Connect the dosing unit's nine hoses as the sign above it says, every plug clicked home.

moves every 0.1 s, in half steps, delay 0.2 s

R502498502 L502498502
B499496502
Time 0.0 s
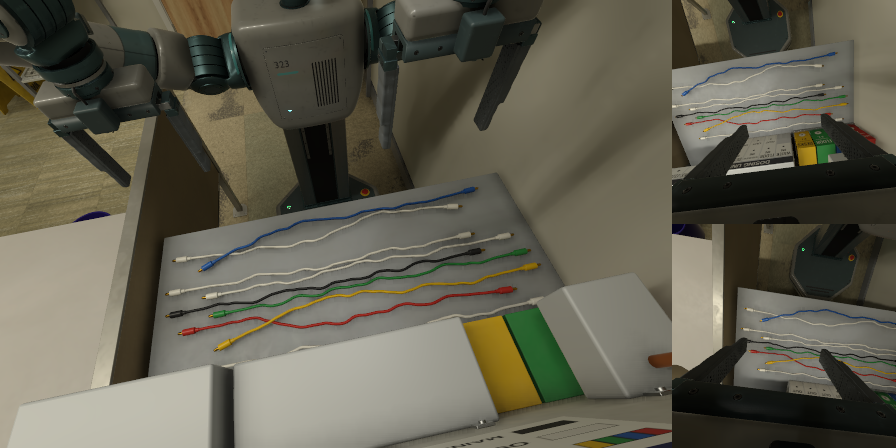C559 R420597333500600500598500519128e344546368 L529579331500600500598500519128e582528396

B498486507
B496473514
L492498503 B495460521
B493449527
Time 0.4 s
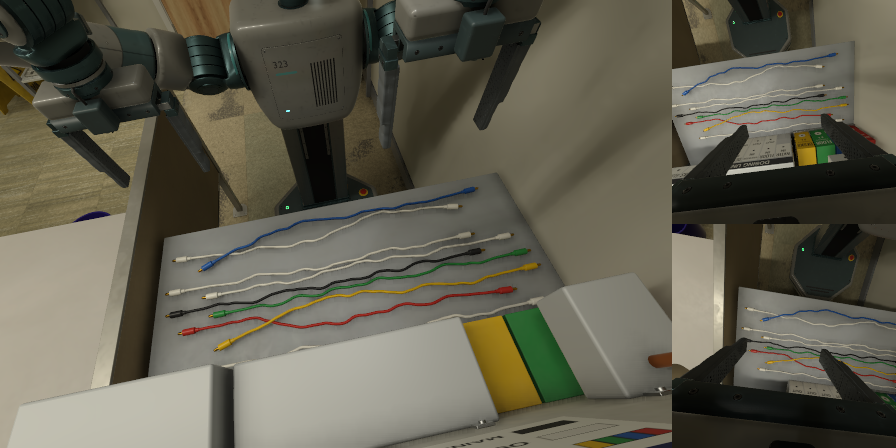C559 R419597333500600500598500521128e343546367 L529579332499600500598501521128e580528397

B493440531
B492436533
B492436533
B492439532
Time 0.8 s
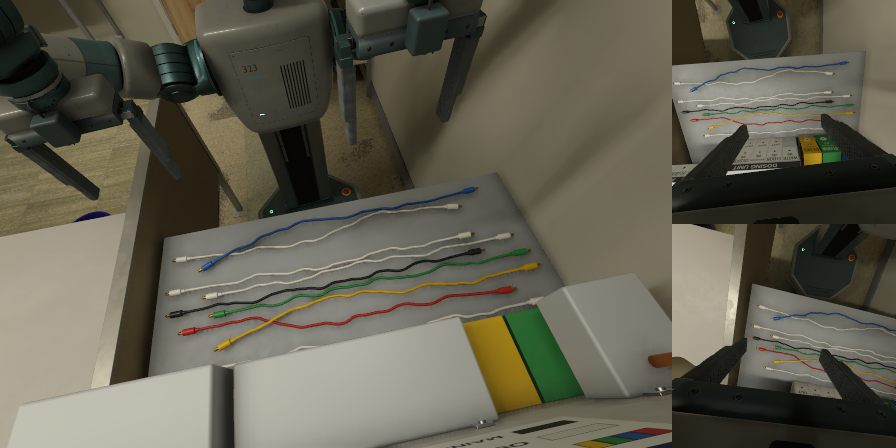C559 R406597327500600500596500528128e329546357 L515579335500600500596500528128e564528403

B493445530
B494453525
B496464519
B497478512
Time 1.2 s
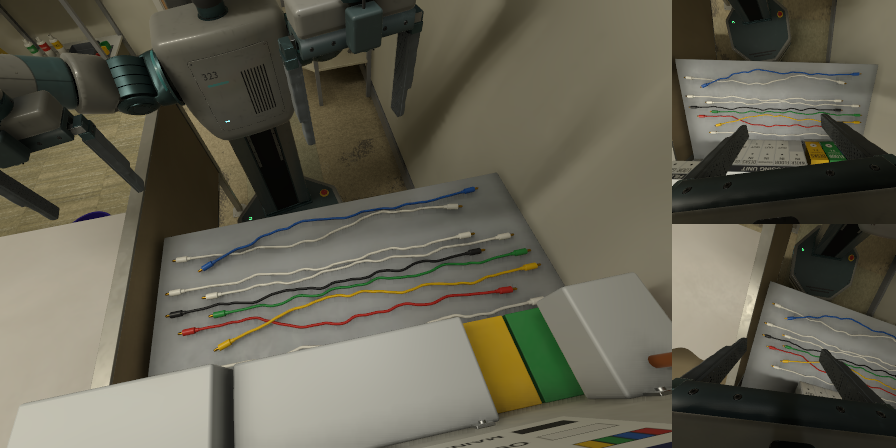C559 R392597320500600500593500537128e314546342 L500579338500600500593500537128e543528410

B499491505
hold
hold
hold
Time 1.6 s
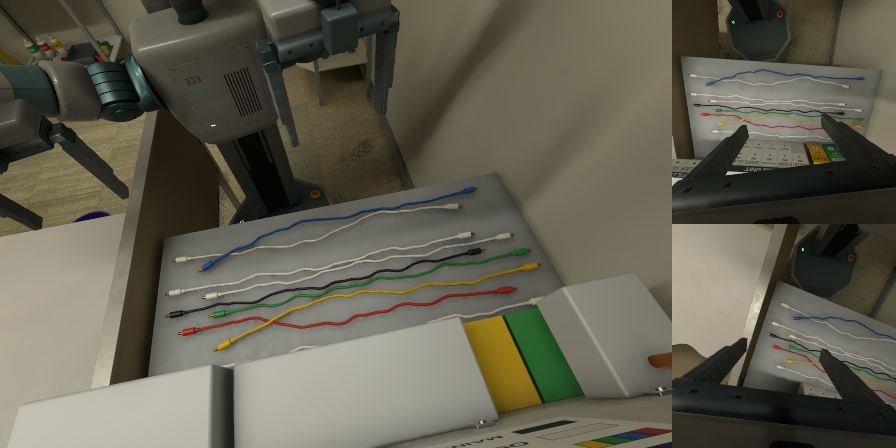C559 R389597317500600500592500540128e308546335 L496579338500600500592500540128e534528413

hold
hold
hold
hold
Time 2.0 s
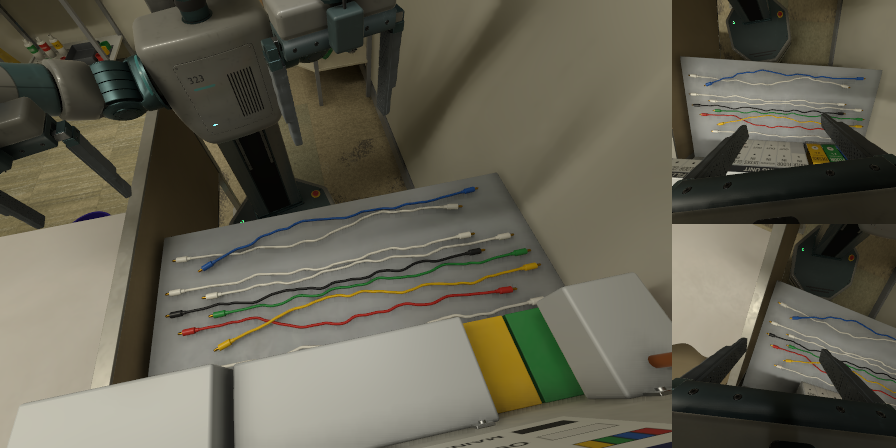C559 R389597317500600500592500540128e308546335 L496579338500600500592500540128e534528413

R502498504
hold
hold
hold
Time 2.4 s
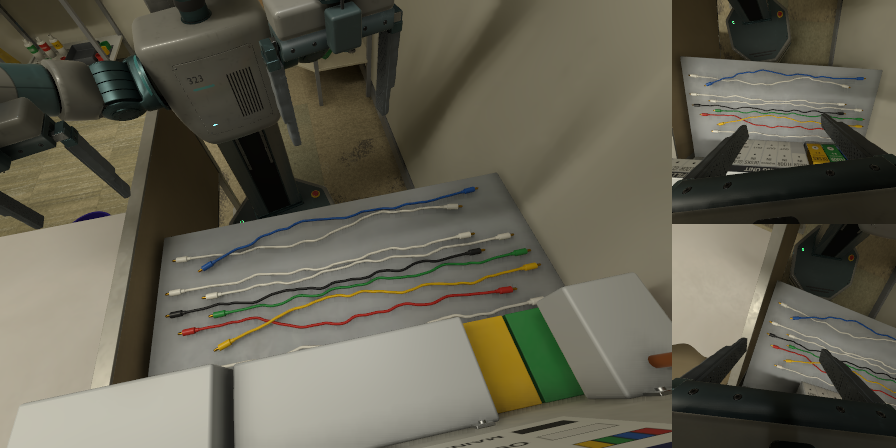C559 R389597317500600500592500540128e308546335 L496579338500600500592500540128e534528413

hold
R502492502e504494498 L500492504e500496496
R502480502e504482496 L502480504e500484496
R502466502e504468496 L500466502e500468496
R500452504e502454496 L500452502e498454496
R500438504e504444498 L500440504e498446496
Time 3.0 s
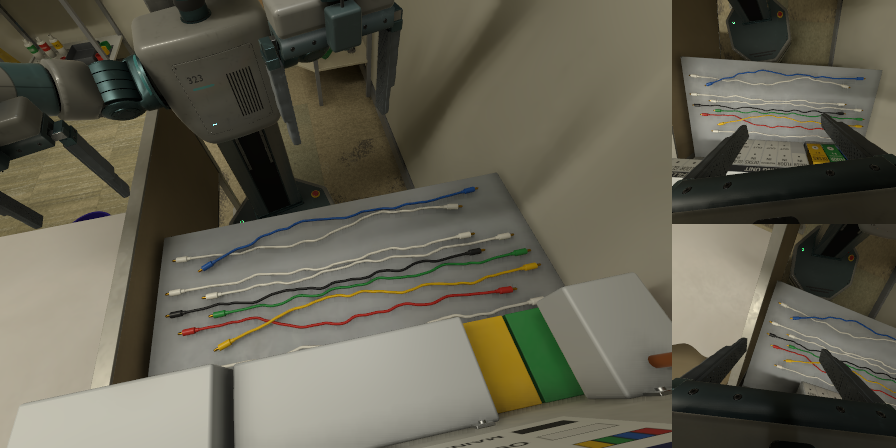C559 R389596317500600500592500540128e308545335 L496578338500600500592500540128e534527413

R500430504e504440500 L500430504e496442496
R500432504e504440498 L502432504e496444496
R500436502e504444498 L502436502e498446494
R500440502e504444496 L502442502e498446494
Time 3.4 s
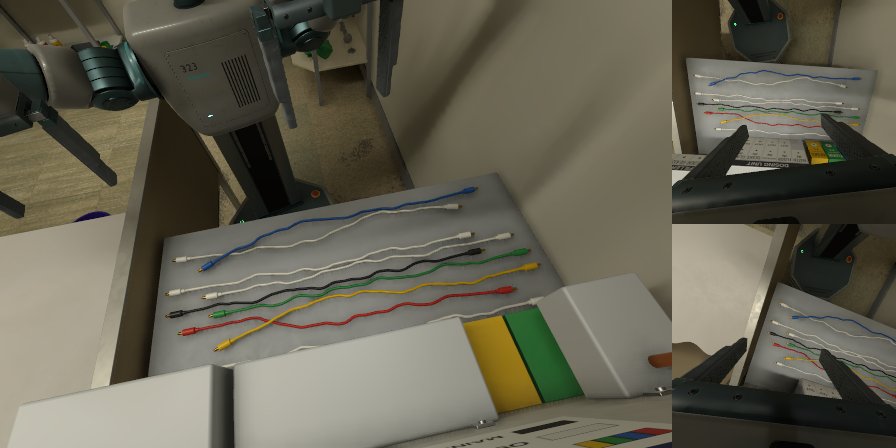C559 R389587317500600500592500540128e308537335 L496569338500600500592500540128e534519413

R502442502e504444496 L500442502e500446494
R502442502e504442496 L500442502e500444496
R500440504e504442498 L500440504e500444496
R500440504e502442498 L500440504e500444496
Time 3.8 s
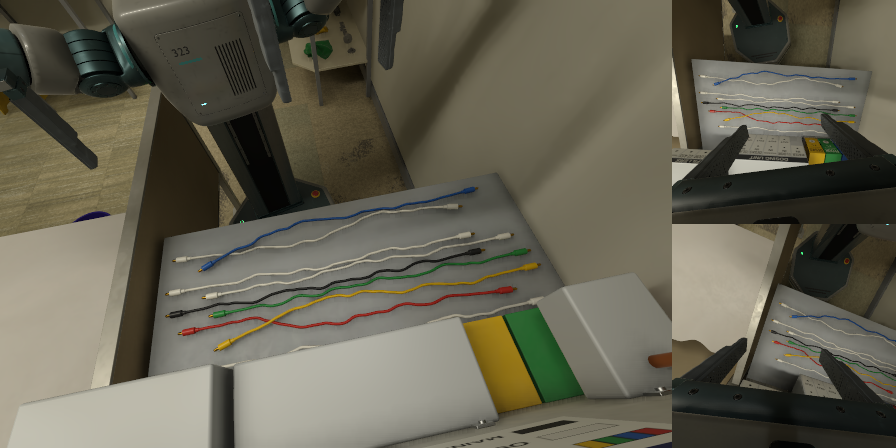C559 R389578317500600500592500540128e308528335 L496560338500600500592500540128e533510413

R500440504e502442498 L500442504e500444496
R500440502e504442496 L500440504e498444496
R500442502e504444496 L502442502e500446496
R500442502e504444496 L502442502e500446496
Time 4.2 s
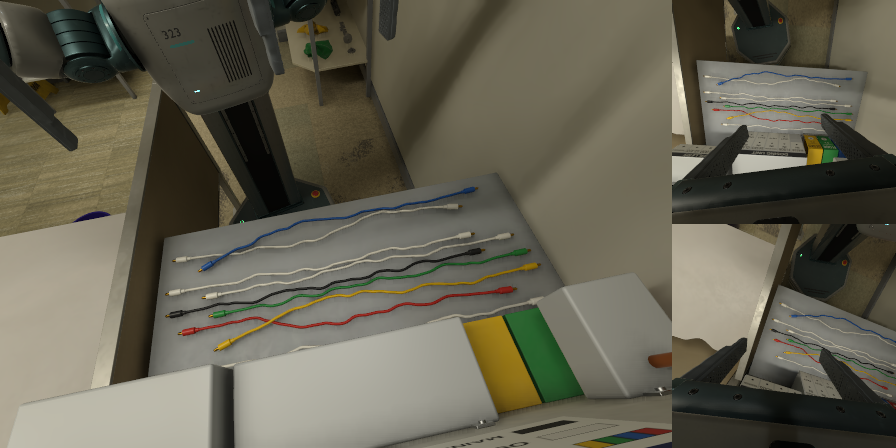C559 R389568317500600500592500540128e308519335 L496550338500600500592500540128e533501413

R502442504e504444496 L502442504e500446496
R502442504e504444496 L500444504e500446496
R502446504e502446496 L500446504e500446496
R500452504e502448496 L500454504e502448494
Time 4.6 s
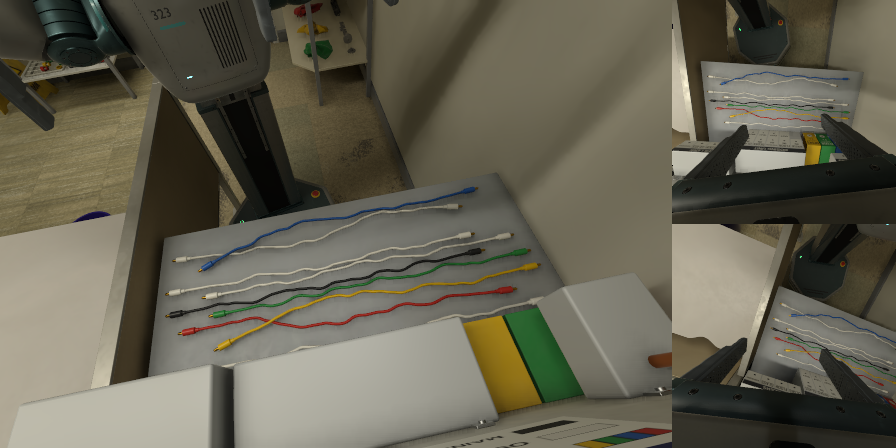C559 R389559317500600500592500540128e308509335 L496541338500600500592500540128e533492413

R500464504e500458496 L502464504e502458494
hold
hold
hold
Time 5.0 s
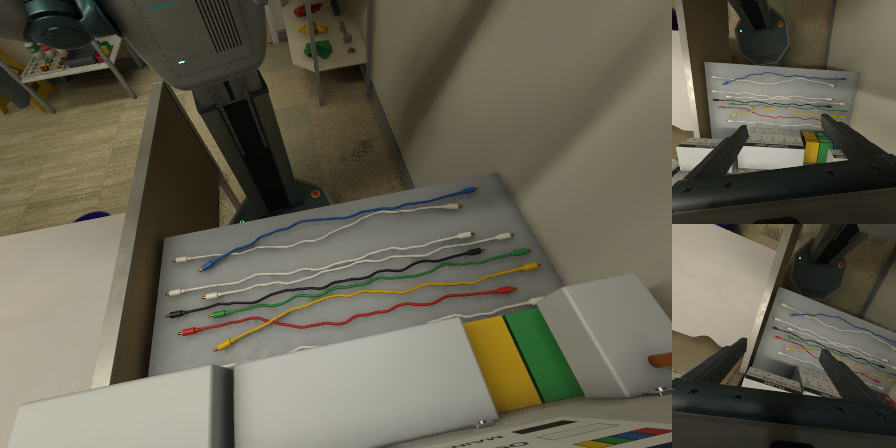C559 R389551317500600500592500540128e308501335 L496533338500600500592500540128e534483413

hold
hold
hold
R512508507507504492460 L506508504502508500460
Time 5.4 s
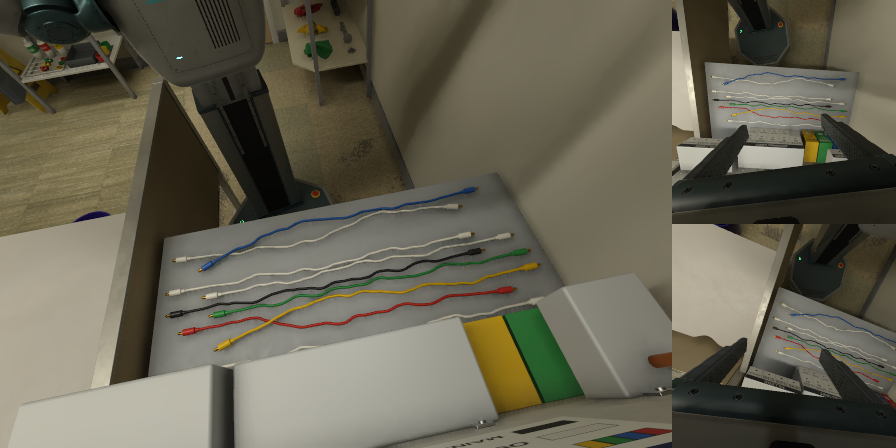C559 R389551317500600500592500540128e307500335 L496533338500600500592500540128e534482413

R523524510513508483460 L512520505506518502460
R544548509528514468460 L524540508512532505460
R562570508539522454460e464582470 L534556508516544505460
R579586511556534442460e452608467 L541568511520554503460
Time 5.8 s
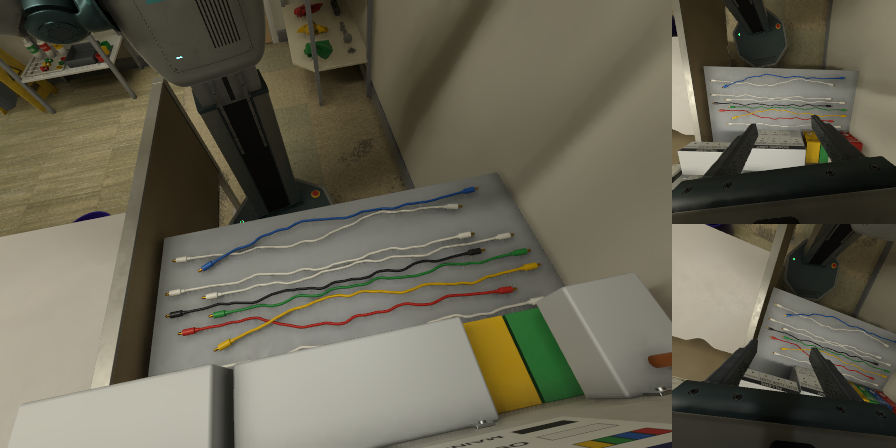C559 R391553318505600504593494537082e307501334 L497534338499600502594500535086e535483412

R593592516568544434475e444626472 L545574511520560503471
R597588520577554433500e439636480 L549576513522564501500
R595580520582562435500e443638488 L549578513522566499500
R591566514586570443500e446628498 L551578513522566495500e513544461
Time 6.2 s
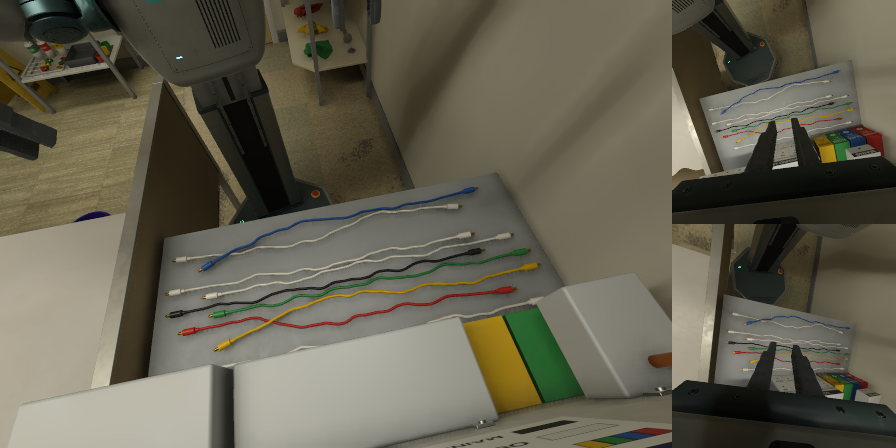C559 R404567320538588529590457513027e300516330 L504545339499599513600500506027e540490407

R586558508589576452500e454616505 L553580513522564493500e502528468
R578552495591580464500e461598510 L555580514523564491500e498524470
R571550487592582474500e471582508 L557578512523564489500e498526470
R566552478593584486500 L557578510521566489500e496520474
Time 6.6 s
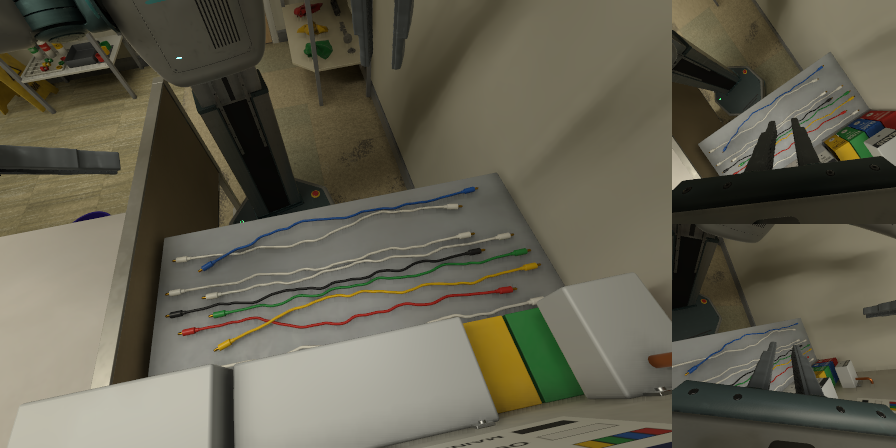C559 R418578322574553542567440457027e291536328 L512558341508597524595500470027e544498402

R562556472594584496500 L560578508519566487500e496516476
R558564472596582508500 L560578508517566485500e499520480
R554572471595578516500 L560578506515566483500e505528480
R552578477593576524500 L560578504515564481500e511532483
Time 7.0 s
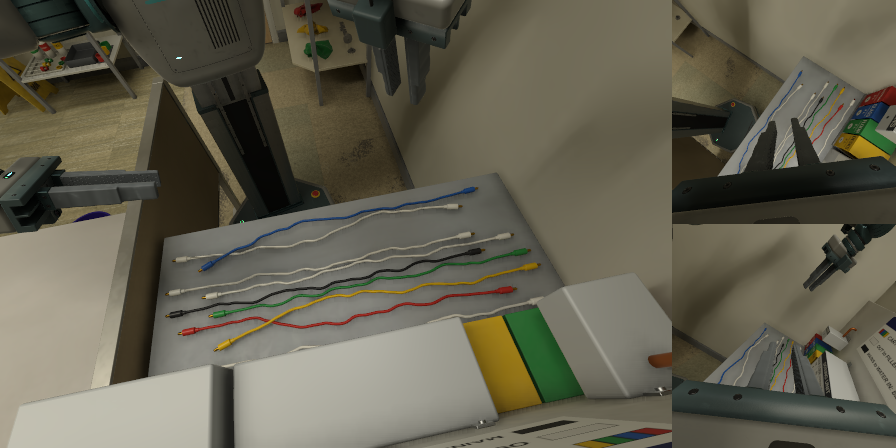C559 R429586318593529524532471410027e288548330 L521571342524593530578500438027e543501399

R549582481590574530500 L560576502513564481500e513534485
R543584487586574536500 L560578502511564481500e517534489
R537586490581572541500 L558578500509566481500e520534495
R530584494573574545500 L558576500507566478500
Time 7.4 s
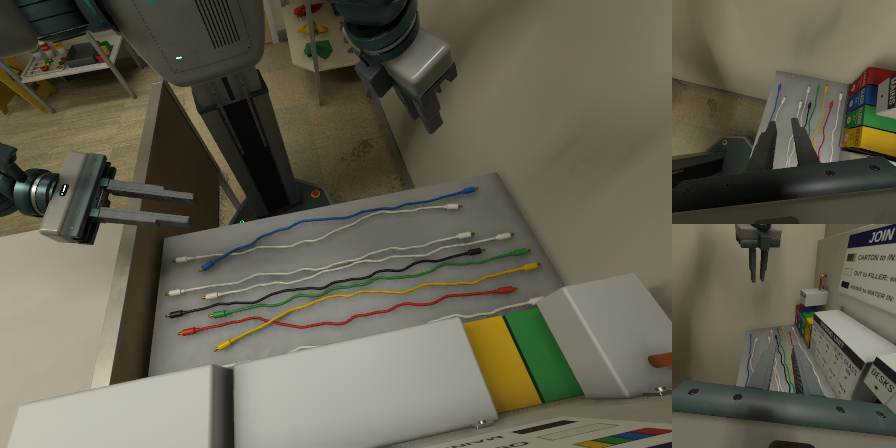C559 R437599314594534500491524403027e293546325 L530584342543587525551500414027e545505396

R526578496565576548500e638430437 L556576498505566478500e530546502
R518572495555580550500e644454439 L556576496504564476500e536550508
R512564495547584551500e658460444 L555576494502564476500
R502554494535588550500e679448454 L553576491498564476500
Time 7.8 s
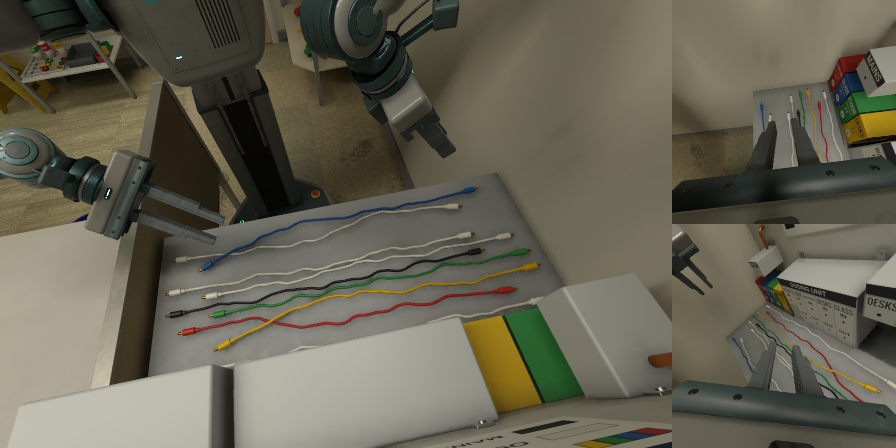C559 R443612312579559483447552433027e312534315 L539597341560580510517500401027e548510396

R497540490523592550500 L549576493497566478500e550562529
R491526487509594547500 L547572493495564480500e562586540
R487514489495594546500 L542568495493560482500e573604555
R480504493483588545500 L536558494493550484500e566602556
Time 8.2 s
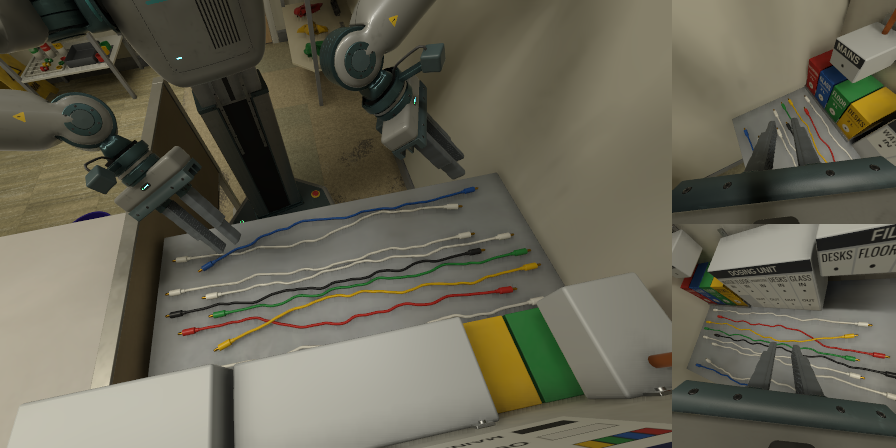C559 R443621310547582466412542478027e338527307 L548609340569571487481500402027e555518399

R476498496475582544500 L528548494493542486500e556594556
R472494504469576542500 L518534495495532490500e541574547
R467492510467570542500 L510522497495524492500e530556538
R465492518465562542500 L504510498e519534523
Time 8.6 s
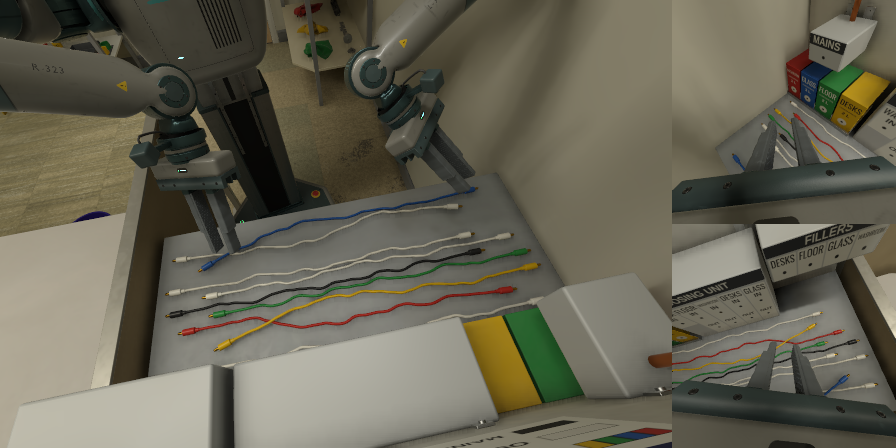C559 R441622309505585447404519521027e373518308 L554619339568564465455500411027e565534408

R464492524465554542500 L500504500
R470494526472540536500
R478496525478528529500
R485496515487514517500
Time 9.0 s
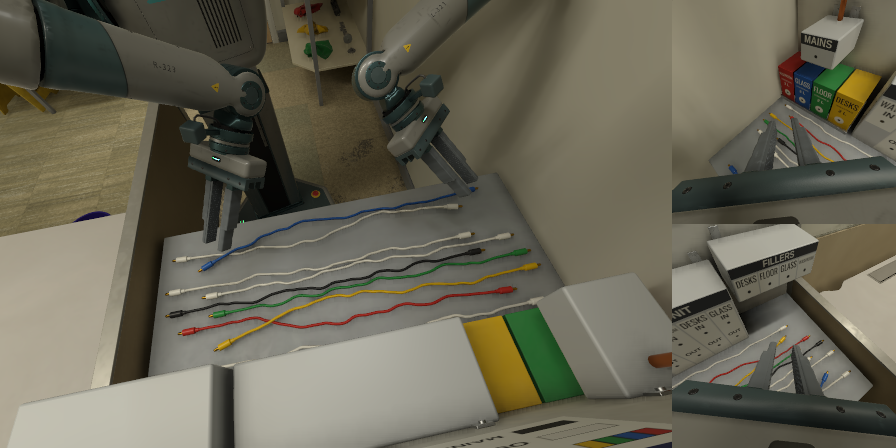C559 R435621311467570437414504551027e402518316 L556621338567562459448500415027e569541413

hold
hold
hold
hold
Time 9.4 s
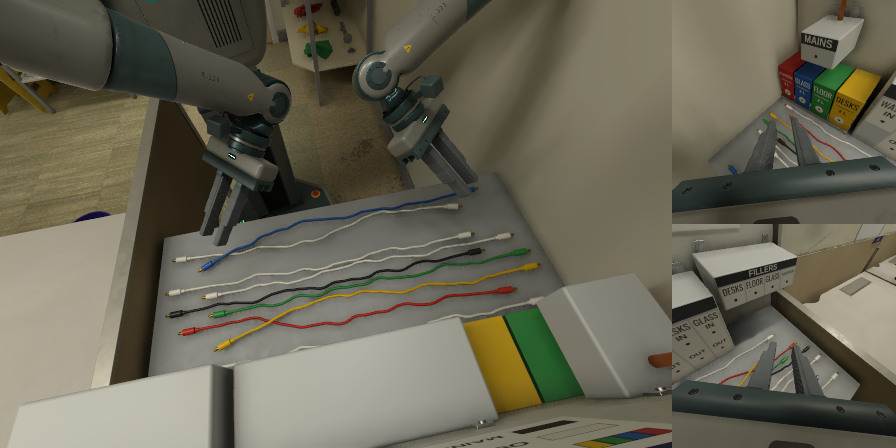C559 R434621314454562436419500558027e414521320 L556621338567562459448500415027e569541413

hold
hold
hold
R496498504 L496496502
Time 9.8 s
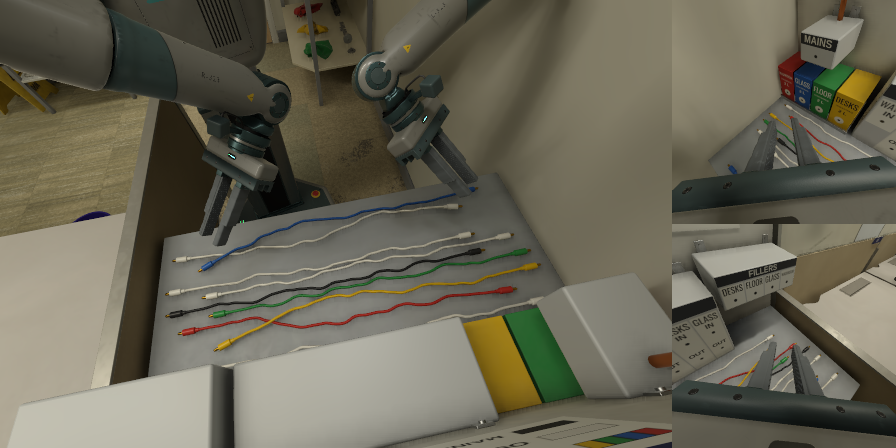C559 R434621314454562436419500558027e414521320 L556621338567562459448500415027e569541413

hold
hold
R496498502 L496496502
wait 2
R494514496502508500500 L508510499500494502500
R491532489502516498500 L520526497502488502500
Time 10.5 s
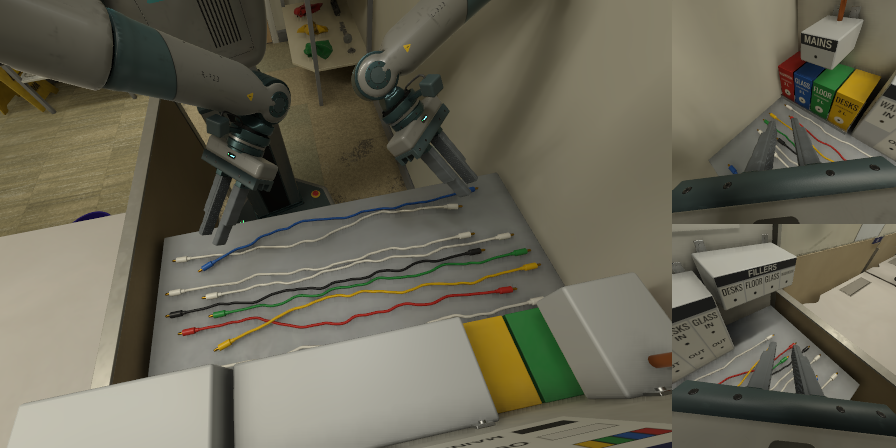C559 R433621314454562436419500558027e414521320 L555621338567562459448500415027e569541413

R485564479506530494500 L541552493504476506500
R482590471509540493500 L557576488505464508500
R478614463509550489500 L573600483505452512500
R477628460509554489500 L586618480505444514500
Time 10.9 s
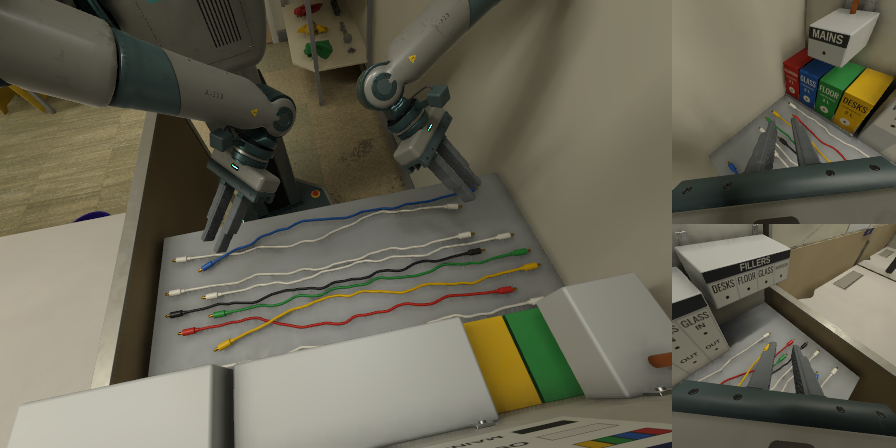C559 R432627312449563442425500566027e414525319 L560626338569563465455500411027e569543411

R478632463509554487500e478612467 L592628480503440516500e478576442
R480630465507550486500e470620468 L595632480503438518500
R484624469505546488500e462630469 L593632482501440518500
R484620471505544488500 L587630484499444516500
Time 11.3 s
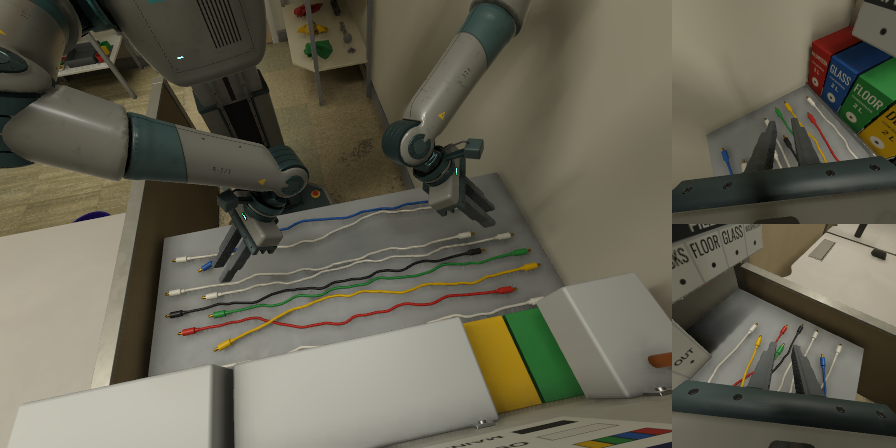C559 R429647305438569462447500585027e410542312 L574645334571570489484500401027e567553404

R484616471503542488500 L577624489497456512500
R486610473503538488500 L567616494497468508500
R489592479501530490500e474598498 L550594499
R493568486501522492500e478580501 L536570502498492502500
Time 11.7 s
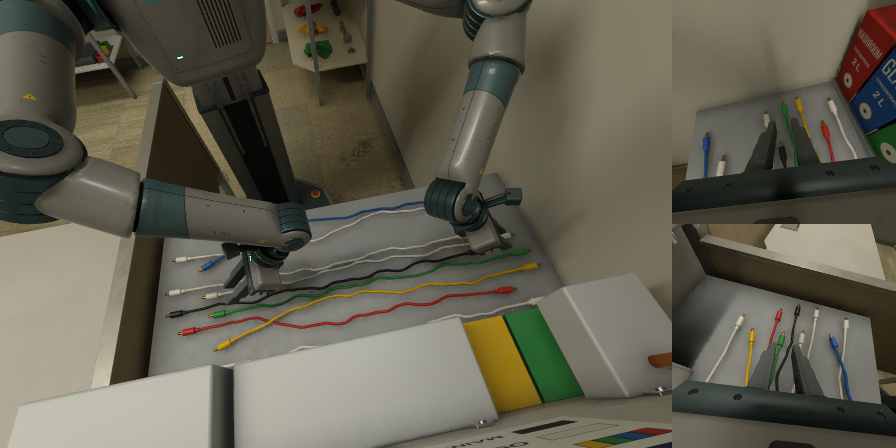C559 R427667300436574480470500596027e405561308 L588667331565576510514501401027e561567395

R493540491 L518540503
R494518496
R496504500500502498500
hold
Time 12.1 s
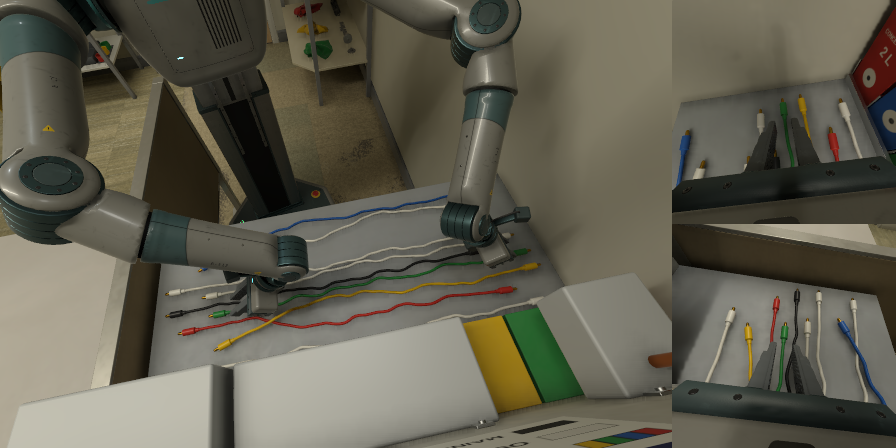C559 R426678298436576489482500598027e401574308 L594678332563577513520500402027e558577393

hold
hold
R482500499500498500496 L508496503
R464500496 L518496505
R440500492498496500500 L536496508500498500500
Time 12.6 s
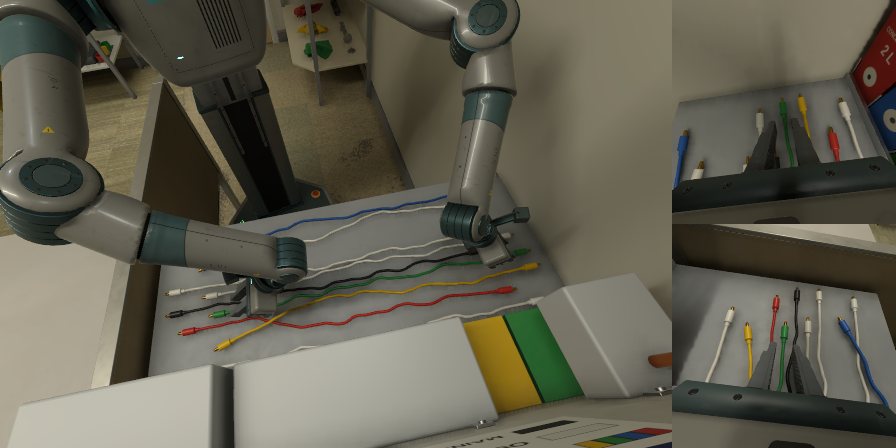C559 R426678298437577489483500599027e400575308 L594679331563577513520500402027e558577393

R425502487 L545498511
R425508489500496500500 L551502511
R435518490e441526488 L549508511500498500500
R456526495 L536516508
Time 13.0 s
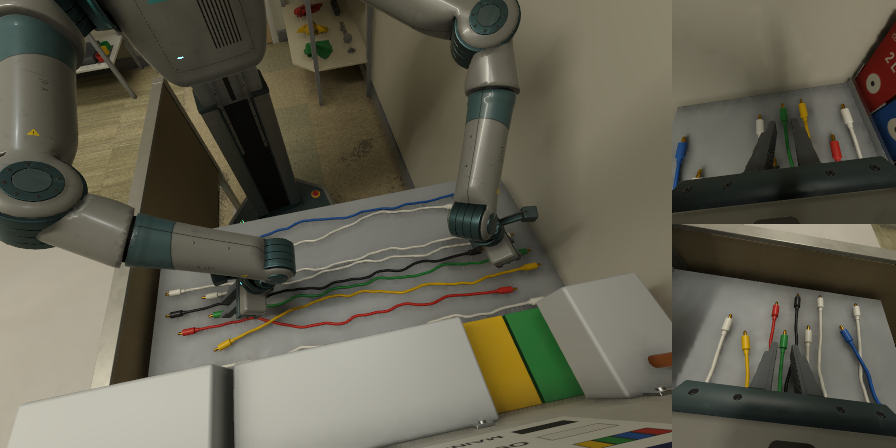C559 R419679296437577488481500598023e394574305 L599679332563577513520500402027e559578394

R476530498 L522522507
R492530499 L508526505
R504526502 L504526502
R514520505 L500524502
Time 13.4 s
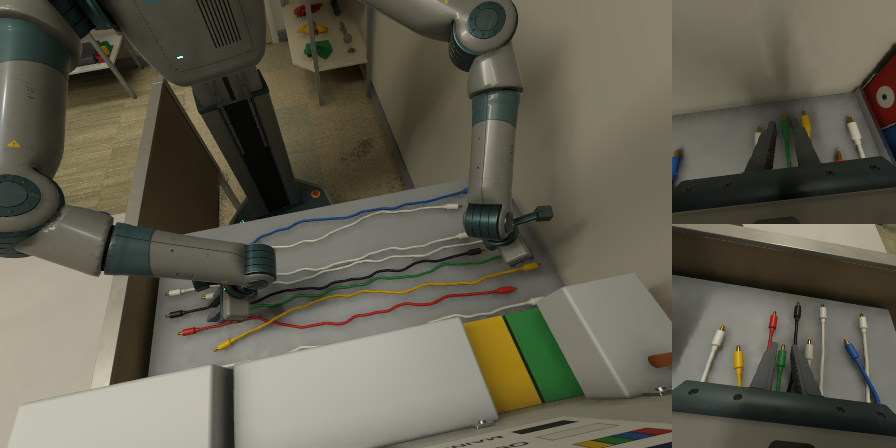C559 R411682295437576487480500598023e386578304 L605681334562577514521501402027e559580395

R518512505 L498520502
R516506505 L496512502
hold
hold
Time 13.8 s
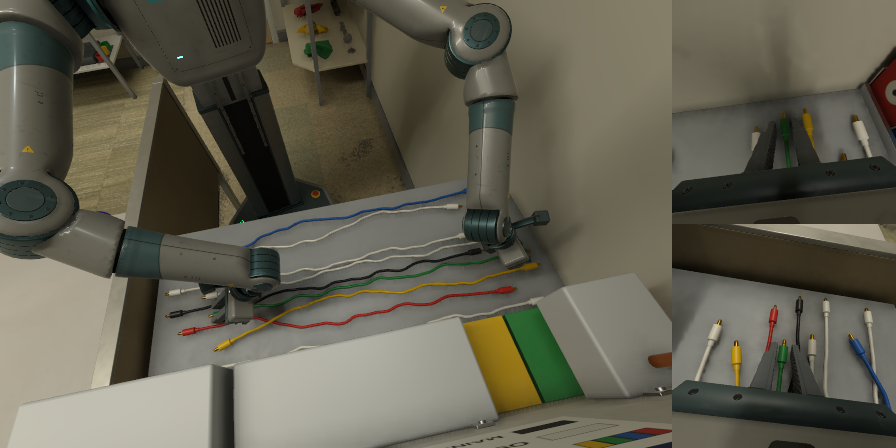C559 R412686295437576487480500598023e388581305 L606686334562577514521500402027e557583394

hold
hold
hold
R498502502 L498500500
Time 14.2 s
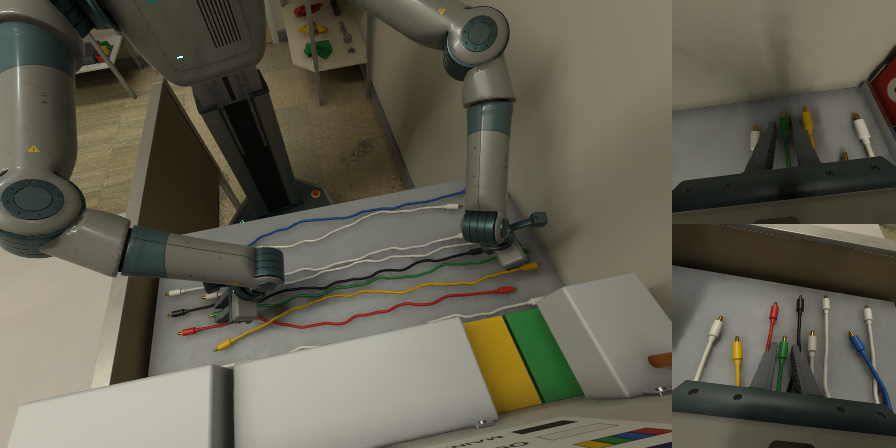C559 R413686295437576487480500598023e390581305 L606686334562577514521500402027e557584394

R498504500
hold
hold
L498500502
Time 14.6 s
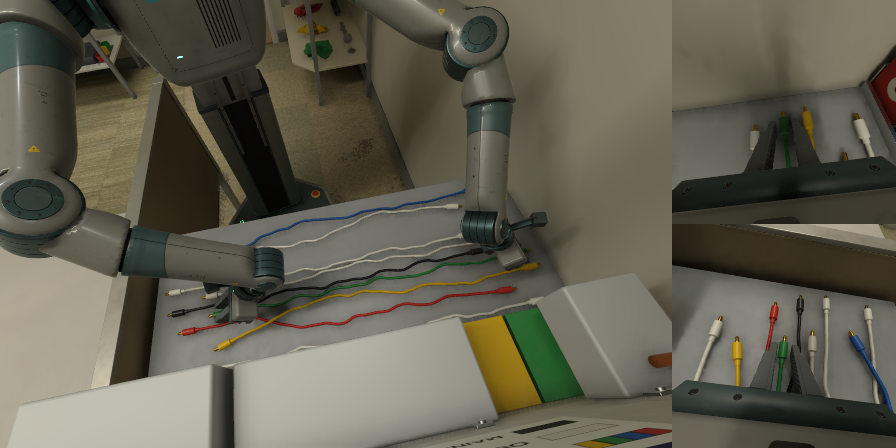C559 R413686295437576487480500598023e390582305 L606687334563577514521500402027e557584394

hold
hold
R500504502500500498477 L498500502500500500473
hold
R498504504
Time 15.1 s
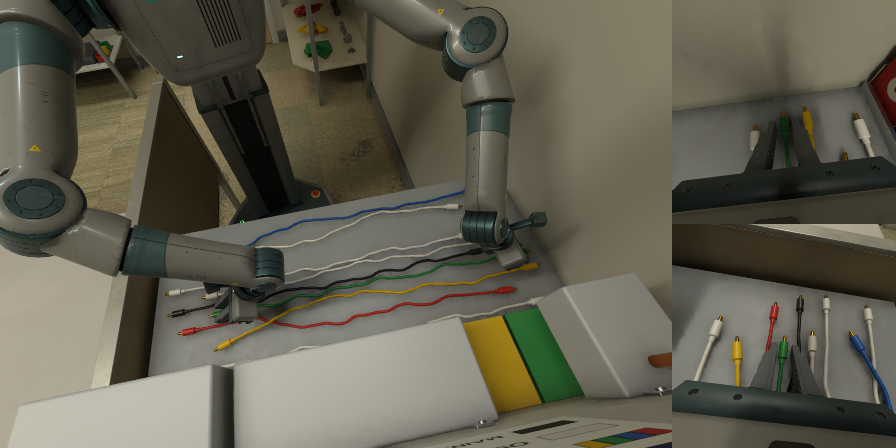C559 R413686295436576487480500598023e390582305 L606687334563577514521500402027e557584393

hold
hold
L498498502
R498500504 L498494502
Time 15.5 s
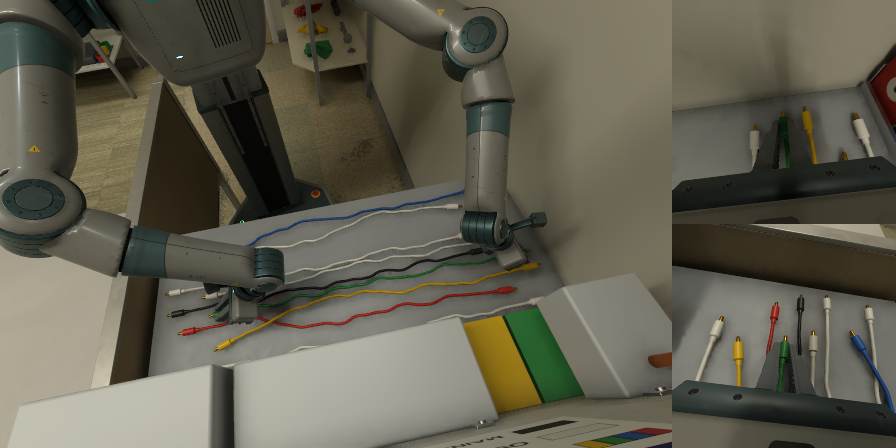C559 R414686295437576487480500598014e390582305 L606687334563577514521500402014e557584393

R500484504 L496480502e500486494
R506464504500496498500 L494460500500502500500
R522430501496490498500 L484426493500514500500
R544408499494478498500 L475400486502526500500
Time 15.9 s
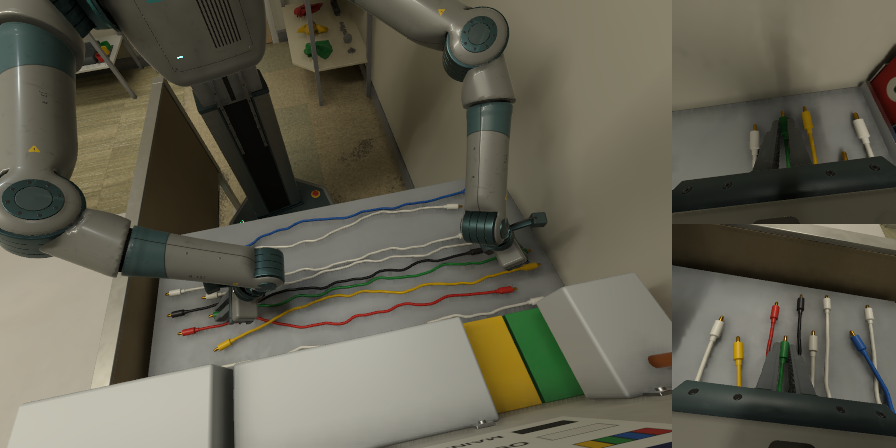C559 R414686295437576487480500598014e390582305 L606686334563577514521500402013e557584394

R578404497490464497500e556430506 L463396478506542500500
R606410497486450497500 L456404471508554501500
R629418494484440495500 L452416465508564499500
R635424495483436491500 L450424463508566499500e524434534
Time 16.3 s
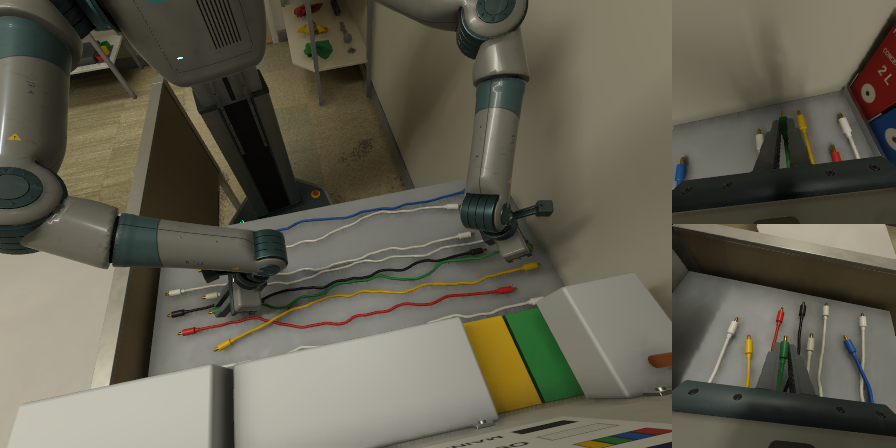C559 R420674295440577479471503596014e391573304 L603673332564577507509501400012e562573398

R639430493485436489500 L447432458508568499500e522450535
R639436495485436487500 L445442458508568497500e520474535
R641442493487436487500 L445454454508568497500
R645446491487434485500 L447468452506568496500
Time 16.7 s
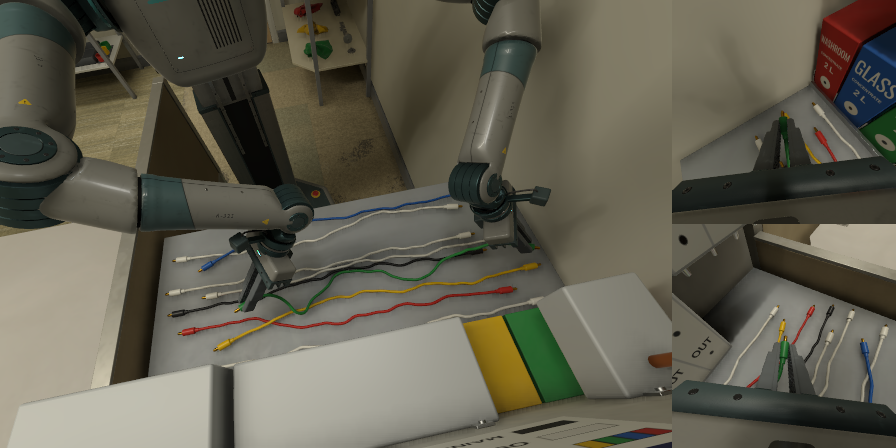C559 R441662294454576454441512580014e404562308 L596661325563576487474506404012e567563404

R647454490489434483500e537460520 L447480448506568494500
R649460490491434483500e531468518 L445494446506568494500
R647466488493434482500e523476514 L446504444506568494500
R649470490493434482500e513484509 L444512442504568494500
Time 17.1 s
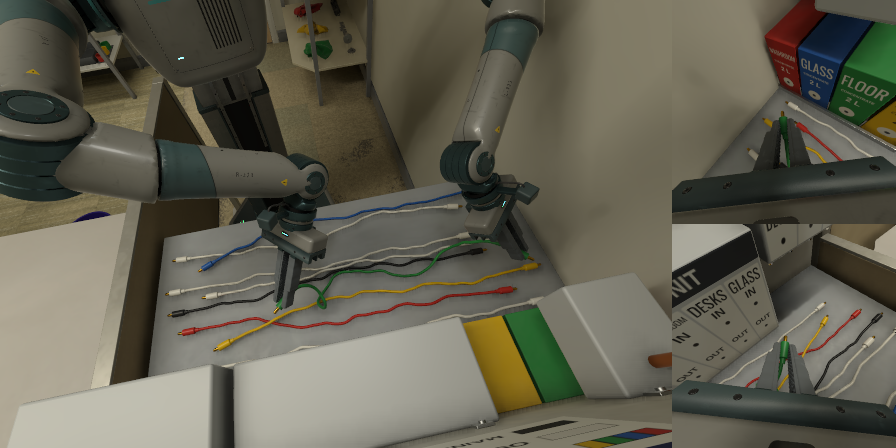C559 R465653293479574437418522553014e412555312 L587655318556576468440511420012e570560410

R649474490495434480500e508490505 L446526442504568494500e500526498
R647478490497434480500e502500502 L450540441503566492500e494542494
R631492483499436482500e494510496 L460564441500560494500
R612508475499442484500 L471582446500550496500
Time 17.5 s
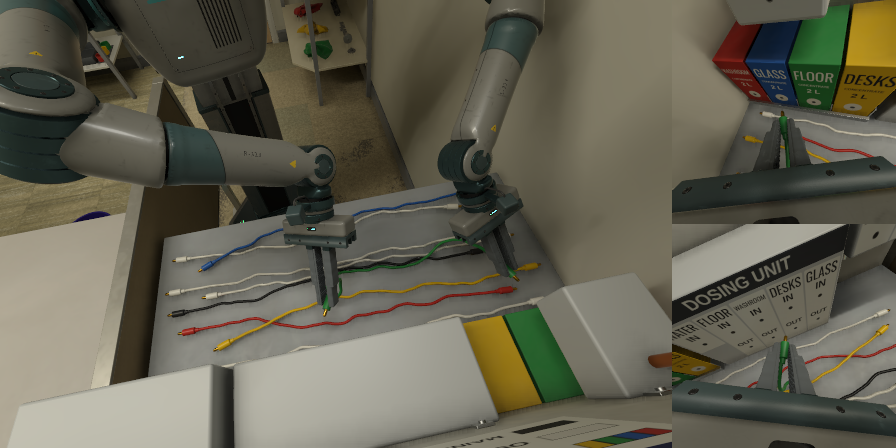C559 R489648291510573432407532520014e416551314 L579657308544576452416516448012e570559410

R576524471501454490500 L481582457500536498500
R544528471501466492500 L490566469500524498500
R517522479 L495540486
hold
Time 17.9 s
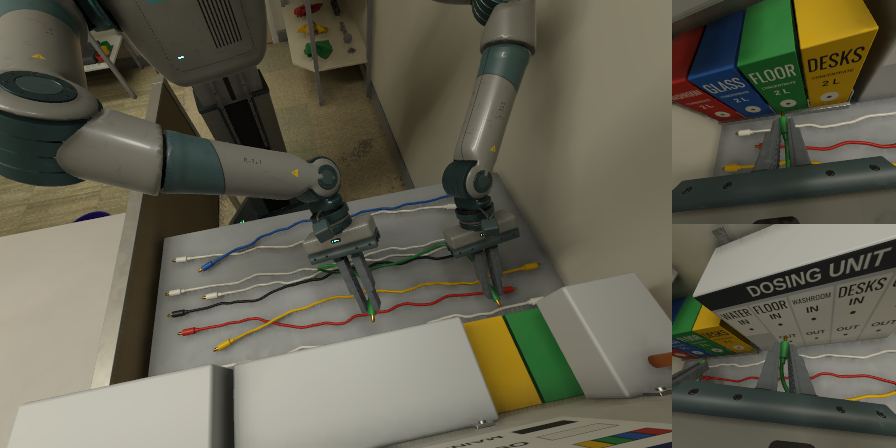C559 R509649287537570439409539490014e415553313 L574669299530576442405518476012e568568407

hold
hold
R496500502500500500500
L498498500
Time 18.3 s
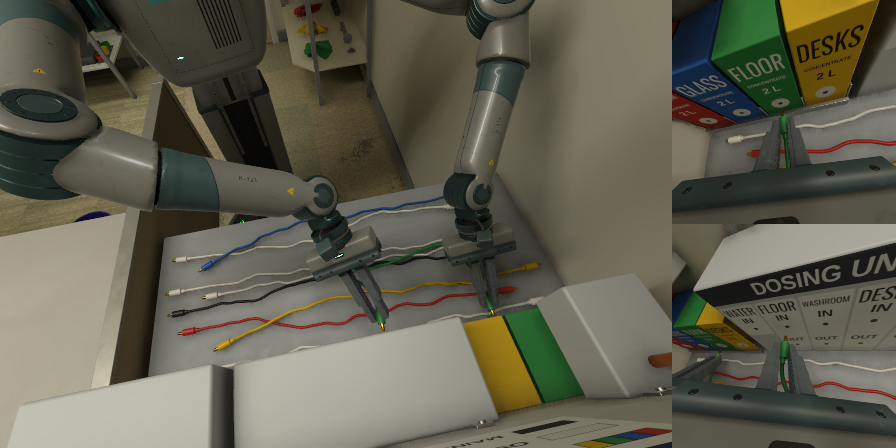C559 R511652285543570443410541482014e413555312 L573674297527575440404519481012e566571405

R496500498 L500498494
R496500496 L503498484
R499498492 L506498476
R499498492 L504498472
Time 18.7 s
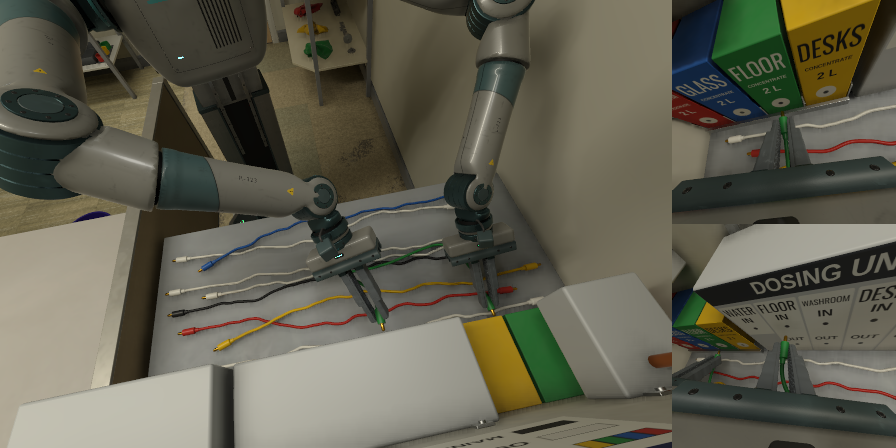C559 R511652285543570443410541482014e413556312 L574675297527575440404519481012e566571405

R499498490 L504498472
R499498490 L504496476
R499498492 L502496476498500500500
L502494474
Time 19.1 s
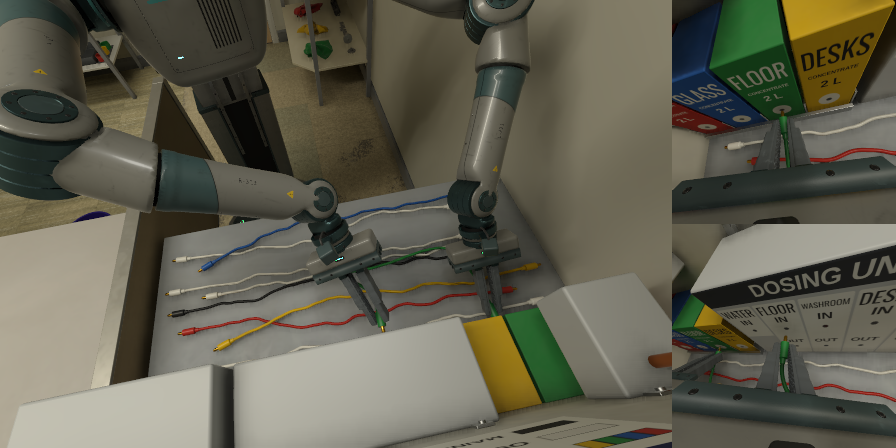C559 R511652283543570443410541482014e413556312 L575675293527575440404519481012e564571401

L502494470496500500500
L502492466494500500500
L502492466492502497500
hold
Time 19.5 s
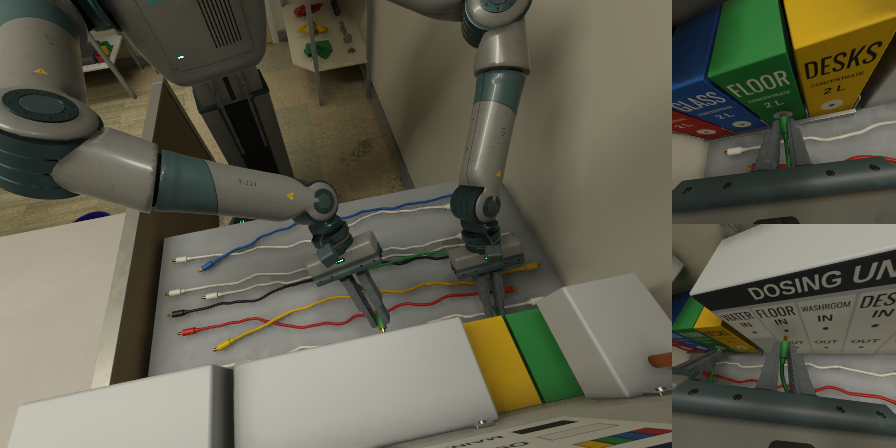C559 R512652282543570443410541482014e413556312 L576675290527576440404518481013e562571398

hold
hold
hold
hold
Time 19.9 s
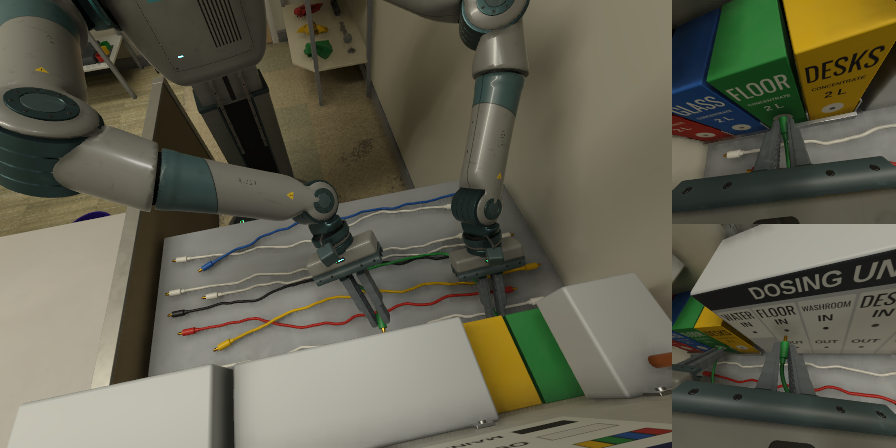C559 R512652283543570443410541482014e413556312 L576675289526575440404519481012e561572397

R498500498
R498500496
hold
R496500496
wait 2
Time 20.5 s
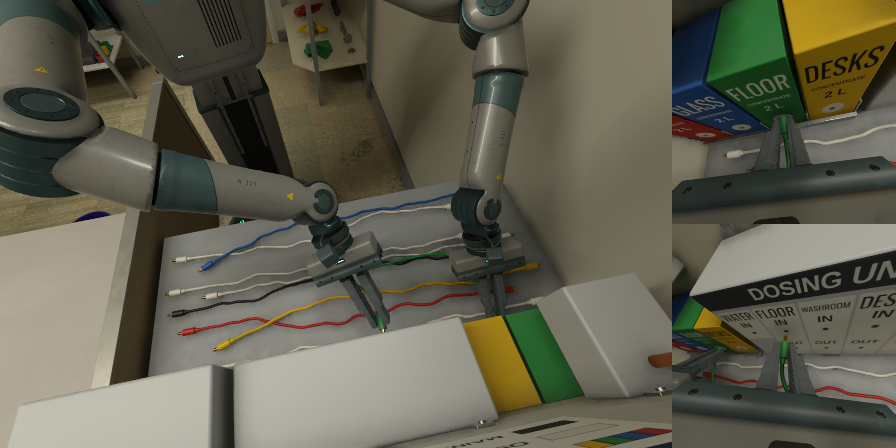C559 R512652282543570443410541482014e413556312 L576675289527575440404519481012e561572396

hold
R501500488 L499492480494500500500
R503500478e496516498 L499492484
R504500472e490524495 L499494488496500500500
R502500472e492526495 L499494492
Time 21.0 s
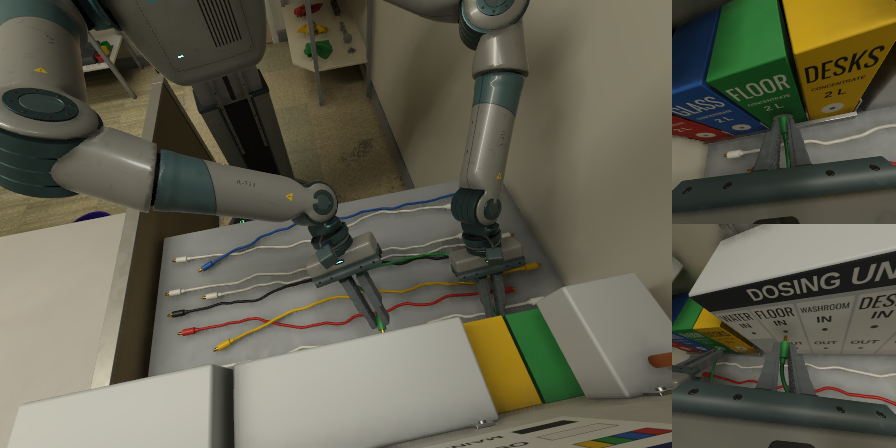C559 R511652282543570443410541482014e413557312 L576675289527575440404519481012e561572396

R500496472e490522495 L498494496
R498498466498502500500e500514500 L496494498498500500500
R498496464496502500500e500514500 L496494500
R497496460494504500500e506512504
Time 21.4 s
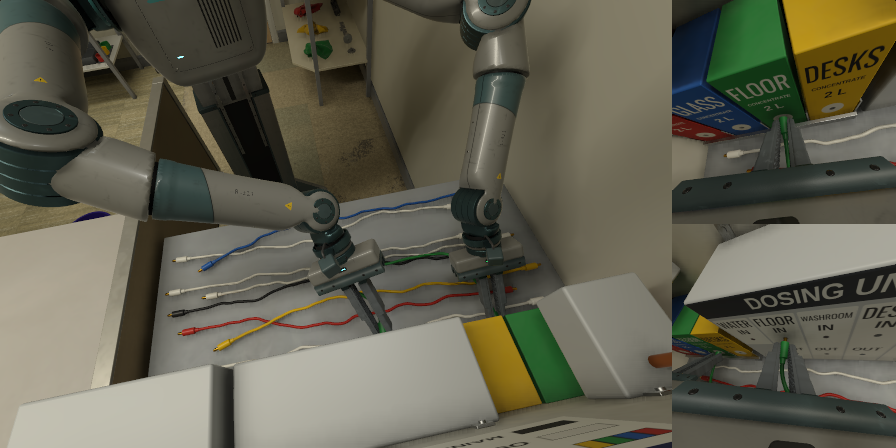C559 R512652278543570443411541482014e411559311 L576675289527575440404519481012e562572397

R497496460
hold
R496496464492504497500
R496496470
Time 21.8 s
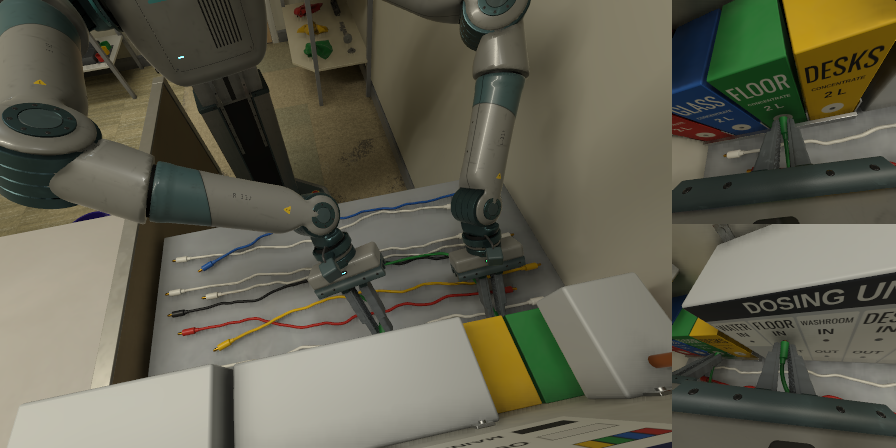C559 R513652277543571444410540482014e410560311 L576675289527575440404519481012e562572397

hold
hold
R495496478 L498496504
R495498488496504500500 L498496506
R494498496498504500500 L497496508500500500500
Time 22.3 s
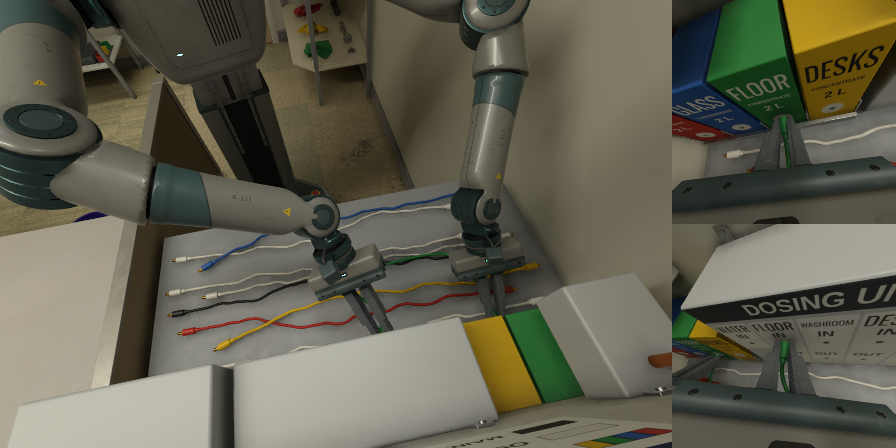C559 R513652276544570444411541481014e410560311 L576675289527575439404519481012e561572397

R494498504500502500500 L495496510
R494498506 L495496510
hold
hold
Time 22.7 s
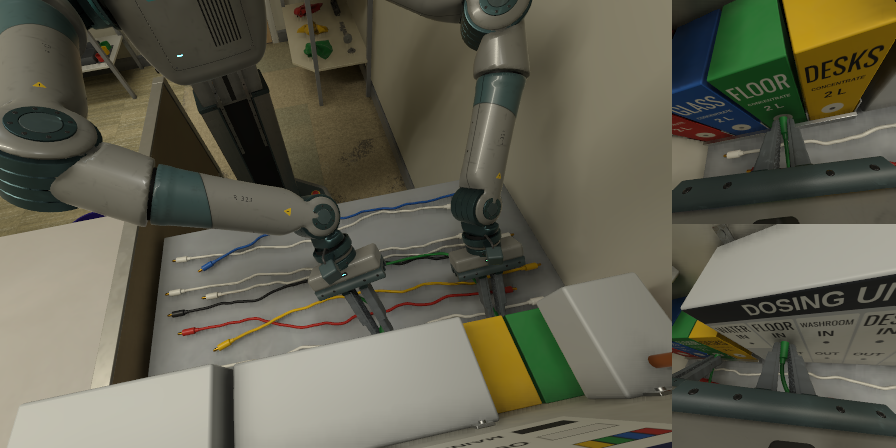C559 R513652276544570443411541482014e410560311 L576675289527575439404519481012e562572398

hold
R494500500500502500513 L496496504502500500515
R494496500 L496494504
R487486509 L491480513
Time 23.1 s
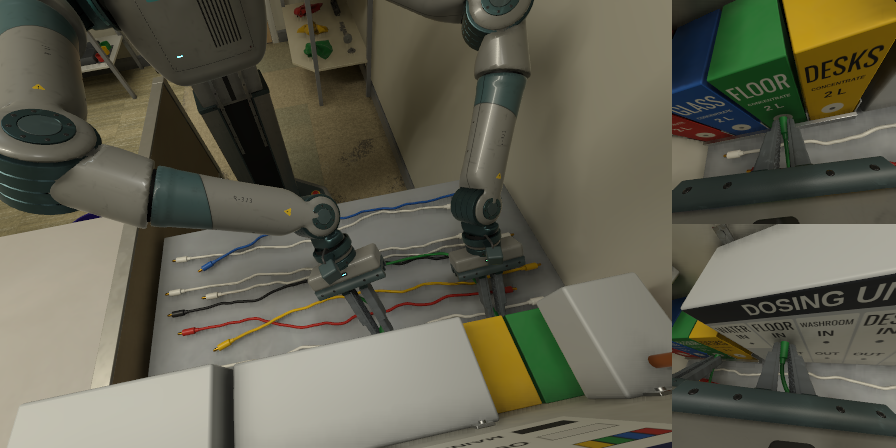C559 R513652276544570443411541482014e410560310 L576675289527575439404518481012e563572398

R478470523 L486464529500498500500
R457456539500506502500 L485442553500488502500
R435448550500514506500e480444493 L487426573500476502500
R406464554499528510500 L497426580498460504500
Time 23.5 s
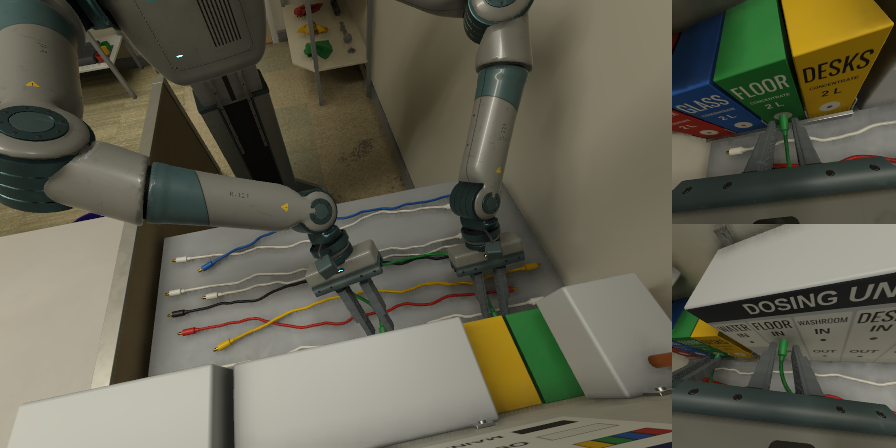C559 R511650278543570443411541482027e409559310 L575672292527575440404519480027e563570399

R386486551499542516500 L507444581498446506500
R373514544501554518500 L517462571495436508500
R371532536501560520500 L524476566497432508500
R370542530503562522500 L526486560496432506500
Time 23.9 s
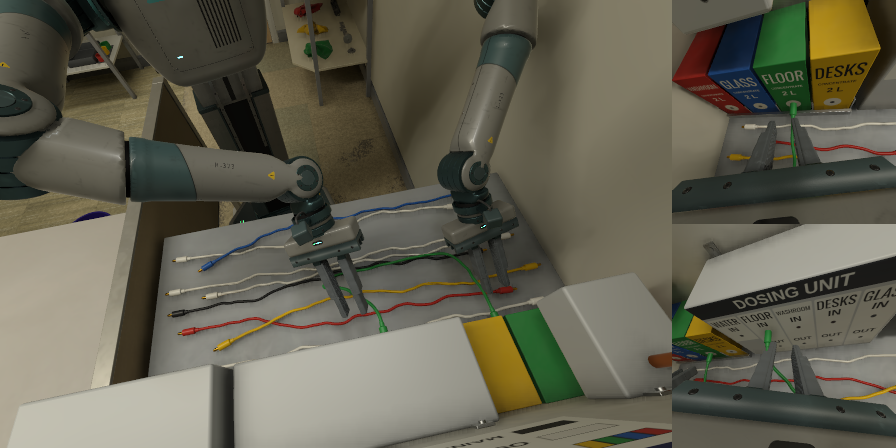C559 R497645286530571437407536496027e407552309 L575661304538575446410516459027e569564409

R372544528505562522500e521530509 L526490556496432506500
R372544524507562520500 L527496550496432506500e486510471
R375542518507562520500 L527498542494430506500
R377544510509562521500 L528504532494430504500
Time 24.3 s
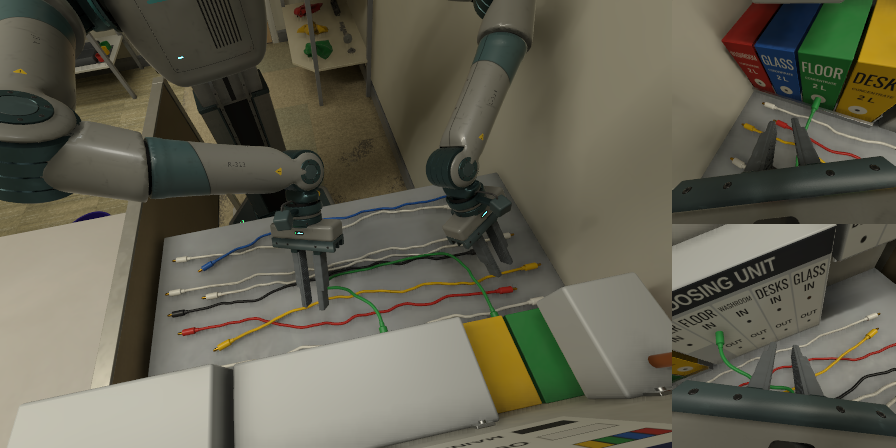C559 R477651291501574433407526528027e409555310 L579660313552576461431511429027e569565410

R380544502511562519500 L528510526494430502500
R384544496513562517500 L531518520494432502500
R384544492513562515500 L529524514494432502500
R387550487513560515500e469552490 L531528510492432501500
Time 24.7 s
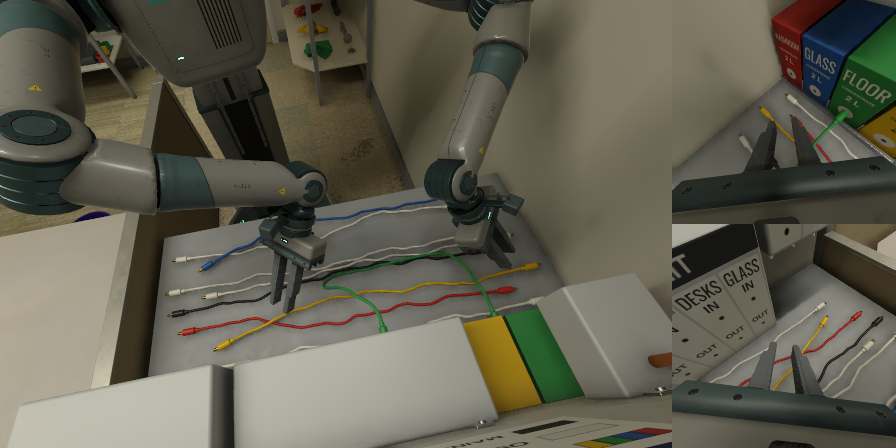C559 R458658292471576442420515558027e409561310 L584661318561577481463506407027e566568404

R391556481513556513500e468556492 L534536508492432499500
R406568470511546511500e472560496 L540554509492438499500
R424574461510534507500 L542572509494448500500
R446570462 L537574510496466500500
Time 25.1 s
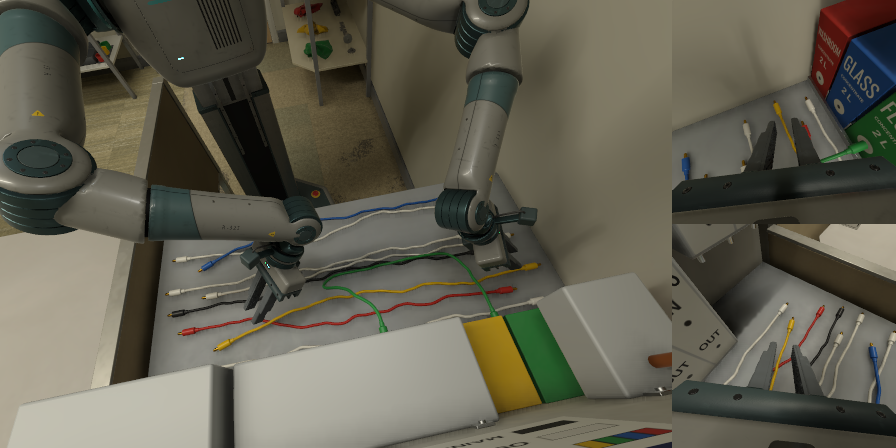C559 R440667289449577461443504582027e404569308 L590666320564577502500502400027e560574395

R466554470 L530562508498482498500
R483532481 L518538507
L508516505498498498500
hold
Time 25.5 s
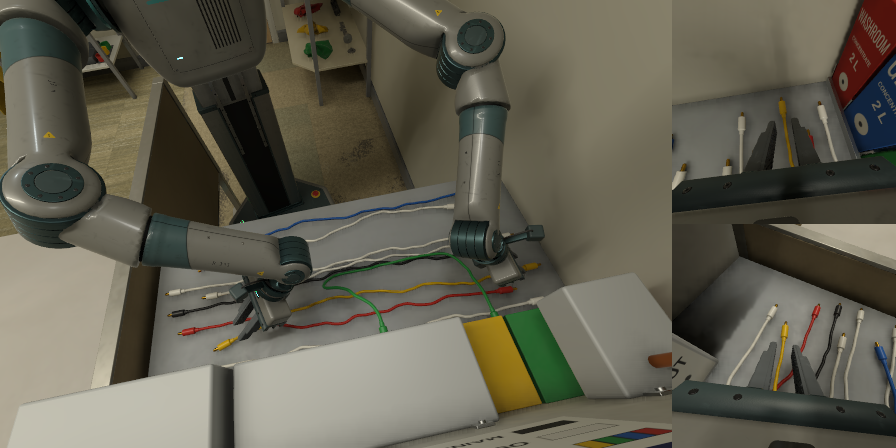C559 R432678283443576470453499588027e400577308 L596678321563577513519500402027e553583388

hold
hold
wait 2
R498496504
R498496506
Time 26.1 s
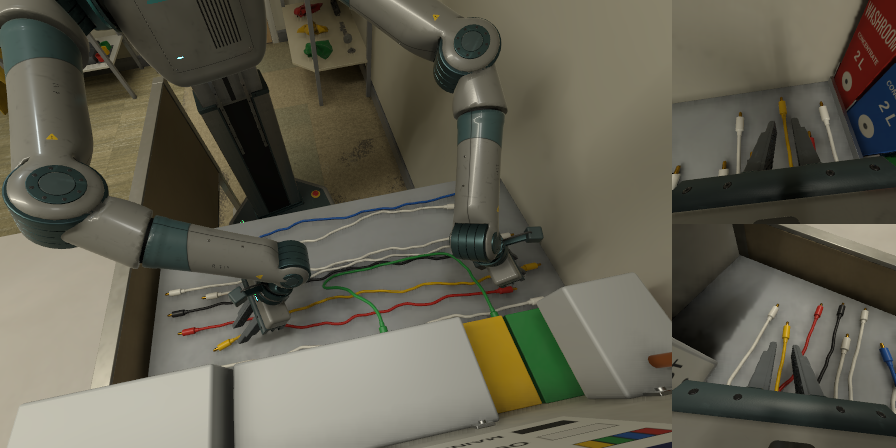C559 R432679282443576469452500588027e399579308 L597679321563577513520500402027e552585388

hold
hold
hold
R480498493500502500500 L516494505
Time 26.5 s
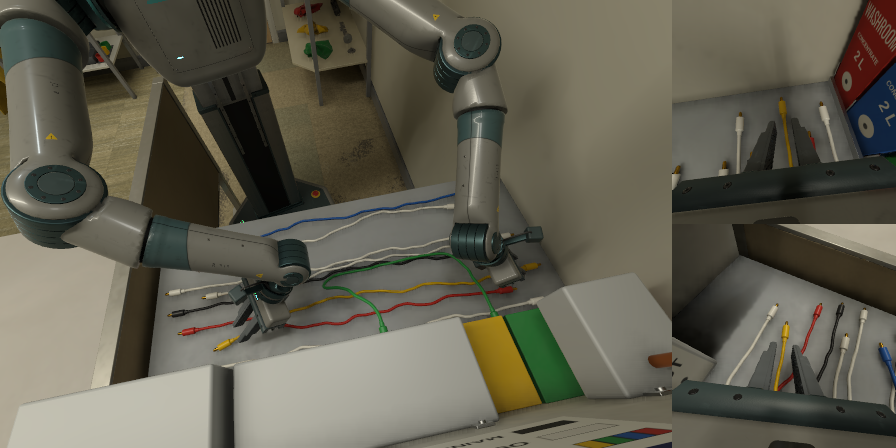C559 R432679283443576469452500588027e399579308 L597679321563577512520500402027e552585388

R463498482 L536494508
R442500470 L559498514
R434506468500502500500 L567504516
R444518474e465506490 L553518513500500500500
R463530486e486516499 L533528510e479528487
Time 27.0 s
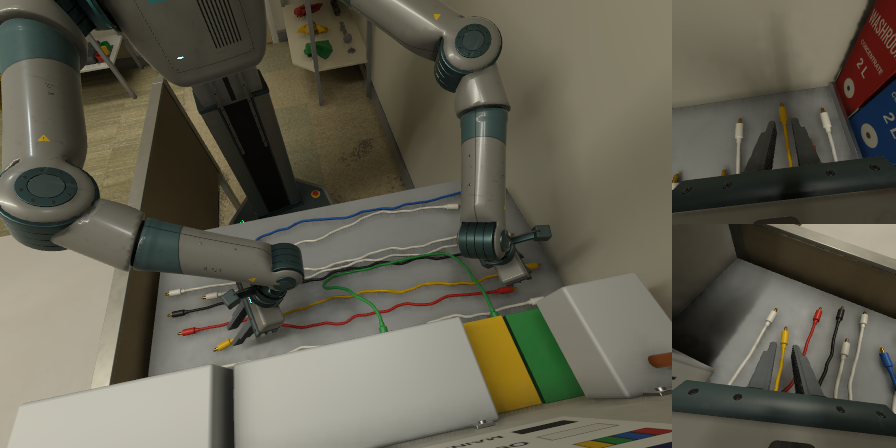C559 R427679281443576470453500588027e396578307 L602679322563577513520500402027e553586389

R482536493 L514536505e471532480
R492536497 L504534504
R496526502 L500524502
hold
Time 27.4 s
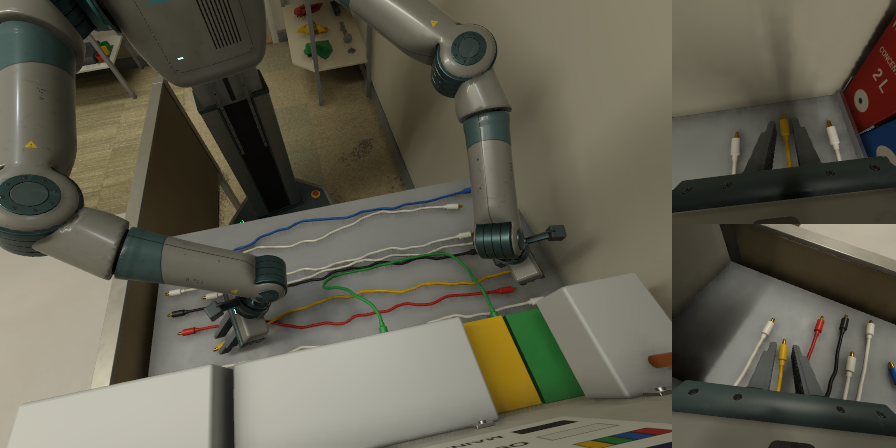C559 R420683277443576470454500589027e391580305 L609683324563577513520500402027e551589388

hold
R498500502
hold
hold
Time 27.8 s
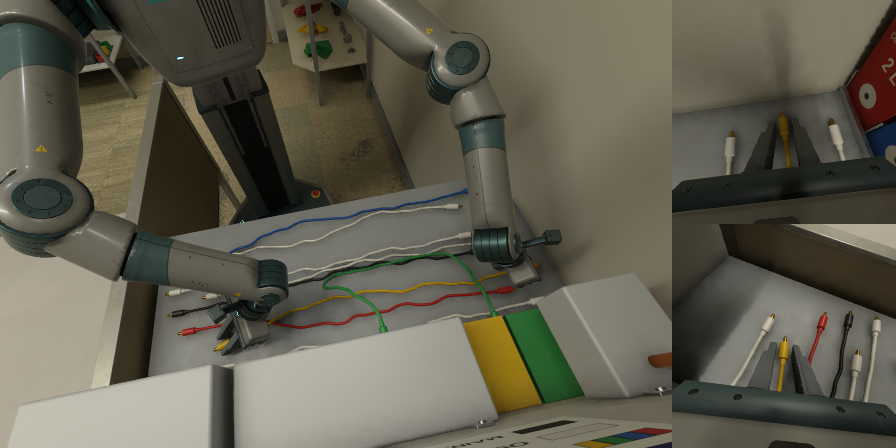C559 R420686277443576470454500589027e392582306 L609687324563577513520500402027e549591387

R498498502500500498473 L496496502500500500473
hold
R498498502
hold
hold
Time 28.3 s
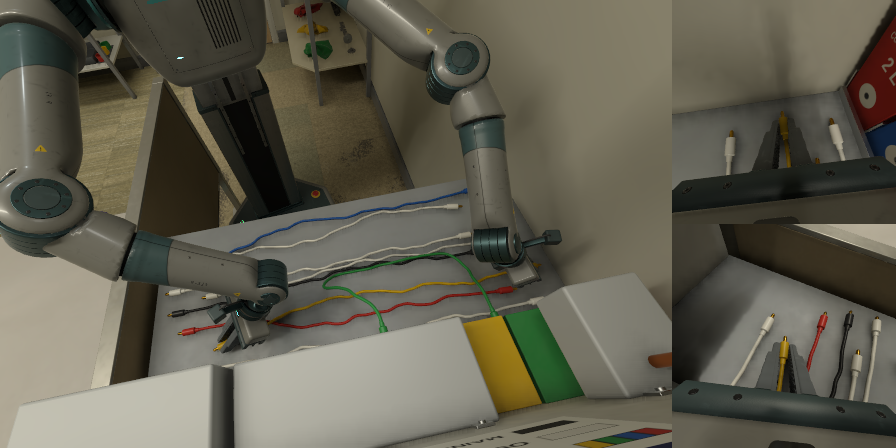C559 R420686277443577470454500589014e392582306 L609687323563577513520500402014e549591387

L498496504
R498492504 L496486504
R497478510 L496466502
R501456518498498500500 L486440499500506500500
R506432528498494500500 L470412496500518500500
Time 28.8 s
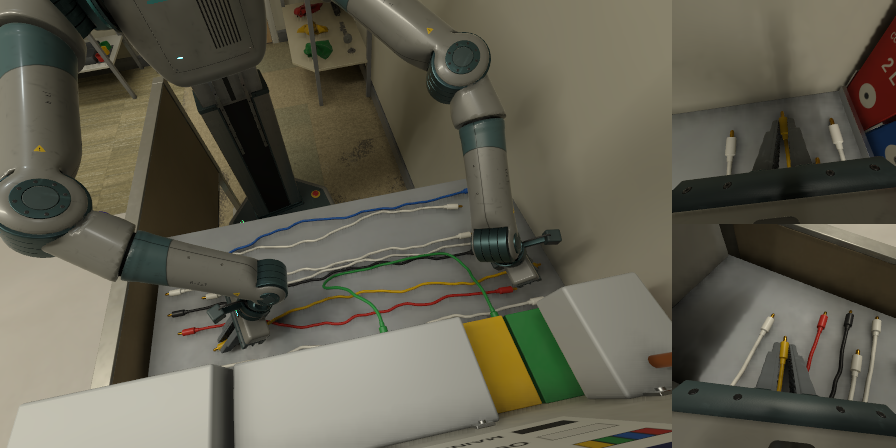C559 R420686277443577470454500589014e391582306 L609686324563577513520500402014e550591387

R522416535494484498500 L450398495500534500500
R540408537492470495500 L430402491500548500500e562416558
R558410536488458493500 L418412491500558500500
R570414531489450491500e522428499 L409422488500564500500
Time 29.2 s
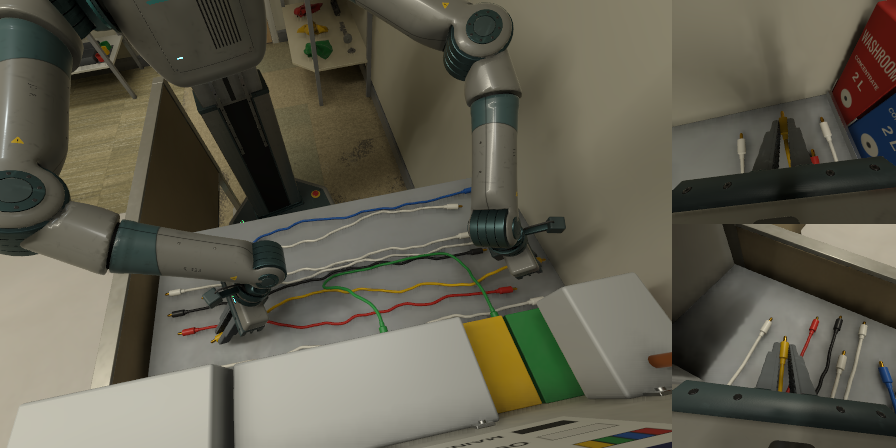C559 R422676281446577466449502586014e390576304 L604673322564577505509500400014e557582393

R576422527489446489500e522430501 L405430484502568500500
R579428521489444487500 L405440478502570500500
R581436517489444485500 L406452472502568500500
R583442511491444485500 L406464466500568502500
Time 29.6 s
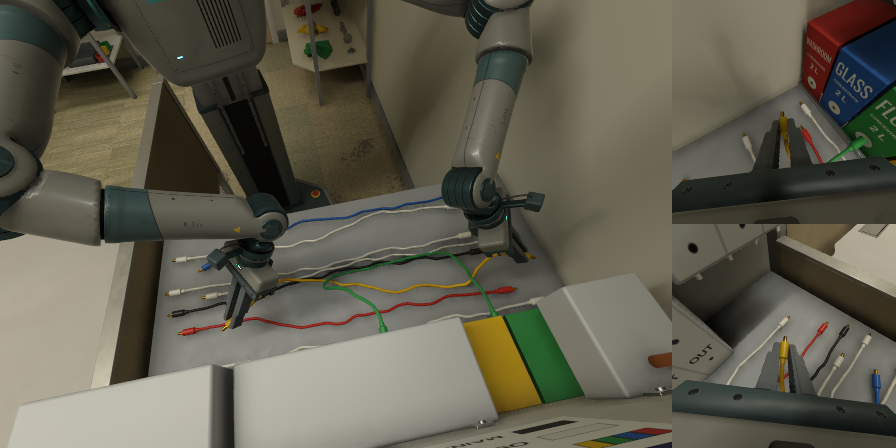C559 R434662286461576448428510569014e392564303 L591661320562576483474500404014e566570404

R588448504491444483500 L405474458500568502500
R588454496493444484500 L407488452500568502500
R591462490493444484500 L407498446500568500500
R593468484495444482500e482472497 L408508442500568500500
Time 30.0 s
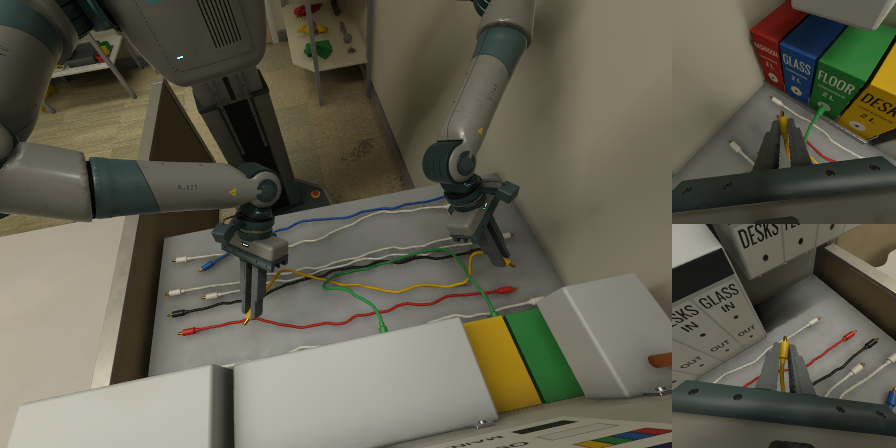C559 R448653288486575435412520542014e393555304 L576655314551577462440500420014e570565410

R593472480497444482500 L408518438498570500500
R594476478497444482500 L410532436498570502500e488504473
R586486474499446482500 L422552437498564502500e482514465
R574504467499448486500 L442574440500554500500e475534456
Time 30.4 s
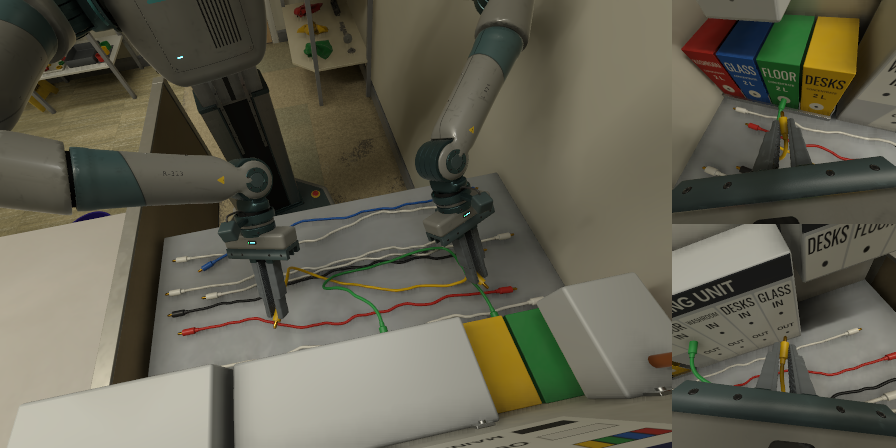C559 R463648285513573433405529513014e391550303 L562657304534577445414500448014e570565410

R556516464501456488500e455536487 L461582451500542500500e473544456
R534526468500468494500e459548485 L480576465500528500500e475544460
R518524477500480496500e467548490 L491554479498516500500e482532475
Le487520481
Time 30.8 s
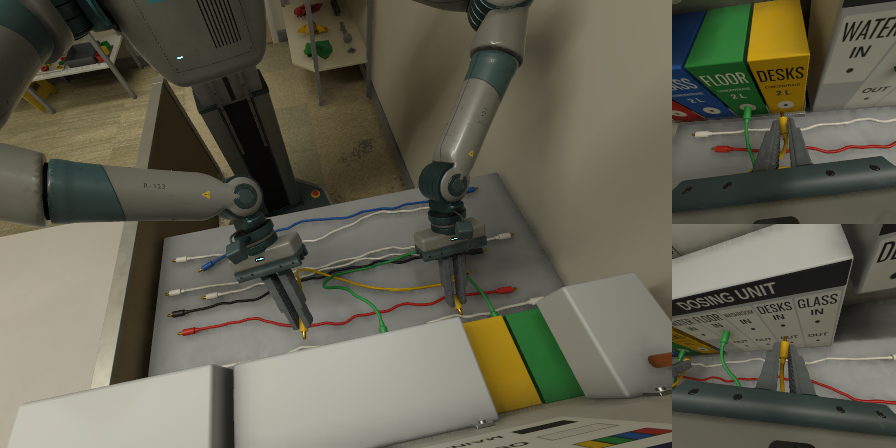C559 R475649280536572440407536487014e385550302 L553669295516577438403500476014e567569405

L498510498
L498500502500500500500
hold
L500498502
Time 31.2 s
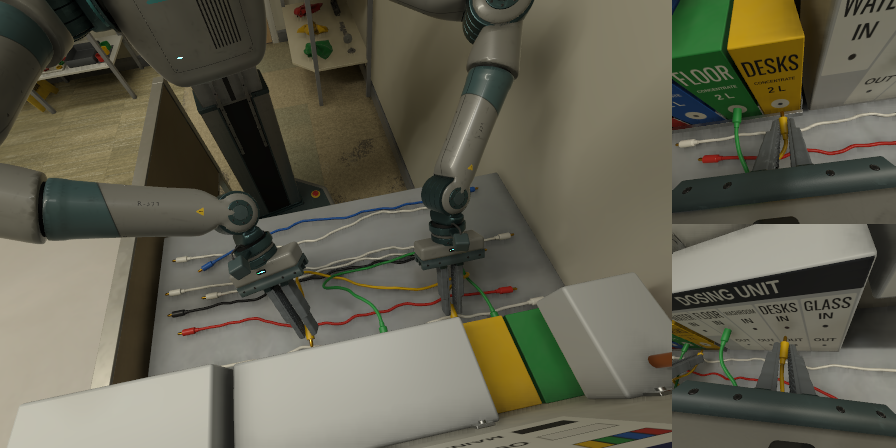C559 R477652277540571442409537481014e381556301 L553674293513576437402500480014e565572402

hold
R496500500 L500498496
R496500498 L503500488
R498500494 L503500478
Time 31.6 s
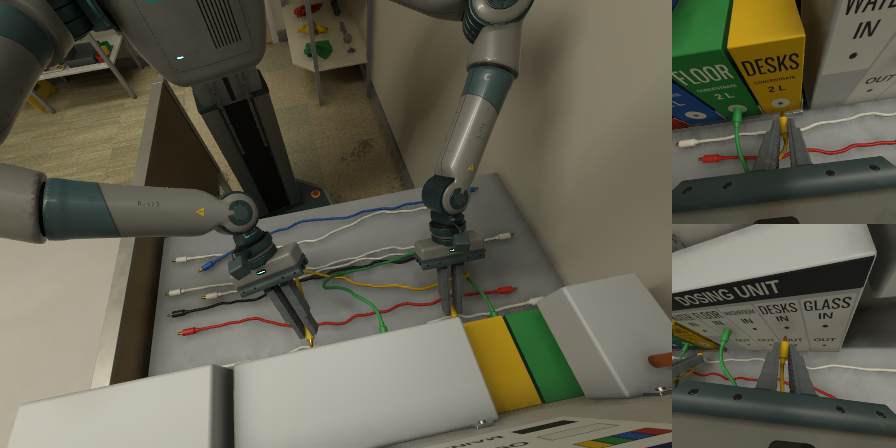C559 R477652277540571442409537482014e381556301 L553674293512577437402500480014e565572402

R499500492 L504498474
R499500490 L502496472
R499498492 L504496474
R498498494 L504496476
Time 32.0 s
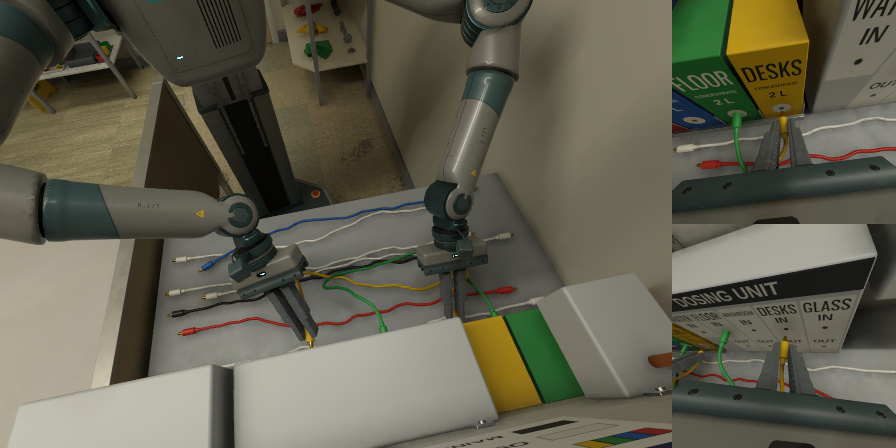C559 R477652276540571442409537482014e381556301 L554675290512577437402500480014e563572399

L502496476498500500500
L504494470496500498500
L504492464494500498500
L504492464492500497500
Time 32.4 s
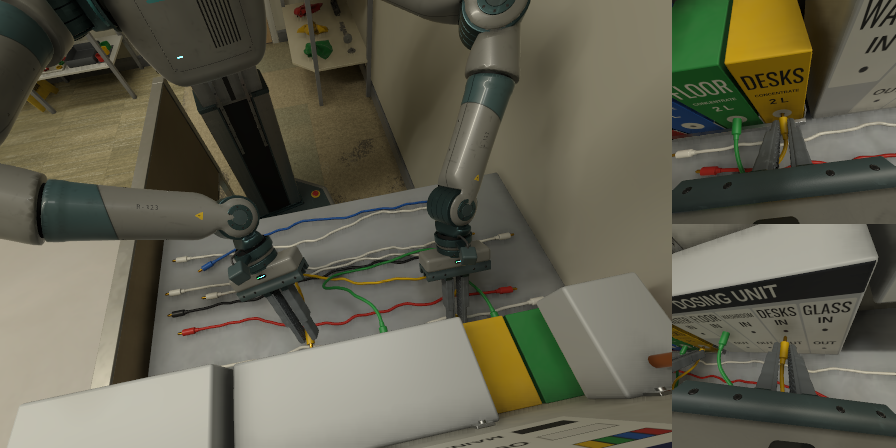C559 R477652275540571442409537482014e381556301 L554675287512577438402500480014e561571396

hold
hold
hold
hold
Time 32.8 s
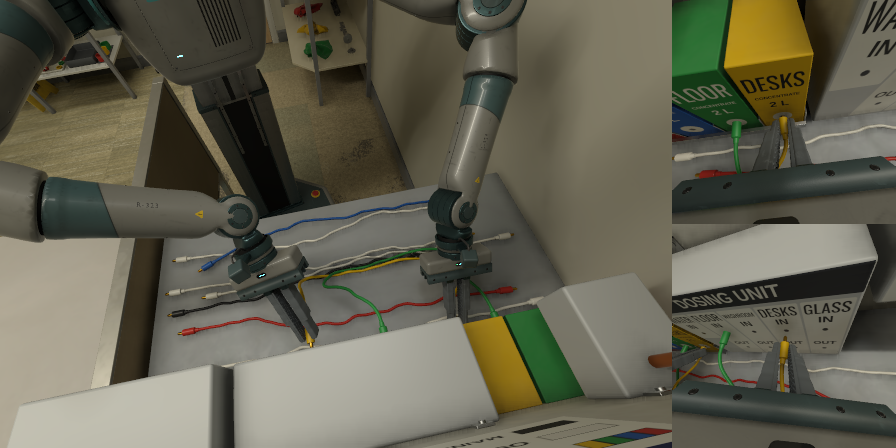C559 R477652276540571442409537481014e381556301 L554675286512577437402500481014e560571394

hold
R498500496
R496500494
hold
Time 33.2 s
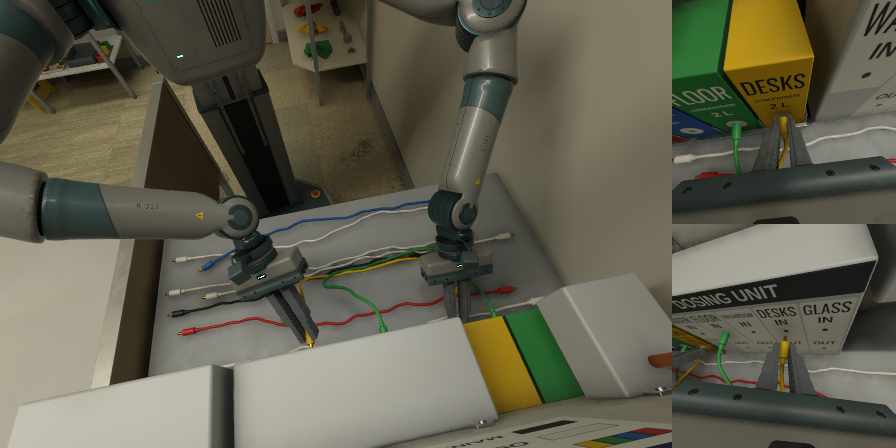C559 R477652275540571442409537482014e381556301 L555675285512577437402500481014e559572393

hold
R498502498
hold
hold
R498500500
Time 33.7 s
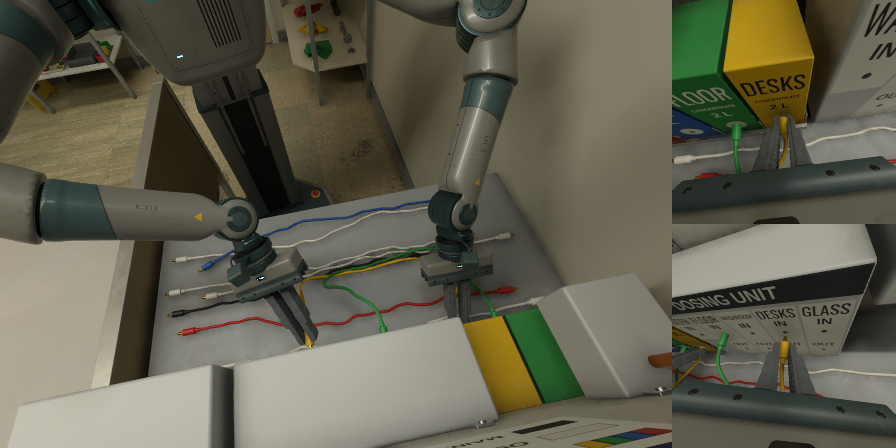C559 R477652275540571442409537482014e381556301 L555675285512577437402500481014e560572393

R498500494 L501492478
R501498484 L501492482
R502498474 L501492486496500500500
R504498472 L499492490
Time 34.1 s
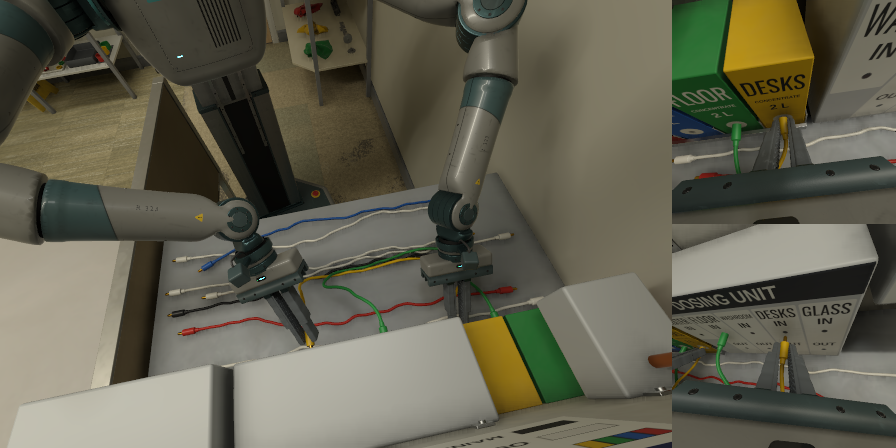C559 R477652274540571442409537482014e381556301 L555675285512577437402500481014e559572393

R502498472 L498494494
R498498470498502500500 L498494498
R498498466 L496494498498498500500
R498498462494504498500
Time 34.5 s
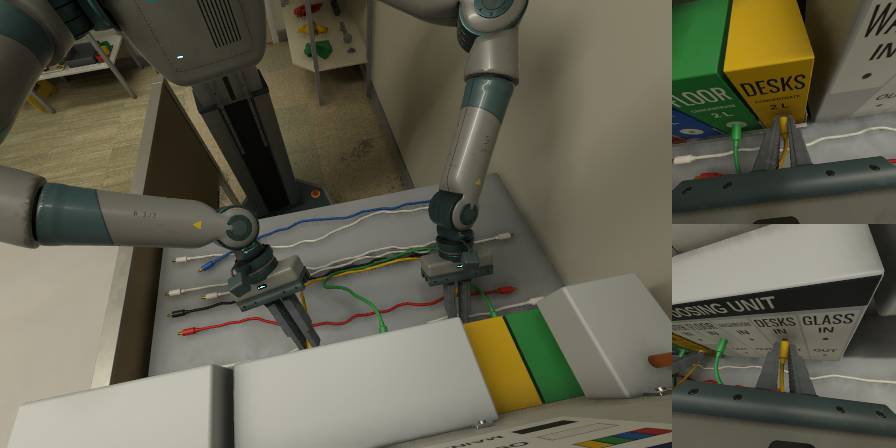C559 R478652271541571443409537481014e381556301 L555675285512577437402500481014e560571394

R499496458 L496494498
L496494498498500500500
hold
R496496468
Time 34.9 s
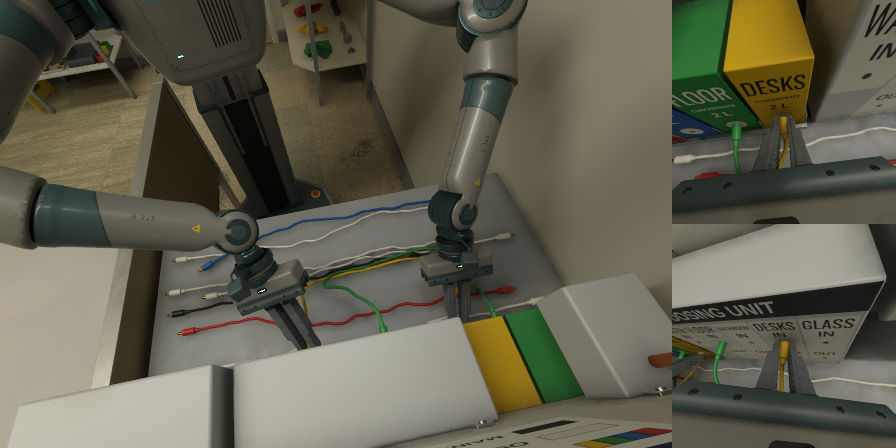C559 R478652269541571443409537481014e380556301 L555675285513577437402500480014e559572393

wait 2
R495496478 L498494502
R495498486496504500500 L498496506
R494498496498502500500 L497496508
R494500502 L495496510500500500500
R494500504
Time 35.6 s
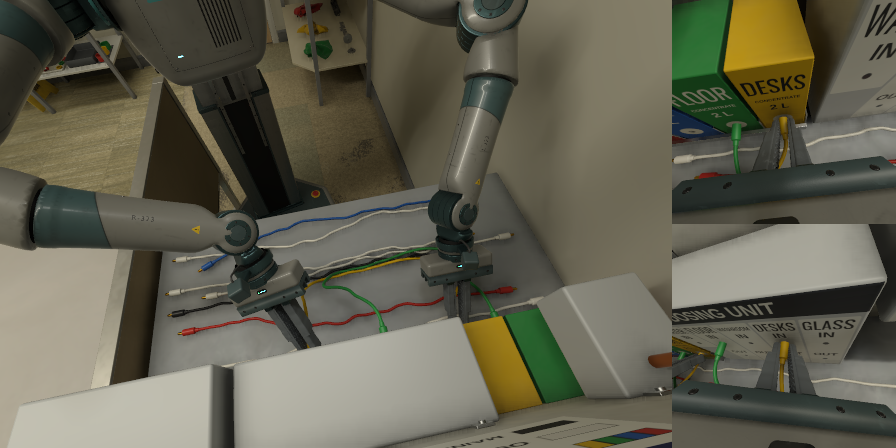C559 R478652269541571443409537481014e380556301 L555675285512577437402500480014e560572394

hold
hold
hold
R494500498502502502513 L496496504500500500513
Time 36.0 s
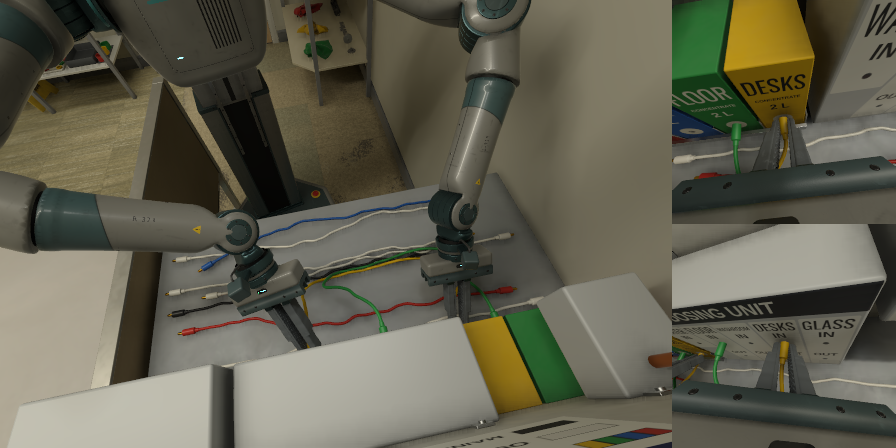C559 R478652269541571442409537481014e380557300 L555675285512576437402500480014e561572395

R494498498 L498494504
R488486507 L495484512
R478470525500502500500 L494472526
R457454541500508502500e482464499 L493450546500494500500
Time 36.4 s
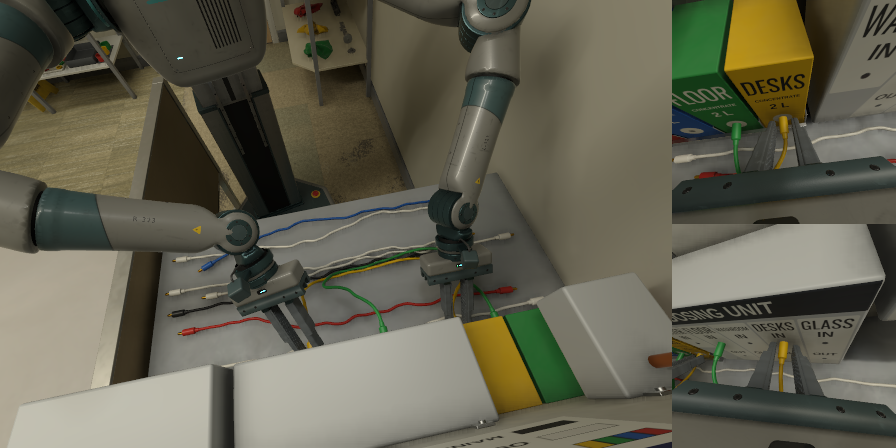C559 R478652269540571442409537482027e380556301 L555674285512576437402500480027e561571395

R436446554498518504500e486454501 L496432564500484500500
R420460557499534508500e502466502 L499430572500468500500
R408486552499548512500e526490506 L507440577500454500500
R405512544501558514500e544512507 L512456569500446500500
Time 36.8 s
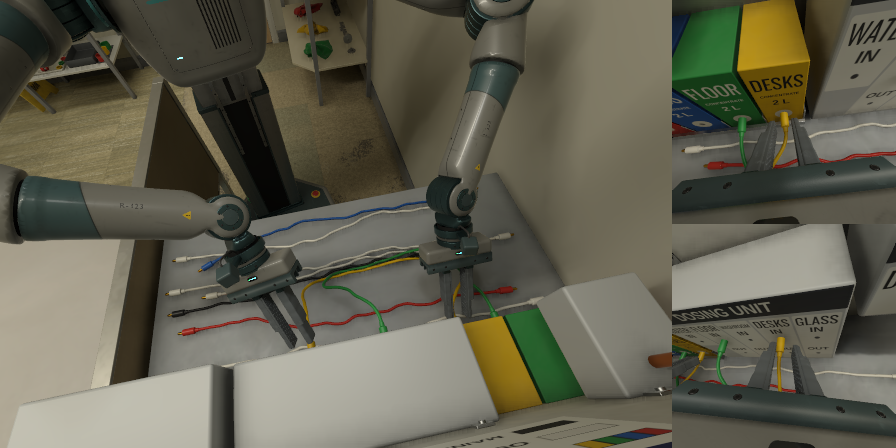C559 R473647274538571441408536485027e378551301 L554668290514576437403500478027e565568401

R403530536501562516500 L518472561500442500500
R406536532503564516500 L519480553502440500500
R406538530503566516500 L521484551502438498500
R408538528505566516500 L519486547502438498500
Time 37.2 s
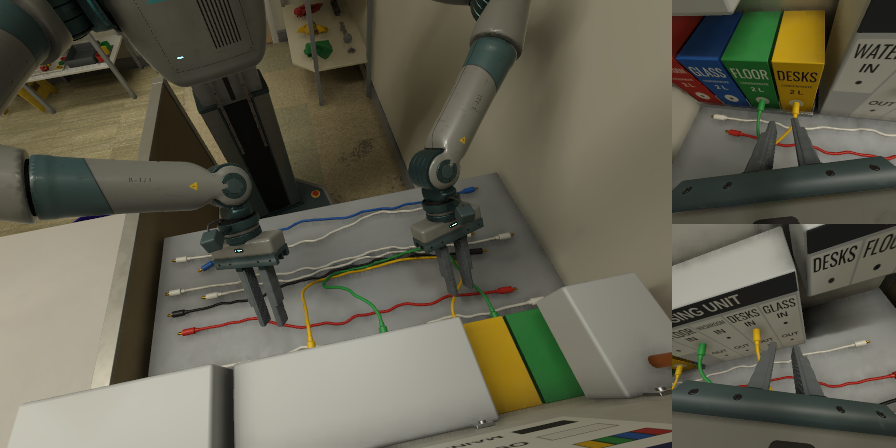C559 R459646281516573434405530511027e381551301 L556660302530576443412499453027e568566407

R410538526507566516500 L519486541500438498500
R412536522507564514500 L520488531500438500500
R415536518509564513500 L521490523500438500500
R417536513509564513500 L523490516500438500500
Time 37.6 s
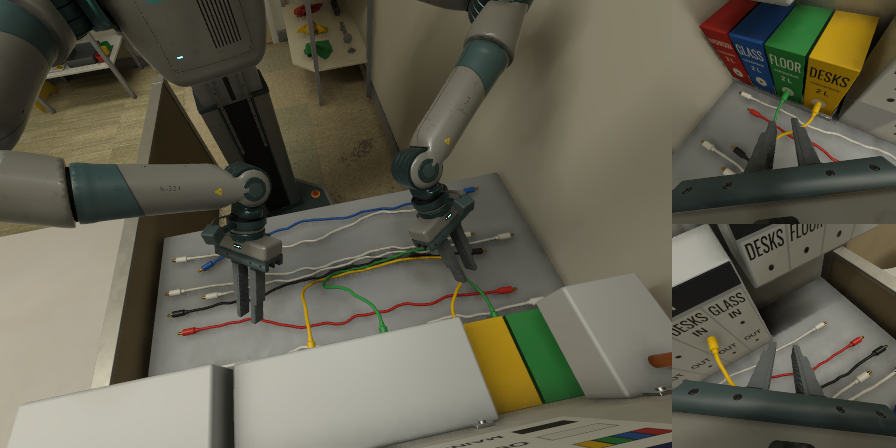C559 R445653285485575436413522545027e387557302 L559658309547577457433500426027e566568404

R419536509511564511500e500544502 L521492509502438498500
R420536505511564511500 L524492504502438498500
R422536501511562509500 L524496498502438498500
R422542501514562507500 L527502492500438500500
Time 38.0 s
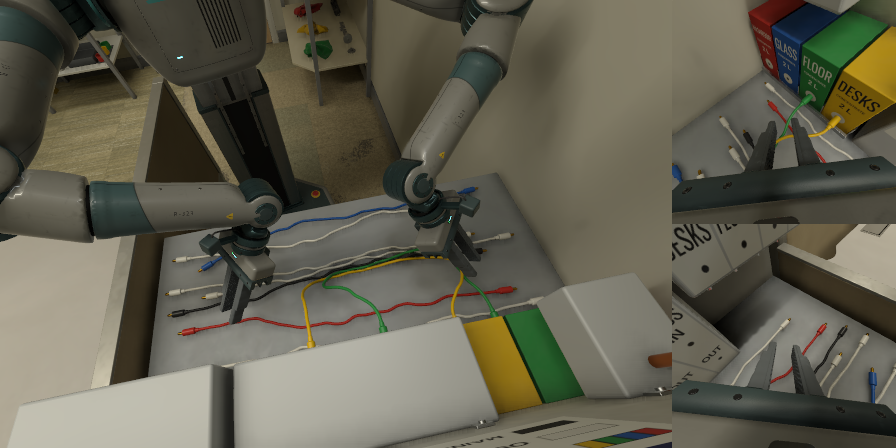C559 R431659288459576450434513574027e388565302 L564657312559577475462499408027e562570397

R422548499514562507500 L531512486500440500500
R426564499512554505500 L537532480500450500500e436536434
R430576497510542503500 L542548477500460498500
R444574498506526500500 L537552478498476498500
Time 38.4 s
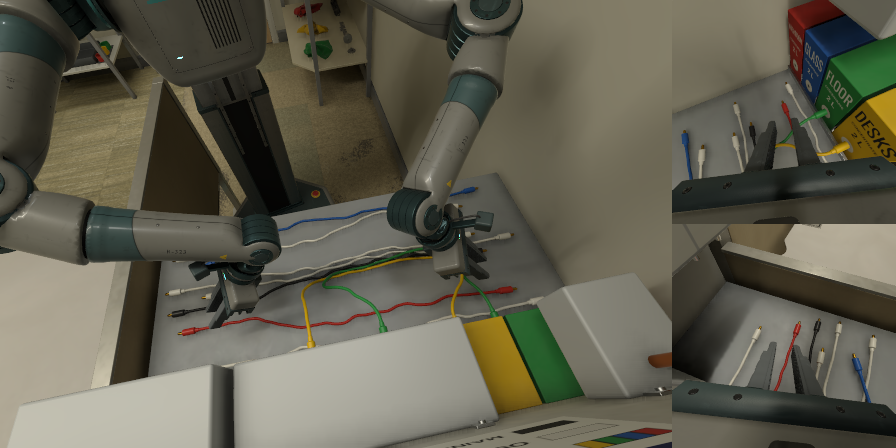C559 R419665288442577473463505593027e384572302 L568658311564577497496500400027e554573387

R460560499 L527546482498486498500
R476536500 L517528489
hold
R496504502
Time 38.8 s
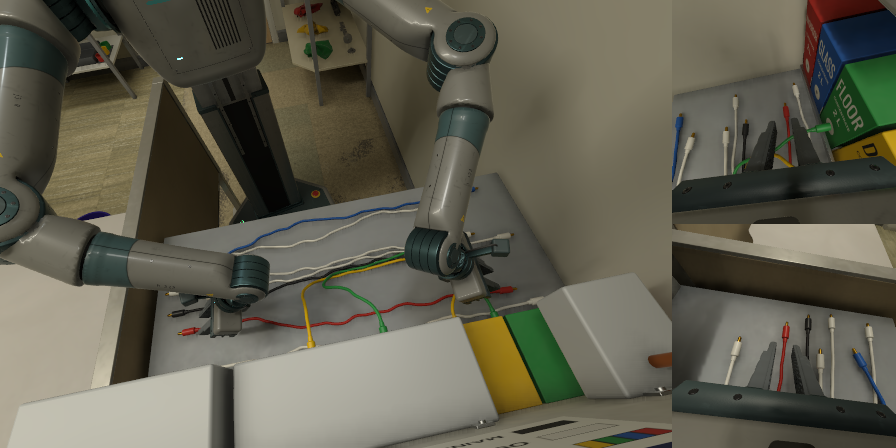C559 R410677287437577488481500598027e380581303 L574666307563577509514500401027e546579379

R500500502500500500500 L500498502500502500500
hold
hold
hold
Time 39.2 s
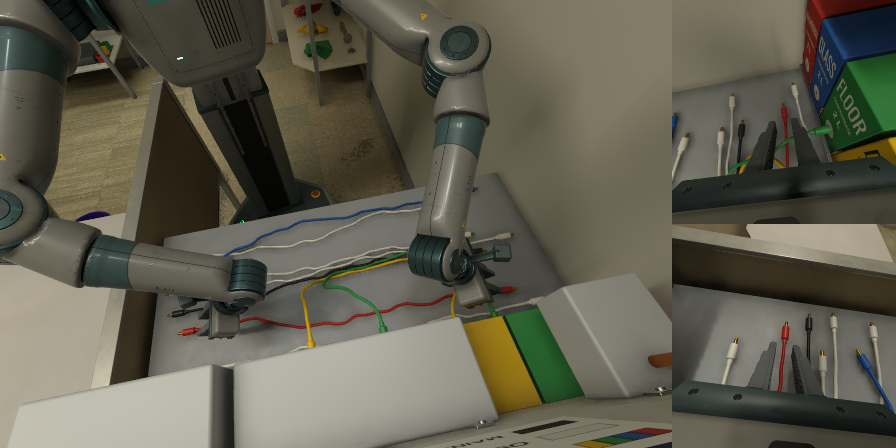C559 R408679287437577488481500598027e379582303 L576668307564577509515500401027e544581378

L498496502
hold
R500496504
R500494506
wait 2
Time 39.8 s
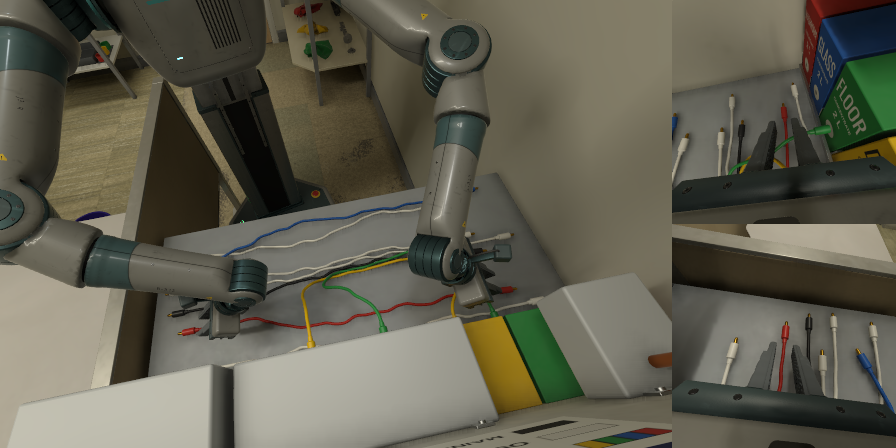C559 R408679287437577488482500598027e379582303 L576668307564577509514500401027e544581378

hold
R490498501e500498500 L512502505
R478498499e492494497 L528510506
R462496496500498500500 L551522509
R450498493 L567532512498502500500
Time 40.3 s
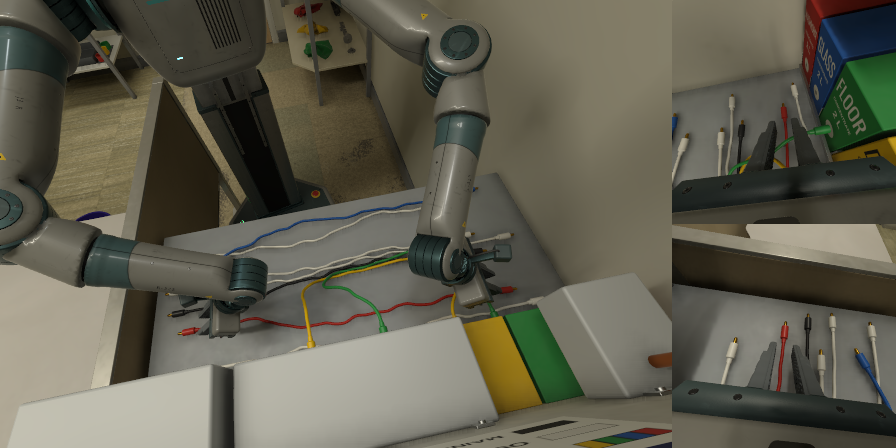C559 R408679287437577488482500598027e379582303 L576668307564577509514500401027e544581378

R445500490 L567540512
R447506490500498500500 L557546512
R460514493 L538548508
R474522496 L522548505
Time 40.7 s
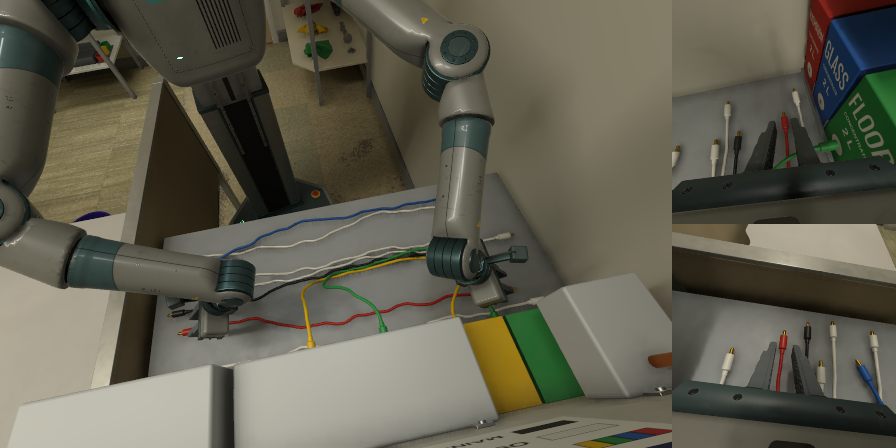C559 R402679286437577488481500598027e373580302 L585672308564577509514500401027e545584380

R486528499 L510542503
R494528500 L502538502
R498526502 L498534502
R498522502 L498530504
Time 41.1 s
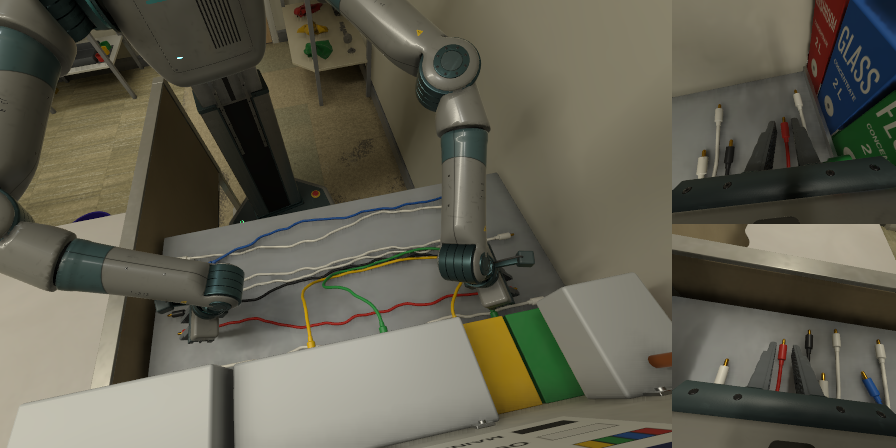C559 R397682285437577488480500598027e369581302 L591680309564577509514500401027e543590379

R498514502 L500520504
hold
L498500502
hold
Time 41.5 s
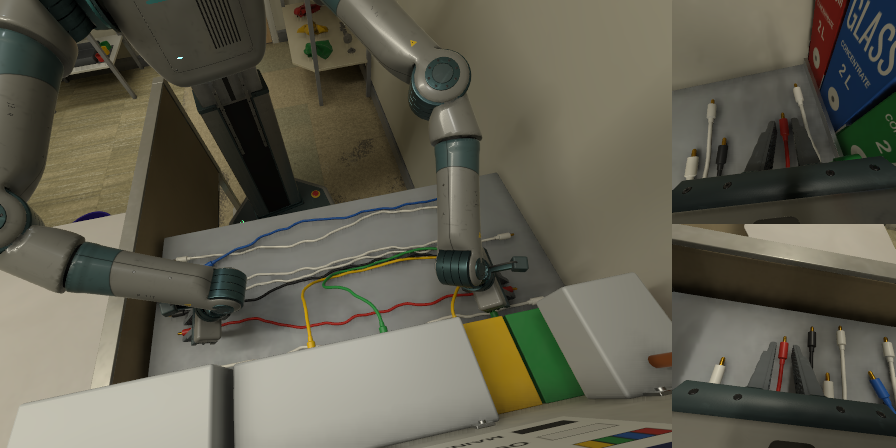C559 R396686285437577487480500598027e370584303 L591686309564577508513500401027e540593378

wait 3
L498498504
hold
hold
R500500502500500500473 L500498504500500500473
hold
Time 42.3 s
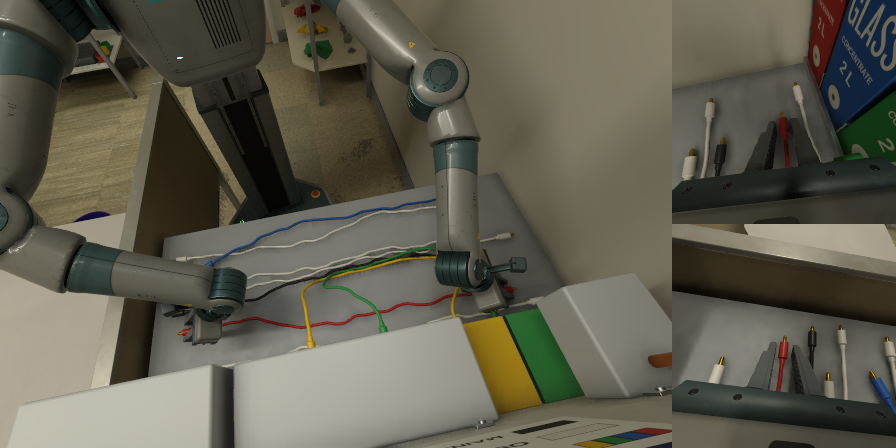C559 R396686285437577487480500598027e370585303 L590687309564577508513500401027e539594378

hold
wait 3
R500488504 L497488508
R502470504 L495470514
R512442503498494500500e503460490 L496444526502506500500e548454525
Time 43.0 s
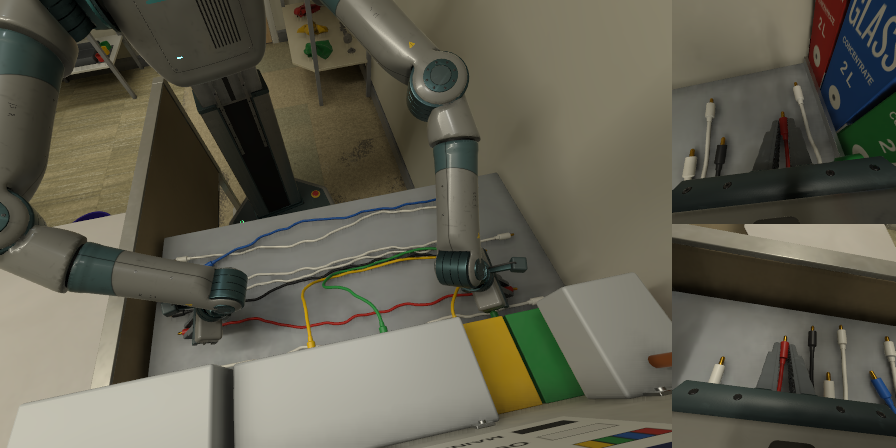C559 R397686285437577487480500598014e370585303 L591687309564577508513500401014e539594378

R530412504496486500500 L500414536506516500500
R558390508492472497500 L507400545510530501500
R589384512488458497500 L519402545514546501500
R615384514484446495500 L527410542518556499500
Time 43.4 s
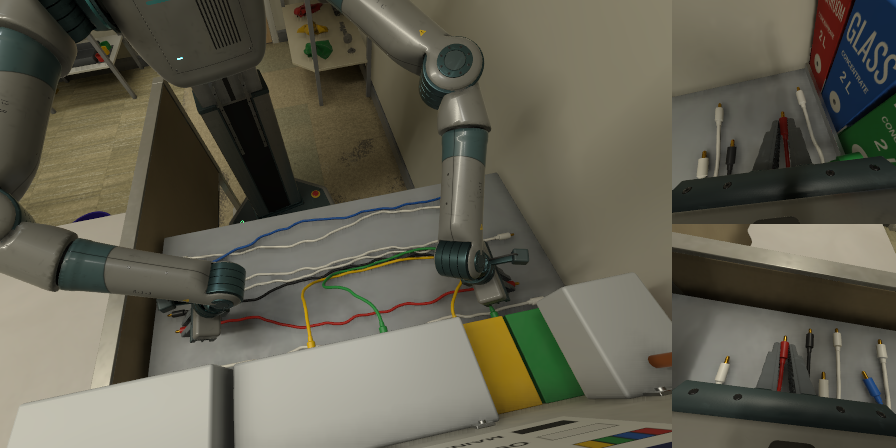C559 R398680285438577485477501597014e370580301 L590680311564576507510500401014e547588383

R631388515484440493500e574420503 L534420538520562497500
R637392513485436491500 L534428532518564495500e561436580
R639400513485436489500 L534438524518564495500
R642414511485434487500 L535448514518564493500
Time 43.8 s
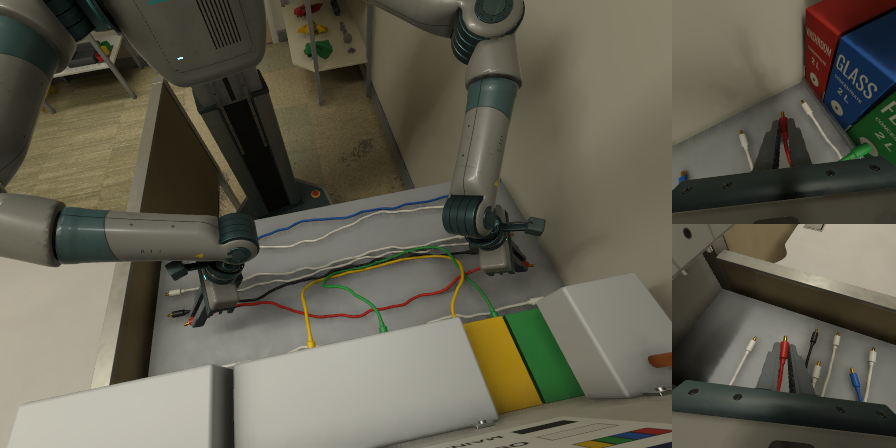C559 R415661287447576464453508588014e378567301 L594665318565576495482509402014e561575396

R644430507487434487500 L538460504517564491500
R646450502489434485500 L538474494515566489500
R648464498491434483500 L541486485515566489500
R651480496491434481500 L542498477513566487500
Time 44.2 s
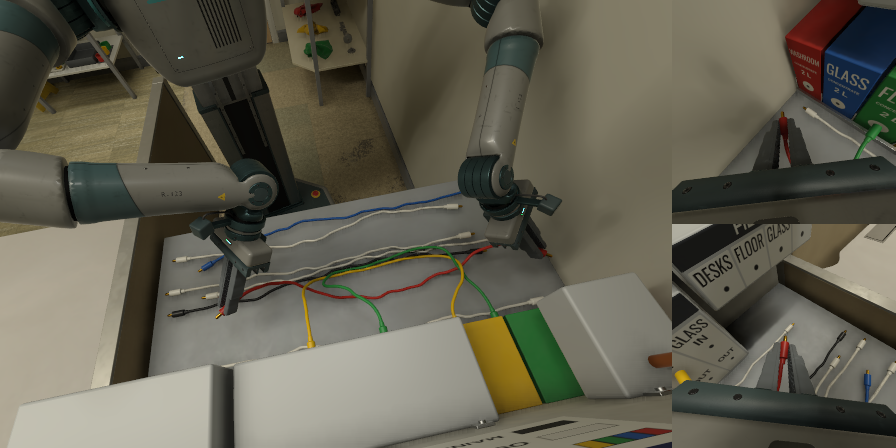C559 R438647289468575442426518564014e389556302 L600657321563575480450520416014e569566409

R653494492493434482500e526496508 L542506469513564485500
R653506490493434480500e524504508 L543520463511566483500
R653512490495434480500 L543532459509566483500
R643522487497434480500 L537554456505562484500
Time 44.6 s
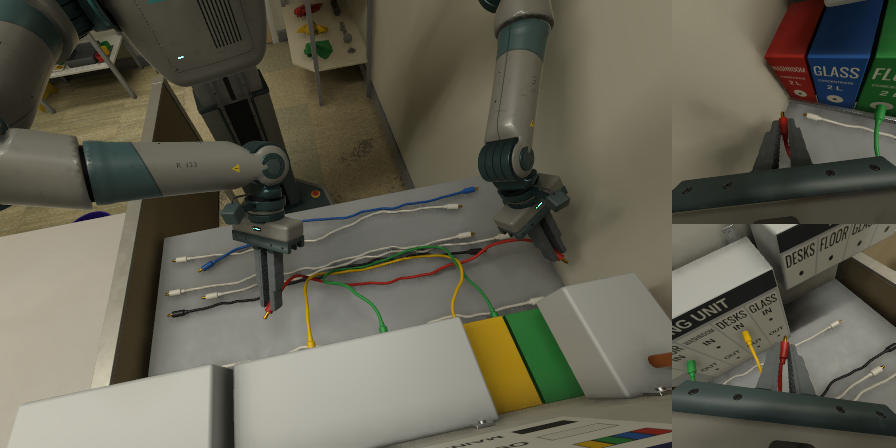C559 R462643288498574432410528533014e395552304 L607656317558573464425530441014e572564416

R626530478499438484500 L529574454503554488500
R594538472501446486500 L517582457501542492500
R558540470501460492500 L508574466500528496500
R528534476500474494500 L501552478
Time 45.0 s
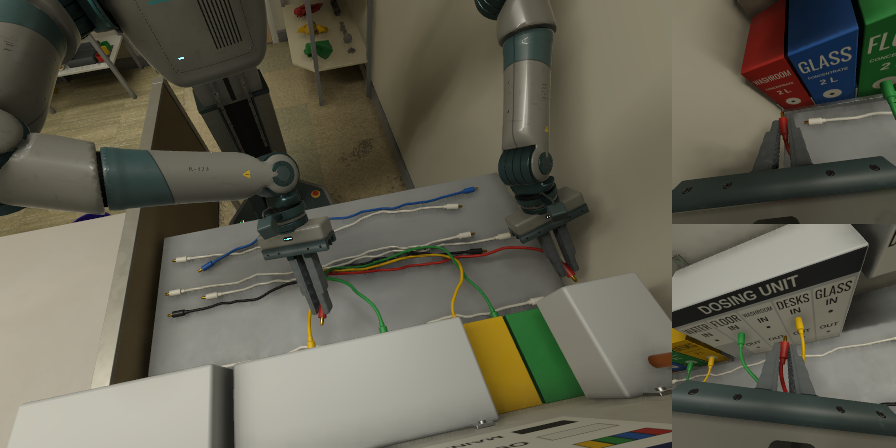C559 R486646286529571436407537500014e397555305 L614664310549571449413539471014e572569416

hold
L496508498
hold
hold
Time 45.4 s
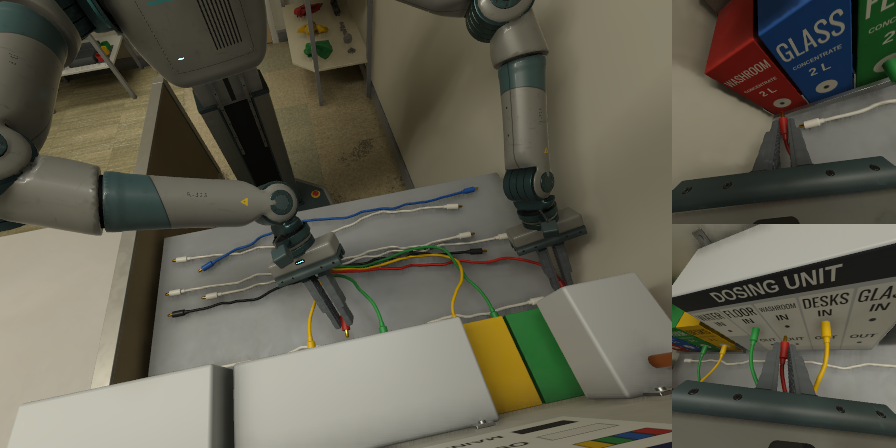C559 R494652281542570442410540483014e395560304 L616674305543570443410540482014e569575411

hold
hold
hold
R496498500
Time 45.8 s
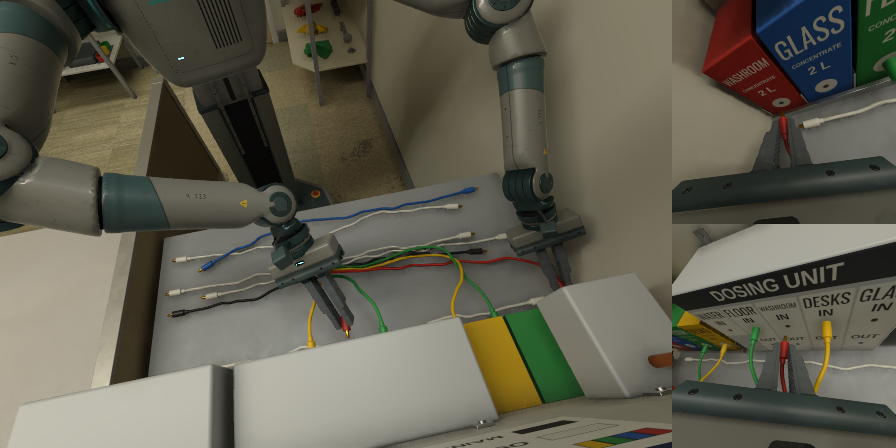C559 R494652281543570443410541482014e394560304 L616675305543570443410540482014e569576410

R496498498 L496496500
hold
hold
hold
R496498502
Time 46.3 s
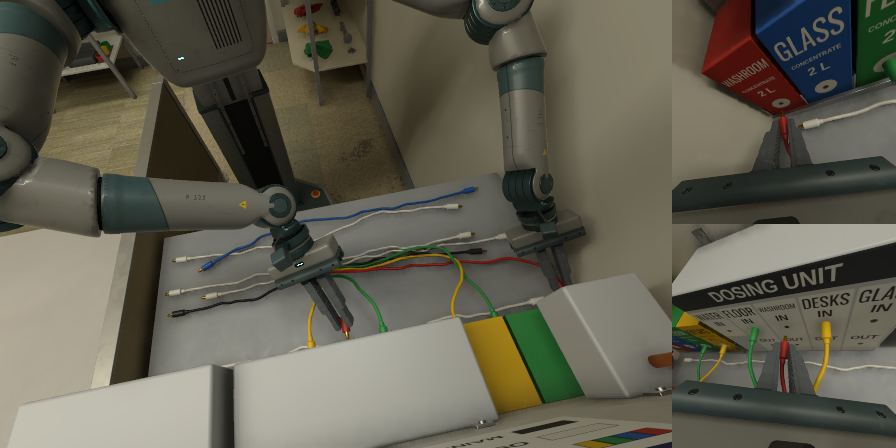C559 R494652281543570443410541482014e394560304 L615675305543570443410540481014e568576410

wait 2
R498498498 L498498494
R498498496 L501496482
R498498494 L502496474
R499498492 L502494472
R499498492 L502496476
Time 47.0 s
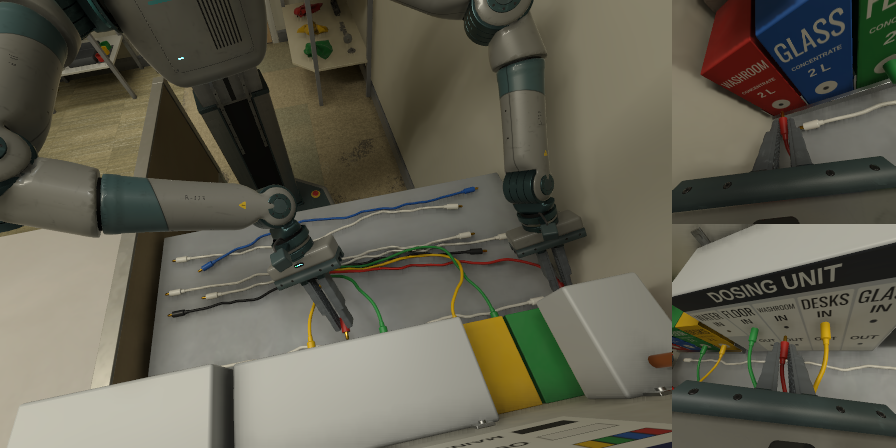C559 R494652281543570443410541482014e394560304 L616675304543570443410540482014e568576409

R501498492 L501496478500500498500e480518467
L501496478
L498492474498502498500
L498492468494502498500
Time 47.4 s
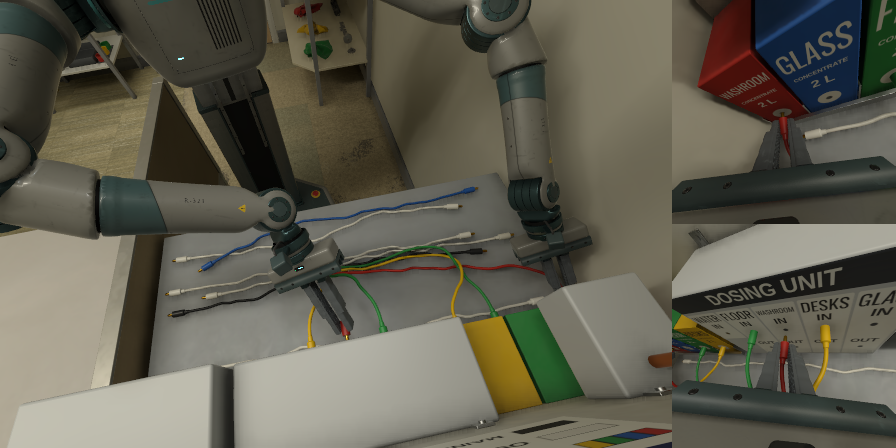C559 R494652279543570443410541482014e394560304 L617675300543570443410540482014e565577404

L498490466
L498490468
L498490472494504500500
hold
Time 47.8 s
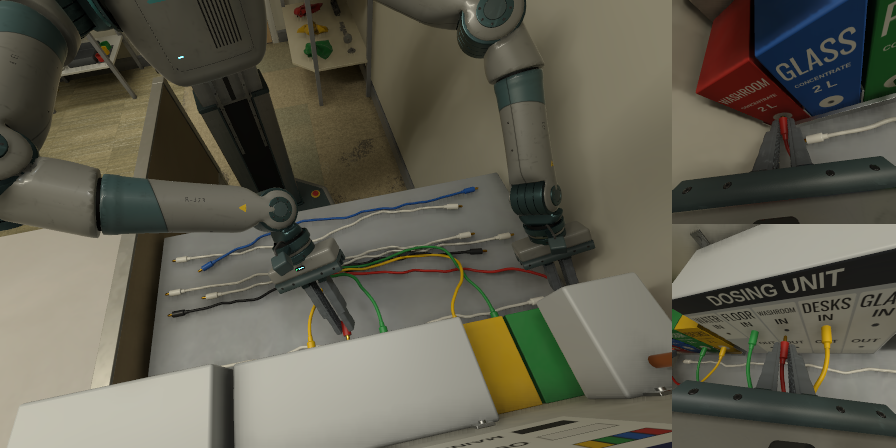C559 R495652279543570443410541482014e394560304 L617675298544570444411541482014e563578401

hold
hold
hold
hold
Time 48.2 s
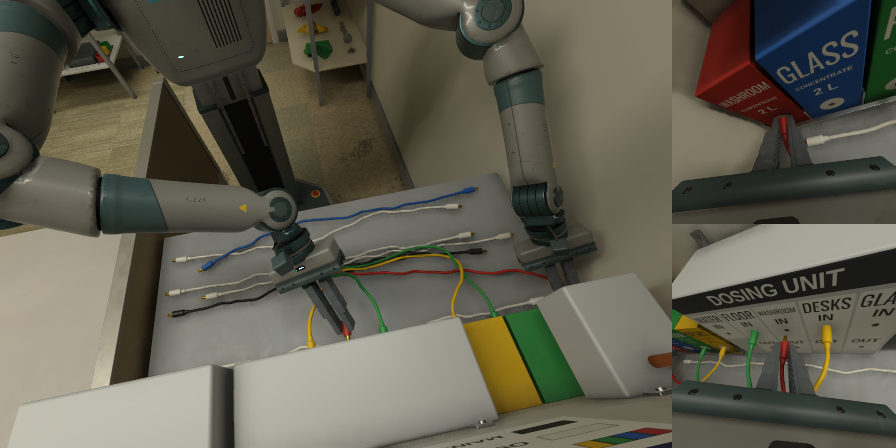C559 R495652279543570443410541482014e394560304 L617675297543570443410541482014e563578400

hold
R496500496
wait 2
R498500498
hold
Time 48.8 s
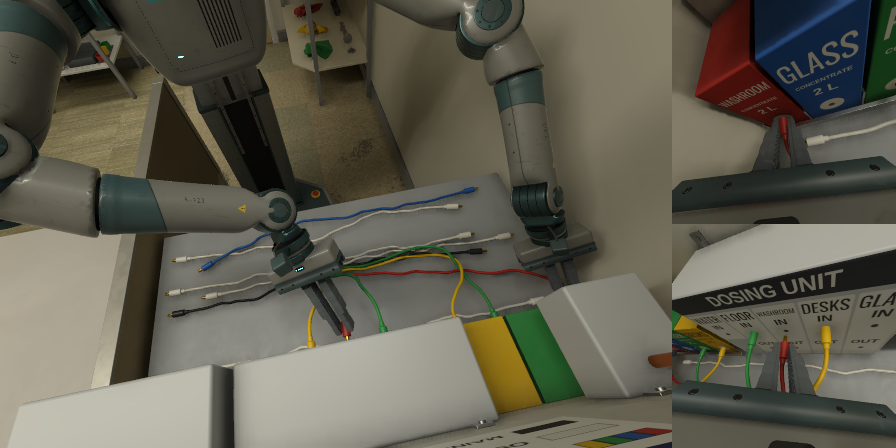C559 R494652279543570443410541482014e394560304 L617675297543570443410541482014e563578400

hold
R501500490 L493492480
R501500478 L493492484494502500500
R504500472 L493492488496502500500
R502498472 L493492491
R500496474 L492494495
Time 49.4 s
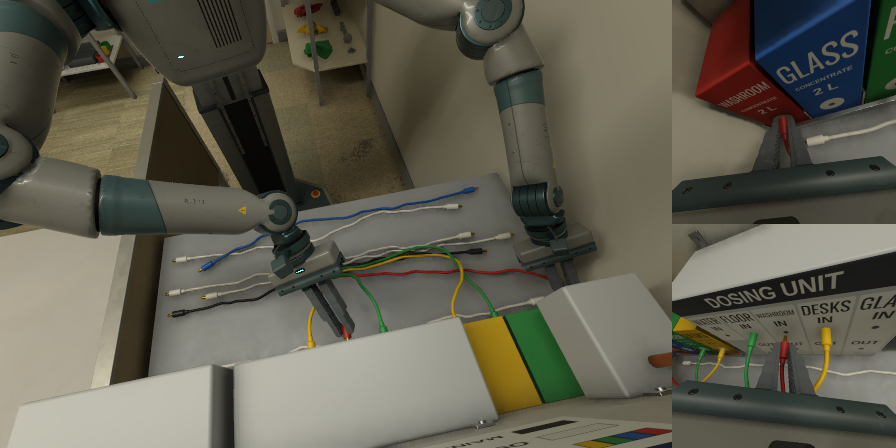C559 R495652277543570443410541482014e394560304 L617675297543570443410541482014e563578400

R498496470 L492494497498500500500
R498496464496502500500 L492494499
R499494460494504498500
hold
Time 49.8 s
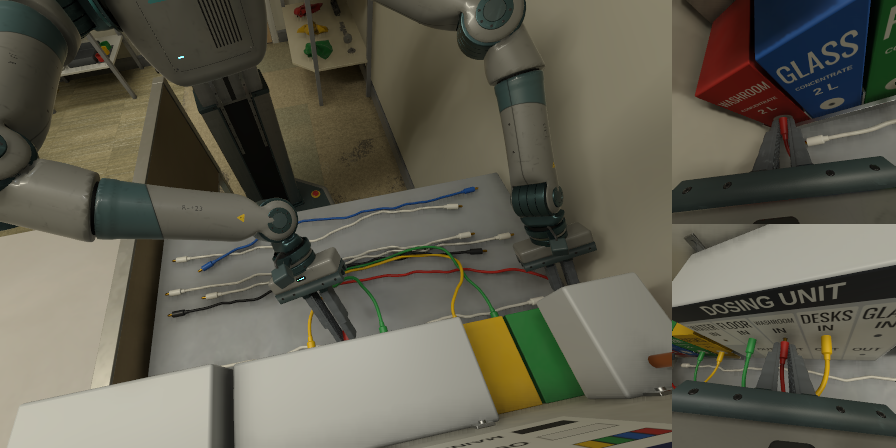C559 R495652274543570443410541482014e394560304 L617675297543570443410541482014e563578401

L492494497498502500500
R496494464
hold
R496494470492504499500
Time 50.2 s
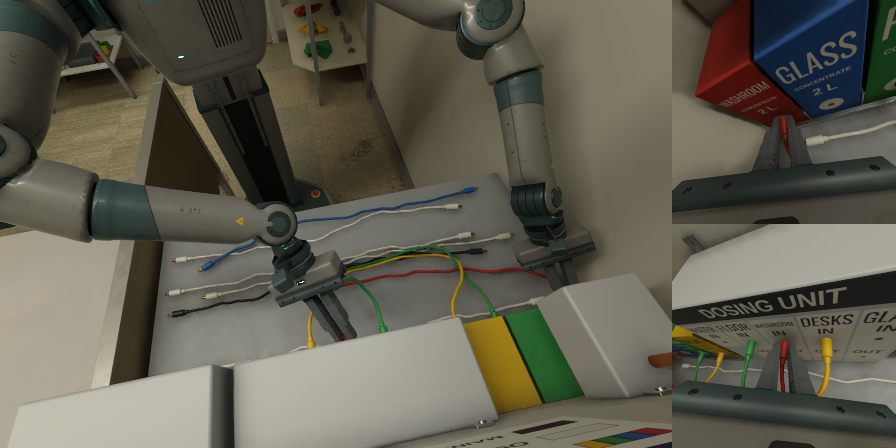C559 R495652274543571444411541482014e393560304 L617675297543570443410541482014e563578400

hold
R498494476 L494494502
R495496484496504500500 L494494504
R494496494 L494494506
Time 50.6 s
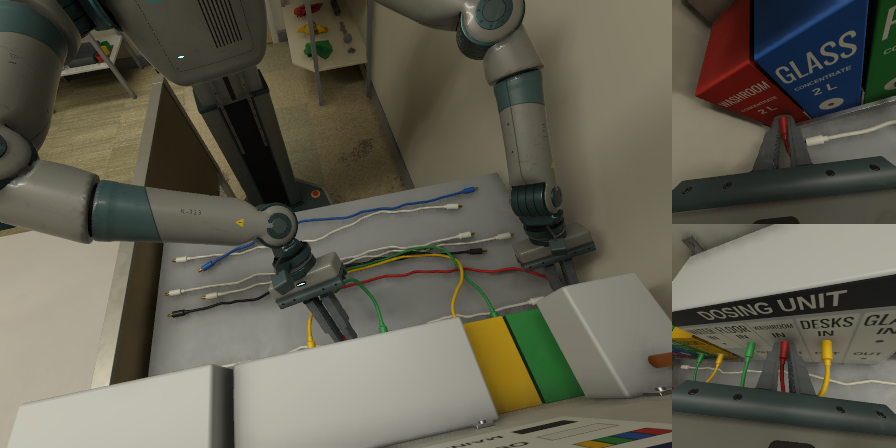C559 R496652273543570444410541482014e394560304 L617675297543570443410541482014e563578401

R496498502498502500500 L493494510500500500500
R496498506e506500502
R493498508e508500503
Re508502503
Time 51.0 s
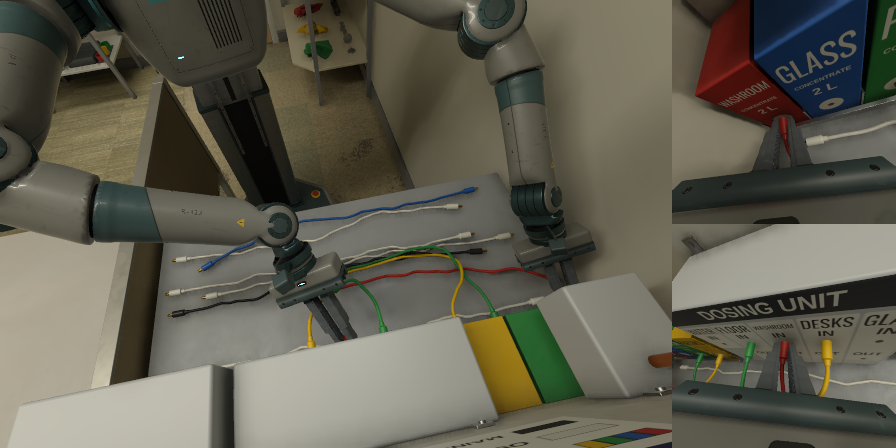C559 R496652273543570443410540482014e394560304 L617675297543570443410541482014e564578402

hold
R494498506500500500500
hold
hold
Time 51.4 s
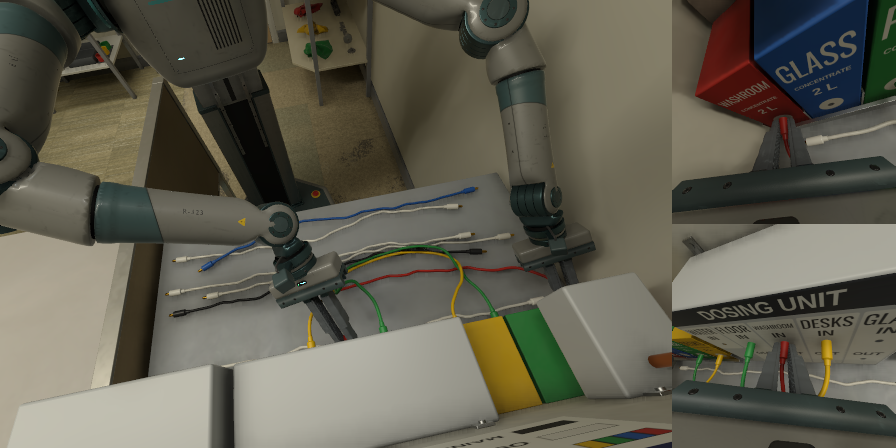C559 R496652273543570443410541482014e394560304 L617675297543570443410541482014e564578402

R496498504500500500513 L496494506500500500513
R494496502 L494494504
R487484511 L489484513
R478472523500502500500 L478472527
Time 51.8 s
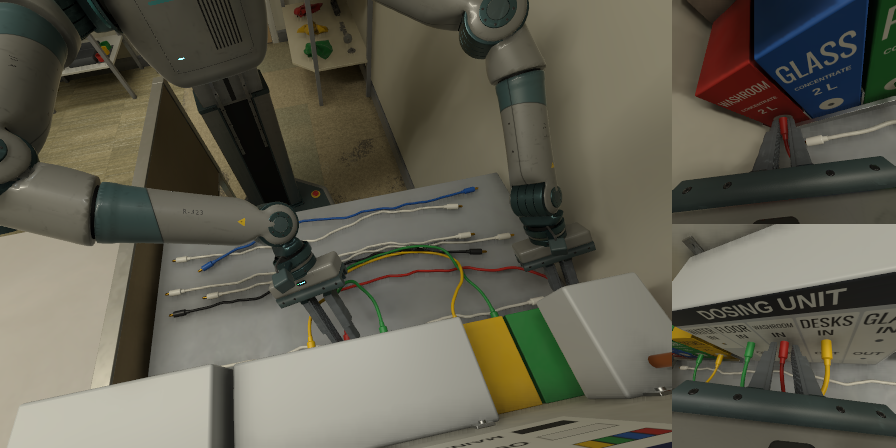C559 R496652273543570443410541482027e394560304 L617675297543570443410541482014e564578402

R457454541500508502500 L463450544500496502500
R436442554500516504500 L448432557500490502500
R418450557499532508500e502458502 L434434560498476506500
R405472550501546512500e520470507 L426442557497462510500
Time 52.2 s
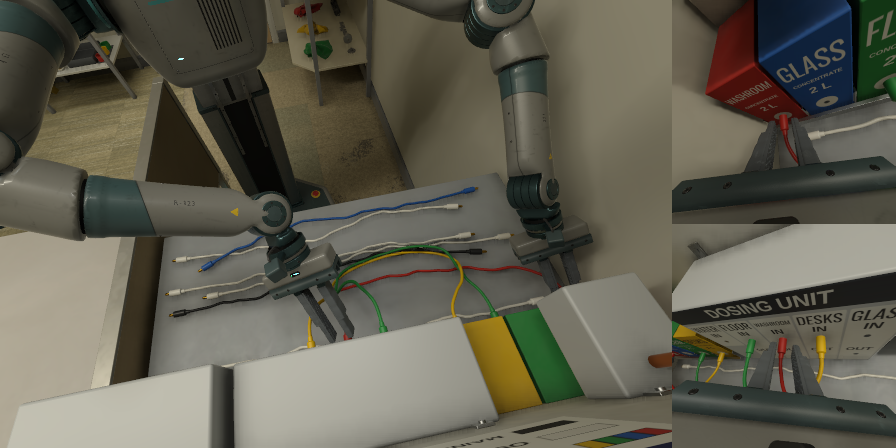C559 R492648277542570442410540484027e392557303 L614670301544570444411540481027e567575407

R401496542501556516500 L425458551495452512500
R399510538501562518500 L429470545495446514500
R401518536503562518500 L429480543493444514500
R401520538505564518500 L431484544493442514500
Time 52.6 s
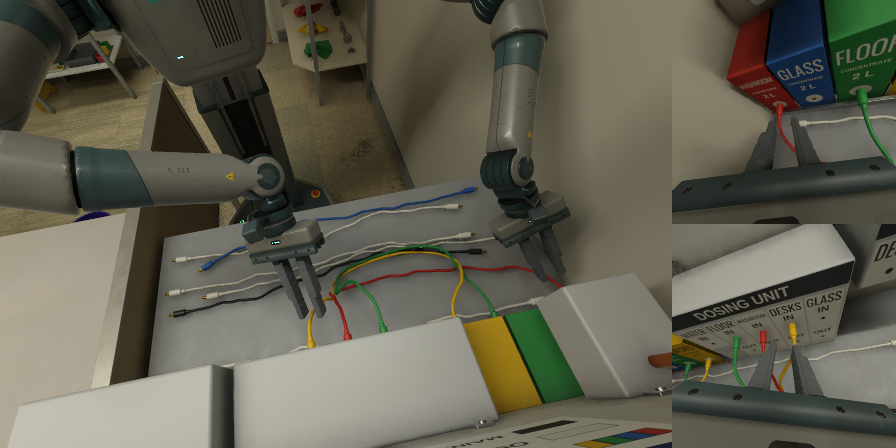C559 R478643284523572434407535506027e392552304 L603662310551571452414535462027e571569415

R401520540505564518500 L433486546491442511500
R401518540507564516500 L437490546489440511500
R403518542507564516500 L447494547489440511500
R405518544509564515500e514532505 L455500547489442509500
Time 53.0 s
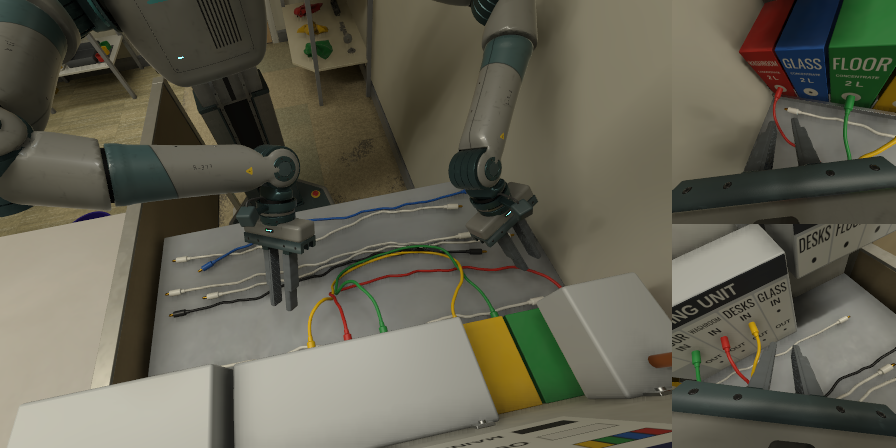C559 R462647290493574433411526538027e398555305 L592659317558574466428527436027e571569414

R407518546511564515500e506532502 L463504548489442509500
R407518546511562515500e506518502 L469510550488442507500
R407520546513562513500e500510500 L477512553486442505500
R409518546513562511500e486510495 L481516553486442505500
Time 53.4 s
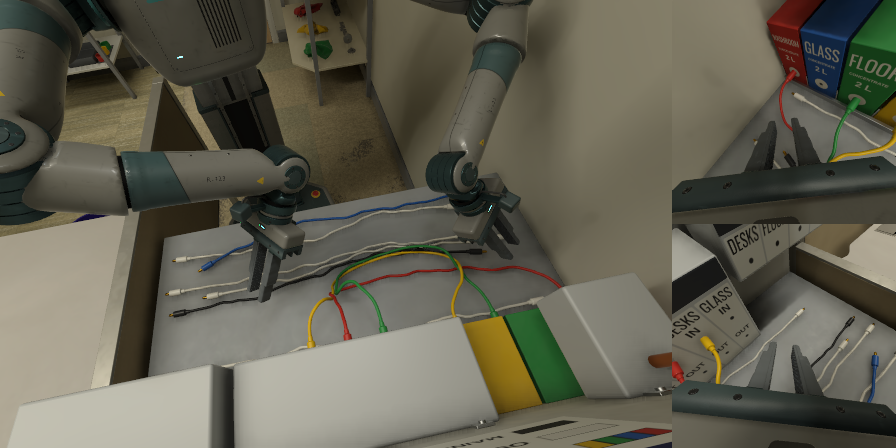C559 R448650297465576445429517568027e400559306 L586660324563575481452518414027e569572410

R409528548513564509500e473528490 L486520555486442503500e487524483
R409542548516562507500e459544487 L490522553486442503500
R413566542514554507500 L494530556486442501500
R420588533512544505500 L500540554486444501500
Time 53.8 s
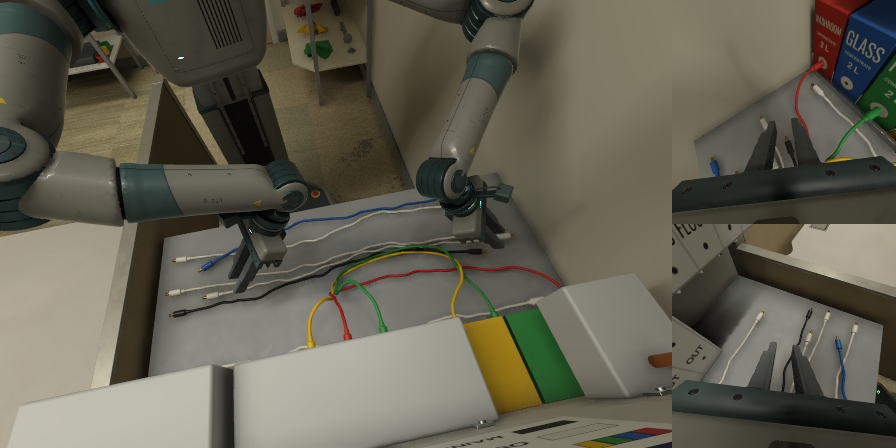C559 R433654304445577466455507589027e399562306 L583663332565576495481510402027e568576408

R436602522508530503500 L509556549488452499500
R453604511504518502500 L519570541490462499500
R470590506502510500500 L520566529494476498500
R480568503 L519552517
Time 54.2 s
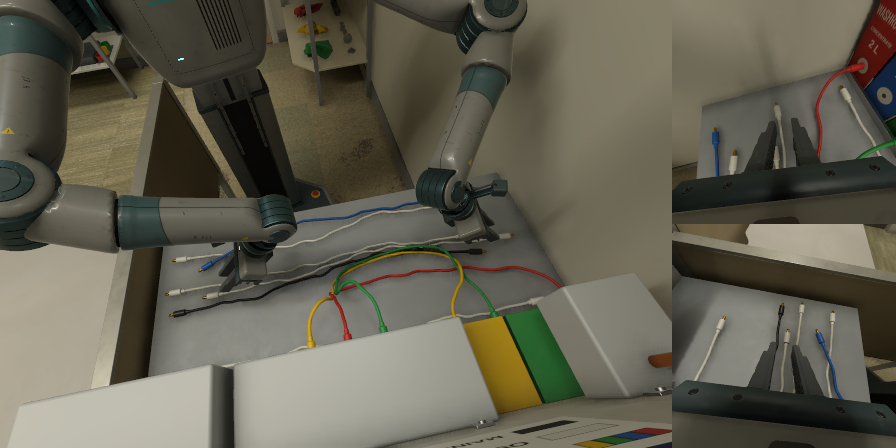C559 R421668309437577485478501597027e392572304 L584670340564577509511502401027e566581408

R488542501 L509530509
L504514504500498500500
hold
hold
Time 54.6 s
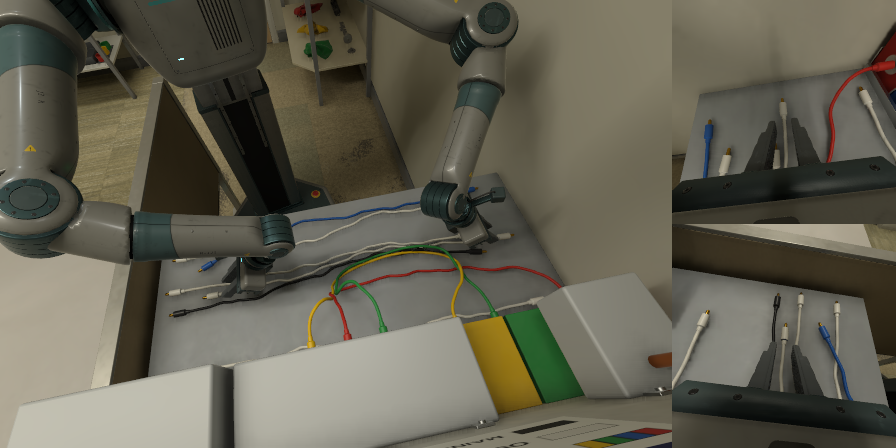C559 R418679309437576488481500598027e390581305 L587679343563576512519500402027e565587408

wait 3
R498496502
R498496504 L500496502
hold
hold
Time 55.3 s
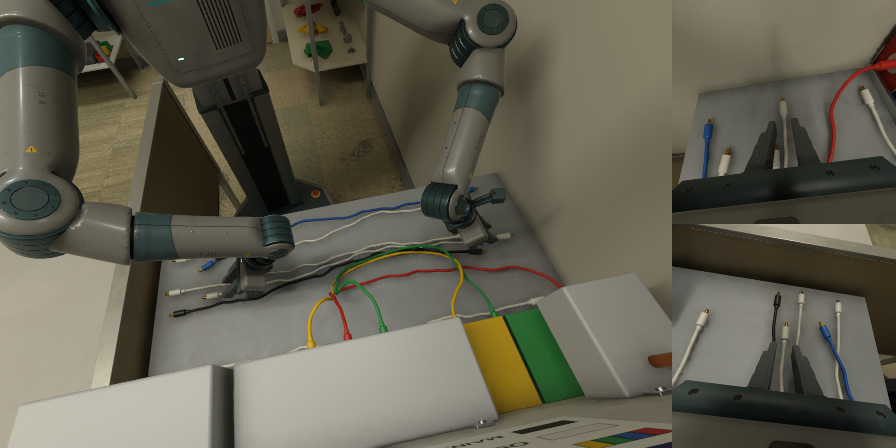C559 R418679309437577488481500598027e390582305 L587679343563577513519500402027e565588408

hold
hold
R482498499500498500496 L504496502
R464500496 L510496503500502500500
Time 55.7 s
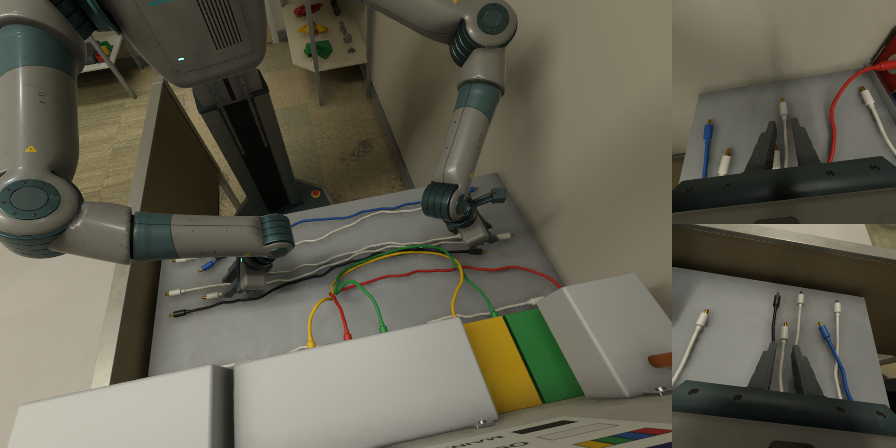C559 R418679309437577487481500598027e390582305 L587679343563577513519500402027e565587408

R441500490e457486487 L522494505
R427500485e445488486 L528494506
R419502483e437486486 L536494508498504500500
R421506485 L540496509
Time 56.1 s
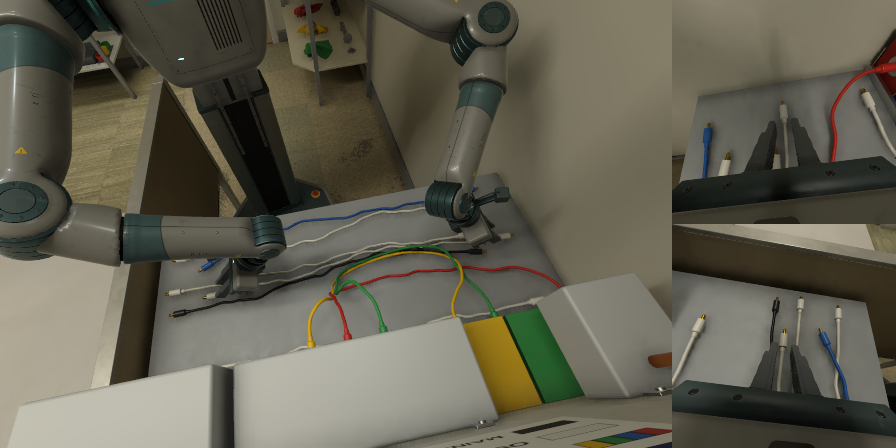C559 R413679308437577487480500598023e386581304 L589679344563577512518500402027e565587409

R437516490 L540502509
R458526493 L538506508500502500500
R478532499 L526512506
R492532499 L516516503500502500500
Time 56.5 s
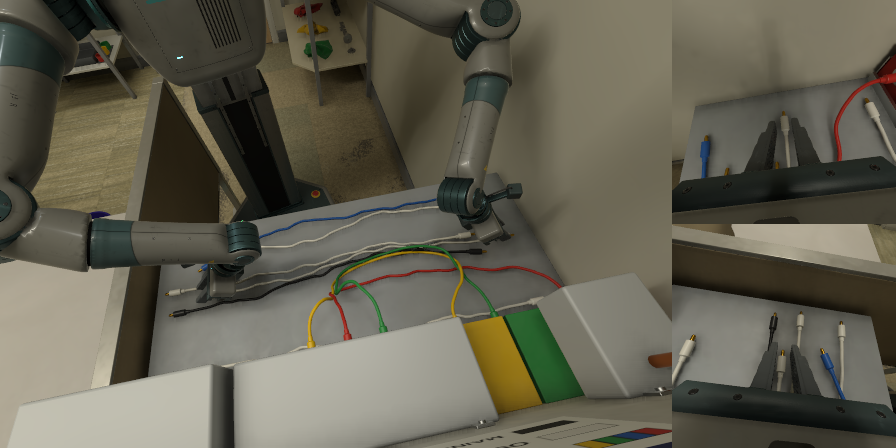C559 R401681306437577487480500598023e376579302 L596679345563577511517500401027e566586411

R506524502 L506520502
R516516505 L500520502
R524508508 L498520502
R528502508 L498518502
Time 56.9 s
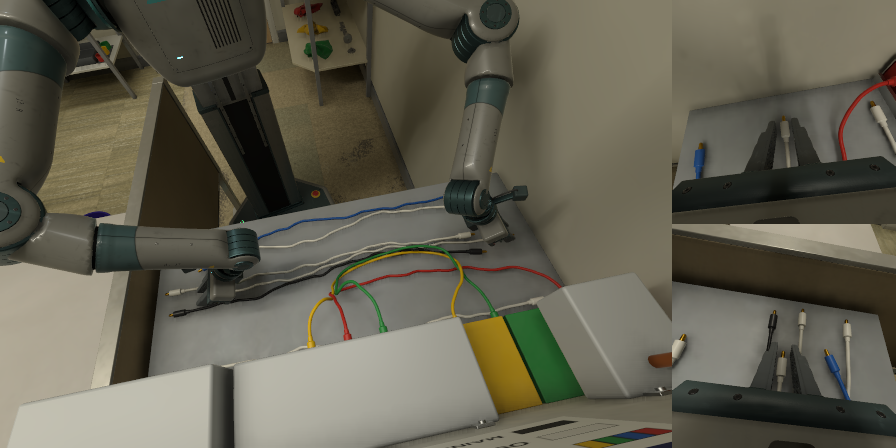C559 R400686306437576487480500598023e375582303 L599682345563577510516500401027e566587412

R530500508 L498516500
R528500508 L498512500
R518500505 L498508500
hold
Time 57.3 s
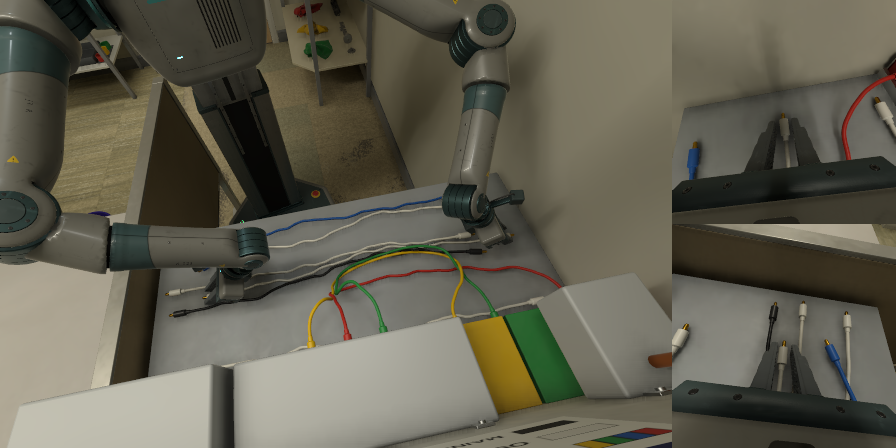C559 R405686307437576487480500598023e379584304 L599685345563577510516500401027e566589411

hold
hold
R498500502500500500477 L498496502500500498473
hold
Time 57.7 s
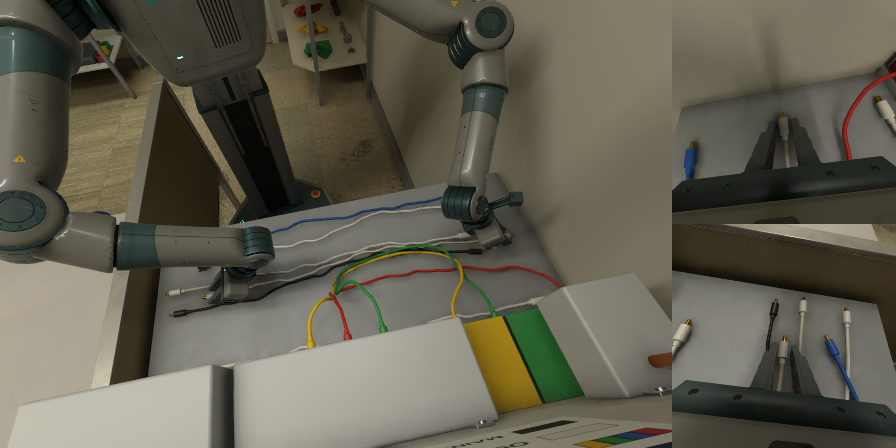C559 R407686307437576487480500598023e382585304 L599686345563577510516500401027e565590411

hold
L498498502500500500500
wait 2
R498498502 L496494502
R498488500 L496478502
R498474500500498498500 L490458497500502500500e508474501
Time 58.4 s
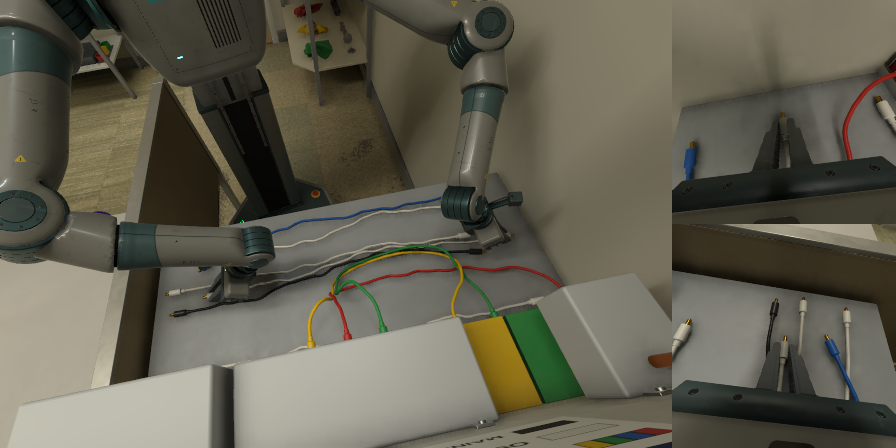C559 R407686307437576487480500598013e382585304 L599686345564577510516500401014e565590411

R498452496500496498500 L475430488500510500500
R497434492500490500500e491450487 L452410473500518500500
R491420479500480500500e487434485 L419406455500534500500
R482416469500470500500 L392414435500546500500
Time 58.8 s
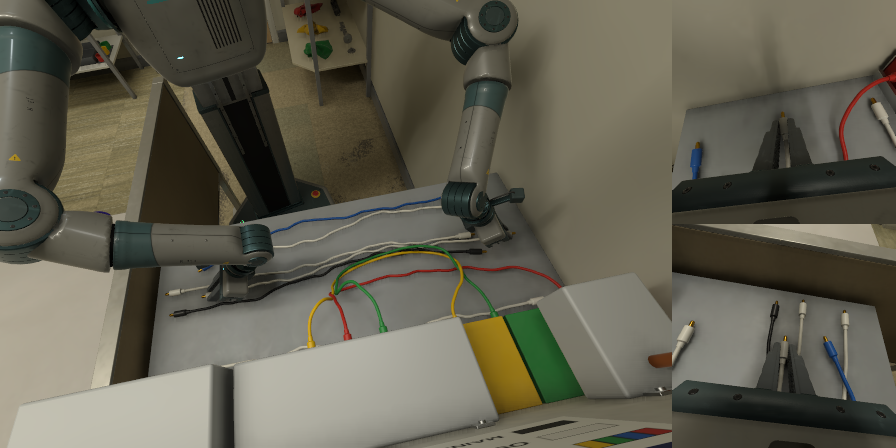C559 R407683307437577486479500598013e381583303 L598682345564577509514500401014e566587412

R475420456500460500500 L373424424500554500500
R471430450500454500500 L363428417500558500500
R471436448500450502500 L359432415500560500500e487468459
R473438448500450502500 L357432415500562500500e483464453
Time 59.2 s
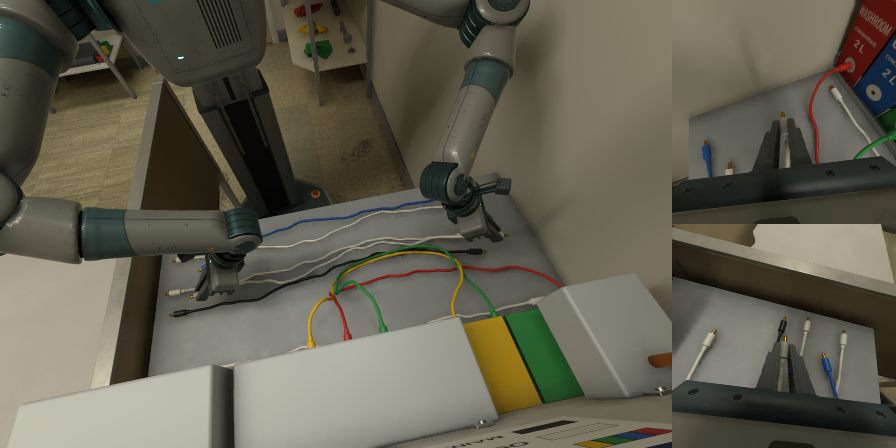C559 R405671303440577478465500594014e377572301 L583668336564577495492500400014e568580411

R473438448500450502500 L355438414500562500500
R473438448500450500500 L353440414500562500500
R473440450500450500500 L351444414500564500500
R473440450500450500500 L349446414500564500500
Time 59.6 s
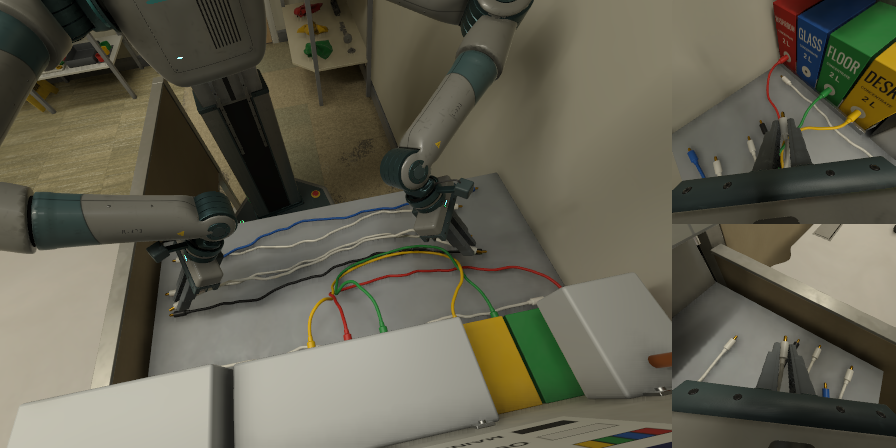C559 R401661294448577462441500581014e369561299 L561658322559577474460500408014e566574405

R475440450500450500500e411456506 L349448416500564500500
R475440452500450500500e395466511 L347452416500564500500e462472441
R475440452500450500500e377484516 L345456416500564500500e458472439
R475438452498450500500e372484522 L347462416498564500500e454472439
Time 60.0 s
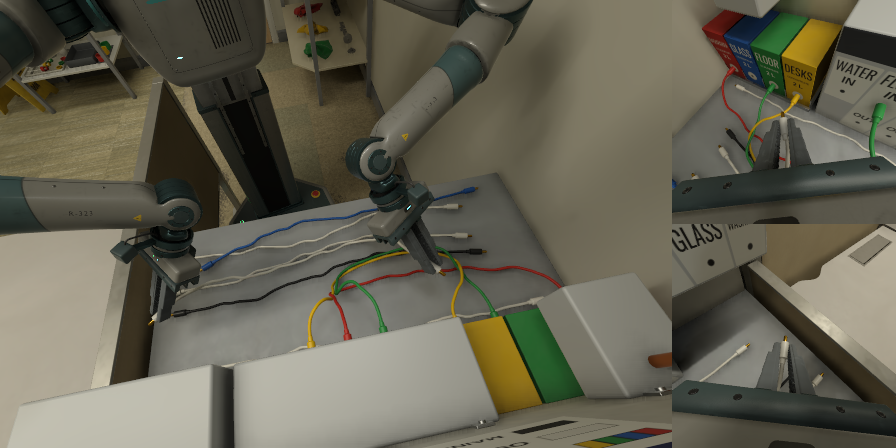C559 R397651286461577449421500561014e357551299 L538649308547577456431501428014e561570396

R475440452498450500500e368496527 L359492421498562502500
R477438452498448500500e369488536 L379526426498556502500
R479438453498448500500e375482542 L416566442500544502500
R481438455498448500500e370486550 L451594459500530502500
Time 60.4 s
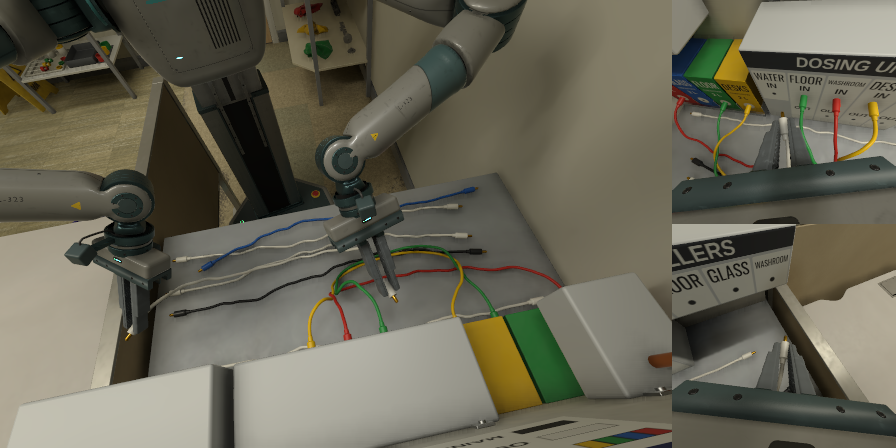C559 R393642278476577441407500537014e337548302 L513644294529576442410501456014e555566386

R481442455500450500500e376498554 L480610473500520500500
R483450455500450500500 L493616482498514500500
R489472453500454500500 L483608483498510500500
R495494454498458498500 L469592486
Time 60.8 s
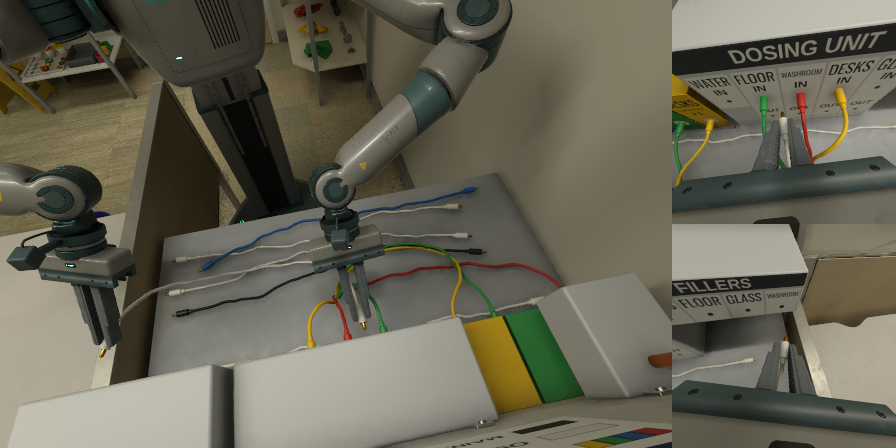C559 R390633270494577436400500509014e317546310 L502656285516577438403500476014e549573381

R500510462498468500500 L457566487
R504516472498478500500 L454542491500502500500
R505512486 L466522496
L480508499
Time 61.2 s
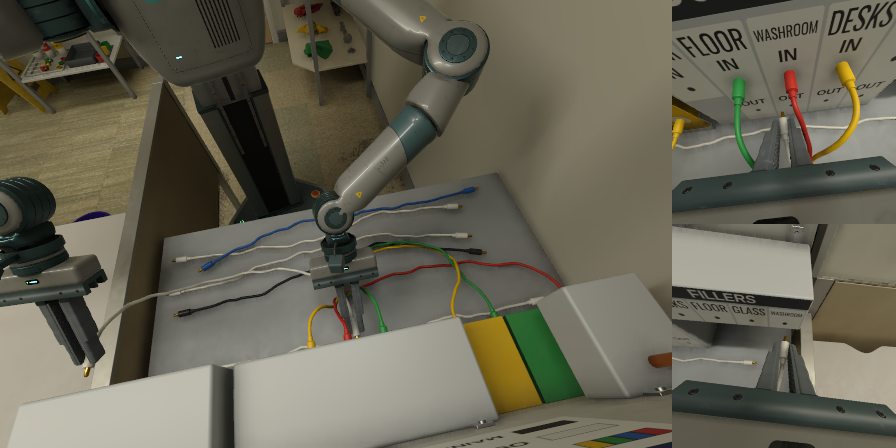C559 R388630262509577437401500485014e304547317 L498672282513576437402500480014e544583379

hold
hold
hold
hold
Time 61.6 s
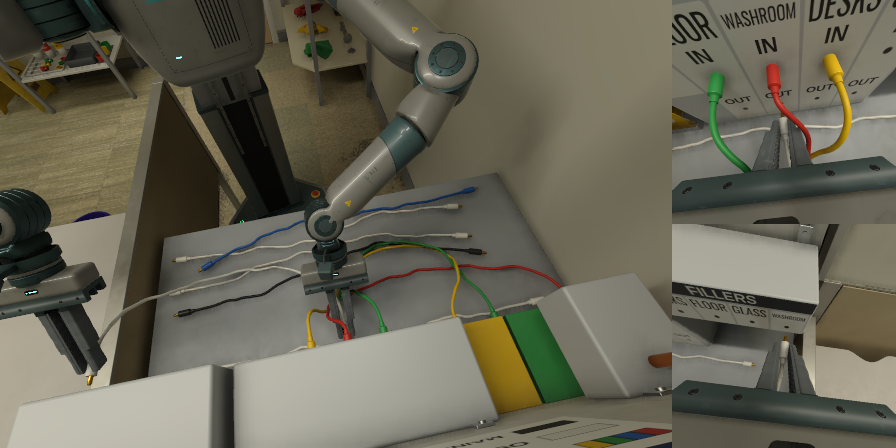C559 R389632260512576437402500480014e303548317 L494674281513577437402500480014e541586377

R500498502
hold
R502498502
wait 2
R502496500 L503498492
R504496498 L505498482
R504496496 L506498474
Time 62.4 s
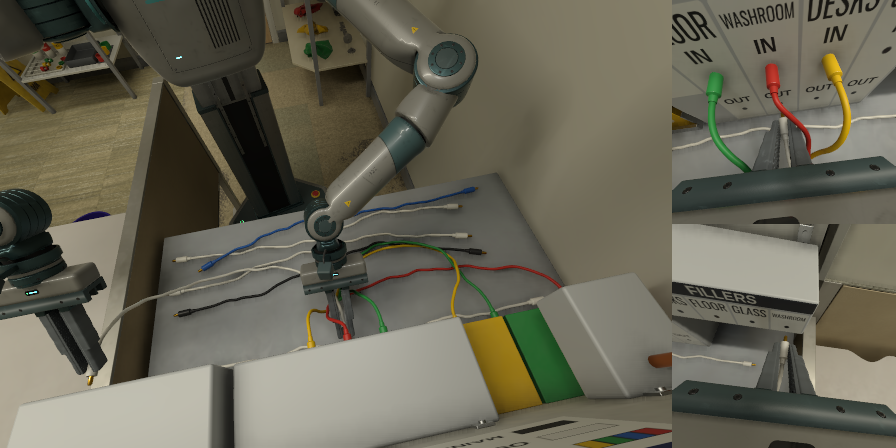C559 R389632260512577437402500481014e304548317 L494675281513577437402500481014e541586377

R504496494 L506498472
R502496494 L508496472
R502496494 L508496474
L508494476
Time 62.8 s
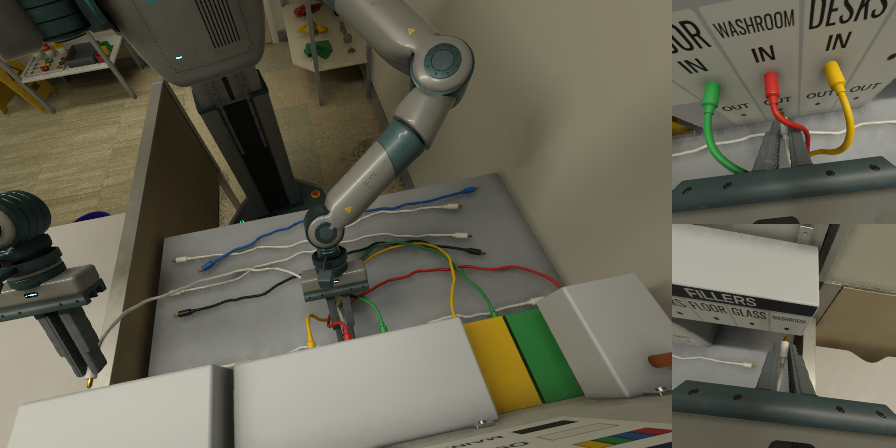C559 R389632259512577437402500481014e304548317 L494675277513577437402501481014e539586375

L508492470496500500500
R502500500 L506494468494500502500
L506492466
hold
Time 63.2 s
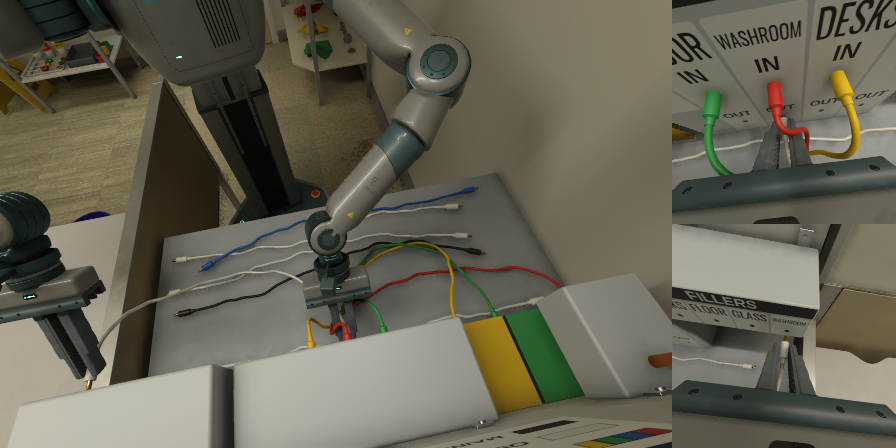C559 R390632258512576437402499481014e304548316 L496675274513577438402501480014e537585373

L506492472494502500500
hold
hold
hold
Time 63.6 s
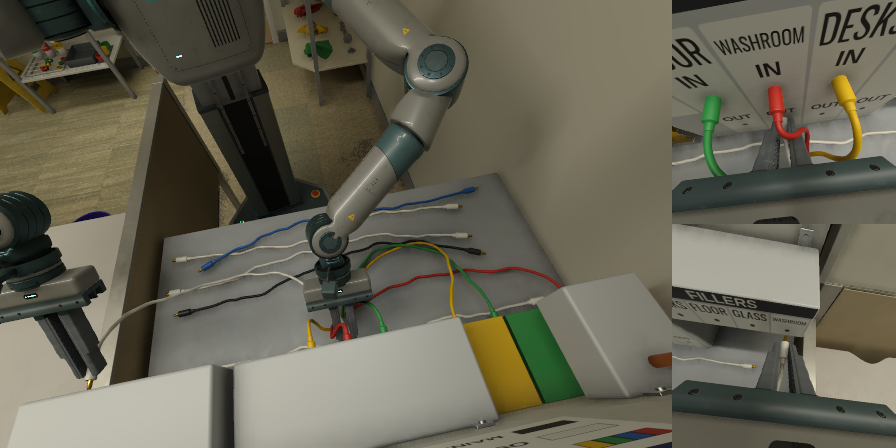C559 R390632259512576437402500481014e305548316 L496675273513577437402500480014e537585373

hold
hold
R500500496
hold
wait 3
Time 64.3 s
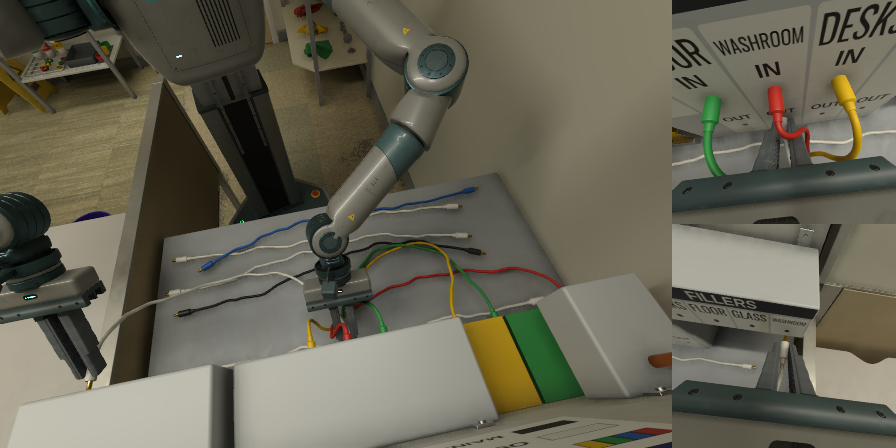C559 R390632258512576437402500481014e305548316 L496675273513577438402501481014e537585373

R501500490 L501492480
R503500480 L501494484494500500500
R506500472 L501494488
R506500472 L501494492
R506498474 L498494496496500502500
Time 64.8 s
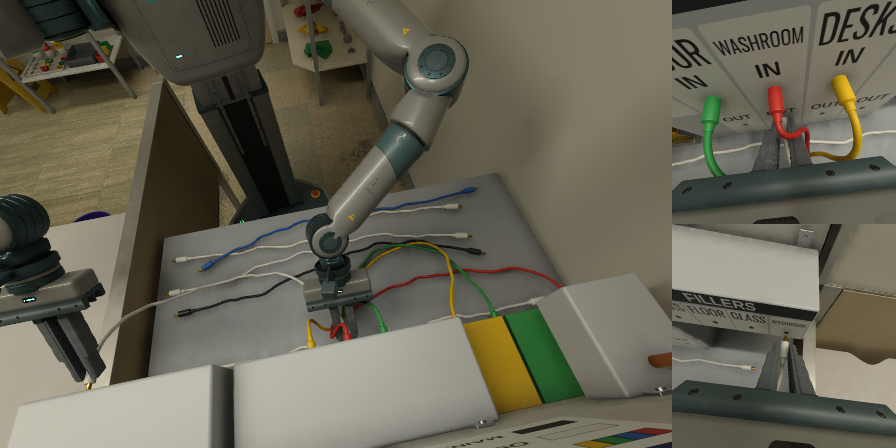C559 R390632257512576437402500481014e305548316 L496675273513577438402501481014e537585373

R506496472498500498500 L496496500
R506496464494500498500 L496496500
R506496464
R506496464
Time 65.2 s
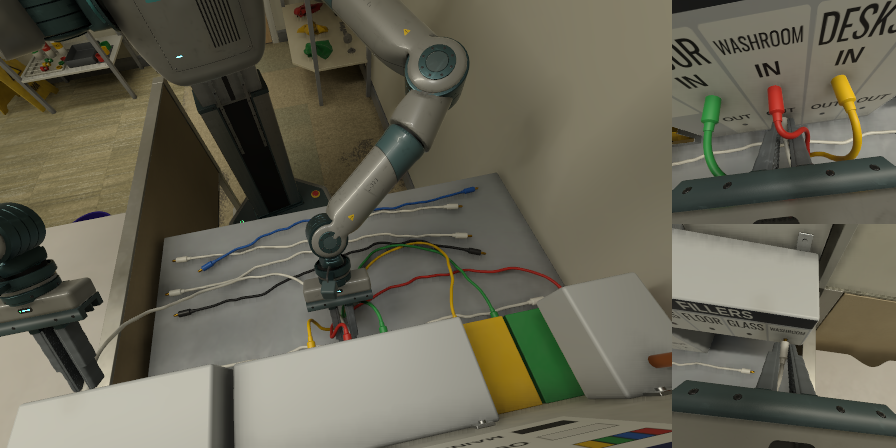C559 R390632253512577437402500481014e306547315 L496675273513577437402501480014e537586373

hold
hold
hold
R503496482 L496496504
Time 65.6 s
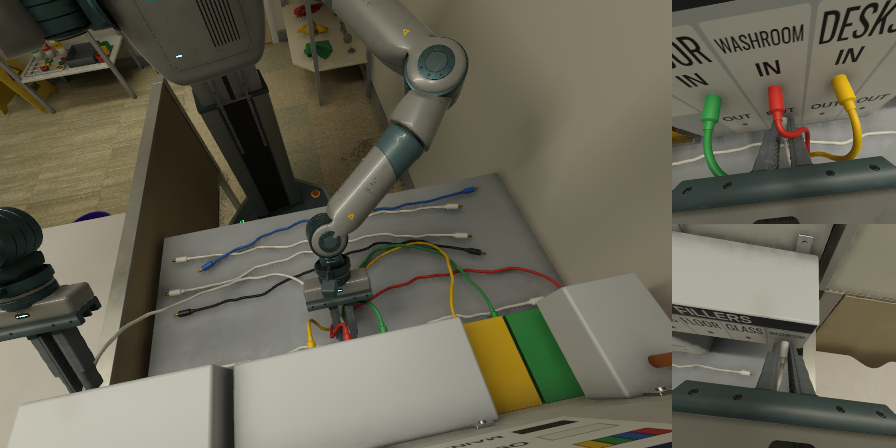C559 R391632252512577438402500481014e307547315 L496675273513576437402500480014e537586373

R503496490494500498500 L496496506
R500498500496500500500 L495496508
R500498506498500500500 L495496510502500500500
R499500508 L495496510
hold
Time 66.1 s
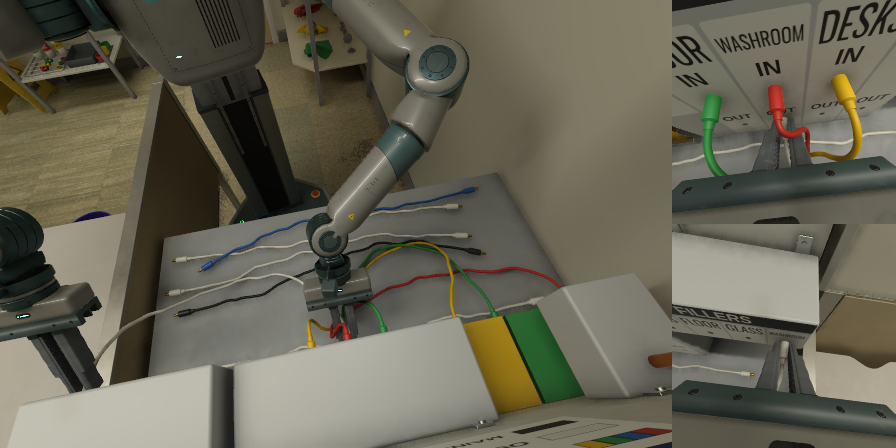C559 R391632252512577437402500481014e307547315 L496675273513576436402500480014e537586373

hold
hold
R502498502502498500516 L498496506500502502516
L498494506
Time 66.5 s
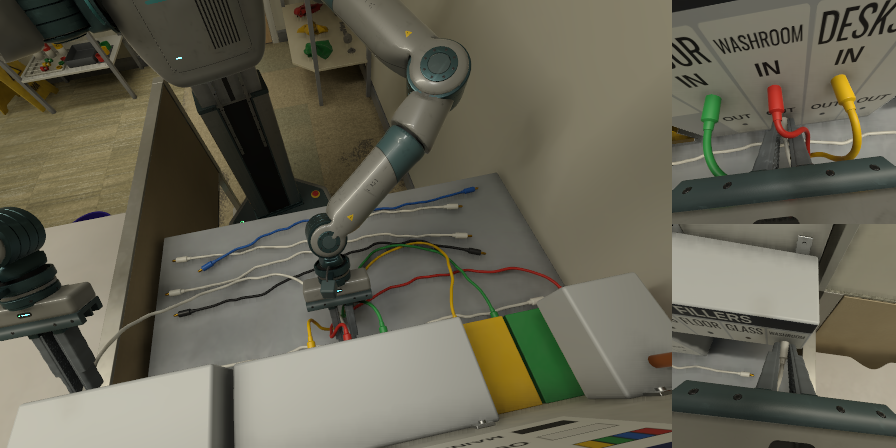C559 R391632252512576437402500481014e306548315 L496675273514576437402501480014e537586373

R499488510 L497482514
R499476522500500500500e498484504 L494466526
R498458538500504500500 L491438544500498500500
R504448554500508500500 L492410558
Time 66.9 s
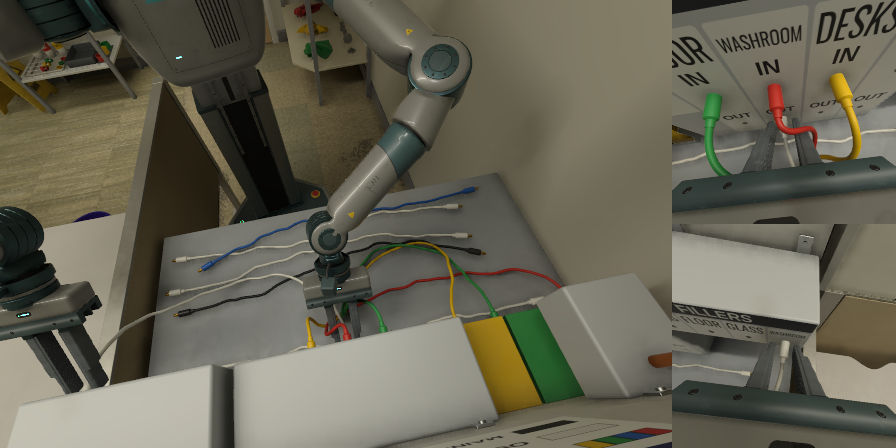C559 R391632252513577437402500480030e306548315 L495674274512576437402500481030e538585374

R526456570500518500500 L492384566500496500500
R549480579500528500500 L495368570502492500500
R571512579500538500500 L509364573502486502500
R583538574500544502500 L529370576500478502500
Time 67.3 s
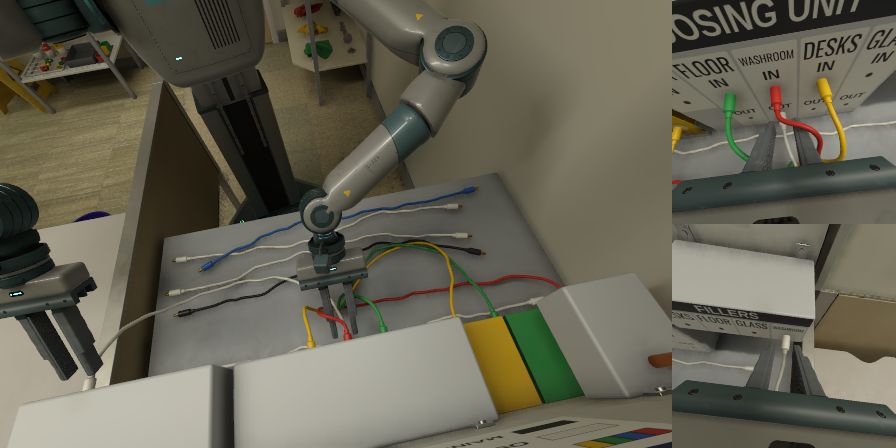C559 R391625259511577437401500484030e305544316 L494663281513576436402500480030e544579377

R590552572500548502500 L573412577500468500500
R592558570500548502500e696540439 L615462574500460500500e552474558
R592562568500550500500e697550455 L646512570502454500500
R590564562498550500500 L660536563500452500500
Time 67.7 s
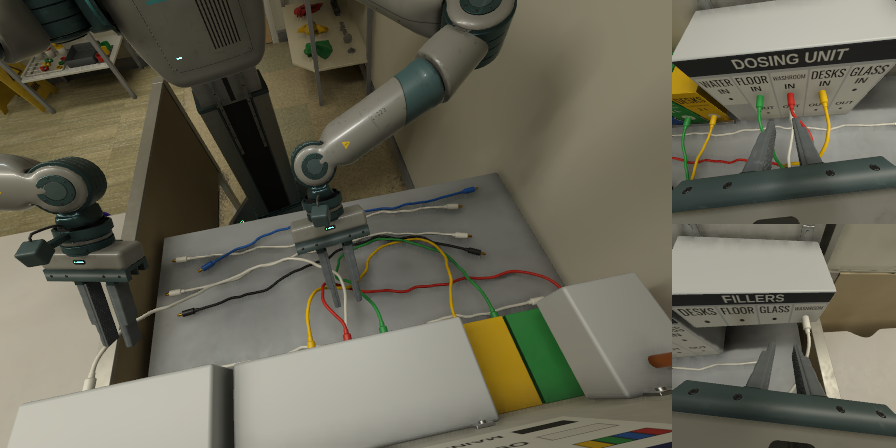C559 R403629271496577436400500506030e328545306 L497643292519576438405500470030e551567382

R581566549498552500500 L663546557500452500500
R568566536500554500500 L663548551500450500500
R553566521500554500500 L661548545500452500500
R540568509500554500500 L662548539500452498500e523522544
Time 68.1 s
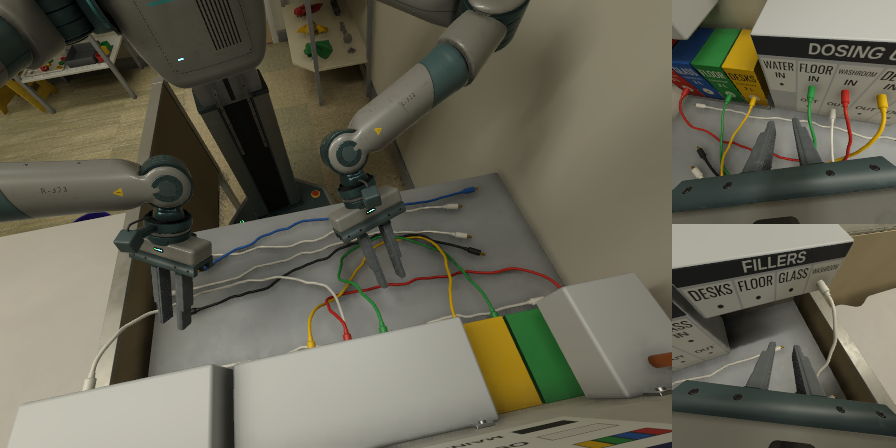C559 R417640281478577439406500534030e358554299 L522647302534577445415500447030e559569393

R530568496500552500500 L662548531500452498500e516518533
R523568485500552498500 L663548525500452498500
R517570479500552498500 L663548521500452500500
R514570473500552498500 L661548515500452500500
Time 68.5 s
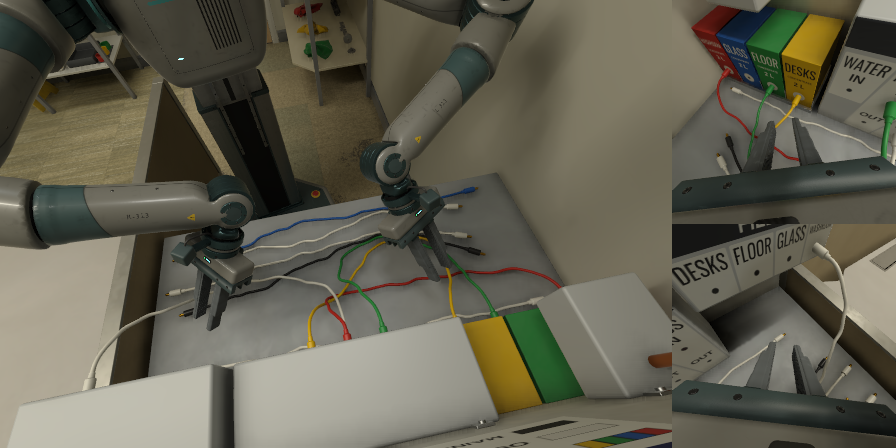C559 R425651283461576449420499560030e376565300 L548655309547577456432500427030e564572401

R506578466498548500500 L656552508500454500500
R501586460498544500500 L646556500500460498500
R493586457498532500500 L625566488500470498500
R487578457498520498500 L598570474498478498500
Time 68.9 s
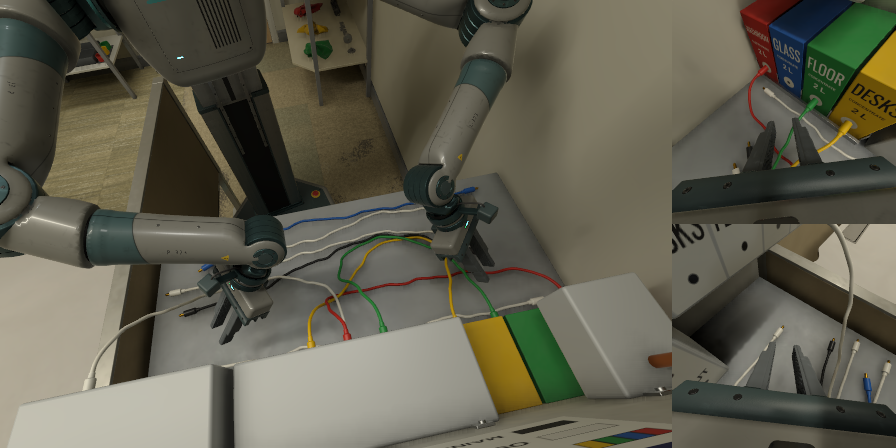C559 R428663278448577463441499581030e386576303 L574663311556577471454500411030e565576404

R484562463498510498500 L566566470
R486544471 L540552473
R491524483 L517530481
hold
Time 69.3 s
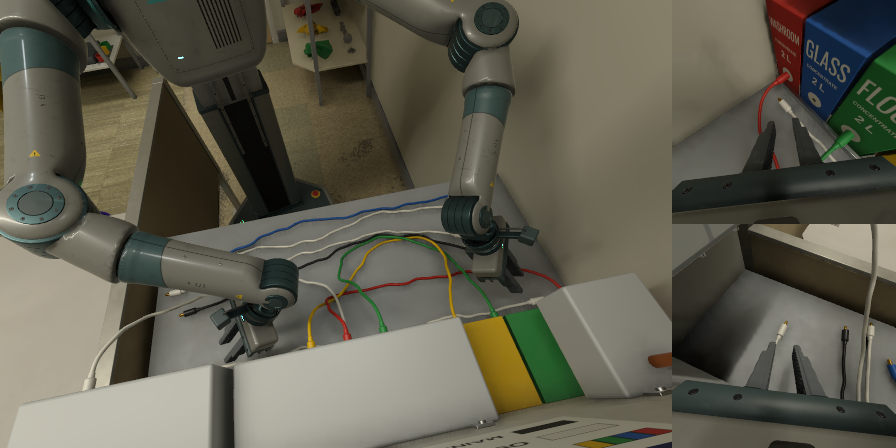C559 R427676272442576471454499589030e391586307 L593675308561577480468500405030e560584398

hold
hold
hold
hold
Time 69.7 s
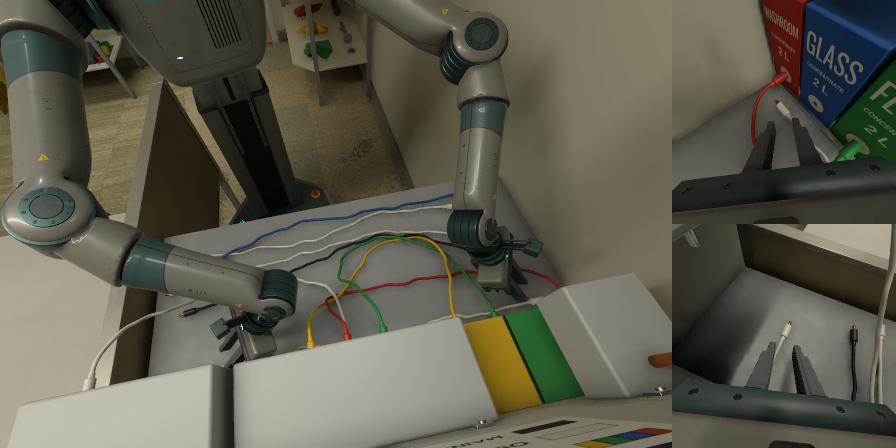C559 R426679269443576471455500589030e391588307 L596679306561577480468500405030e557587396

hold
R496498504
hold
hold
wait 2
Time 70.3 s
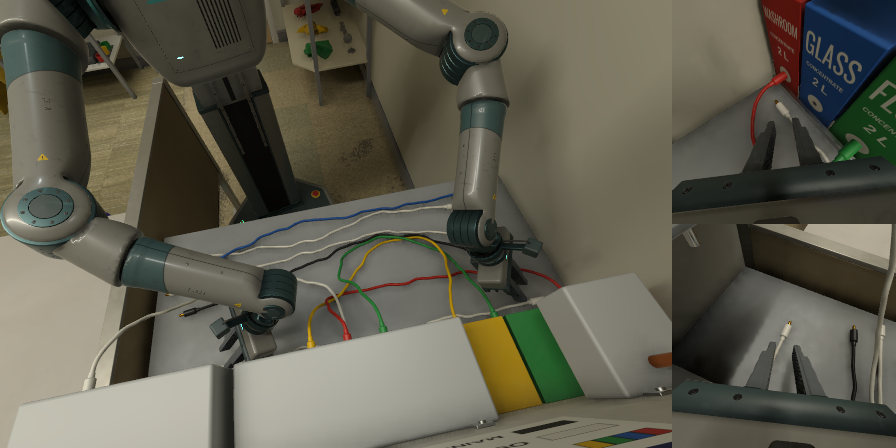C559 R426679270443577471455500589030e391588307 L595679306561576479468500405030e557587395

R480496493500498500508 L516496495500498500504
R463496484500494500500 L535496490
R442500470500490500500e451488485 L557498484
R430506465500488500500e443490484 L563504480500498500500
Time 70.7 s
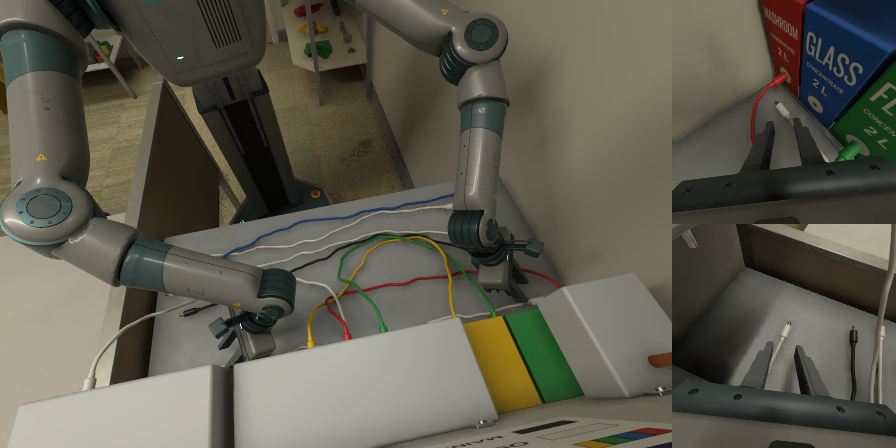C559 R425679269443576470454500589038e391588307 L597679305561577480469500405034e557587395

R442518472e460500491 L553516483500498500500
R463530482 L533528492
R482536493 L514536499
R492536499500498500500 L506536502
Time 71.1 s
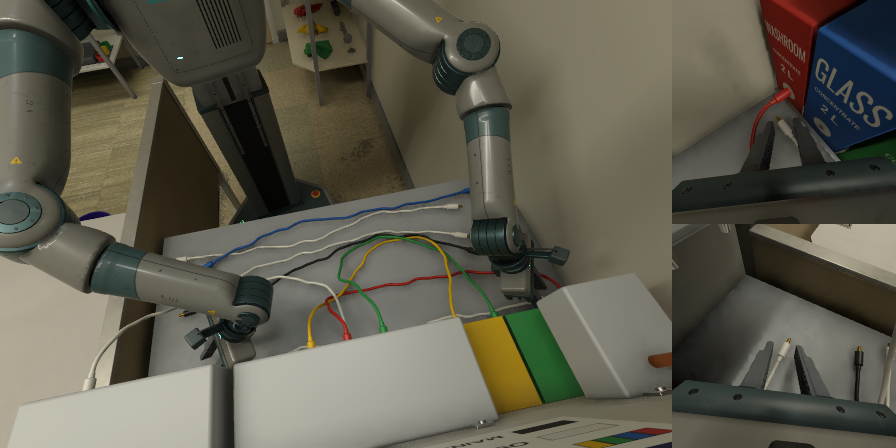C559 R416681264444576467449500586038e382586305 L606681302561577481470500405034e554589391

R498526502 L500524502
R498514502
hold
hold
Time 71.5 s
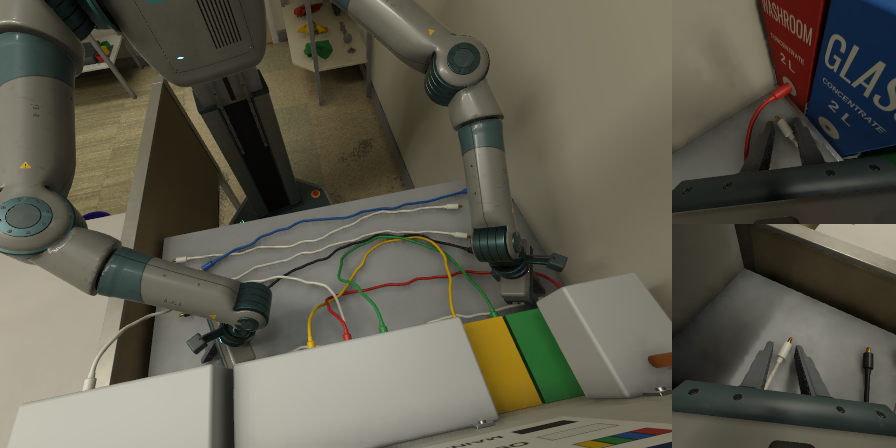C559 R415686263445576467449500586038e382589305 L608686302561577481470500405034e550594389

hold
R498500502500500500462 L498496502500500500466
hold
hold
hold
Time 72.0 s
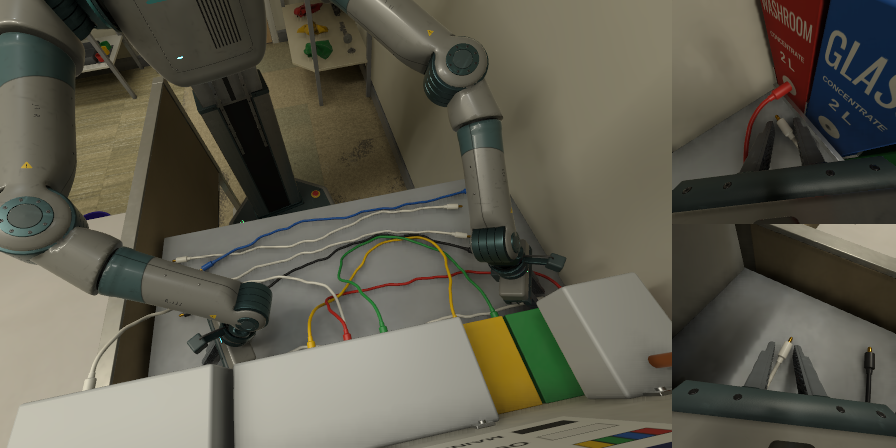C559 R415686263445576467448500586018e382590306 L608687302561577481470500405023e550594389

hold
hold
R496498502 L498496504
R496488506 L495482510
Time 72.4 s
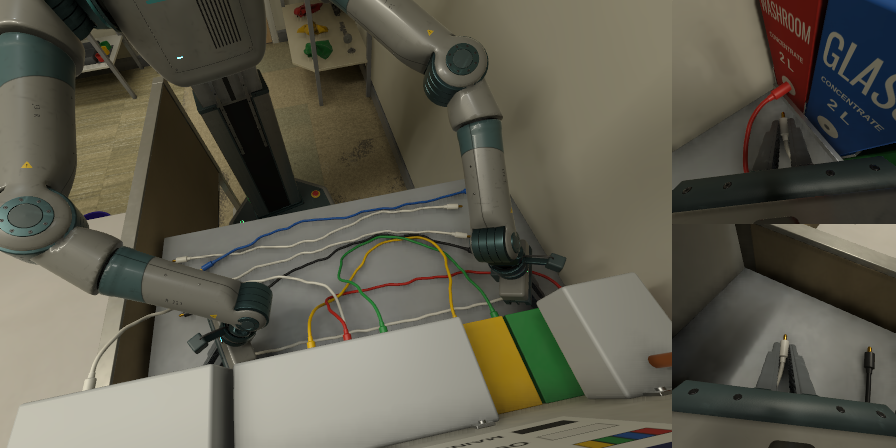C559 R415686263445576467448500586014e382590306 L607686302561577481470500405014e550594389

R495476512 L491462517e525470516
R495456520500498500500 L474432528500506498500
R496438530500494500500 L451412537500512500500
R493422540500486500500 L415404539500524500500
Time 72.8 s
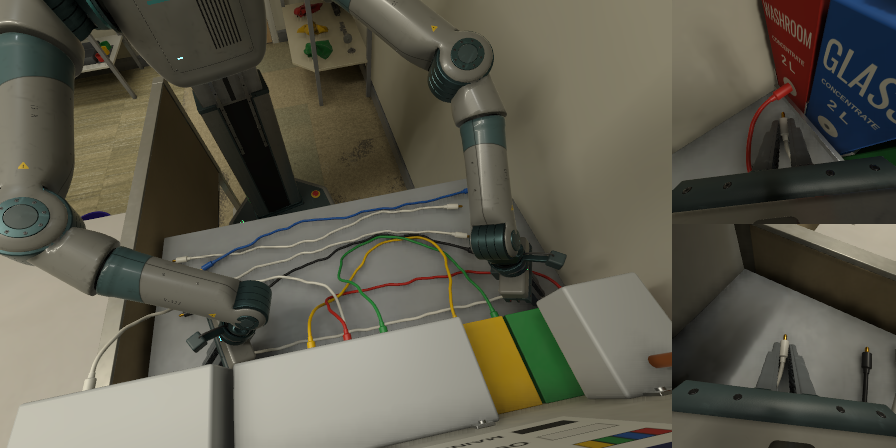C559 R415685264445577467448500586014e381589305 L607684303561577480470500405014e551592390

R495412548500476500500e457438481 L384408534500534500500
R495412552502466500500e455432481 L360414529500542500500
R495416550502458500500 L348418524502546500500
R493422548502454500500 L341424516502548502500
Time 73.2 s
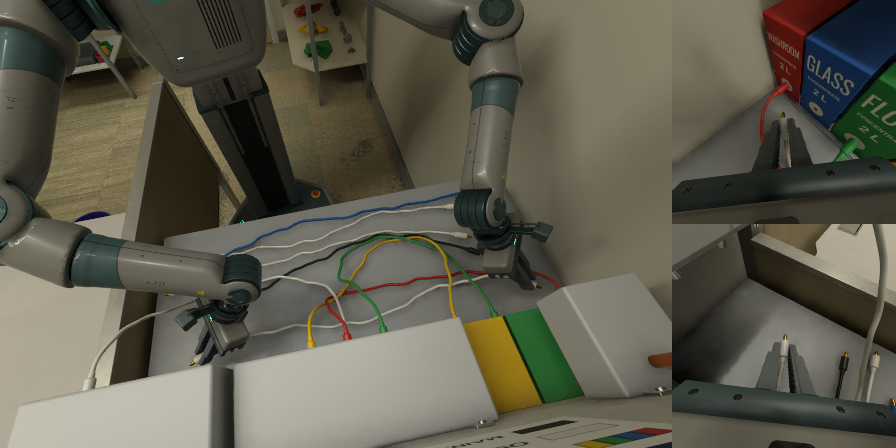C559 R414673270449577461441501581014e375582302 L594670308559576472458500409014e563581402

R495422546500452500500 L335428507502552502500
R497424540500450500500 L330438491500554502500e506466502
R500424532500450502500 L329446475500556500500
R505424518500450502500 L330460457500556500500
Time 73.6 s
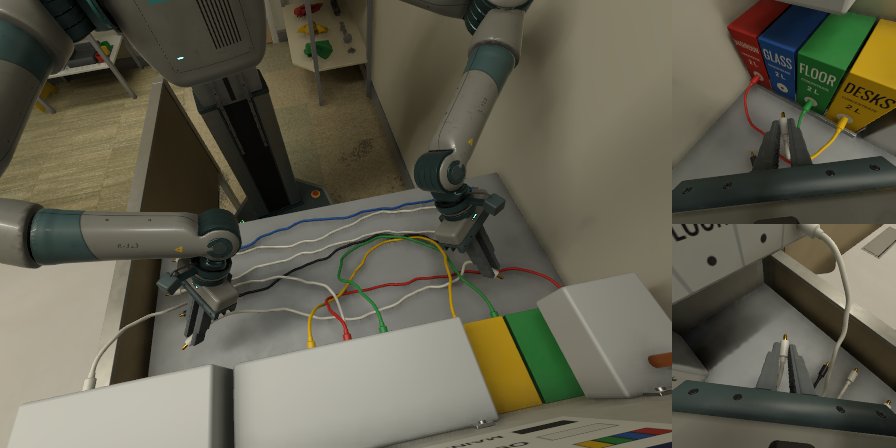C559 R414660278460577450422501563014e367571300 L569658310549576458435500424014e569574410

R506424506500450500500 L331468441502556500500
R508424495502450500500 L334478427500556500500
R511424487502450500500 L341488421500556502500
R514424477500450500500 L363516425500550502500
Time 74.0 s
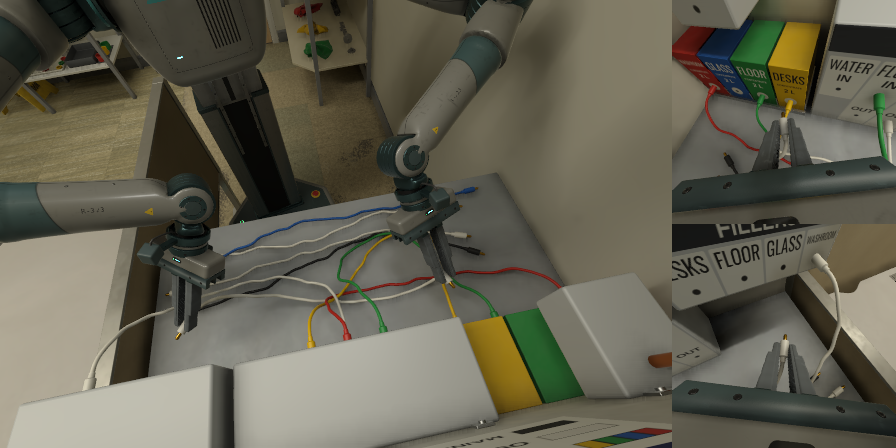C559 R415648281475576440408500539014e359561299 L543652303534577446415501447014e567570406

R516424471500450500500e435434512 L392550431500544502500e456524437
R518428465500450500500e431438516 L435582446500532500500
R519434461500450500500e429448517 L465598460498522500500
R519458457500454498500e439468516 L472600472498512500500
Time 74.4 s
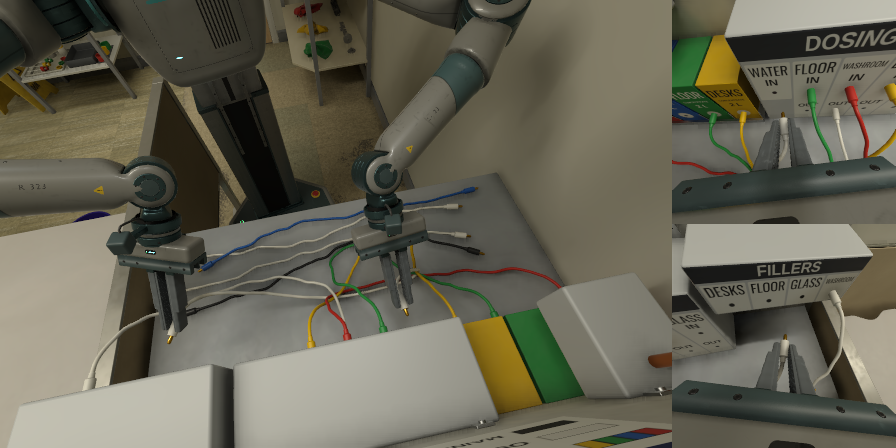C559 R417636277492577436401500512014e349550300 L522655291518577439404500472014e560571395

R519482455498460498500e447486513 L463588478498508500500
R514504463498470498500e465502508 L455564483
R508514472500480500500e484512503 L453542489
R503512484500490500500 L466518494
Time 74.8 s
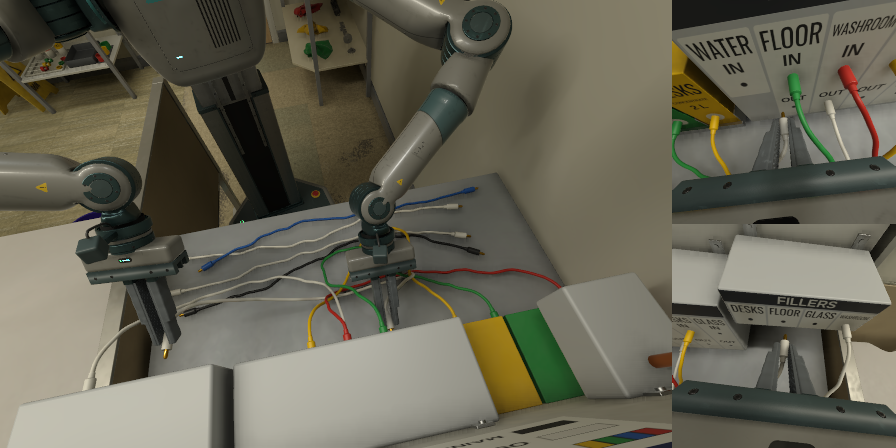C559 R420630270508577437401500487014e339543303 L516671285513577437402500480014e555579389

L480506499
hold
hold
hold
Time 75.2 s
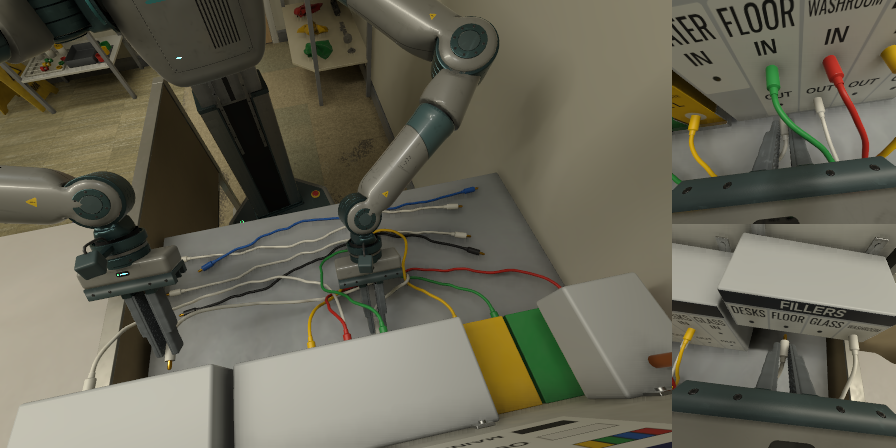C559 R421632266513577437402500481014e336544303 L511675284513577437402500480014e551584386

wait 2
R502496504 L502498504
hold
L504500504
hold
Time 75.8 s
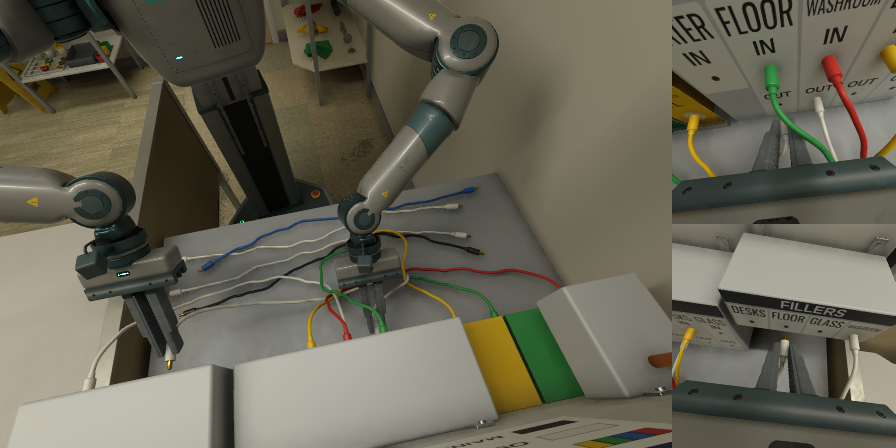C559 R421632267513577437402500481014e336544303 L511675284513577437402500481014e550584385

R500498502
L500498502
hold
hold
R500498500 L501496492
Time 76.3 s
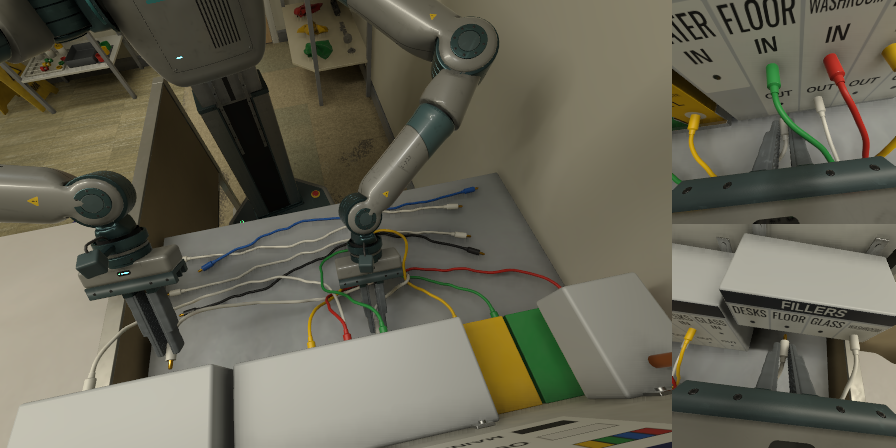C559 R421632267513577437402500481014e336544303 L511675284513577437402500481014e551584386

R500498498 L503496480
R500498494 L504496472
R501498492 L506498472
R501498492 L506498474
R500498494 L506496476
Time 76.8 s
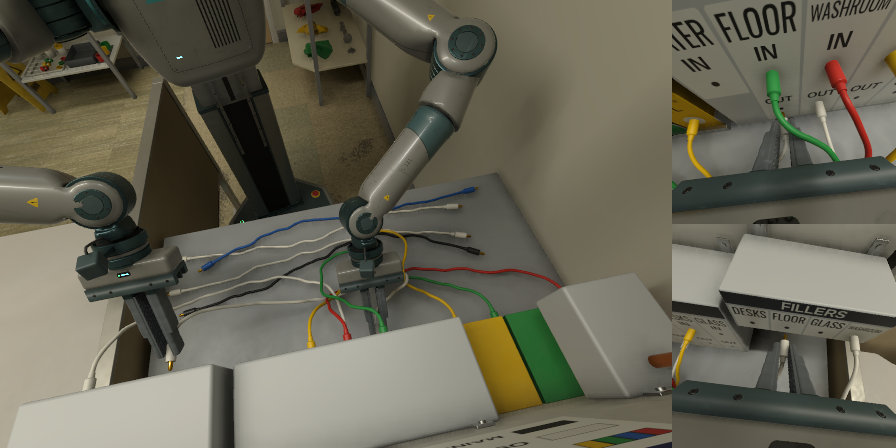C559 R422632266512577437402500481014e336544303 L512675281513577437402500481014e549584384

L506494476
L504496470498500502500
L506494464496500502500
L506494462494500502500
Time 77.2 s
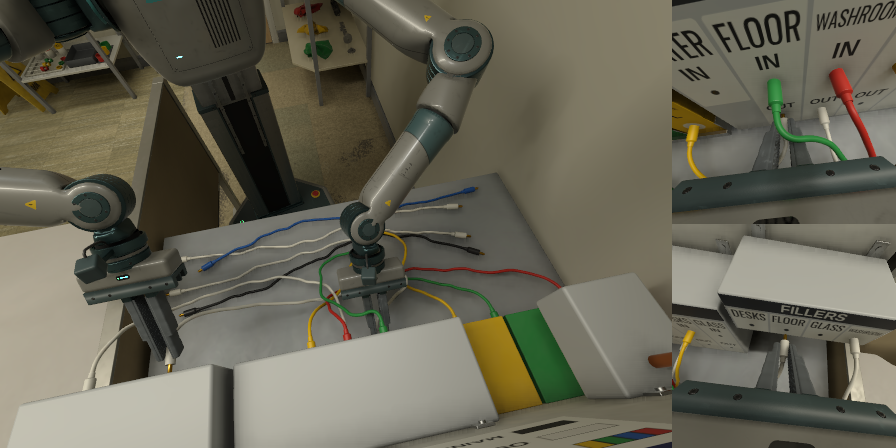C559 R422632265513577437402500481014e336544303 L513675279514577437402501480014e548584382

L506494464
hold
R502502496
hold
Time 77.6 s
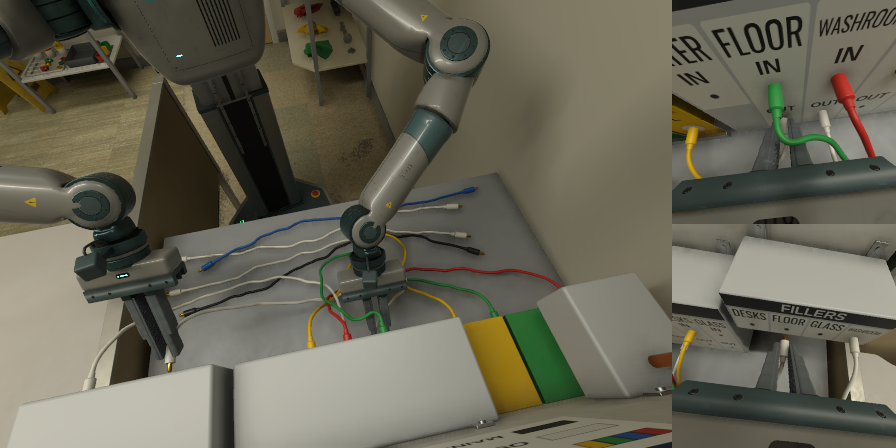C559 R422631266513577437402500481014e337545303 L513675277514577438402501480014e546584381

hold
hold
hold
R498500498
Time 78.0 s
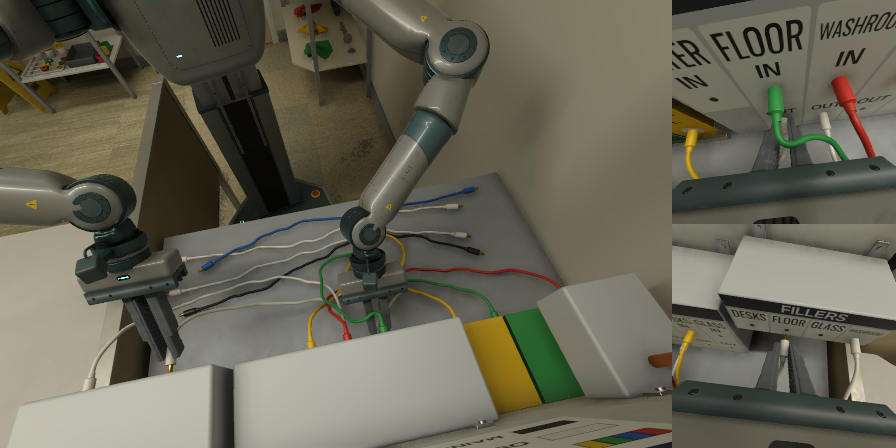C559 R422632265513577437402500481014e337545303 L513675276514577438402501480014e546584381

R498502496
R498502494
hold
hold
hold
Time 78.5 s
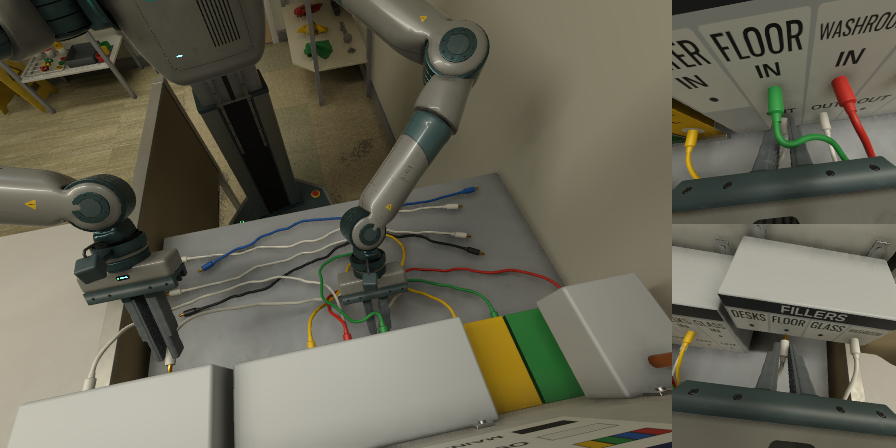C559 R422632265513577437402500481014e337545303 L513675276514577438402501480014e546584380

R501500488 L503494478
R503500478 L501494482
R506500472 L501494486496502502500
R506500472 L501496492
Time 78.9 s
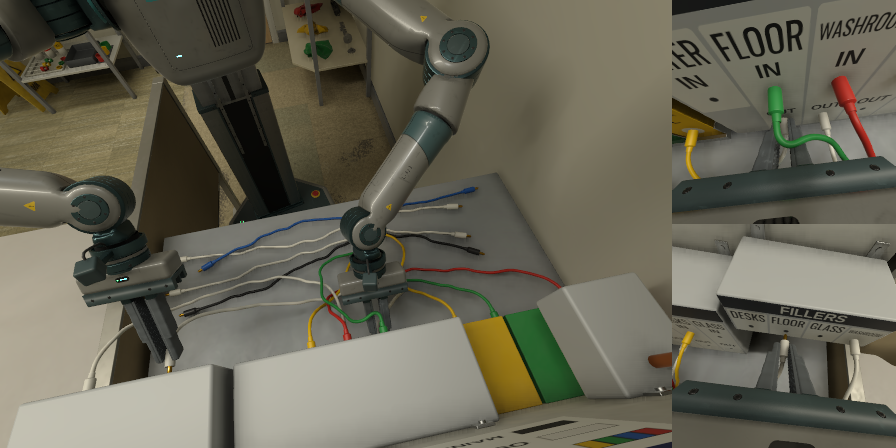C559 R422632264512577437402500481014e337545303 L513675276514577438402501480014e546584380

R504498474498500500500 L498496496
R504496470 L498496500498502502500
R504496466494500500500 L496496500
R504494462492500497500
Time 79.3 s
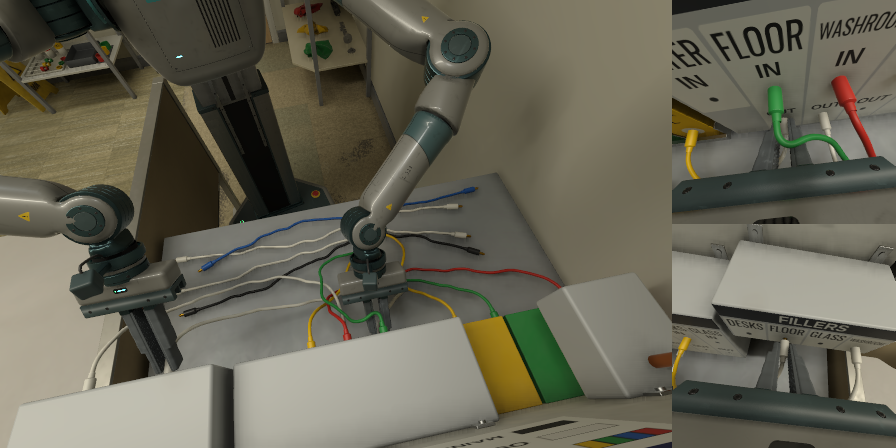C559 R423632260512577438402500481014e337545303 L513675276514577437402501480014e546584381

R504494462
hold
R502494470
hold
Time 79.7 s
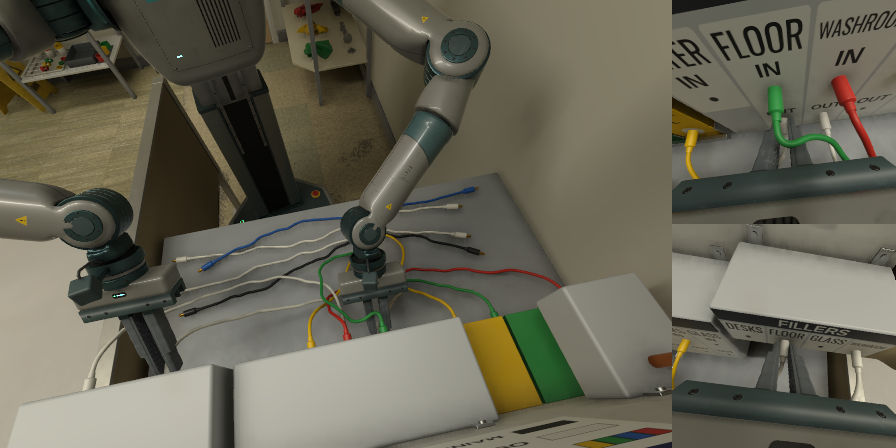C559 R423632259512577438402500480014e337545303 L513675276514576437402501480014e546584381

hold
R501496480494500500500 L496496504
R501496488 L496498506
R498498498496500500500 L495498508
R498498506 L495498510
R497498508498500498500
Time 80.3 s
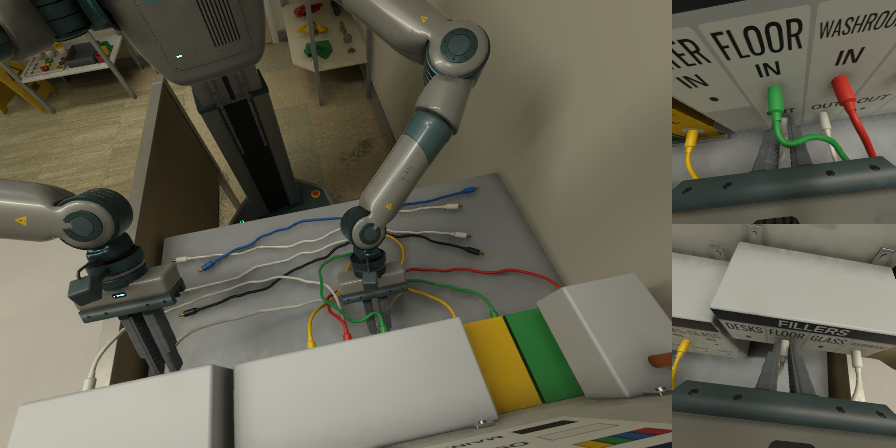C559 R423632259512577438402500480014e337545303 L513675276514576437402501480014e546584381

hold
hold
R500498506500500500500
hold
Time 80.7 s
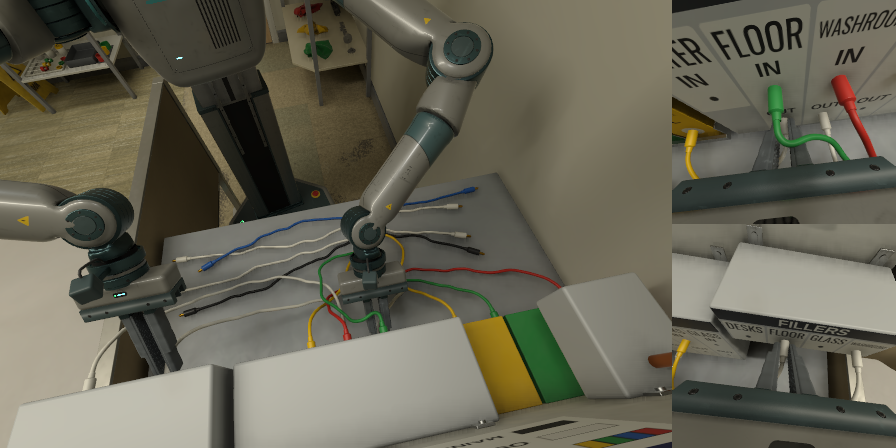C559 R423632259513577437402500480014e337545303 L513675276514576437402501480014e547584382

hold
L495498510
R498498506500500500513 L495498508502502502513
R498498502 L496498504
R498492506 L499488508
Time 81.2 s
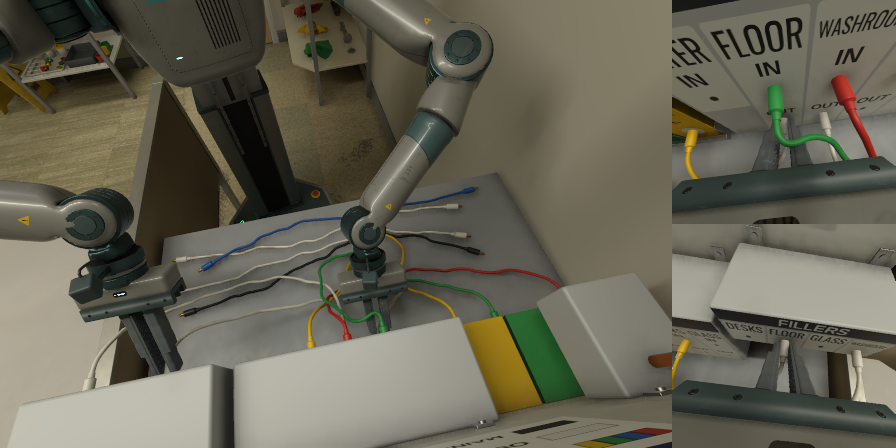C559 R423632259513577437402500481014e337545303 L513675276514576436402501480016e547584382

R497480516 L499476518
R494464534500502500500 L496454536
R488446555500508500500e502464506 L493426552500498500500
R483444575500520500500 L488400561500496500500
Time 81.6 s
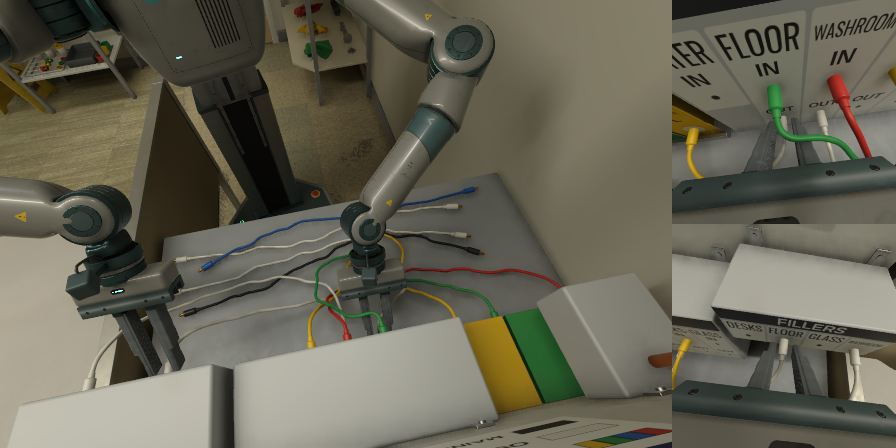C559 R422631260513577437402500481027e336545303 L512673278512577437402500481027e548583382

R478460589500536502500 L488378567500492500500
R474486594500548502500 L493368572500486500500
R472510590500556502500 L503366576500476500500
R470524586500558502500 L523388580502462500500
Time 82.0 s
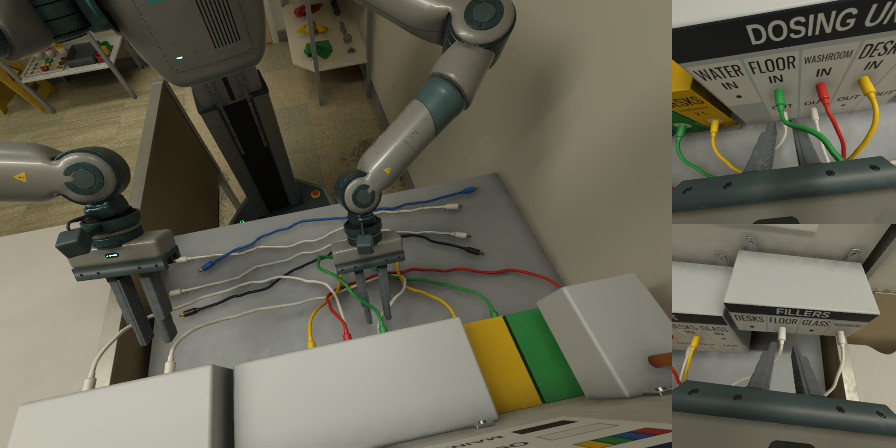C559 R420623272506577436400501492027e337539304 L511657287514576437402500478027e554575387

R470532584500560500500 L543426583502450500500
R466536584500560502500 L559468582500440500500
R464542584500560502500e583540489 L569502581500434500500e502508504
R460548584500560502500e583524493 L573520577500432500500e500522502
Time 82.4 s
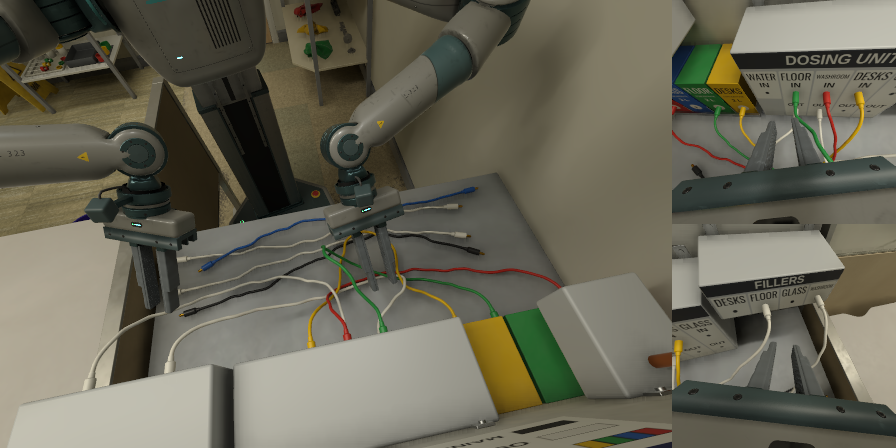C559 R415627285485577438403501524027e350542301 L514641300526577441409500459027e559566391

R455554581500560500500e574520497 L575528577502432500500e498526500
R447560581500560500500e568514500 L573530579502432500500
R439566582500560500500e548532499 L573528579500434498500
R433572582500562500500e528554498 L571530581500434498500
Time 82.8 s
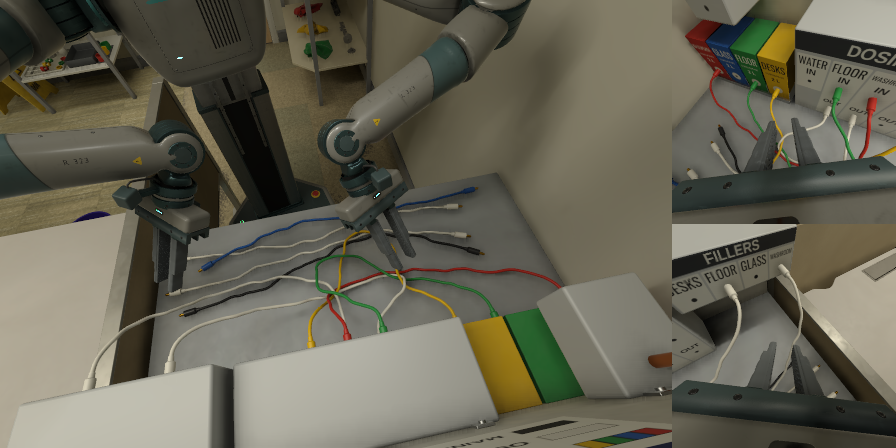C559 R409635298466577446416500554027e363547300 L526644312545577455430499429027e560568393

R427580579502562500500e502572496 L571528579500434498500
R421586579502560500500 L569530579500434500500
R419590579502560500500 L567528581502432500500
R421594577500558500500 L567530581502432498500
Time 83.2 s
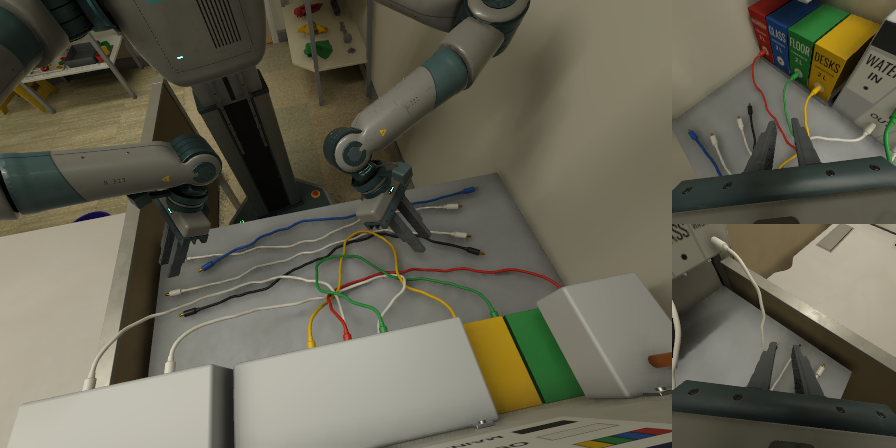C559 R398647311450577460439500579027e368554299 L538649324558577474460500408027e560573395

R425598571500558500500 L567534583502434498500
R436602554500548500500 L567548575500440498500
R454602529500538500500 L566566564500450500500
R473592508500524500500 L559572548500464500500
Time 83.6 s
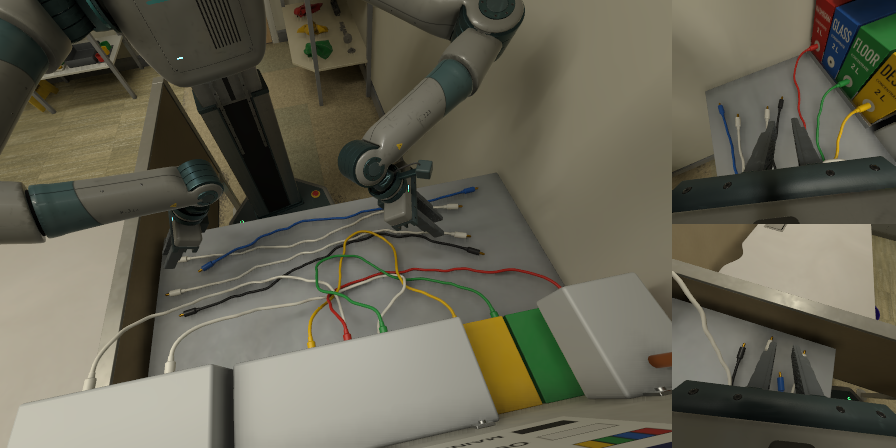C559 R386663322440577479467500594027e363568300 L549654337564577497496500400027e561578398

R488572495 L544566531
R497548492 L529548516
hold
hold
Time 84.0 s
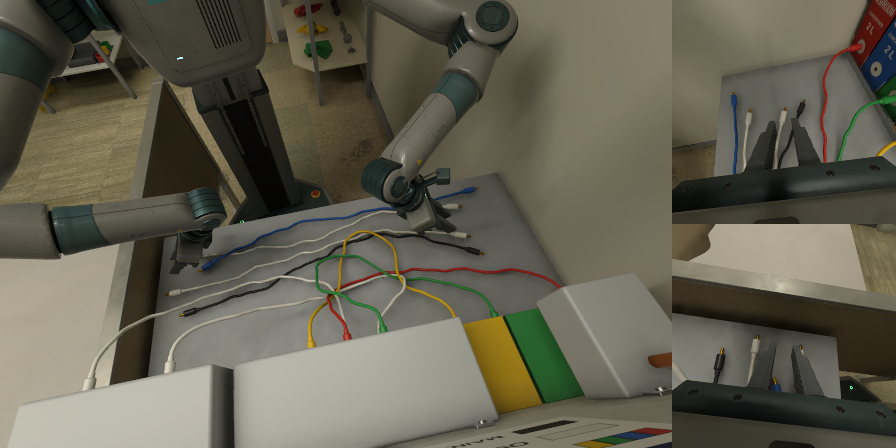C559 R382677324437577487480500598027e359580301 L558665344563577510515500401027e562585402

hold
hold
hold
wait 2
R498498504
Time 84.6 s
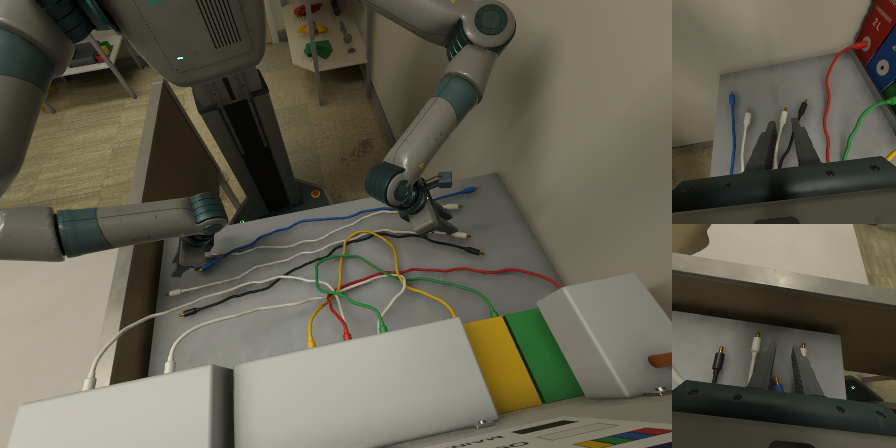C559 R382679323437577487480500598027e359582302 L559668345563577510515500401027e562586403

hold
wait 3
R494504494500498500500 L508504505500506500500
R487508485500496500500 L520510505500516500500
R484512471500494500500 L537518510500528500500e522488535
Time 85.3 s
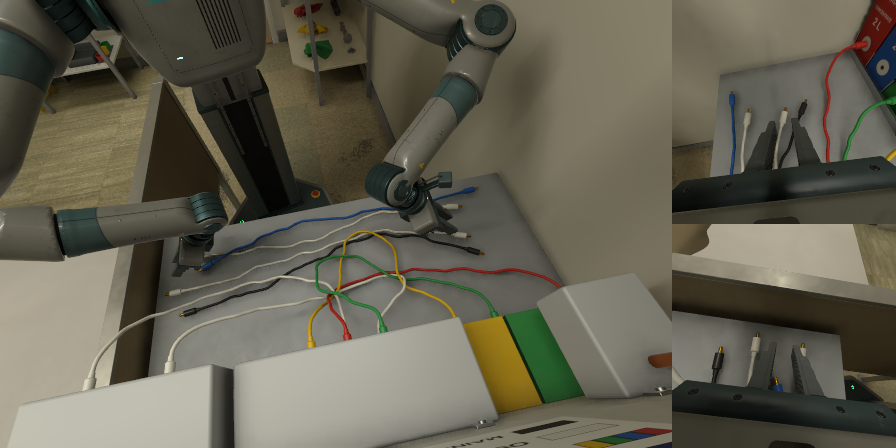C559 R382679324437577487480500598027e359582302 L559668345563577510515500401027e562586403

R487514461500494500500 L547524511500536498500
R495510454 L549532513500540500500
R503506450 L547542513500538500500
R509502450e508486497 L535550510498530500500
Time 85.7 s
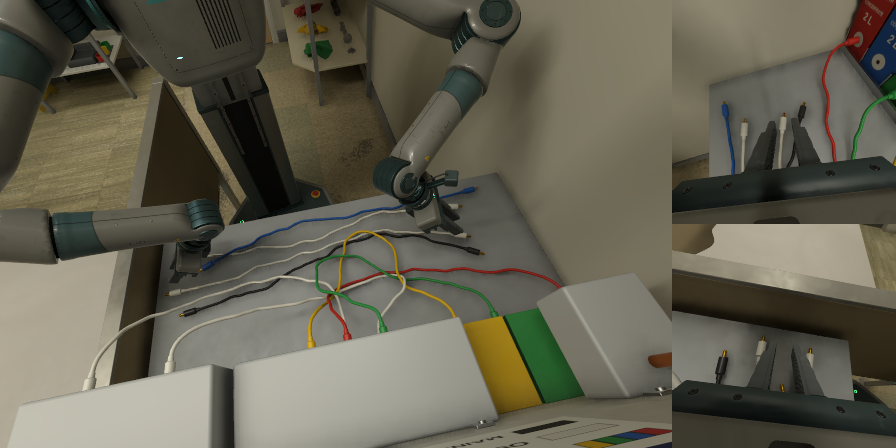C559 R380681319437577486478500597027e357581302 L565671346564577501501500400027e565585408

R511502455 L522552505498520500500
R508510466 L510548503
R503518482 L504542500
R498524494 L500538502500502500500
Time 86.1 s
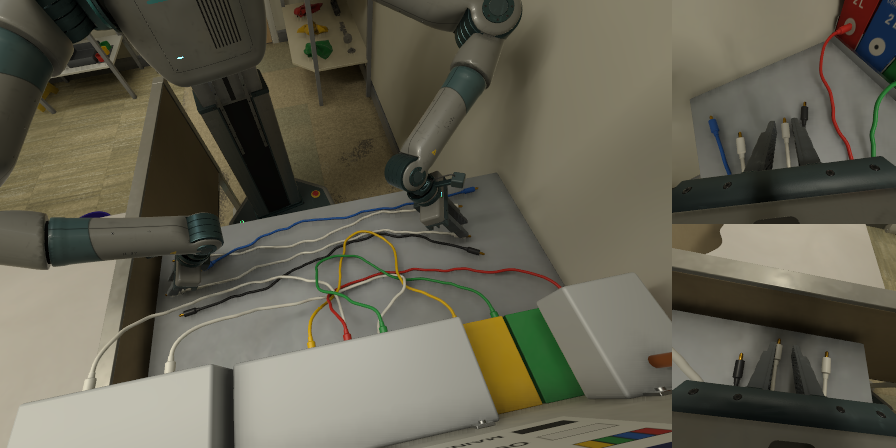C559 R381682311437577485477500597027e358580301 L571679347563577490485500401027e569586416

R498524500 L498532502
R498516502 L498522502
hold
hold
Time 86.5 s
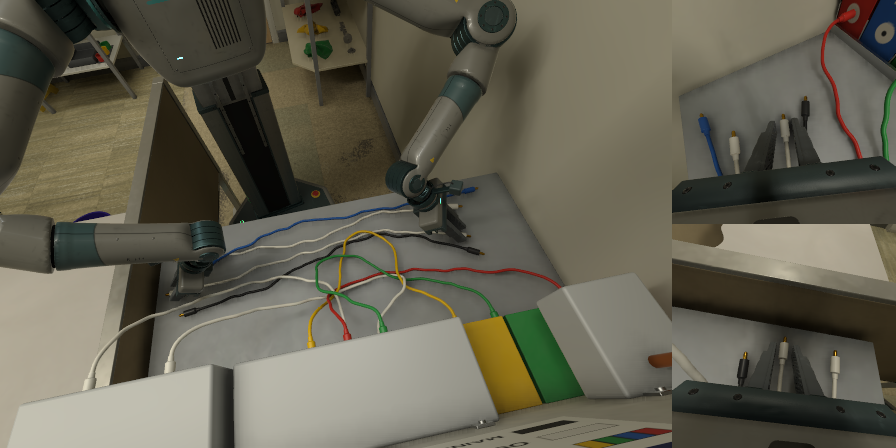C559 R381686309437577485477500597027e359581302 L571685347563577490484500401027e568589416

R498500500
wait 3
R498500502500500500473 L498498502500500500473
hold
hold
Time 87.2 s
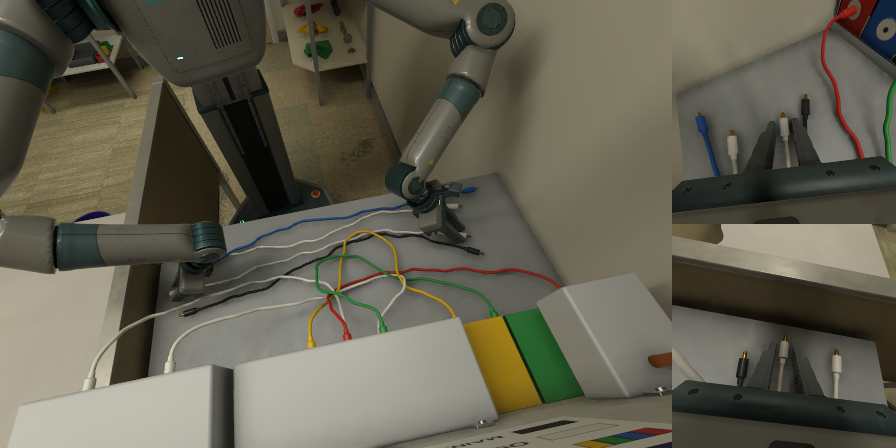C559 R381686309438577485477500597027e359582302 L571687347563577489483500401027e567590416

hold
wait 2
R500496502 L498494500
R500486502 L496478500
R500470502 L490456495500502500500
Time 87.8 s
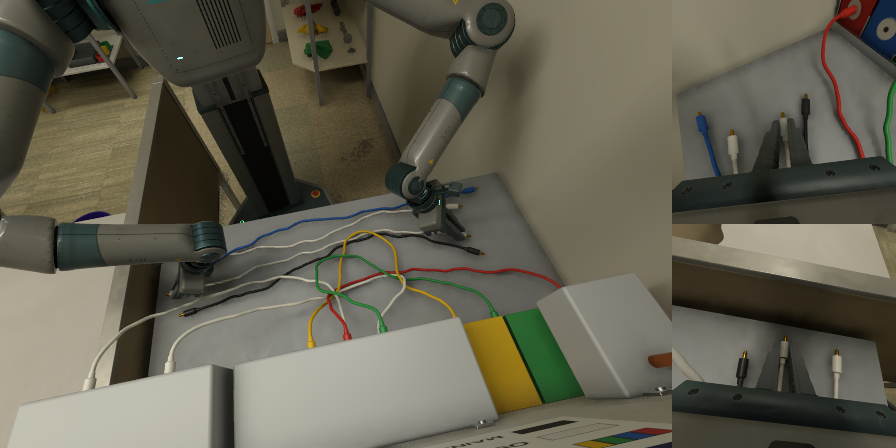C559 R381686309437577485477500597014e359582302 L571687347563577489484500401014e567590416

R502446504 L473428484500508500500
R501424510500498500500 L450408467500518500500e503454478
R505402520500494500500 L420402441500530500500
R508390529500488500500 L393410421500540500500
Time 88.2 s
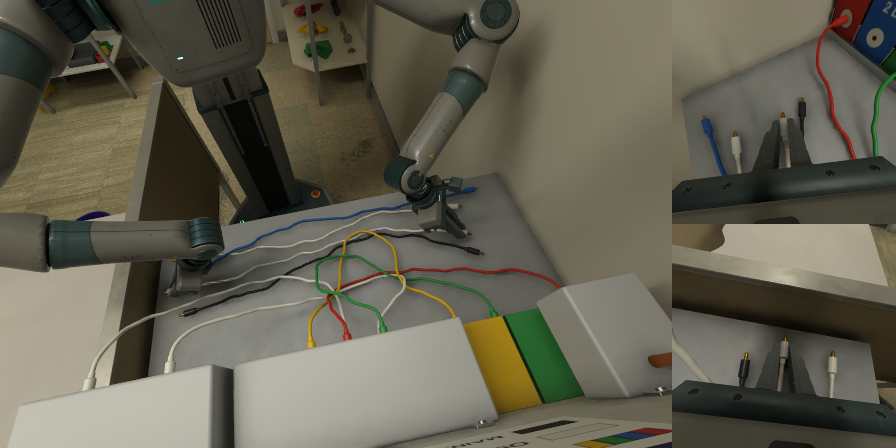C559 R382681310438577485477500597014e358580301 L569680346563577488481500402014e568588416

R519382517500476502500 L374420408500546500500
R534382498500466502500e525418492 L366424403500550500500
R550388473500456502500e535412492 L364424399500552500500
R561394458500450500500 L364424401500552500500
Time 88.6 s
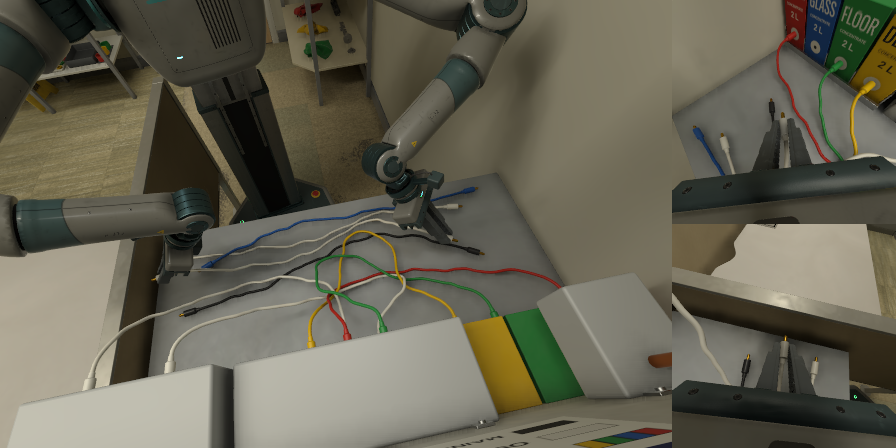C559 R384664313440577480469500595014e357570300 L553666333559577475461500408014e567581409

R568400448500446500500 L362424401500552500500e459458421
R570402444498446500500 L360424401498552500500e455452421
R570408442498446500500 L360424401498554500500e451450423
R572414443498446500500 L360426403498554500500e449454427
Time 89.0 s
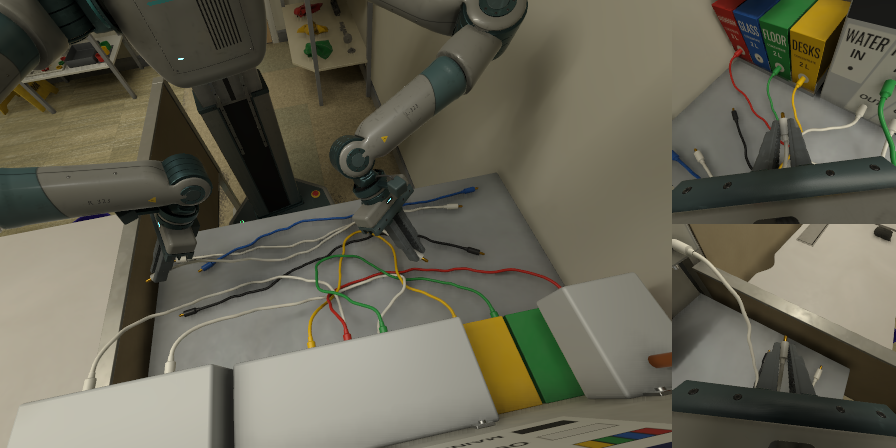C559 R394647306447577464444500583014e361556299 L531654317550577459436500423014e561576397

R572424445498446500500 L360426403500554500500
R574434445498446498500 L360428405500552500500
R574448447500446498500 L362444405500552502500
R574458445500446498500 L366470407500552502500
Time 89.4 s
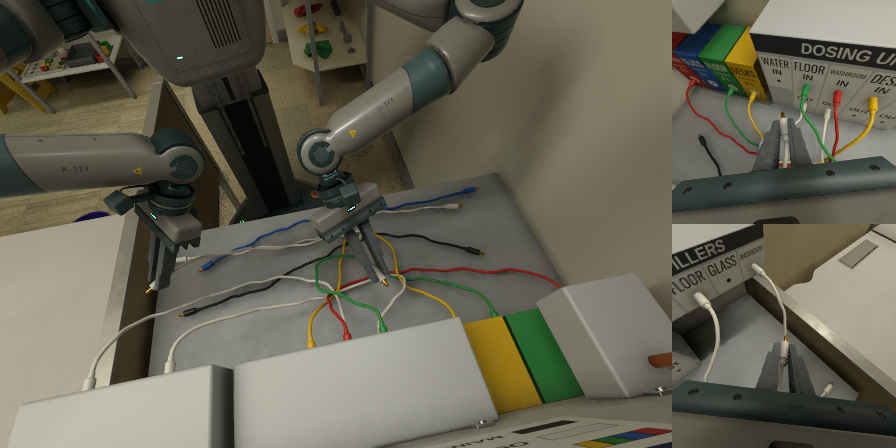C559 R405634297460577450422500563014e364543300 L509642301536577447416501445014e553568384

R574470447500444498500 L391518419498544502500
R574478447498444498500 L422566435498536500500
R575484449498444498500 L457602457498524500500
R575488449498446498500 L482618473498516500500
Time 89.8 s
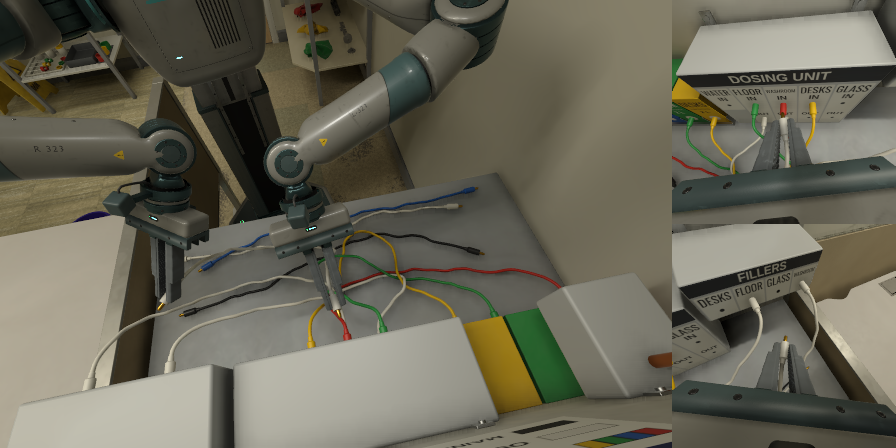C559 R417628288477577440407501537014e363537301 L489639286520577439405500469014e544564374

R575494449498446498500 L497624484498510502500
R573502451500446498500e480498501 L501624488
R561514452500450498500 L485614489500504500500
R547524453500456498500 L467598488500504500500
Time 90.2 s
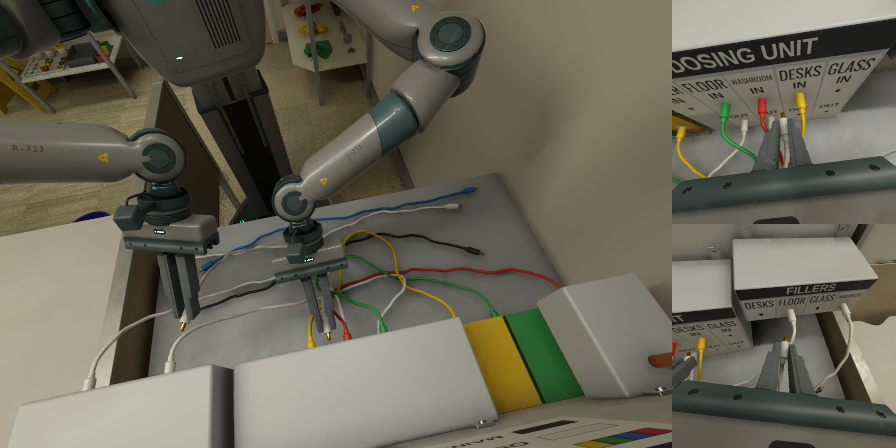C559 R429627279496577436400501507014e360535302 L485658280514577437402500478014e539575372

R531528460500468498500 L455572489
R518526471500478498500 L450548491
R509516485 L464524496
R502508494498494500500 L478512501
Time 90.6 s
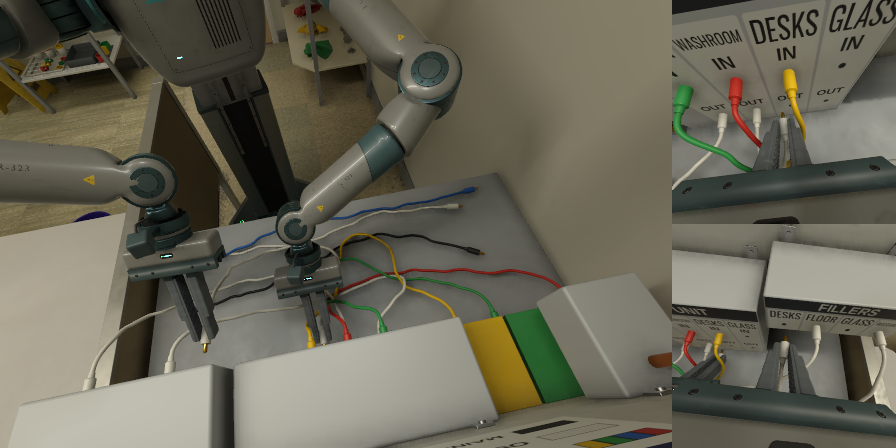C559 R437630271512577437401502484014e356536302 L481672278513577437402500480014e533586370

hold
hold
hold
hold
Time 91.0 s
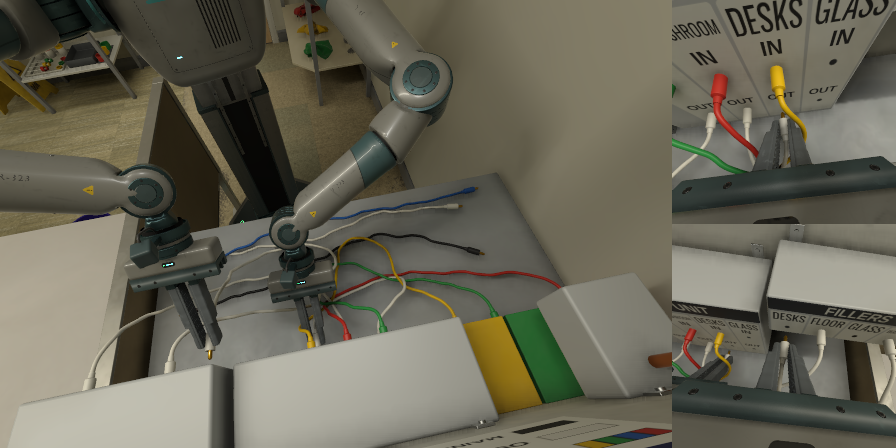C559 R438632270514577437402502480014e355538301 L478674277512577437402499480014e530589369

hold
R500498500 L492504495
R500498496 L493504486
R500498494 L495504478
R501498492 L498504476
R501498492 L500502476
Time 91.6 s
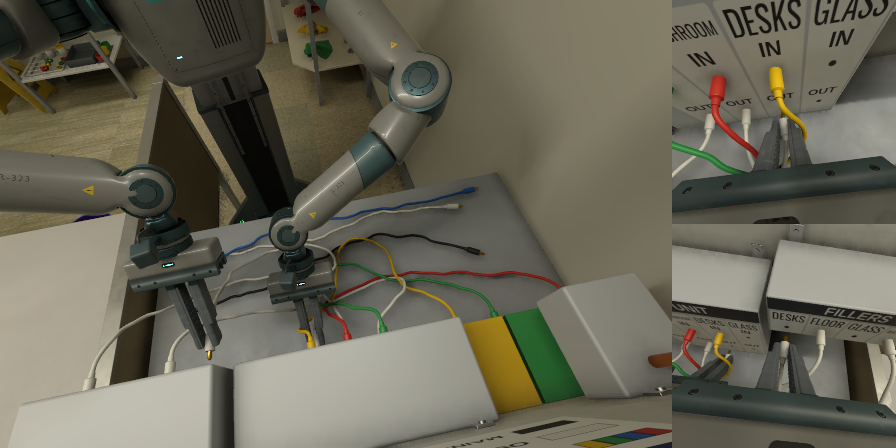C559 R438632270514576437402502480014e355538301 L478674276512577437402499480014e529589368

R501498492 L502502476
L502500476
L504498474498500498500
L502496468496502498500
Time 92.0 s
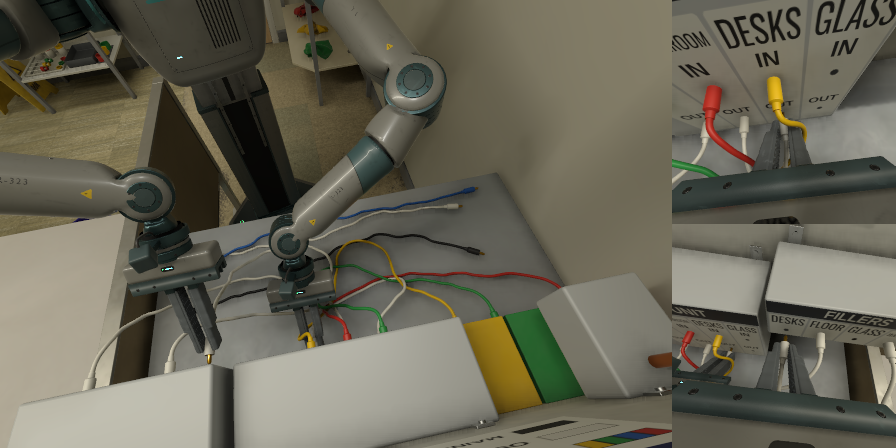C559 R438632268514576437402502480014e355538301 L478675272512577437402499480014e527589367

R500500500 L504496464494500498500
L502496468
hold
hold
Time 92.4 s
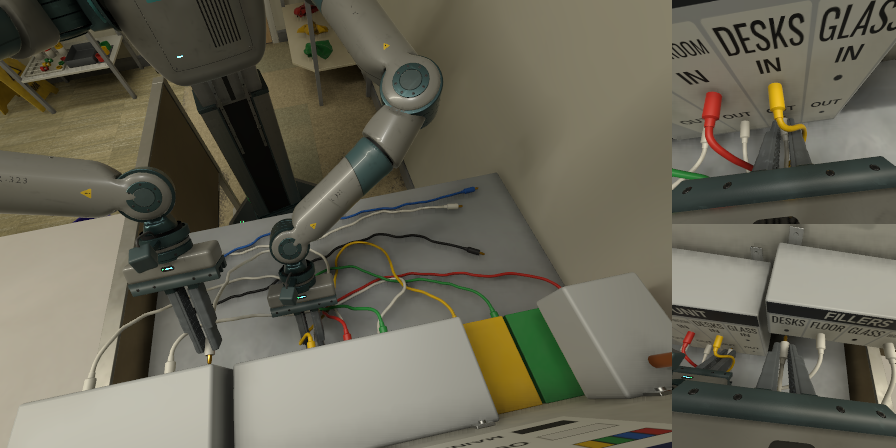C559 R438632268514576437402502480014e355538301 L479675270513577437402500480014e526589366

hold
hold
hold
hold
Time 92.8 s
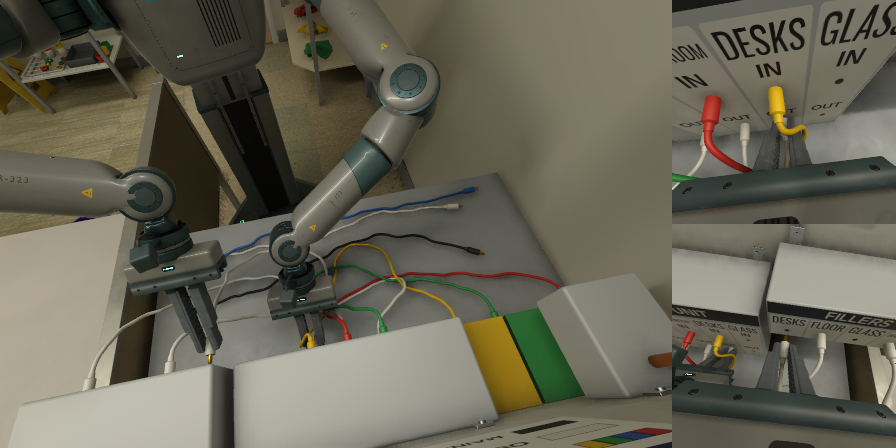C559 R438632268514576437402502480014e356538301 L479675269513577437402500480014e525589366

hold
R496502496
hold
R496502496
hold
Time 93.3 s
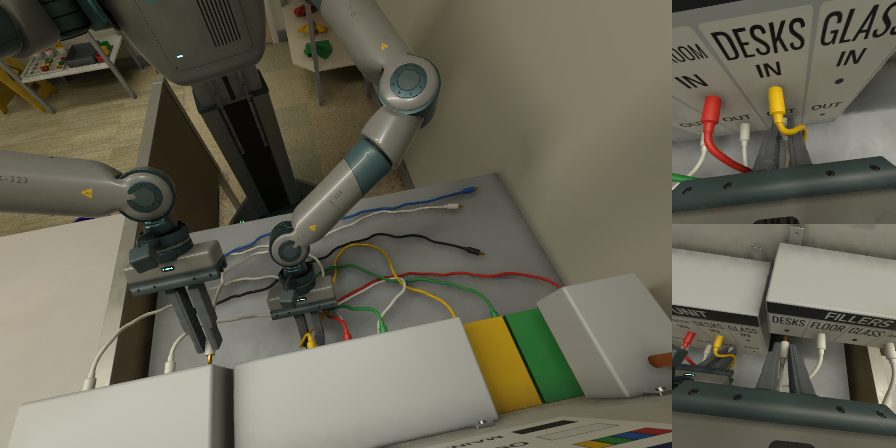C559 R438632268514576437402502480014e355538301 L479675269513577437402500480014e525589366

hold
R501500488 L499496482
R503500478 L499496486
R504500472 L499496490496502500500
R504500472 L497498492
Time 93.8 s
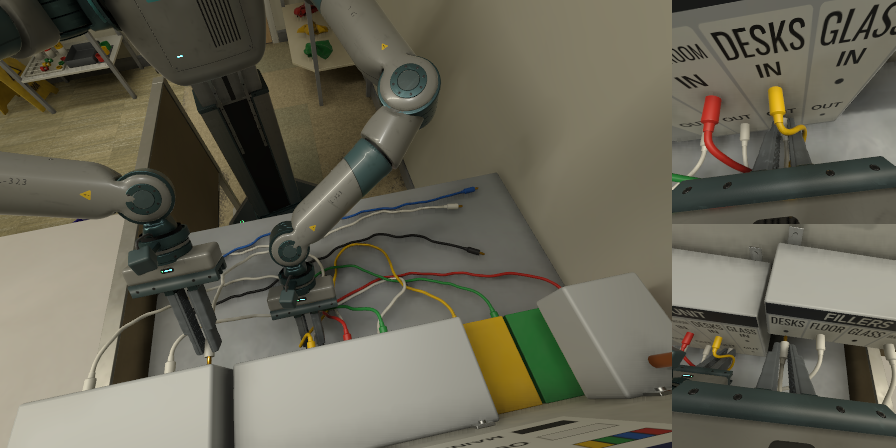C559 R438632267514576437402502480014e355538301 L479675269513577437402500480014e525589366

R502498474 L496498496498500500500
R500496470498500498500 L494498500
R502496462496500498500
R503496460492502497500
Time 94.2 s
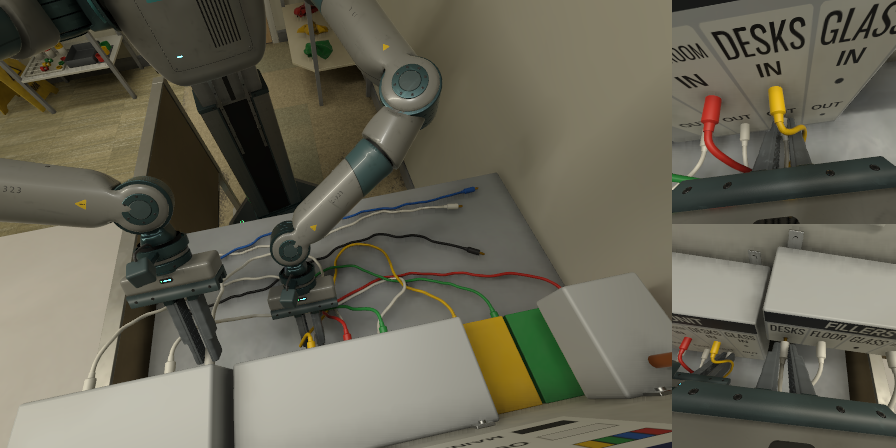C559 R439632264514577438402502480014e355538301 L479675269513576437402500480014e525589366

R500496462
hold
R500496464
hold
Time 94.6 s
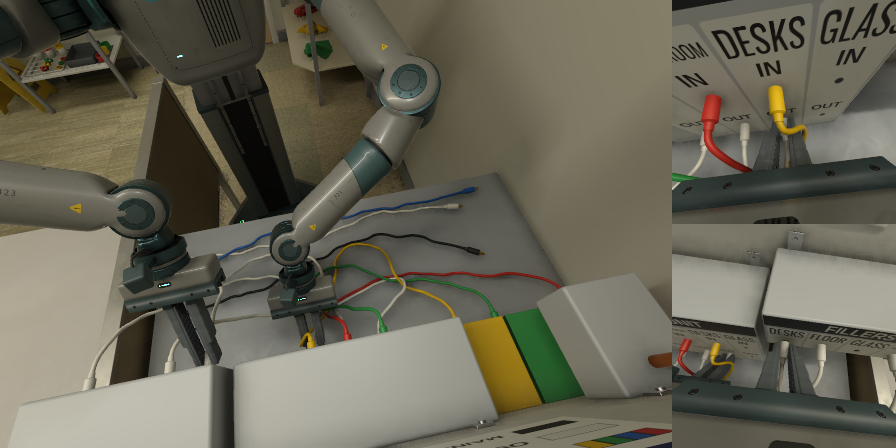C559 R439632263515578439402502480014e355539301 L479675269513576436402500480014e525589366

hold
R502494464
R502494464
hold
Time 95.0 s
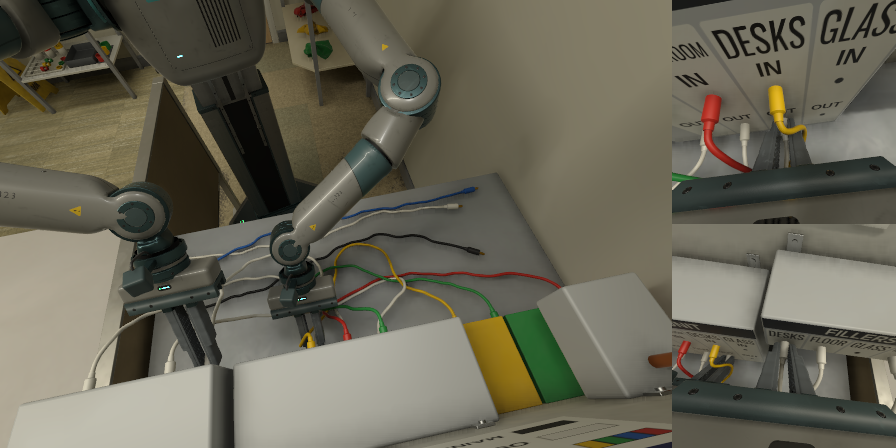C559 R439632262515577438402503480014e355539301 L479675269513576436402500480014e525589366

R502494462490502499500
hold
hold
hold
R500494474492502497500 L494498504
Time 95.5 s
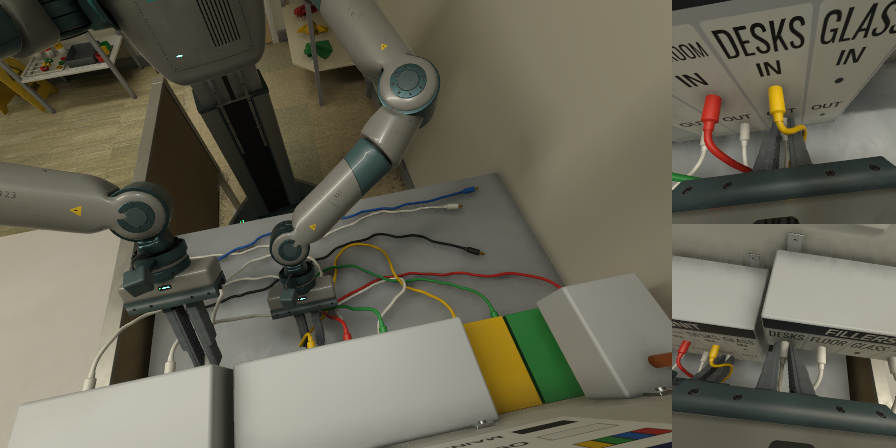C559 R439632262514577438402502480014e356539301 L479675269513576436402500480014e525589366

R497496484494502498500 L492500505502502500500
R496498496496502500500 L491500507
R496500506498500500500 L491500511
R495500508
hold
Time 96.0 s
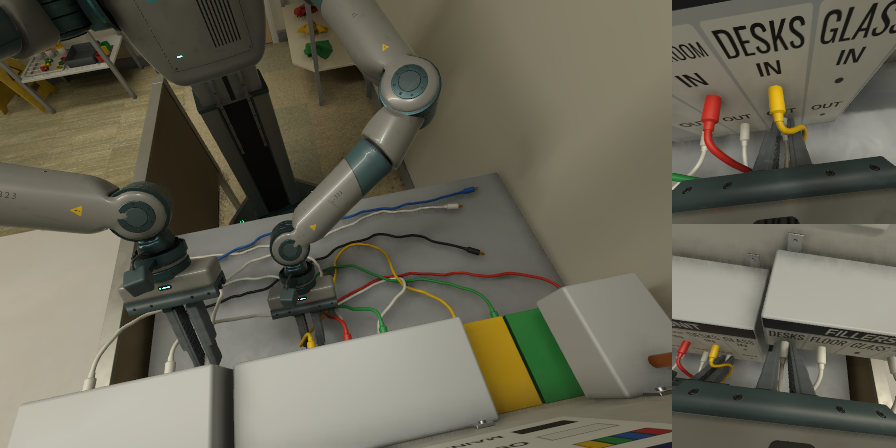C559 R439632262514577438402502480014e355539301 L479675269513576436402500480014e526589366

hold
hold
R498500502500502500513 L494500506502500500513
R498498500 L494498504
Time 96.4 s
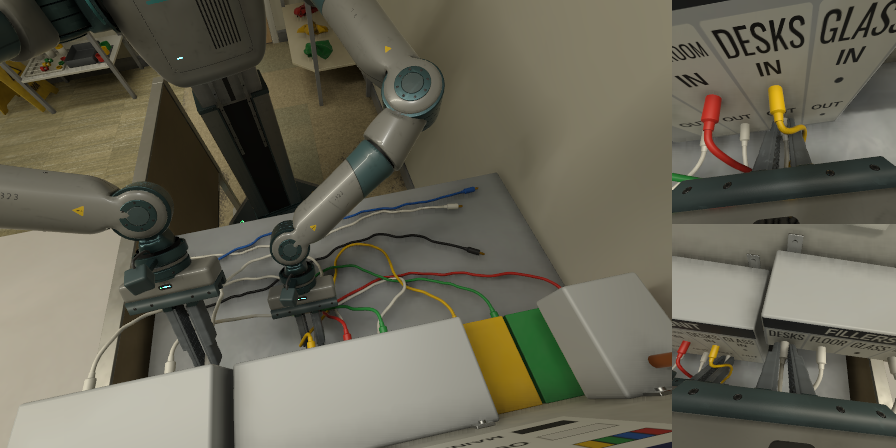C559 R439632262515577437402502480014e355539301 L479675269513576436402500480014e526589366

R498488506 L493484512502500500500
R497480516e502480504 L492468526
R494464530e496470506 L489440545e526460504
R491450540 L488414563502498498500e536444506
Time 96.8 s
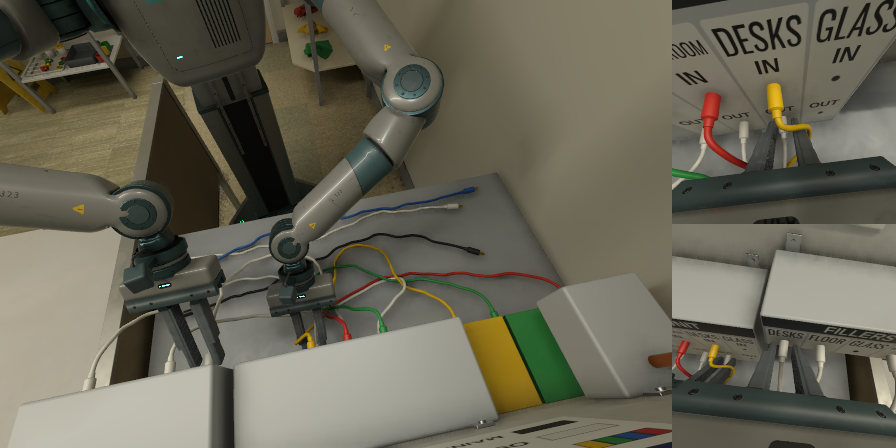C559 R439632262514576437402502481027e355539301 L478674270512576436402500480026e526589367

R489432547 L491390582500494500500e543432511
R489422551 L500382596500486500500
R489410553500504500500 L533398606500474500500
R488410559500510500500 L569420613500462500500
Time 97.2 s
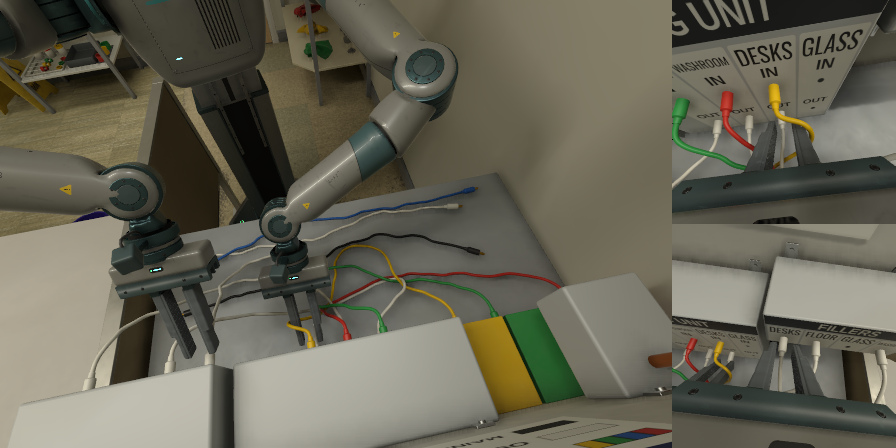C559 R437625267514577437402502481027e353533303 L476664278513577437402500480026e531582368

R485442573500522502500 L613448614500448500500
R484488587500534502500 L639470611500442500500
R488532595502542502500e597508494 L651482608502440500500
R486558599502546502500 L655486608502438498500
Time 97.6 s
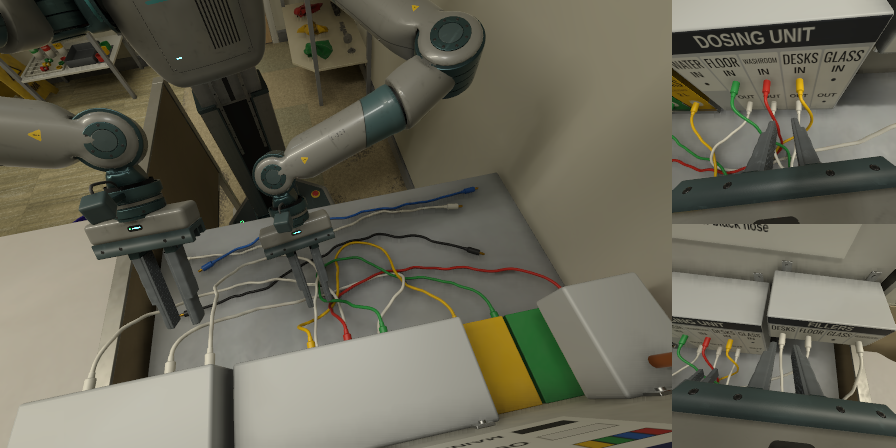C559 R435612276512576437401503485027e352524305 L484650295523576440407500463027e541575373

R484568599500546502500 L653486608500438498500
R477570601500546502500 L651486612500438498500
R473572600500546502500 L651486614500438498500
R469572600500546502500 L651486614500438498500e561494584
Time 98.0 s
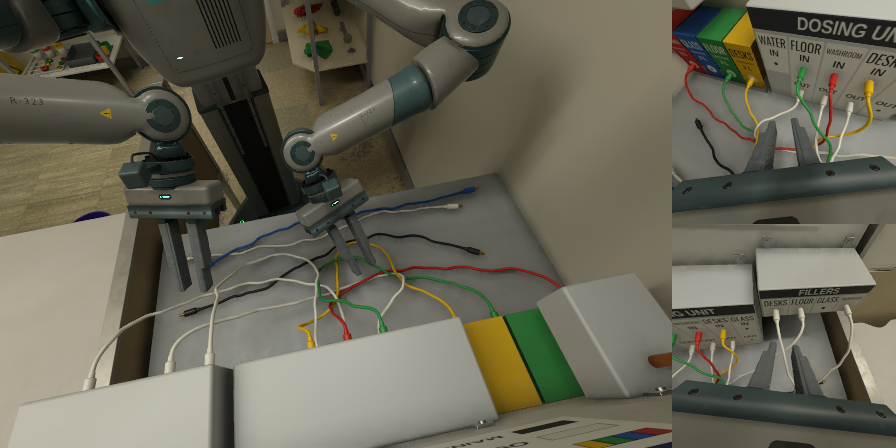C559 R433619291496577436400502509027e368527304 L508648311541577451424499435027e552575384

R465572600500546502500 L649486612500438498500e559488586
R460572598500546502500 L647486612502438500500
R454572597502546502500e570576507 L643486612502438500500
R448572597502546502500e571552513 L641488611502440500500
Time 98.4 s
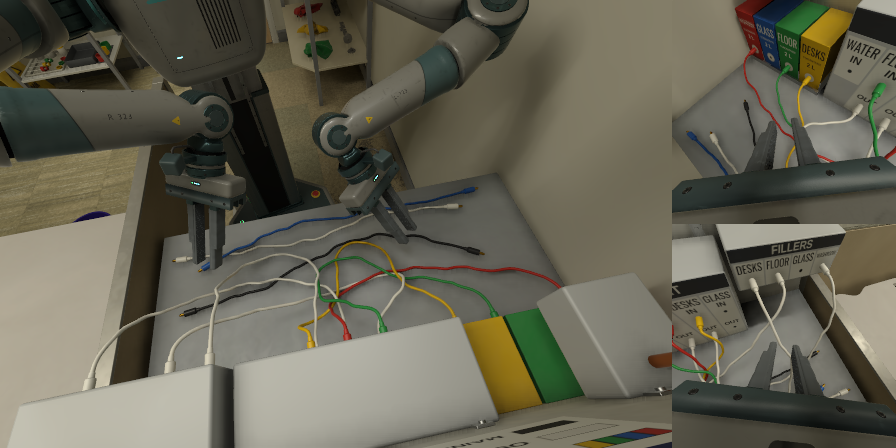C559 R429631307479577439406501534027e384538303 L532647329555576467449499414027e562574398

R446570595502546502500e563554514 L639488611500440498500
R444570591500544500500e549562511 L637488609500440498500
R447576581500540500500 L635500609500440498500
R448582567500536500500 L628514603500444498500
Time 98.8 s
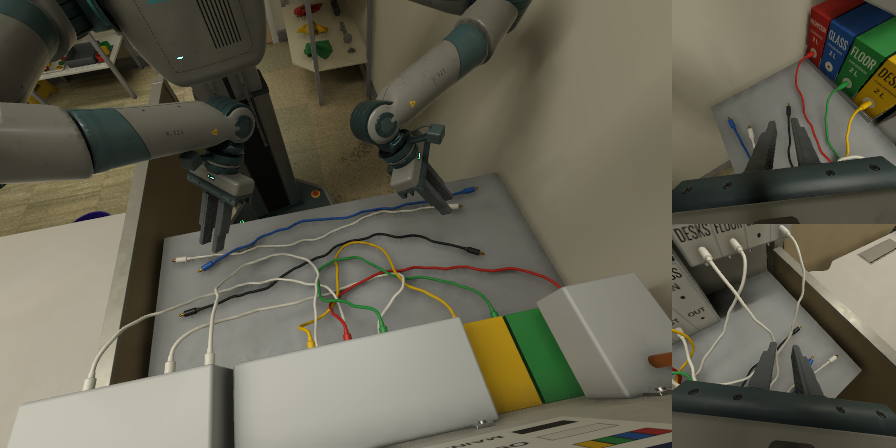C559 R422643322464577447417500556027e396548305 L555645346562577487480500402027e570572414

R455588551502528500500 L610544589500452498500
R459590537502522500500 L589572574500460498500
R466592524502516500500 L561600552500472500500e499538520
R471590514 L540614535500482500500e492544499
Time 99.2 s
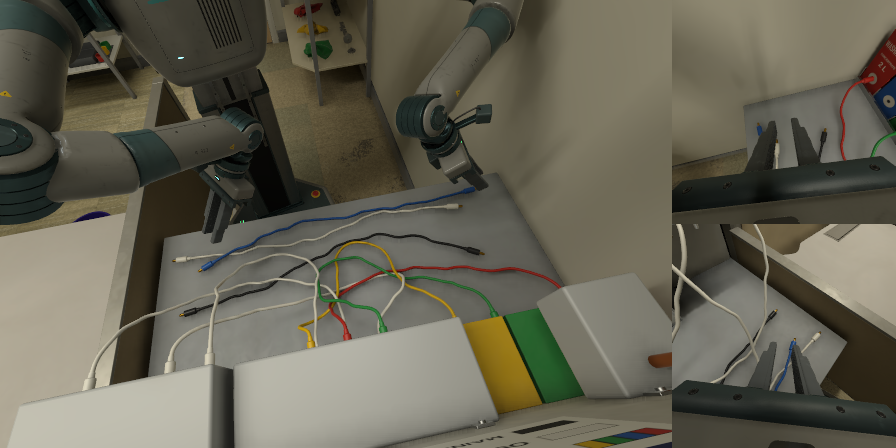C559 R414655333454576455430500572027e400561306 L576647363564577507512500401027e575572428

R478584503500506500500 L519618517
R482576499e482568505 L505614508500496498500
R486560495e480554503 L500596504
R490544495 L496574502
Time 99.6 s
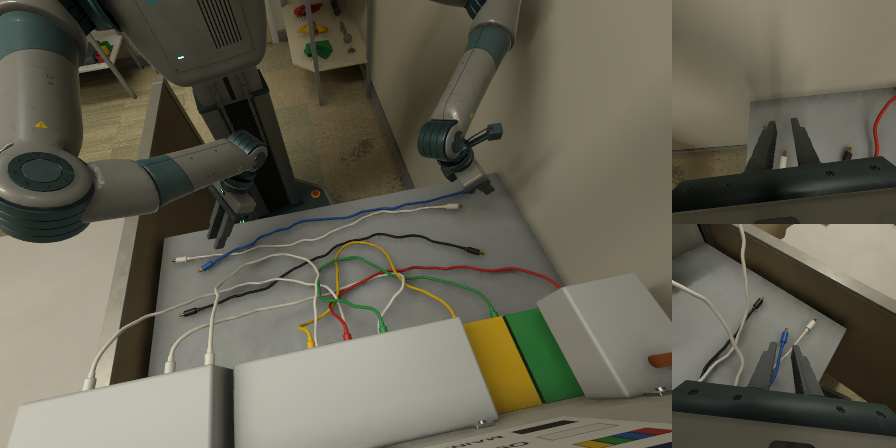C559 R409670336450576459436500577027e399574307 L585664370562577516525500403027e575579430

R494524498 L498542502
L498520502
R498502502
hold
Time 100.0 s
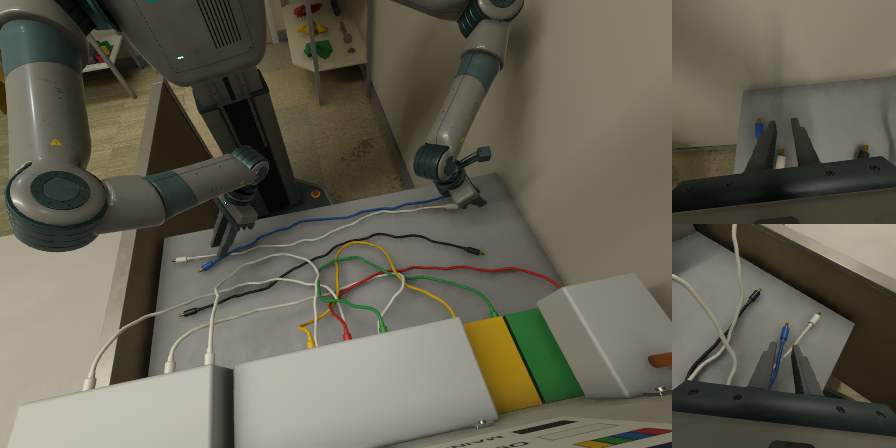C559 R408679335450576459436500577027e397581307 L585678370563576517526500403027e572586428

hold
hold
hold
hold
R500498504 L496494500
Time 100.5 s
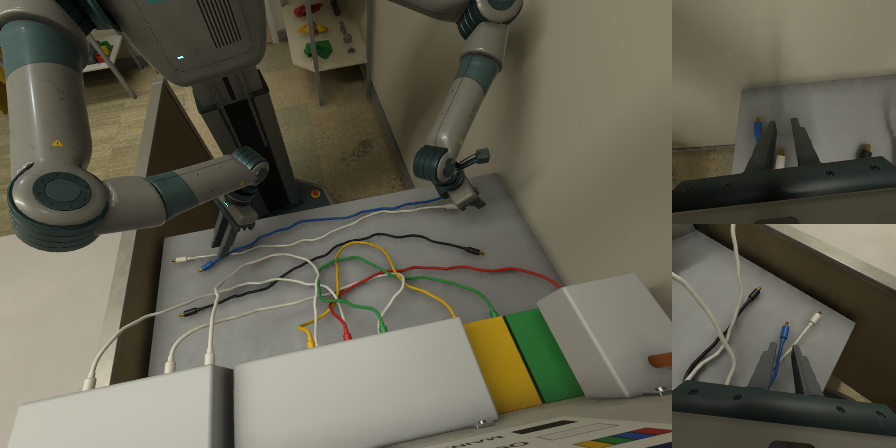C559 R408679335450577459436500577027e397582308 L585679370562576516526500403027e572586428

hold
hold
R498498502
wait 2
R488498493500504500494 L503504512500498500500
R477498482500506500500 L508512525
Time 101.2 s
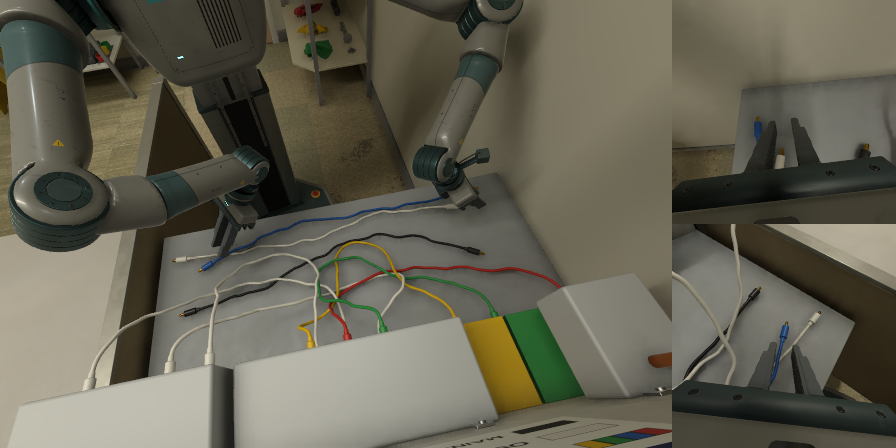C559 R408679336450577459436500577027e397582308 L585679370562576516526500403027e572586427

R462498469500512500500 L507514543500496500500
R450498461500514500500 L501512552
R450506463500514498500 L492506560
R458518469500512498500 L486502559
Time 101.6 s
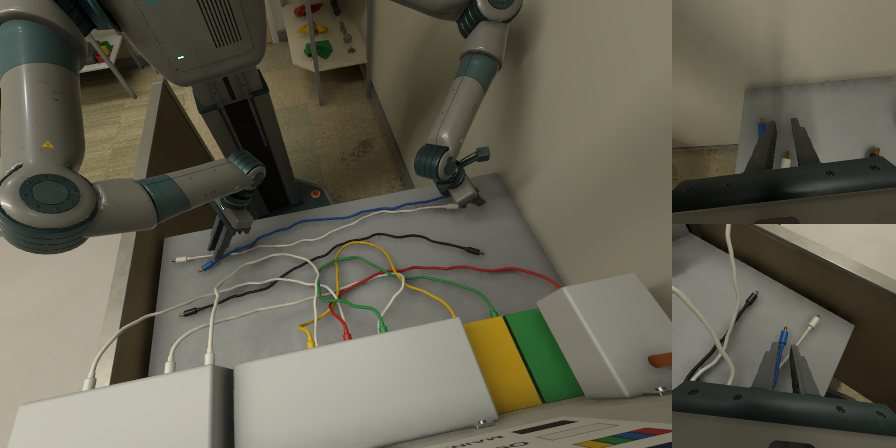C559 R405679333449577461439500579021e394581306 L586681374562576517527500404027e573586430

R473528480 L487508549
R485532491 L490514533
R494532498 L493524520
R498530500 L495526510
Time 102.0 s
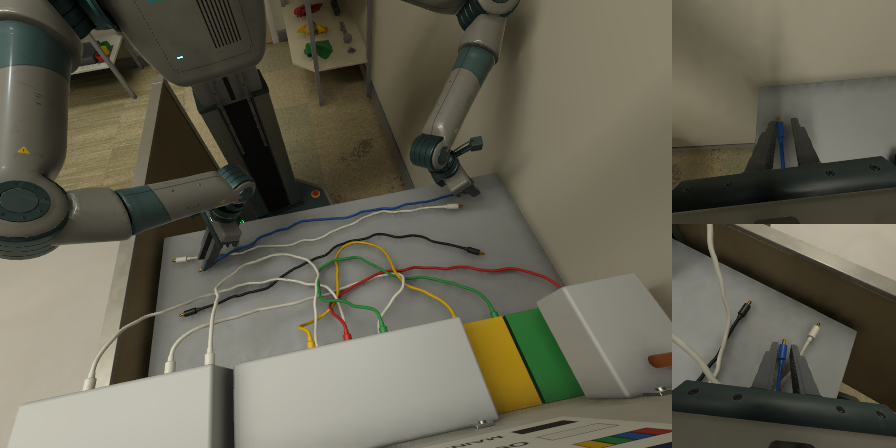C559 R399682328447577465444500583021e385580304 L585682383562576517527500404027e574586436

R498520500 L498518504
L498508500
hold
R498500502
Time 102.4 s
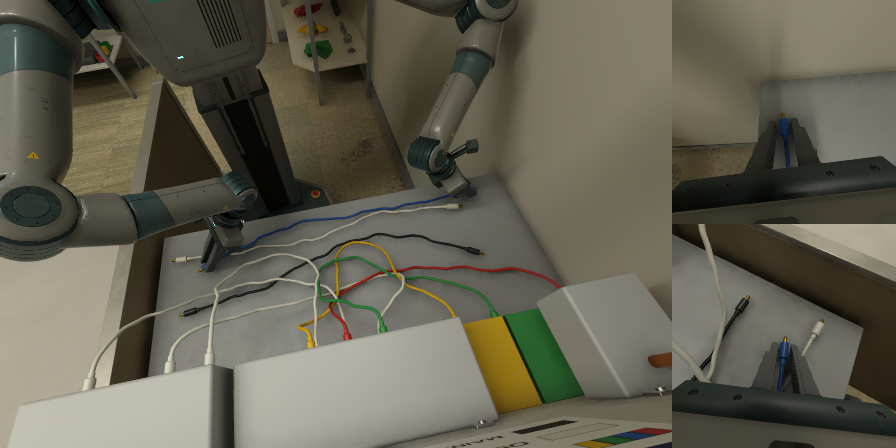C559 R398686327447577465444500583021e385584305 L585686384562576518527500404027e574588437

hold
hold
hold
R498498502500500500479 L498498502500500500473
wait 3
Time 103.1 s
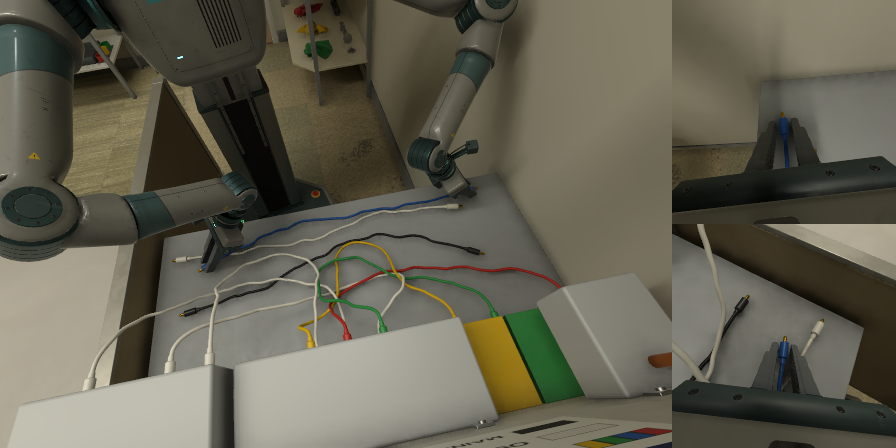C559 R398686328447577465444500583021e385584305 L584686384562576518527500404015e574588437

hold
hold
hold
hold
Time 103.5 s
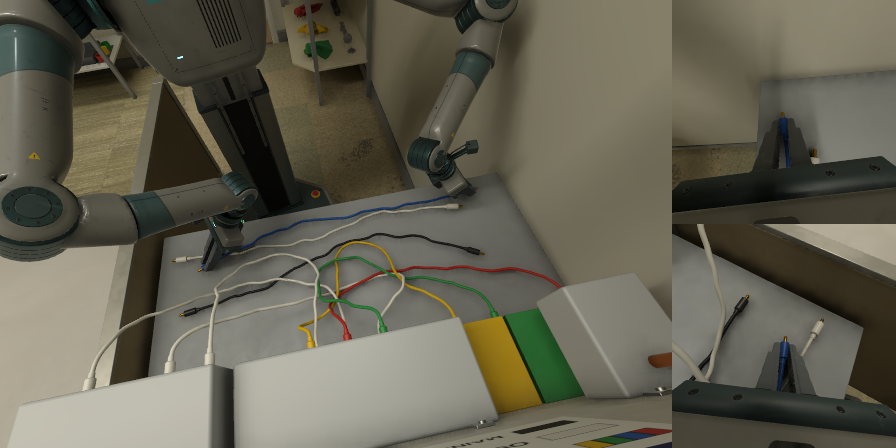C559 R398686328447577465444500583014e385584305 L584686384562576518527500404014e574588437

R498496500 L496494502
R500484500 L496480500
R502466500 L496458496500502500500
R506440500498496500500 L497430480502512500500
R514414499498492500500 L501408460506522500500e512452497
R528392498496482498500 L504404434510538501500
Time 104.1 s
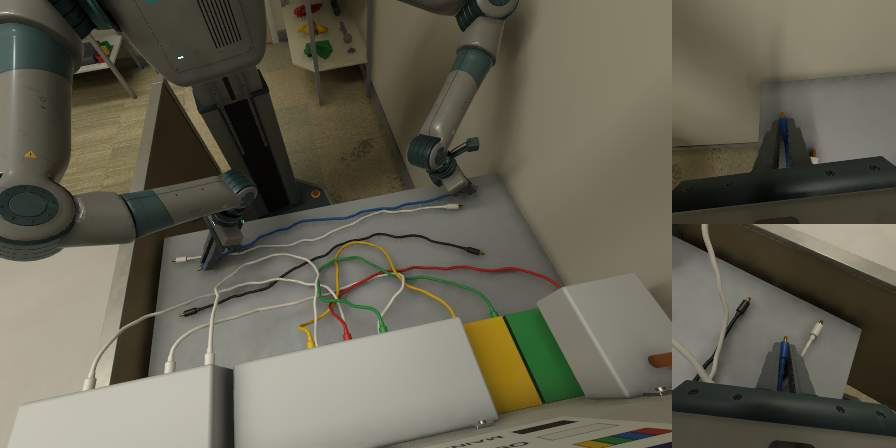C559 R399683328447577465444500583014e385583304 L584683384562577517527500404014e574587437

R542376495496472498500e530404494 L510412412514550501500
R555370492494464496500e538392498 L513424399516558501500
R563366490494458496500e542384505 L515430391516562499500e501472478
R569366486492454493500 L515436389514564497500e500462470
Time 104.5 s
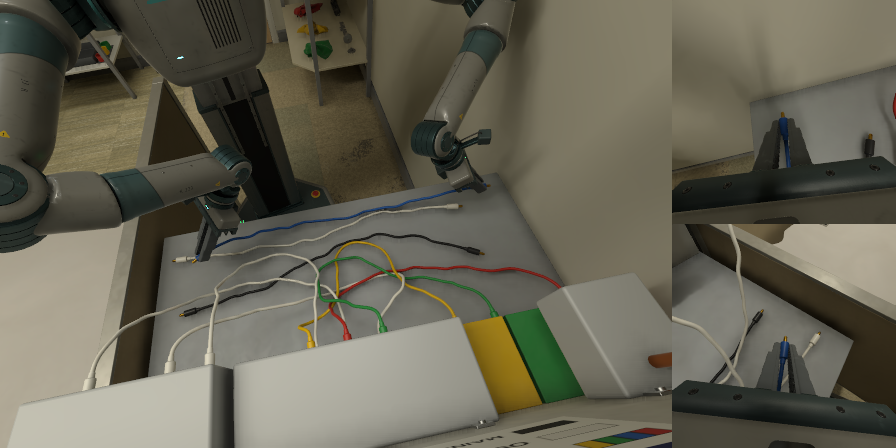C559 R404667327452577458436502577014e387572303 L585669373564576508506506400014e576580436

R573368481492452493500 L515442389514566497500
R582382465493450491500 L513450389514566495500
R592400448495446492500 L511458388514566493500
R599430426495444490500 L511470388512564493500
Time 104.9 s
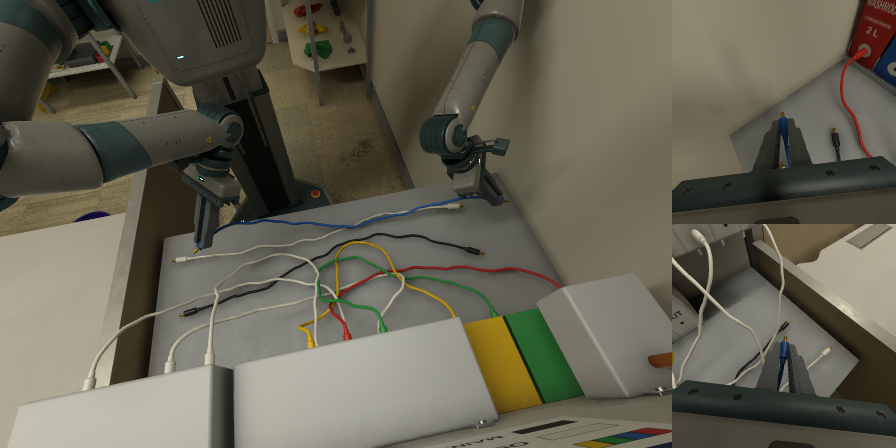C559 R415645324467577445419507558014e393553304 L588659355565576492471515405014e576574432

R604458407495444488500 L511480388511564491500
R601490394495448488500 L511492388511564491500
R598516386497450490500 L511500388511566489500
R592532384497454490500e451510487 L509508388509566489500
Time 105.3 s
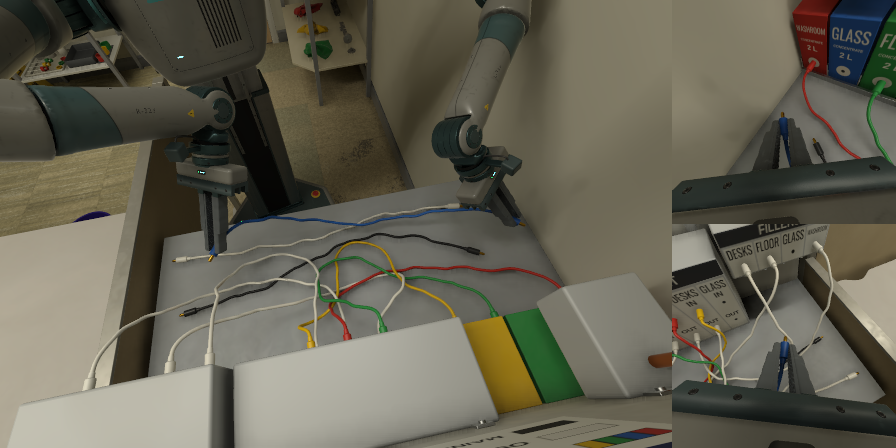C559 R431635313489576436406513531014e390538305 L591655337562575475441523422014e575570428

R588542381499456490500e451524485 L509516390509566487500e489500459
R586546385499456490500e441554480 L507528390507564486500e483506451
R582548387499458490500e441564480 L507542392505564486500
R567552400501462490500e445572482 L506564404503556490500
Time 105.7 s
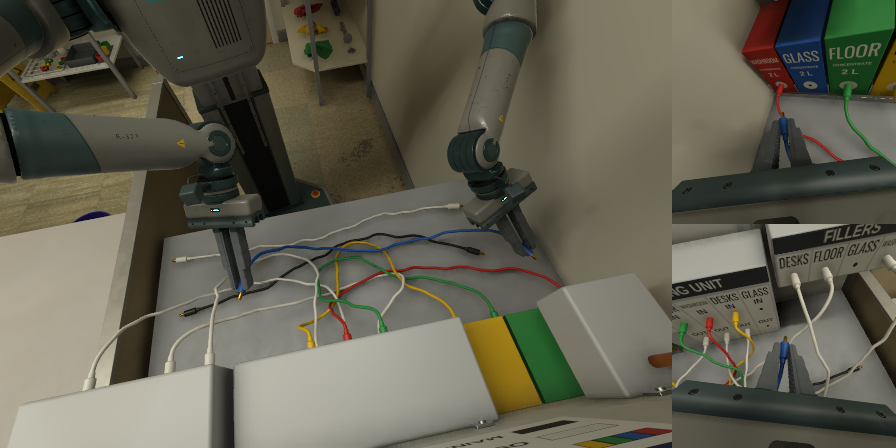C559 R447639294509576435402517507014e383538303 L593657319554573459420532450014e574570422

R550554415501468492500e453578487 L505580424500546494500
R530550438500476494500e459570489 L501578450500532496500
R517542459500482498500 L500564470500520498500
R506524476 L499538486
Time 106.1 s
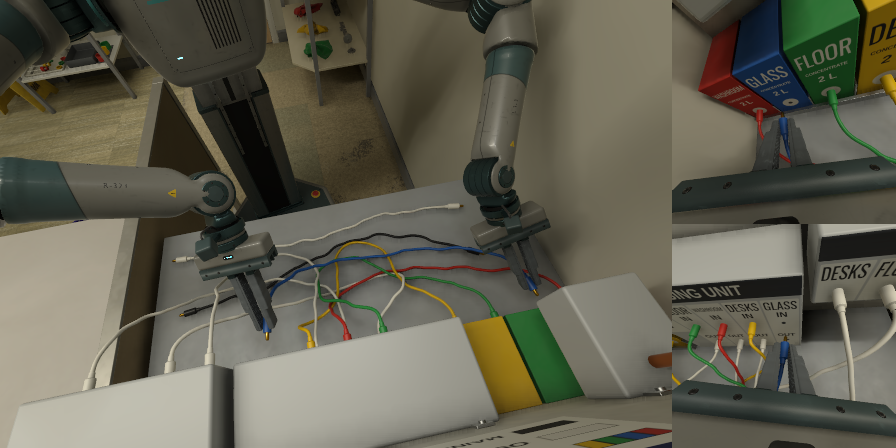C559 R458647278525575439403521487014e374548300 L594668304544571445410537476014e571573414

R501514492
R498506500500498498500
hold
hold
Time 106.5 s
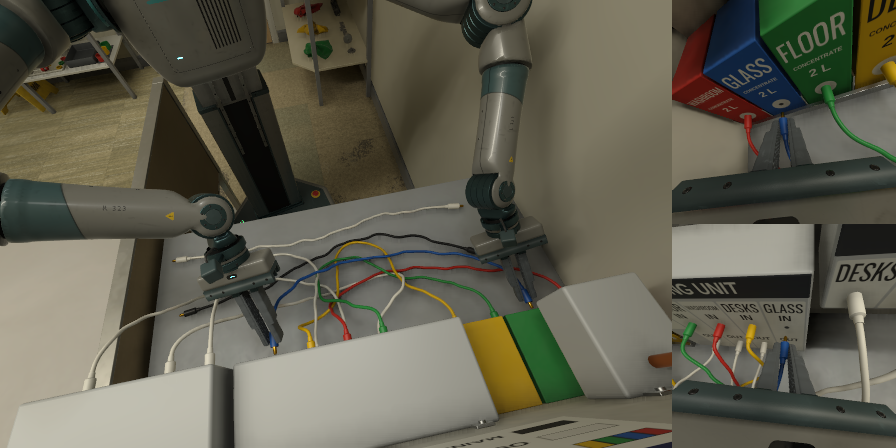C559 R460652274529575440404522481014e371554300 L595674301541571443409537482014e568578411

hold
R498498498 L499498490
R498498496 L499498480
R499498492 L502498474
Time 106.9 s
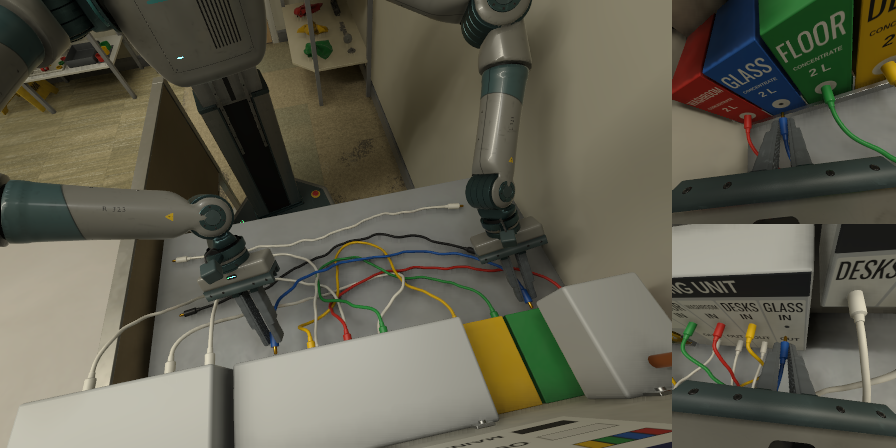C559 R460652274529575441404522481014e371554300 L595674301541571443409537482014e568578410

R499498492 L502496472
R499498490 L504496474
R499498492 L502496476
L501496478498500500500
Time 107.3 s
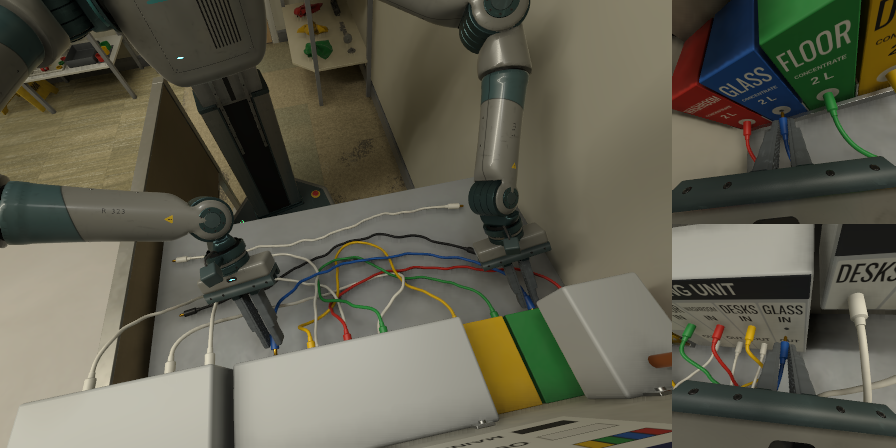C559 R460652273529575441404522481014e371554300 L595675297541571443409537482014e566578407

R498498498 L500494476496502500500
L500494470
L500494466494502498500
L500492464494504498500
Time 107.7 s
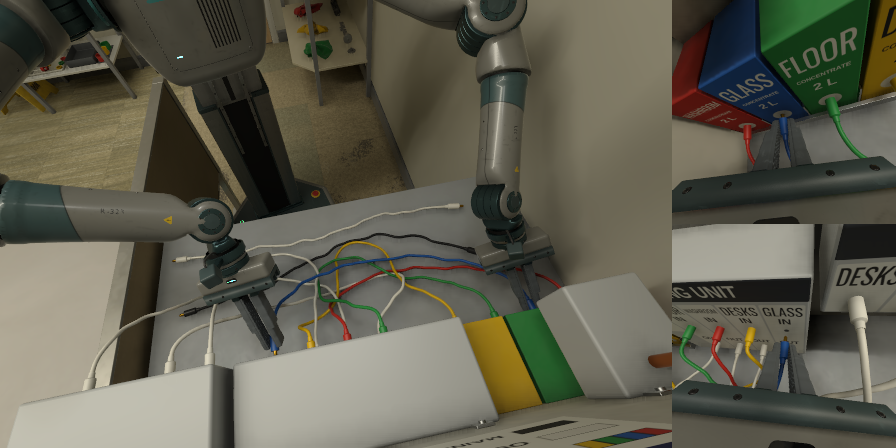C559 R460652272530575441404523481014e371554300 L596675295541572443409537482014e565579404

L503492460492504497500
L503492460
hold
hold
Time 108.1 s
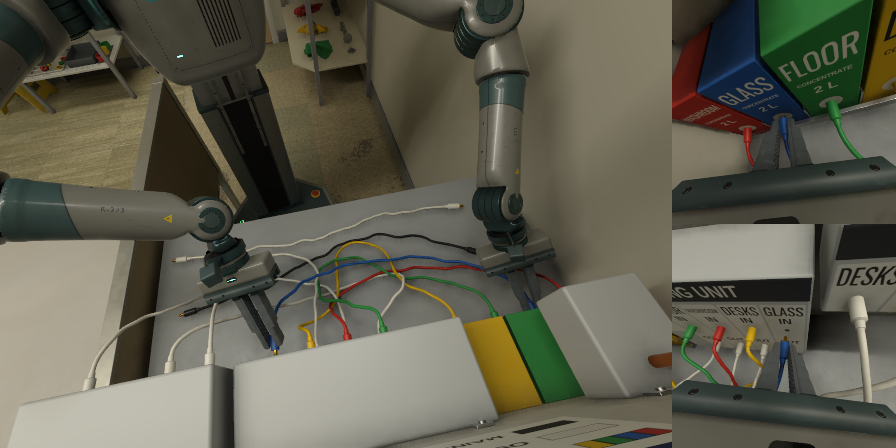C559 R460652273530575440404522481014e371554300 L596675294541572443409538482014e563579402

hold
hold
hold
hold
hold
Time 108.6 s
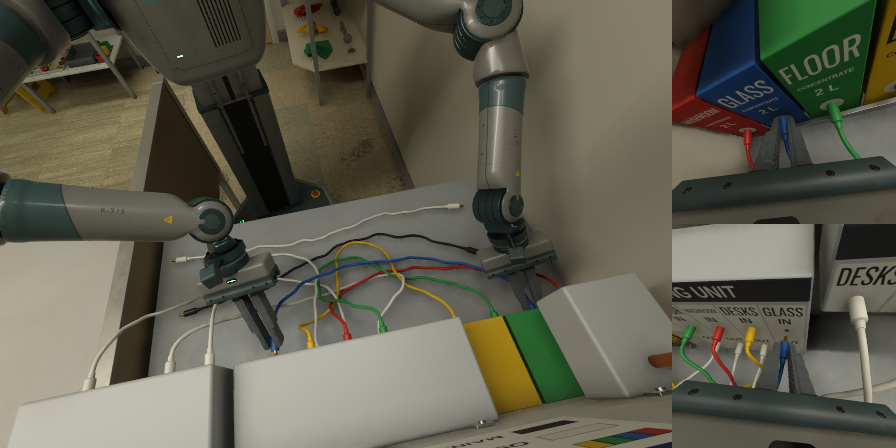C559 R460652272529575440404522481014e371555300 L596675293541571443409538482014e563579401

R498502494
hold
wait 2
R498502498
hold
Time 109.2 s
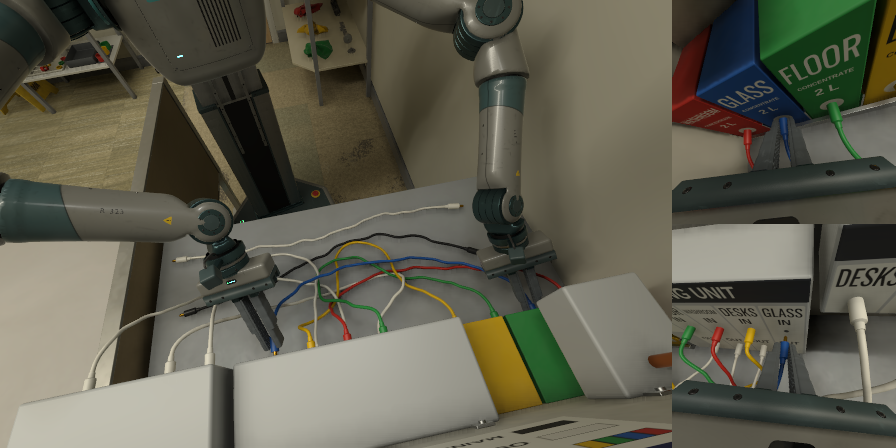C559 R460652272529575440404522481014e371555300 L596675293541571443409538482014e563579401

hold
R501502486 L498492472
R504500476 L497492478494502500500
R504500470 L495492482
R504498472 L495494488496502500500
R502498474498500500500 L495494492
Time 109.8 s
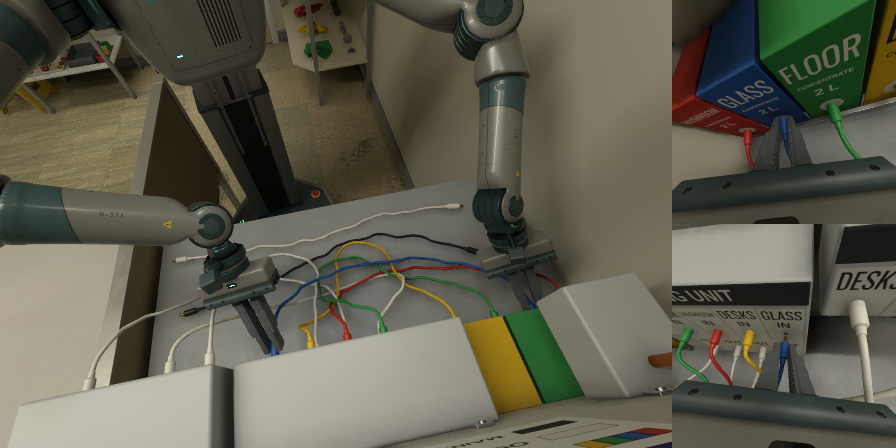C559 R461652270529575441404522481014e371555300 L596675293541571443409538482014e563579401

R500498468 L492494495
R500500468496502500500 L492494495
R498498466 L492494495498502500500
R499498460494502500500
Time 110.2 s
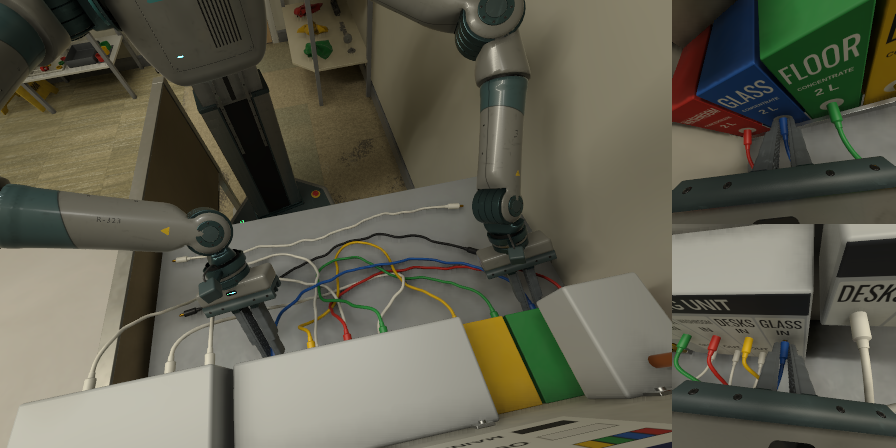C559 R461652267529575441404522481014e371554300 L596675293541571443409538482014e564579402

R501496454492502497500
hold
hold
hold
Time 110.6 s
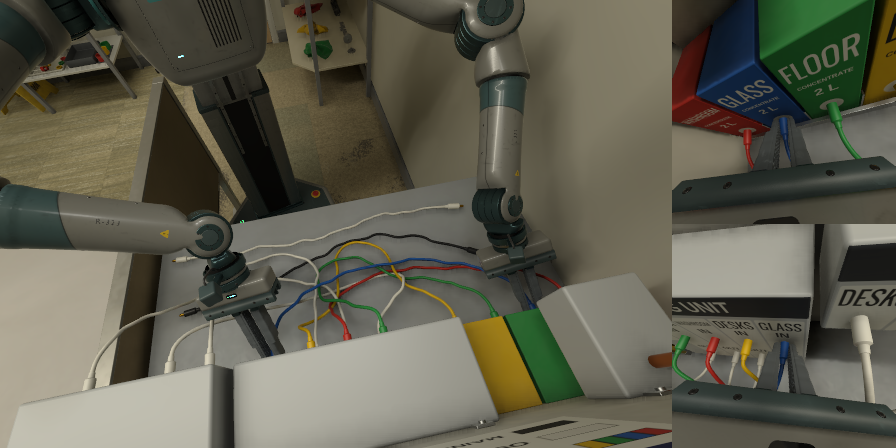C559 R461652266529575441404522481014e371554300 L596675293541571443409538482014e563579402

hold
R498494474492502499500 L494494502
R497496484494502500500 L494496504
R496498496 L493496508500500502500
R496498504496500500500 L493496510
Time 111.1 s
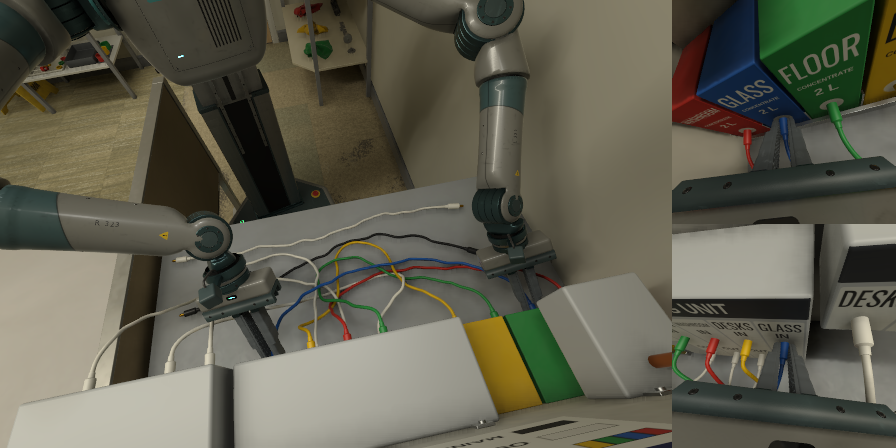C559 R461652266529576441404522481014e371554300 L596675293541571443409538482014e563579402

R496500506
hold
R496500506500500500500 L493496508500500500500
hold
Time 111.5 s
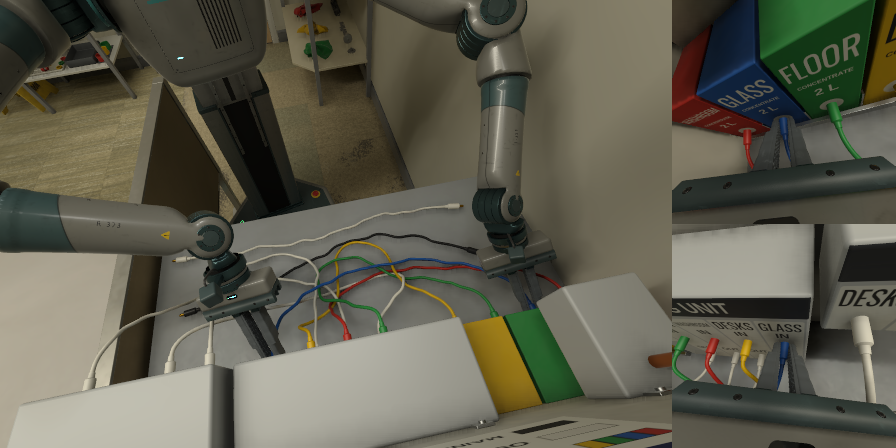C559 R461652266529575441404522481014e371554299 L596675293541571443409538482014e564579403

hold
hold
R496500502500500500513 L494496504500500500513
R496498500 L494494502
R491482509 L489488509
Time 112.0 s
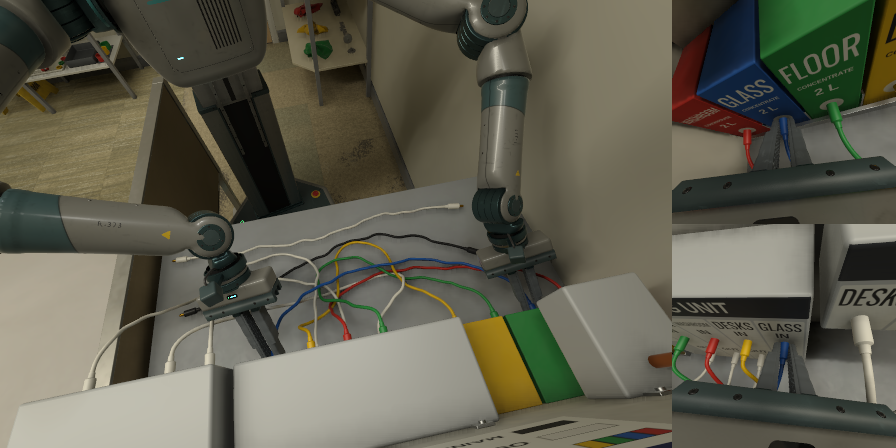C559 R461652266529575440404522481014e371555299 L596675293541571442409538482014e564579403

R484466525500502500500 L487480517
R473442548500506500500 L480470527
R460424568500512502500e486446503 L472458534500498502500
R442414586500526504500e500436506 L463448544500494502500
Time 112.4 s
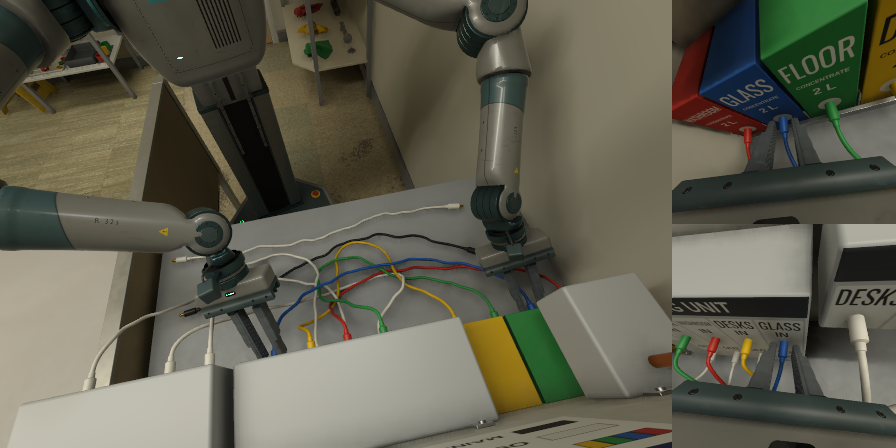C559 R461651267529575440404522481027e370553300 L595673294541571443409538482027e565578405

R429414600500540506500e523438510 L453446551500488506500
R419422609501554508500e547446513 L442448556497480508500
R412428613501562510500 L436456560497472512500
R409438608501566512500 L430466560495464512500
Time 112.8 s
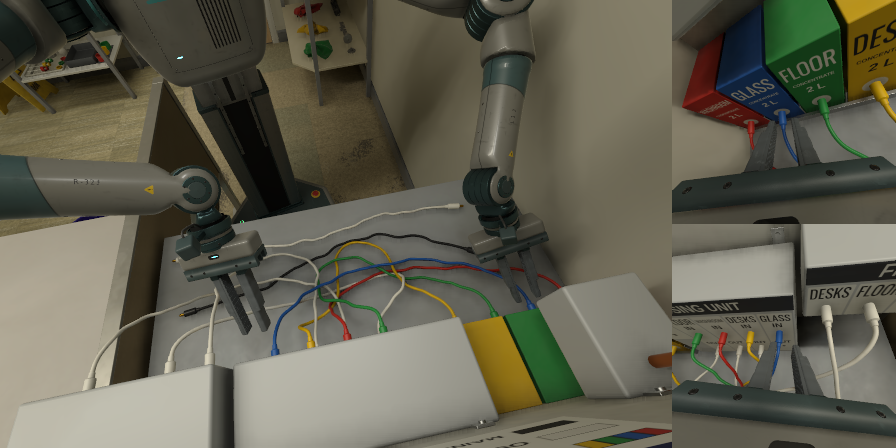C559 R453638279521575437403521492027e368544300 L590667300542571443409536479027e569574411

R405446602501568514500 L430474560495460514500
R402460584503568514500 L430478558495458514500
R400476566505568512500e537482510 L434482558493458514500
R397496543505570510500e520478507 L438484558493458514500
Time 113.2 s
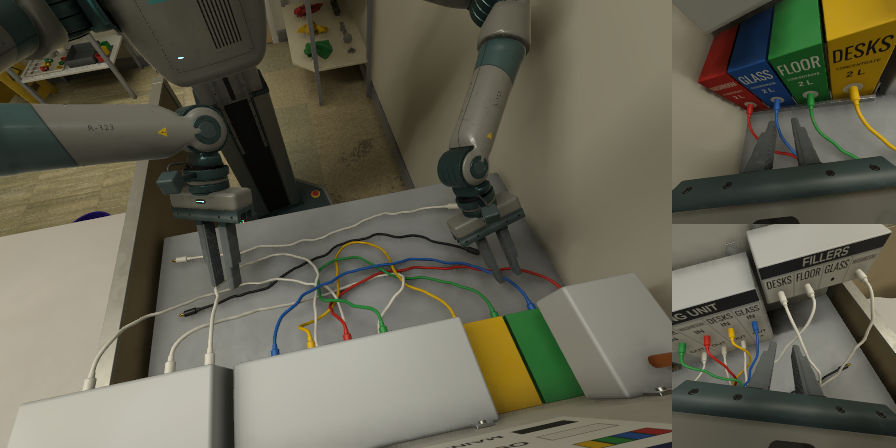C559 R440628296496576435405516525027e377538302 L580661309546573449412530463027e571572416

R396512523505570510500e504492502 L444486560491458513500
R394530501507570510500e476516492 L450488561491458513500
R395546485507568509500 L456490561489458511500
R396568473509566509500 L460490562489458511500
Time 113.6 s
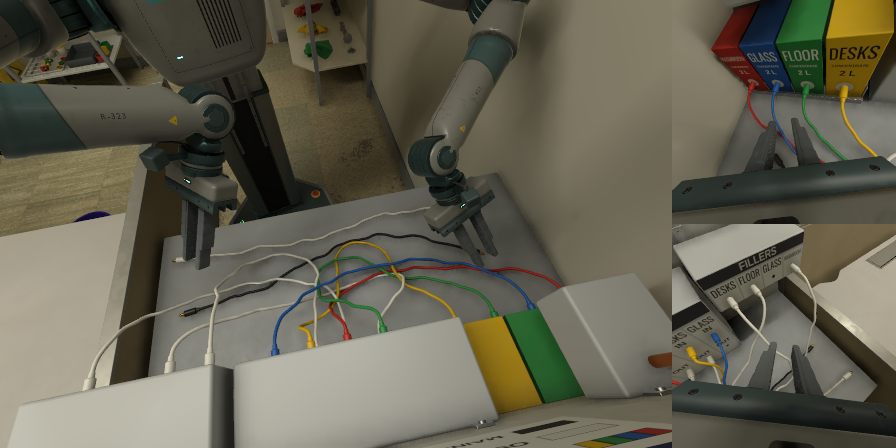C559 R424626304468577444420510559027e381535303 L570658318551575458421521442027e571573416

R400590469508562507500 L466492564489456511500e498512500
R416608472508554505500 L472496564487456509500e498512500
R431620477506542502500 L476500563487458509500
R453626485504528502500 L484514561488460507500
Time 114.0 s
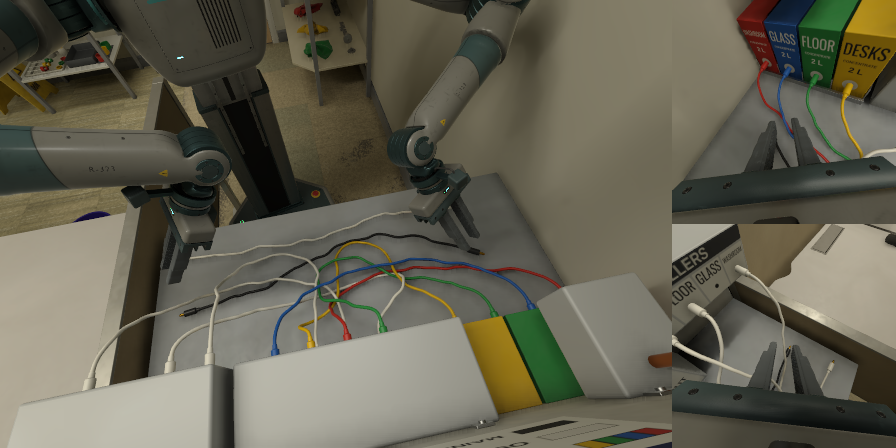C559 R408636301447577464446503584027e373543301 L564657328555576465436512424027e571575417

R468628492502518502500e496608498 L492528554488462507500
R484624497500510500500e510604503 L501544540492470505500
R492618499e514590505 L509550523494480504500
R498598500e518574507 L511546509
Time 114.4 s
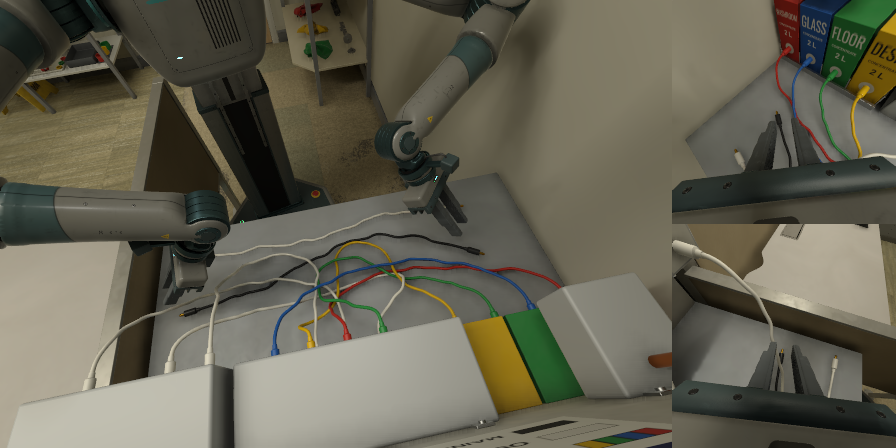C559 R399656298440577477464500593027e369558299 L561659338558576473455503411027e571578419

R498576502e516558507 L510536503498494500500
R498544502e510534505
R498522502 L502506500
hold
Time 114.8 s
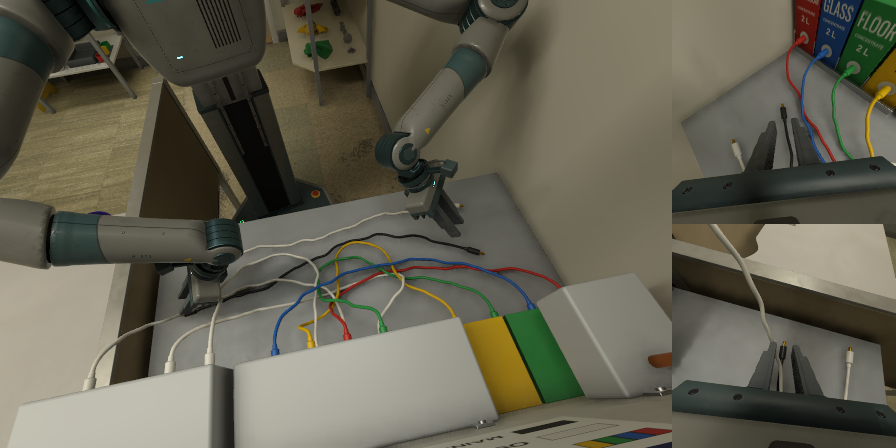C559 R398673297439576479467500594027e371571300 L563667340560577476463500407027e570582419

hold
hold
hold
hold
R498498504 L498498502
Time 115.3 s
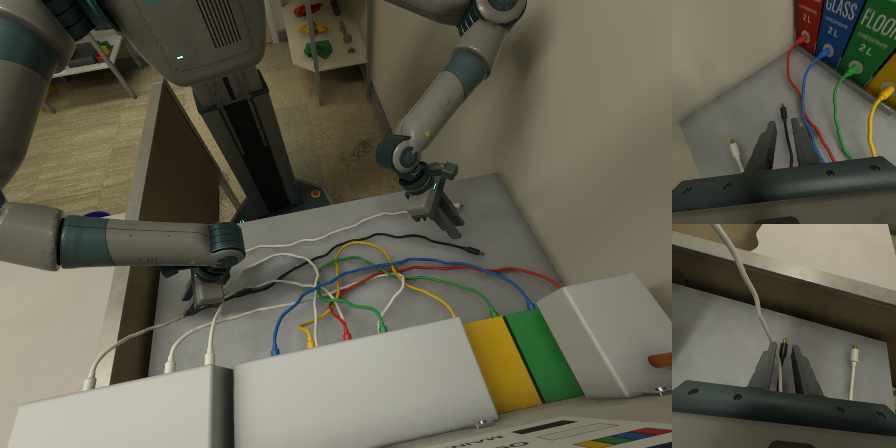C559 R398676297440577478466500594027e372573300 L563668340560577476463500407027e570583419

R500496506
hold
hold
R498498502
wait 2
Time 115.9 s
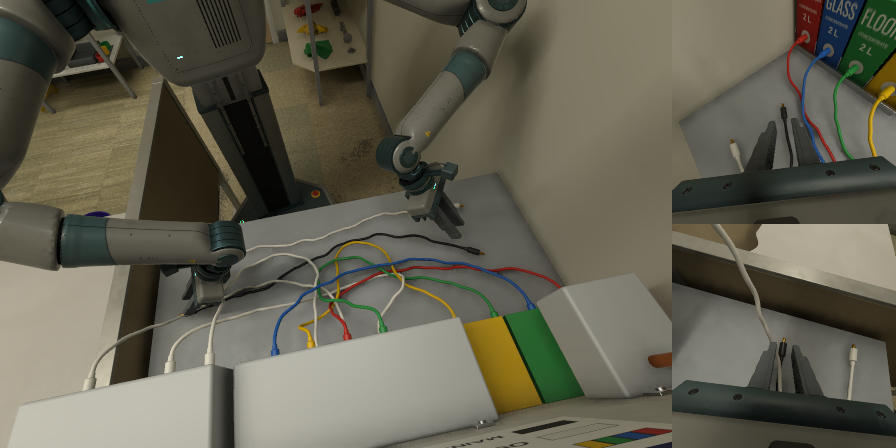C559 R398675298440577478466500594027e372572300 L563668340560577476463500407027e570583419

R485496515 L508502497
R474494526 L520506493
R464500536 L539516485500498500500
R460512533 L551522479
R463530522 L556530478500496500500
R472540506 L553536479
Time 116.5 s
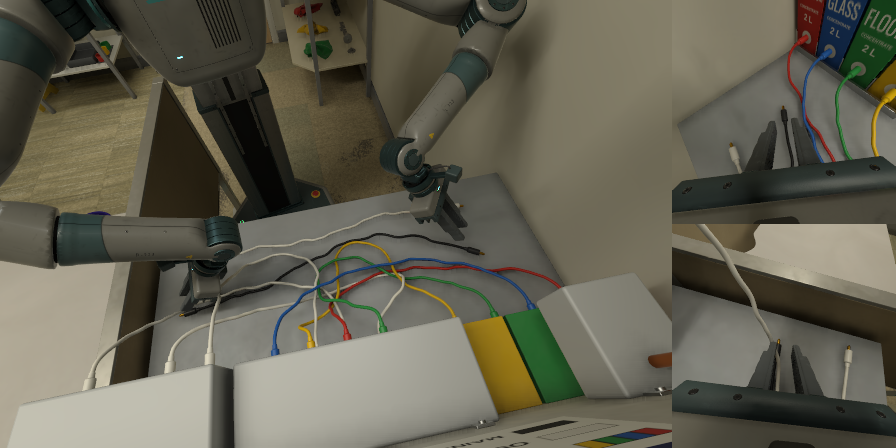C559 R395675301440577478466500594027e369572300 L566669339560577477464500407027e570583419

R485536487 L541542485
R496526474 L529542488500498500500
R504512466 L514540495
R510506465 L506536496
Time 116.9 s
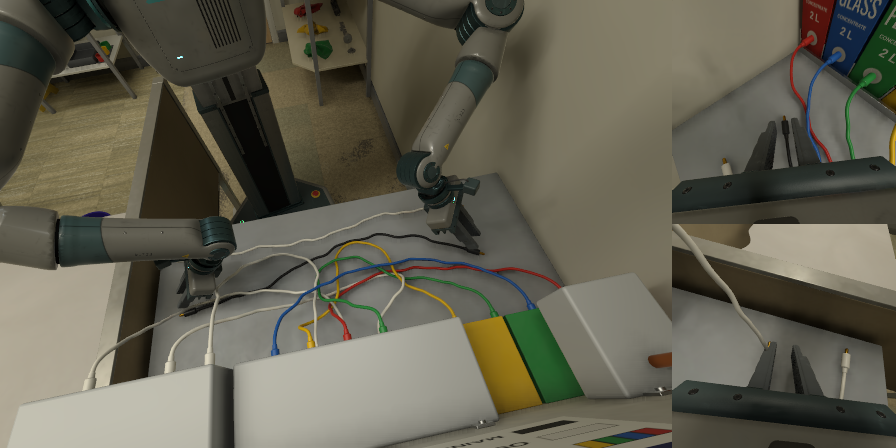C559 R391680303440577478466500594027e367576301 L575675336560577478465500406027e570585418

R512508471 L502532500
R513516483 L500530500
R512524495 L498528502
R512526501 L498526502
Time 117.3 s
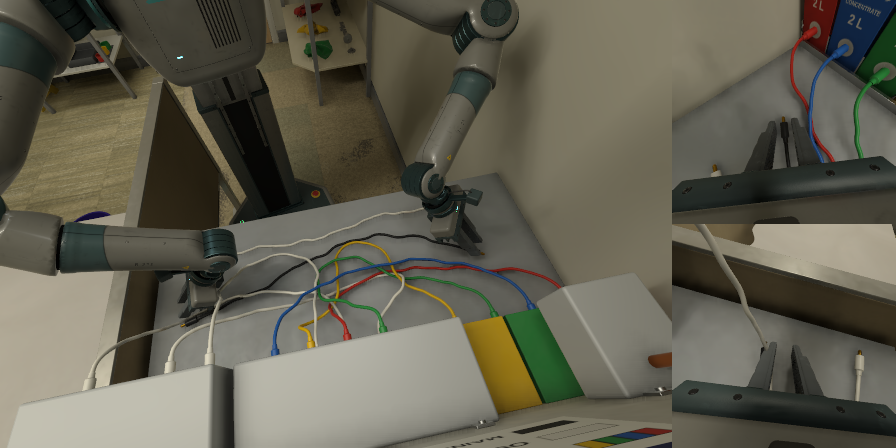C559 R392682297439577479466500594027e367577301 L577681335560577479466500406027e568588417

R508520505e520512503
L498508502
hold
hold
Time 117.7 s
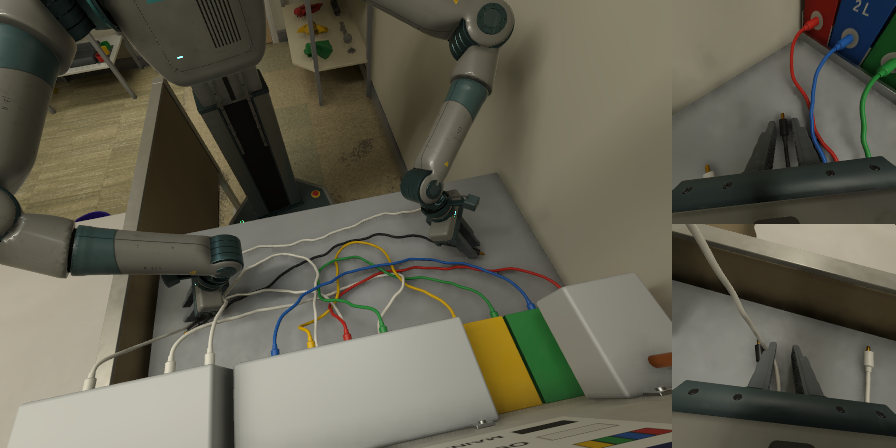C559 R394685296439576478467501594027e370579301 L577686335560577478466500406027e567591416

R500510506504498498500
L498498500
hold
R502510506504498498493
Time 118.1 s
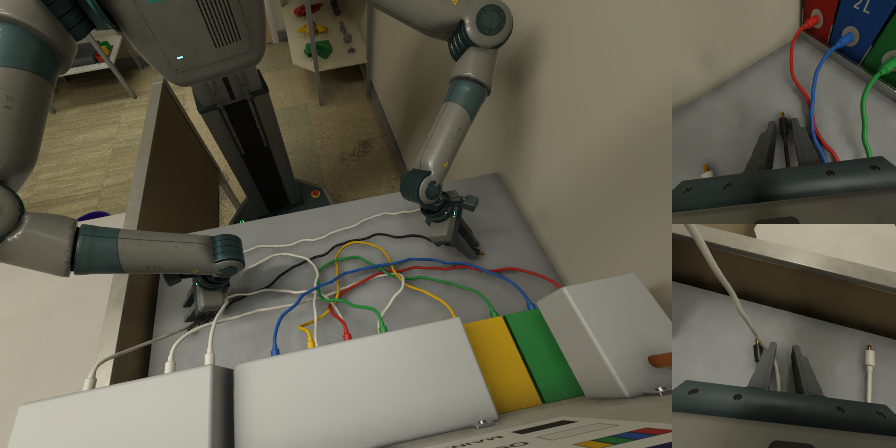C559 R394685296439576477467501594027e371579301 L577686335560577478466500406027e567591416

hold
R502512506
hold
hold
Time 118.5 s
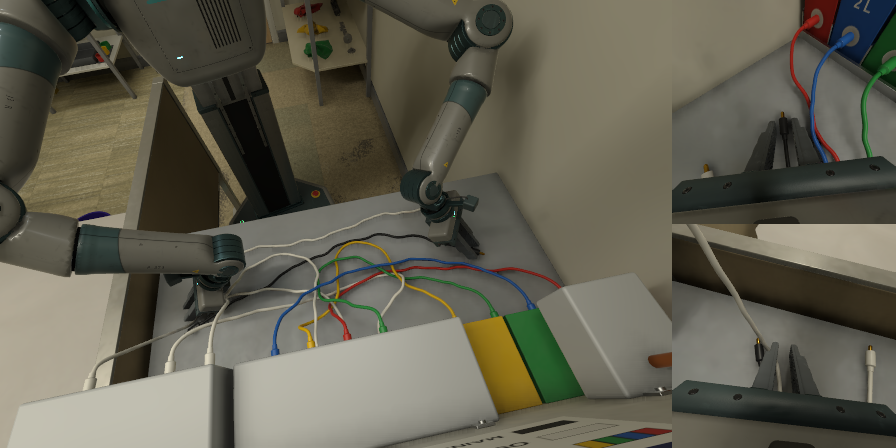C559 R394685296439576477466502594020e372579301 L577686335560577478466500406027e567592416

hold
R503498510506500496507
R509482513
R521456513504498496500
R531430516
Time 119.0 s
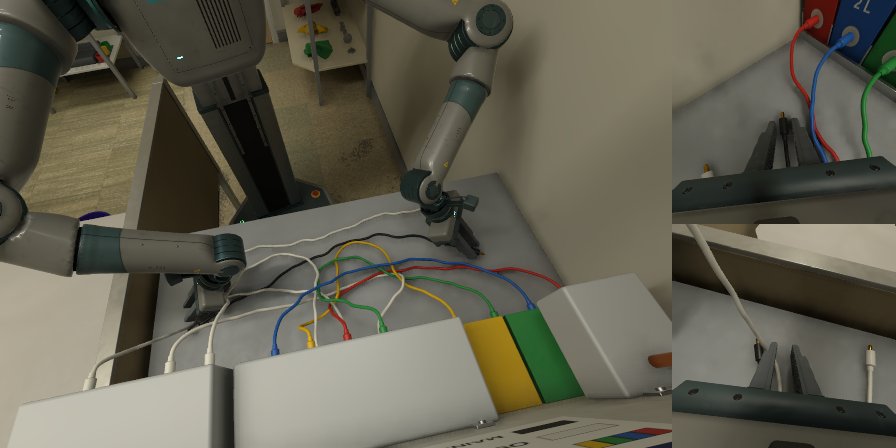C559 R394685296439575477466502594027e372579301 L577686335560577478466500406027e567592416

R543408517502496500500
R545400521502494500500
R534408528502490500500
R514426537500484500500e510448497
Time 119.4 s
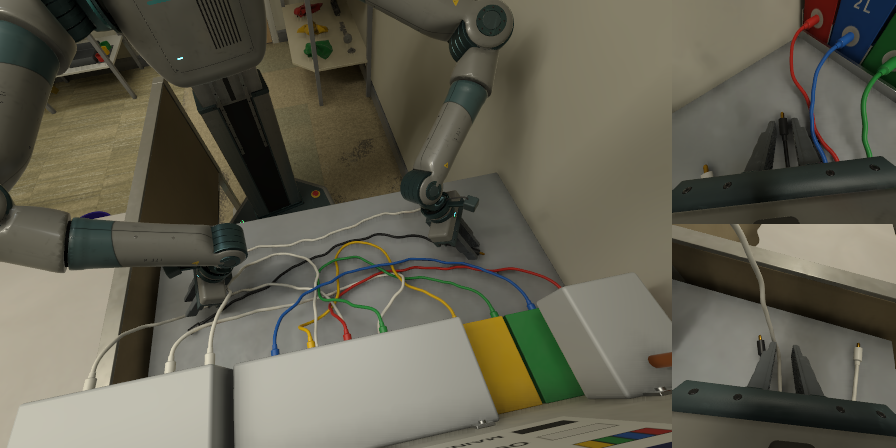C559 R399676298440577477465501594027e372574301 L577686335560577478466500406027e567591416

R481460541500478500500
R457492541500476500500
R448514537500478502500
R454518529500484502500
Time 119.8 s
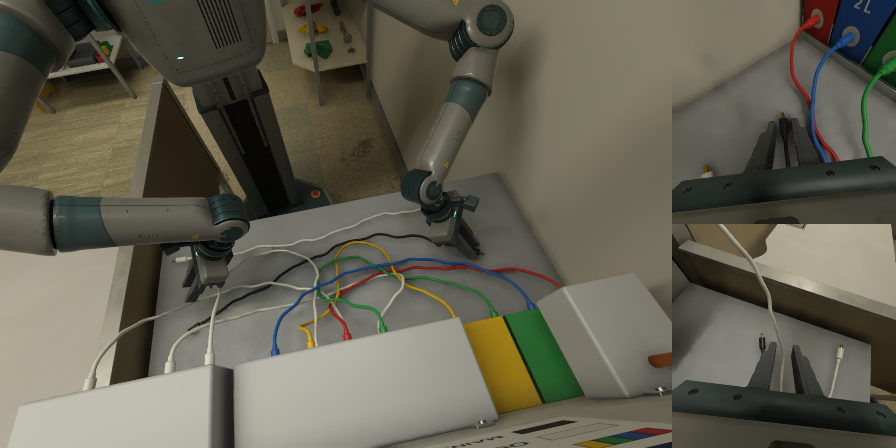C559 R403664303442577473458501591027e374565300 L577686335560577478466500406027e567591416

R473512518
hold
hold
hold
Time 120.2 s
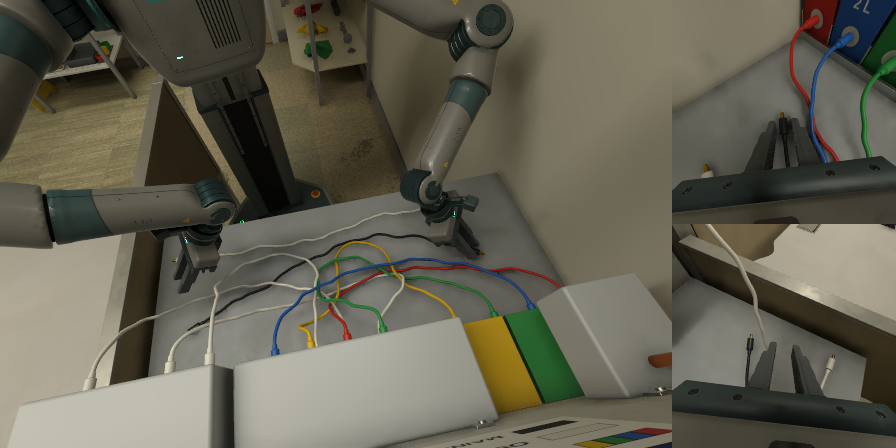C559 R396666308445576467449500586027e370566300 L577686335560577478466500406027e567591416

hold
hold
hold
hold
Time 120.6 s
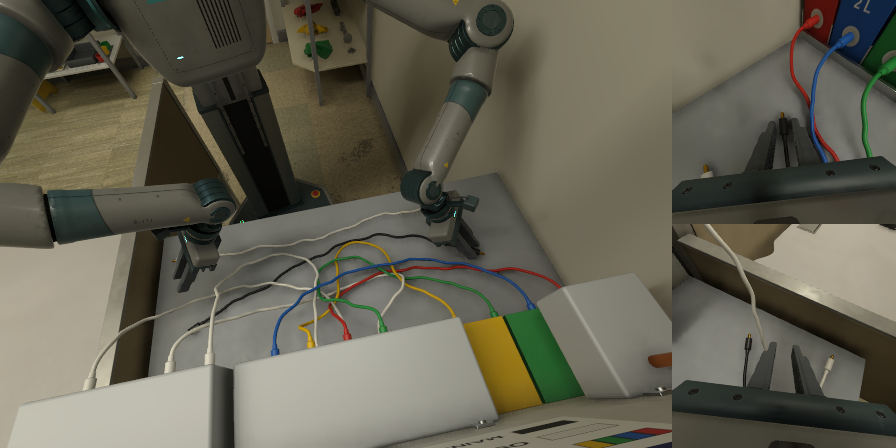C559 R395666308445576467448500586027e370566300 L577686335560577478466500406027e567591416

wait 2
R507496488500494498500
R518494471500488498500
R533494448500482500500
R542498433500478500500
R541512423500482500500
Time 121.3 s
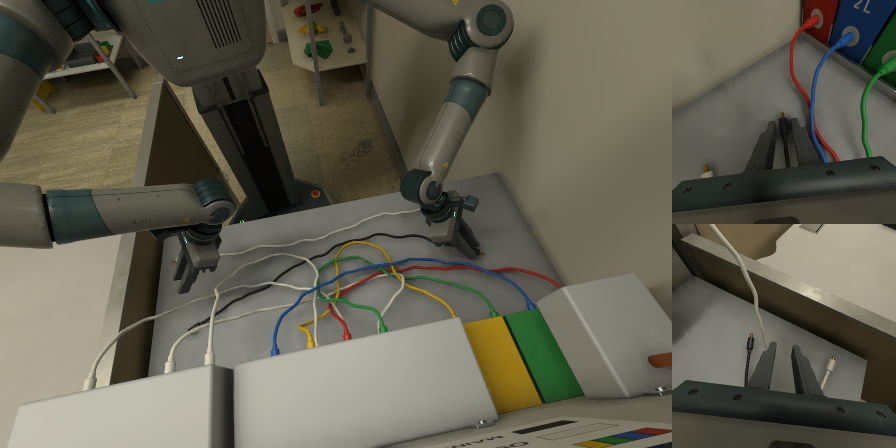C559 R396666307446577466446500584027e370566300 L577686335560577478466500406027e567591416

R531528422
R510544433500494500500
R492556445
R476562462e474560504
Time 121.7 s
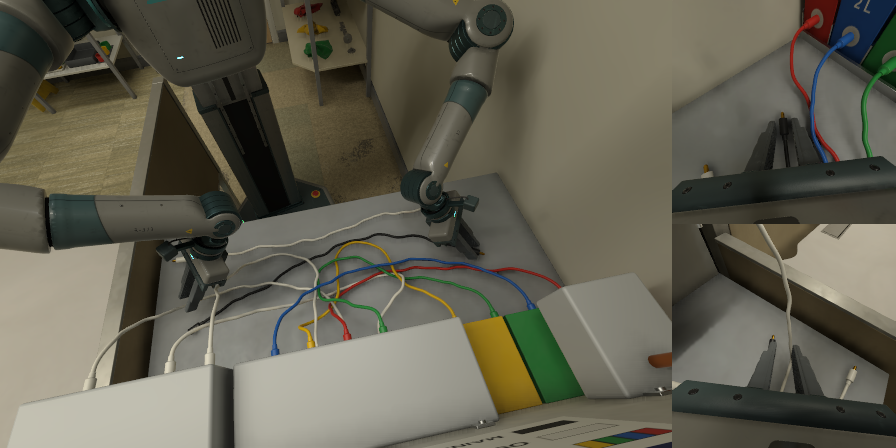C559 R403667295449577461439499579027e373565300 L577687335560577478466500406027e567591416

R472564474
R475558484
R485552491
R492544497
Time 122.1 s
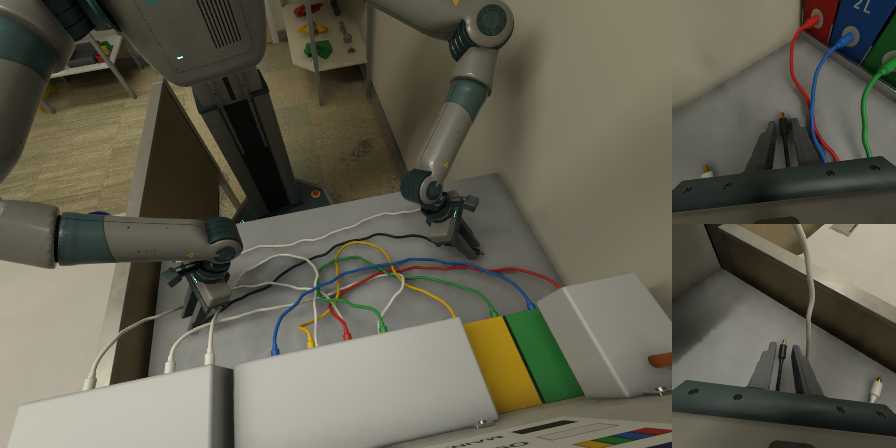C559 R401677288449576461438499578027e370572300 L577686335560577478466500406027e567591416

R498536502e495542508
R498524502e496532506
hold
hold
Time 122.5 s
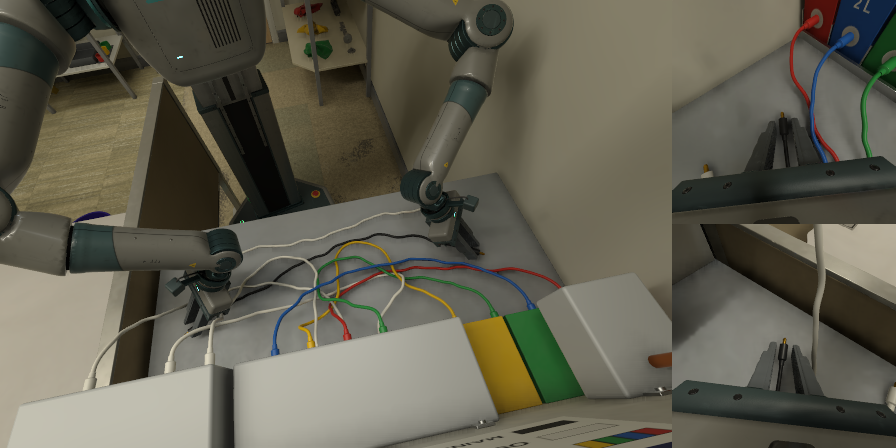C559 R399685286449576460438499578027e369579301 L577686335560577478466500406027e567591416

hold
hold
R498500500500500498473 L498498500500500500473
hold
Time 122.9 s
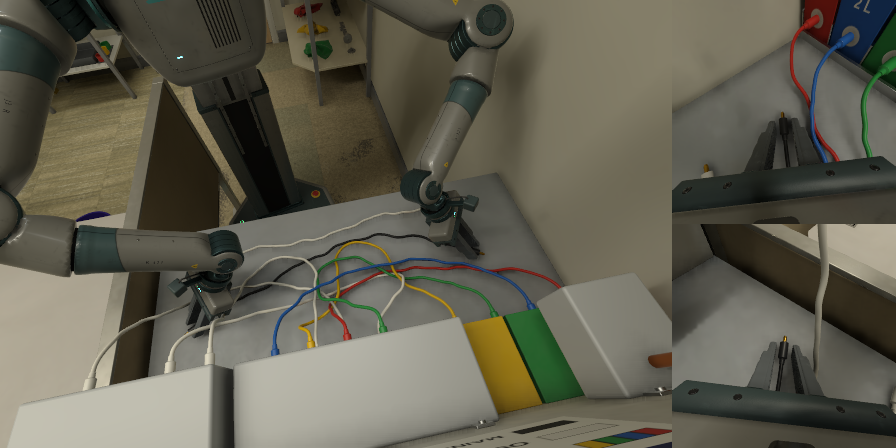C559 R399686287450577460438500578027e368581302 L577686335560577478466500406027e567591416

R498500502
R498500502500500500500
hold
hold
R498490502 L498492502
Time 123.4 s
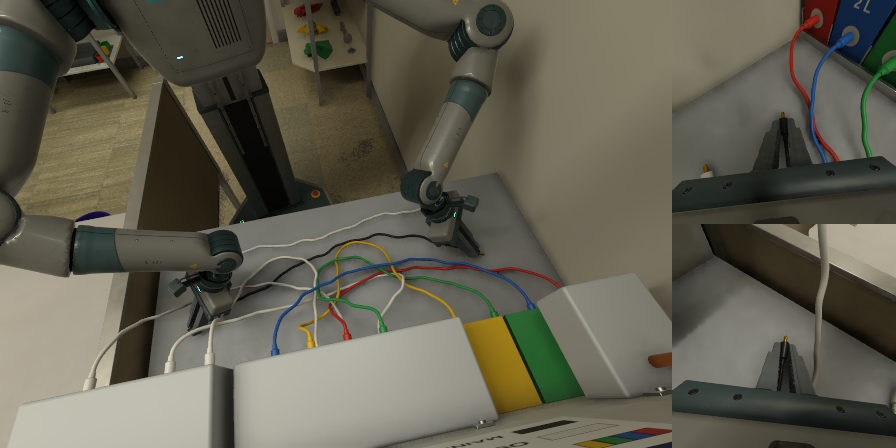C559 R400686286450577460437500578014e368581302 L577687335560577478466500406014e567591416

R500472502 L498484506
R501440508500498500500 L497474512
R503404516 L495466522
R504376534500494500500e485418487 L492458534
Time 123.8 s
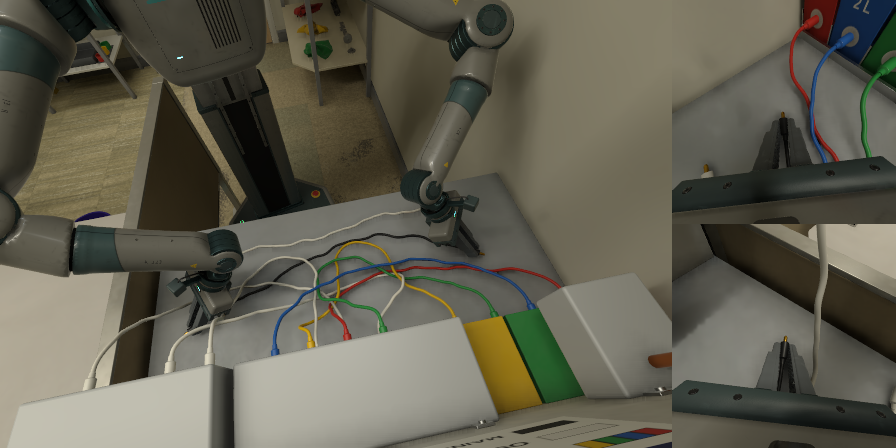C559 R399685287450577460437500578014e368580301 L577686335560577478466500406014e567591417

R507356551500490500500 L487450543e518472527
R520354563498484500500 L488440535500506498500
R545358571496480500500 L493426512504514498500
R580376569494474496500 L499418482506526496500
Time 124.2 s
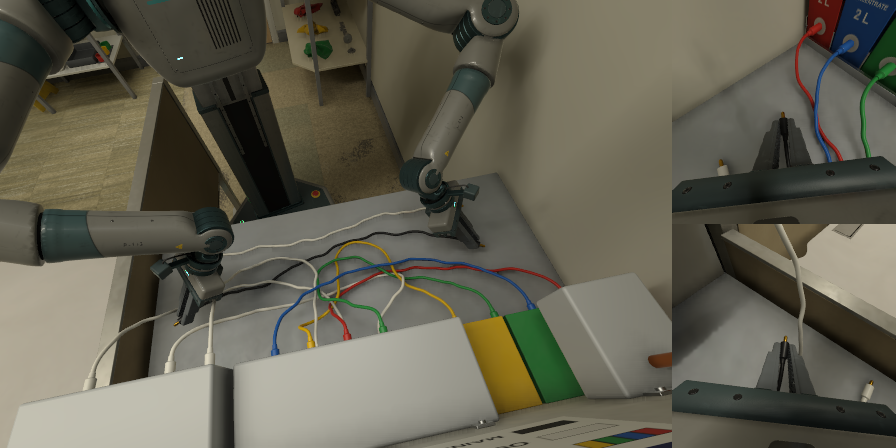C559 R401668291452577458435501576014e365569300 L576680339560577478466500406014e570588421

R614396562492468493500 L507414460508532495500
R641416553491466489500e625426520 L509414449510538495500
R653428548491464487500e634424529 L511414447510540495500
R661436545491462485500 L511412447509540493500
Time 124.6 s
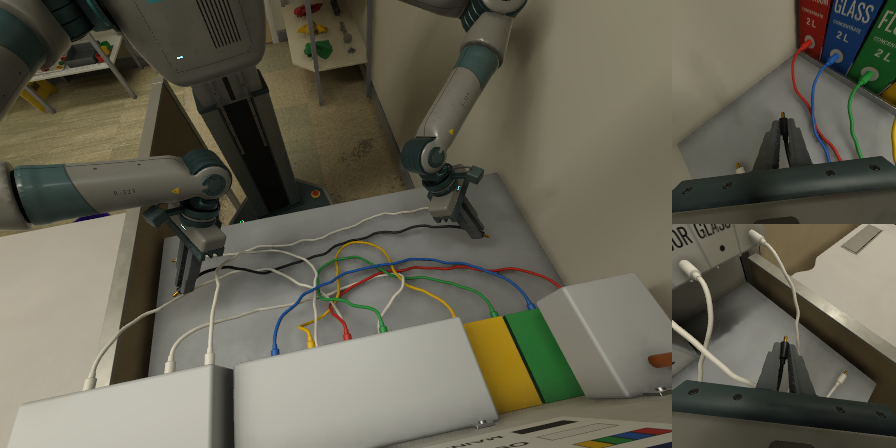C559 R411648301460577450425504566014e372557300 L576668339559577474456503410014e573580424

R666442541491462485500 L510410447509540493500
R670454531493460484500 L506410444507540492500
R677464518493460484500 L506410442509540493500
R680480504493460482500 L508412444507540490500
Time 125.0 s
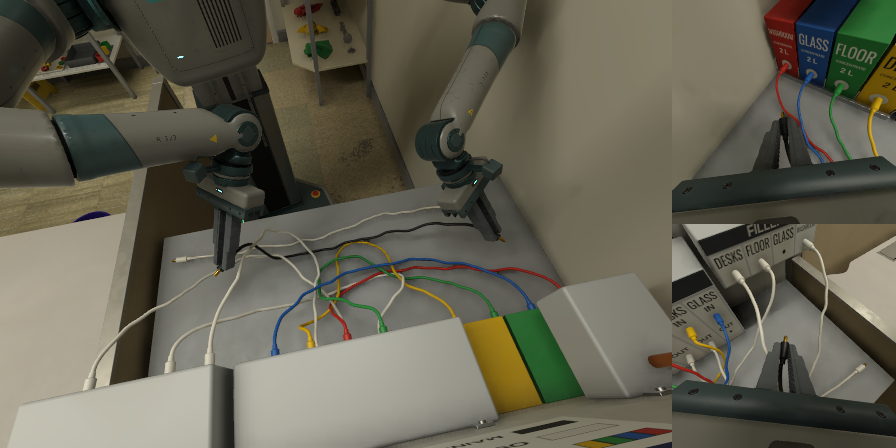C559 R437637308476576440414513550014e393546304 L578655330555576465437510423014e574572425

R683492492493460482500 L510412445507540490500
R680506478495460482500e557530524 L510410445507540490500
R677520465497462482500 L510410445507540490500e502452494
R671530455497462482500 L508410444505540490500e499454492
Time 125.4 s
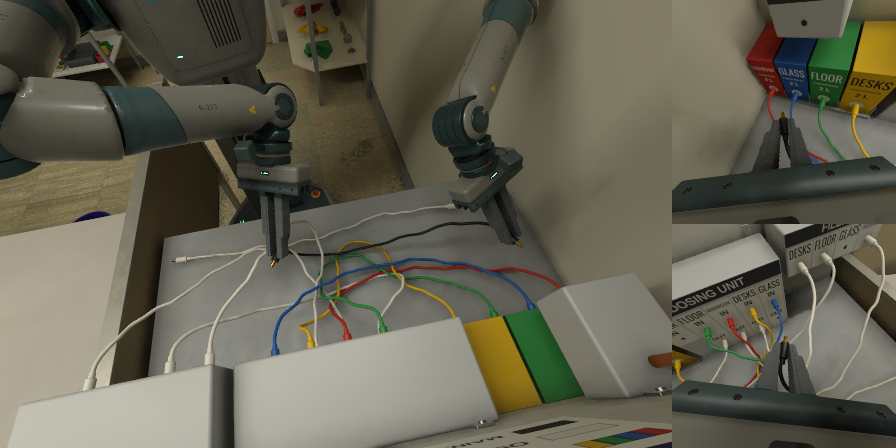C559 R466633310496575434407522530014e407544310 L580641321549576457422516439014e575565425

R668536447497464482500 L508412444505540488500e497452490
R666542445497464482500 L506420446503538490500
R666544443499464482500 L506434446503536490500
R654548442499464482500 L505458450501532492500
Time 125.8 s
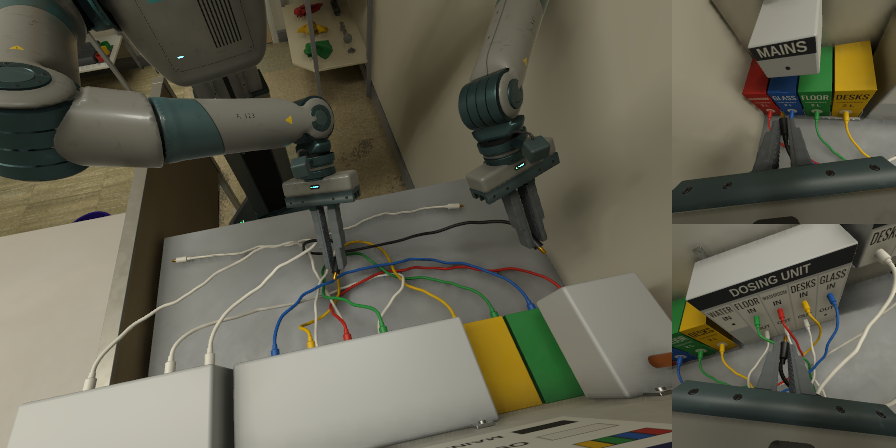C559 R494637304516573434405530510014e415550314 L581627311543575450412522458014e575557425

R632552438501466484500 L505484452500526494500
R598554444499470488500 L503502460500520496500
R559550450499476492500 L500512470500514498500
R528538466498482496500 L499510482
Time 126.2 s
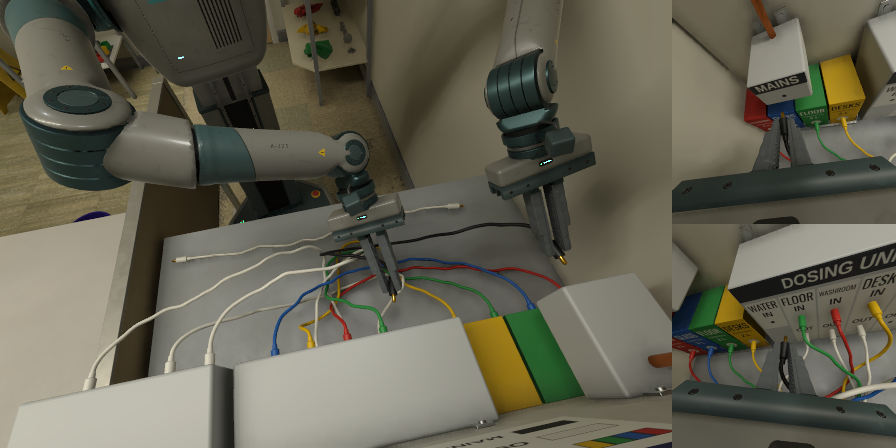C559 R520645295534571439408538493014e422560317 L583620303536574443407527475014e575553424

R509522481 L498506494
R501508492500496498500
hold
hold
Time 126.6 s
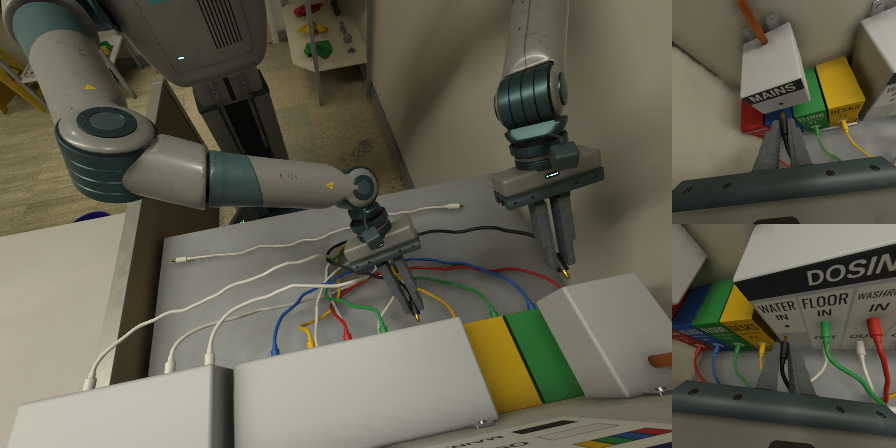C559 R528652288543570443410540482014e423567318 L584622299533574441406528481014e574554421

hold
hold
hold
hold
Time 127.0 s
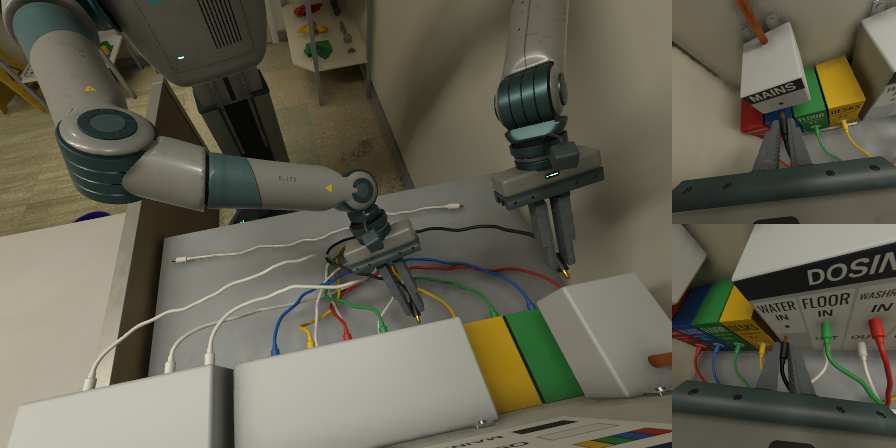C559 R528652288543570443411541482014e422568318 L584622299533574441406527481014e574554421

R496498502 L494498502
hold
hold
hold
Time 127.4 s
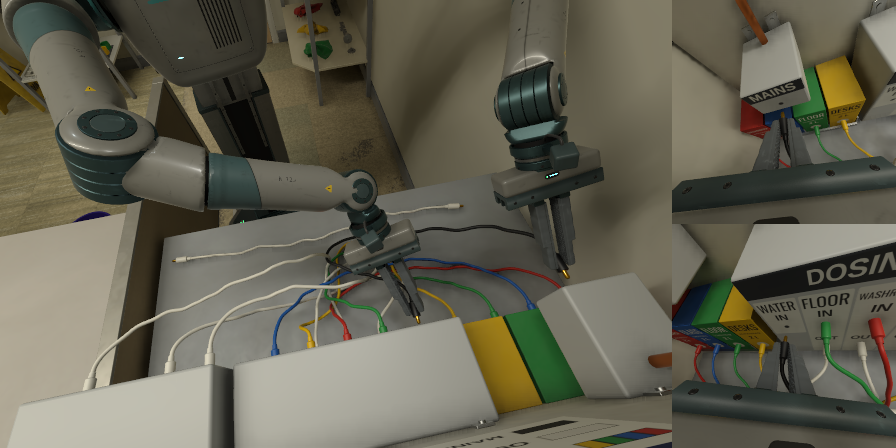C559 R528652288543570443410541482014e422568318 L584622299533574441406528481014e574554421

hold
R496496498 L501496492
R498496494 L503496480
R499496492 L504496472
R499498490 L502496472
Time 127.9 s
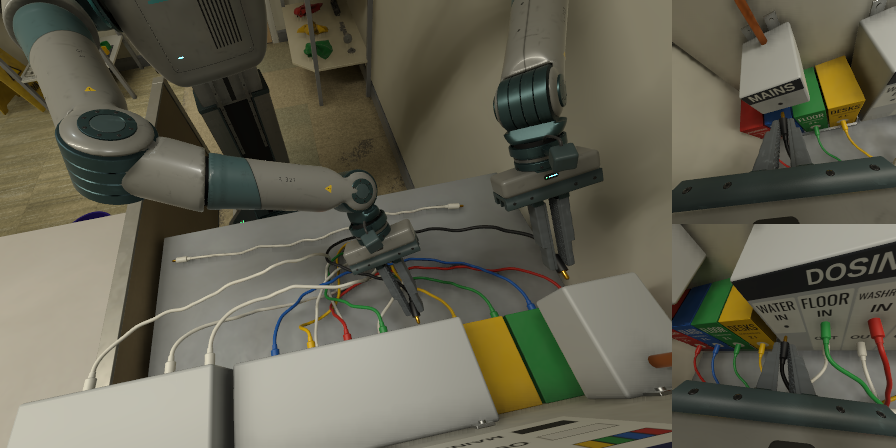C559 R528652288543570443410541482014e422568318 L584622298533574441406527481014e574554421

R499498490 L502496474
R499498492 L502496476
L501494478
L498494476498502498500
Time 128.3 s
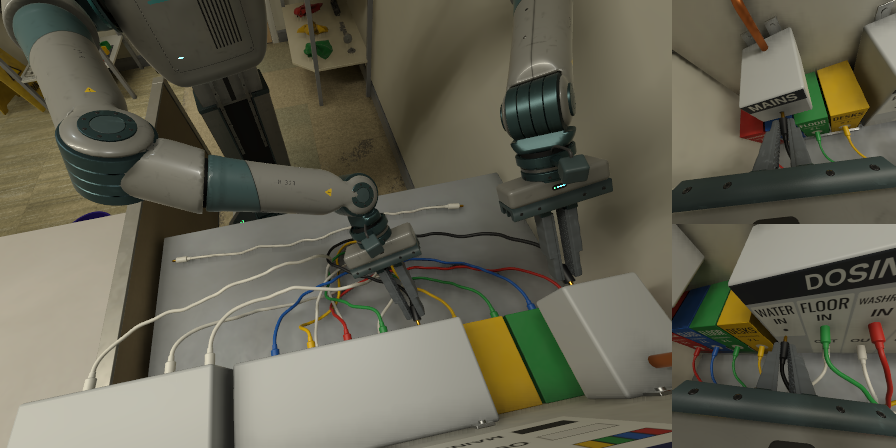C559 R528652286543570443410541482014e422568318 L585622294534574441406528481014e572554417

R498498498 L500494470496502498500
L500492466494502498500
L500492466492504499500
L503492460
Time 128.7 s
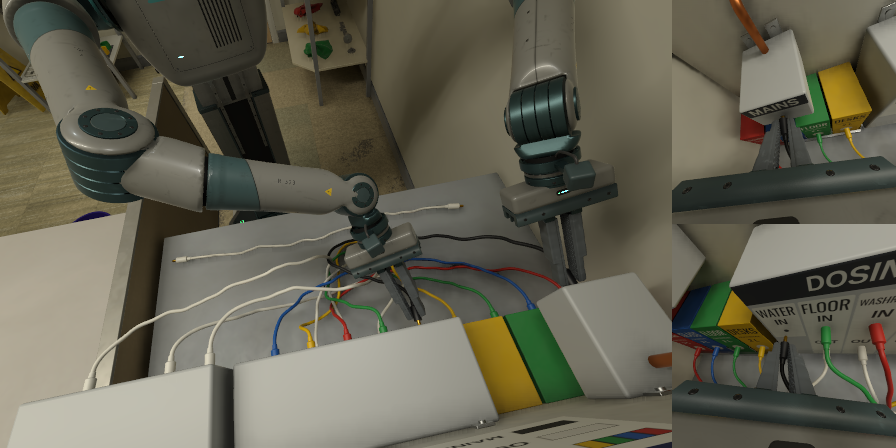C559 R529652286543570443411541482014e422568318 L585622292534574442406528481014e571554414

L503492460490504497500
hold
L500490470
hold
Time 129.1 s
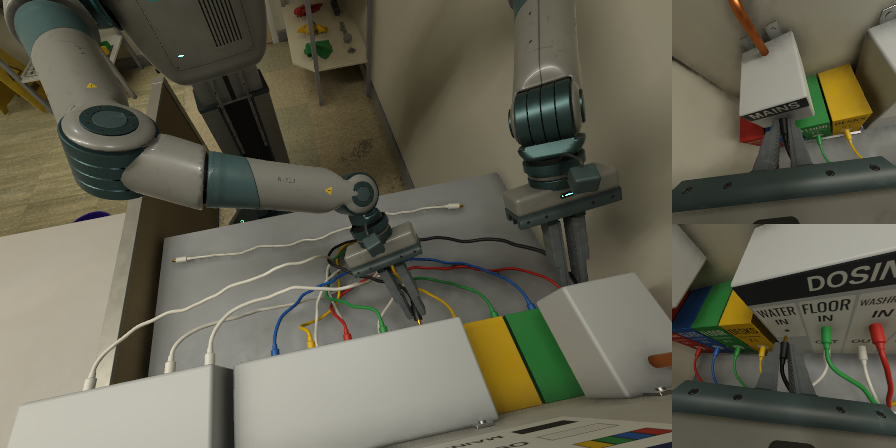C559 R529651286543570443411541482014e422568318 L585622291533574442406527481014e570555412

hold
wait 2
R498504494
R499504492
hold
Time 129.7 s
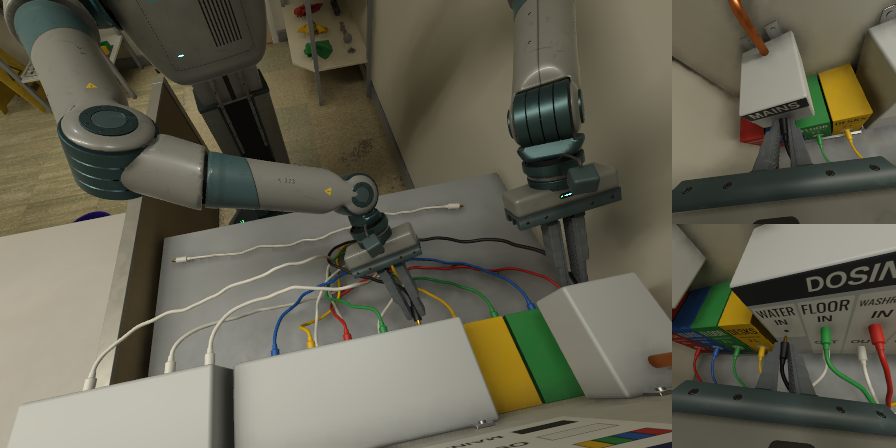C559 R529651286543570443410541482014e422569318 L585622291533574442406528481014e570555412

hold
hold
R501502486 L498490472
R504502476e510498507 L497492478492502497500
R504500470 L495492482
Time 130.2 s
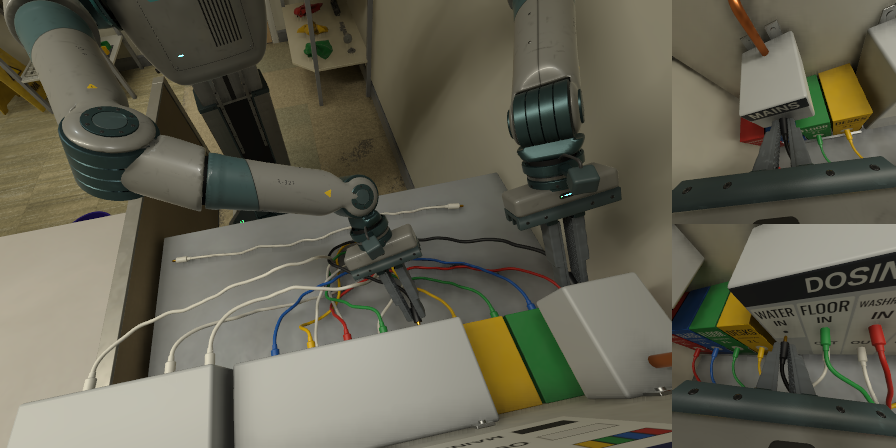C559 R529652285543570443410541482014e422569318 L585622291533574442406528481014e570555412

R504498472 L495492488494502500500
R500498474 L494494494
R496498470498502500500 L494494498496502500500
R496496464
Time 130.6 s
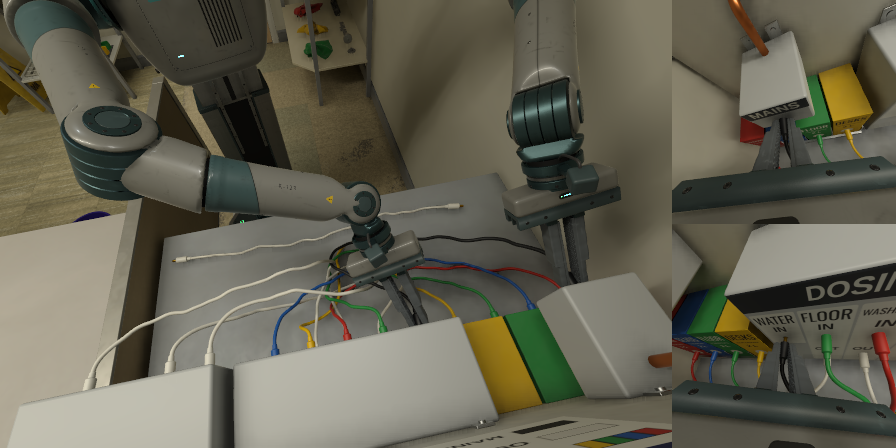C559 R530652282543570443411541482014e423568319 L585622291534574442406528481014e571554412

R494496462494504500500 L492494497
R495494456
R495494450490506497500
hold
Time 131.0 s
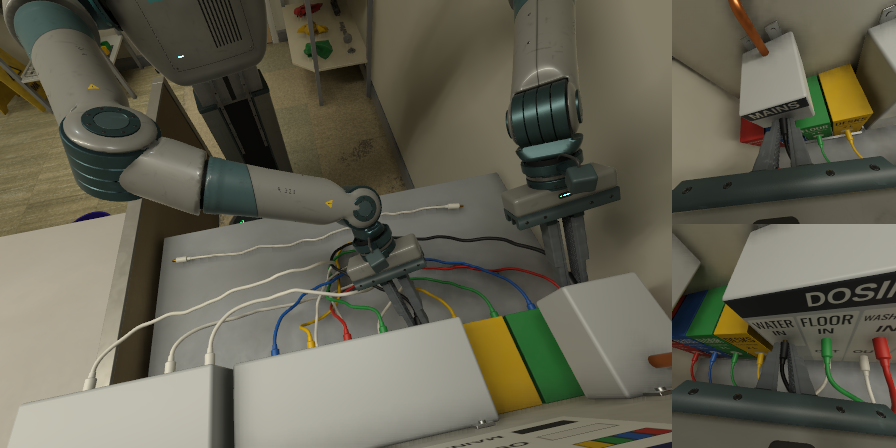C559 R530652281544571444411541482014e423568319 L585622291534574441406528481014e571555413

R495494458
hold
hold
R494494470494504500500 L494494502
R493496482 L494494506
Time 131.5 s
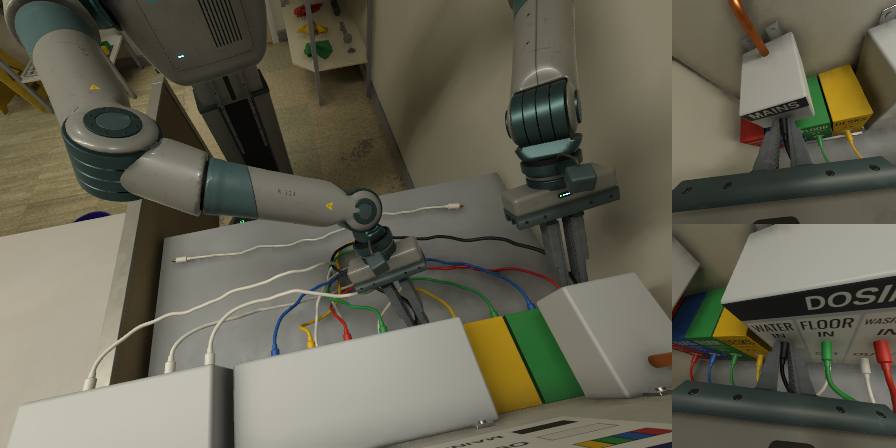C559 R530652279544570444411541482014e423569319 L585622291534573441406528481014e571555413

R492498493496502500500 L493496508500500500500
R494498504498502500500 L491496509
R494500504 L491496509
R494500504
hold
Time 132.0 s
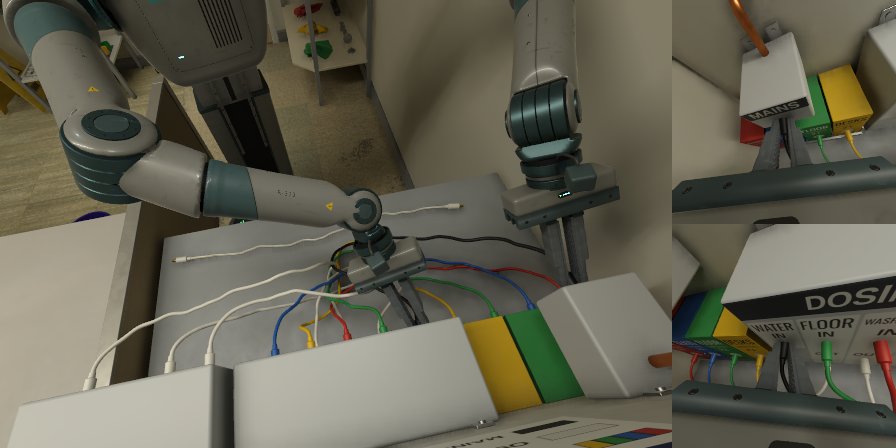C559 R530652279544570444411541481014e422568318 L585622291534573441406528481014e571555414

hold
R494500498500502500513 L492496503502500500513
R494498498 L492494501
R487484509 L489486511
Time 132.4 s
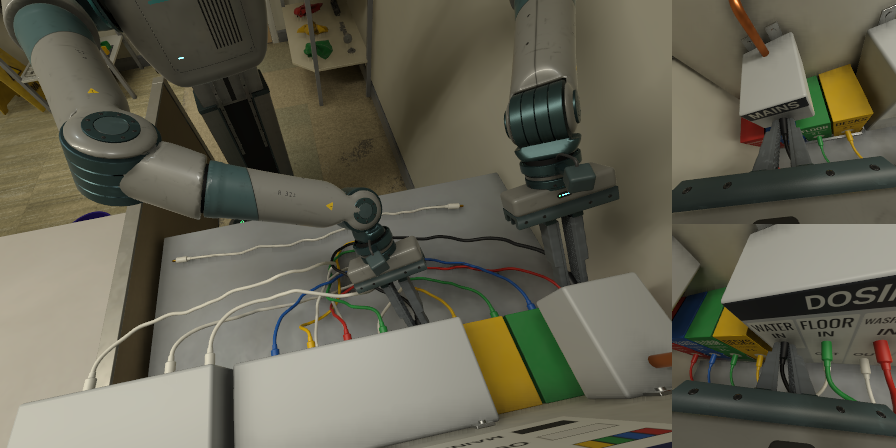C559 R530652279544570443411541481014e423568318 L585622291534573441406528481014e572555414

R476468525500502500500 L487474519
R455450541500506502500 L480462535500498502500
R430440554500512504500e471440478 L469454548500496502500
R398446557500524506500 L458462567498486504500
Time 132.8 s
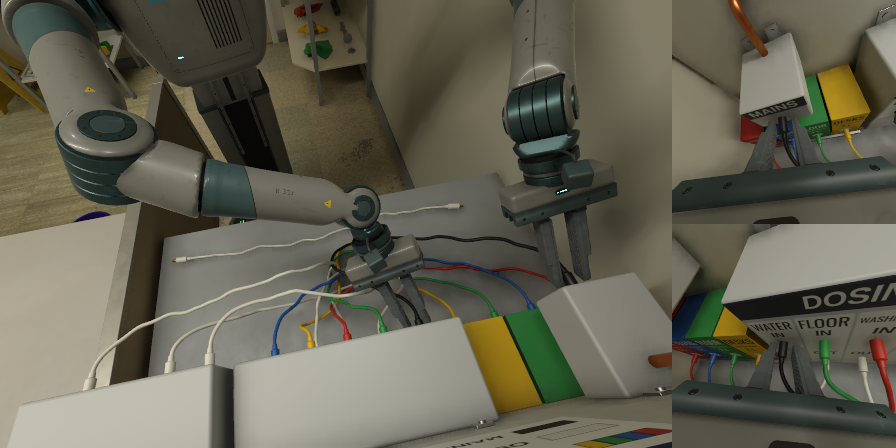C559 R529651281543570443411541482027e422567318 L584621292534574441406528481027e572554415

R370462560499538510500 L449482583498474504500
R344486558499550514500 L446516591497462508500
R332498557501558516500e486482493 L446544589497454508500
R324508555501562518500 L448564587497450510500e500526496
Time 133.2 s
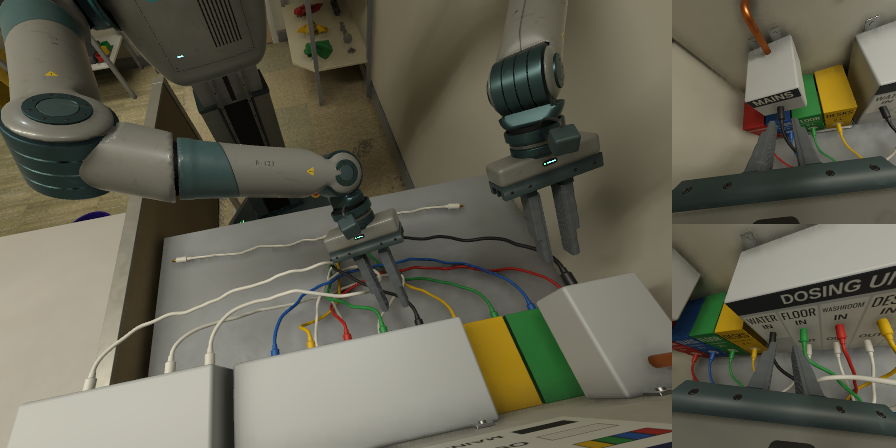C559 R515643289535571439408539492027e416558314 L579615301536574443407526475027e574551422

R322510555503564518500 L448570585497450510500
R322510559505564518500 L450570587495448508500
R320512562505564518500 L452570589495448508500
R321514565507564516500e479520487 L454572589493448508500
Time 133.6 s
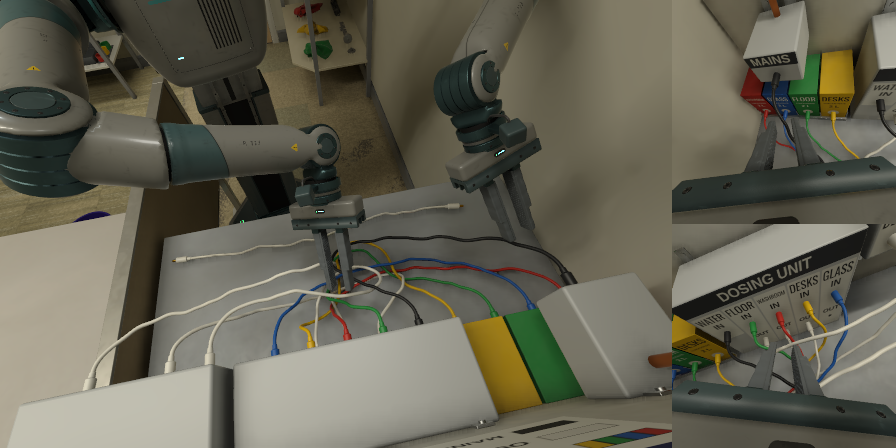C559 R489643298509573432407531521027e413556312 L571624315546575452415521451027e575555423

R321516565509566517500 L458572589493448508500
R323518567509566517500e484476493 L462572590491448507500e495534484
R323522567511566515500e475480488 L466572592494448506500e491550481
R325520569511564515500e463486484 L468570592492450505500
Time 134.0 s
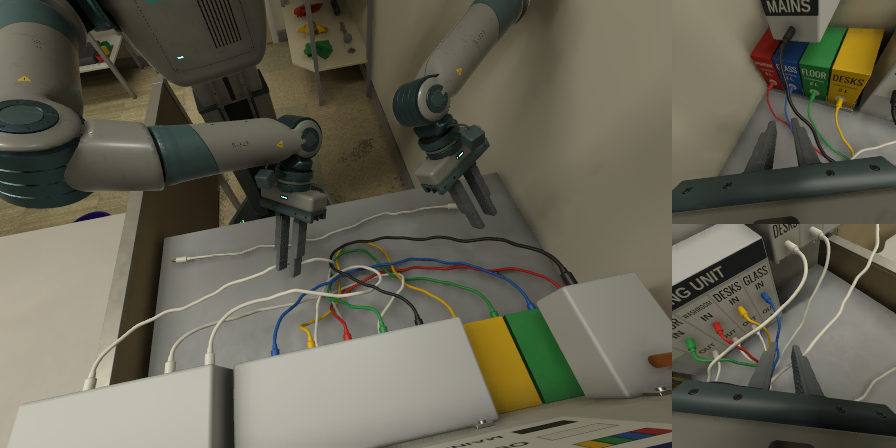C559 R462645307481575437418523553027e409558310 L564635329555576464432515429027e574562421

R327522571513566513500e449494479 L472570594492448503500
R327524573515566511500e434502474 L476570595492448503500
R331526573515564509500 L478572595492448503500
R337534570515562509500 L480570595492448503500
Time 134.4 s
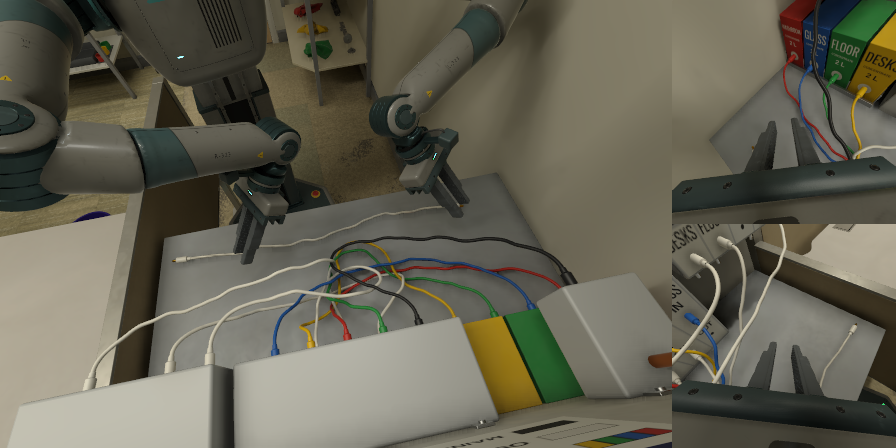C559 R434649318456576453440514579027e404556308 L559647344560576477454510412027e573570419

R347548566516558507500 L480574593492450503500
R366570555514548505500 L486578587492454501500
R391588543510536505500e409588486 L495586576492460499500
R420602527506524502500 L506586559494470500500
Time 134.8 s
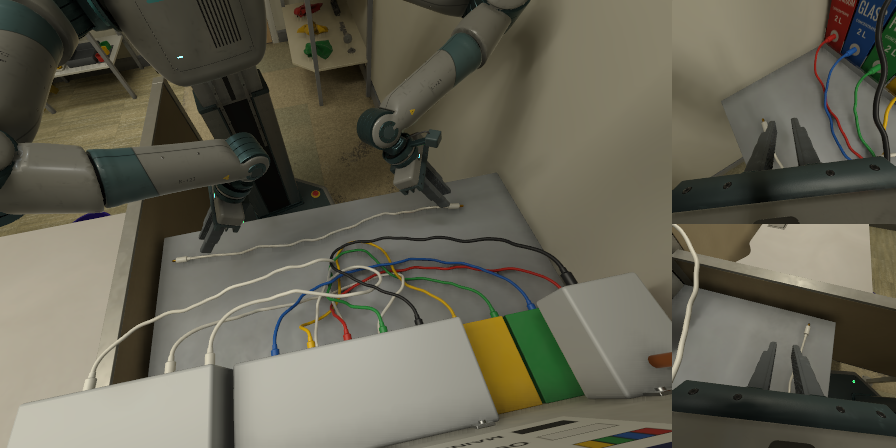C559 R409655329441577477469505595027e389559303 L556659359564577491481504402027e571579420

R443606514 L515580539496480500500
R464592506 L517564521
R478572503 L515546511500494500500
R488542501 L508526507
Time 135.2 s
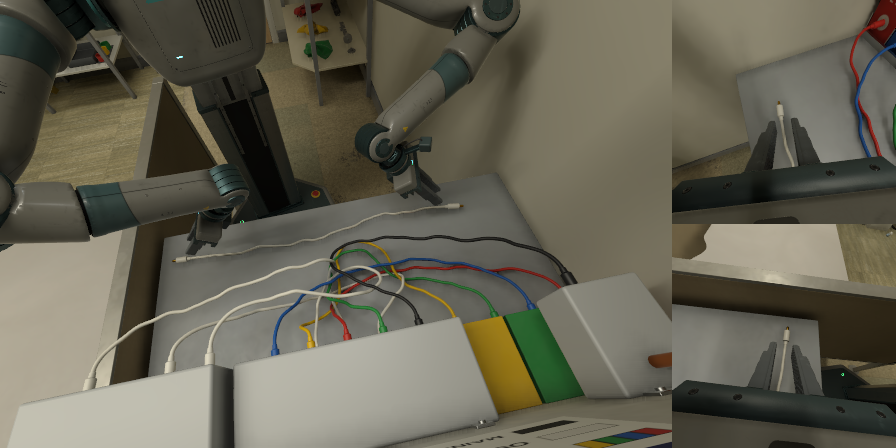C559 R394670334436577490485500599027e377573301 L556673369564576500500501400027e570588422

hold
hold
hold
hold
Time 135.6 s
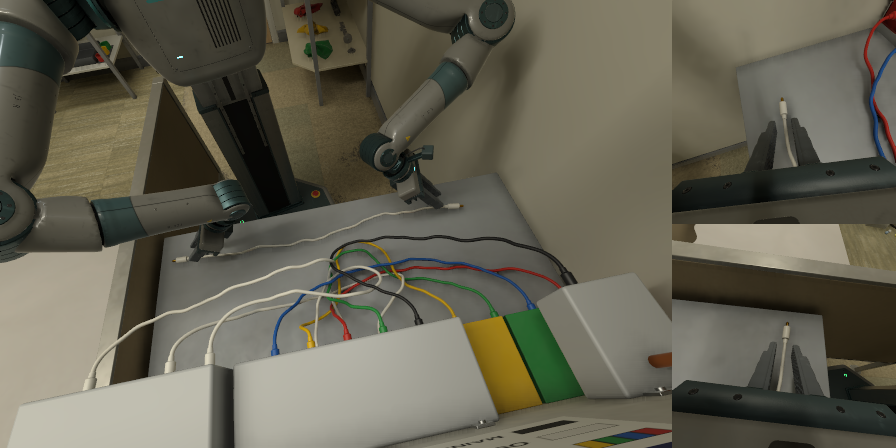C559 R391679334436576491486500599027e376579302 L558679371564576502502501400027e569591423

hold
hold
R498498502
R498498506
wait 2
R500498502
hold
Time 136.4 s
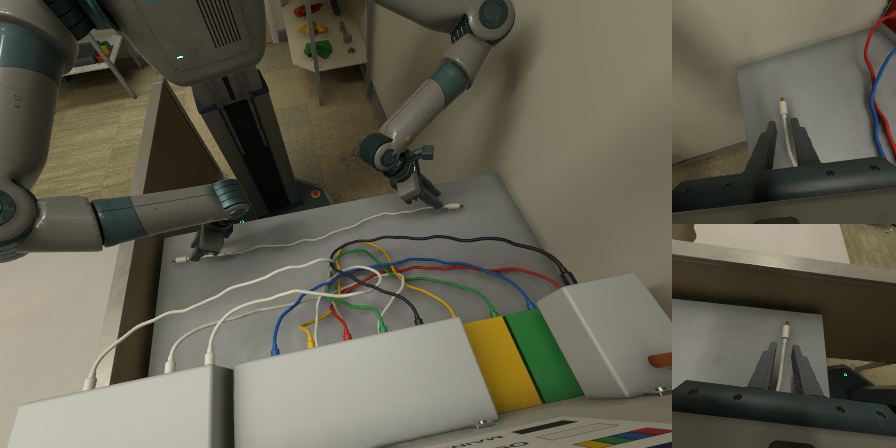C559 R391679334436577491486500599027e376580302 L558679371564577502502501400027e569591423

hold
R480498499 L518496499
R458498497 L538496500498502500500
R436500494500502500500 L560500500
R426506493 L568504502
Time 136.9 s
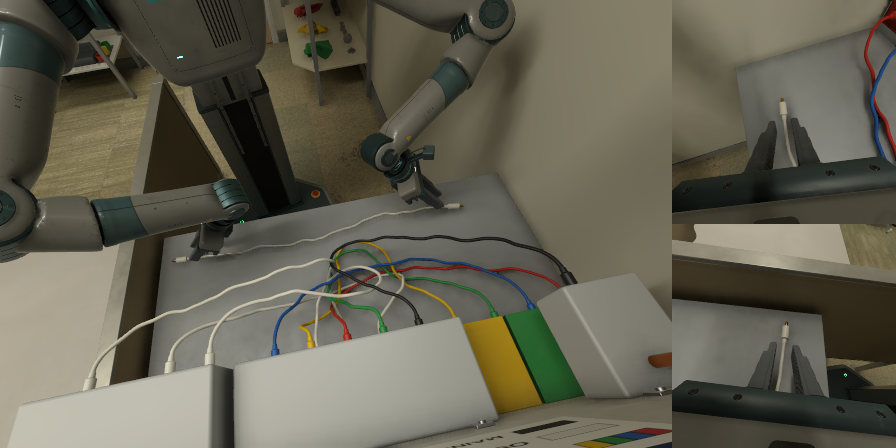C559 R390679334436577491486500599027e376580302 L560679370564577502502501400027e569591423

R440520494 L556518502
R460532495 L536528500
R482538499 L514538501
R492536499e494530506 L504536500
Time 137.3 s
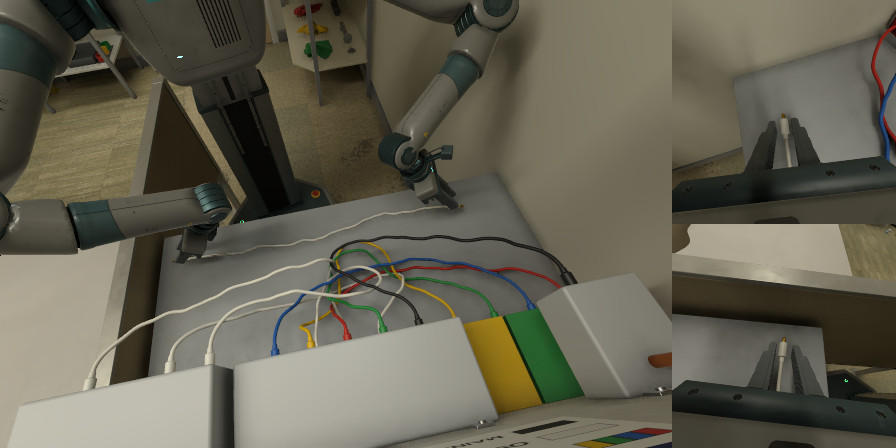C559 R380681333436577491487500599027e366579301 L569681370564577501501500400027e572588429

R498526502e496526506 L500526502e495510488
R498514502
hold
hold
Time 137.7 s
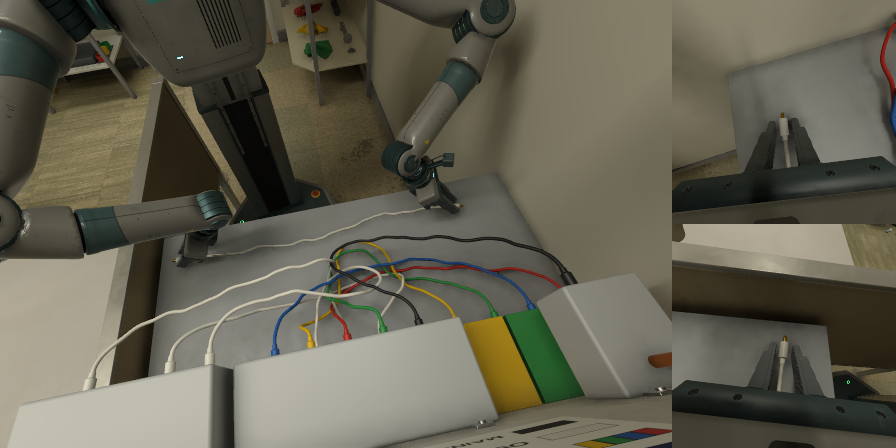C559 R379686333436576492487500599027e365584302 L571686370564577501501500400027e571591429

hold
hold
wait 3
R498498502500500500473 L500498500500500500473
hold
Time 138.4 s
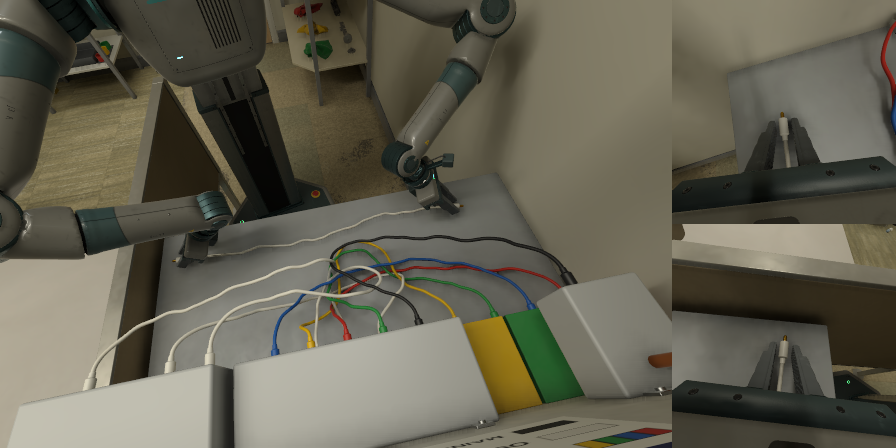C559 R379686333436577491487500599027e364585302 L571687370564577501501500400027e571591428

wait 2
R498500500 L498498502
hold
R498494500 L496488502
R498486502 L496470500
R500472500500498500500 L487444491500504500500
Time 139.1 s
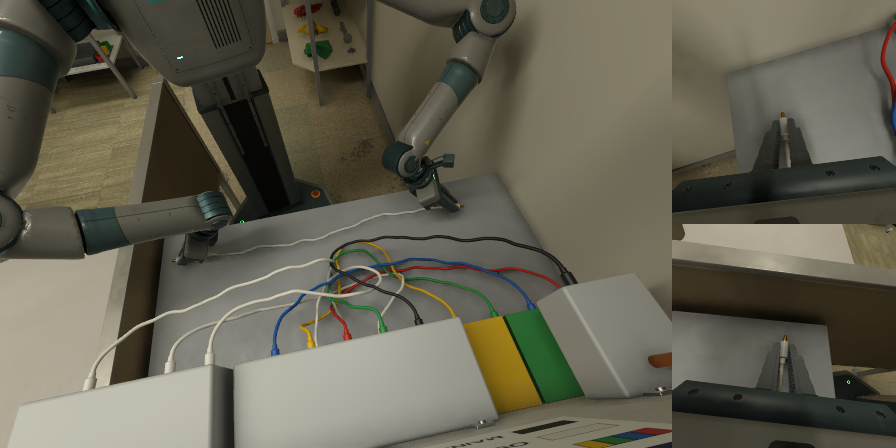C559 R379686333436577491487500599014e364584302 L571687370564577501501500400014e571590428

R502456498 L469420478500510500500
R505440492500494500500 L445408454500518500500
R505426486500490500500 L416410430500528500500
R510418475500482500500 L396418409500536498500
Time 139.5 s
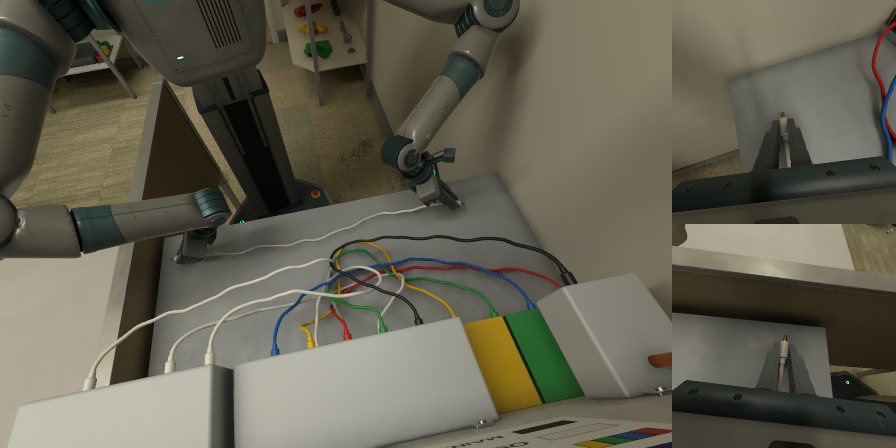C559 R379683333436577491486500599014e364582302 L570680369564577499499500400014e572588429

R511412461500474500500 L386424400500542498500e472478406
R513408449500466500500 L381426396500544498500
R516406441500462500500 L381428394500544500500
R518406437500460500500 L379428396500544500500
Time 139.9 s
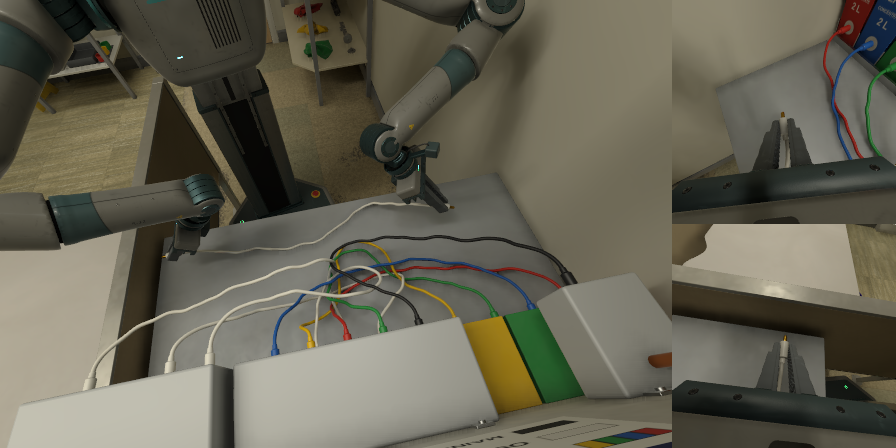C559 R381671329438577486478500597014e363573300 L555667356563577488482500402014e570584419

R518408437500458500500 L377430396500544500500
R518408437498458502500e494410502 L377428396500546500500
R520408437498458502500e488408503 L377430396500546500500
R520408437498458500500e481410509 L377430396500546500500
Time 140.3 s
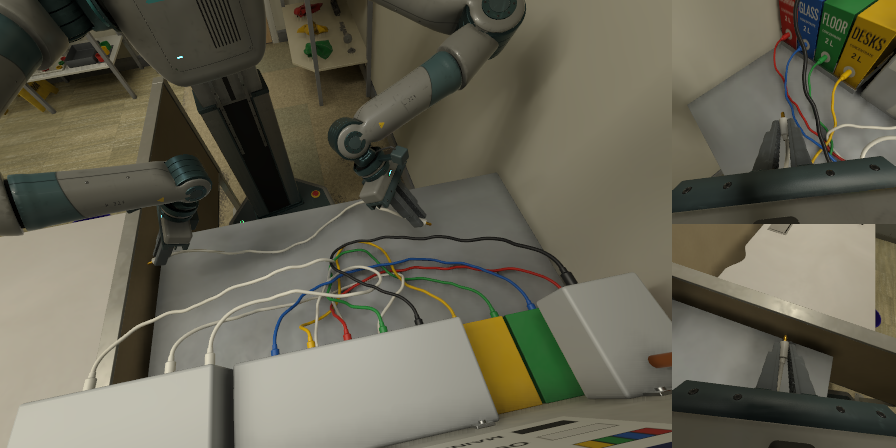C559 R384656319442577473457500590014e362559299 L536655339559577473459500409014e564580403

R522412437500458500500 L377428396500544500500
R520420437500456500500 L377428396498544500500
R522426437500456500500 L376428398500544502500e439452424
R522434437498456500500 L376428398498546502500e438450430
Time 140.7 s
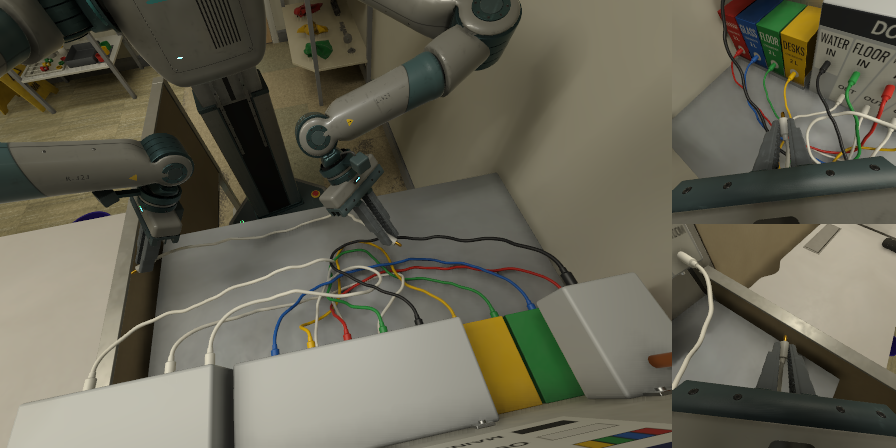C559 R387642309450577460437500578014e359545300 L517645322550577460437501422014e555574388

R524440437498458500500 L376428398500546502500e438446434
R524448437498456500500 L374432400498546500500
R524452437500456500500 L374436400498546500500
R524458439500456500500 L378458400498544502500
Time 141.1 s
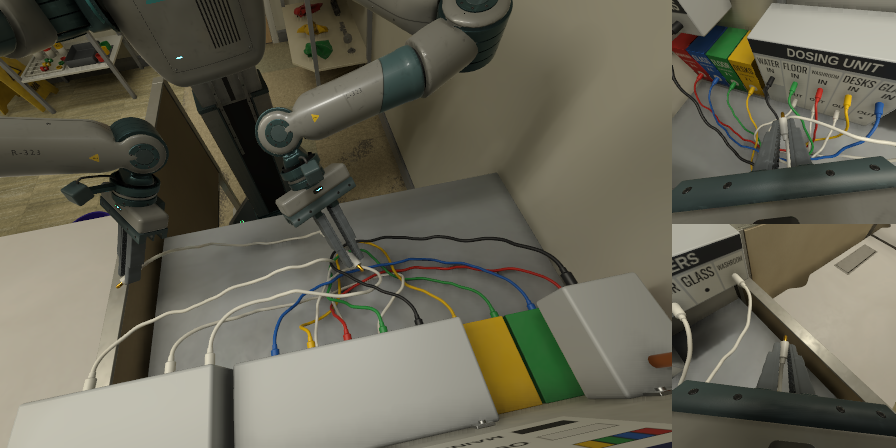C559 R391631299461577449420500561013e352534302 L497633305539577449420501440014e546566376

R524462439500456500500e431494514 L386490404500544502500
R526468442498456498500e423518511 L405534416500538502500
R526472440498456498500e417534511 L430572433498532500500
R526476440498456498500e423532513 L457602455498522500500
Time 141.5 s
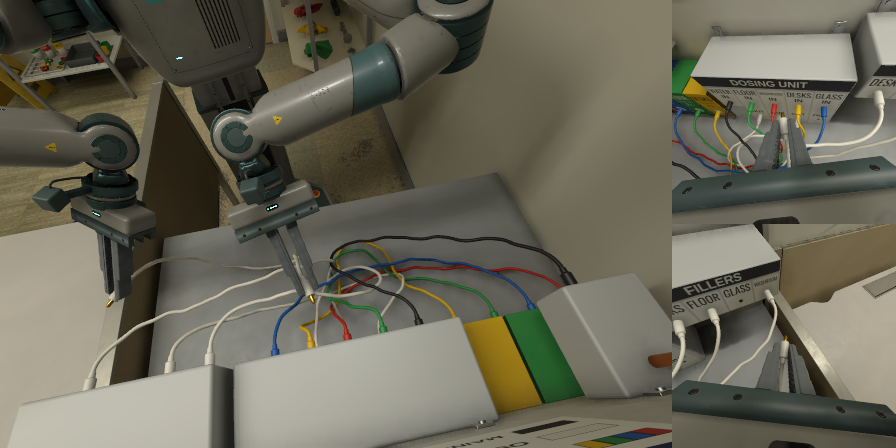C559 R395624288474577442408499540014e343528305 L477626289525577441408501461014e535561367

R526480442498456500500 L480616473498514502500
R528488442498456500500 L495620486498510502500
R528500444498456500500 L501622492
R526518446500460500500e449530511 L502620494500506500500
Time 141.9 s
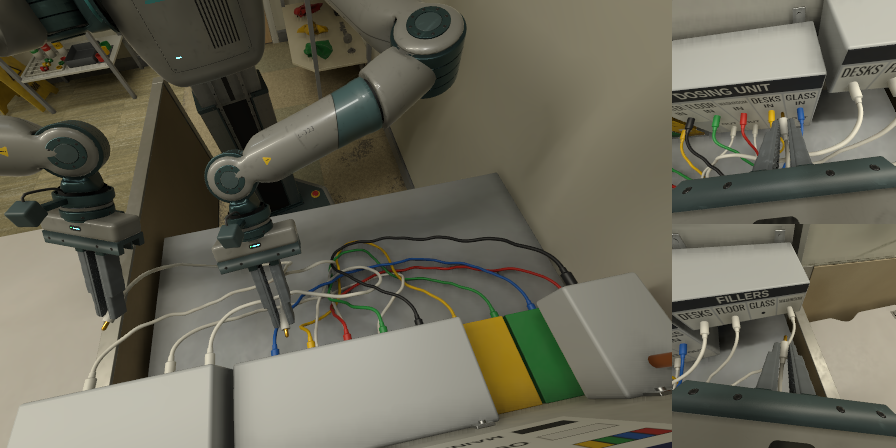C559 R399620278489577437401500516014e331532307 L468639279517577438403501475014e528569363

R523536447500462498500e451554507 L503620492500506500500
R517548455500468498500e462562504 L493610490
R514550465500476498500 L475600488500504500500
R509546479498482500500 L459576489
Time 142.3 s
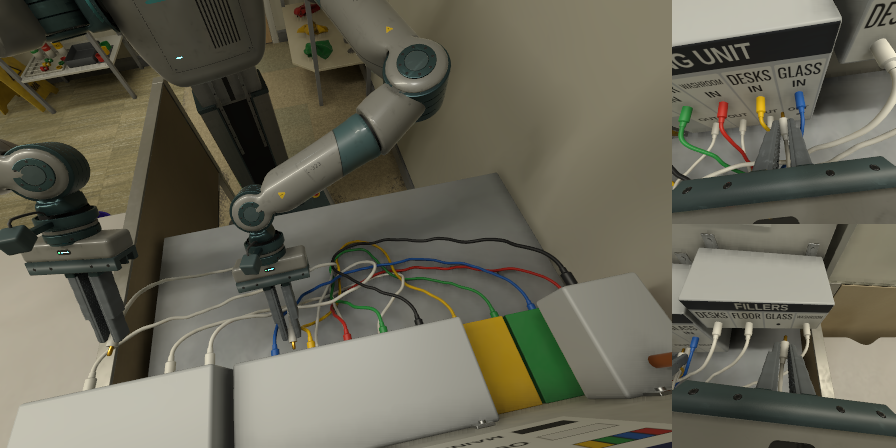C559 R403623269504577436400500494014e323536309 L468659277514577437402500478014e526581364

R507534486 L452552493
R504524494498494500500 L458530497
hold
R502504502500498500500
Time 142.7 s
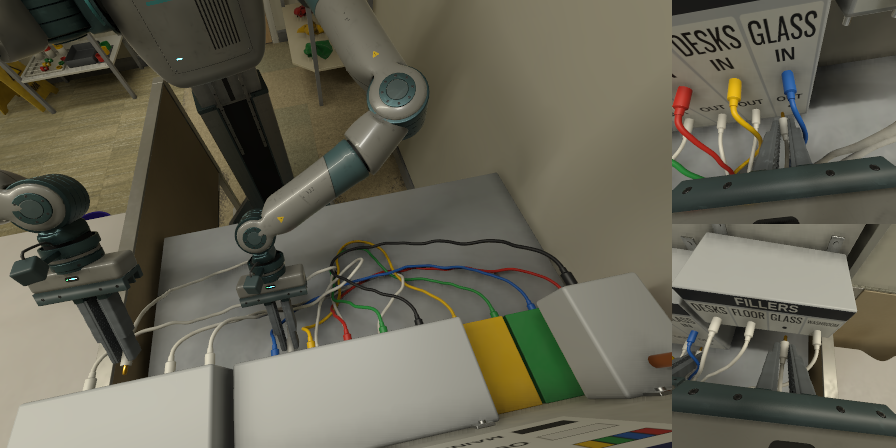C559 R405630264512577437402500482014e319543309 L463673274513577437402500480014e519591363

hold
hold
hold
hold
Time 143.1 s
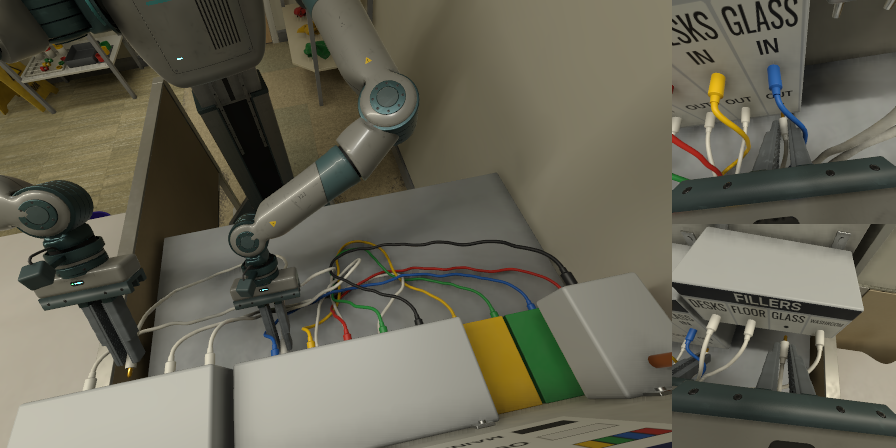C559 R405632263513577437402500480014e319545309 L460674274513577437402500480014e517592362

hold
R502496504
hold
L498500504
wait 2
R502498500 L500500494
R504498496 L501500482
R504498494 L504500476
R505498492 L504498474
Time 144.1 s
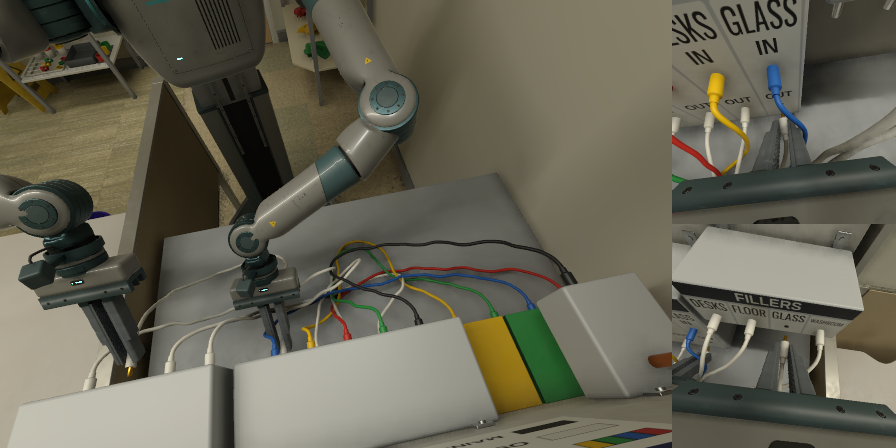C559 R405632263513577437402500480014e319545309 L460675274513577437402500480014e516592362

R503498492 L506498474
R502498494 L504496476
R502498496 L506496476498500500500
L506494474
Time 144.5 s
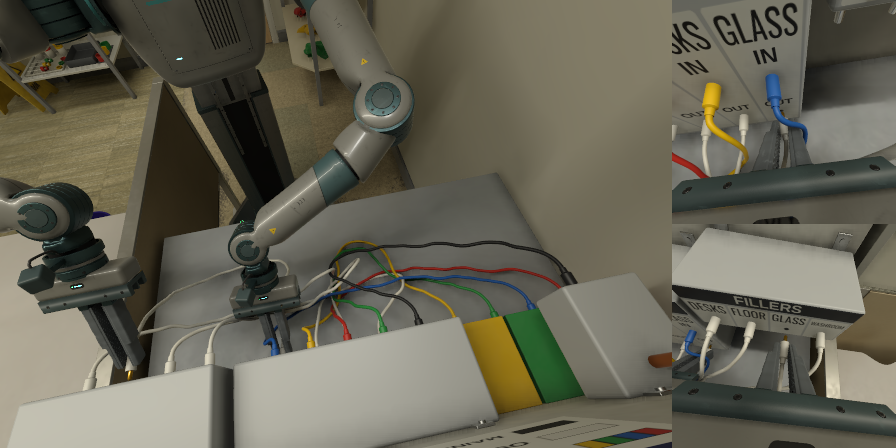C559 R405632262513577437402500480014e320545309 L460675270513577437402500480014e514592361

L506496470494502500500
L506494468
L506494466492502499500
L509492460
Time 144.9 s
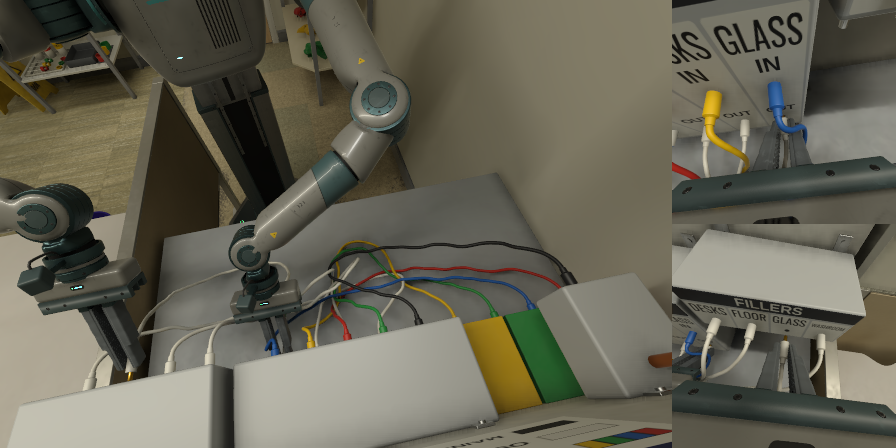C559 R406632262513577437402500480014e320545309 L461675267513577438402500480014e513592361

L509492460
hold
hold
hold
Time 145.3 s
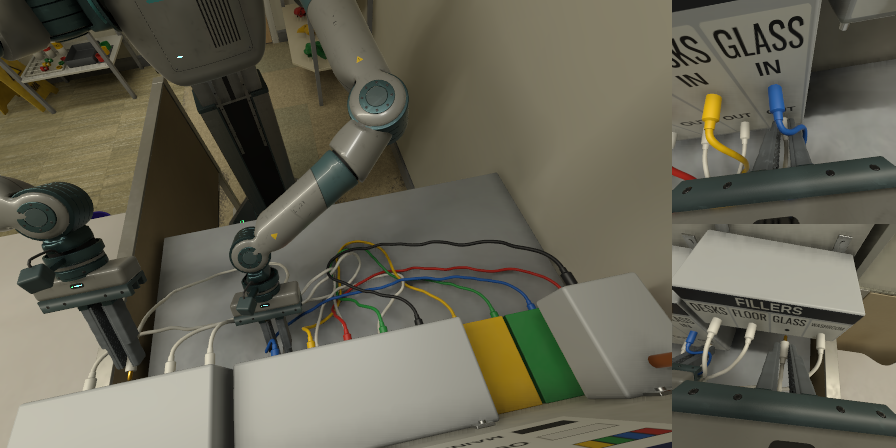C559 R406632262513576437402500480014e321545309 L462675266513577438402500481014e512592360

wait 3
R500502494
hold
hold
L506492468490500499500
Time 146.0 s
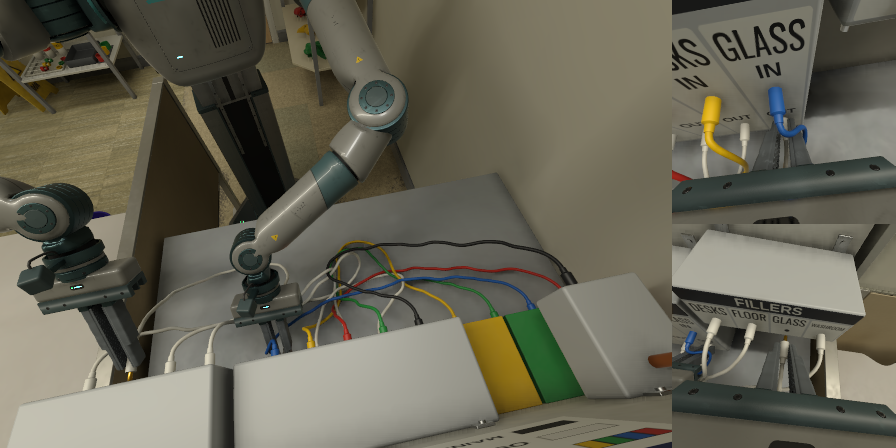C559 R406632262513577437402500480014e321545308 L462675266513577438402500481014e512592360

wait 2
R498502498
R501502492 L504492470
R501502482 L504494476492500499500
R504500474 L503494482
R506500472 L501494486494500500500
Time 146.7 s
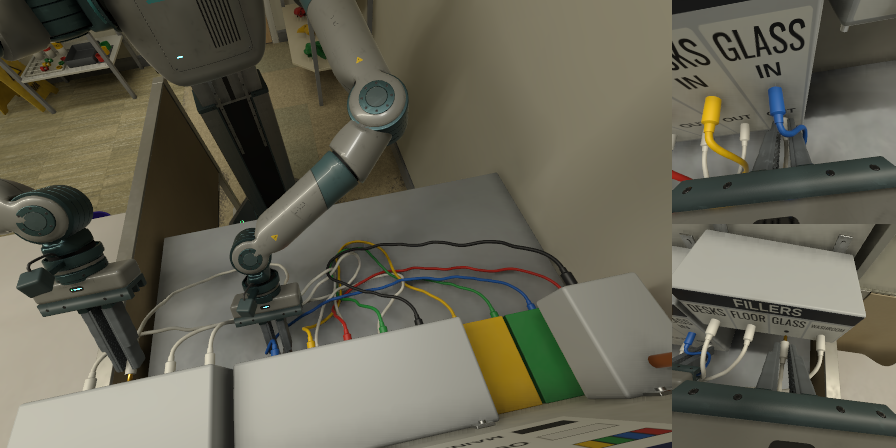C559 R406632261513577437402500480014e321545308 L462675266513577438402500480014e512592360

R506498474 L501494492496500500500
R504498476 L498496498
R504498470496500498500 L496496500
R504496468
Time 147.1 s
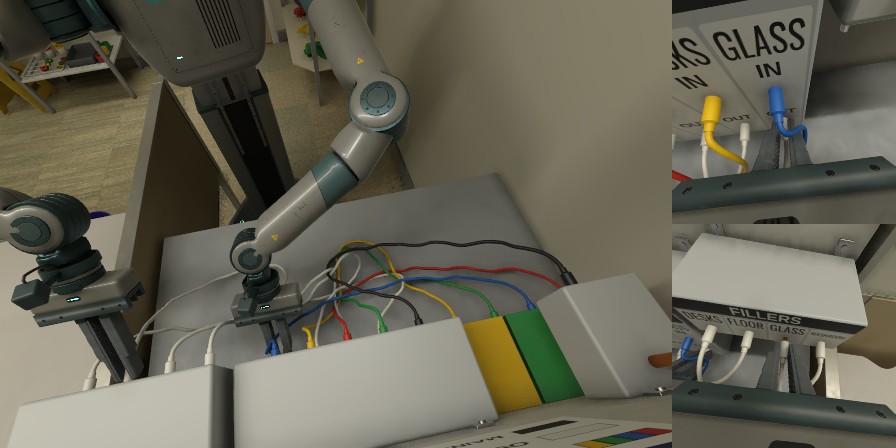C559 R406632257512577437402500480013e321545308 L462675266513577437402500480014e512592360

R504496464492502499500
R505496458492502499500
R507496456490502499500
R504496462
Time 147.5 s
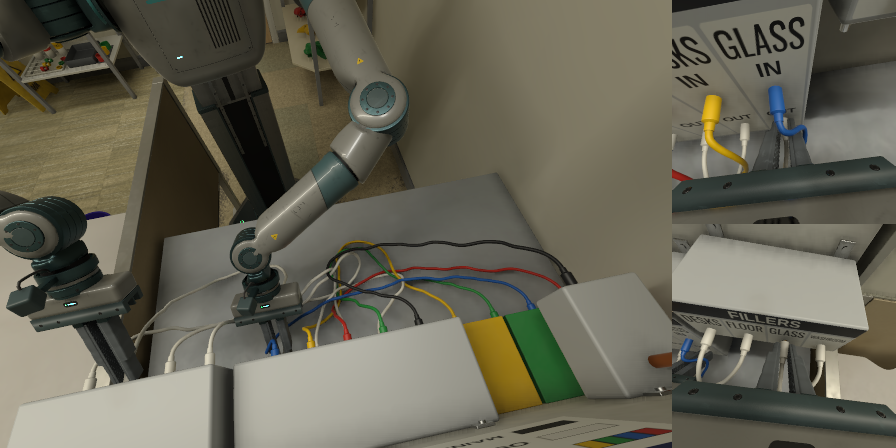C559 R407632256513577438402500480013e322545308 L462675266513576437402500480014e512593360

hold
hold
R502496474492500497500 L494496504
R501498484494500498500 L494496506500500500500
R498498496496500500500 L493498510
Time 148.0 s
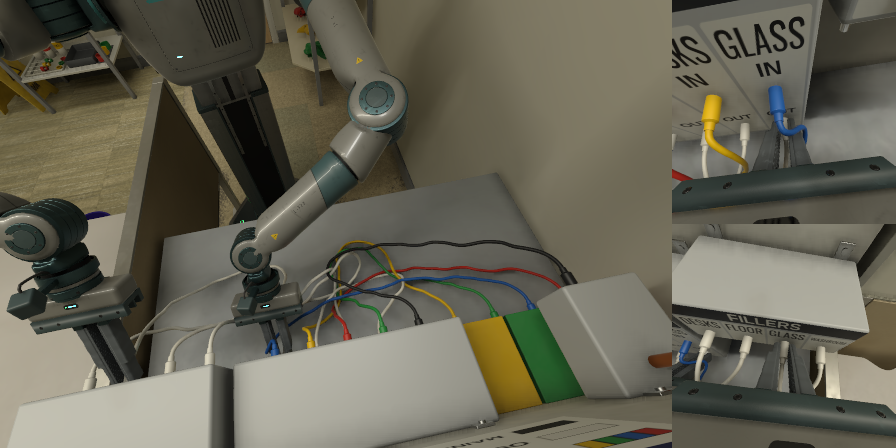C559 R407632255512577438402500480014e322545308 L462675266513576436402500480014e512593360

R500500506 L493498512502500500500
R500500506
R500500506498500500500
hold
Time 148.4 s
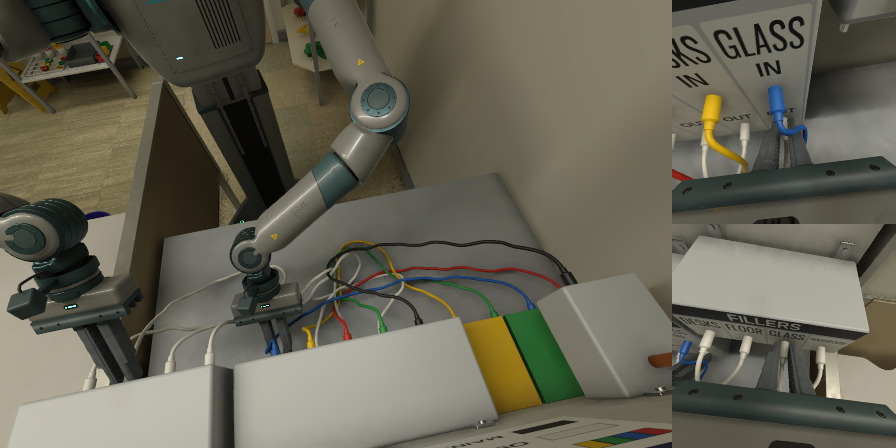C559 R407632255512577438402500480014e322545308 L462675266513576436402500480014e513593361

hold
hold
R500500502500500500512 L496498506502502502512
R500500500 L496494506
R500492506e506492498 L493482518
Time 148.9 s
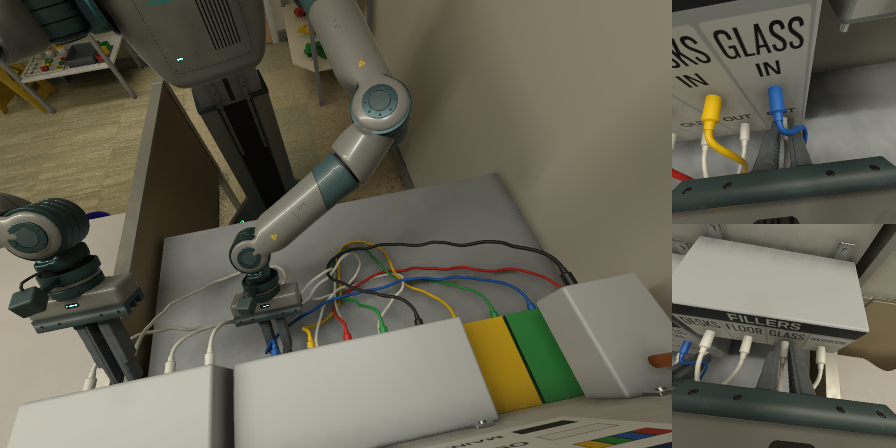C559 R407632255512577437402500480014e322545308 L462675266513576436402501480014e513592360

R499482516 L496464530
R498468530 L495438550500496500500
R493456540 L496412568500494500500
R493446552 L496392586500488500500e536440500
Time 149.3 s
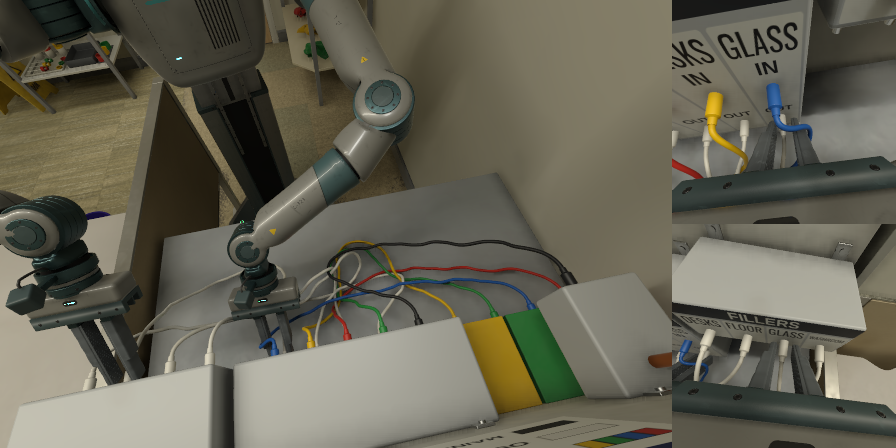C559 R406631256513577437402500480026e321544308 L460672269512577437402500481026e514591361

R488442563 L502378598500482500500
R487444577 L501372610500476500500
R482450585 L500368618500474500500
R482460593 L506366621502470498500
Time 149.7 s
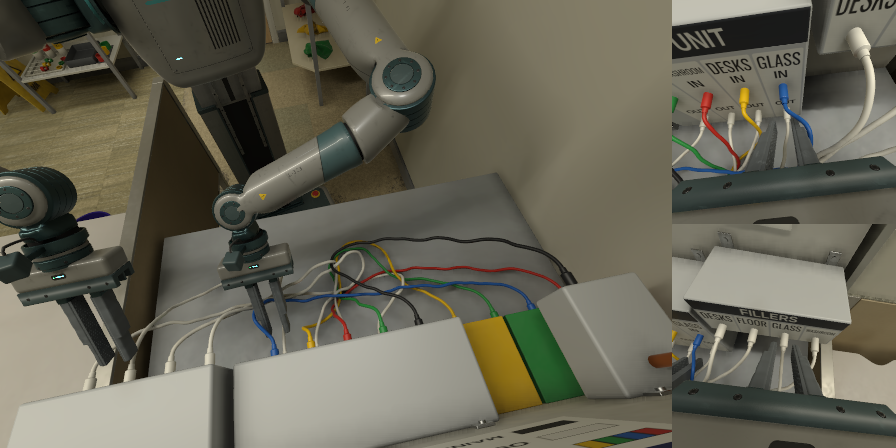C559 R405623264513577437402500480026e318540310 L460656281516576437403499474026e521583362

R482470593 L510370619502468498500
R486476585 L511376613502470498500
R487482573e498486504 L509388603500472500500e491412485
R490486555 L509410583500478498500e487400485
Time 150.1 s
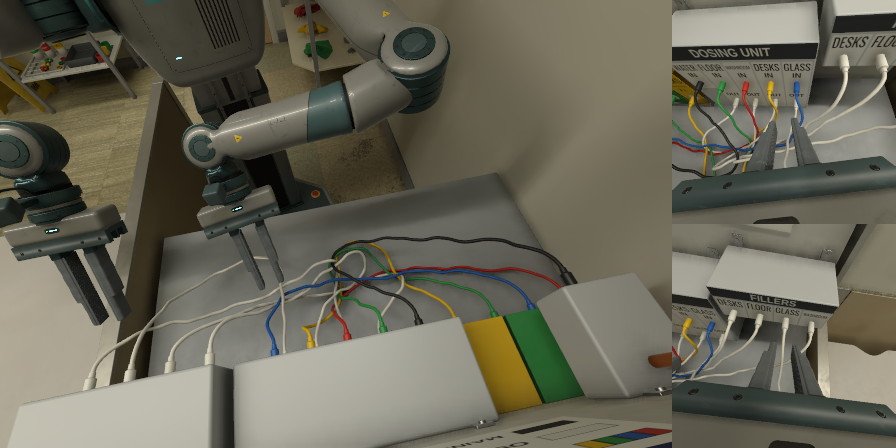C559 R402617278513577437402500480026e314537313 L460635300526577441408499460026e524573361

R493490542 L506434563500484498500e487400489
L506460538502490498500e486430493
R499496514
hold
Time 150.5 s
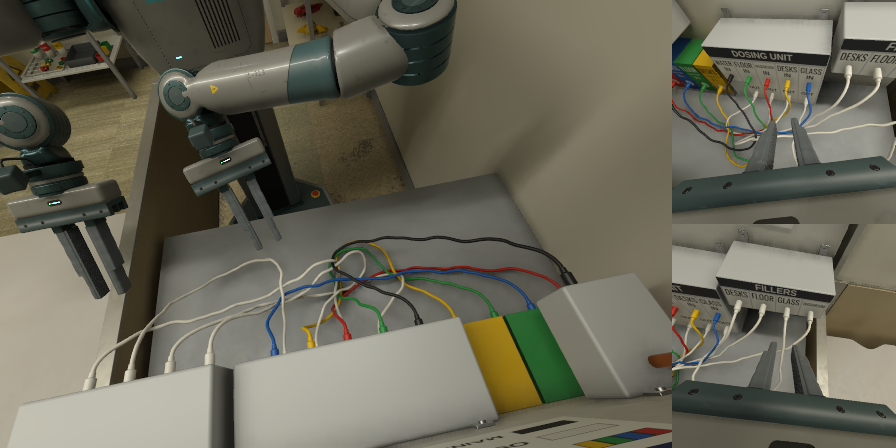C559 R400615287513577437402500480026e314535313 L461622312532576444413499450026e523559359

L504498506
hold
hold
hold
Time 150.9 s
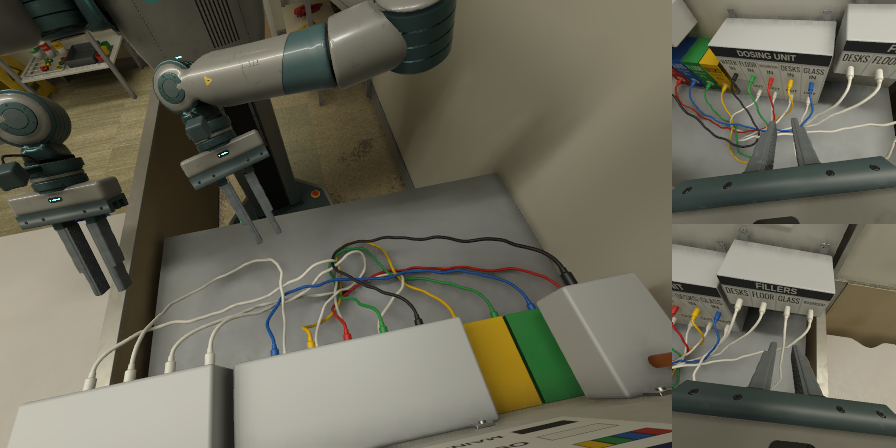C559 R400615288513577437402500481026e314535313 L461620314533577445414500449026e522554359

hold
R502496506 L502498504
R501496508
hold
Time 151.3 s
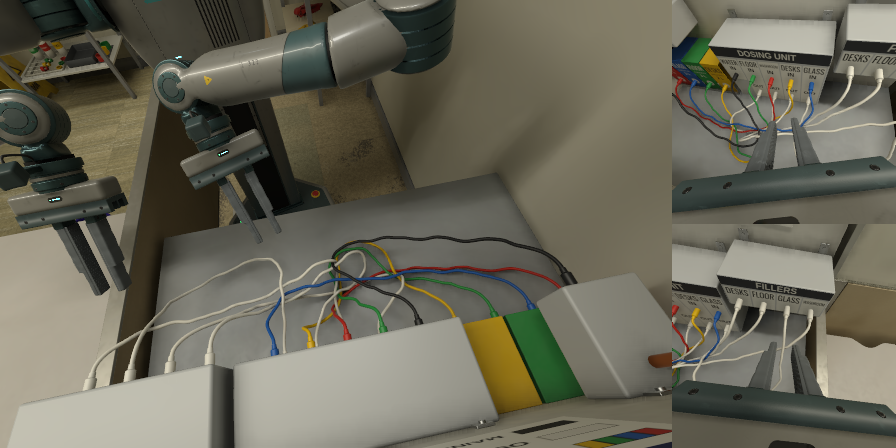C559 R400615288513577437402500481026e314535313 L461620314533577445414500448026e522554359

R502496506 L502498504
hold
hold
hold
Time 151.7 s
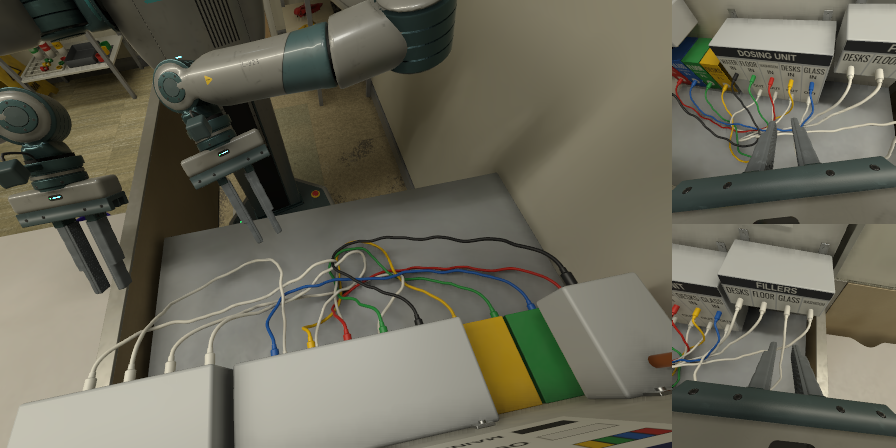C559 R400615289512577437402500481026e314534313 L461620314533577445414500449026e522554359

hold
hold
hold
hold
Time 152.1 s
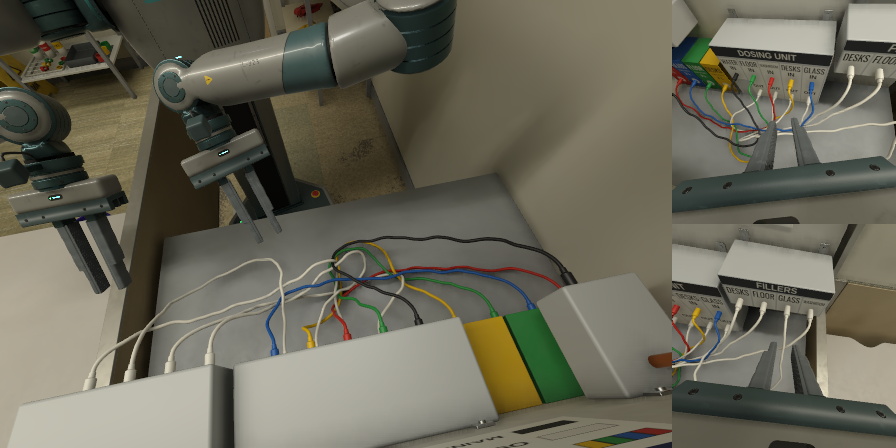C559 R400615289512577437402500481026e314534313 L461620314533577445414500448026e522554359

hold
hold
hold
hold
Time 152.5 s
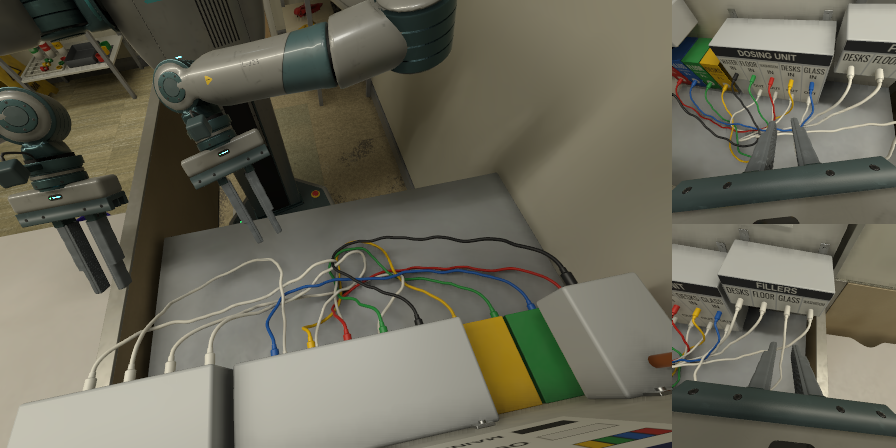C559 R400615289512577437402500481026e314534313 L461620314533577445414500448026e522554359

done
